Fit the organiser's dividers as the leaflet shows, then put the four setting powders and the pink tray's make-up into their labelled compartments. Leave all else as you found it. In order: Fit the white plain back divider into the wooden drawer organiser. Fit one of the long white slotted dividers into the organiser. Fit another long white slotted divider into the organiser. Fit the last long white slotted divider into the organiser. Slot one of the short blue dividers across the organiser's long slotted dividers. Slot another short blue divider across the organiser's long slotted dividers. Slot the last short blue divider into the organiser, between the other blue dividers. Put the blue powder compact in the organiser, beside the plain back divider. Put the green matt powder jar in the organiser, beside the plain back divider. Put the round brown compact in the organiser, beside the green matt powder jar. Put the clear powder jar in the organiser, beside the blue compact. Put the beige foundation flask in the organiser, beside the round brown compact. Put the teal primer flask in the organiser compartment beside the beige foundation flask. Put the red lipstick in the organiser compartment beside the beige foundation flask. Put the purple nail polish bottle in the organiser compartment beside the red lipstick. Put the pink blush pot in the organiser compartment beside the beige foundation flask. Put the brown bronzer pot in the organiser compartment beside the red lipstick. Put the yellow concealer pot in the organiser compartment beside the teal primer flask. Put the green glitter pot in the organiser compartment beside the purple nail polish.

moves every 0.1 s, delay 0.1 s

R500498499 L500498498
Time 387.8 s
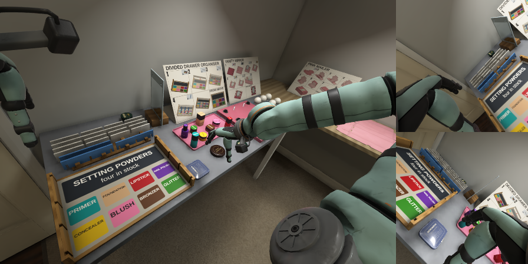C538 R531591347500600500434500575081t513490603i518589604m503590605e595503295 L444539298500600500566500425081t513510603i518411604m503410605e408507227 E458529

R500494498e497495501 L501495498e504488495
R501486498501500500500e495484500 L501486497e512469486
R501478497e496477501 L501477496501500501500e516458482
R502476497e498476504 L501476496e516460485
R501480498e501481508 L500480498e513467490
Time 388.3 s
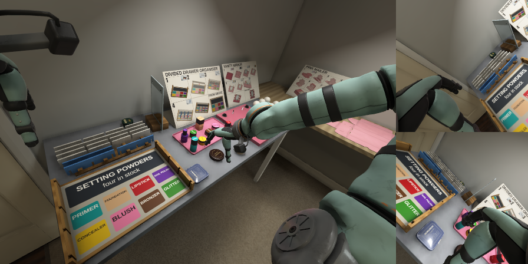C536 R528591349500600501434499575081t513490603i518589604m503590605e591503296 L442539300499600500566501425081t513510603i518411604m503410605e410501224 E458529

R499488500e501489509 L498489501500500499500e509477494
R498496501499500500500e498496507 L497498502e505489497
R498500501e497500503
hold
hold
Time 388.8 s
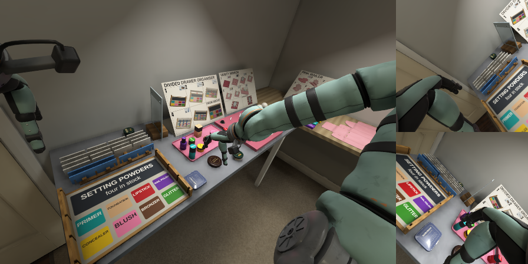C535 R525594353500600499434500575081t513490603i518589604m503590605e587503302 L439542304500600500566500425081t513510603i518411604m503410605e412497223 E458529

hold
B501499500
B507492499
B516481498
B525471498
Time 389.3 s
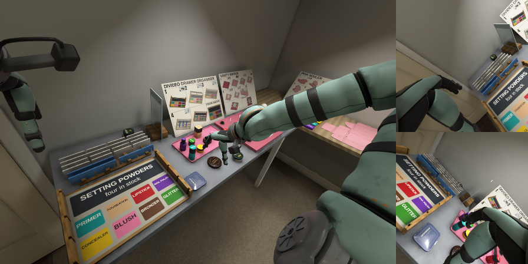C535 R525593354500600501434500575081t513490603i518589604m503590605e587503303 L439542304500600501566501425081t513510603i518411604m503410605e412497224 E458529

B532464498
L502500506499500500500 B536458497
B537456496
B536459497
B530465498
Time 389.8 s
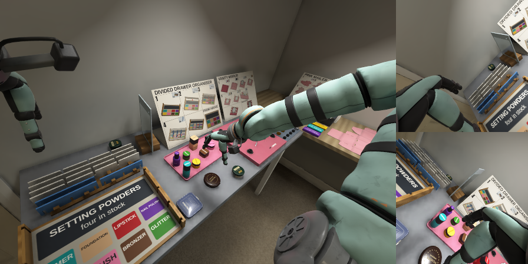C536 R525594352500600499434500575081t513490603i518589604m503590605e587503298 L439542304500600500566500425081t513510603i518411604m503410605e412497219 E458529

B523473498
B514484498
hold
hold
hold
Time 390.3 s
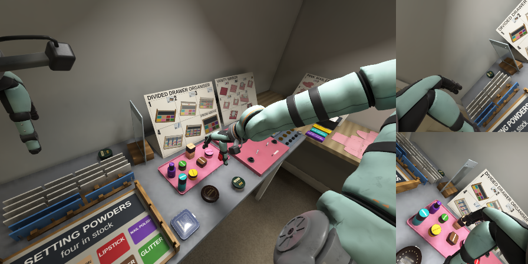C536 R525593351500600500434500575081t513490603i518589604m503590605e587502299 L439542302500600500566500425081t513510603i518411604m503410605e412496221 E458529

hold
hold
hold
hold
hold
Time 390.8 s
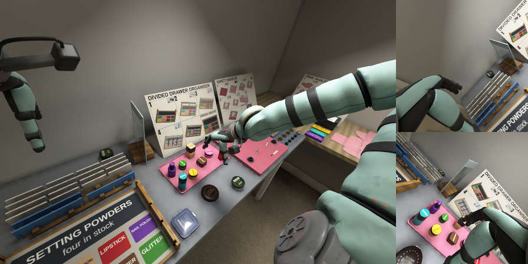C535 R525594352500600499434500575081t513490603i518589604m503590605e587503301 L439542304500600500566500425081t513510603i518411604m503410605e412497223 E458529

L500498496 E501501
R500498498 E514514
E540539
E569567
E585583
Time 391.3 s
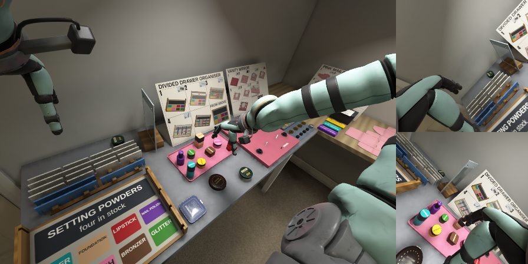C541 R537592351500600500441500581081t513490603i518589604m503590605e594501295 L446540310500600500559500419081t513510603i518411604m503410605e412495233 E464534

E580578
E555553
hold
hold
hold
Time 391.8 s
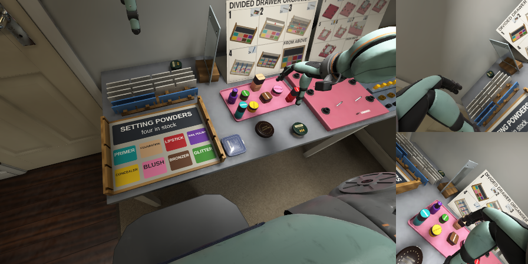C561 R574585337500600500470500595081t513490603i518589604m503590605e610495266 L475534328500600500530500405081t513510603i518411604m503410605e418489265 E482552

hold
hold
hold
R490502504t500502501i500498501m500498500 L494507503t500498501i500502501m500502500
R479506511t500507501i500493501m500492500 L489517508501500500500t500493501i500507501m500508500
R471509517501499500500t500511501i500489501m500488500 L485525513t500489501i500511501m500512500
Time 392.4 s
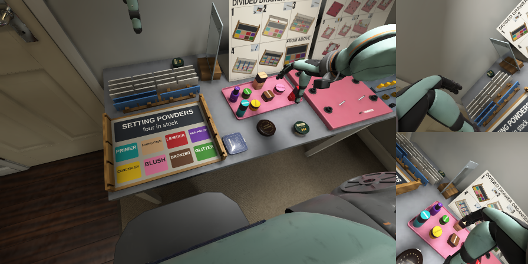C561 R571587339500600500471500596081t513491604i518588605m503589605e611497267 L474536330500600500529500404081t513509604i518412605m503412605e417490267 E483553

R467510520502499500500t500513500i500488500m500488500 L482530516501500500500t500487500i500512500m500512500
R465510521503501501500t500512500i500489500m500488500e533607534 L481533517502499501500t500488500i500511500m500512500
R462510523t500512500i500489500m500488500e513616540 L479536518t500488500i500511500m500512500e496512507
R455512525503499501500t500513500i500488500m500488500 L478538519502500500500t500487500i500512500m500512500e487528512
R452513525t500513500i500489500m500488500 L476539520503500500500t500487500i500511500m500512500
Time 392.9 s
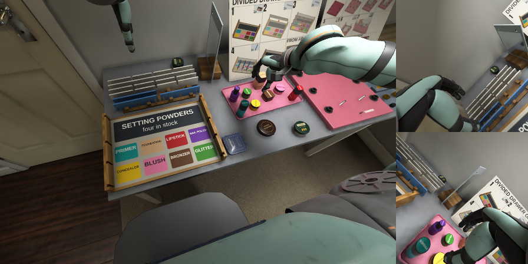C561 R550594352498600503471497596044t513511605i518567606m503568605e620548289 L463557340499600503530503405044t513489605i518433606m504432605e409502273 E483553

R451514525503499500500t500511500i500488500m500488500 L474541520t500489500i500512500m500512500
R452513525503499500500t500510500i500489500m500489500 L476540520502500500500t500490500i500511500m500511500
R455513525503499500500t500505500i500494500m500495500 L478539519503499501500t500495500i500506500m500505500
R456513525503499501500t500504500i500496500m500496500 L478539519t500496500i500504500m500504500
R456514525503499501500t500502499i500497499m500498499 L478540520502500501500t500498499i500503499
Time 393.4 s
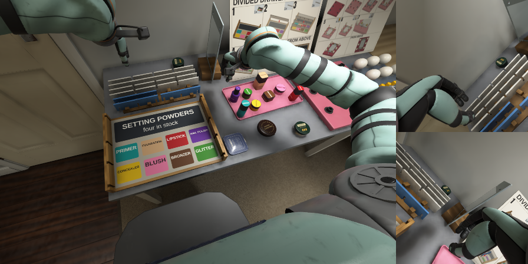C561 R528601366498600505470494595019t513523605i518554606m503555605e605566305 L452578351498600506531506405019t513477605i518446606m504445605e405516277 E483553

R455514525t501512496i500490497m500495498 L478540521503500500500t501488496i500510497m500505498
R454513525503499500500t500501500i500498500m500499500 L477540521503500500500t500498500i500502500m500501500
R454513525504499501500t501509497i500494498m500497499 L476540520t501491498i500506499m500503499
R456513525t500496502i500505501m500501501 L477539519503499501500t499504502i500495502m500499501
R457513525503500501500i500504501 L479538520e508529507
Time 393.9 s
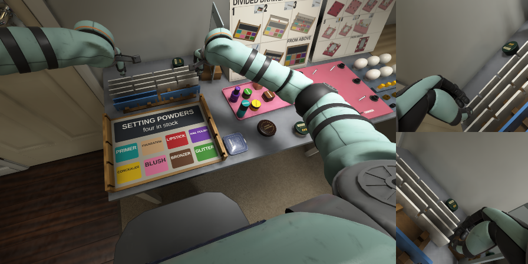C561 R504610380497600508469491595006t513531603i518547604m503551604e580576316 L439601363497600508531509405006t513469603i518452604m504449605e404533280 E483553

R463510522t499495502m500502501 L482533517503500500500i500495501
R473507516503499500500 L487523512m500499500
R483503509503499500500 L492513507t500501500
hold
hold
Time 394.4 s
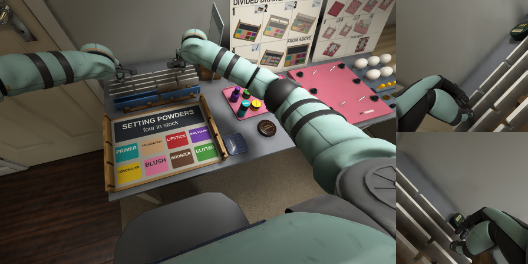C561 R489615389497599511469489594014t513526605i518552605m503553605e559576319 L432615370497599511531511406014t512474605i518447606m504448605e406546282 E483553

hold
L500498499
hold
hold
R500497499 L500497498
hold
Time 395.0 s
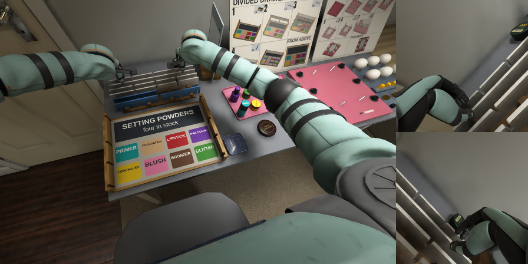C561 R489615390497599511468488594014t513526605i518552605m503553605e559576319 L432615370497599511531512406014t512474604i518447606m504447605e406545282 E483553

hold
hold
R501504499 L501504499
R501510498 L502510499500499501500
R501512498 L502512499
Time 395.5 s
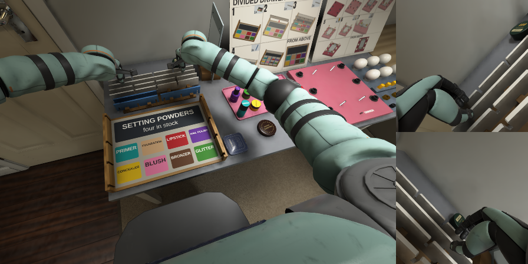C561 R489616390496599511468488594014t513526605i518552605m503553605e559577319 L432616370496599511532512406014t512474604i518447606m504447605e406546283 E483553

R501510499 L502511499
R500505498 L500506498
hold
R500499499
hold
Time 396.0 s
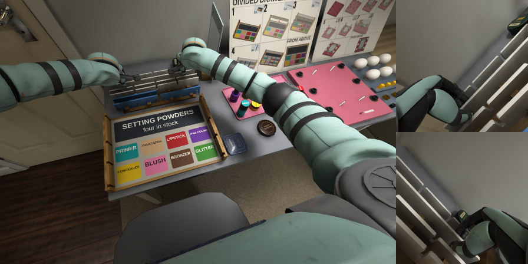C561 R489620389496599512468488594014t513526605i518552605m503553605e559579318 L432621370496599511532512406013t513473604i518447606m504448605e408549283 E483553

Rt500504500i500497500m500497500 Lt500497500i500504500m500502500
Rt500506500i500495500m500495500 Lt500495500i500506500m500504500
Ri500495500m500495500 Li500506500m500504500
Rt500505500i500494500m500495500 Lt500495500i500507499m500505500
Rt500505500i500494500m500495500 Lt500496500i500507499m500505500
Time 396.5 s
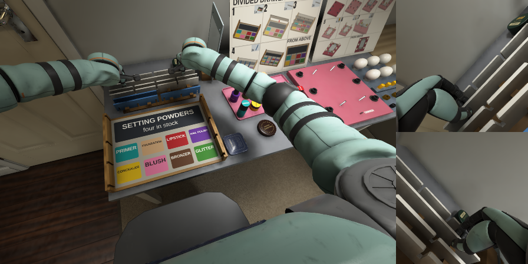C561 R489621390496599511468488594004t513531605i518547606m503547605e559579318 L432621370496599511532512406004t513469605i518453606m504452605e408549283 E483553

Rt500501500i500494500m500497500 Lt500499500i500501499m500505500
Rt501509497i499495498m500498499 Lt500496499i499503499m500501500
Rt502517493i499491495m500497497 Lt501488496i499508497m500502498
Rt503523490i499489494m500495497 Lt502481492i499512495m500504497
Lt502479491i499514494m500506497
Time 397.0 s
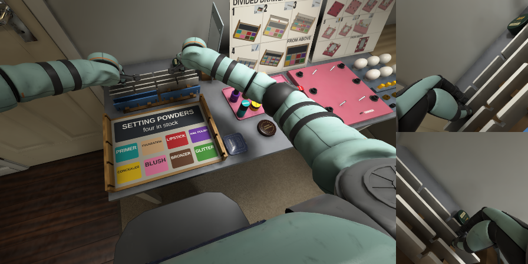C561 R489621390496599511468488594000t513532605i518545606m503546605e559579318 L432621370496599511532512406001t513468605i518455606m503454605e408549283 E483553

R500496498t502522491i498486494m501492497 L500497499i499515494m500507497
R500487498t502521491 L500488499
R500477498i499485493 L501477498
R501469494 L502469494e495480498
R502467488 L503466488500501500500
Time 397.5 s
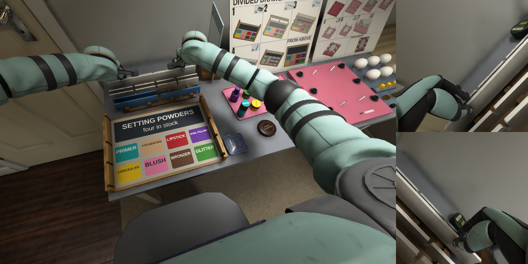C561 R489614389497599512468488594000t511533604i514545605m504546606e559577319 L432615370495599511532512406000t515468605i524456606m503455605e407547282 E483553

R504474474499501501500e514495501 L504473475499501500500
R506485460498501501500 L507483461498501500500
R508493452498501500500 L508491454498501500500i493514493m501505497
R508498450497501500500 L508496452497501500500
R508501450497501500500 L508498453497502500500e486490487
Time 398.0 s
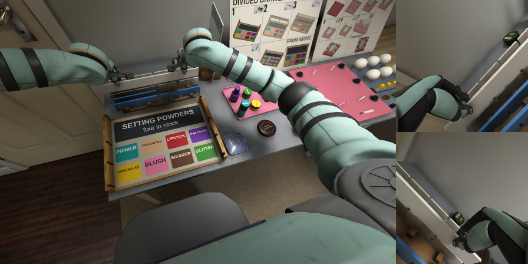C561 R492605371495599510470489595000t511533604i514545605m504546606e569577318 L435605353495599510531511406000t514468605i519456606m503455605e397536276 E483553

R509502453497501500500 L507500455497501500500t502479491i499514494e488491488
R508505464 L505504464497501500500e492497492
R505507476 L503506475
R503505487 L501504487
hold
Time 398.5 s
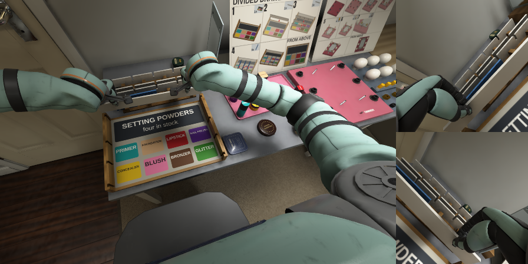C561 R495608352495600508471491595000t512533605i514545605m504546606e576583314 L438606335495600507529508405000t512467604i515455606m503455605e391532270 E483553

L500500499
R501499500499501500500
hold
hold
hold
R500499498 L499499499499500501500
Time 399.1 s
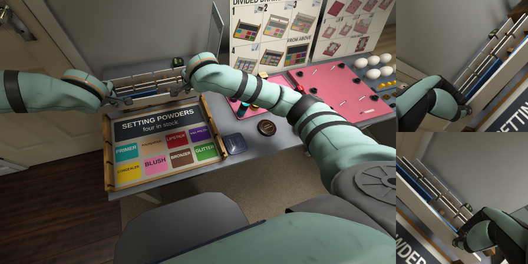C561 R495608352495600507472492596000t512533605i514545605m504546606e576583313 L438606334495600507529508405000t512467604i515455606m503455605e391532270 E483553

R500500498499500499500 L498500499
R500502498 L498502498499500500500
R500503499 L499504498
R501504499 L500504499
R501504499 L500504499
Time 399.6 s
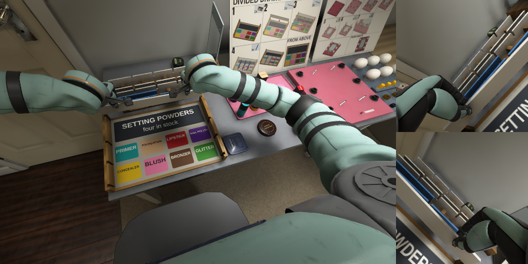C561 R495609351496600506471493596000t512533605i514545605m504546606e576583313 L438608334495600505529507404000t512467604i515455606m503455605e391533270 E483553

R503502500 L501502499
R504501500 L502501500
R503501500 L501501500
R501501499 L500502499500500499500
R500501499500500499500 L499503498
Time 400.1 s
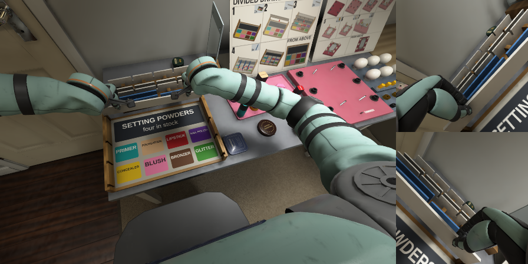C561 R496611352496600506471493596000t512533605i514545605m504546606e576584312 L439610334495600505529506404000t512467604i515455606m503455605e392534271 E483553

R500501499 L498504498501500499500t501479491i501514493m501505498
R500502498500501499500 L499504499501500499500
R500503499501501499500 L499504499
R500503499 L499504498
R501503498500500499500 L499504498500500499500
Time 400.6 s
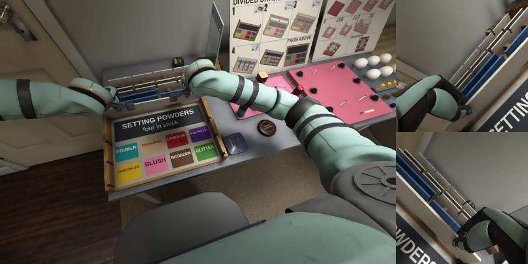C561 R495613352497600506472493596000t511533605i514545605m504546606e576585312 L438613334497600506528507404000t512467604i516455605m504454605e391537271 E483553

R501503498 L499504499
R500503499 L499504499
R501503499t503521491i502485493m500492495 L499503498
R501503499 L500503498
R500504499 L499504498
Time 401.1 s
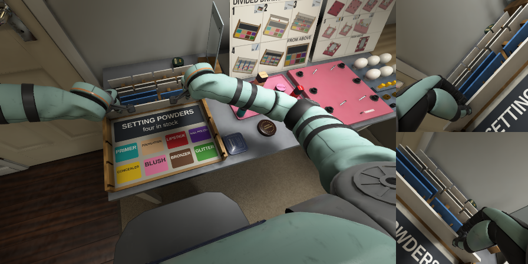C561 R495615351498600506472494596000t512533605i516545605m504546605e575586311 L438615334498600506528506404000t512467604i516455605m504454605e391539271 E483553

R500504498i500487494m500492496 L499504499
R500503498 L499504499
R500503498 L499504498
R500503498 L499504498
R500504498 L499504498
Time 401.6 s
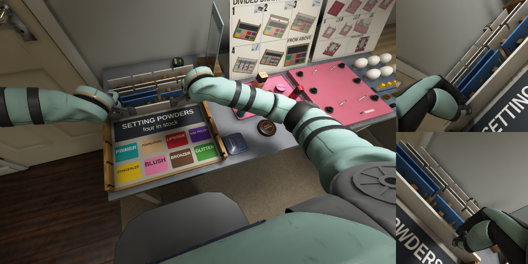C561 R495618351498600506472494596000t512534604i517546605m503546605e575587311 L438618334498600506528506404000t512467604i516455605m504454605e391541271 E483553

R500504498 L499504498
R500503498 L499504498
R500501498
hold
hold
L500498499
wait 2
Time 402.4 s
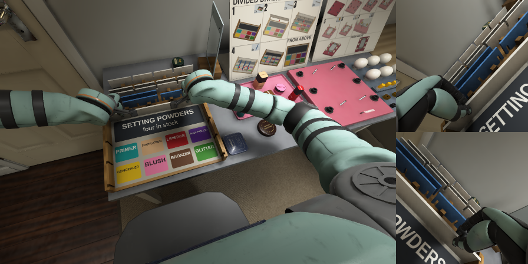C561 R495620351498600506472494596000t512534604i517546605m503546605e576588310 L438620334498600506528506404000t512467604i516455605m504454605e391542271 E483553

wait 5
Rt502514494i500490496m500494497 Lt501486495i501511496m500504498
Rt500504499i500497499m500498499 Lt500496499i501503499m500501500
Rt500499500i500501500m500501500 Lt500501500i500499500m500499500
Rt500499500i500501500m500501500 Lt500501500i499499500m500498500
Rt500498500i500502500m500502500 Lt500501500i499498500m500498500
Rt500498500i500502500m500502500 Lt500502500i499498500m500497500
Rt500494500i500505500m500506500 Lt500505500i499494500m500495500
Rt501495500 Li501495500
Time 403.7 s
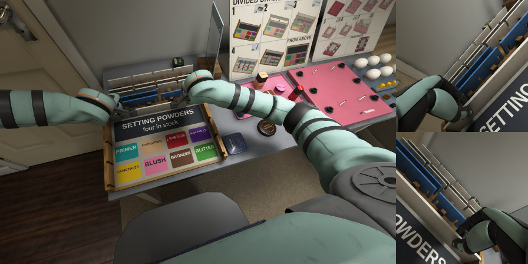C561 R495620351498600506472494596006t511531605i517549606m503550606e576588310 L438620334498600506529506404006t512470605i516452606m504451605e391542271 E483553

Rm501502500
Lm499499500
Li501500500
hold
R500496499 L501496499
R500488500 L500488499
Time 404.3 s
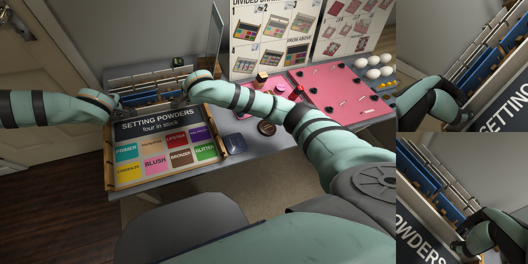C561 R495620351498600506472494596014t512526605i517553606m504553606e576588310 L438620334498600506529506404014t512474605i517448606m503448605e391542271 E483553

R500481505 L499481503
R497484520499499500500 L496480518499499500500
R493489536 L494483533
R491495544498499500500 L492489542499499499500
R491498546498499499500 L491495546498499499500
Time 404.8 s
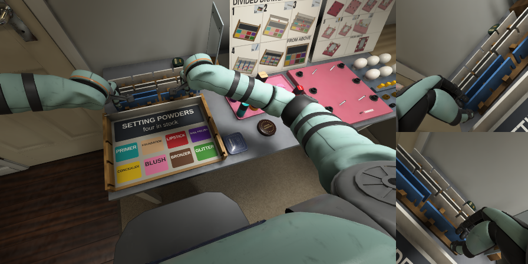C561 R494614360498600505471495596014t512526605i517553606m504553606e572583314 L436612343498600505529505405014t512474605i517448606m503448605e393538273 E483553

R492499547499499499500 L491497547498499499500e524506519
R492499546500499500500 L491498545e528509521
R492499544500499500500 L492500544500499500500
R492499540500499500500 L492502540500499500500
R494499530500499500500 L494506528500499500500
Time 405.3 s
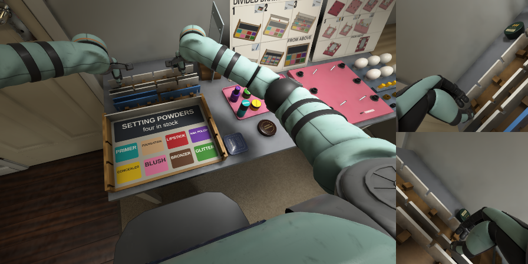C561 R489614385500600500469500595014t512526605i517553606m504553606e558575320 L432612367500600500531500405014t512474605i517448606m503447605e406542282 E483553

R497499519 L497508515
R499498509 L499505505
hold
hold
hold
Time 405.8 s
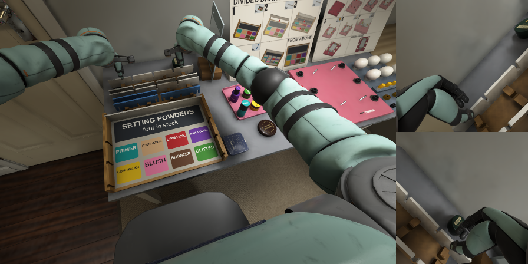C561 R487615395500600500468500595014t512526605i517553606m504553606e549571321 L430615376500600500532500405014t512474605i517448606m503447605e414548286 E483553

L500499499500500500500
hold
R500499498 L500498498
hold
hold
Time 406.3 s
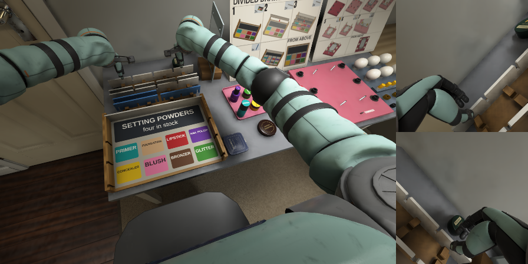C561 R487615395500600500468500595014t512526605i517553606m504553606e549571321 L430615376500600500532500405014t512474605i517448606m503447605e414548286 E483553

R500499498 L500499498
R500505498 L501505498
R500510498499500500500 L501510498
R500512498 L500512498
R501511498 L501511498
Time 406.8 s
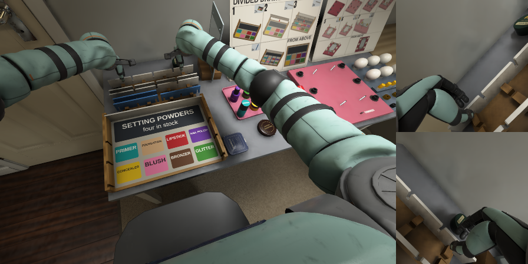C561 R487618395500600499468501595014t512526605i517553606m504553606e548572321 L430618376500600500532500405014t512474605i517448606m503447605e415550286 E483553

R501506498 L501506498
hold
L500498498
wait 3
L501498498
L501498497
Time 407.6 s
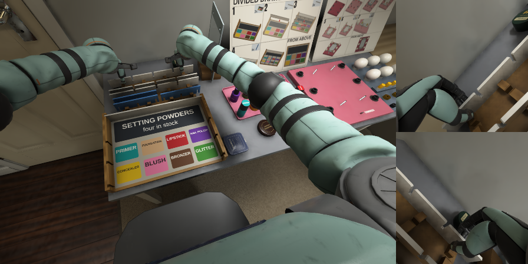C561 R487621395500600499468501595014t512526605i517553606m504553606e547573320 L430621376500600500532500405014t512474605i517448606m503447605e416552286 E483553

hold
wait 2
Rt500506500i501493500m500494500 Lt501494500i500506500m500505500
hold
Rt500506500i500492499m500494499 Lt500494500i500507500m500505500
Rt500506500i500493499m500494499 Lt500494500i500507500m500506500
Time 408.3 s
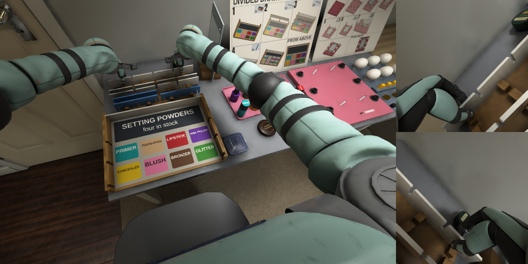C561 R487621395500600499468501595006t512530605i518549606m504549606e547573320 L430621376500600500532500405007t513470605i517451606m503451606e415552286 E483553

R500492498t501504499i500496499m500498499 L500492498t500494500i500502499m500506500
R500482498t502512495i499492496m500497498 L500483498t500495498i500506498m500502499
R501472496t502519491i499488494m500495497 L501473496t501487494i499510496m501503497
R502466492t502521491i499487494m500494497 L502466492t502479490i499513494m501505496
R505469481501500500500e518495503 L505468481t503476489i499513494e484475493
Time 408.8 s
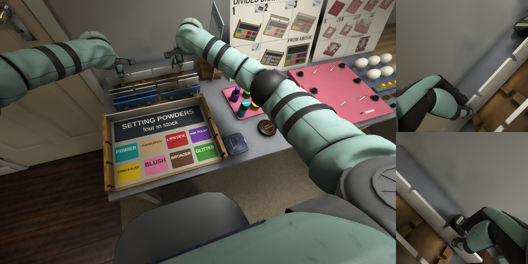C561 R487613394500600500468500595000t513533604i518545605m503546605e550570321 L430613375500600500532500405001t512469605i517457606m503455605e412546285 E483553

R508479466501501501500m500493497e530504500 L508478466500501500500i499512494e476474487
R510489455i497487494 L510488456501501501500t503478490e474479484
R511496452500500501500 L510495452i501513494e477485484
R512499451500500501500 L511497452500501501500
R512501451500501500500 L511499452500501501500
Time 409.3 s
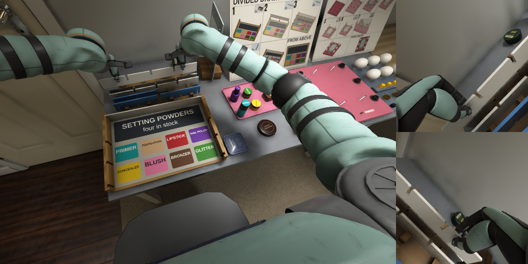C561 R491605377498600502469497595000t513533604i521545605m503546605e565574320 L434605358499600503531503405000t511467604i514456606m504455605e400535278 E483553

R512500451500501500500 L511499452
R511500451500500501500 L510499452500500501500t504479491i503515493
R511500451500500501500 L510499452
R512500450i495486494 L511499451500501501500e492493491
R512501451500501500500 L511499452500501501500e494495493
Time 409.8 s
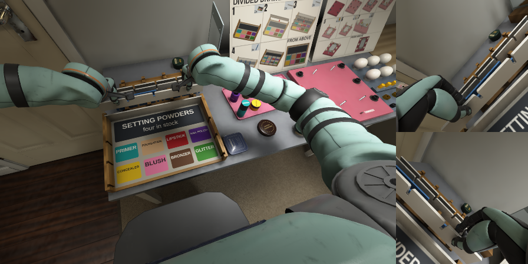C561 R497606351496600505470494595000t514533604i521545605m503545605e578580314 L440605333497600505530506405000t511467604i514456605m504455605e391531270 E483553

R511502452500501501500 L510500452500500501500e496498495
R510503459 L509503459500500501500e499500499
R508506469500500500500 L506506470
R505506482 L504506482
R502503493 L501503492
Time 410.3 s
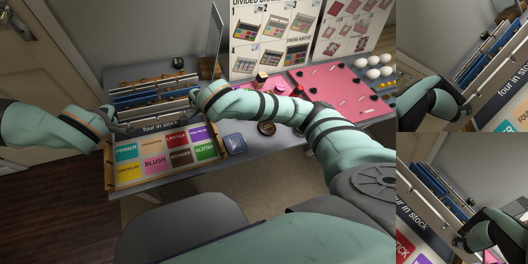C561 R502607329494600506471492595000t513533604i514545605m503546605e583586309 L445606311496600507529508405000t512467604i514456605m504455605e389530269 E483553

hold
L499500498500500500500
R501499499t501519491i502487494
hold
R501500499 L500500499499500500500
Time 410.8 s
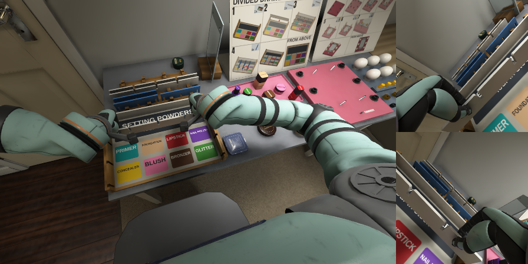C561 R503608327495600506471493595000t512533604i514545605m503545605e584586308 L446607309496600507529508405000t512467604i514456605m504455605e390531269 E483553

R501502500498501499500 L500502500498500500500
R501503501t500519492 L500503500497500500500
R501503500 L500504499
R501504499 L499504499
R501505499 L499504499
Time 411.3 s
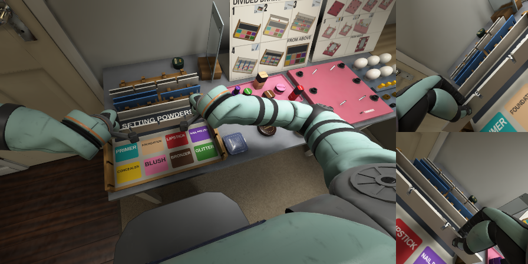C561 R503610327496600504471495596000t512533604i514545605m503545605e584587308 L446608310496600504529505404000t512467604i514456605m504455605e390531269 E483553

R502504500 L500504499
R503502500 L502502500
R503501500 L502502500
R502501500500500499500t499519491i503486494 L500503499500500499500
R501501499 L499504498
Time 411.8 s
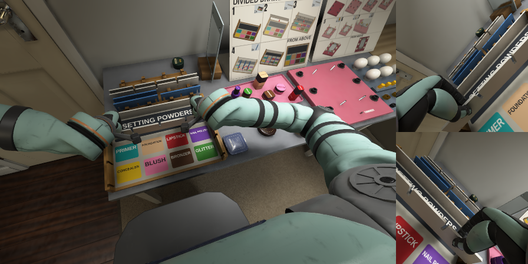C561 R503612327495600504471495596000t512533604i514545605m503545605e585587307 L446610310496600504529505404000t512467604i514456605m504455605e391533270 E483553

R500501499500500499500 L499504498501500499500
R499502499500500499500t498519492i497489495 L499504499t502479491i502516493
R499502499500500499500 L499504499500500499500
R500503499500500499500 L499504498
R500503499 L499504498i499513494
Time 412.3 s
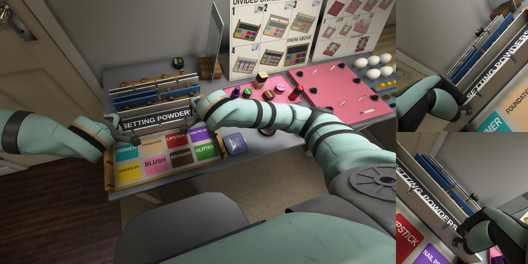C561 R503614327498600504471495596000t511533604i517545605m503545605e584588307 L446613310498600505529505404000t512467604i517455606m504455605e390535270 E483553

R500503499i500487494 L500504498
R500503499 L500504499
R501503499 L500504499i500515494
R501503499 L500504499
R501504499 L500503499i498513494
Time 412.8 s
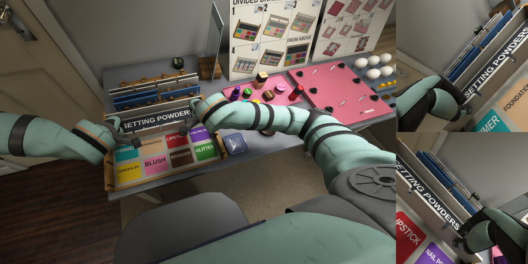C561 R503616327498600504471495596000t511533604i516545605m503545605e584589306 L446616310498600504529505404000t513467604i519455606m504454605e390538270 E483553

R501504499 L501503499i494509497
R501503499 L501503499i494510496
R501503499 L500503499i497514494
R501504499 L500504498
R501504499 L500504499
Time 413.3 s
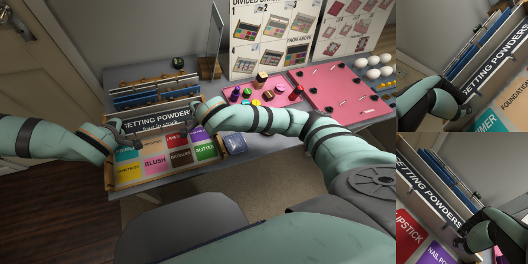C561 R503619327498600504471495596000t511533604i516545605m503546605e584590305 L446619310498600504529505404000t513466604i519454606m504454605e390540270 E483553

R501503499 L500503499
R501503499 L500503499
R501503499 L500502499
hold
hold
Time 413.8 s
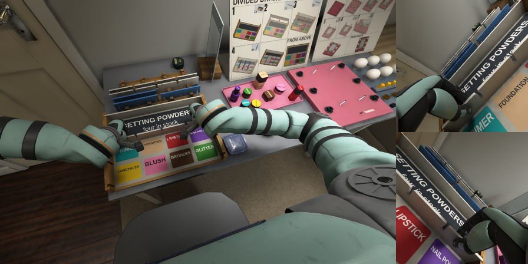C561 R503621327498600504471495596000t511533604i516545605m503545605e585591304 L446621310498600505529505404000t513466604i520454606m504454605e390542270 E483553

L500500499t502480491
hold
R500499499
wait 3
R500498499
hold
Lt503480491i496515493
hold
R500499499t500513495i501490496m501495497 Lt502486495i498511496m500504498
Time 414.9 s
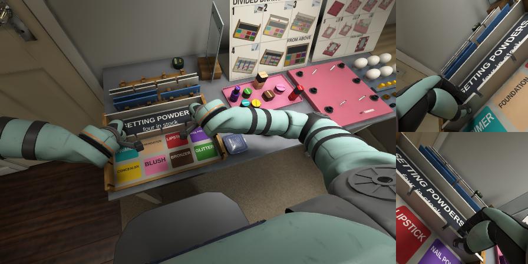C561 R503621327498600504471495596000t510533604i516545605m503546605e584591304 L446621310498600505529505404000t513466604i518454606m504454605e390542270 E483553

Rt500504499i501497499m500498499 Lt501496499i501504499m500501500
Rt500499500i500501500m500501500 Lt500501500i503500500m500499500
Rt500499500i499501500m500501500 Lt500501500i502499500m500498500
Rt500498500i499502500m500502500 Lt500502500i501498500m500498500
Rt500498500i499502500m500503500 Lt500502500i501497500m500497500
Rt500495500i500506500m500506500 Lt500506499i500492499m500495500
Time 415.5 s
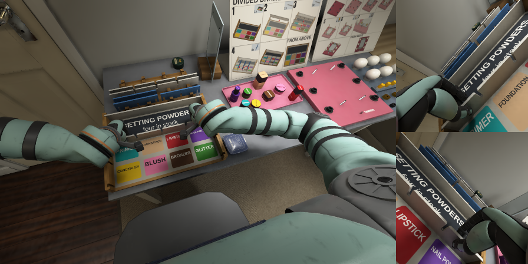C561 R503621327498600504471495596004t511531604i516547605m503547605e585591304 L446621310498600504529505404004t513469605i520453606m504452605e390542270 E483553

Rt501495500i501505500 Lt500505500i499494499m500496500
Rt502497500i502504500m501503500 Li498497499m500498500
hold
R500496499 L500496499
R501487500i501500500 L500487499
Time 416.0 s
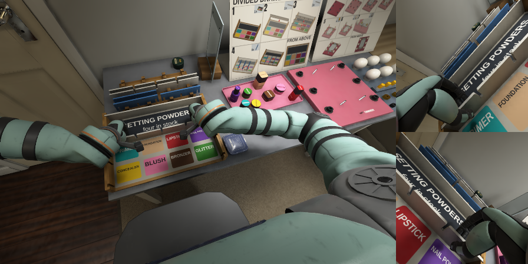C561 R503621327498600504471495596014t512526604i517553605m503553605e585591304 L446621310498600504529505404014t513474605i518447605m504447605e390542270 E483553

R500480504 L499479504
R496480521 L496479520
R492484537499499499500 L492484536499499499500
R489490546 L490490545e506491505
R489494549 L489495548499499499500
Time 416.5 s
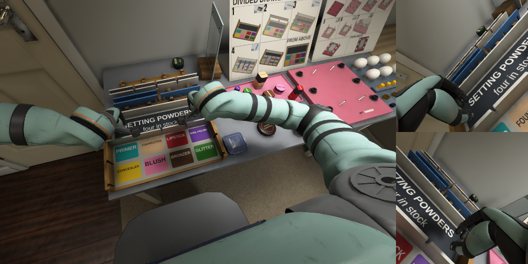C561 R501613336499600503471497596014t512526604i518553605m503553605e582586310 L444613319498600504529504404015t513474605i518447605m504448605e389536270 E483553

R490497549500499500500 L490497548
R490497549500499500500 L490497547500499500500
R489498549500499500500 L489498547500499500500
R489499548500499500500 L489499547500499499500
R490500548500499500500 L490501547e522509517
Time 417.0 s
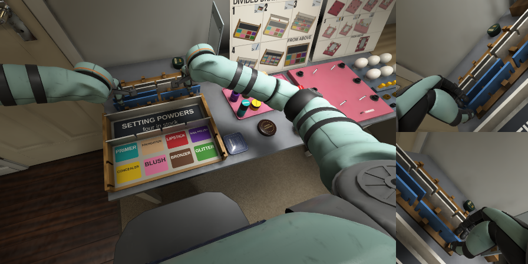C561 R495612366500600501469499595014t512526604i518553605m503553605e570579317 L438612347499600501531501405015t513474605i518447605m504448605e398538277 E483553

R491501544500499500500 L491503543500500499500e523512517
R494504532 L493504531
R496506519 L496506517
R498503507 L498503507
L499500501501499501500
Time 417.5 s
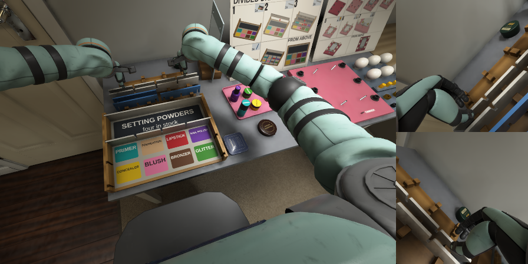C562 R491615383500600499468501595014t512526604i518553605m503553605e561575319 L434615364501600499531499405015t513474605i518447605m504448605e406542282 E483553

hold
hold
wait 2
R500499499
R500499499 L500499499
hold
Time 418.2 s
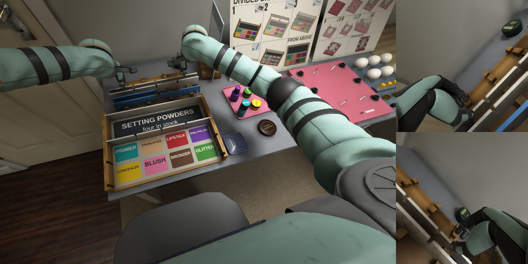C561 R491615384500600500468500595014t512526604i518553605m503553605e561576319 L434615365500600500532500405015t513474605i518447605m504448605e406542282 E483553

hold
R500499499 L501499498
R501504497 L502504496
R501508495 L502509494500501500500
R501510496 L501511495
R501511497 L500510497
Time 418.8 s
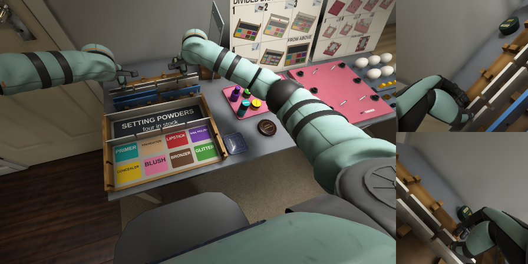C561 R491618383500600500468500595014t512526604i518553605m503553605e561577319 L434618364500600500531500405015t513474605i518447605m504448605e406544282 E483553

R500506498 L500505498
L500501498
hold
R501498499
Rt500501501i500497500m500497500 Lt499499500i500502500m500503500
Rt500504500i500495500m500495500 Lt499497500i500505500m500505500
Ri500494500m500495500 Lt500497500m500505500
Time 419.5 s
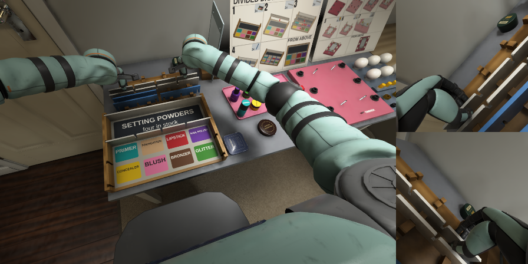C561 R491621383500600500468500595012t513527604i518552605m503552605e561578318 L434621363500600500531500405011t513472604i518447605m504448605e406546282 E483553

Rt500505500i500494500m500495500 Lt500497500i500505500m500505500
Rt500504500i500494500m500495500 Lt500497501i500502500m500500499
Rt500504500i500499499m500498499 Lt500497501i499500500
Rt500504498i499495498m500498499 Lt500496500m500499499
Rt501512495i499491496m500496497 Lt500496499i500504499m500502500
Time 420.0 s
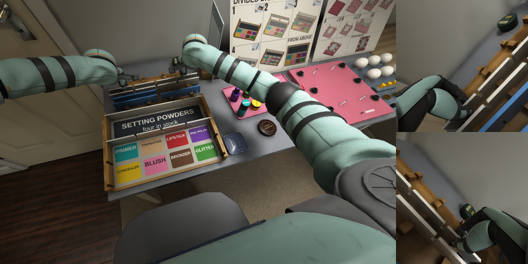C562 R491621383500600500468500595003t513531605i518546606m503547606e561578318 L434621363500600500531500405004t513468605i518451606m503451605e406546282 E483553

Rt502518492i499486494m500493497 Lt501489496i500510497m500505499
Rt502519491i499485493m501493496 Lt502483492i499514494m500508497
R500496498t502518492m501493497 L501497499t502482491i499514494
R500488498i498486494 L501488499t502481491i499515494m501508497
R500478498 L501478498
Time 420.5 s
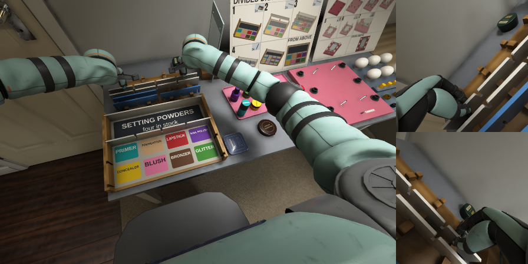C562 R491620383500600500468500595000t513533604i519545605m504546605e561578318 L434621363500600500531500405000t513465604i517453605m503453605e406546282 E483553

R500470495t502519492e501486505 L501470495
R501468490e505486505 L502467491
R505474476500500501500 L506473478501500500500
R507483462 L508482464501500501500
R509490455501501501500 L510489456501501501500e484483486
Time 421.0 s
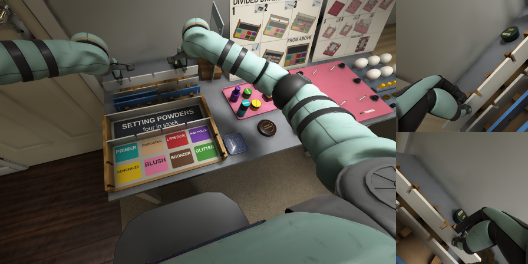C561 R493607376499600501468499595000t514533604i522545605m504545605e568574319 L436607357500600501531501405000t512466604i518454605m504453605e399535277 E483553

R509496452501501501500 L510495454501501501500
R509499452501500501500 L510497454
R509500452 L510498454500501501500
R509500452500501501500t502519492i495486493 L510499454501501501500
R509500452501501501500 L510499453501501501500
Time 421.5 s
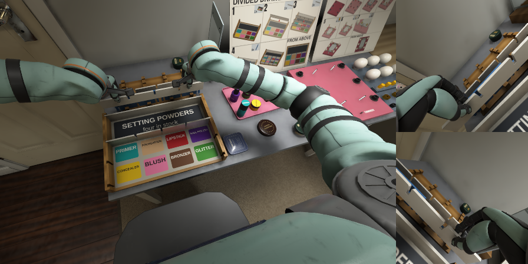C561 R497606354498600504470495595000t514533604i522545605m504545605e578579315 L440605335498600504530505405000t513466604i518454605m504453605e392530271 E483553

R510500452 L510499453e496495494
R510500454500500501500 L510499456500500501500
R508501463 L508500465501500501500
R505502475500500500500 L506501476t503481492m500508496
R502502487 L503501487
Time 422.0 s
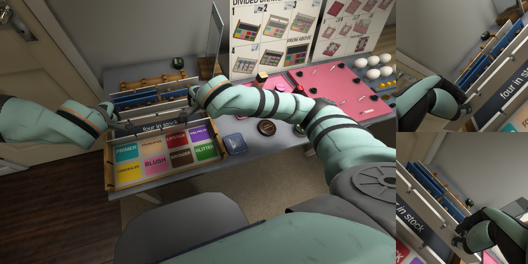C561 R502606331495600506471492595000t514533604i520545605m504545605e584583310 L445605313496600507529508405000t513466604i518454605m504453605e389529268 E483553

R500500495 L501500495499500501500
hold
hold
B499500500
B490500500
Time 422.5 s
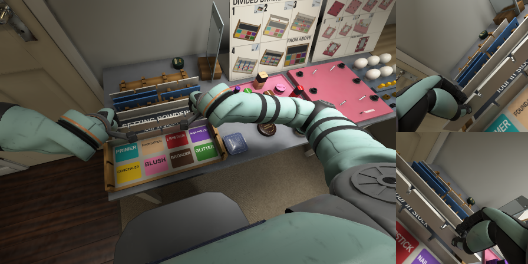C561 R503607327495600506471493595000t513533604i520545605m504545605e584584309 L445606310495600506529507405000t513466604i518454605m504453605e390529268 E483553

Rt503519492i496485493 B476500500
B464500501
B462499501
B468499500
B483500500
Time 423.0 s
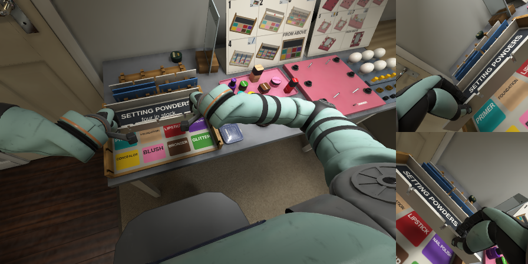C561 R503607327495600507471492595000t513533604i519545605m504546605e584584310 L446605309495600507529508405000t513466604i518454605m504453605e390529269 E483553

hold
hold
hold
hold
hold
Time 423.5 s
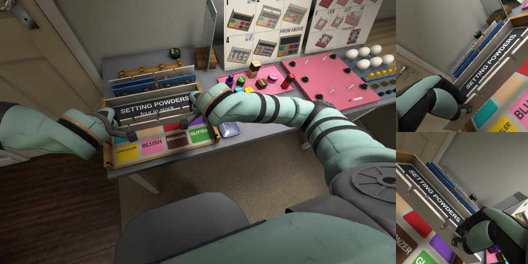C562 R503608327496600505471494595000t513533604i519545605m504546605e584584308 L445606309495600506529507405000t513466604i518454605m504453605e390529267 E483553

hold
L500499500
hold
hold
hold
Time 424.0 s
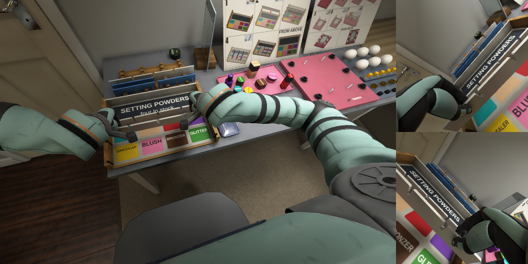C561 R503607327495600506471493595000t513533604i519545605m504546605e584584310 L445606310495600506529507405000t513466604i518454605m504453605e390529269 E483553

R501499498499500500500 L501499498499500500500
R501502499498500499500 L501502499498500499500t503481492i499513494m500509495
R500503500497500499500 L500504500497500499500
R500504500496500499500 L500504500496500499500
R500504500 L500503500
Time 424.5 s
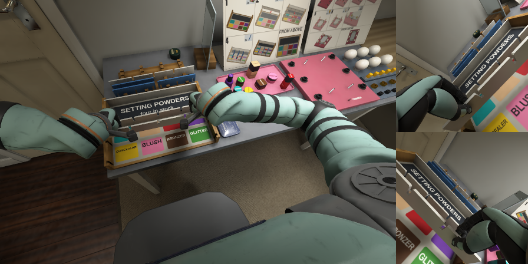C561 R503608328496600503471496596000t513533604i519545605m504546605e584584310 L445607310496600503529504404000t513466604i518454605m505454605e390530269 E483553

R500503499 L501503499
R500503498 L501504498
R500503498 L500504499
R501502499 L501502500
R503501500 L503500500
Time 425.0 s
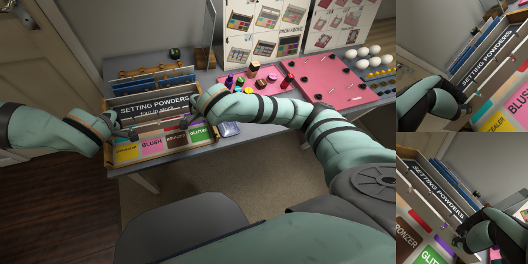C561 R503611327497600501471498596000t513533604i519545605m504546605e584586309 L445610310497600501529502404000t513466604i518454605m505454605e390532269 E483553

R503500500 L503501500
R501500499500500499500 L501502499500500499500
R499500499 L500503499501500498500
R499501499501500499500 L500503499
R500501499501500499500 L500503499
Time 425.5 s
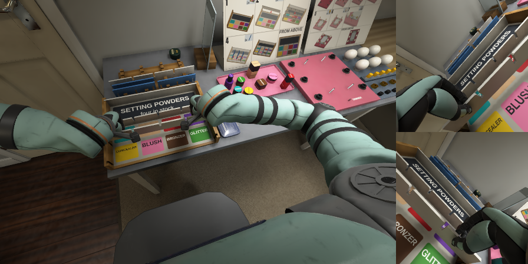C561 R504613328498600501471499596000t513533604i519545605m504546605e584586308 L446612310498600502529502404000t513466604i518454605m505454605e390534270 E483553

R500502499 L500504499
R499502499 L500504499500500499500
R499503499500500499500 L500504499
R500503499 L500503499
R500503499 L500503499
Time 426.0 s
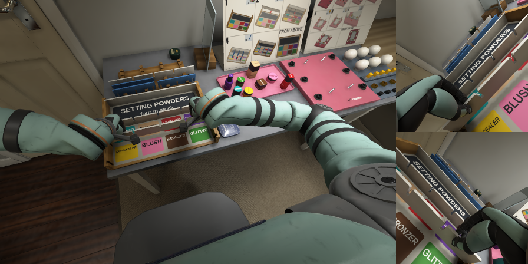C561 R503615328499600501471498596000t513533604i519545605m504545605e584587308 L446614310499600502529502404000t513466604i518454605m505454605e389536269 E483553

R500503499 L500503499
R500503499 L500504499
R500504499 L501504499
R500504499 L501503499
R500503499 L500503499
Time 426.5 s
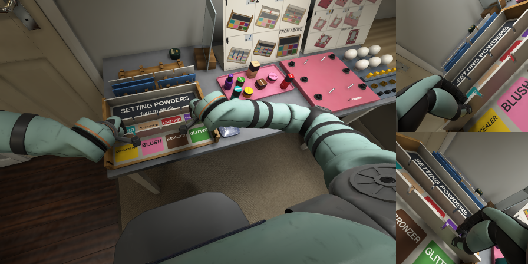C561 R503617328500600501471499596000t513533604i519545605m504545605e584588307 L446617310499600502529502404000t513466604i518454605m505454605e390538270 E483553

R500503499 L500503499
R500503499 L500503499
R500503499 L500503499
R500503499 L500503499
R500503499 L500504499
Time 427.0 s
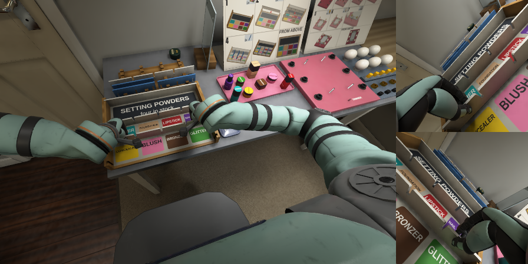C561 R503620328500600501471498596000t513533604i519545605m504546605e584589306 L446620310499600502529502404000t513466604i518454605m505454605e390540270 E483553

R500502499
hold
hold
R500499500
Lt503482492i499512495m499509495
R500499499
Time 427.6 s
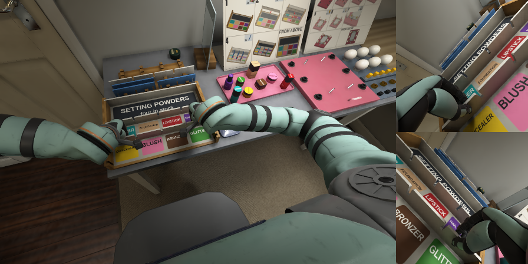C561 R503621328500600502471498596000t513533604i519545605m504545605e584589306 L446621310499600502529502404000t513466604i518454605m505454605e390541270 E483553

hold
Rt504520491i498486493
hold
hold
Rt504519492i500487495
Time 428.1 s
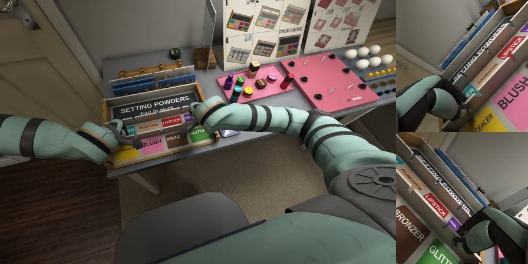C561 R503621328500600501471498596000t513533604i516545605m504545605e584589306 L446621310499600502529502404000t513466604i517454605m502454605e390541270 E483553

Rt503516494i501490496m500495497 L500500499t503485494i500510496m501506496
Rt501506498i500496499m500498499 Lt501494498i500504499m501502499
Rt500499500i499500500m500501500 Lt500501500i500499500m500499500
Rt500499500i499501500m500501500 Lt500501500
Rt500498500i499502499m500502500 Lt500502500i499498500m499499500
Rt500498500i500502499m500502500 Lt500502500i500498500m500498500
Rt500496500i500506500m500505500 Lt500505500i500495500m500495500
R500498499t500495500i501505500 Lt500505500
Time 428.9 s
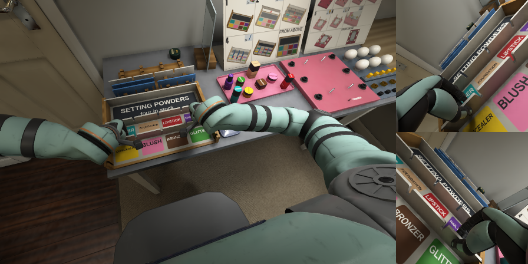C561 R503621328500600501471499596005t513530604i516547605m504548605e584589306 L446621310499600502529502404005t513469605i517452606m502452605e390541270 E483553

Rt500497500 Lm501497500
Ri501502500m500502500
R500497499 L500497499
R500489499 L500489499
R500481502i501500500 L500480502
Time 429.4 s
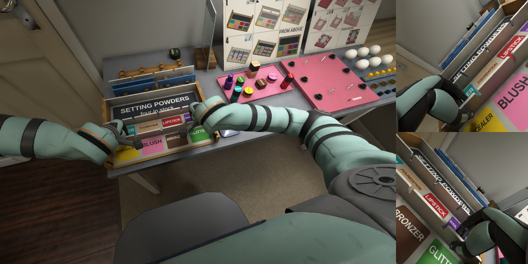C561 R503620327500600501471499596014t513526604i517553605m504553605e584589306 L446620310499600502529502404014t513474604i517447606m503447605e389540270 E483553

R496479517 L497479516
R492482535 L493482533
R490489545500499500500 L490489544500499500500
R489495548 L489495548500499500500e508497508
R489497549 L489497548e510500510
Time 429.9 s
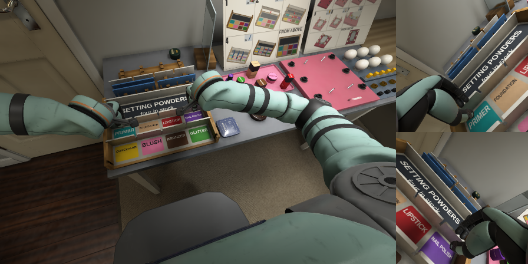C561 R500612341500600501470499595014t513526604i518553605m504553605e581584312 L443613323499600501530502404014t513474604i517447606m503447605e390535270 E483553

R489498548 L489497547500499499500e513503512
R489498548 L490498547
R489498549500499500500 L490498548
R489499549 L489499548
R489499548 L489499548
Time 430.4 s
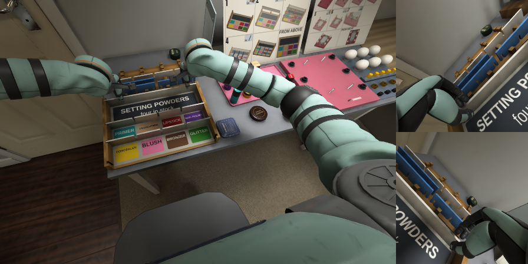C561 R493612371501600499469501595014t513526604i518553605m504553605e566577319 L436612352500600500531500405014t513474605i517447606m503447605e400538279 E483553

R490500547 L489501546501499500500
R490501545 L490502543
R492504534501499501500 L492505532
R496506521 L495507520
R499504509502500500500 L498504509
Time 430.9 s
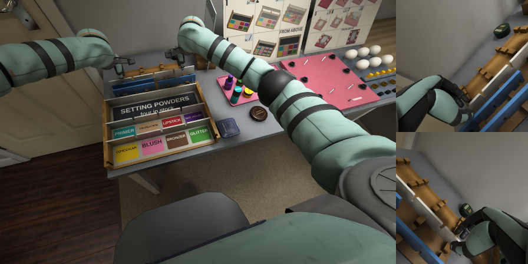C561 R488614393500600498468502595014t513526604i518553605m504553605e550571321 L431614374501600499531499405014t513474605i517447606m503447605e413547286 E483553

L500501501
hold
hold
R500505499 L500505497
R500510498 L500510497
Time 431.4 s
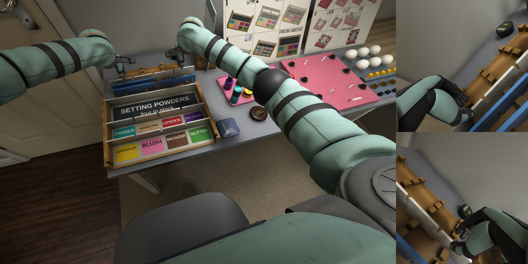C561 R488615395500600500468500595014t513526604i518553605m504553605e550571321 L431615376500600500531500405014t513474605i517447606m503447605e414548286 E483553

R500511498 L500512498
R500510498 L500510498500499501500
R500505498 L500505498
R501500498 L500501498500500500500
hold
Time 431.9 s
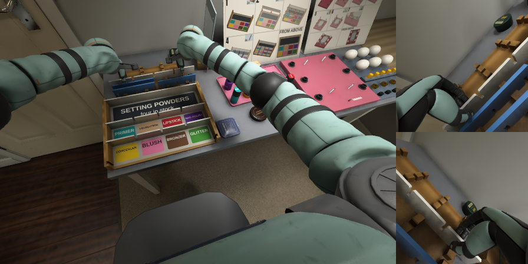C561 R488621395500600500468500595014t513526604i518553605m504553605e549573320 L431621376499600500532500405014t513474605i517447606m503447605e415552286 E483553

hold
hold
hold
L501497498
hold
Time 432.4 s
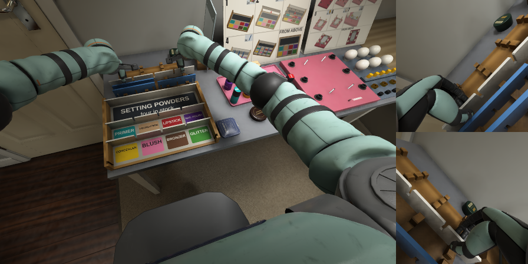C561 R488621395500600500468500595014t513526604i518553605m504553605e549573320 L431621376500600500532500405014t513474605i517447606m503447605e415552286 E483553

L500497497
hold
hold
hold
Rt500505500i500496500m500495500 Lt500495500i500506500m500504501
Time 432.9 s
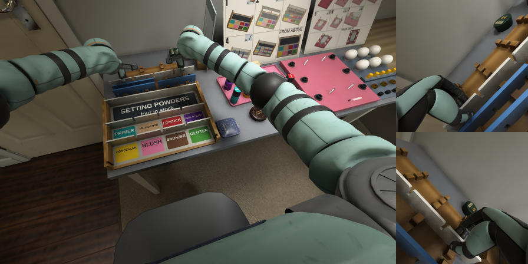C561 R488621395500600500468500595014t513526604i518553605m504553605e549573320 L431621376500600500532500405014t513474605i517447606m503447605e415552286 E483553

hold
Ri500495500m500495500 Lt500495500i500506500m500505500
Rt500504500i500495500m500495500 Lt500495500i500507500m500506500
Rt500504500i500495500m500495500 Lt500495500m500506500
Rt500501500i500495500m500494500 Lt500500499i500501499m500506500
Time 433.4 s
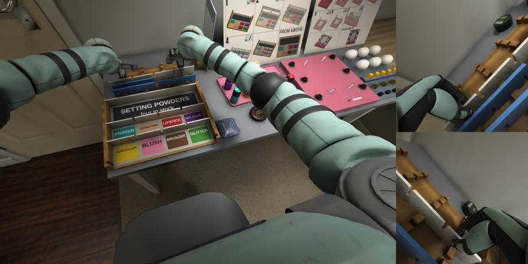C561 R488621395500600500468500595003t513531605i518547605m504547606e549573320 L431621376500600500532500405003t513469605i518454606m503453606e415552286 E483553

Rt500504499i500498499m500498499 Lt501492497i500507497m500502498
Rt501512495i499494497m500497497 Lt502484493i499511495m501504496
Rt502521491i499491495m500496496 Lt502477491i499514494m501505496
Rt502521491i499489495m500494497 Lt502479491
R500492498i499488495m500493497 L501492498
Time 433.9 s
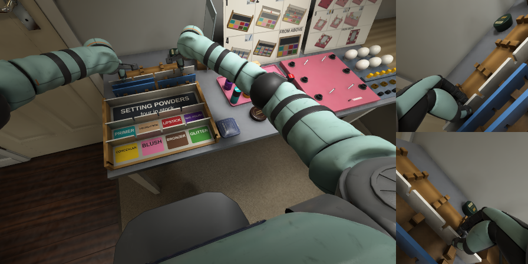C561 R488621395500600500468500595000t513533604i518545605m503546605e549573320 L431621375500600500532500405000t513467604i520455606m504455605e415552286 E483553

R500482498 L501483498m500506497e501490502
R501473496 L501474496
R501466493 L502466493
R503468483e516493503 L504468484
R507478468501501501500e527502500 L507478469500501500500
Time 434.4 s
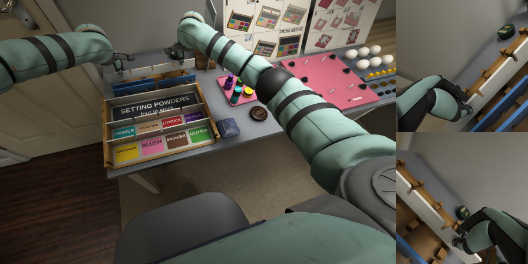C561 R489608392500600501468499595000t512533604i519545605m503545605e554570322 L431608372499600500532501405000t514467604i521456606m503455605e410541284 E483553

R509488457e532510496 L510487458501501501500i495514493
R510494453500500501500e530512493 L511493453
R511498451500500501500e527512491 L511497452
R511499451e524510491 L511498453500501500500
R511500452500500500500 L510499453500501501500
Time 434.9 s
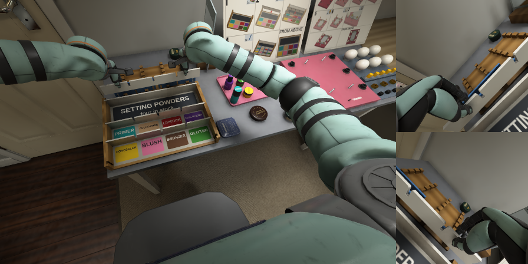C561 R494605370498600503469496595000t512533604i519545605m503545605e569575319 L436605351498600503531503405000t513467604i520456605m503455605e399533277 E483553

R510500452500501500500 L510499453
R511499452500501501500 L511498453500500501500
R511499452 L511499453
R511499452500500500500 L511499453500501501500t503480491i496515493e494494493
R511500452500500500500 L511499453500501501500e496494495
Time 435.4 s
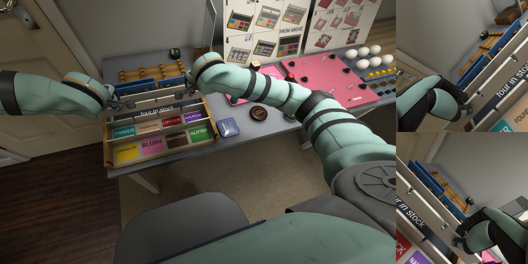C561 R499605345496600505470494595000t513533604i519545605m503545605e580580314 L442605326497600505530505405000t513467604i520456605m503455605e392529270 E483553

R511500452500501500500 L510499453500501501500e499496497
R510500452500501500500 L510499454
R509501458500500500500 L509500459500500501500
R507502469500500500500 L507501469
R504502481 L504502481
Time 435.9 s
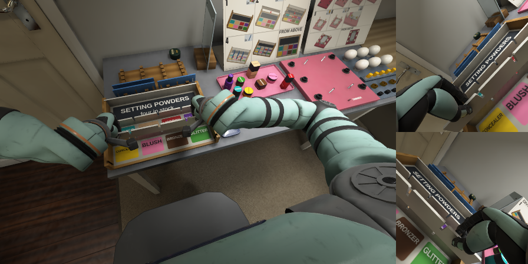C561 R505606321495600507471492595000t513533604i519545605m503545605e584584310 L447605304495600507529508405000t514467604i518455606m503455605e391528269 E483553

R502501491 L502501492
L501499498500500500500
L500498499
hold
B496500500
L500499499 B486499500
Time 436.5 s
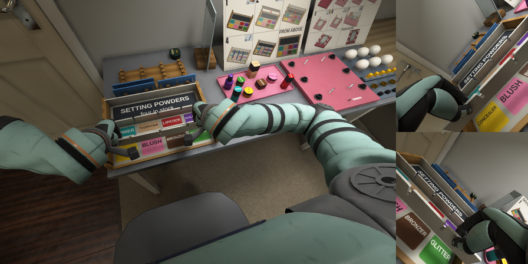C561 R505607318495600507471492596000t513533604i519545605m503545605e584586308 L448605300495600506529507405000t513467604i518455606m503454605e391528270 E483553

B477499500
B478499500
B488499500
Ri498487494m501492496
hold
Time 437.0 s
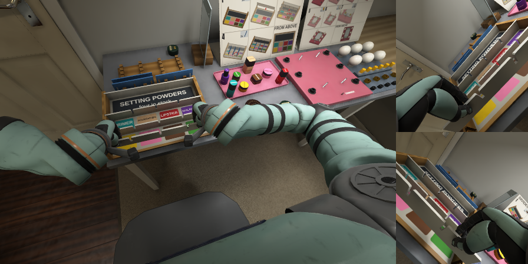C561 R505607319495600508471491595000t513533604i519545605m503545605e583586311 L448605301495600507529508405000t514467604i518455606m503455605e390529273 E483553

hold
hold
hold
hold
hold
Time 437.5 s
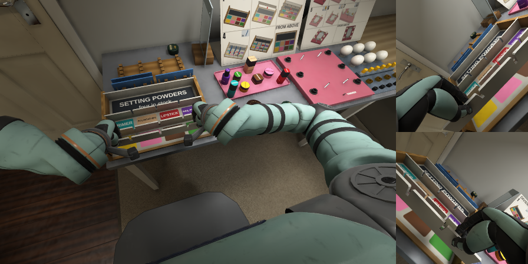C561 R506607318496600507471492596000t513533604i519544605m503545605e584586308 L448605300495600506529507405000t514467604i518455606m503454605e391528270 E483553

hold
hold
hold
R500500499500500500500 L500500499500500500500
R500502500499500500500 L500502500499500500500
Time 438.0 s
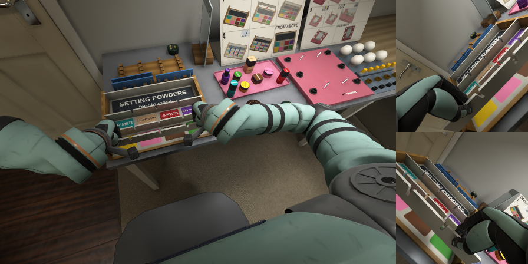C561 R505607318496600506471493596000t513533604i519544605m503545605e584586308 L448606300495600506529507405000t514467604i518455606m503454605e391528270 E483553

R499504500498500500500 L499504501498500500500
R499504501498500500500 L499504501498500499500
R500504500 L500503500
R500503499 L500503499500500500500t502481491m501507496
R500503499 L500504499
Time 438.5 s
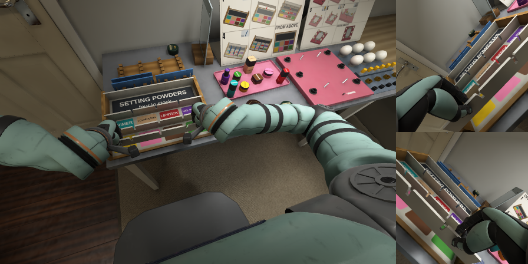C561 R505610319496600504471495596000t513532604i519544605m503545605e585587307 L448608301496600504529505404000t513467604i518455606m503454605e391530270 E483553

R500503499 L501503499
R502502499 L502502499
R503500500 L503501500t502481492m500506497
R502500500500500499500 L502501500
R500501499 L501502499500500499500
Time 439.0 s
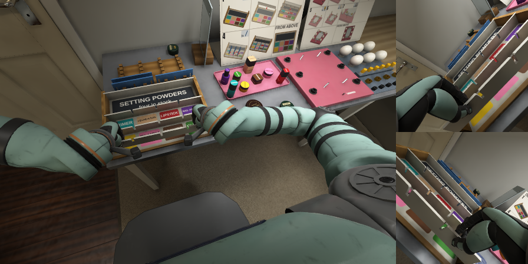C561 R506612319496600504471495596000t513532604i519544605m503545605e586587306 L448610302496600504529505404000t513467604i518455605m504455605e392532271 E483553

R500501499501500499500t502519492i497486493 L500503499
R500501499501500499500 L500503499501500499500
R500502499 L500504499
R500502499500500499500 L500504499
R499502499 L500503499500500499500
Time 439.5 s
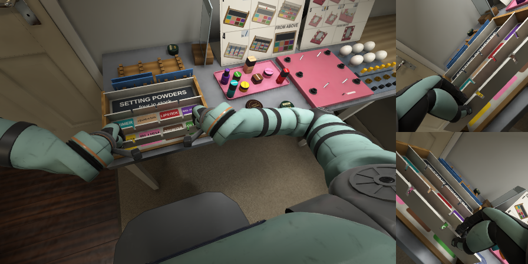C561 R506613319498600505471495596000t513532604i519544605m503545605e586588306 L448613302497600504529505404000t513467604i518456605m504455605e391535271 E483553

R499502499 L499504499
R500503499 L500504498
R500504499 L500503499
R500504499 L500503499
R500503499 L500504499
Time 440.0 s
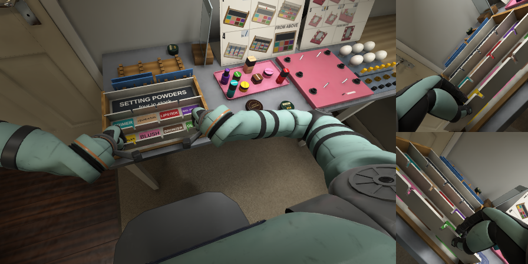C561 R505616319498600504471495596000t513532604i519544605m503545605e585589306 L448615301498600504529504404000t513467604i518456605m504455605e390537271 E483553

R500503499 L500504499
R500503499 L500503499
R500503499 L500503499t503480491
R500503499 L501503499
R500503500 L501503500
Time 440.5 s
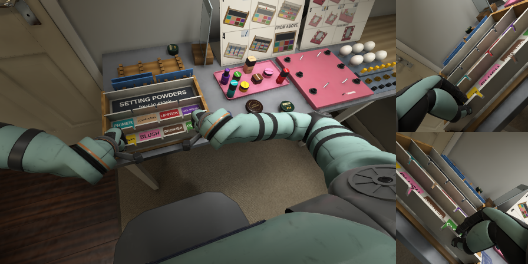C561 R505618319498600504471495596000t513532604i519544605m503545605e586590305 L448618301498600504529504404000t513467604i518456605m504455605e390539271 E483553

R500503499 L500504500
R500504499 L500504499
R500504500 L500503499
L500501500
hold
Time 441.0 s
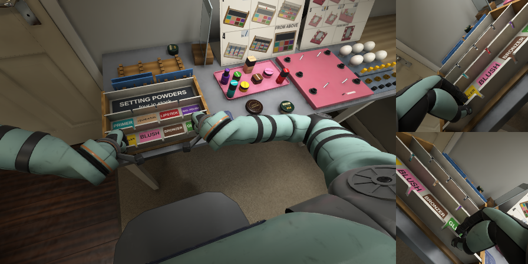C561 R505621319498600505471495596000t513532604i519544605m503544605e586591304 L448621301498600504529505404000t513467604i518456605m504455605e391542271 E483553

hold
L500499500
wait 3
Rt501512496i498492497m501496498 Lt502488496i499509497m500503499
Rt500502500i500499500m500499500 Lt500498500i500502500m500501500
Rt500499500i500501500m500501500 Lt500501500i500499500m500499500
Rt500499500i501501500m500502500 Lt500501500i500498500m500498500
Rt500499499i500502499 Lt500501499i500498499
Rt500498500i500503500m500503500 Lt500502500i500497500m500497500
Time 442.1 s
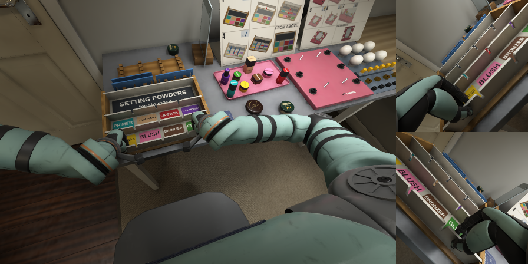C561 R505621319498600504471495596003t513529605i519545605m503545605e586591304 L448621302498600504529504404003t513470605i518454606m504454605e391542271 E483553

Rt500495500i500506500m500506500 Lt500504500i500493500m500495500
Ri499506501m500506500 Lt500505500
Rt500498500 Lt500503500m499497500
Lt500501500i499499500m499498500
R500495498t500501500i499501500 L500495499t500499500
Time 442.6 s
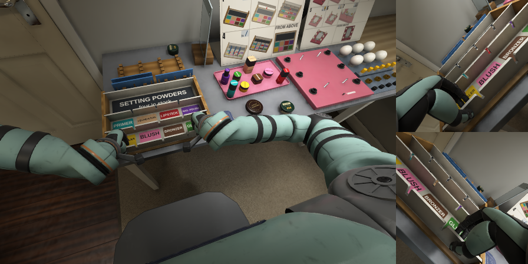C561 R505621319498600504471495596014t513525605i519552605m503552605e586591304 L448621302498600504529505404014t513475604i518448606m504448605e391542271 E483553

R500486499 L500486499
R499480505 L499479506
R495480520 L495480523
R492484535500500499500 L492485538
R490490543499499499500 L490491546499499499500e504489502
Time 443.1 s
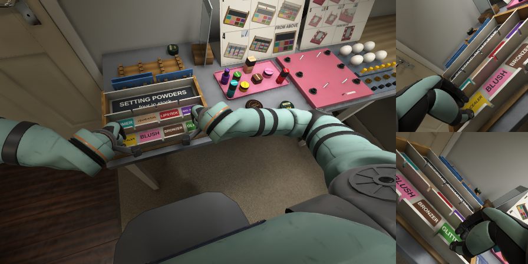C561 R504615323498600504471495596014t513526605i518552605m503553605e585588307 L447614306498600504529505404014t513474604i517448606m503447605e390536270 E483553

R489495545 L489496548
R490497545 L489498548
R490498545500500500500 L489498547500500500500
R490498545500499500500 L489498547
R489498545 L489499547500500500500
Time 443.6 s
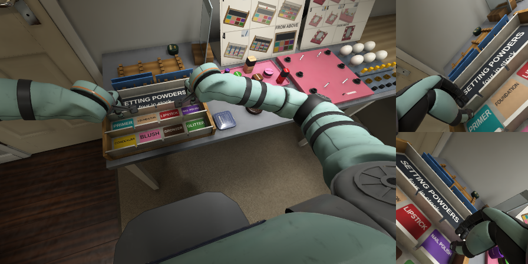C561 R499612347500600502470498595014t513526605i518552605m503553605e579581313 L441612332499600502530502405014t513474604i517448606m503447605e393534272 E483553

R489499545500499500500 L489499548500499499500e517508515
R489499545 L489499548e520508516
R490498545 L489499547
R490499545501500500500 L490499547500500500500
R490501543500500500500 L490501546
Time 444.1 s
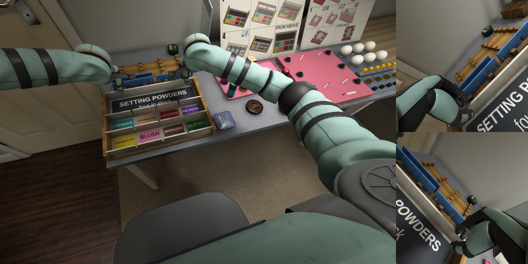C561 R493612373500600500469500595014t513526605i518552605m503553605e568576318 L435612359500600501531501405014t513474604i517448606m503447605e402538280 E483553

R491502537 L491503540
R494505525 L493506527501499500500
R497505513501499500500 L496507515
R499502504
hold
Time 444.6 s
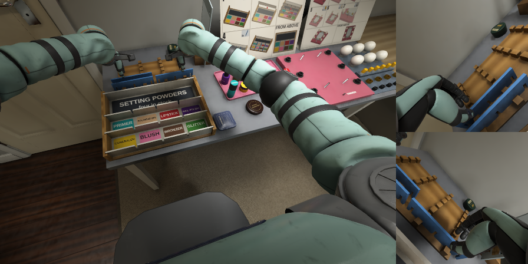C561 R489615390501600499468501595014t513526605i518552605m503553605e555572321 L431615378501600499532499405014t513474604i517448606m503447605e416548287 E483553

L500499498
hold
R500499499
hold
hold
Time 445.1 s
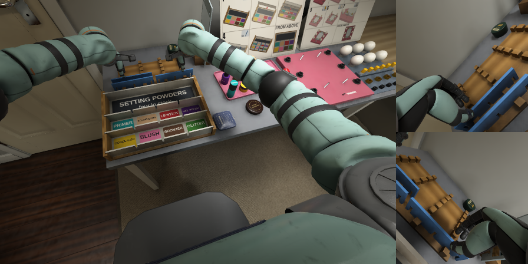C561 R489615390501600500468500595014t513526605i518552605m503553605e554572321 L430615378500600500532500405014t513474604i517448606m503447605e417549287 E483553

L499503497
L498509496500501500500
L499512497
L500511498
L501507498
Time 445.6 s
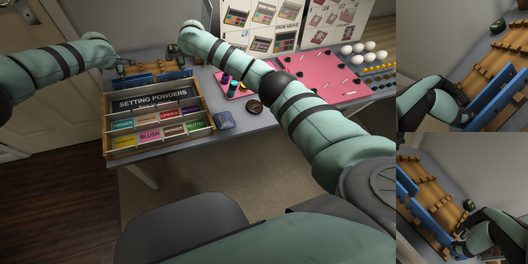C561 R489615390501600500468500595014t513526605i518552605m503553605e554572321 L430620378500600500531500405014t513474604i517448606m503447605e417552287 E483553

hold
hold
hold
Lt500496500i500505500m500504500
Lt500495500i500506500m500505500
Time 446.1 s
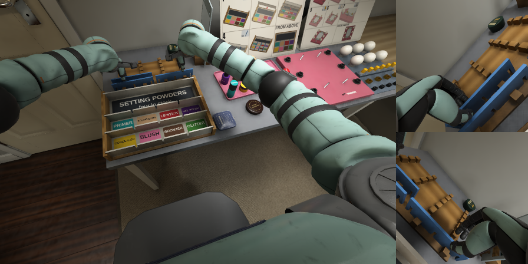C561 R489615390501600500468500595014t513526605i518552605m503553605e554572321 L430621378500600500531500405014t513474604i517448606m503447605e418553287 E483553

L500498498t500495500i500506500
Lt500495500i500507500m500505500
Lt500495500m500505500
Lt500501500i500502499m500505500
Lt500496499i500505499m500501500
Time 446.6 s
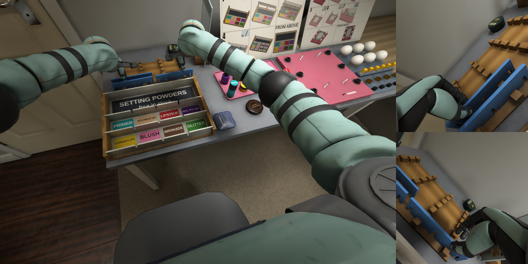C561 R489615390501600500468500595014t513526605i518552605m503553605e554572321 L430621378500600500531500405002t513469605i518455606m503454606e418553287 E483553

Lt501489496i499508497m500501498
Lt502481493i499512496m500503498
Lt502480492i499513494m501505497
L500494498i499514494
L500485498
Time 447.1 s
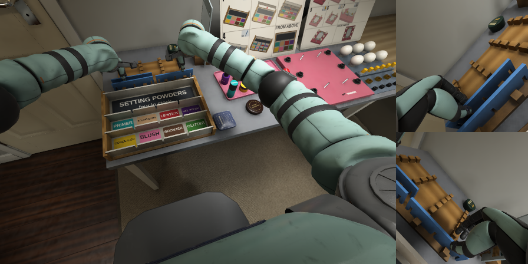C561 R489615390501600500468500595014t513526605i518552605m503553605e554572321 L430621378500600500531500405000t513468605i519456606m504455605e417552287 E483553

L500475497
L501468497e496481500
L502467495500503500500
L504473488500510500500
L506480481500515500500
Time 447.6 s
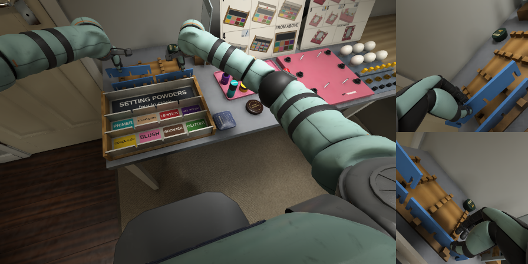C561 R489615390501600500468500595014t513526605i518552605m503553605e554572321 L431606376500600500525500403000t513468605i519456606m504454605e411542285 E483553

L506489478499518499500
L507496478499519499500
L508499479499518499500
L508499479499518499500
L508498479499519499500
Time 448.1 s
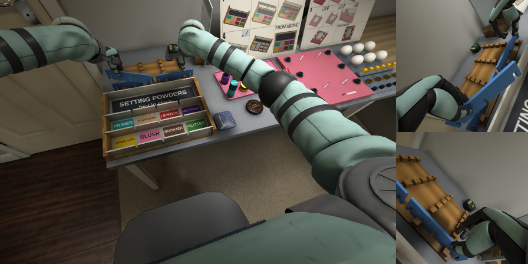C561 R489615390501600500468500595014t513526605i518552605m503553605e554572321 L434604366500600500494500400000t513468605i519456606m504454605e401539279 E483553

L507499478499519499500
L507499478499519499500
L508499478499518499500e490504491
L508499479499518499500e491504492
L508499479499519499500e491506491
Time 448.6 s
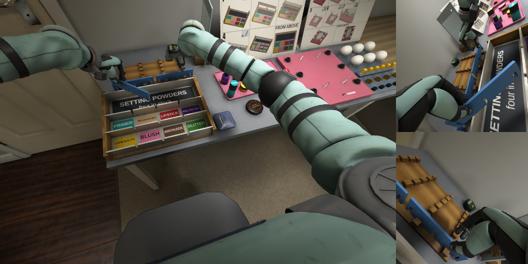C561 R489615391501600500468500595014t513526605i518552605m503553605e554572321 L438604355501600498461499408000t513468605i519456606m504454605e393541273 E483553

L508500479499519498500
L508499479499518498500t503481492
L508499479500518499500
L508498479500519499500
L508499479499519499500
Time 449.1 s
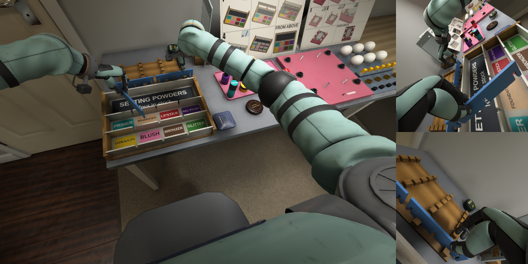C561 R489615391501600500468500595014t513526605i518552605m503553605e554572321 L442604344502600498431499427000t513468604i519456606m504454605e388544268 E483553

L508499479499518499500
L508499479499518499500
L508499479499519500500
L508500479499519500500
L507503481499517499500
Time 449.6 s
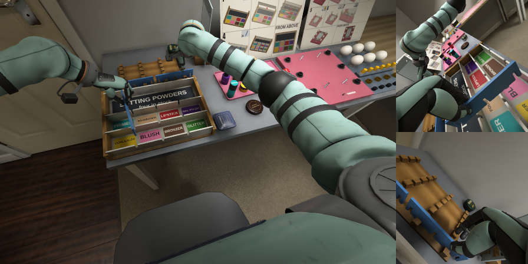C561 R489615391501600500468500595014t513526605i518552605m503553605e554572321 L447604332501600496409499459000t513468604i519456606m504454605e386549265 E483553

L506508486499512499500
L504511490500507500500
L502506495500504500500
hold
hold
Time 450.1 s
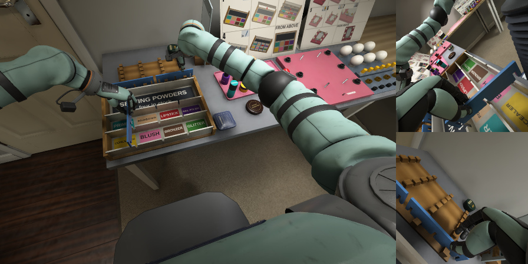C561 R489615391501600500468500595014t513526605i518552605m503553605e554572321 L449608327501600495404500472000t513468604i519456606m504454605e386552265 E483553

Lt504482492i497514494
hold
hold
L501499500
hold
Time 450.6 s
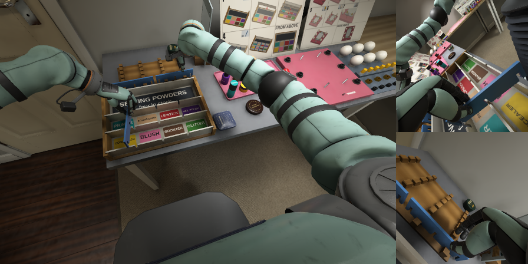C561 R489615391501600500468500595014t513526605i518552605m503553605e554572321 L449608328501600495404500472000t514468604i521457606m504454605e386552265 E483553

hold
hold
L500499499501498500500
L500499499502496499500
L500500499502495499500
L500500499502494499500t504481492i495514493m500506497e497498497
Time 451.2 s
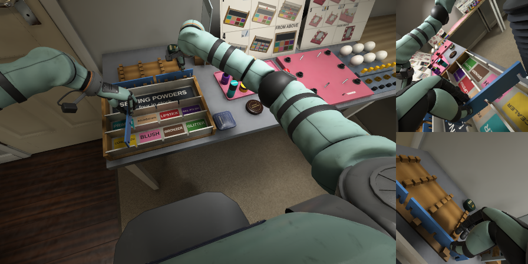C561 R489615391501600500468500595014t513526605i518552605m503553605e554572321 L449609328502600497405501469000t514468604i521457606m504454605e386552264 E483553

L500500499502494499500
L501501499503495499500
L501501499503495499500i499513495
L500500499502495499500
L500501499501497500500
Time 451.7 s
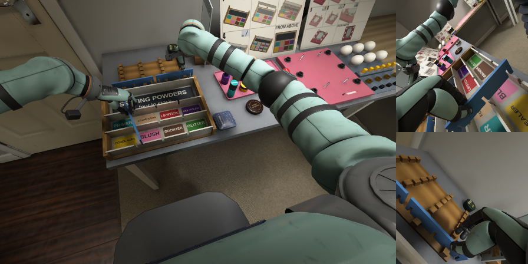C561 R489615390501600500468500595014t513526605i518552605m503553605e554572321 L449610328504600501409504459000t514468604i516456606m504456604e383552262 E483553

L501503499
L501504499
L500504499
L500504498
L500506498
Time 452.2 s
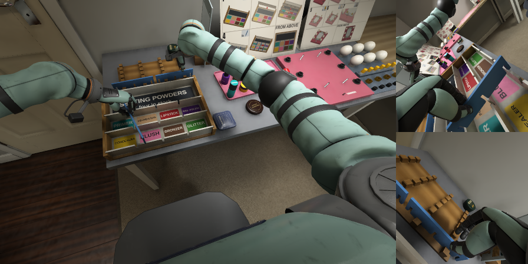C561 R489615391501600500468500595014t513526605i518552605m503553605e554572321 L449611328504600502410505457000t515467604i517455606m504456604e383552261 E483553

L500499499500500500500t502482493i500515494m499504499
L501498498
hold
hold
hold
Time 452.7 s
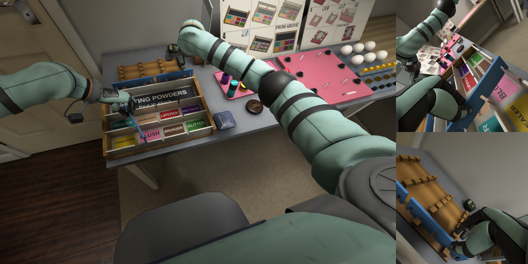C561 R489615390501600500468500595014t513526605i518552605m503553605e554572321 L449611328504600502410505457000t514468604i514456606m503456605e383552261 E483553

hold
L501494498
L501490498500502500500
L500491498500507499500t501482493m501503498
L500495499500512498500
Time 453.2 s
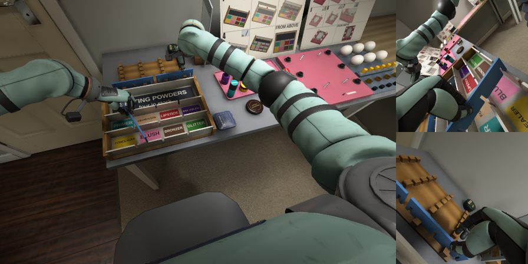C561 R489615390501600500468500595014t513526605i518552605m503553605e554572321 L449609328505600502409505459000t514468604i514456606m503457605e383552261 E483553

L500498499500515497500
L500499499500515497500
L501499499500513498500
L500499499500509499500
L501498499500505499500
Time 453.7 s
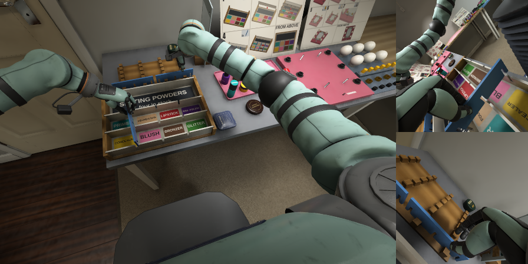C561 R489615390501600500468500595014t513526605i518552605m503553605e554572321 L449609327509600500402509484000t513468604i514456606m504456604e385556263 E483553

hold
hold
Lt500482493i502515494m500502499
L500499499
L500501499498501502500
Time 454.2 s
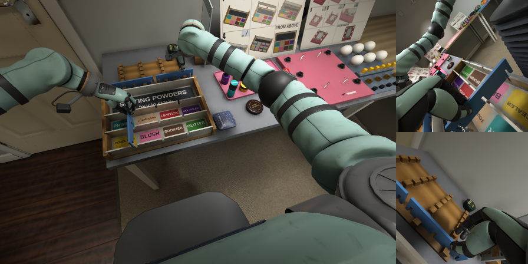C561 R489615390501600500468500595014t513526605i518552605m503553605e554572321 L449609327510599500401510486000t512468605i521458606m504454606e386557264 E483553

L500503499497503503500i496509496m500507496
L501503500497502502500t504481493i495505498
L501504499
L500504499500500500500t506481492i496509496
L500503499t505482493i497513495
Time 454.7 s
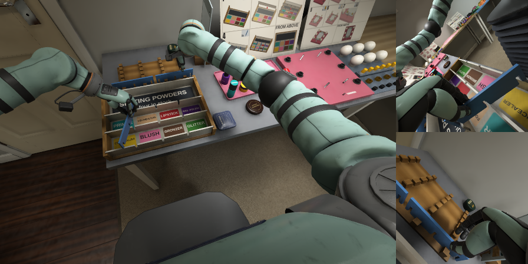C561 R489615390501600500468500595014t513526605i518552605m503553605e554572321 L448611327508600496401507488000t511467604i519456606m503453605e388557266 E483553

L500505499
L500506499
L500499498
hold
L501500499
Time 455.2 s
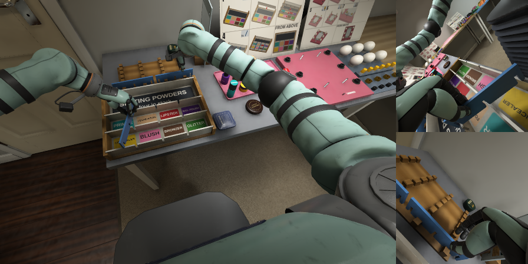C561 R489615391501600500468500595014t513526605i518552605m503553605e554572321 L448611327508600496401507488000t510467604i517456606m503454605e388557266 E483553

hold
hold
hold
L501495498500499500500t506483494m501506498
L501490498500498499500t506485494i500511495
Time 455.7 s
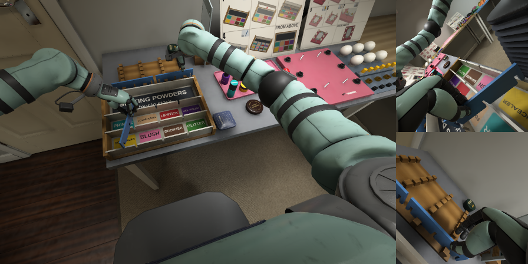C561 R489615391501600500468500595014t513526605i518552605m503553605e554572321 L449611327508600496401507488000t510467604i517456606m503454605e388557266 E483553

L500491498499493498500t506486495i500510496m501505498
L500496499499489497500t506487495i500509496
L500498499499489497500
L500498499499491498500t504488496m500504498
Lt504489496
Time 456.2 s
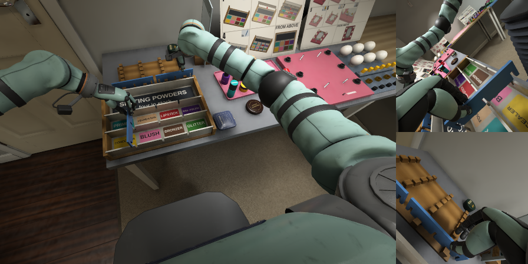C561 R489615390501600500468500595014t513526605i518552605m503553605e554572321 L449609327512599496404511473000t513468604i518455606m504454605e385556263 E483553

hold
Li499509497
hold
hold
L501500499501499502500
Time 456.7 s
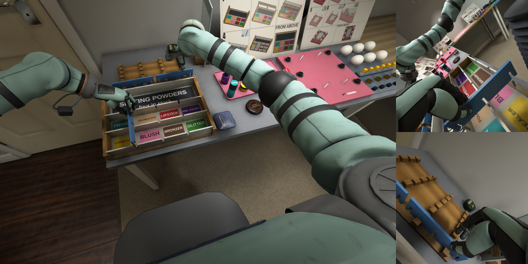C561 R489615390501600500468500595014t513526605i518552605m503553605e554572321 L449609327513599496405511471001t513468604i519455606m504454605e384556262 E483553

L501501500502498503500
L501501500502498504500
L501502499502498504500
L501502499
L501503499500499501500
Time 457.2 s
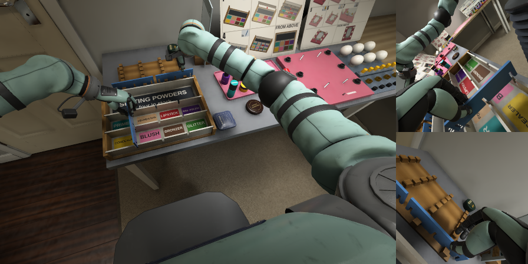C561 R489615390501600500468500595014t513526605i518552605m503553605e554572321 L449610327507600499405507468000t513468604i519455606m504454605e384555262 E483553

L500503499
L500503499
L501503499
L501503499
L500504500498500500500
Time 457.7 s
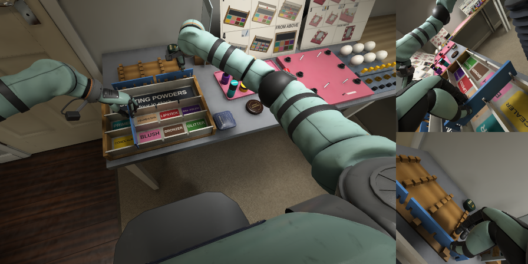C561 R489615390501600500468500595014t513526605i518552605m503553605e554572321 L449613327507600499406506467000t513468604i519455606m504454605e385556262 E483553

L500504501496500499500
L501504500
L501504499
L500503499
L500503499
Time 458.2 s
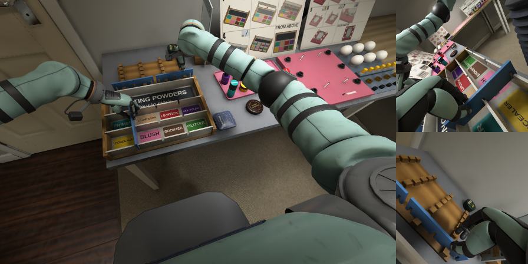C561 R489615390501600500468500595014t513526605i518552605m503553605e554572321 L449616328508600495406506467000t513468604i519455606m504454605e386558263 E483553

L501503499501500500500
L501503498502500501500
L501502498503500501500
L501502498503500501500
L501502498
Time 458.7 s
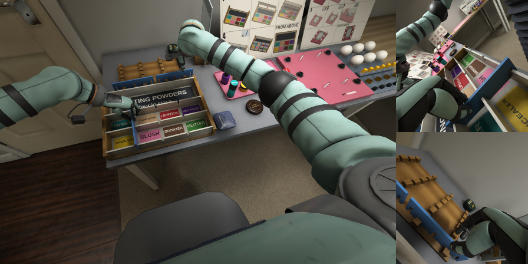C561 R489615390501600500468500595014t513526605i518552605m503553605e554572321 L449618328507600499406506467000t513468604i519455606m504454605e386560263 E483553

L501503498
L500504498
L500504498
L501498499
hold
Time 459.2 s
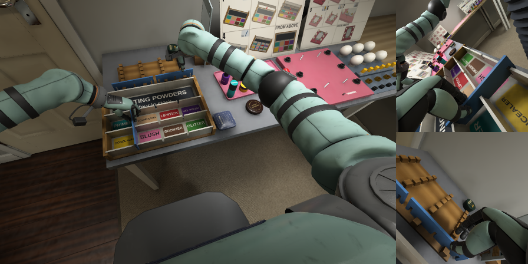C561 R489615391501600500468500595014t513526605i518552605m503553605e554572321 L449619328506600500406506468000t513468604i518455606m504454605e385561262 E483553

hold
hold
hold
L500499498
hold
L500496498501501500500
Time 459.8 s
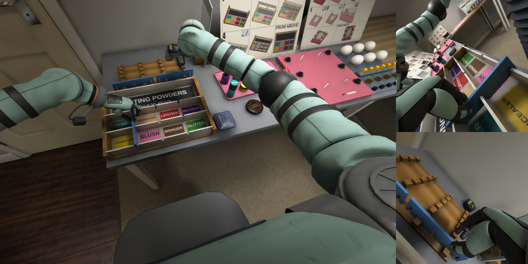C561 R489615390501600500468500595014t513526605i518552605m503553605e554572321 L449619328506600499406506468000t513468604i518455606m504454605e386560262 E483553

L500494498502502500500t504490497i498510496m500503499
L500495499502502500500
L500497499502503500500
L500499498503502500500
L501501498504501501500
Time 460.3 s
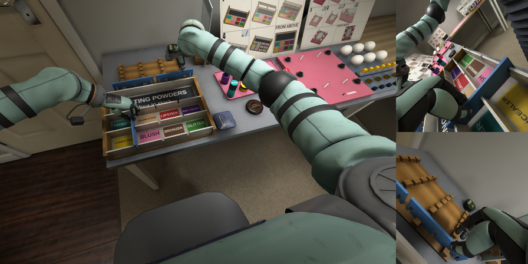C561 R489615390501600500468500595014t513526605i518552605m503553605e554572321 L448618328506600502404507471001t514468605i517456606m504455605e385560262 E483553

L501503497505499502500
L501503496505498502500
L501503497504498501500
L501503498
L500503499
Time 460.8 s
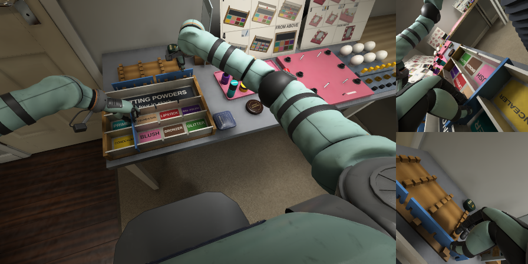C561 R489615390501600500468500595014t513526605i518552605m503553605e554572321 L449620327504599510405507470001t514468605i517456606m504455605e384561259 E483553

L500503499
L501501499t502489497i500509497
hold
hold
hold
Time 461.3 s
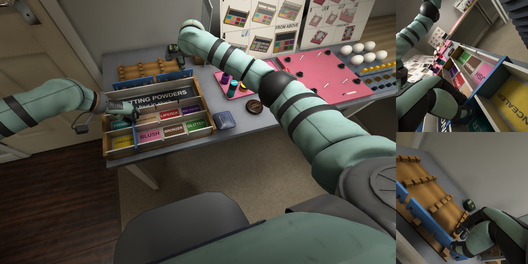C561 R489615391501600500468500595014t513526605i518552605m503553605e554572321 L449621327504599510405507470001t513468605i518456606m504455605e384562259 E483553

L501499499
hold
L500499499
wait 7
Lt502493498i500506498m500502499
Lt500498500i500501500m500501500
Lt500501500i500499500m500499500
Lt500501500i499499500m500498500
Lt500502500i499498500m500498500
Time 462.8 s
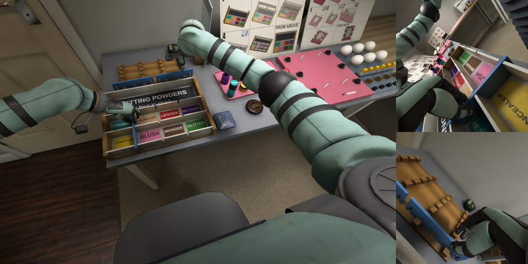C561 R489615391501600500468500595014t513526605i518552605m503553605e554572321 L449621327504599510405507470003t513470605i518454606m504454606e384562259 E483553

L501498499t500503500i500498500m500497500
Lt500506500i500491500m500494500
Lt500504499i500493499m500495500
Lt500502499i500495499m500497500
Li500499499
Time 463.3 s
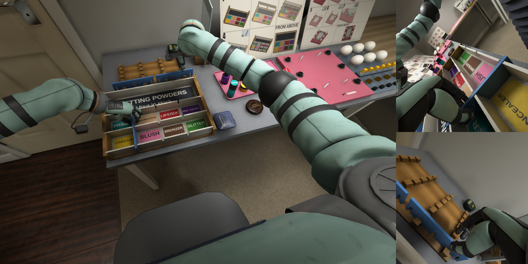C561 R489615390501600500468500595014t513526605i518552605m503553605e554572321 L449621327504599510405507470015t513474605i518447606m504447606e384562259 E483553

R501500499 L500495499
R501506499 L500486500500499500500
R500511499500500501500 L500480502500497500500
R500513499 L498481508499491500500
R501511499 L496486515499485499500
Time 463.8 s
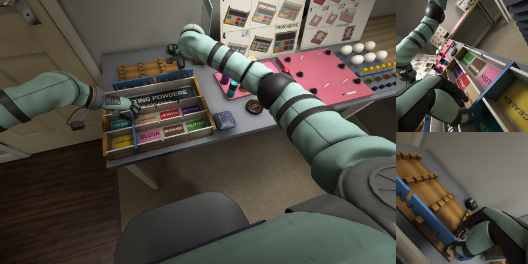C561 R489619391500600500468500595014t513526605i518552605m503553605e554574321 L448615328504599510406507466015t513474604i518447605m504447605e383559259 E483553

R501505499 L494492517499482499500
L494495517499482500500
L494498516499482500500
L495498517499482499500
L495498517499482499500
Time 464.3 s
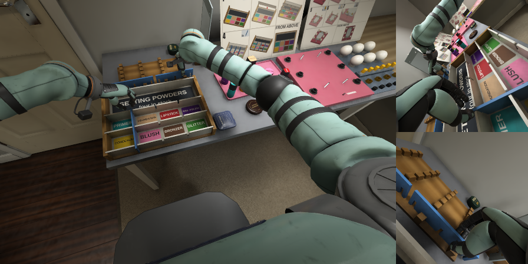C561 R489621391500600500468500595014t513526605i518552605m503553605e553575320 L445613337502600508423507437015t513474604i518447605m504447605e384554262 E483553

L495498517499482500500
L494499516499482500500
L494498516499482500500
L494498516499482500500
L494498517499482500500
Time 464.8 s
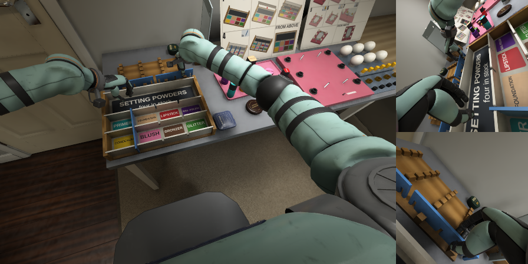C561 R489621391500600500468500595014t513526605i518552605m503553605e553575320 L441613347501600506448505415015t513474604i518447605m504447605e387553266 E483553

L495498517500483500500e511498512
L495499516500483500500
L494499516499482500500
L494498517499482500500
L495498517499482500500
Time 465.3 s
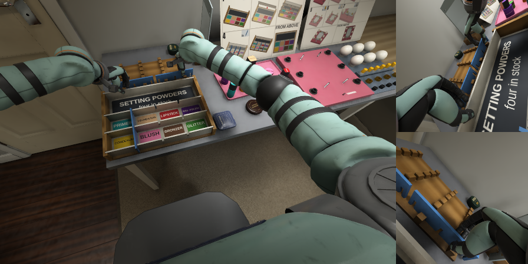C561 R489621391500600500468500595014t513526605i518552605m503553605e553575320 L437613358500600503483503402015t513474604i518447605m504447605e394552273 E483553

L494498516499482500500
L494498516499482500500
L494499516499482500500
L494500516499482500500
L495501516500484500500
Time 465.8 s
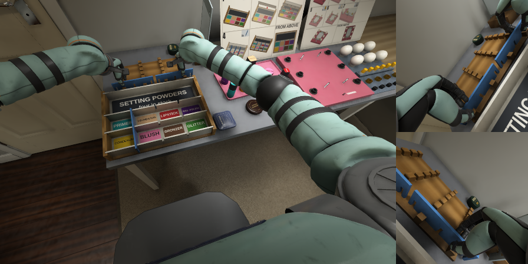C561 R489621391500600500468500595014t513526605i518552605m503553605e553575320 L434613367500600501514500401015t513474604i518447605m504447605e401553278 E483553

L496504512500487500500
L497506508500491500500
L499503503500495500500
hold
hold
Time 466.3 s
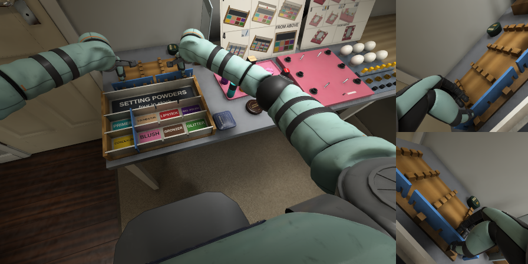C561 R489621391500600500468500595014t513526605i518552605m503553605e553575320 L432615372501600500532499405015t513474604i518447605m504447605e409555283 E483553

hold
Rt500502500i500499500m500499500
Rt500506500i500495500m500495500
hold
Rt500506500i500494500m500495500
Rt500506500i500494500m500495500
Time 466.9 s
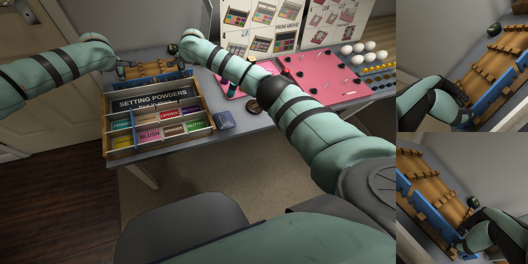C561 R489621391500600500468500595005t513531605i518548606m503549605e553575320 L432615372500600500531500405015t513474604i518447605m504447605e409555283 E483553

Rt500504500i500494500m500495500
Rt500503499i500497499m500499500
Rt501508497i499496498m500499499
Rt501512495i499494497m501498498
Rt501514495i499494497m501497498
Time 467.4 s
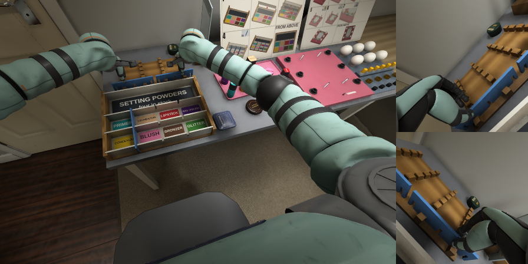C561 R489621391500600500468500595001t513531605i517544606m503546606e553575320 L432615372500600500531500405015t513474604i518447605m504447605e409555283 E483553

Ri500494497
R501491498i500495497
R501481498i500495497
R500473498
R500469498
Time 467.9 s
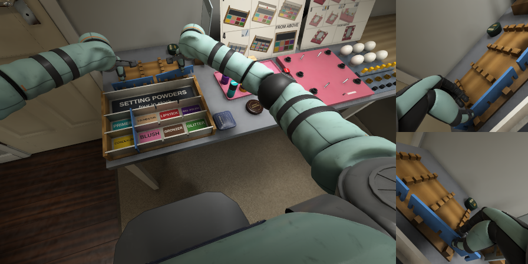C561 R489615390500600500468500595000t512532605i518544606m504545605e554573321 L432615372500600500531500405015t513474604i518447605m504447605e409555283 E483553

R500469493500495500500
R501474486500489500500
R501483481499484500500
R501492479499482500500
R501497479499482500500t503513495i500495497
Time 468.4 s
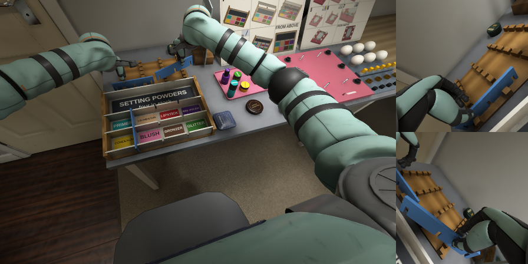C561 R489605385500600500452500588001t512532605i518544606m504546605e560570322 L432615372501600500531500405015t513474604i518447605m504447605e409555283 E483553

R501499479499482501500i500495497
R501499479499482501500i499495497
R501499479499482500500i499496497
R500498478498482500500
R500499478498482500500
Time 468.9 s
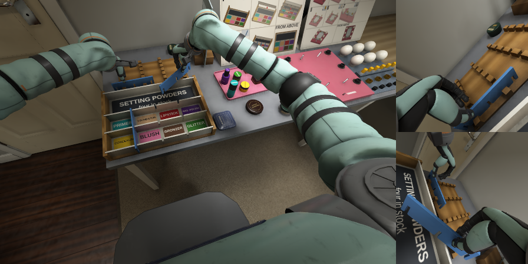C561 R489604374500600499426501567001t513532604i518545606m504546605e568572320 L432615372500600500531500405015t513474604i518447605m504447605e409555283 E483553

R501499479499482501500i500493497
R500498479499482501500
R500499479499482500500
R501499479499482500500
R501498478498482500500
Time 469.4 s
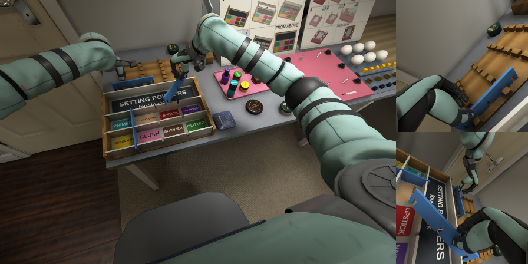C561 R489604362500600498408501538000t513533604i519546606m504546605e572574319 L432615372500600500531500405015t513474604i518447605m504447605e409555283 E483553

R500498478498482500500
R500499479499482501500
R500499479499482500500
R500499479499482500500
R500499479499482500500
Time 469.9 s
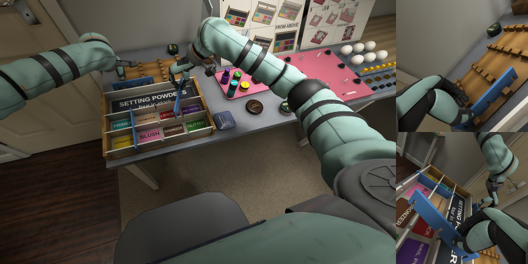C561 R490604351501600496400501505000t513533604i519546606m504546605e574575318 L432615372500600500531500405015t513474604i518447605m504447605e409555283 E483553

R500499478499482500500
R500500479499482500500
R501505483499485500500t502511497i498491497
R501510487499490500500
R500509492499495500500
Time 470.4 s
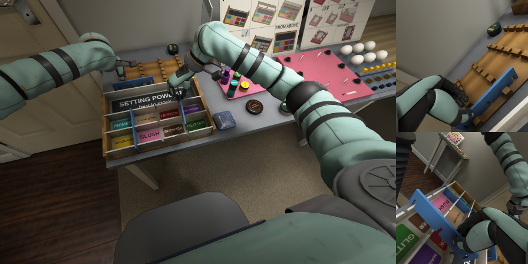C561 R490607341502600496403501474000t513533604i518546606m504546605e574576317 L432615372500600500531500405015t513474604i518447605m504447605e409555283 E483553

hold
hold
hold
R500499499500499500500
R501500499500498502500
R501501499500496503500
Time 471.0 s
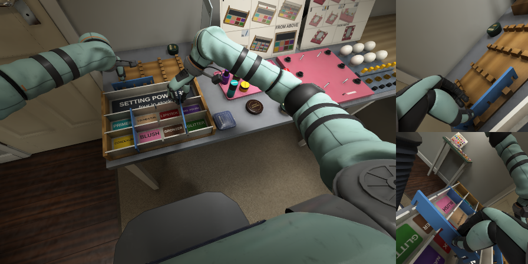C561 R490609340502600495404501471000t513533605i517546606m504546605e573577317 L432615372500600500531500405015t513474604i518447605m504447605e409555283 E483553

R501502499499495503500
R500502499499496503500
R500503499
R500503499
R500503499
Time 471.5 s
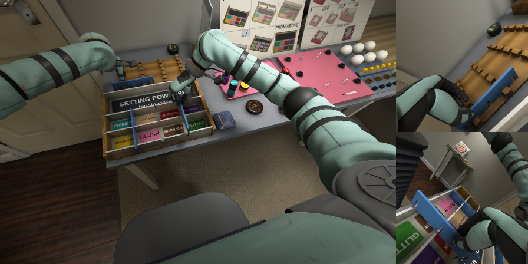C561 R490611340497600494407496465000t513533605i517546606m504546605e573580315 L432615372500600500531500405015t513474604i518447605m504447605e409555283 E483553

R500503499
R501503499
R500503499
R500504500498500499500
R500504500496500499500
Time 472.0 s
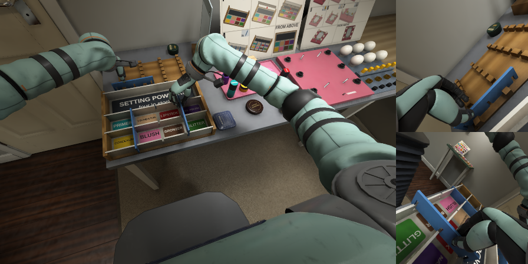C561 R490614340498600493407496465000t513533605i517546606m504546605e572581315 L432615372500600500531500405015t513474604i518447605m504447605e409555283 E483553

R499503500t501511496i500491496m499497499
R500503499
R500503499
R500503499
R500503498501500500500
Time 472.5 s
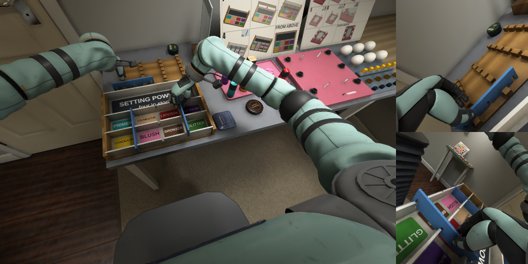C561 R490616341498600490407495465000t513533605i517546606m503546605e571582315 L432615372500600500531500405015t513474604i518447605m504447605e409555283 E483553

R501503498502500500500
R501502498503500501500
R501502498503500501500
R500502498
R500502499
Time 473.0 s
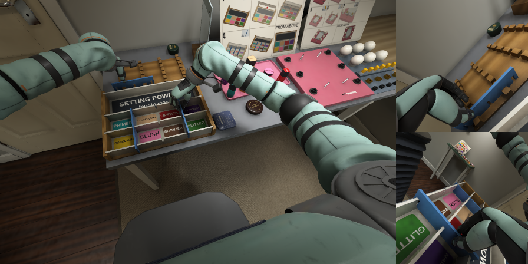C561 R490619340497600494407495465000t513533605i517546606m503546605e572584313 L432615372500600500531500405015t513474604i518447605m504447605e409555283 E483553

R500502499
R500503499
R500503499t500510496m501498499
R500502499
hold
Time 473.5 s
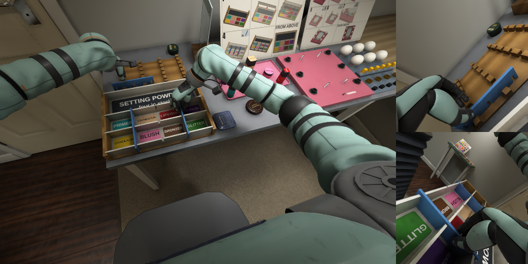C561 R490621340497600494407495465000t513533605i517546606m503546605e572585313 L432615372500600500531500405015t513474604i518447605m504447605e409555283 E483553

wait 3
R500500499
hold
hold
R500499499t500508497i500493497
Rt500503499i500498499m500499500 L500497499
R500498499t500499500i500501500m500501500
R500496499t500499500i500501500m500502500
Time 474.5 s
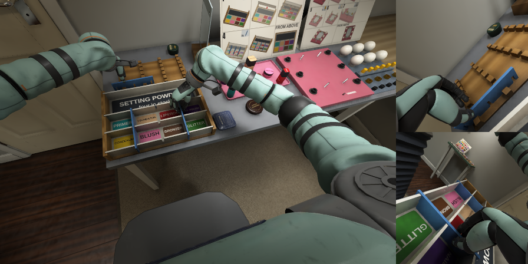C561 R490621340497600494407495465001t513533604i518547606m504546605e572585313 L432615372500600500531500405015t513474604i518447605m504447605e409555283 E483553

R501487499t500498500i500502500m500502500 L499504498
R504477500t500498500i500502500m500503500 L499510498500500501500
R517472504501500500500t500495500i499506500m500506500 L500512498
R532472509t500489500i499511499m500510500 L500511498
R542476511501500499500t500485500i500515500m500514500 L500506498
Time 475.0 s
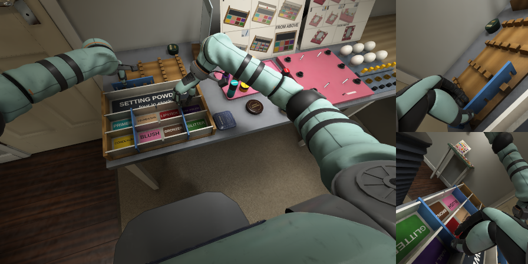C561 R496612342497600496407496465011t513528605i517552606m504552605e576581314 L432620372500600500531500405015t513474604i518447605m504447605e410557283 E483553

R546480512501500499500t500482500i500516500m500516500
R547483512502500499500t500486500i501512500m500513500
R546484512
R545484513501500498500
R543484512501500498500i500501500
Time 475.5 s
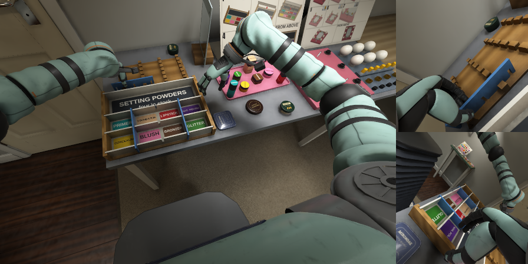C561 R520602349498600498406498465049t513509605i518570605m504570605e592572312 L432621372500600500531500405015t513474604i518447605m504447605e410558283 E483553

R534487509501500499500
R523491506
R512495502
hold
R500498499
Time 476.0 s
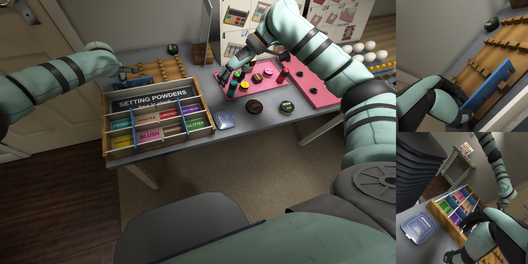C561 R534598353499600500406499465050t513508605i518571605m504571605e600566309 L432621372500600500531500405015t513474604i518447605m504447605e410558283 E483553

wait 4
L499498498
hold
hold
hold
Lt500495500i500504500m500506500
hold
Li500505500m500506500
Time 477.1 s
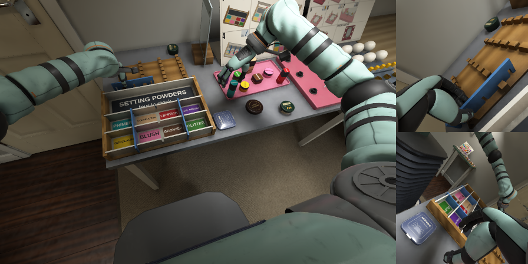C561 R534598353500600500406500465050t513508605i518571605m504571605e600565309 L432621372500600500531500405008t513471604i518450605m503451606e410558283 E483553

Lt500495500i500505500m500506500
Li500505500m500506500
Lt499500500i500505500m500501499
Lt500497499i500502500m500503499
Lt500492498i500503499m500503498
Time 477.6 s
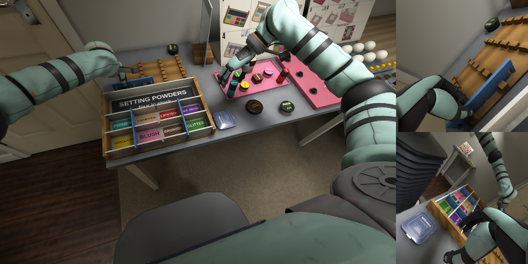C561 R534598353500600500406500465050t513508605i518571605m504571605e600565309 L432621372500600500531500405003t513470605i518455606m503455606e410558283 E483553

Lt501488496i499504497m500505498
Lt501487495i499506497
L499493498m501506497
L499482498t501488496i500507498
L500473498e497485501
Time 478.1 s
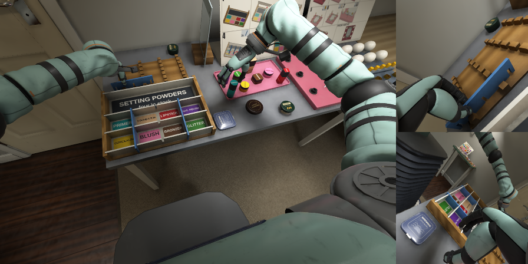C561 R534598353500600500406500465050t513508605i518571605m504571605e600565309 L432618372500600500531500405000t513468604i517455605m504455606e409556283 E483553

L501468498e497482501
L503468495500504500500e493484498
L508474489500511499500e489488496
L512482485499516499500
L513491484499518499500
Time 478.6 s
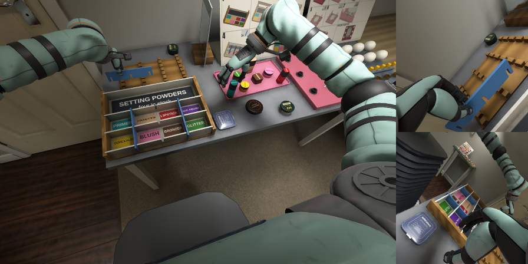C561 R534598353500600500406500465050t513508605i518571605m504571605e600565309 L434605369500600500521500402000t514468604i518454606m504455606e404549281 E483553

L514497484499519499500
L515499484500519499500
L514499484500518499500
L514499483499518499500
L514498483499519499500
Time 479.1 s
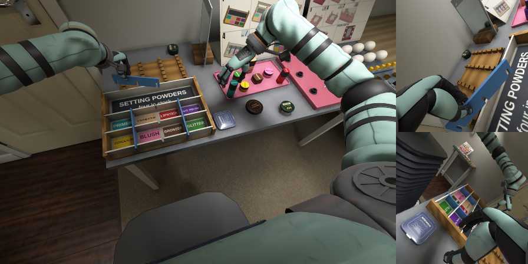C561 R534598353500600500406500465050t513508605i518571605m504571605e600565309 L442604361500600499486499401000t514468604i518454606m504455606e398549277 E483553

L515498484499519499500
L514499484499518499500
L514499484499518499500
L514499484500519499500
L515499483500519499500
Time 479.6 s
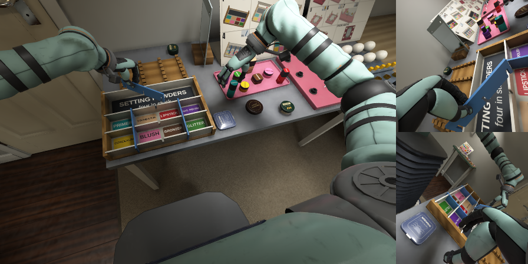C561 R534598353500600500406500465050t513508605i518571605m504571605e600565309 L450604353501600498453498412000t514468604i518454606m504455606e395550275 E483553

L515498483499518499500
L514498484499518499500
L514499484499518499500
L514499484499518499500
L514498484499518499500
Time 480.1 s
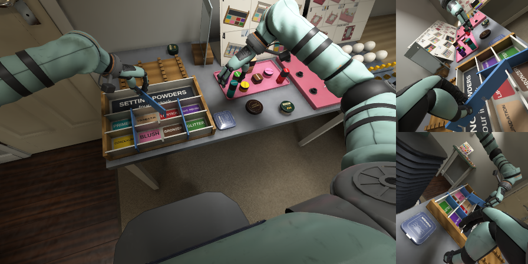C561 R534598353500600500406500465050t513508605i518571605m504571605e600565309 L459604344501600497425498434000t514468604i518454606m504455606e395553274 E483553

L514498484500518499500
L515499484499518499500
L515500484499518499500
L512503486500516499500
L509509489500512499500t500489496i499508496m500505498
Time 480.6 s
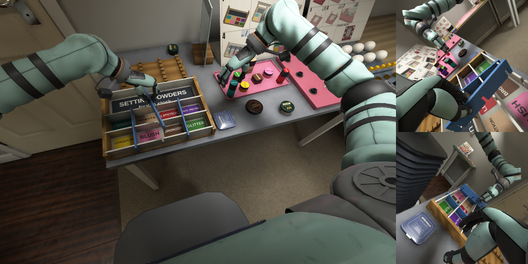C561 R534598353500600500406500465050t513508605i518571605m504571605e600565309 L467605336501600496407499463000t514468604i518454606m504455606e397557275 E483553

L505510493499507500500
L501504496
hold
hold
hold
L500499499501503498500
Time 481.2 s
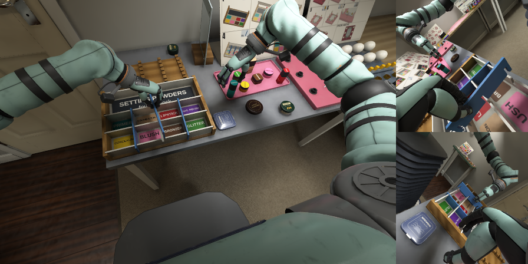C561 R534598353500600500406500465050t513508605i518571605m504571605e600565309 L469608334500600495404499471000t514468604i517455605m504456606e399560276 E483553

L500499500501506496500
L500499500501506496500
L499499499501505496500
L499499499
hold
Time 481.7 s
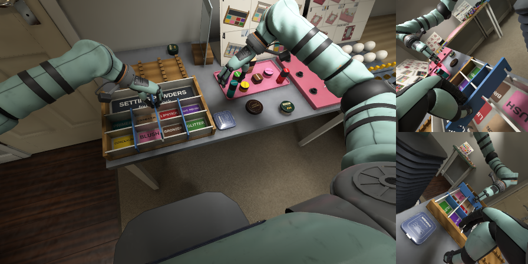C561 R534598353500600500406500465050t513508605i518571605m504571605e600565309 L469608334506600496402505479000t514468604i517455605m504456606e400563275 E483553

hold
hold
L500499498501500501500
L500501497502501501500
L500502497503501501500
L500502497503500501500e498499499
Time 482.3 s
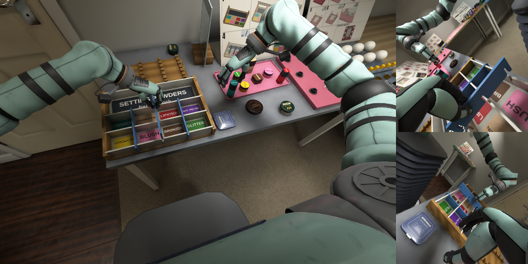C561 R534598353500600500406500465050t513508605i518571605m504571605e600565309 L469609334505600497402505481000t514468604i517455605m504456606e399563275 E483553

L499503497502500501500
L499503498
L500503499
L500503499
L500503499
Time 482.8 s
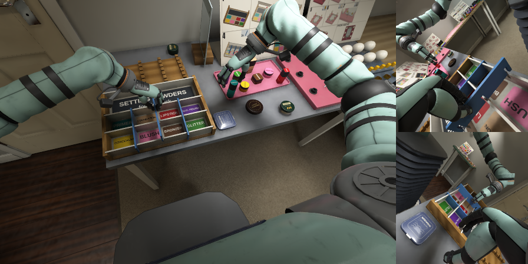C561 R534598353500600500406500465050t513508605i518571605m504571605e600565309 L469611334504600500402504481000t514468604i517455605m504456606e399564275 E483553

L499503499
L499503499
L499504500498500499500
L499504500496500499500
L500503499
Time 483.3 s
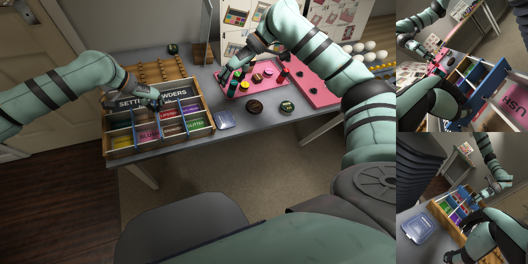C561 R534598353500600500406500465050t513508605i518571605m504571605e600565309 L469614334505600499402504481000t514468604i517455605m504456606e400565275 E483553

L500503499
L499504499
L499503498
L500503498502500500500
L500502498503500500500
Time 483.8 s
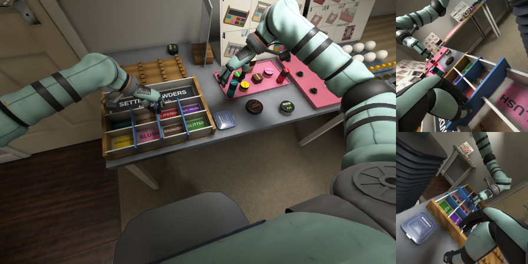C561 R534598353500600500406500465050t513508605i518571605m504571605e600565309 L469617334505600497402504481000t514468604i517455605m504456606e401567275 E483553

L500502497503500501500
L500502497
L500502498
L499502499
L499503499
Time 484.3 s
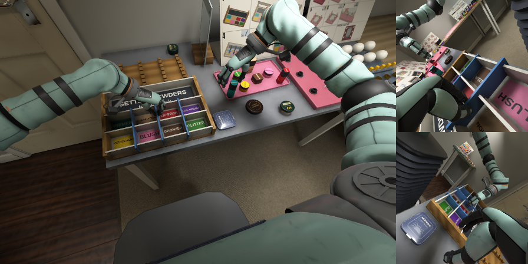C561 R534598353500600500406500465050t513508605i518571605m504571605e600565309 L469619334504600500402504481000t514468604i517455605m504456606e400568274 E483553

L500503499
L500503499
L500502498
hold
hold
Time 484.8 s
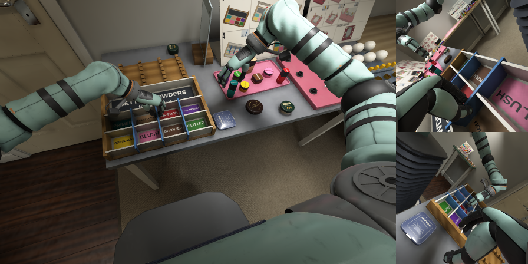C561 R534598353500600500406500465050t513508605i518571605m504571605e600565309 L469621334504600500402504481000t513468604i517455605m504456606e401569274 E483553

L499500499
hold
R499498499t500496500i500504500m500505500 Lt499493498i500504499m500503499
Rt500490500i500510500m500510500 L500499499t500499500i500501500m500501500
R499497499t500485500i500515500m500515500 Lt500501500i500499500m500499500
Rt500485499i500514499m500515500 L499499499t500501500i500499500m500498500
R500498498501502500500 L499496498t500502500i500498500m500498500
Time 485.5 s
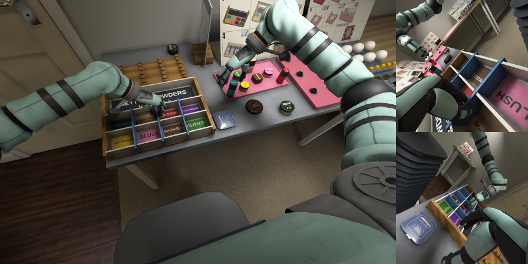C561 R534597353500600500406500465069t513499605i518581606m504580606e600565309 L469621334504600500402504481002t513469605i518454605m504455606e401569274 E483553

R500501496501506500500 L500491498t500502500i500497500m500497500
R499503494500511500500 L498487498501500500500t500507499i500493499m500491499
R499505493500515500500 L494483497t500512500i500487500m500488499
R499507492500516500500 L488482495t499516500i500483500m500484499
R499507491500517500500e509508488 L479485493t499517500i500483501m500483500
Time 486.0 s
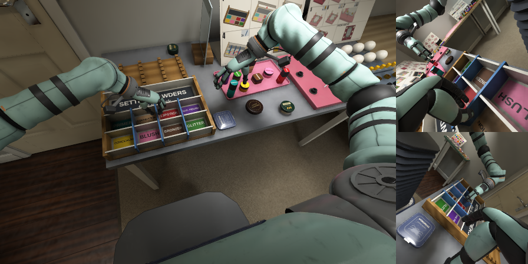C561 R533599352500600500402500480081t513490603i518589604m504590606e604566306 L468616333504600501402504481017t513476604i518446605m504446606e399567273 E483553

R498507492500517500500 L474488491t500511500i500489500
R498507492500517500500 L472490491500500501500
R499507492500517500500 L471491490
R499507492500517500500 L471491490t500501500
R499507492500517500500 L472491491499500500500
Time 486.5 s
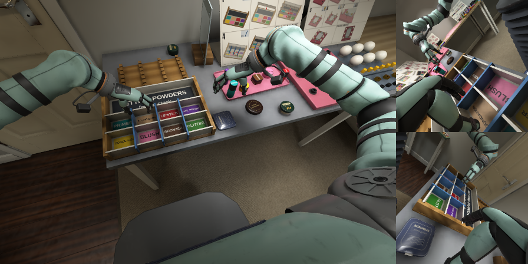C561 R533604348500600500401500512081t513490603i518589604m504590606e610569299 L454610330503600501402503481049t513491605i518430605m504430605e389563267 E483553

R499507492500517500500 L471492491
R499508492500517500500 L471492490499500501500
R499508492500517500500 L472492490
R499507492501517500500 L472492491
R499507492501517500500 L471492491500500501500
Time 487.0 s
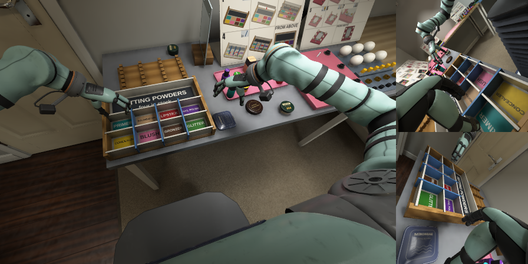C561 R533610344500600500412500547081t513490603i518589604m504590606e614570293 L437606324502600500402502481050t513492605i518429605m504430605e380559256 E483553

R500507492500518500500 L471492490e490490487
R499507492500518500500 L472492490
R499507492500517499500 L472492491
R499507492500517499500 L471492491
R499507492500517500500 L472492491500500501500
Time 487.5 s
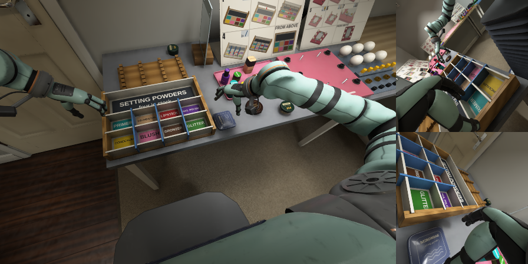C561 R532614341501600500430501571081t513490603i518589604m504590606e615572291 L423603320502600501402502481050t513492605i518429605m504430605e376555249 E483553

R499507492500517500500 L472492491
R500508492500517500500 L474492491
R500508492500517500500 L477493492
R499506493500516500500 L482494494499500501500
R499505494500514500500 L487495495
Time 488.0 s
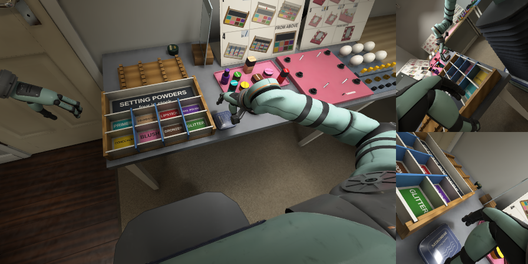C561 R532619337500600499456501590081t513490603i518589604m504590606e612580290 L408599316501600501402501481050t513492605i518429605m504430605e373552242 E483553

R500503496501509500500 L492497497
R501501498501504499500 L497498498
hold
hold
hold
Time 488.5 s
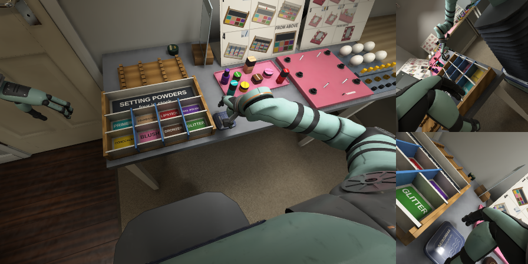C561 R532621336501600500470500595081t513490603i518589604m504590606e610584290 L404598315500600500402500481050t513492605i518429605m504430605e372551241 E483553

hold
hold
L501499500
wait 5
R502507499500500501500
R504516499
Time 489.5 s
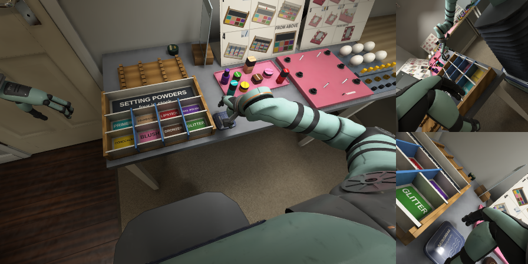C561 R532621336501600500470500595081t513490603i518589604m504590606e610584290 L404598315500600500402500481050t513492605i518429605m504430605e372551241 E483553

R503518499
R501516499
R500509499
hold
R501499499
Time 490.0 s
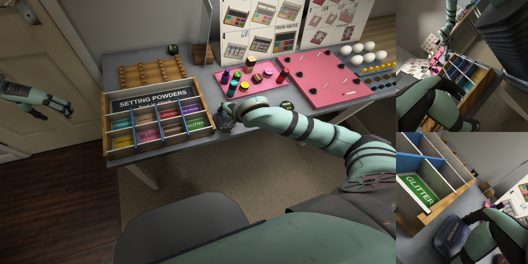C561 R533629335500600500470500595081t513490603i518589604m504590606e610587286 L404598315500600500402500481050t513492605i518429605m504430605e372551241 E483553

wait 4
Rt500505502i500498501m500498500
Rt500510502i500493501m500492500
Rt500509501i500488501m500488500
Ri500490500m500489500
Rt500505501i500499501m500502500
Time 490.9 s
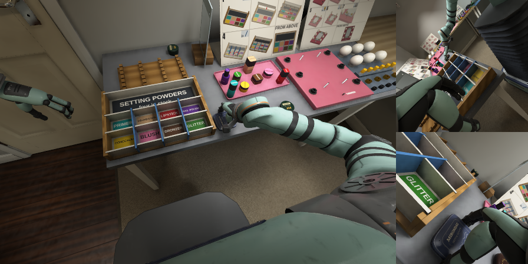C561 R533629335500600500470500595076t513495604i518583605m504584605e610587286 L404598315500600500402500481050t513492605i518429605m504430605e372551241 E483553

Rt500514503i500498502m500503500
R500498499t500520502i499492502m500499500
R500488499t500517502i499489502m500496500
R500476500499499501500i499487502m500494500
R495465502499495501500
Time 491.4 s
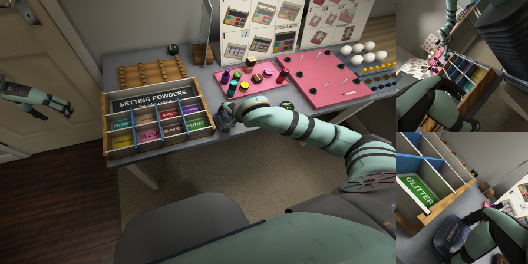C561 R533628335500600500470500595074t513498605i518584606m504585605e610587287 L404598315500600500402500481050t513492605i518429605m504430605e372551241 E483553

R488457505500491500500t501515501
R481465507500486500500
R476479510500483500500
R474489511500482500500
R475495511500481500500
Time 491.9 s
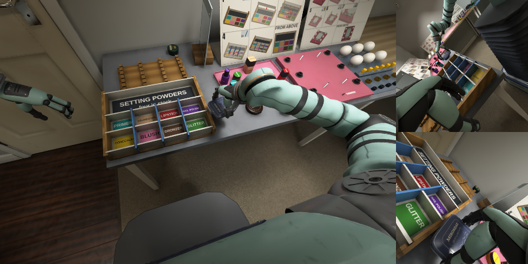C561 R525611339500600499451501587074t513497605i517584606m503584605e607579297 L404598315500600500402500481050t513492605i518429605m504430605e372551241 E483553

R475498510500481501500e480508513
R475498510501481501500
R474498511501481501500
R475498511500482500500
R475498510500482500500
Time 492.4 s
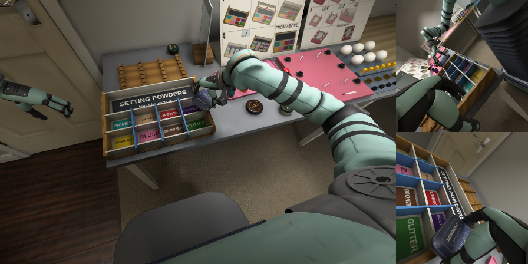C561 R509610346500600499421501562074t513497605i517584606m503584605e594581306 L404598315500600500402500481050t513492605i518429605m504430605e372551241 E483553

R475498510501481501500
R475498510501481501500
R474498510500482501500
R475498510500482500500
R475498510500481500500
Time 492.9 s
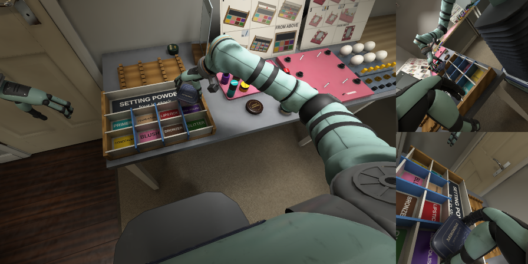C561 R495610352500600499405501530074t513497605i517584606m503584605e579580314 L404598315500600500402500481050t513492605i518429605m504430605e372550241 E483553

R475498510501481501500
R475498510501482501500
R475500510501482500500
R475502511501482500500
R480506508500485500500
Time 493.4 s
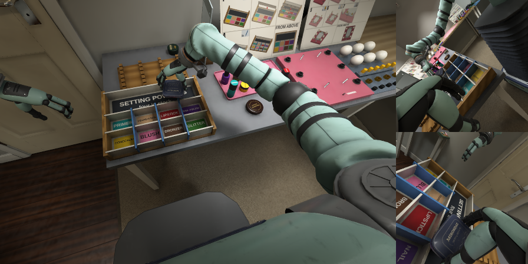C561 R482611357501600499400501498074t513497605i517584606m503584605e564578319 L404598315500600500402500481050t513492605i518429605m504430605e372550241 E483553

R487510505501489500500
R494508502501494501500
hold
R501498499
hold
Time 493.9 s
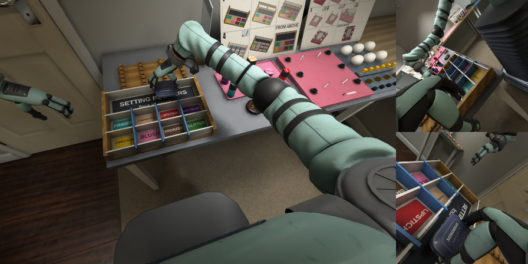C561 R475615360500600499402500480074t513497605i517584606m503584605e552576319 L404598315500600500402500481050t513492605i518429605m504430605e372550241 E483553

hold
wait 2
R502498499
hold
hold
R502507499
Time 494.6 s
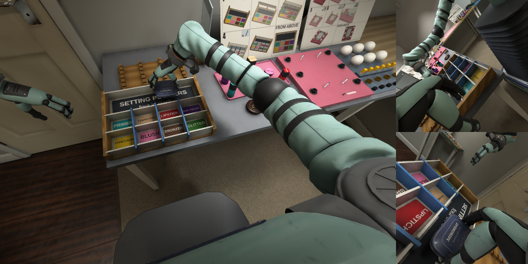C561 R475615360500600499402500481074t513497605i517584606m503584605e552576319 L404598315500600500402500481050t513492605i518429605m504430605e372550241 E483553

R502516499501501500500
R501521499
R501521499
R502516499
R501509499
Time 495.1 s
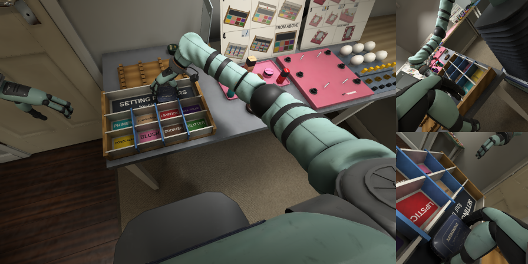C561 R476625360500600500402500482074t513497605i517584606m503584605e551581317 L404598315500600500402500481050t513492605i518429605m504430605e372550241 E483553

R501503499
hold
hold
Rt500512502i500492502m500496501 Lt500503500i500497500m500497500
Rt500504501i500497501m500499501 Lt500508500i500492500m500491500
Rt500499500i500501500m500501500 Lt500511500i500489500m500489500
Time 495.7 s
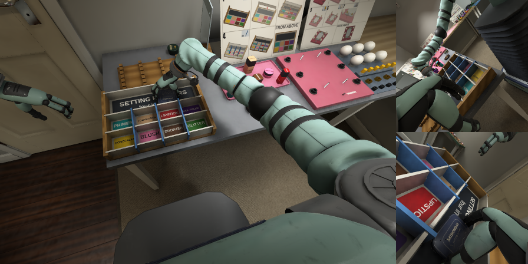C561 R475627361500600500402500482075t513497605i518584606m503584606e550581317 L404598315500600500402500481056t513495605i518426605m504426606e372551241 E483553

Rt500499500m500501500
Rt500499500i500501500m500502500
Rt500498500i500501500m500503500
Ri500502500 Lm500499500
Rm500503499
R501498499 L501499500501499500500
R501492499 L499501506502496502500
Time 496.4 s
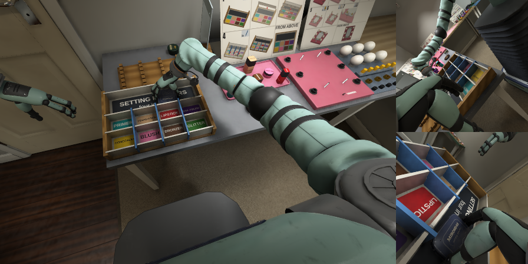C561 R475627361500600500402500482081t513494604i518587605m503588605e550581317 L404598315500600500402500481073t513503605i518418605m504418606e372551241 E483553

R501484498 L496504514503492503500
R501476493500499500500t500499500i500501500m500499501 L493507520505488504500
R500471486500497500500t500498500 L492509523506485505500
R499473476500495500500 L492508525507484506500e503503507
R498478468499493500500i500501500 L491509525507484506500e504503508
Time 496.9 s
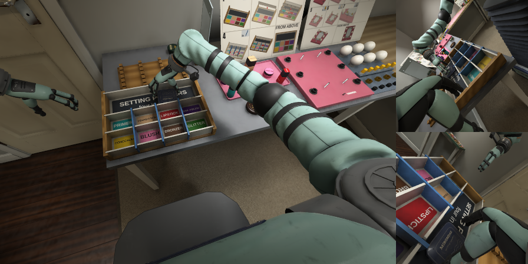C561 R475616356500600501402500479081t513492604i518587605m503588606e555579318 L400602325493600507408496461073t513503605i518418605m504418606e373553243 E483553

R498482464499493500500t500499500 L491509525507484506500e504505509
R498484463499492500500t500499500 L491509526507484506500
R498486462499492500500 L492510526507484506500
R497486462499492501500 L491509526508484506500
R498487461499492500500 L491509525507484506500
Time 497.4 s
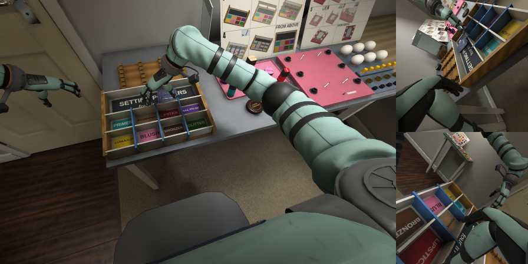C561 R474608339500600501406501467081t513491604i518587605m503588606e559578318 L395607338481597514422493437073t513503605i518418605m504418606e375554247 E483553

R498487461499492500500 L491509525507484506500
R497487462499492500500 L492509526507484506500
R497487462499492500500e495501499 L492509526507484506500
R497487464499493500500 L492509526507484506500
R498488467499493500500 L492509525507485506500
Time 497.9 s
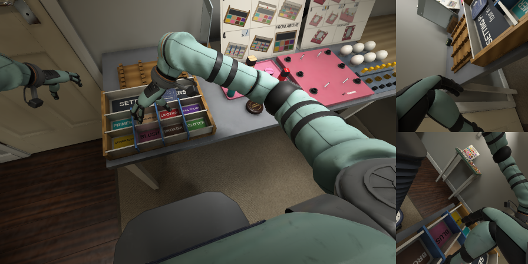C561 R472602318500600501411501454081t513491604i518587605m503588606e560578319 L389614353467593517445495417073t513503605i518418605m504418606e380558255 E483553

R499491475499495500500 L494507521506487505500
R500494484499497500500 L496505516505490504500
R500496492 L498502509503495503500
hold
hold
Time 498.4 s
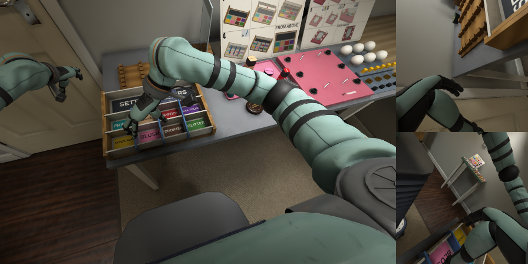C561 R471598307500600500415500447081t513491604i518587605m503588606e558577319 L385618363457588517463499407073t513503605i518418605m504418606e387562263 E483553

R501499499
B501499499
B506495491
R501499500500499501500 B515487477
B525477461
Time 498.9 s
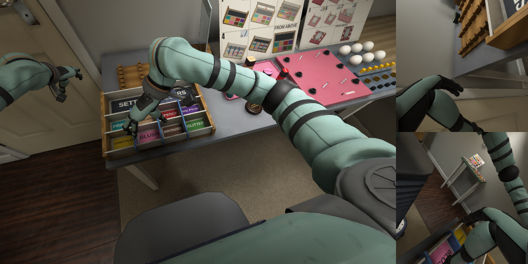C561 R471598308501600500415501447081t513491604i518587605m503588606e561578322 L385618364456588518463500407073t513503605i518418605m504418606e389563268 E483553

R505500505 B534468448
B540462438
R503499501 B542460433
B542460434
B539463439
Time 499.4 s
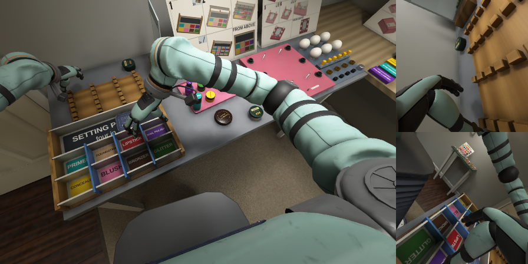C562 R471598307500600499416499446081t513491604i518587605m503588606e558577318 L386618363456588517463499407073t513503605i518418605m504418606e387562262 E483553

B533469448
B525477461
B515486476
hold
hold
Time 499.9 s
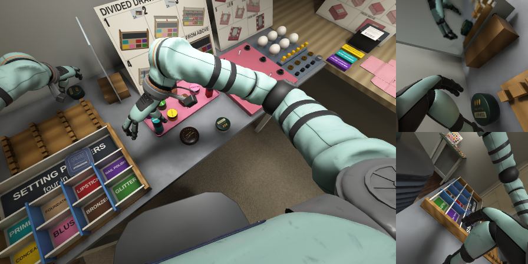C562 R470598306499600499416499446081t513491604i518587605m503588606e557577317 L385618362456588517463499407073t513503605i518418605m504418606e385562260 E483553

hold
hold
hold
hold
hold
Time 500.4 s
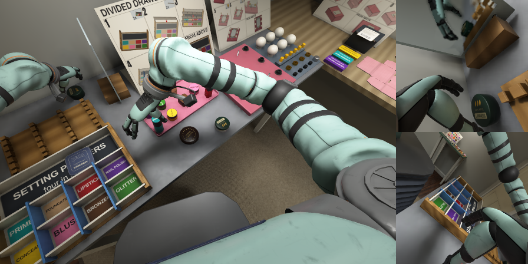C561 R471598307500600500416500446081t513491604i518587605m503588606e558577319 L385618363456588517463500407073t513503605i518418605m504418606e387563263 E483553

hold
hold
hold
L498504498
L496510496
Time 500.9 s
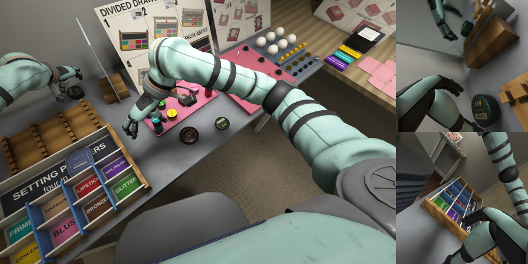C561 R471598307500600500416500446081t513491604i518587605m503588606e558577319 L385618363456588517463500407073t513503605i518418605m504418606e387563263 E483553

L496514496
L498516497
L500515498
L501511498
L501505498
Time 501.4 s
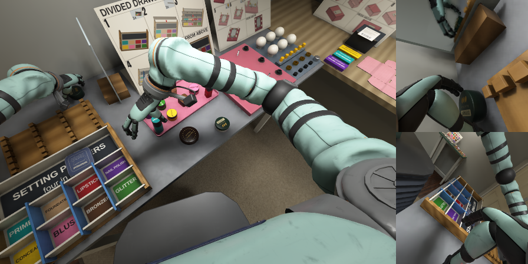C561 R471598307500600500416500446081t513491604i518587605m503588606e558577319 L383626362456588517463500407073t513503605i518418605m504418606e388567263 E483553

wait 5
L502498499
hold
hold
hold
Lt500495500i500506500m500505500
Lt500490500i500511500m500511500
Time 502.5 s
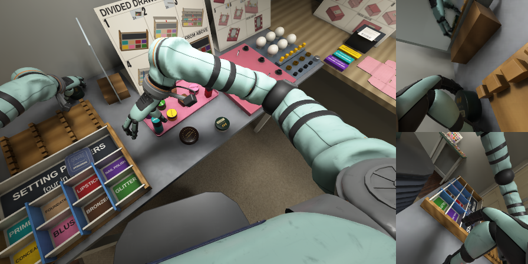C561 R471598307500600500416500446081t513491604i518587605m503588606e558577319 L383628362456588517463500407071t513502605i518419605m504419606e388568263 E483553

Lt500489500i500512500m500511500
Lt500490500i500511500m500512500
Lt500492500i500505500m500505500
Lt500503500i500499500m500505500
Lt500495500i500503500m500501499
Lt500488499i500508499m500503499
Lt501481498i500511499m500503499
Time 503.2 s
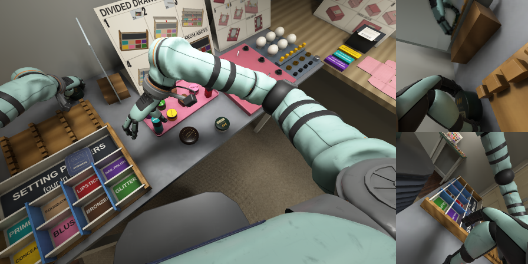C561 R471598307500600500416500446081t513491604i518587605m503588606e558577319 L383628362456588517463500407052t513495605i518430605m504432606e388568263 E483553

Lt501483498m500504499
L502492499t501483498i499512499m500507499
L502483499
L506475492500502500500
L513470481500504499500
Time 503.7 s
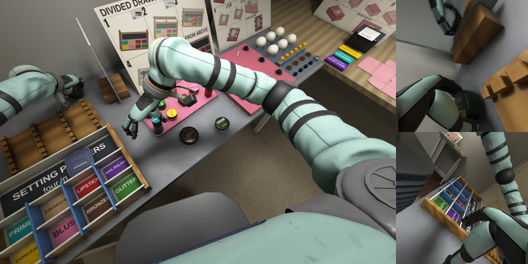C561 R471598307500600500416500446081t513491604i518587605m503588606e558577319 L384624361456588517463500407049t513492605i518431605m503432605e386565261 E483553

L521474470500507500500
L526483462500509500500
L528490459500509499500
L528493459500509499500
L529494459499510500500
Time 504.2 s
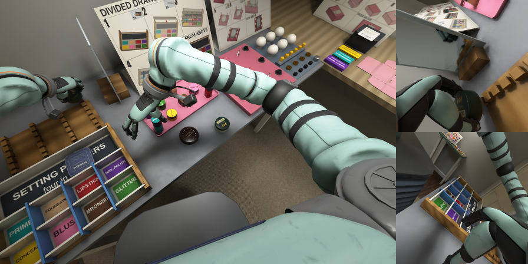C561 R471598307500600500416499446081t513491604i518587605m503588606e558577319 L395614346459588523451501413049t513492605i518431605m503432605e377560248 E483553

L529495459499510500500
L529495459499510499500
L528494460499510499500e492489479
L524495466499508500500e495490486
L518496475499506500500
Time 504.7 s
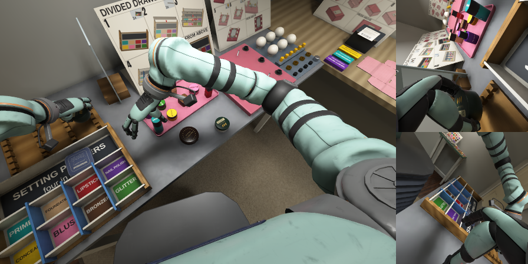C561 R471598307500600500416499446081t513491604i518587605m503588606e558577319 L410612325464588531436501423049t513492605i518431605m503432605e371556234 E483553

L511498484499504499500
L505499493
hold
hold
hold
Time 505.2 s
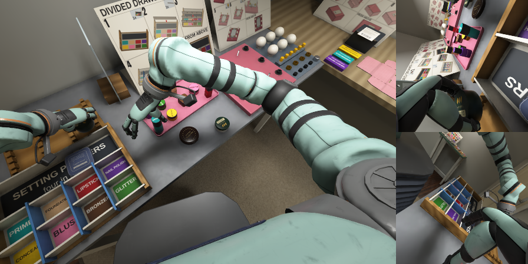C561 R471598307500600500416500446081t513491604i518587605m503588606e558577319 L415612318466589532432500427049t513492605i518431605m503432605e370554231 E483553

B499501504
B497503516
B494506532
B491509546
L499498497 B489512558
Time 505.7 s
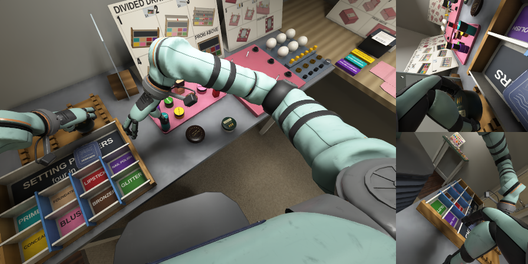C562 R470598307499600499416499446081t513491604i518587605m503588606e559577318 L415611317466589532432500427049t513492605i518431605m503432605e370553233 E483553

B488513565
B488513566
B488513564
B489511556
B491509544
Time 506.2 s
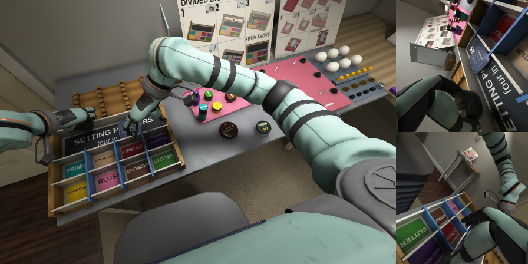C561 R471598307500600500416500446081t513491604i518587605m503588606e561577319 L415612318467589532432500427049t513492605i518431605m503432605e371554235 E483553

Lt499483498m501506499 B495506529
hold
hold
hold
hold
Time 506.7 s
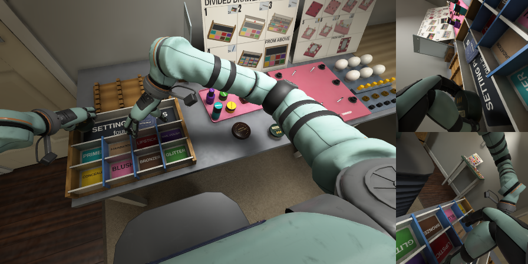C561 R471598308500600500416499446081t513491604i518587605m503588606e558577319 L415612318466589532432500427049t511492604i518431605m504432605e370554231 E483553

hold
Lt502483499
hold
hold
hold
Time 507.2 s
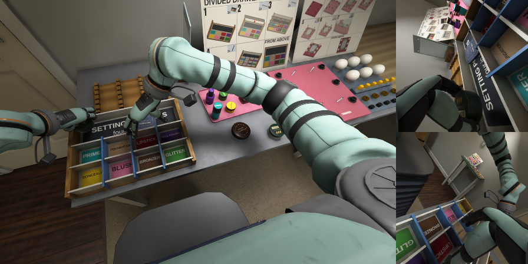C561 R471598307500600500416500446081t513491604i518587605m503588606e558577319 L415611318466589532432500427049t512493605i518431605m504432605e370554231 E483553

hold
L501508498
L500519497500499501500
L500525498
L501526499
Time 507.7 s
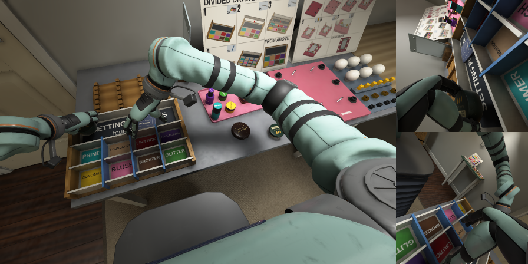C561 R471598307500600500416500446081t513491604i518587605m503588606e558577319 L415617317466589531432500426049t512493605i518431605m504432605e370557231 E483553

L501520499
L501511499
L501504499
hold
hold
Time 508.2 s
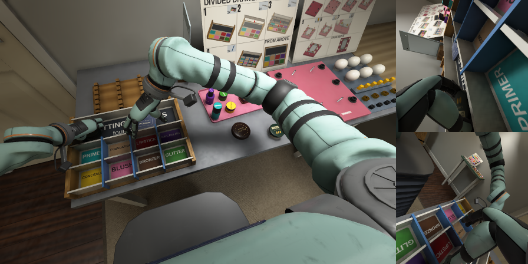C561 R471598307500600500416500446081t513491604i518587605m503588606e558577319 L414626317466588531432500426049t512493605i518431605m504432605e372563231 E483553

Rt500498499i500503499m500502499 Lt502487499i500509499m500504499
Lt501496500i500503500m500501500
Rm500501500 Lt500501500i500499500m500499500
Lt499501500i500499500m500499500
Lt499501500i500498500m500498500
Lt500502500i500498500m500497500
Lt500505500i500493500m500493500
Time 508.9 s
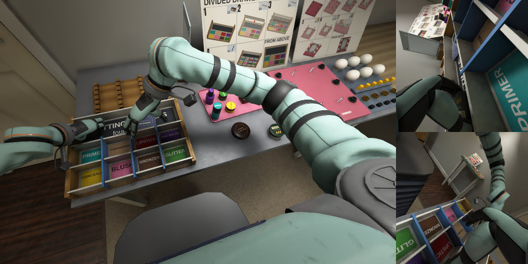C561 R471598307500600500416500446081t512489603i518589604m503589605e558577319 L414626317466588531432500426053t512495605i518429605m504430605e372563231 E483553

Lt500506500m500493500
Lt500503500
hold
R503499500 L501497499
R512502501 L501491499
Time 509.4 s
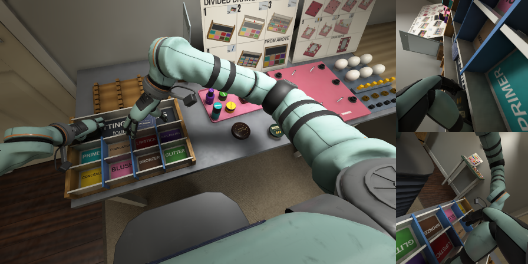C561 R471598307500600500416500446081t512489603i518589604m503589605e558577319 L415625317466588531432500426065t512500605i518422605m504423605e372563231 E483553

R524505504 L501483499
R537508507 L500474497
R547512509 L497467494499500498500
R551513510e546507485 L490467488496500496500
R551513510e545505482 L484471481494500494500
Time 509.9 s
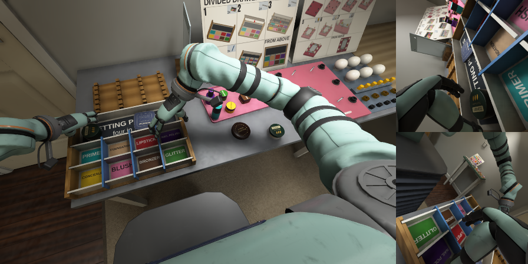C561 R488603311499600500416499446081t513489603i518589604m503589605e573580316 L413614315467590530432500426065t512500605i518422605m504422605e370555229 E483553

R551514509e544502480 L479477476493500492500
R551514510e542499478 L477482473492500491500
R551514510e539497477 L475485472491500491500
R551514510e536495476 L474487471491500491500
R551514511e533493476 L474488471491500491500
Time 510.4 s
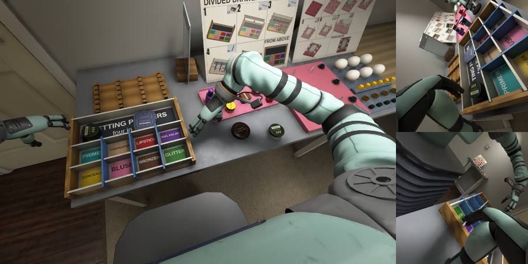C561 R516611317499600500416499446081t513489603i518589604m503589605e597581304 L401604301481597517432500427065t512500605i518422605m504422605e368536216 E483553

R551513511e530492476 L474489472491500490500
R550513510e526492477 L476490473492500491500
R548513510e522492479 L478490475493500492500
R538510507 L483492481494500494500
R527507505 L489495488496500496500
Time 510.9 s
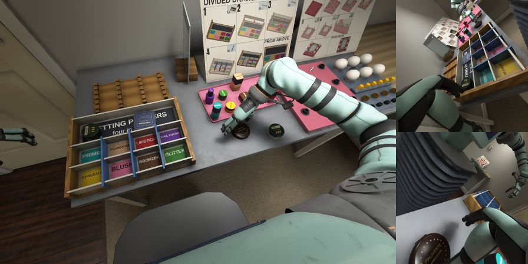C561 R543619323499600500416499446081t513489603i518589604m503589605e615576289 L388598286498600502432500427065t512500605i518422605m504422605e372525203 E483553

R514503503 L494497494498500498500
L498498497499500499500
hold
L500499499
R501499499
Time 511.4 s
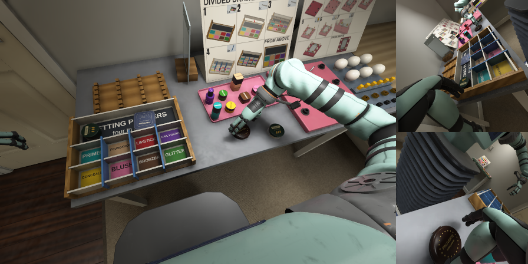C561 R547620324500600500416499446081t513489603i518589604m503589605e616575288 L387598285500600500432500427065t512500605i518422605m504422605e372524203 E483553

hold
L500499499
hold
L500499499
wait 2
R500507500
R500516500500500499500
R500519499
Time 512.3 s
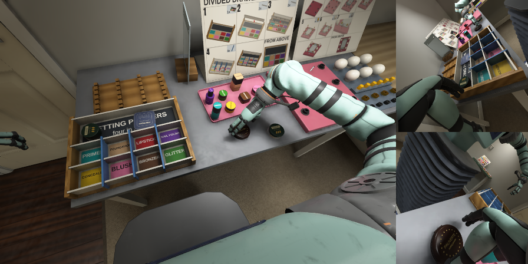C561 R547624324500600500416500446081t513489603i518589604m503589605e615577288 L387598285500600500432500427065t512500605i518422605m504422605e372524203 E483553

R500516499
R501509499501500500500
hold
hold
hold
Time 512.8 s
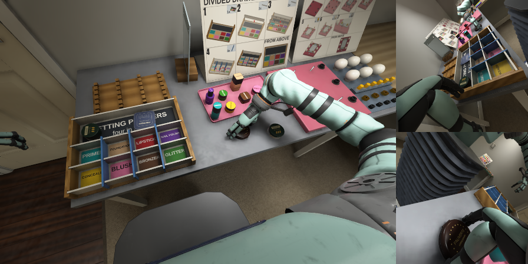C561 R547629324500600500416500446081t513489603i518589604m503589605e615580287 L387598285500600500432500427065t512500605i518422605m504422605e372524203 E483553

hold
R500499500
R499499500
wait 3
Rt500511502i500495501m500495500
Rt500516502i500489501m500489500
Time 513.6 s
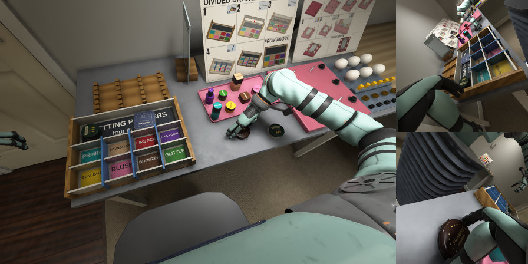C561 R547629324500600500416500446081t513491603i518588605m503588605e614580287 L387598285500600500432500427065t512500605i518422605m504422605e372524203 E483553

Ri500488501m500489500
Rt500505500i500489500m500489500
Ri500498501m500501500
Rt500511501i500496501m500501500
Rt500519501i500493501m500499500
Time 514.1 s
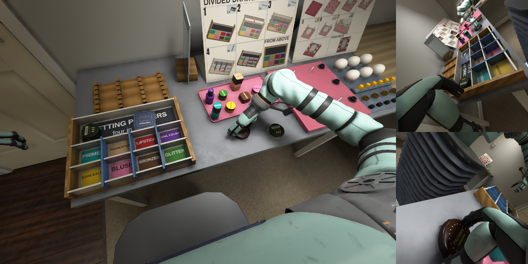C561 R547629324500600500416500446068t513499604i518580605m503580606e614580287 L387598285500600500432500427065t512500605i518422605m504422605e372524203 E483553

Rt501518501i500490501m500496500
R501492499t501517500i499487501m500494500
R501482499
R494471499500501500500
R482463499500504500500
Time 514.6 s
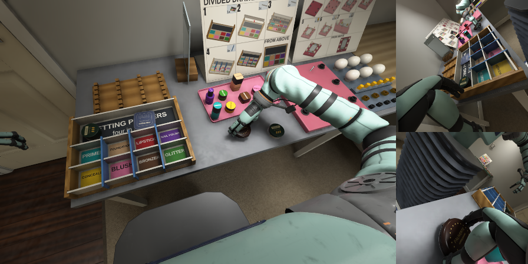C561 R546624324501600500416501446066t512502605i518581605m503581605e615578287 L387598285500600500432500427065t512500605i518422605m504422605e372524203 E483553

R469467499500506500500
R458479499500508501500e480507520
R451490499500510501500 L500499499
R448495499500511501500
R448498499500511501500
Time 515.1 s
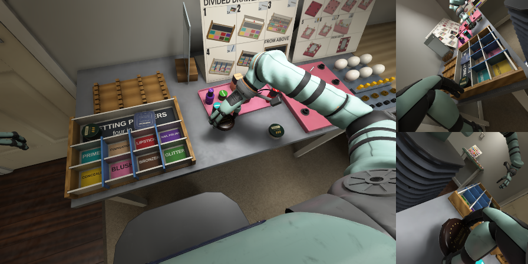C561 R526613324501600500409501459066t512502605i518581605m503581605e608577297 L387598285500600500432500427065t512500605i518422605m504422605e372524203 E483553

R448499498500510501500
R448499498500510501500e461516518
R448498498501511501500e459515516
R448498499501511501500e458512514
R449499499501511501500
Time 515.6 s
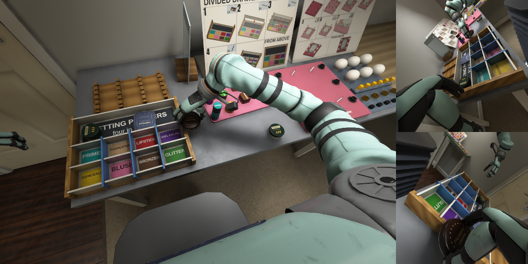C561 R494612324501600500402501480066t512502605i518581605m503580605e583585310 L387598284500600500432500427065t512500605i518422605m504422605e372524203 E483553

R448499498501511501500
R448499498501511501500
R449499499500510501500
R449499499500510501500e451504502
R448499498501511501500
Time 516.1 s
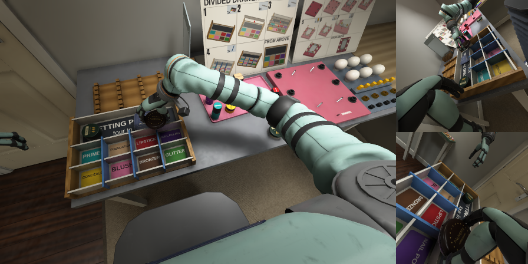C561 R466612324501600499400501499066t512502605i518581605m503580605e558586314 L387598284500600500432500427065t512500605i518422605m504422605e372524203 E483553

R448498498501511501500
R449499498501511501500
R451500499501511501500
R458502499502509501500
R471504499502506501500
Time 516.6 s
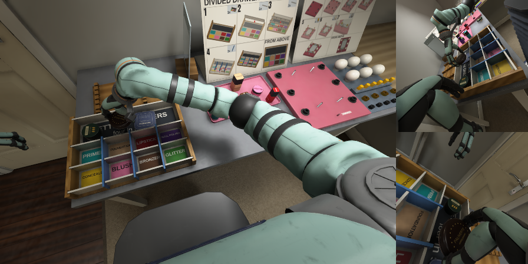C561 R440613323501600499402501518066t512502605i518581605m503580605e537584313 L387598284500600500432500427065t512500605i518422605m504422605e373524203 E483553

R484504499501504501500
R495502499
R500500499
hold
hold
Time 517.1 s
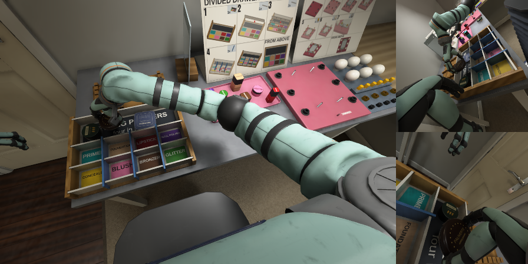C561 R434615323500600500403500522066t512502605i518581605m503580605e529583310 L387598284500600500432500427065t512500605i518422605m504422605e372524203 E483553

hold
R502507499
R504516500500499501500
R503521500
R502522500
R501516499
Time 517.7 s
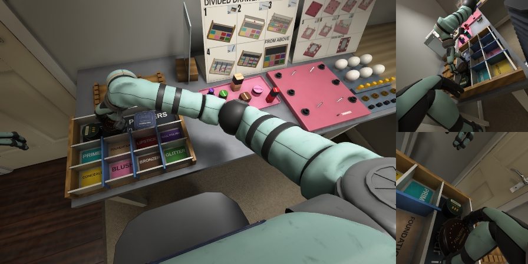C561 R434621323499600500402499522066t512502605i518581605m503580605e530586309 L387598284500600500432500427065t512500605i518422605m504422605e372524203 E483553

R501509499
R501504499
hold
hold
Rt501508500i499494501m501497500
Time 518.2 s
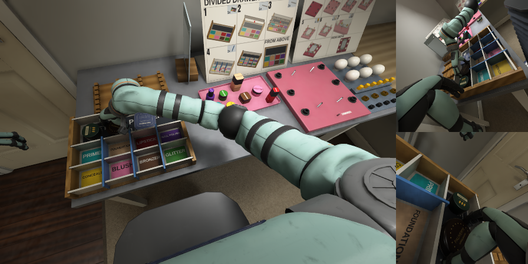C561 R434627324499600500402499521067t512501605i517581605m503581605e530588307 L387598284500600500432500427065t512500605i518422605m504422605e372524203 E483553

Rt501500500i500499500m500499500
Rt500499500i500501500m500501500
Rt500499500i500502500m500502500
Rt500499500i500502500m500503500
Rt500498500i500503500m500503500
Rt500496500i500503500m500505500
Ri500501500m500505500
hold
Rm500503500
R502492499
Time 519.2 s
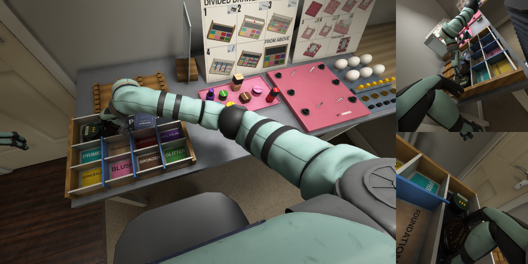C561 R434627323499600500402499522078t512495604i518585605m503587605e530588307 L387598284500600500432500427065t512500605i518422605m504422605e372524203 E483553

R502480499m500501500
R511471499t500499500m500498500
R527468499t500498500m500497500
R542473500
R552485500
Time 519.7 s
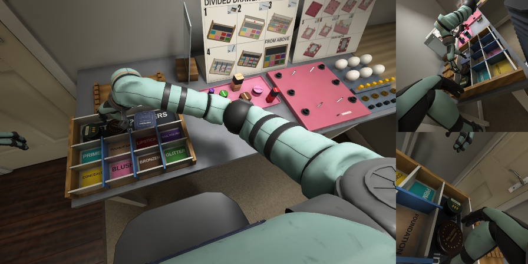C561 R440616323499600501402499522079t512494604i518585605m503587605e535586311 L387598284500600500432500427065t512500605i518422605m504422605e373524203 E483553

R556494499499500499500
R557498499e550507500
R557499499e551506496
R557499500e553502494
R557499500e553498491
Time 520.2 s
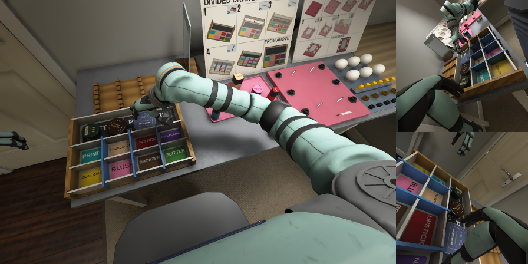C561 R469612323499600500402499522080t512493604i518585605m503586605e562589312 L387598284500600500432500427065t512500605i518422605m504422605e372524203 E483553

R558500499
R558500499
R557499499
R557499499e551487477
R557500500e549484472
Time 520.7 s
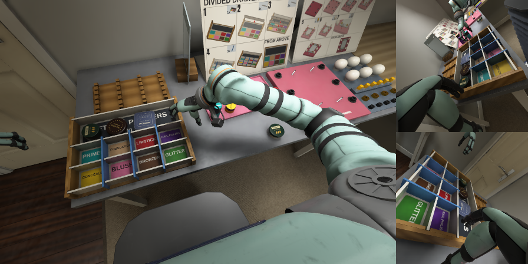C561 R502612323499600500402499522080t512493604i518585605m503586605e598585302 L387598284500600500432500427065t512500605i518422605m504422605e372524203 E483553

R557500500e547480470
R557499499e545475467
R557500499e541473465
R557499500e536470464
R557499499e531470463
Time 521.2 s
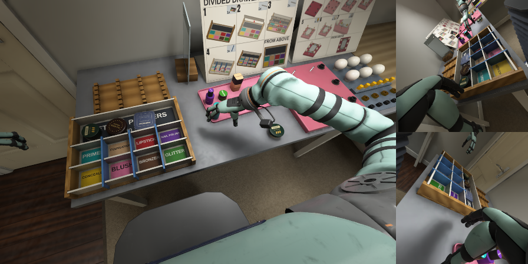C561 R529613323499600500402499522080t512493604i518585605m503586605e617574287 L387598285500600500432500427065t512500605i518422605m504422605e372524203 E483553

R557499499e525472463
R557500500e519478464
R557500500e514486465
R556501499
R555504499
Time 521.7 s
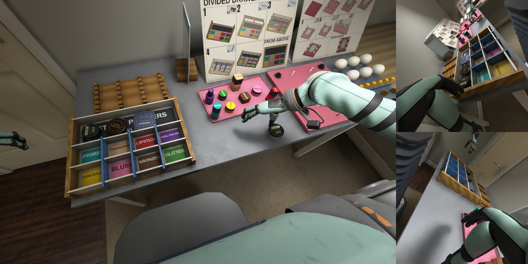C561 R563613323499600500402499522080t512493604i518585605m503586605e631562262 L387598285500600500432500427065t512500605i518422605m504422605e372524203 E483553

R547508499
R531512499
R516511500
R506505500
hold
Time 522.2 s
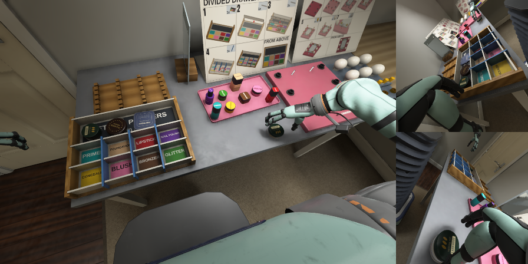C561 R580618323499600500402499522080t512493604i518585605m503586605e632564255 L387598285500600500432500427065t512500605i518422605m504422605e371525203 E483553

hold
R500505499t500503500i500497500m500498500
R500511499501500499500t500503501i500498501m500499500
R500515500t500508502i500494501m500497500
R500516500t501500500i500499500m501500500
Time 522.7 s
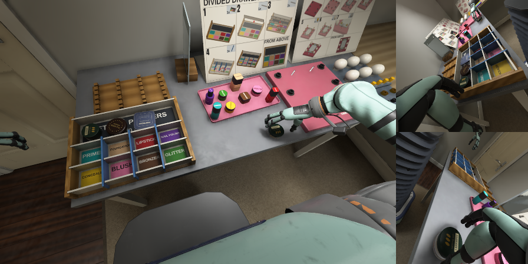C561 R580622323500600500402500521076t512496605i518583606m503585605e631566255 L387598285500600500432500427065t512500605i518422605m504422605e372524203 E483553

R500514499t500506501i500496500m500498500
R500511498t500510501i500495501m500496500
R500505499t500515501i500491501m500495500
Rt500495499i500502499m500500499
Rt500490498i500507498m500502500
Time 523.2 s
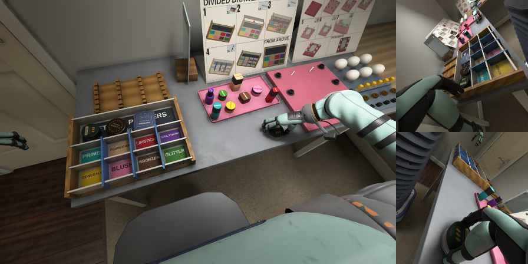C561 R580628323500600500402500522059t513507607i518576607m503581605e630570255 L387598285500600500432500427065t512500605i518422605m504422605e372524203 E483553

Rt500488498
R500499499t500496498i500500499m500496500
Rt500505499i500492500m500490500
Rt500511500i500487500m500488500
Rt500512500i500487500m500488500
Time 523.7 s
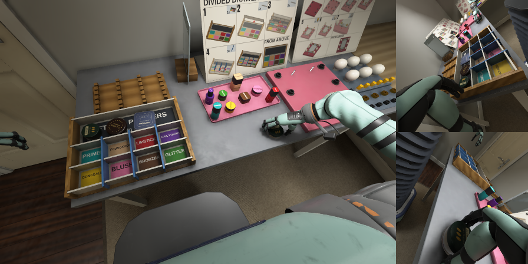C561 R580628323500600500402500522063t513501604i518576605m503576605e630570255 L387598285500600500432500427065t512500605i518422605m504422605e372524203 E483553

Rt500511500i500495500m500495500
Rt500499500i501500500m500495500
Rt500505500i500496500m500499500
Rt501511499i500491499m500496499
R500496499t501518498i499489499m500495499
R500486499
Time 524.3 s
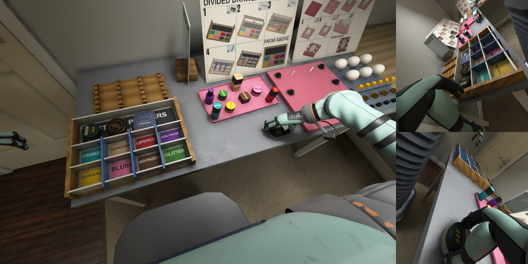C561 R580628323500600500402500522050t513506605i518569605m503569605e630570255 L387598285500600500432500427065t512500605i518422605m504422605e372524203 E483553

R499474500t501518498i499488499m500493499
R495461500500498500500
R488452501500495500500
R473458502499490500500
R459469504499486500500
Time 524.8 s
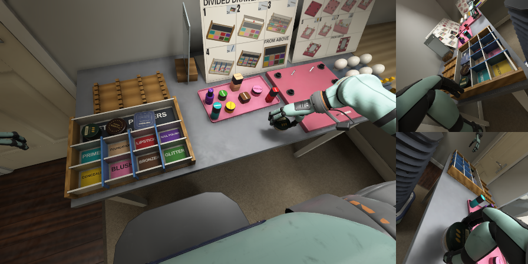C561 R577612324501600501402501518048t513507604i518569605m503568605e632560258 L387598285500600500432500427065t512500605i518422605m504422605e372524203 E483553

R452482506500483501500
R450492506500482501500e483504548
R449497506500481501500t499518499e478519548
R448498506500481501500e472527548
R448498506500481501500
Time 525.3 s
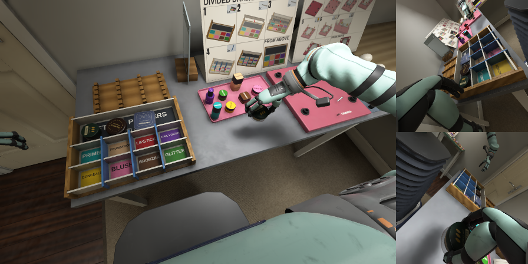C561 R549604327501600500401501484049t512507605i518568605m503568605e622560286 L387598284500600500432500427065t512500605i518422605m504422605e372524203 E483553

R448498505500481501500
R447498505501481501500
R448498506501482501500
R449498506501482501500
R449498505501481501500
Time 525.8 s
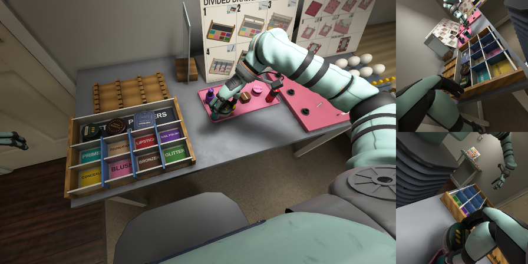C561 R524604331501600499412500453049t511507605i518568605m503568605e603569305 L387598284500600500432500427065t512500605i518422605m504422605e372524203 E483553

R448498505500481500500t502518498m501494499
R448498506500482500500
R449499505501482501500
R450501505501482501500
R451507505501483501500
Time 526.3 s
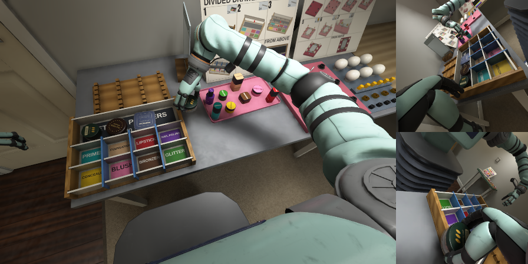C561 R493604334501600499437500423049t512507605i518568605m503568605e565570322 L387598284500600500432500427065t512500605i518422605m504422605e372524202 E483553

R456514505501484501500
R472519503501489501500
R488519501
R498512500501499501500
hold
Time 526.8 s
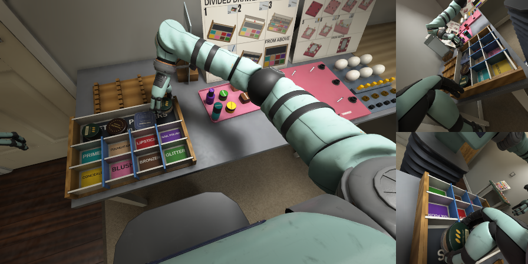C561 R476612336501600499453500412049t512507605i518568605m503568605e547571321 L387598284500600500432500427065t512500605i518422605m504422605e373524202 E483553

hold
hold
R501507497
R501517496500501501500
R502522498
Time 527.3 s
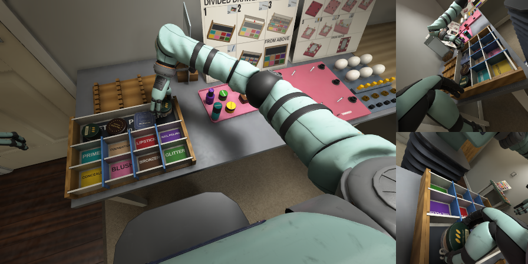C561 R476615336500600500454500411049t512507605i518568605m503568605e546573321 L387598284500600500432500427065t512500605i518422605m504422605e372524202 E483553

R502521499
R502516499
R501509499
R501504499
hold
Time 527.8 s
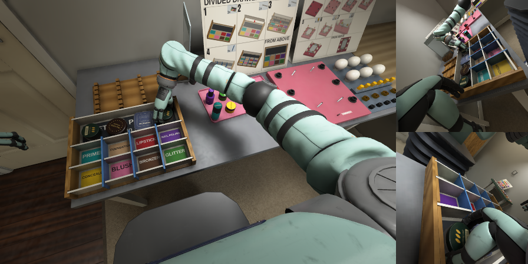C561 R476625336500600500453500412049t512507605i518568605m503568605e545578318 L387598284500600500432500427065t512500605i518422605m504422605e372524202 E483553

hold
Rt500509500i500494500m500497500
Rt501500500i500500501m500499500
Rt500499500i500501500m500501500
Rt500499500i500501500m500502500
Rt500498500i500502499m500502500
Rt500498500i500503500m500503500
Rt500494500i500508500m500508500
Rt500496500i500506500m500507500
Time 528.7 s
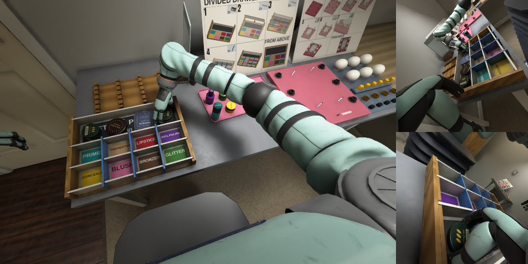C561 R476626336500600500453500412056t512504605i518572606m503572606e545578318 L387598284500600500432500427065t512500605i518422605m504422605e372524202 E483553

Rt500498500
hold
R501492499
R501480499
R505469501500503500500
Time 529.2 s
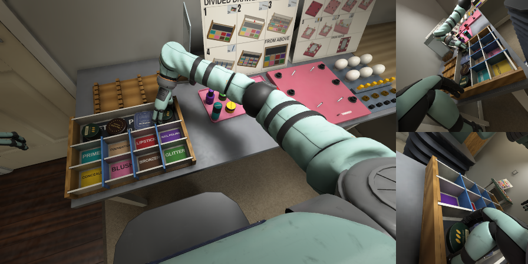C561 R476624336500600500453500412065t512501605i518577605m503578606e545578318 L387598284500600500432500427065t512500605i518422605m504422605e372524202 E483553

R511463505500509500500
R516468508499514500500
R519480510499516500500
R521490511500518501500
R521495511500519500500
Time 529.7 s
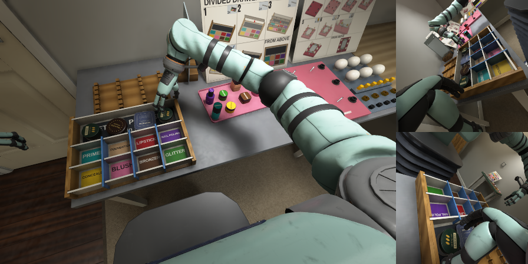C561 R482609339500600500437500422065t512501605i518577605m503578606e556572322 L387598284500600500432500427065t512500605i518422605m504422605e372524203 E483553

R521497511499518500500
R521498511499518500500e523506494
R521498511500519500500
R521498511500518500500
R521499510500518500500
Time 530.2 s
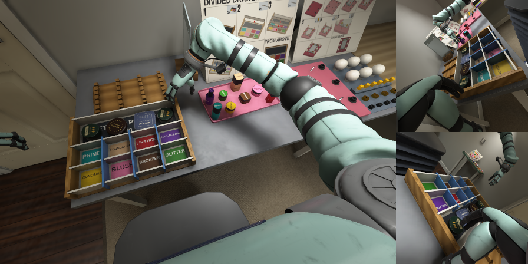C561 R493608346500600500414500449065t512501605i518577605m503578606e571574319 L387598284500600500432500427065t512500605i518422605m504422605e372524203 E483553

R521498511500519500500
R521498511500519500500
R520498511500518500500
R520498511500518500500
R521498511500518500500
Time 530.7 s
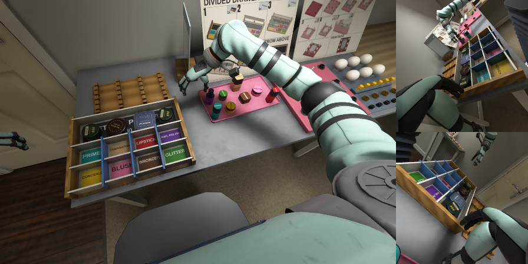C561 R505608353500600500401500486065t512501605i518577605m503578606e586574315 L387598284500600500432500427065t512500605i518422605m504422605e372524203 E483553

R521498511500518500500
R520498510500519501500
R520498510500519500500
R521498511501518500500
R521498511501518500500
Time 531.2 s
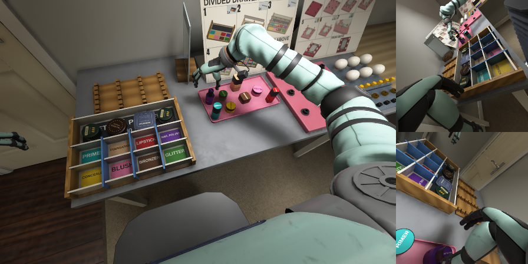C561 R515608359500600500402500518065t512501605i518577605m503578606e594572311 L387598284500600500432500427065t512500605i518422605m504422605e372524203 E483553

R520498511500519500500
R520497511500519500500
R520498511500518500500
R521498511500518500500
R520498511500519500500
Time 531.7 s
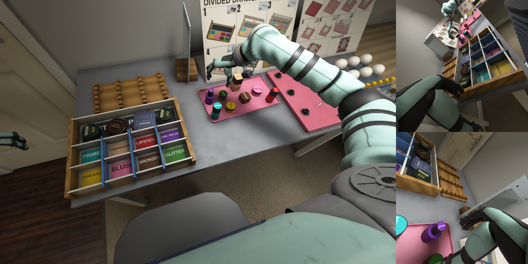C561 R526607365500600500414500551065t512501605i518577605m503578606e602569307 L387598284500600500432500427065t512500605i518422605m504422605e372524203 E483553

R520498510500519500500
R520498510501518500500
R520497511501518499500
R521498511500519499500
R521498511500519500500
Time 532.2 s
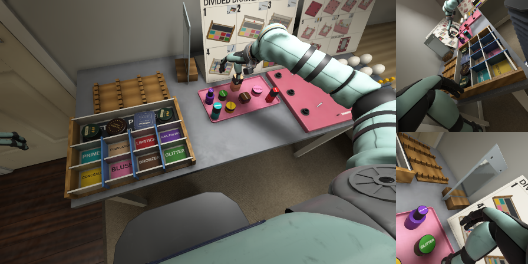C561 R538607372500600500440500580065t512501605i518577605m503578606e607566304 L387598284500600500432500427065t512500605i518422605m504422605e372524203 E483553

R520498510500518500500
R518498509500516500500
R515498508501514500500
R510498505501509499500
R504498501500504499500
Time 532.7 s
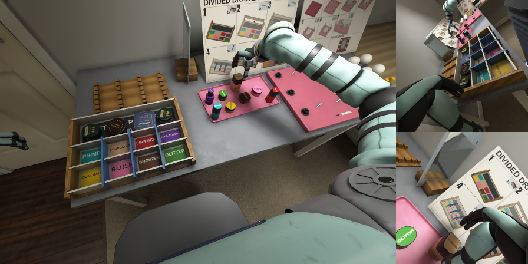C561 R547606378499600500466500594065t512501605i518577605m503578606e608565303 L387598284500600500432500427065t512500605i518422605m504422605e372524203 E483553

hold
R500499499
hold
R501501499t500503500i500495500m500495500
R501506500500499500500
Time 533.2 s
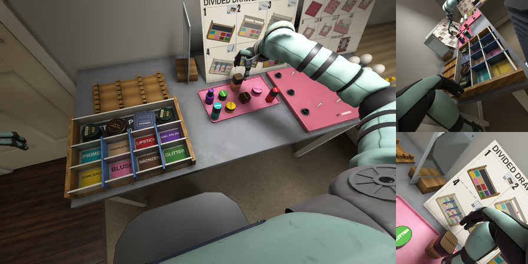C561 R548606378500600500469500595064t512501605i518577605m503578606e608564303 L387598284500600500432500427065t512500605i518422605m504422605e372524203 E483553

R500511500t500503500m500495500
R500514500t500503500i500498500
R500516500t500503500
R500517499i500498500m500499500
R501513499t501507500i500494500m500497499
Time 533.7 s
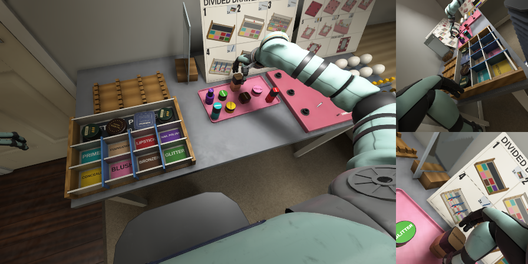C561 R547614379500600500468500595055t512505605i518572605m503572606e607568303 L387598284500600500432500427065t512500605i518422605m504422605e372524203 E483553

R500506499t501500500i500499500m500499500
Rt500500499i500502500
Rt500498500m500501500
Ri500502500
R501498499t500505500i500493500m500494500
Rt500511500i500488500m500488500
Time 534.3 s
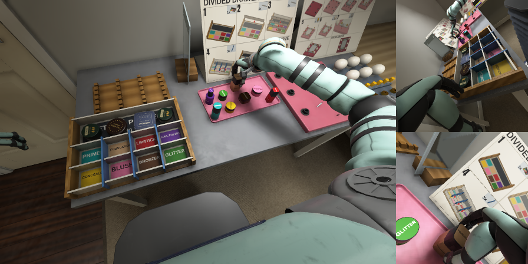C561 R547617379500600500468500595053t513506605i518572605m503571605e606570303 L387598284500600500432500427065t512500605i518422605m504422605e372524203 E483553

Rt500511500i500488500m500488500
Rt500511500i500489500m500489500
Rt500503500i500494500m500495500
Rt500504499i500497499m500499499
Rt501512497i499494498m501498498
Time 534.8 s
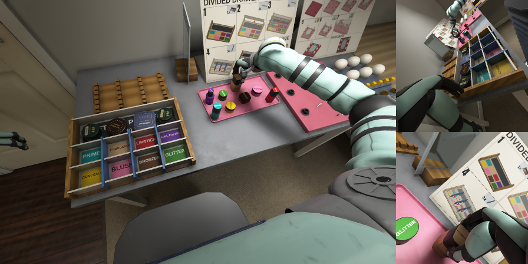C561 R547617379500600500468500595033t513514605i518559606m503560606e606570303 L387598284500600500432500427065t512500605i518422605m504422605e372524203 E483553

Rt501518496i499491497m501496498
R500492499
R500481499t501517496i500488497m500493498
R497468497
R493457493
R483457486
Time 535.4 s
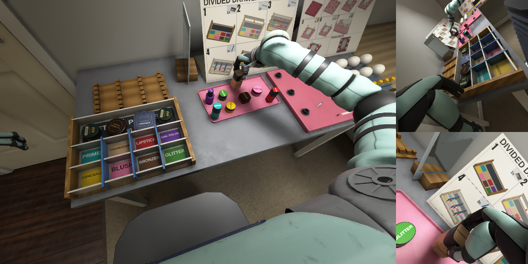C561 R546608378500600500468500595031t513516604i518559605m504560605e607564304 L387598284500600500432500427065t512500605i518422605m504422605e372524203 E483553

R471467479
R462479473
R459490470
R458496469
R457498468e475511515
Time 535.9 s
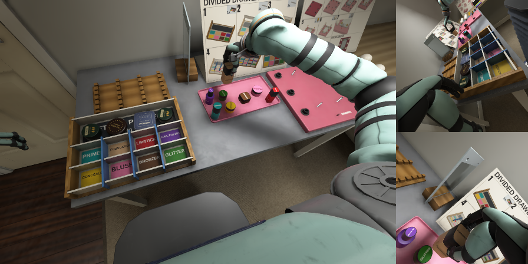C561 R531596367500600501468500595031t513516604i518559605m503560605e603561308 L387598284500600500432500427065t512500605i518422605m504422605e372524203 E483553

R457499468
R457499468
R458498468
R458498468
R458498468
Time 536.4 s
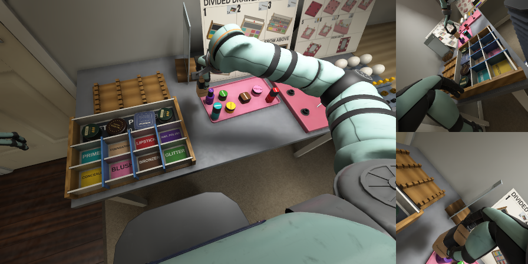C561 R507596350500600501468500595031t513516604i518559605m503560605e587566317 L387598284500600500432500427065t512500605i518422605m504422605e372524203 E483553

R458498468499501501500
R458498469
R458498469
R458498468
R459498468e450499501
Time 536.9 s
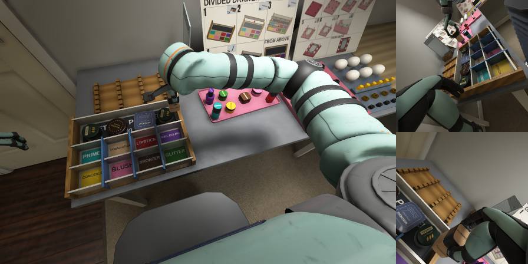C561 R481596331500600500469500595031t513516604i518559605m503560605e558565324 L387598284500600500432500427065t512500605i518422605m504422605e372524203 E483553

R459498468
R458498468
R459498469
R459498469e451496486
R460501469e453500481
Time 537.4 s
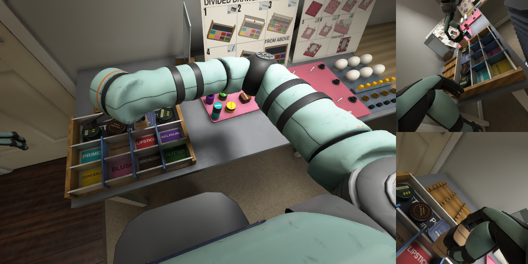C561 R460596315500600500469500595031t513516604i518559605m503560605e535562322 L387598284500600500432500427065t512500605i518422605m504422605e372524203 E483553

R462508470500500501500e458504478
R470513476e468509480
R484517486e484514486
R495514495
R500506499
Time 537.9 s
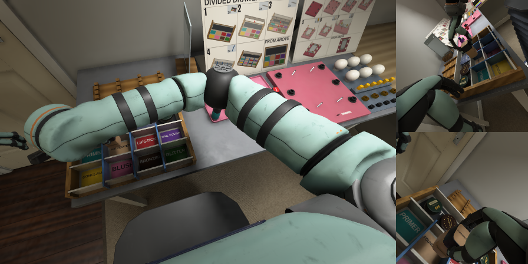C561 R442602303500600500470500595031t513516604i518559605m503560605e517564313 L387598284500600500432500427065t512500605i518422605m504422605e373524203 E483553

hold
hold
hold
hold
hold
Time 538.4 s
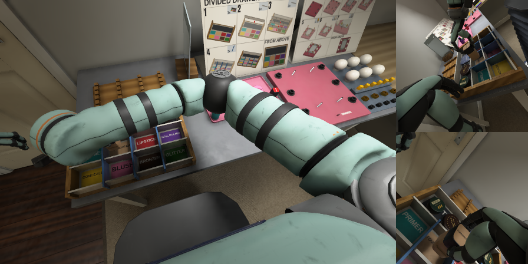C561 R441604302500600500470500595031t513516604i518559605m503560605e516566312 L387598285500600500432500427065t512500605i518422605m504422605e373524203 E483553

R503498500
hold
R502498499
hold
hold
R501507500501501500500
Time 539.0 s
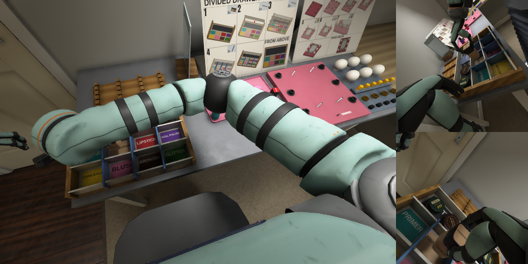C561 R441604302500600500470500595031t513516604i518559605m503560605e517566312 L387598285500600500432500427065t512500605i518422605m504422605e373524203 E483553

R502516501
R502521501
R502522500
R501517499
R501509499500500500500
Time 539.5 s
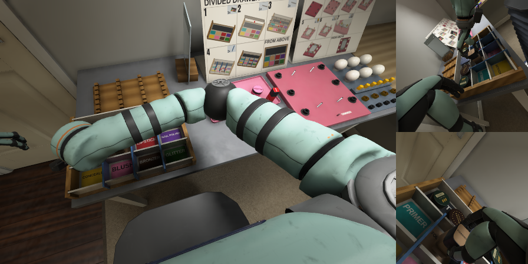C561 R442614303500600501471499596031t513516604i518559605m503560605e518571310 L387598285500600500432500427065t512500605i518422605m504422605e373524203 E483553

R501503499
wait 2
Rt501513498i500491498m500495499
Rt500504500i500497500m500498500
Rt500499500i500501500m500501500
Rt500499500i500501500m500501500
Rt500499500i500502500m500502500
Rt500498500i500502500m500503500
Rt500495500i500507500m500507500
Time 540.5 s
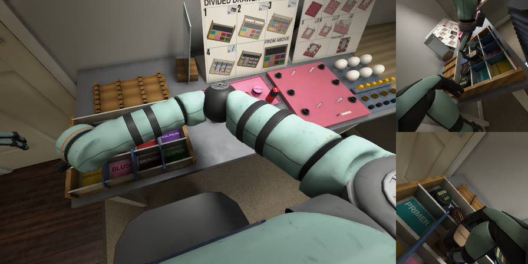C561 R441616303500600500470500596035t513514605i518562606m503562605e518572310 L387598285500600500432500427065t512500605i518422605m504422605e372524203 E483553

Rt500493500i500508500m500508500
Rt500496500
hold
R502497499
R502487499
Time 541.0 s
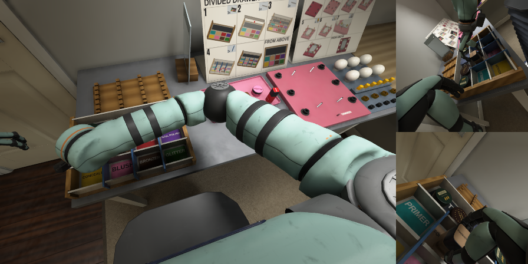C561 R441616303500600500470500596049t513508605i518570606m503570605e518572310 L387598285500600500432500427065t512500605i518422605m504422605e373524203 E483553

R503476501
R513470505500499500500
R525468510500497500500
R537477515500495500500
R546489520500495499500
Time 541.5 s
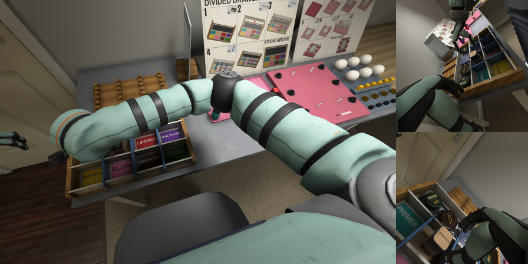C561 R449603306499600501467499595049t513508605i518570606m503570605e527566318 L387598285500600500432500427065t512500605i518422605m504422605e373524203 E483553

R549496522500495499500
R549498521499494499500e556509511
R550499521499494499500
R550500521500494499500
R550500521500494499500
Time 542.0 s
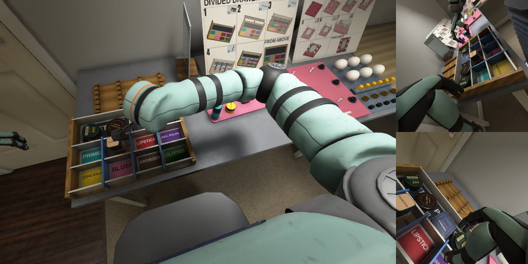C561 R472601317499600500458500591049t513508605i518570606m503570605e551569323 L387598284500600500432500427065t512500605i518422605m504422605e372524203 E483553

R550499521500494499500
R549499521500495500500
R549499521500495500500
R549499521500494499500
R548500521500494499500
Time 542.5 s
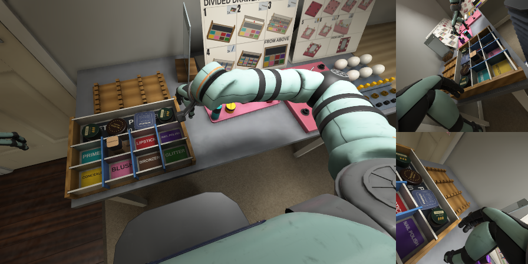C561 R498601329499600500448500586049t513508605i518570606m503570605e585568318 L387598284500600500432500427065t512500605i518422605m504422605e372524203 E483553

R548502521500495500500
R545504520500495500500
R533507514500496500500
R520510508500498500500
R509507504
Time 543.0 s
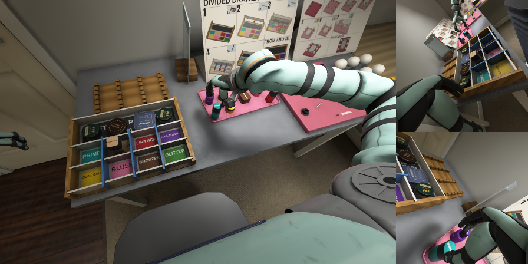C561 R521604339500600500440500580049t513508605i518570606m503570605e608560304 L387598285500600500432500427065t512500605i518422605m504422605e372524203 E483553

hold
hold
hold
hold
hold
hold
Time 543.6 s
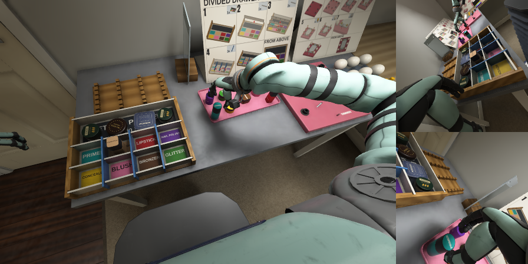C561 R524606340500600500440500580049t513508605i518570606m503570605e610560302 L387598285500600500432500427065t512500605i518422605m504422605e372524203 E483553

R500499498
hold
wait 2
R500505500
R500512500
R500516499
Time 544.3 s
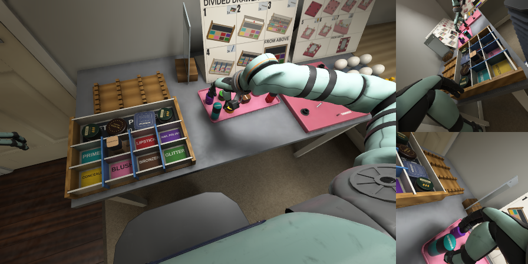C561 R523607340500600500440500580049t513508605i518570606m503570605e610561303 L387598285500600500432500427065t512500605i518422605m504422605e372524203 E483553

R501517499
R501515499
R501512499
R501506499
R500501499
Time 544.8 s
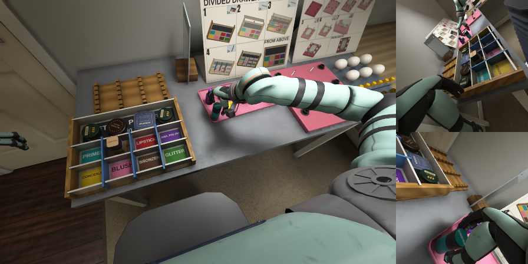C561 R523616340500600500440500580049t513508605i518570606m503570605e609567301 L387598285500600500432500427065t512500605i518422605m504422605e372524203 E483553

hold
hold
Rt500504500i499498500m500497500
Rt500510500i499492500m500491500
Rt500513500i500489500m500488500
Rt500512500i500488500m500488500
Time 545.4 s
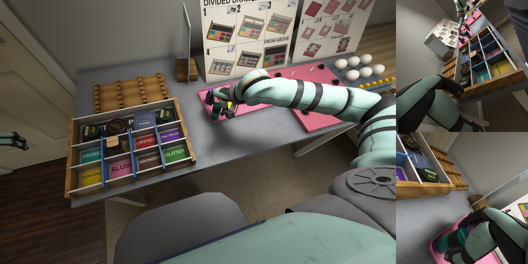C561 R523617340500600500440500580043t513512605i518567606m503567606e609567301 L387598285500600500432500427065t512500605i518422605m504422605e372524203 E483553

Rt500502500i500496500m500497500
Rt500504499i500496499m500499499
Rt501512497i500493498m500498498
Rt501517495i500490497m500495498
R501497499t501515496
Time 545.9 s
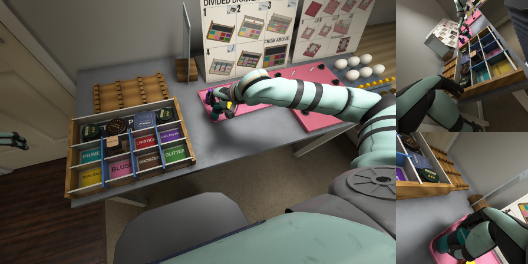C561 R523617340500600500440500580027t513520605i518559605m503559605e609567301 L387598285500600500432500427065t512500605i518422605m504422605e372524203 E483553

R501487499t501516496i499489497m500494499
R500475499
R497463498
R491455496m501494498
R479458491
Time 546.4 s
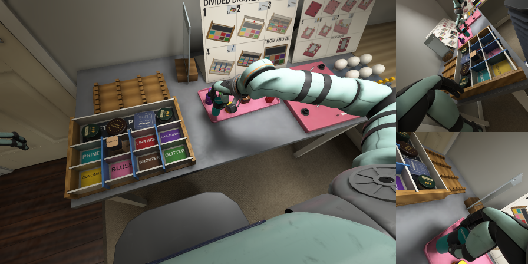C561 R522604340500600500440500580025t512521604i518558605m503558605e609559304 L387598285500600500432500427065t512500605i518422605m504422605e372524203 E483553

R467467485
R459480482
R455490480
R454496479
R453498478
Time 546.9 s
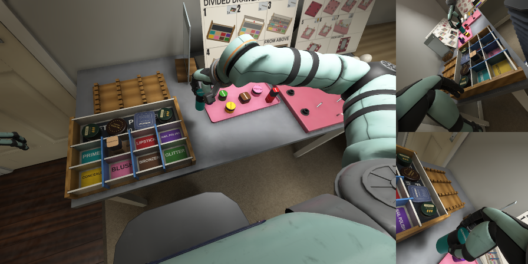C561 R504593332500600500440500580025t513521604i518558605m504558605e593559316 L387598285500600500432500427065t512500605i518422605m504422605e372524203 E483553

R453498478e444507518
R454498478e444505513
R454498478500501501500e443502508
R454498479
R454498479
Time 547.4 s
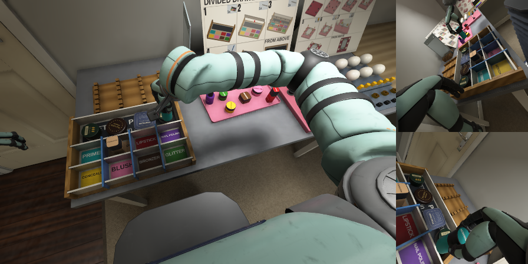C561 R478592321500600500441501580025t513521604i518558605m504558605e563560325 L387598284500600500432500427065t512500605i518422605m504422605e372524202 E483553

R454498478
R454498478
R454498479
R454499479
R454499479500501501500e453501480
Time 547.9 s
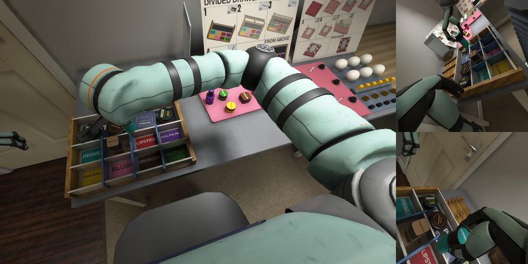C561 R449592308501600500441501581025t513521604i518558605m504558605e528557320 L387598284500600500432500427065t512500605i518422605m504422605e372524203 E483553

R454499479e455502476
R455501480
R459510481
R464518484e469496476
R478521490e481490486
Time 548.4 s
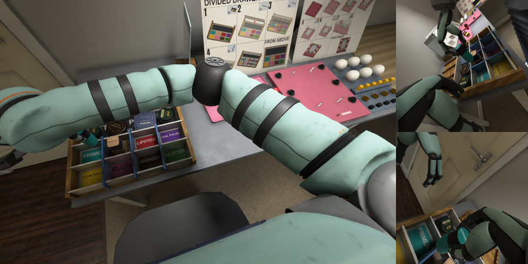C561 R427595298501600500442501581025t512521604i518558605m504558605e509558309 L387598285500600500432500427065t512500605i518422605m504422605e373524203 E483553

R492518496e492493494
R499510500e498498499
hold
hold
hold
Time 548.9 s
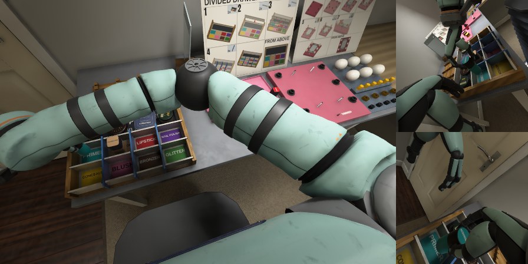C561 R420603296500600500442500581025t513521604i518558605m504558605e504554305 L387598284500600500432500427065t512500605i518422605m504422605e373524203 E483553

hold
hold
R503498500
hold
hold
Rt502516495
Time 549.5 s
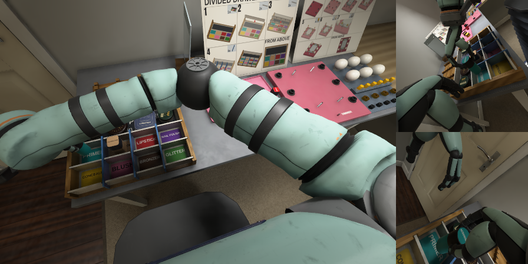C561 R421603296500600500441500581025t513521604i518558605m504558605e504554305 L387598284500600500432500427065t512500605i518422605m504422605e373524203 E483553

hold
hold
R501507499501501500500e497498497
R501517498e496497496
R501521498e496497496
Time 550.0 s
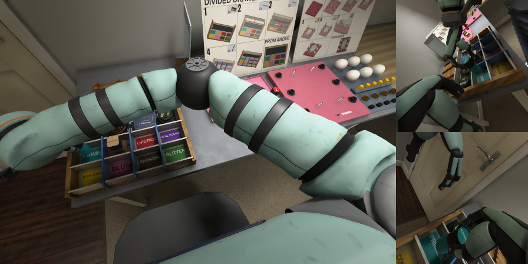C561 R420604296500600500442500581025t513521604i518558605m504558605e504554305 L387598284500600500432500427065t512500605i518422605m504422605e373524203 E483553

R501521499e496499496
R502516499e497502497
R502509499
R501503500
hold
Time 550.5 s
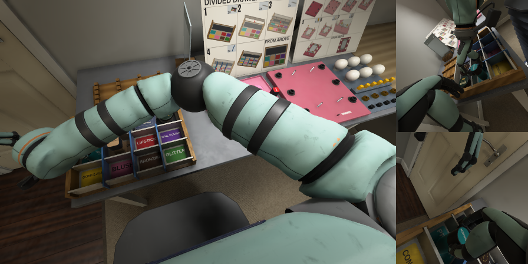C561 R421615295500600501442500582025t513521604i518558605m504558605e502554304 L387598284500600500432500427065t512500605i518422605m504422605e373524203 E483553

hold
Rt501512497i500492498m500496498
Rt500504499i500497499m500498499
Rt500499500i500501500m500501500
Rt500499500m500501500
Rt500499500i500502500m500502500
Rt500498500i500503500m500503500
Rt500495500i500506500m500506500
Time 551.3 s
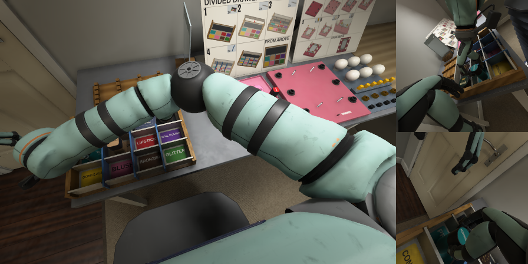C561 R420615296500600500442500582030t513518604i518560605m503560605e502554304 L387598284500600500432500427065t512500605i518422605m504422605e373524203 E483553

Rt500494500m500506500
Ri500504500
R502498499
R502496499
R501487499e498488500
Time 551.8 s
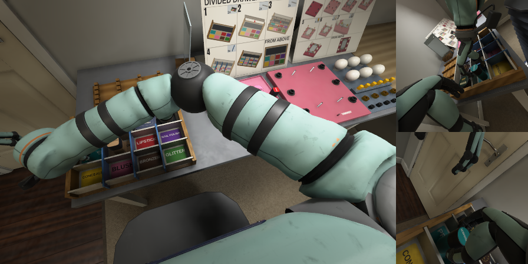C561 R420615296500600500442500582041t513513604i518566605m503566605e502554304 L387598284500600500432500427065t512500605i518422605m504422605e373524203 E483553

R504478501e500481504
R518477506500502500500
R533481512500503500500
R544488517500504500500
R549495519499505500500
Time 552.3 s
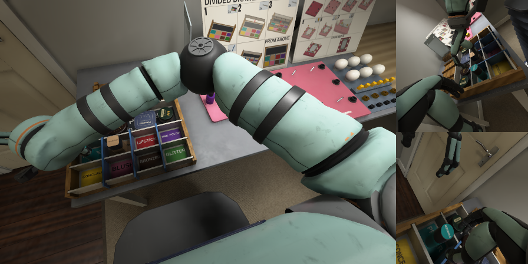C561 R428606298500600501444499583042t513512604i518567605m503566605e508546310 L387598284500600500432500427065t512500605i518422605m504422605e373524203 E483553

R550498520499505499500
R550500520500505499500
R551500520500505499500
R550500519500505499500
R550500519500504499500
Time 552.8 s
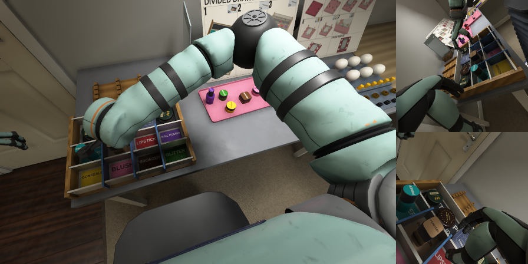C561 R454605309499600500451499587042t513512604i518567605m503566605e530542323 L387598284500600500432500427065t512500605i518422605m504422605e373524203 E483553

R551500520500504499500
R551499520500505499500
R551500520500505499500
R550500520500505499500
R550500519499505499500e552493495
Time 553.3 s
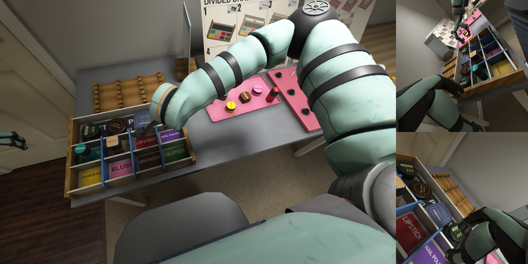C561 R480605320499600501459499591042t513512604i518567605m503566605e557540327 L387598284500600500432500427065t512500605i518422605m504422605e372524202 E483553

R550500519500505499500
R550500519500505499500
R550499519500504499500
R550499520500504500500
R549499520500505500500
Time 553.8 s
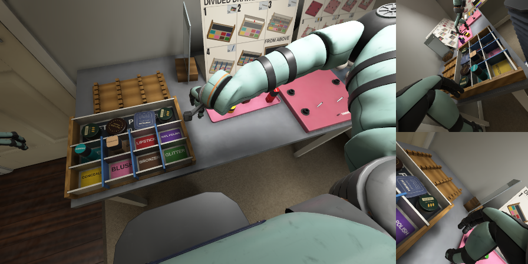C561 R507606331500600500467500594042t513512604i518567605m503566605e586538321 L387598284500600500432500427065t512500605i518422605m504422605e372524203 E483553

R550499519500505499500
R549499519500505499500e537488472
R549500519500505500500e532489471
R549500519500505500500e528490471
R549500519500504500500e522491473
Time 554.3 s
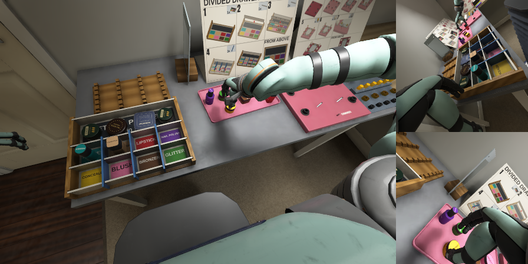C561 R534606343499600500475500597042t513512604i518567605m503566605e608533306 L387598285500600500432500427065t512500605i518422605m504422605e372524203 E483553

R549498520500504500500
R549498520500505500500
R549499519500505500500
R549499519500505500500
R548499519501505499500
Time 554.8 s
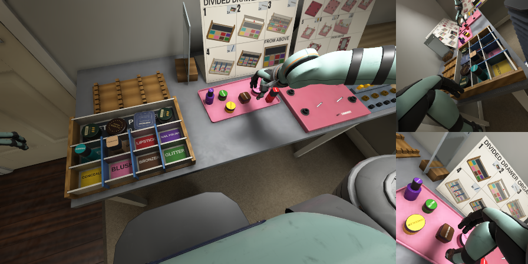C561 R561607354499600500483500599042t513512604i518567605m503566605e618528291 L387598285500600500432500427065t512500605i518422605m504422605e372524203 E483553

R545499517501504499500
R535499513500503500500
R525499509500502500500
R513498505
hold
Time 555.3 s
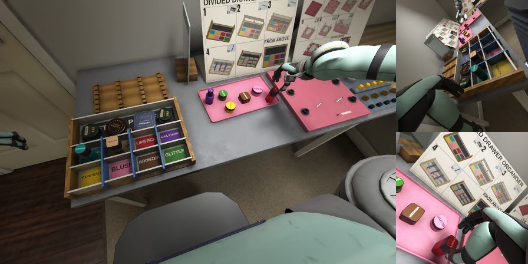C561 R582607362499600500490500599042t513512604i518567605m503566605e621527285 L387598285500600500432500427065t512500605i518422605m504422605e372524203 E483553

hold
hold
R500499499
hold
R499499499500501500500
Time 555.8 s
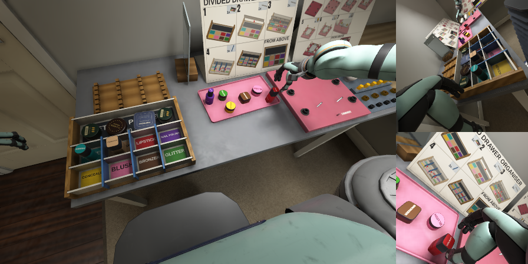C561 R583607363500600500490500599042t513512604i518567605m503566605e621527285 L387598285500600500432500427065t512500605i518422605m504422605e372524203 E483553

hold
R499499499
hold
hold
R500505499500498500500
R500512499500497500500
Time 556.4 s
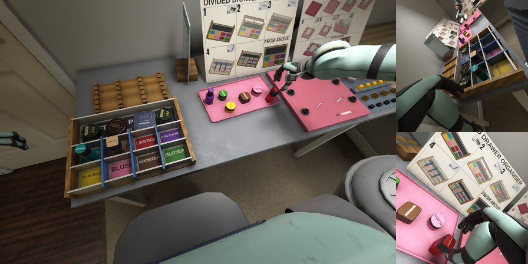C561 R583607363500600500491500600042t513512604i518567605m503566605e621527286 L387598285500600500432500427065t512500605i518422605m504422605e372524203 E483553

R501516499
R501517499501499500500
R500515498
R500511498
R500506499
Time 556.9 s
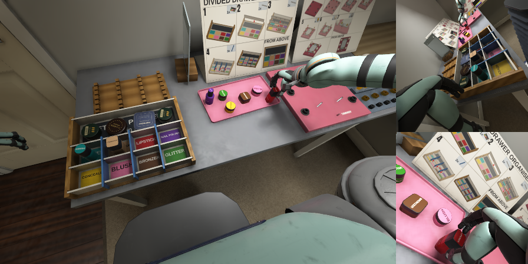C561 R583616362500600500487500599042t513512604i518567605m503566605e620530289 L387598284500600500432500427065t512500605i518422605m504422605e372524203 E483553

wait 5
R501498499
hold
hold
R500498499
hold
Rt500503500i500497500m500498500
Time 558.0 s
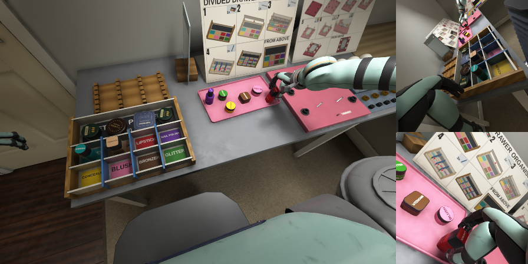C561 R583617363500600500487500599042t513512604i518567605m503566605e620531289 L387598285500600500432500427065t512500605i518422605m504422605e372524203 E483553

Rt500509500i500492500m500492500
Rt500512500i500488500m500488500
Rt500511500i500488500m500488500
Rt500510500m500490500
Rt500499500i500499500m500501500
Rt500506498i499496498m500500499
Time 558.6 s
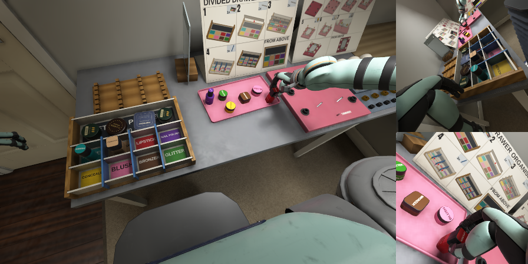C561 R583617363500600500487500599021t513521605i518555606m503555606e620531289 L387598285500600500432500427065t512500605i518422605m504422605e372524203 E483553

Rt501513496i499492497m500498498
R500497500t501516495i499490497m500495498
R500486500
R498474498t502516496i500489497m501494498
R487465493t502515496
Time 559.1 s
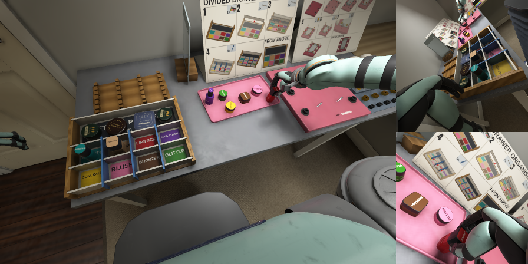C561 R582614363500600500488500599020t513523604i517555605m503556605e621528287 L387598284500600500432500427065t512500605i518422605m504422605e372524203 E483553

R474463487500499500500
R462473482499498500500
R454486479499498500500
R450495478500498500500e491503518
R449498477500497500500e486503524
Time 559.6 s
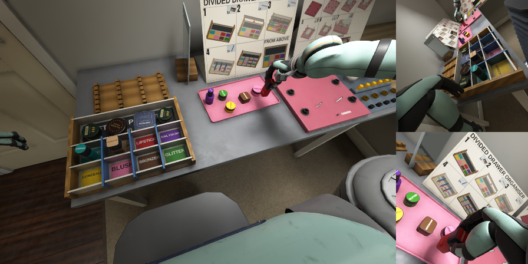C561 R567601356500600500486500599020t513523604i518555605m504555605e621526287 L387598285500600500432500427065t512500605i518422605m504422605e372524203 E483553

R450498477
R451499477500498500500
R450499477500497500500
R450499477
R450498477499498501500e465506535
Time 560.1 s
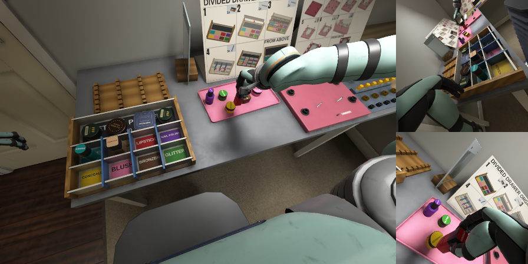C561 R539601343501600501481500598020t513523604i518555605m504555605e611529302 L387598285500600500432500427065t512500605i518422605m504422605e372524203 E483553

R450498477499497501500e458505534
R450499477500497500500e452506533
R450499476500498500500
R451499476500498501500
R451498477500498501500
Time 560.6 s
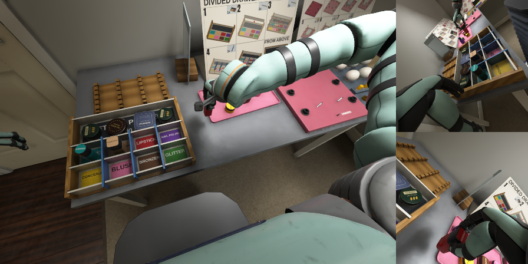C561 R511601331501600500477500597020t513523604i518555605m504555605e587533320 L387598284500600500432500427065t512500605i518422605m504422605e372524203 E483553

R451498478500497500500
R451498477
R451498477500498501500
R451499477500497501500
R452500477
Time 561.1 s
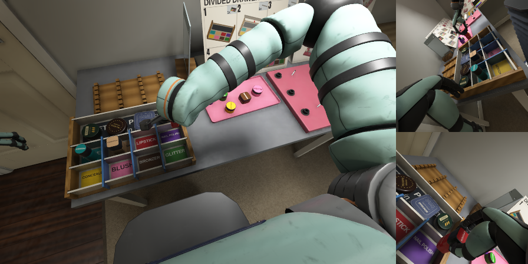C561 R484601319501600500473500596020t513523604i518555605m504555605e554534327 L387598284500600500432500427065t512500605i518422605m504422605e372524203 E483553

R455501478500498501500
R466504483
R479506490500499501500
R491504496
hold
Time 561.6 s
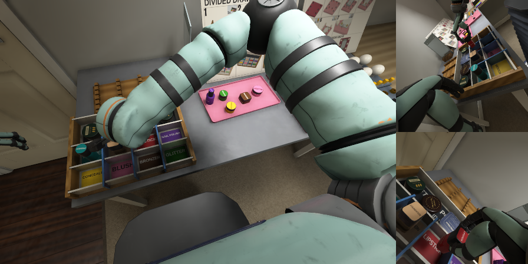C561 R463603309501600500471500596020t513523604i518555605m504555605e531536323 L387598284500600500432500427065t512500605i518422605m504422605e373524203 E483553

hold
hold
R502508499
R502517499
R502521499
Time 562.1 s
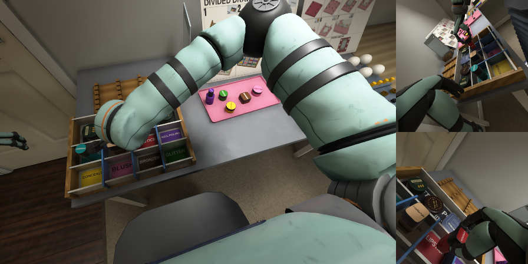C561 R462606309500600500470500596020t513523604i518555605m504555605e530538323 L387598285500600500432500427065t512500605i518422605m504422605e372524203 E483553

R502522500
R502517500
R502510499
hold
R501500499t503516495
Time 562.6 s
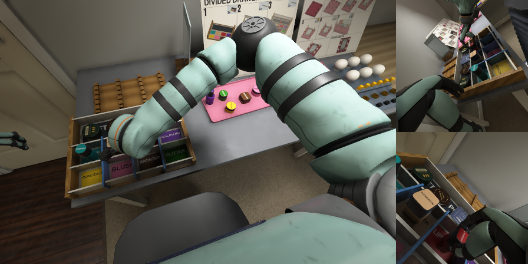C561 R462616309500600500470500596020t513523604i518555605m504555605e529545322 L387598284500600500432500427065t512500605i518422605m504422605e372524203 E483553

hold
hold
Rt502512497i499492498m500496499
Rt500504499i500497499m500499499
Rt499499500i500501500m500501500
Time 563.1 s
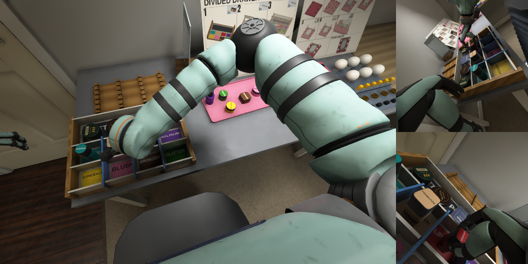C561 R462616309500600500470500595020t514523604i518555605m504555605e529546322 L387598285500600500432500427065t512500605i518422605m504422605e372524203 E483553

Ri500501500m500502500
Rt500498500i500502500m500502500
Rt500498500i500502500m500503500
Rt500494500i500506500m500505500
Rt500494500i500507500m500506500
hold
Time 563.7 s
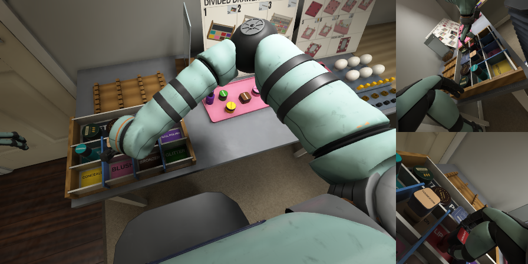C561 R462616309500600500470500596030t513518604i518560605m504560605e530546322 L387598284500600500432500427065t512500605i518422605m504422605e372524203 E483553

hold
R501496499
R501486500
R503475502
R515473511
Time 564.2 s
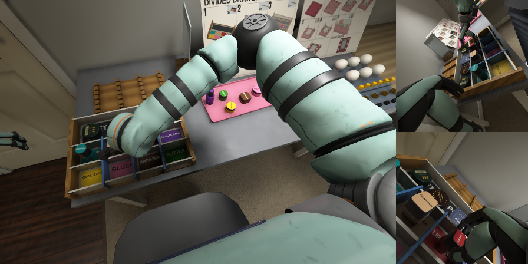C561 R463611309500600500470500595037t513514604i518564605m504564605e531542323 L387598284500600500432500427065t512500605i518422605m504422605e373524203 E483553

R528476522
R537485531
R542494535
R543498535
R542498535
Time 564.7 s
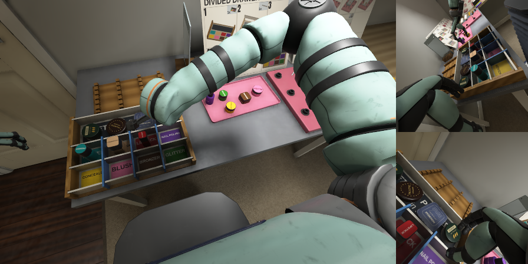C561 R479604324500600500470500595037t513514604i518564605m504564605e550537327 L387598284500600500432500427065t512500605i518422605m504422605e372524203 E483553

R542498536
R543499536
R543499535
R543499535
R542499535
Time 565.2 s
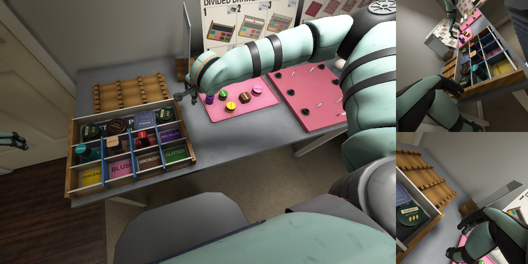C561 R502604344500600500470500595037t513514604i518564605m504564605e579538323 L387598284500600500432500427065t512500605i518422605m504422605e372524203 E483553

R540500534501500500500e530496486
R531503526
R520504516
R511502508
R504500502
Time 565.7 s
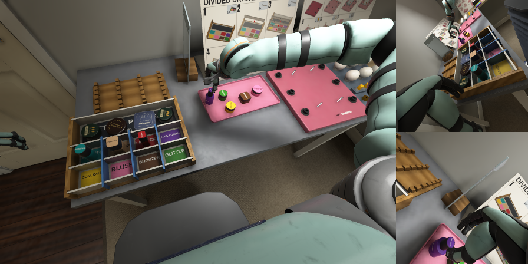C561 R518606358500600500470500595037t513514604i518564605m504564605e593537317 L387598284500600500432500427065t512500605i518422605m504422605e372524203 E483553

hold
hold
hold
R500505499
R500512500
R500516500
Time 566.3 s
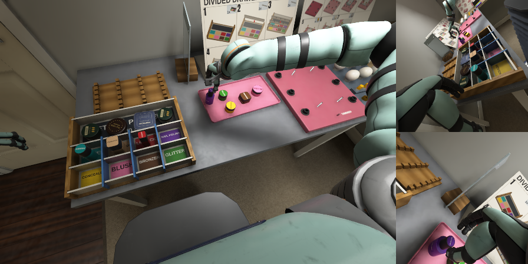C561 R518608358500600500470500595037t513514604i518564605m504564605e594537317 L387598284500600500432500427065t512500605i518422605m504422605e372524203 E483553

R500517499
R501516499
R501512499
R501506499
hold
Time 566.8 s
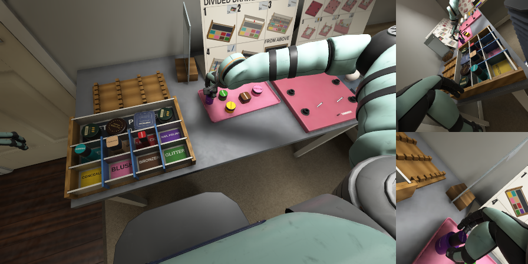C561 R518617358500600500470500595037t513514604i518564605m504564605e592543318 L387598284500600500432500427065t512500605i518422605m504422605e372524203 E483553

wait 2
Rt500506500i499495500m500496500
hold
Ri500495500m500496500
Rt499504500i500494500m500496500
Rt499504500i500494500m500496500
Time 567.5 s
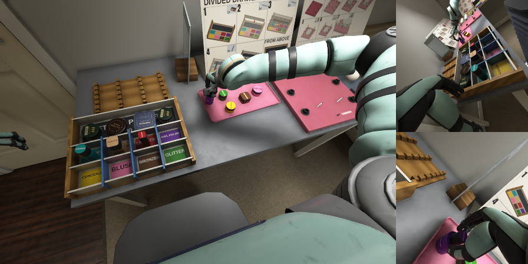C561 R518617358500600500470500595028t513519604i518560605m504560605e592543318 L387598284500600500432500427065t512500605i518422605m504422605e372524203 E483553

R501499499499500500500i500494500m500496500
Rt500504500i500494500m500496500
Rt500504500i500494500m500496500
Rt500499500i500499499m500496500
Ri500500499m500496500
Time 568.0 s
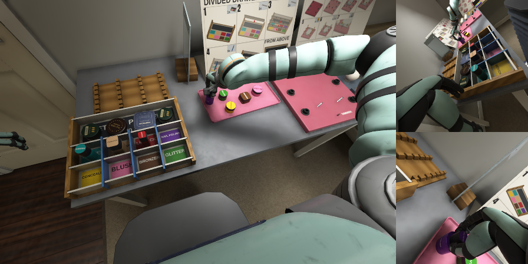C561 R518617358500600499470501595018t512523605i518553606m504554605e592543318 L387598284500600500432500427065t512500605i518422605m504422605e372524203 E483553

Rm500496500
Rm500495500
Rt501508498i500496499m500500499
Rt501512497i500494498m500500499
R500492499t501510498i500496499
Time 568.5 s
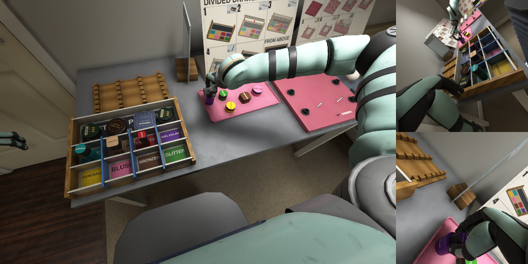C561 R518617358500600499470501595017t512522605i518552605m504550605e592543318 L387598284500600500432500427065t512500605i518422605m504422605e372524203 E483553

R500481499t500509498i499495499m500498499
R497471494t501510498i499493498m500496499
R489463485m500496498e498479500
R480467475t501511497i500492497e490481504
R472479466500500500500t501513496i500491497m500496498e480489509
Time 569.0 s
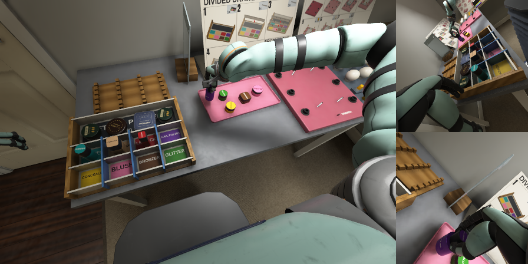C561 R516606355500600500470500595015t513524604i518552605m504551605e592537317 L387598284500600500432500427065t512500605i518422605m504422605e372524202 E483553

R467490461t501515496i499490497
R467495459t501515495m500495498
R467498459
R467499459
R467499459
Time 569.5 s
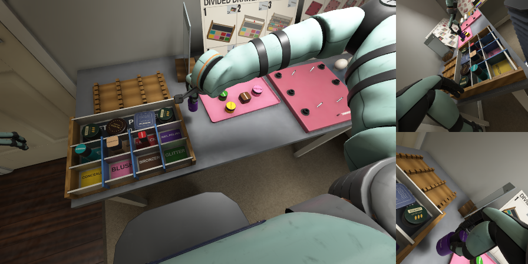C561 R499600335500600500470500595014t512525604i517552605m503551605e577534324 L387598284500600500432500427065t512500605i518422605m504422605e372524203 E483553

R468500459
R473503465
R482506476
R491506487
Rt501512497m500496499
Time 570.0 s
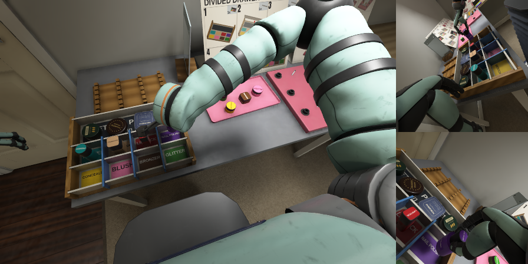C561 R483602316500600500470500595014t512525604i517552605m503551605e554535327 L387598284500600500432500427065t512500605i518422605m504422605e373524203 E483553

Rt500509498i500492497m500497499
hold
hold
R501508500t501511497i500493498
R501517500
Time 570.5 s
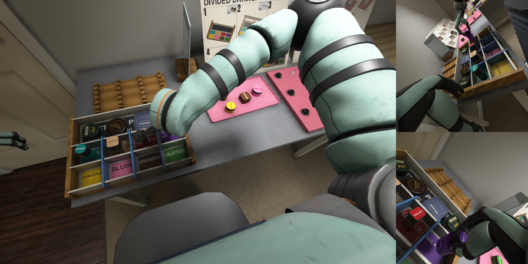C561 R482603315500600500470500595015t512524604i518551605m503551605e552535327 L387598284500600500432500427065t512500605i518422605m504422605e372524203 E483553

R502522500
R502522500
R501517499
R501510498
hold
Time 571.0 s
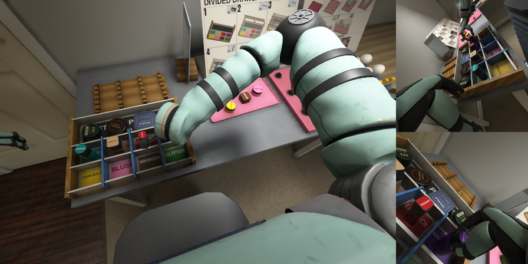C561 R482614316500600500470500595015t512524604i518551605m503551605e551544327 L387598284500600500432500427065t512500605i518422605m504422605e372524203 E483553

R501500499
hold
hold
R501499500t501509498i499494498m500498499
R501498500t500503500i500498500m500499500
Rt500499500i500501500m500501500
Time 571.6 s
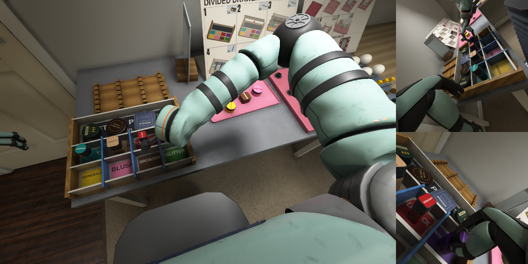C561 R482616316500600500470500595015t512524604i518551605m503551605e551545327 L387598284500600500432500427065t512500605i518422605m504422605e372524203 E483553

R501497499t500499500i500501500
Rt500498500i500502500m500502500
R501495499t500498500i500503500m500503500
R501486499t500495500i500507500m500507500
R504478501t501490500i500512500m500512500
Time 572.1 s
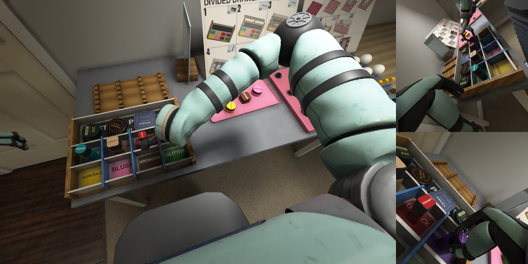C561 R482615316500600500470500595020t511521605i518554605m503553605e551545327 L387598284500600500432500427065t512500605i518422605m504422605e372524203 E483553

R517479509t501486500i500515500m500516500e521482500
R530485518t501485500i500516500m500517500
R539494524
R544501527
R545504528
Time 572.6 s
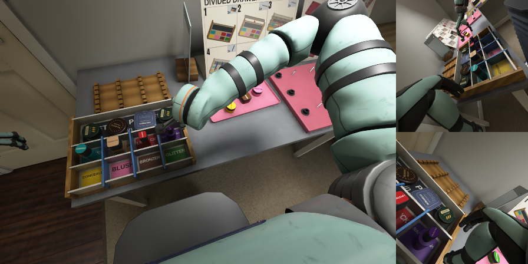C561 R493607323500600500470500595056t512505605i518574606m503574605e567538326 L387598284500600500432500427065t512500605i518422605m504422605e372524203 E483553

R545504528
R545504527
R544504527e541493479
R544504528
R545504528
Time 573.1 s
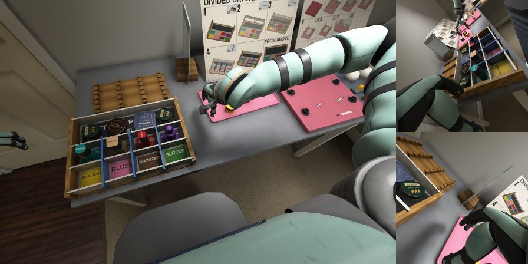C561 R517610338500600500470500595061t512502605i518575606m503576605e594536317 L387598284500600500432500427065t512500605i518422605m504422605e372524203 E483553

R545505528
R544505527
R544504527
R544504528
R544504527
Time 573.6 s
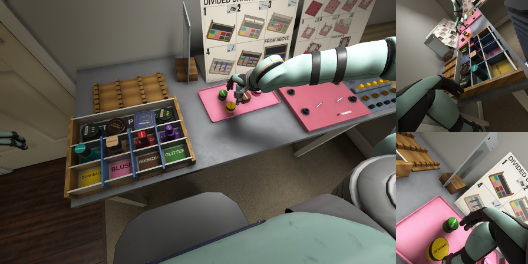C561 R541613354500600499470501595061t512502605i518575606m503576605e609534304 L387598284500600500432500427065t512500605i518422605m504422605e372524203 E483553

R544504527e507495490
R543504527e504497495
R541503526e501499498
R533502520e500500500
R522501513e499500501
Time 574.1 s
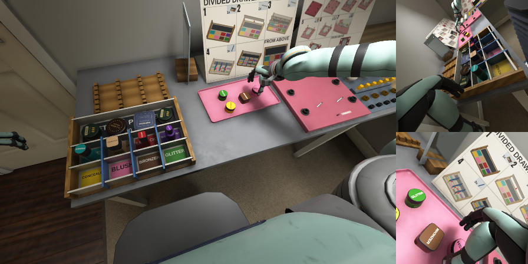C561 R565616369500600499470501595061t512502605i518575606m503576605e613532300 L387598284500600500432500427065t512500605i518422605m504422605e372524203 E483553

R511500506
hold
R500498499
hold
hold
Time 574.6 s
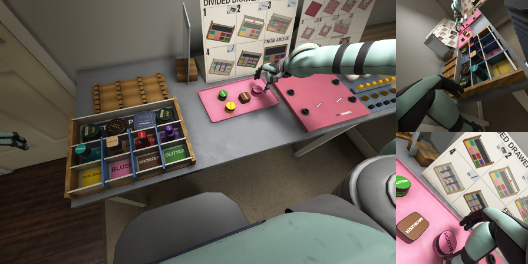C561 R571617373500600500470500595061t512502605i518575606m503576605e613532300 L387598285500600500432500427065t512500605i518422605m504422605e372524203 E483553

Rt500499500i499502500m500496499
Rt501495500i498507500m501479492
Rt500491499i496511499m501467477
Rt500489498i496511498m502468464
Rm501481470
Rt500495499m501494480
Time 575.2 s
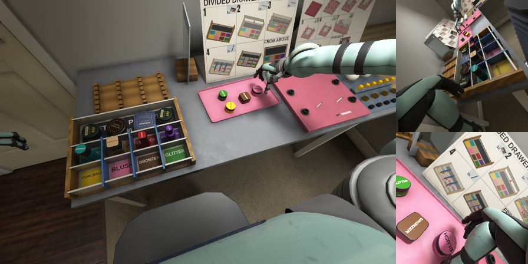C561 R571617373500600500470500595058t512494604i515586605m504543583e613532300 L387598285500600500432500427065t512500605i518422605m504422605e372524203 E483553

Rm501498492
Rm500500496
hold
Rm500500499
hold
Rt500507502i499493502
R500503499t500510502i499490502
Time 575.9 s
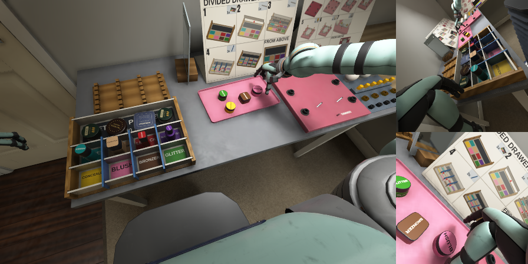C561 R571617373500600500470500595059t512490603i513588604m505537563e613532300 L387598285500600500432500427065t512500605i518422605m504422605e372524203 E483553

R500508499t500509501i500491501
R500511499i500495500
R500511498501500500500t500504500i500496500
R500513498t500501500i500499500
R500514499t500506501i500493501m500500499
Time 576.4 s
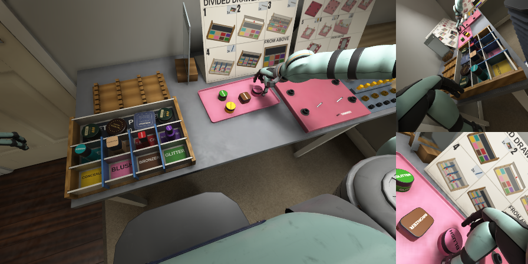C561 R571622373500600500470500595044t513500605i512577605m505537563e612535301 L387598285500600500432500427065t512500605i518422605m504422605e372524203 E483553

R500509499t500501500i500499500
Rt500507500i500494500m500500499
Rt501512500i501490500m500500497
Rt500499500i500502500m500500501
Rt500498500i500501500
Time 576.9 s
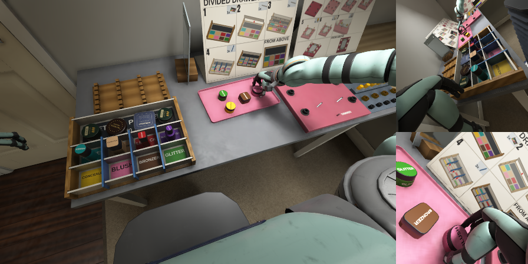C561 R571626373500600500470500595030t513510605i513569606m505537560e612537302 L387598285500600500432500427065t512500605i518422605m504422605e372524203 E483553

Rt500501499i500497499m500500502
Rt500508499i500492499
Rt500510500i500491500
Rt500504500i500495500
Rt500501500i500498500
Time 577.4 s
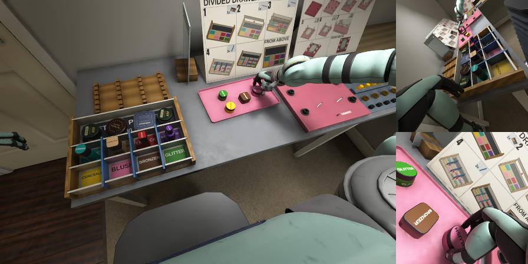C561 R571626373500600500470500595026t513512605i513565606m505537562e612537302 L387598285500600500432500427065t512500605i518422605m504422605e372524203 E483553

Rt500506499i501493499m500500498
Rt500511498i501489498m500500497
R500498499t501512498i501488498
R500488499t501513498i501487498m500500497
R500476499m500500497
R497463496500499500500
R492453493500498500500m500500497
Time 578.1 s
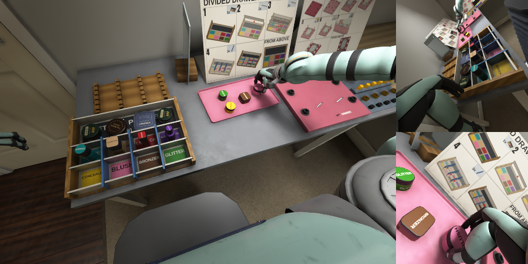C561 R570619373500600500470500595025t513513604i513564605m505537558e613533299 L387598284500600500432500427065t512500605i518422605m504422605e372524203 E483553

R481457486500496500500
R469467478499494500500
R462480473499492500500t501513498m500500498
R458490470500491500500e494494505
R457496468500491500500e492497509
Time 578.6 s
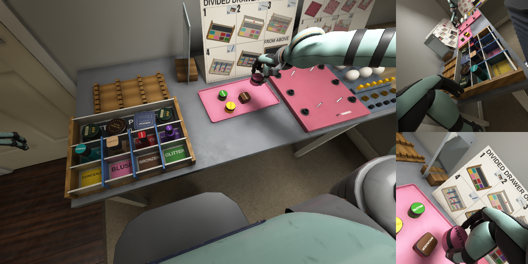C561 R556602363500600501460500592025t513513604i513564605m505537555e614526296 L387598285500600500432500427065t512500605i518422605m504422605e372524203 E483553

R456498468499491501500m500501499
R456499468499491501500
R456499468500491500500
R457499468500491500500
R457499468499491501500
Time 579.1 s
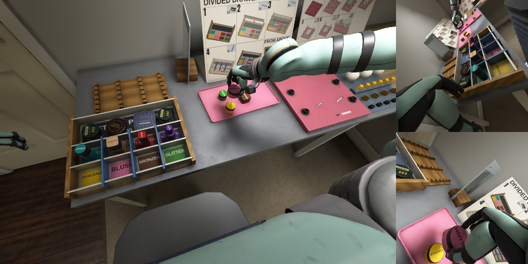C561 R534602347500600501447500585025t513513604i513564605m505538553e610527302 L387598284500600500432500427065t512500605i518422605m504422605e372524203 E483553

R457499468499490501500
R457498469500490500500e469502525
R457498469500491500500
R457498469500491500500
R457498468500491501500
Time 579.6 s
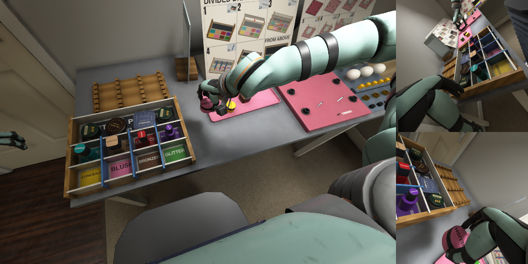C561 R510601330501600500433500574025t513513604i513564605m505538553e595529315 L387598284500600500432500427065t512500605i518422605m504422605e372524202 E483553

R458499468500491501500
R458499468500491501500
R458498469500491500500
R458498469500491500500e447502509
R458499469499491501500e449502505
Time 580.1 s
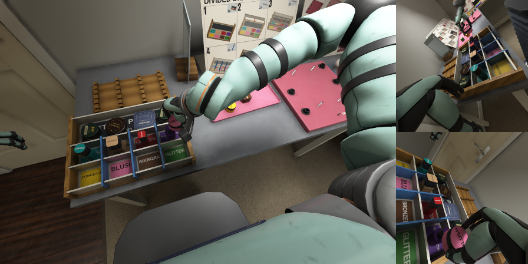C561 R486601313501600501421500562025t513513604i513564605m505538553e570532325 L387598284500600500432500427065t512500605i518422605m504422605e372524202 E483553

R458499468499491501500
R458499468500491501500
R458498469500491501500
R459501470500491501500
R461508471500491501500
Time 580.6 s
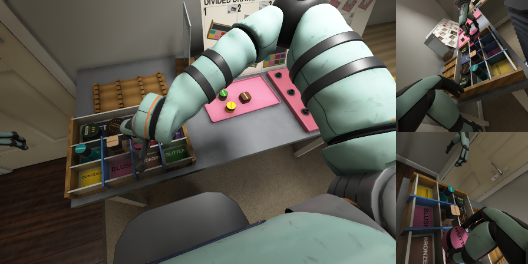C561 R462602296501600500412501547025t513513604i513564605m505538553e542534325 L387598284500600500432500427065t512500605i518422605m504422605e372524203 E483553

R465516474500492501500
R478520483500495501500
R491520493
R499512499
R502504500
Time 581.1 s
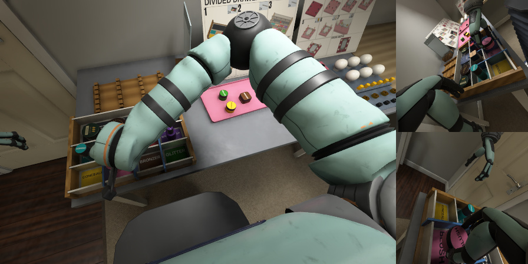C561 R447611285501600500407501537025t513513604i513564605m505538553e525543321 L387598284500600500432500427065t512500605i518422605m504422605e373524203 E483553

hold
hold
R501507499
R501517499
R501522499499500501500e499517498
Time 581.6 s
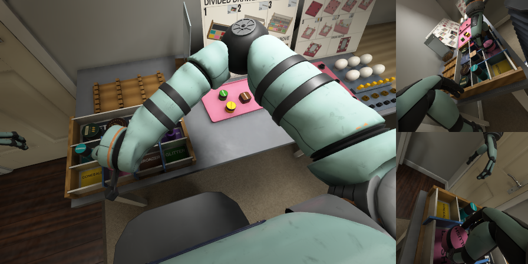C561 R447615285500600500407500537025t513513604i513564605m505538553e525548320 L387598284500600500432500427065t512500605i518422605m504422605e373524203 E483553

R501522500
R501516499
R501509499
R501503500
R502500500
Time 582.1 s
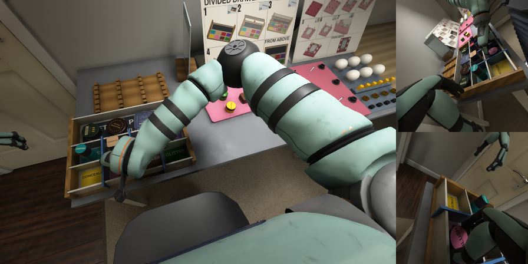C561 R447624285500600499407500537025t513513604i513564605m505538553e524554319 L387598284500600500432500427065t512500605i518422605m504422605e373524203 E483553

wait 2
Rt500510499i501490498
Rt500503500i500497500
Rt500499500i500501500
R501499499t500499500i500501500
Rt500498500i500502500
Rt500498500i500502500
Rt500497500i500503500
Rt500498500i500503500m500500501
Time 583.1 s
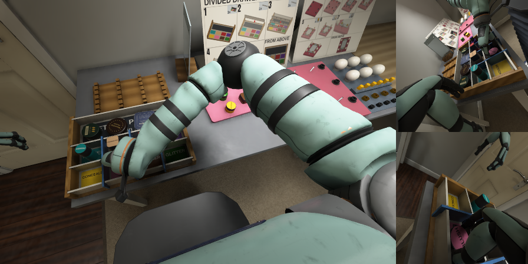C561 R447624285500600499407500537031t513509604i512568605m505538553e525554319 L387598284500600500432500427065t512500605i518422605m504422605e372524203 E483553

Rt500499500m500499505
Rm500500505
R501496500t500501500m500500505
R501486500m500500505
R502475500
R509464505500501500500
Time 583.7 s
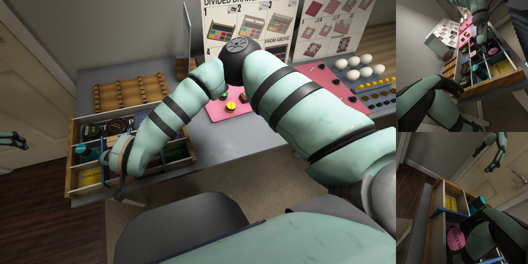C561 R447619285499600499407500537031t513509604i512569605m505537561e525550320 L387598284500600500432500427065t512500605i518422605m504422605e373524203 E483553

R518459511500503500500
R530468519500506499500
R540481527500509499500e539478511
R545491530500509500500
R546497531500509499500
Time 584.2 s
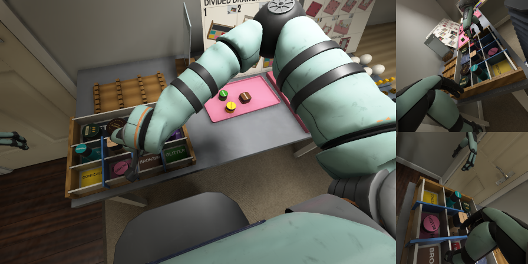C561 R461606296499600500411499546031t513510604i512569605m505537562e538539325 L387598285500600500432500427065t512500605i518422605m504422605e372524203 E483553

R545499531500510499500
R545499531500510499500
R546499531501510499500
R546500531501510499500e550492493
R546500531500510499500
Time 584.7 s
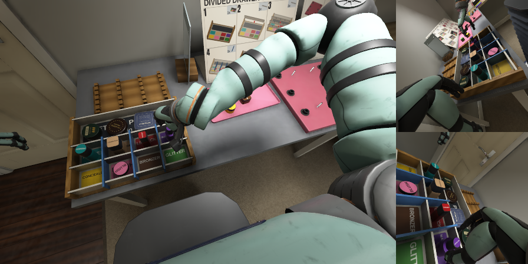C561 R485605313499600500421500562031t513510604i512569605m505537562e566536326 L387598284500600500432500427065t512500605i518422605m504422605e372524203 E483553

R545499530500510499500
R545499530500509500500
R545499531500509500500
R545499531500510499500
R545499530500510499500
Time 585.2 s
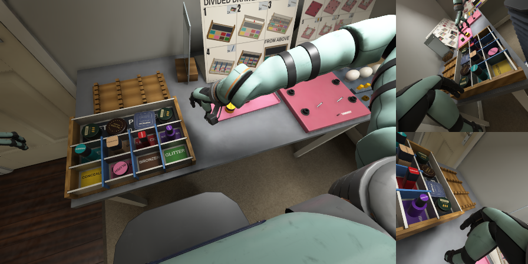C561 R512605331500600500435500576031t513510604i512569605m505537562e596532315 L387598284500600500432500427065t512500605i518422605m504422605e372524203 E483553

R545499531501510500500e528491478
R545499530501509500500
R545498531500509499500
R544498531500510499500
R544500530500510500500
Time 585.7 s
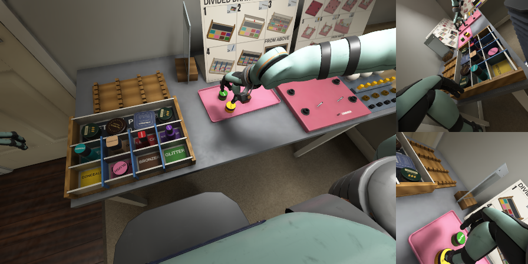C561 R534605347500600500448500585031t513510604i512569605m505537562e608528304 L387598284500600500432500427065t512500605i518422605m504422605e372524203 E483553

R544503529501509500500
R540512527501509499500
R534521524500508499500
R521524515
R509521505501502500500
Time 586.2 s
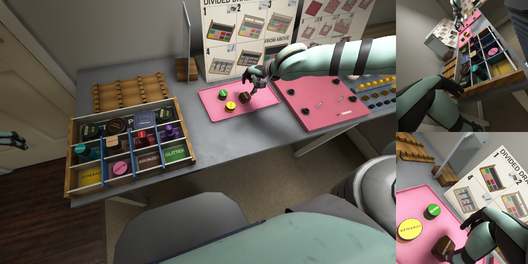C561 R555612362500600499462501593031t513510604i512569605m505537562e613530299 L387598284500600500432500427065t512500605i518422605m504422605e372524203 E483553

R502512500
hold
hold
hold
R500508499500498500500t500497500i500503500e496501505
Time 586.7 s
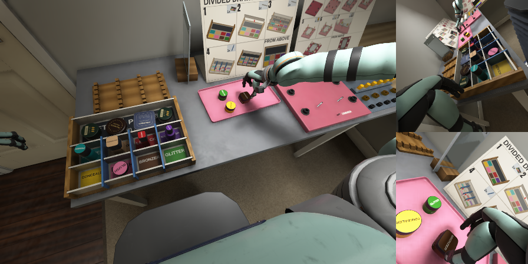C561 R556617363500600500463500593031t513510604i512569605m505537562e612533301 L387598284500600500432500427065t512500605i518422605m504422605e372524203 E483553

R500516499500496500500t500495500i500504500
R500517499
R501516498
R501509499500500500500
hold
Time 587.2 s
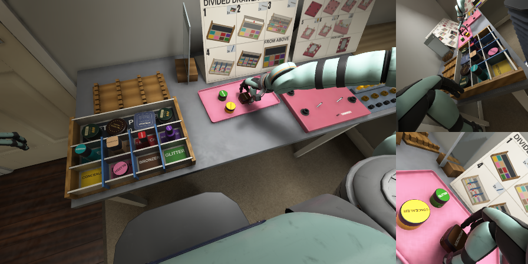C561 R556626363500600500460500592037t512505604i512573605m505537562e611536303 L387598285500600500432500427065t512500605i518422605m504422605e372524203 E483553

hold
hold
Rt500506500i500495500
Rt500512500i500490500
Rt500512500i500489500
Rt500501500i500498500
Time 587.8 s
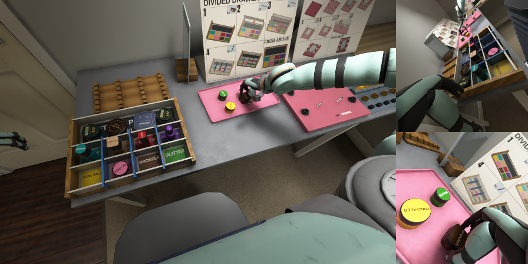C561 R556626363500600500460500592027t512512605i512567606m505537562e610537304 L387598285500600500432500427065t512500605i518422605m504422605e372524203 E483553

Rt501504499i501496499
Rt501508499i501491499m500500497
Rt501513498i501487498
hold
R500492499t500513498i501487498m500500497
R500480499
R497467496500499500500t501513498m500500497
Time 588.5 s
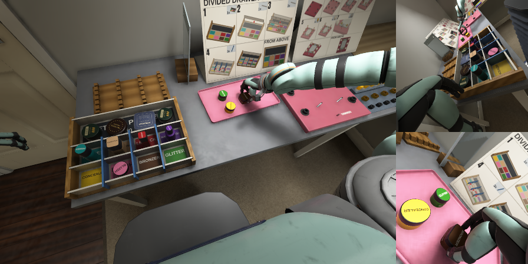C561 R556625363500600500460500592022t513515604i512563605m505537559e611536303 L387598285500600500432500427065t512500605i518422605m504422605e372524203 E483553

R491456491500498500500
R482458484500495500500m500500498
R470469475500492500500
R462482469499490500500m500500498
R458492466499489500500
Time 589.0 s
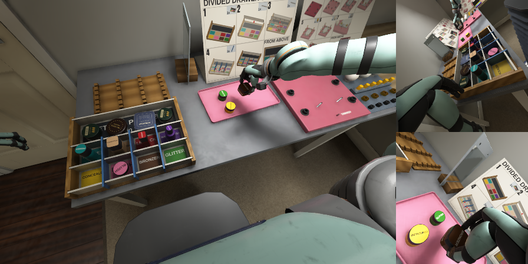C561 R547606356500600501453500588022t513515604i512563606m505537555e613528299 L387598285500600500432500427065t512500605i518422605m504422605e372524203 E483553

R457497465500489500500e486501516
R457498464500489500500m500501499e483502519
R458499464499489501500e478504521
R458499465499489501500
R457498465500489500500
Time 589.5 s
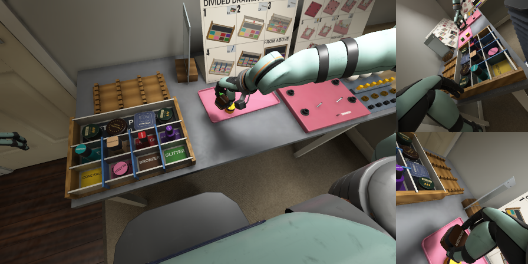C561 R524605337501600500436500577022t513515604i512563606m505538553e605529307 L387599285500600500432500427065t512500605i518422605m504422605e372525203 E483553

R457499465500489500500
R458499465500489501500
R458498464499489501500e459504523
R458498465499489501500
R459499465500489500500
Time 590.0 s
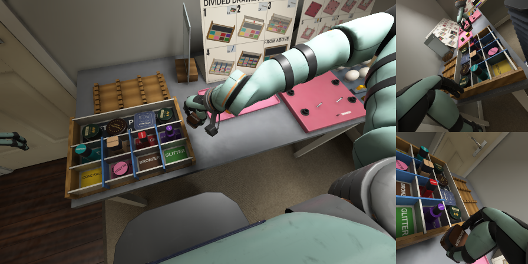C561 R498604316500600500420500561022t513515604i512563606m505538553e581532322 L387598284500600500432500427065t512500605i518422605m504422605e372524203 E483553

R458498465500489500500
R458499465500489501500
R459502465500489501500e447508505
R461508467500490501500e448511501
R469513474500492501500
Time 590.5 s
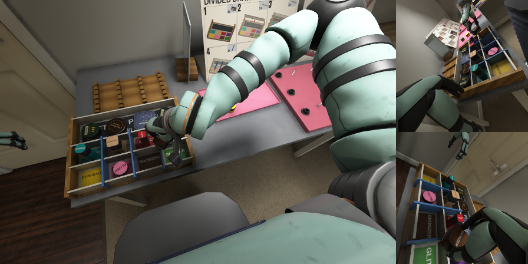C561 R477605299501600500411501545022t513515604i512563606m505538553e557535327 L387598284500600500432500427065t512500605i518422605m504422605e372524203 E483553

R483518485499495501500
R494515494
R500506498500499501500
hold
hold
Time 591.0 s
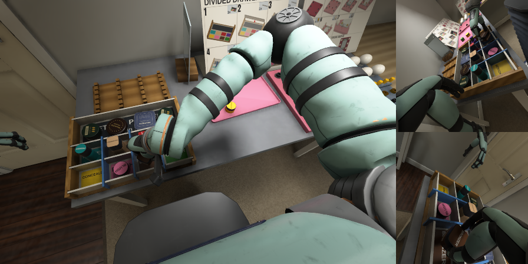C561 R467612291500600500407500537022t513515604i512563606m505538553e545543326 L387598284500600500432500427065t512500605i518422605m504422605e372524203 E483553

hold
R502508500t500513497
R502518501
R502522500
R502522500
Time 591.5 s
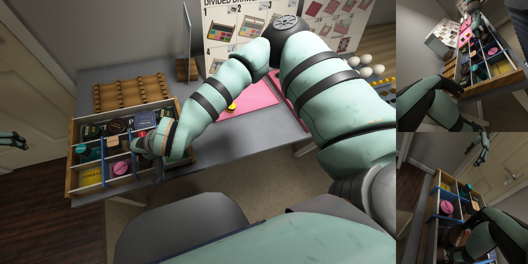C561 R468617292500600500407500537022t512515604i512563606m505538553e545549326 L387598284500600500432500427065t512500605i518422605m504422605e372524203 E483553

R501517499
R501510499
hold
R501500499
R501500500500501500500
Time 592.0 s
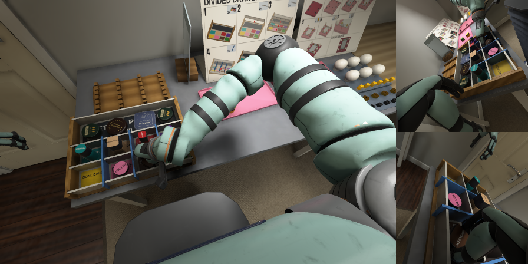C561 R468624292500600500407500537022t512515604i512563606m505538553e545554326 L387598284500600500432500427065t512500605i518422605m504422605e372524203 E483553

hold
hold
R501499500
hold
R501499499
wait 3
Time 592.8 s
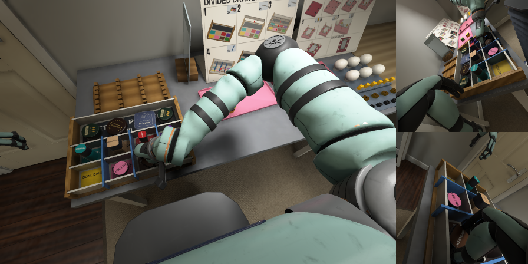C561 R468624292500600500407500537023t512515604i513563605m505538553e545554326 L387598284500600500432500427065t512500605i518422605m504422605e372524203 E483553

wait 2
Rt501512498i502488497
R501499500t501506499i501494499
Rt500499500i500501500
hold
Rt500499500i500502500
Rt500498500i500502500
Rt500497500i500503500
R501498499
Rt500499500i500502500m500499503
R501492499m500500505
R502482499t501500500m500500505
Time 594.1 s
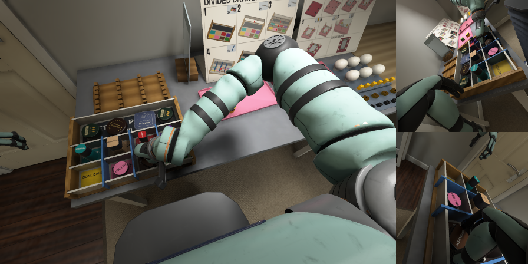C561 R468623292500600500407500537029t512511604i512568605m505537556e545553326 L387598284500600500432500427065t512500605i518422605m504422605e372524203 E483553

R506470502m500500505
R511461507500499500500m500499504
R521464516500498500500m500499504
R532475524500498500500i500499500
R538485529500498500500e553478496
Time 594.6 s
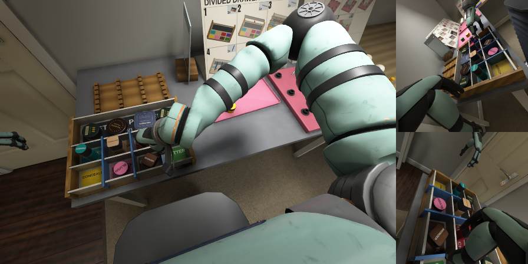C561 R476607299500600500406500535028t513511604i512568605m505536562e559539327 L387598284500600500432500427065t512500605i518422605m504422605e373524203 E483553

R541493531500498500500e553483491
R541498531500497500500e551487487
R541500531
R541499532500498499500
R541499532500497499500
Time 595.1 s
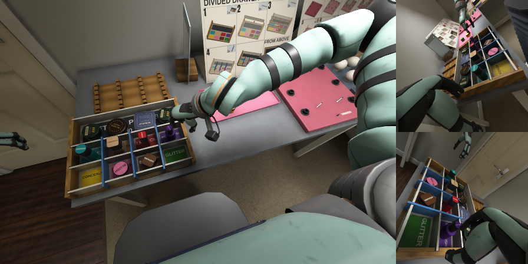C561 R496606314499600500405499531028t513511604i512567605m505536562e582532322 L387598285500600500432500427065t512500605i518422605m504422605e372524203 E483553

R541499531500497500500
R541499531500498500500
R541499531500498499500
R540498531500497499500
R540499532501497500500
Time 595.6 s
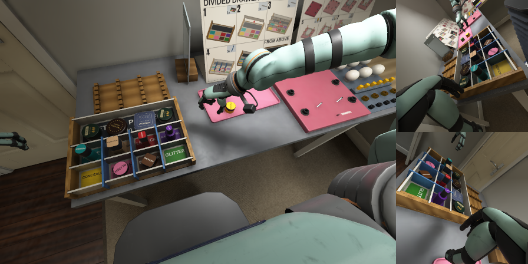C561 R520606334500600500404500526028t513511604i512567605m505537562e601523309 L387598285500600500432500427065t512500605i518422605m504422605e372524203 E483553

R540501531501497500500
R538509529500497499500
R534519525500497499500
R524523518
R511521508
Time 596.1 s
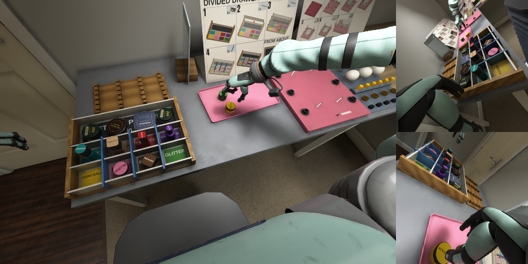C561 R538613349500600500402500522028t513511604i512567605m505537562e608531305 L387598285500600500432500427065t512500605i518422605m504422605e372524203 E483553

R503514501
R501505499
hold
hold
R499506499t500497500i500503500
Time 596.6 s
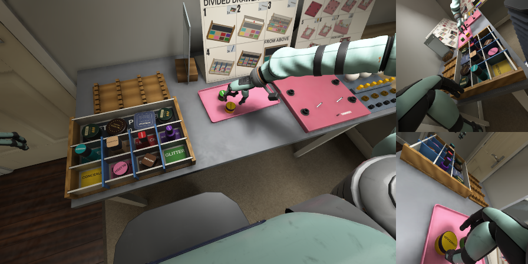C561 R539617349500600500402500522028t513511604i512567605m505537562e608534305 L387598285500600500432500427065t512500605i518422605m504422605e372524203 E483553

R499514499t500494500i500507500
R499518500e493510508
R500516500e495509506
R500509499e498507503
Re498503502
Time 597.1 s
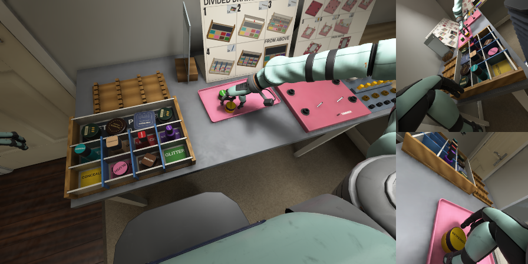C561 R539625349500600500402500522037t513506604i512574605m505537562e606537307 L387598284500600500432500427065t512500605i518422605m504422605e372524202 E483553

hold
R501498499500500501500
hold
R501499499500500500500
hold
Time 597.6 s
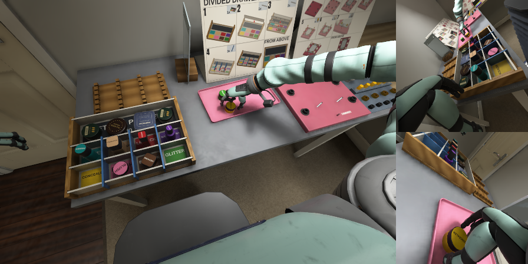C561 R539625349499600500402499522037t513505604i512574605m505537562e606538308 L387598284500600500432500427065t512500605i518422605m504422605e372524203 E483553

hold
Rt500504500i500498500
Rt500510500i500492500
Rt500513500i500489500
Ri500489500
Rt500502500i500498500
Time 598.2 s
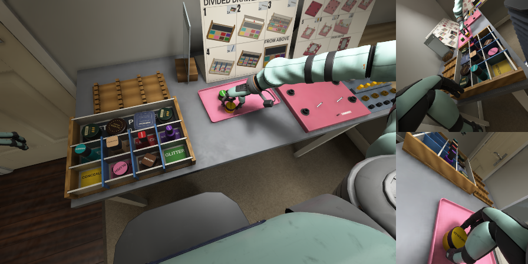C561 R539625349500600500402500522023t513516604i512565606m505536562e606538308 L387598284500600500432500427065t512500605i518422605m504422605e372524203 E483553

Rt500505499i501494499m500500498
Rt501510498i502490498m500500497
Rt501511498i502489498
R500496499t501513498i501488498m500500497
R500486499m500500497
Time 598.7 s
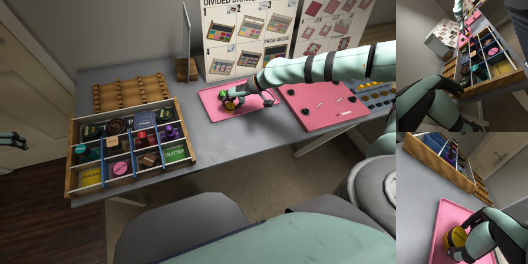C561 R539625349500600500402500522021t513516604i513563605m505537560e606538308 L387598284500600500432500427065t512500605i518422605m504422605e372524203 E483553

R499474499
R495460496m500500497
R490452492e502474492 Le499503501
R478458485e496474497
R465469478499501500500t501512498m500500498
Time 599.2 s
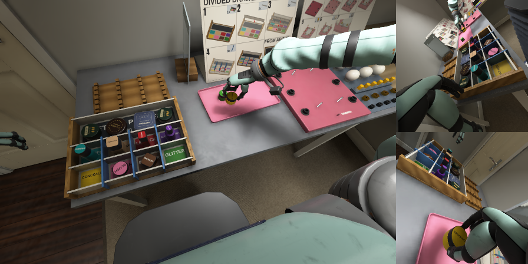C561 R535607347500600500402499522021t513517604i512564605m505537556e608529304 L387598284500600500432500427065t512500605i518422605m504422605e372524203 E483553

R458482473
R455493471500501500500
R454497470m500501499
R453498469500501500500
R454498469500502500500
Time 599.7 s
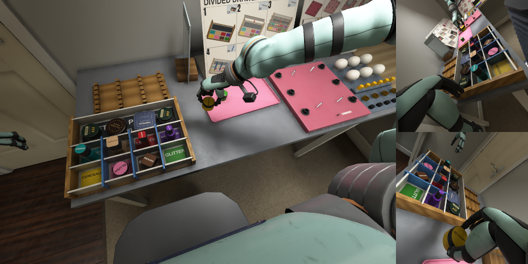C561 R512601332500600500403500524021t513517604i512564605m505537554e597519311 L387598284500600500432500427065t512500605i518422605m504422605e372524203 E483553

R454499469
R455499470500502501500
R455498471
R454498470
R454499470499501501500
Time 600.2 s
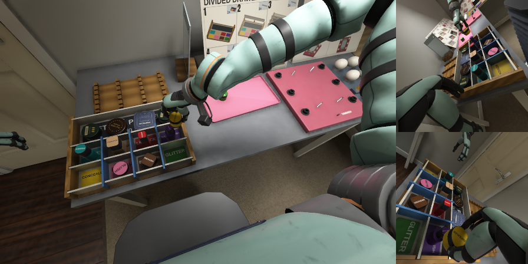C561 R486601316501600500403501526021t513517604i512564605m505538553e575522322 L387598284500600500432500427065t512500605i518422605m504422605e372524203 E483553

R455499470500502501500e446508507
R455498470500502501500
R455498470
R455499471500501501500
R455499471500502501500
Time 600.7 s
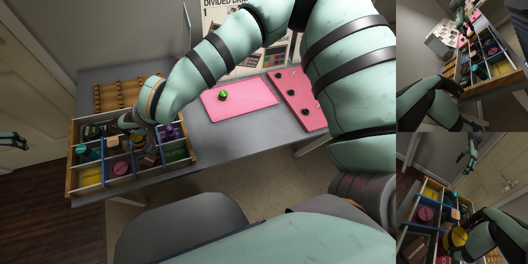C561 R458601298500600500404500528021t513517604i512564605m505538553e540527324 L387598285500600500432500427065t512500605i518422605m504422605e372525203 E483553

R455498471
R455499471500501500500e449503480
R455501471500502500500e450504476
R458508473e456512476
R463516477
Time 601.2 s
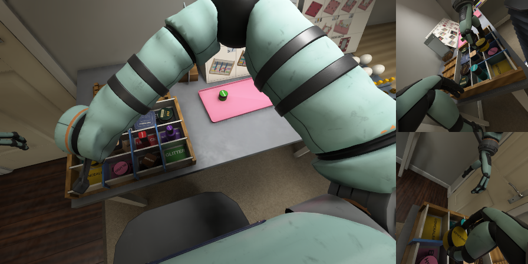C561 R435602284501600499405501531021t513517604i512564605m505538553e518528315 L387598284500600500432500427065t512500605i518422605m504422605e373524203 E483553

R477521485501501501500
R491521494
R499512499
hold
R502499500500500501500
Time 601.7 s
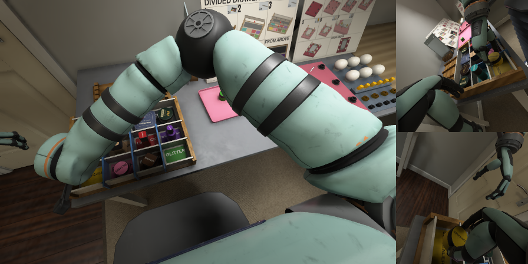C561 R426612278501600500405501532021t513517604i512564605m505538553e506537308 L387598285500600500432500427065t512500605i518422605m504422605e373524203 E483553

hold
hold
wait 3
R502498500
hold
hold
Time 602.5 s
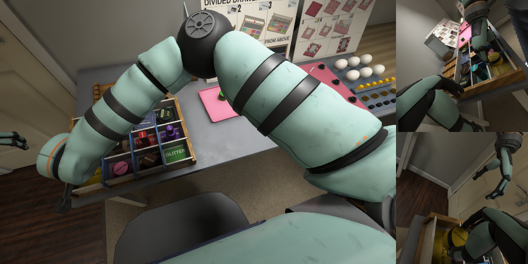C561 R426612279500600500405500532021t513517604i512564605m505538553e506537308 L387598285500600500432500427065t512500605i518422605m504422605e373524203 E483553

hold
R501508500
R501517500
R501521500
R502522500
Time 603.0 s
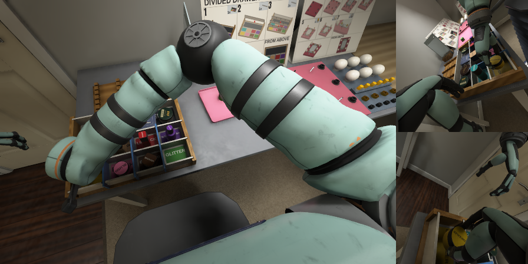C561 R426618279500600500405500532021t513517604i512564605m505538553e506542308 L387598285500600500432500427065t512500605i518422605m504422605e373524203 E483553

R502517499
R501509499
R501503499
R501500499
hold
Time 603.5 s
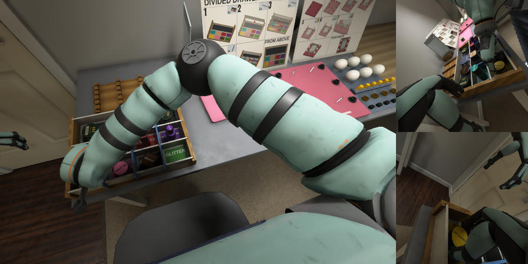C561 R426624279500600500405500532021t513517604i512564605m505538553e505547308 L387598285500600500432500427065t512500605i518422605m504422605e373524203 E483553

hold
Rt501509499i501491499
Rt500503500i500497500
Rt500499500i500501500
Rt500499500i500501500
Rt500498500i500502500
Rt500498500i500502500
Rt500493500i500506500m500500501
Rt500493500m500499505
Rm500499506
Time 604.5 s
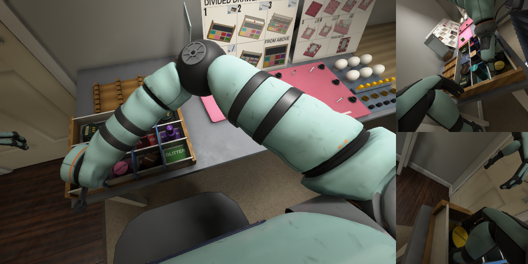C561 R426624279500600500405500532030t512511605i512569605m505538554e505547308 L387598285500600500432500427065t512500605i518422605m504422605e373524203 E483553

Rm500499506
R501496500m500500504
R501486500m500500503
R503474501e502479503
R510463506e509469508
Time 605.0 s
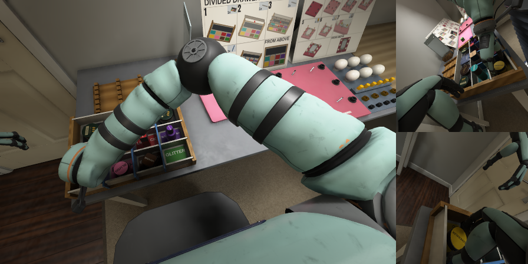C561 R426620279500600500405500532034t512507605i512572605m505536561e506542308 L387598284500600500432500427065t512500605i518422605m504422605e373524203 E483553

R519459512e520467514
R530468522e532472520
R539481530
R543491534
R544497534
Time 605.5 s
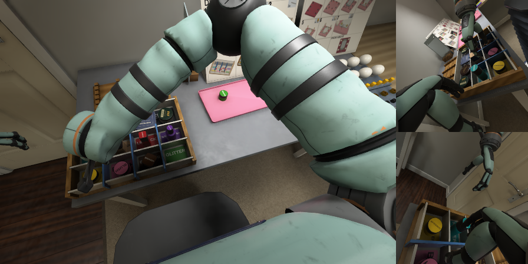C561 R440605290499600500405499532034t512507605i512572605m505536562e524530319 L387598285500600500432500427065t512500605i518422605m504422605e372524203 E483553

R544499534
R544500534
R545500534
R545499534e550492505
R545499534e546490500
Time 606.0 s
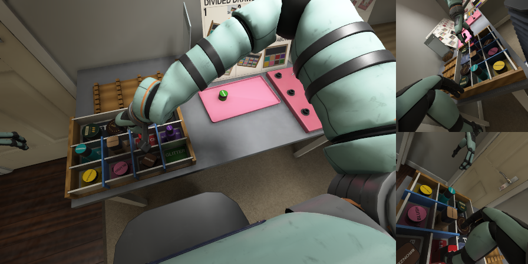C561 R461605307499600500405499532034t512507605i512572605m505536562e547529325 L387598284500600500432500427065t512500605i518422605m504422605e372524203 E483553

R545500534
R544500534
R544499533
R544498534
R544499534
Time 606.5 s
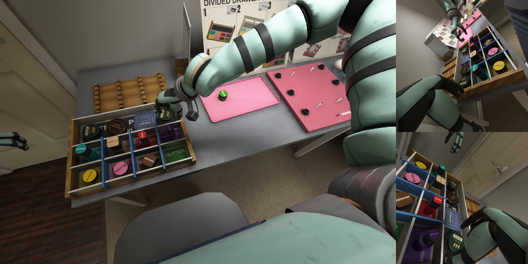C561 R485605326499600500405499532034t512507605i512572605m505536562e572525323 L387599285500600500432500427065t512500605i518422605m504422605e372525203 E483553

R543499533
R543499533
R543499534e527503489
R543499534e535519489
R544500533e532523490
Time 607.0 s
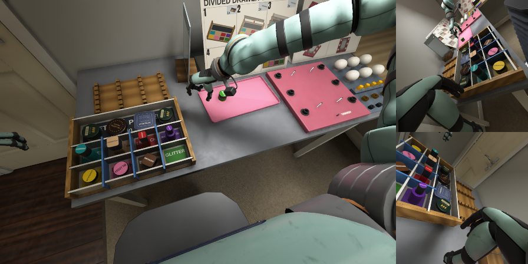C561 R509605346499600500405499532034t512507605i512572605m505536562e588520317 L387598284500600500432500427065t512500605i518422605m504422605e372524203 E483553

R543502532
R540511530500500500500
R534519526
R522523516
R509522506
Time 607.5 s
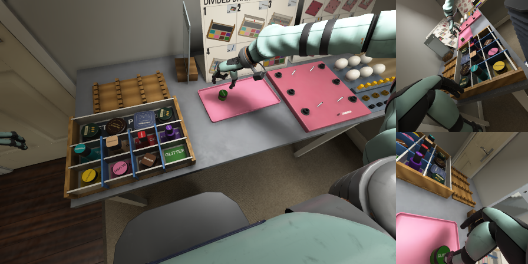C561 R530610363499600499405500532034t512507605i512572605m505536562e600533312 L387598284500600500432500427065t512500605i518422605m504422605e372524202 E483553

R502512501
R500503499
hold
hold
R501498499
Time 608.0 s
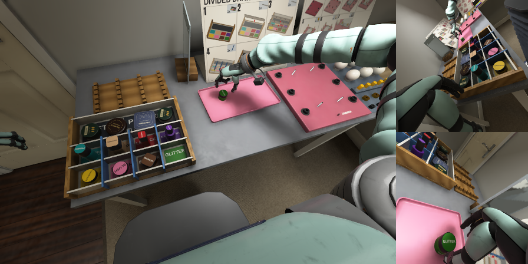C561 R533616364500600500405500532034t512507605i512572605m505536562e600537313 L387598284500600500432500427065t512500605i518422605m504422605e372524202 E483553

hold
R500503499
R500511498
R500516498
R500517499
R500512499
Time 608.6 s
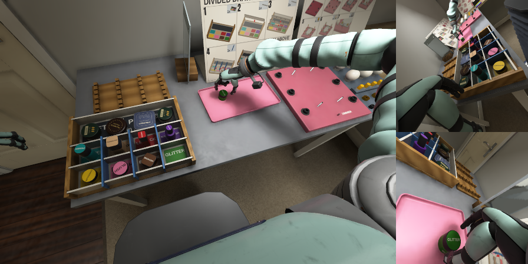C561 R533621364500600500405500532034t512507605i512572605m505536562e599540313 L387598284500600500432500427065t512500605i518422605m504422605e372524202 E483553

hold
R501500499
hold
hold
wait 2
R499498498
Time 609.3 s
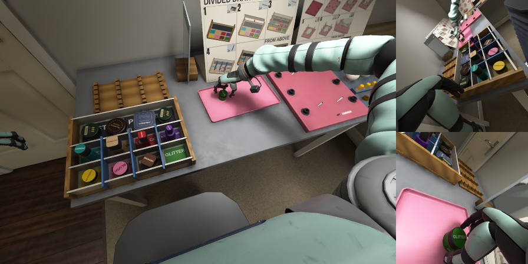C561 R533624364500600500405500532034t512507605i512572605m505536562e599542314 L387598284500600500432500427065t512500605i518422605m504422605e372524202 E483553

hold
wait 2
Rt500505500i500495500
Rt500511500i500489500
Rt500511500i500488500
Rt500507500i500495500
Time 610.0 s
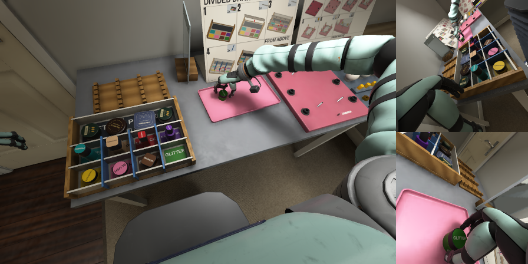C561 R532624364500600500405500532028t512511605i512567605m505536562e598542314 L387598284500600500432500427065t512500605i518422605m504422605e372524202 E483553

Rt501503499i501495499
Rt501507498i502491498m500500498
Rt501511497i502488497m500500497
hold
R500493499t501512498i501489498m500500497
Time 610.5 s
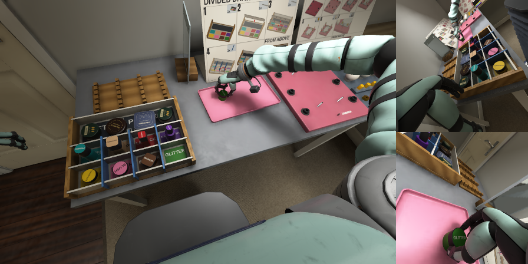C561 R532624364500600500405500532019t513517604i513560605m505536560e598542314 L387598284500600500432500427065t512500605i518422605m504422605e372524202 E483553

R500482499
R497470494m500500497
R490463484e503473495
R483467472e501471495
R476478462m500500498e496473498
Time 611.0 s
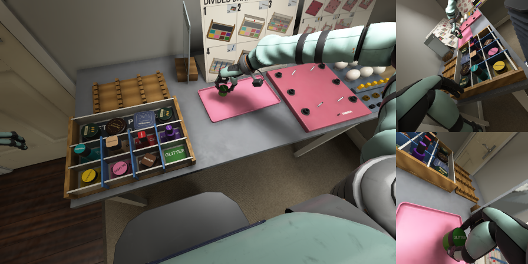C561 R530613361500600500405500532019t513517604i513561605m505537556e600534312 L387598284500600500432500427065t512500605i518422605m504422605e372524202 E483553

R472489457
R471496455
R471499455m500501498
R471499454
R471499454
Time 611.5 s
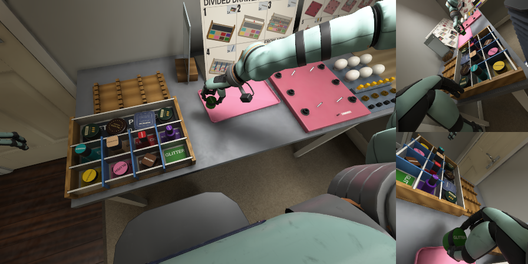C561 R516608339500600500405500532019t513517604i513561605m506537554e594522313 L387598284500600500432500427065t512500605i518422605m504422605e372525203 E483553

R471498455
R472498455
R472499456
R471500456
R472501456
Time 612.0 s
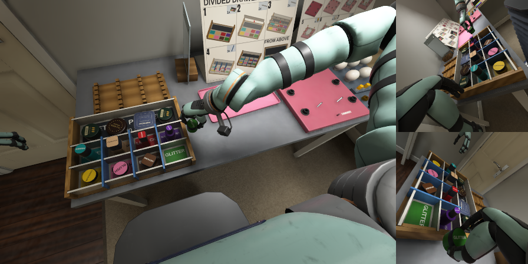C561 R499608315500600500405500532019t513517604i513561605m506538553e586530320 L387598284500600500432500427065t512500605i518422605m504422605e372524203 E483553

R477503463
R485506475
R492506486
R498502494
hold
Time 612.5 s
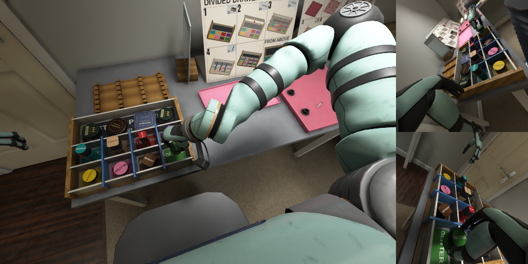C561 R489611298500600500405500532019t513517604i513561605m506538553e571540326 L387598284500600500432500427065t512500605i518422605m504422605e372524203 E483553

hold
hold
R501499499
R501501499
R502508500e499504501
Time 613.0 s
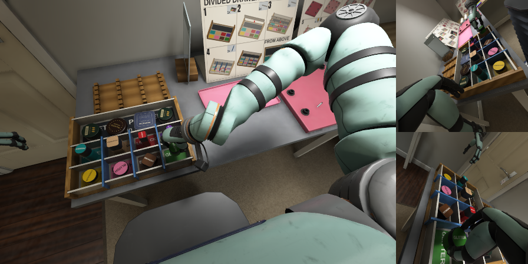C561 R488611298500600500405500532019t513517604i513561605m506538553e571540326 L387598284500600500432500427065t512500605i518422605m504422605e372524203 E483553

R502516501
R502521501
R502522500
R502517499
R501510499
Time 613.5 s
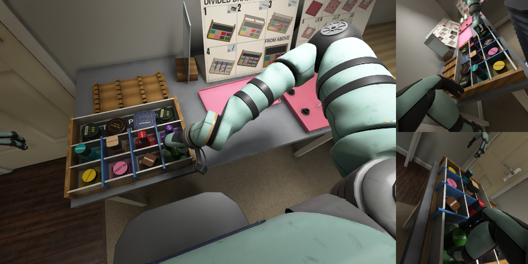C561 R489621298500600500405500532019t513517604i513561605m506538553e570547326 L387598284500600500432500427065t512500605i518422605m504422605e372524202 E483553

R501504499
hold
hold
Rt501508499i500491498
Rt500503500i500497500
Rt500499500i500501500
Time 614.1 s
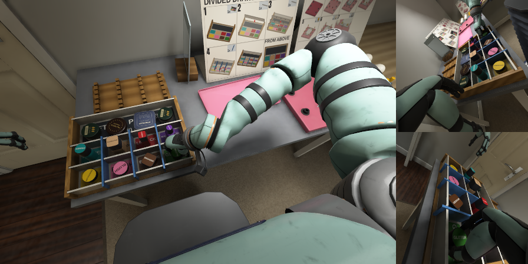C561 R489623298500600500405500532019t513517604i513561605m506538553e571550326 L387598284500600500432500427065t512500605i518422605m504422605e372524203 E483553

Rt500499500i501502500
Rt500498500
Rt500498500i500502500
Rt500495500i500506500m500500501
Rt500492500i500509500m500499505
R501499499m500500505
Rt500495500m500500505
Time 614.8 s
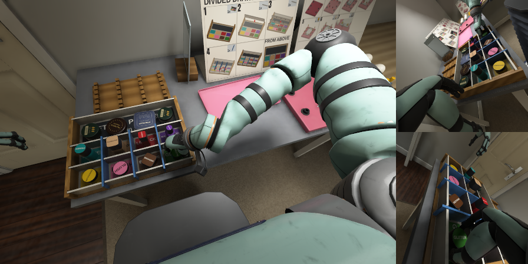C561 R489623298500600500405500532029t513511604i513568605m506537554e571550325 L387598284500600500432500427065t512500605i518422605m504422605e372524202 E483553

Rm500500505
hold
R501497500m500500503
R501489500
R502480501
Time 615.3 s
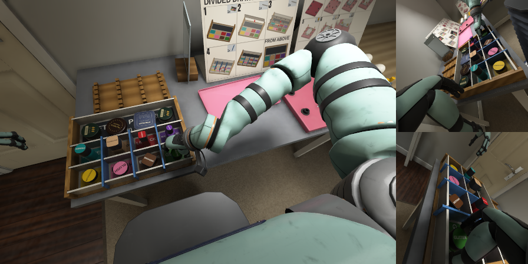C561 R489622298500600500405500532035t513506604i513572605m506537562e571549326 L387598284500600500432500427065t512500605i518422605m504422605e372524202 E483553

R511474509
R520471517
R526473524
R530477527e536465482
R532480528
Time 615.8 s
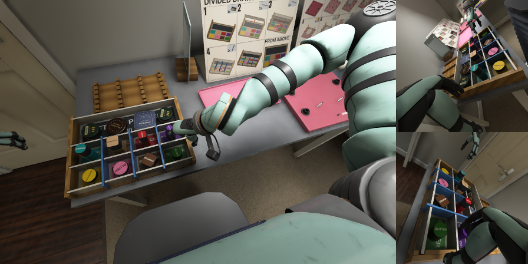C561 R496610305500600500405500532036t513506604i513572605m505537562e582536322 L387598284500600500432500427065t512500605i518422605m504422605e372524202 E483553

R531481529
R530482529500500499500
R528482527
R522486520
R515490513
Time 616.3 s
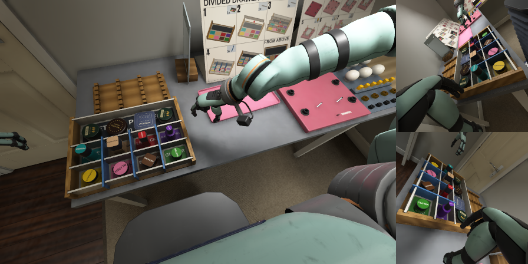C561 R512601321500600500405500532036t513506604i513572605m505537562e599521310 L387598285500600500432500427065t512500605i518422605m504422605e372525203 E483553

R508495506
hold
hold
hold
hold
R501498499
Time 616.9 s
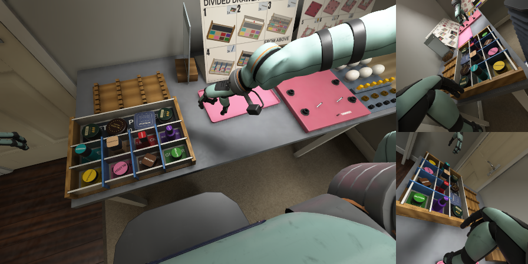C561 R516598325500600500405500532036t513506604i513572605m505537562e601518307 L387598285500600500432500427065t512500605i518422605m504422605e372525203 E483553

hold
hold
hold
hold
hold
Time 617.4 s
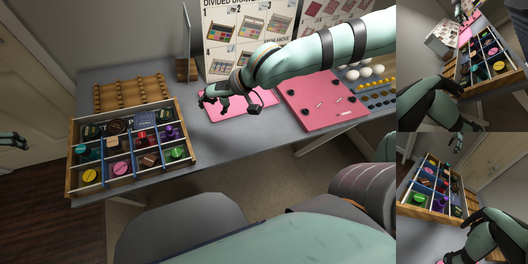C561 R516598325500600500405500532036t513506604i513572605m505537562e601518307 L387598285500600500432500427065t512500605i518422605m504422605e372525203 E483553

hold
hold
hold
hold
hold
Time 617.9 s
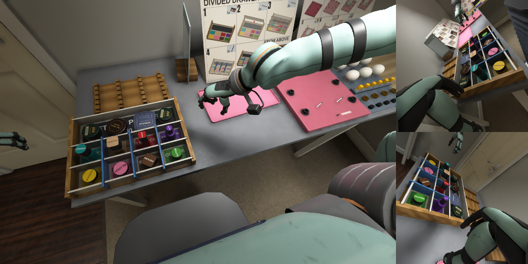C561 R516598325500600500405500532036t513506604i513572605m505537562e601518307 L387598285500600500432500427065t512500605i518422605m504422605e372525203 E483553

done
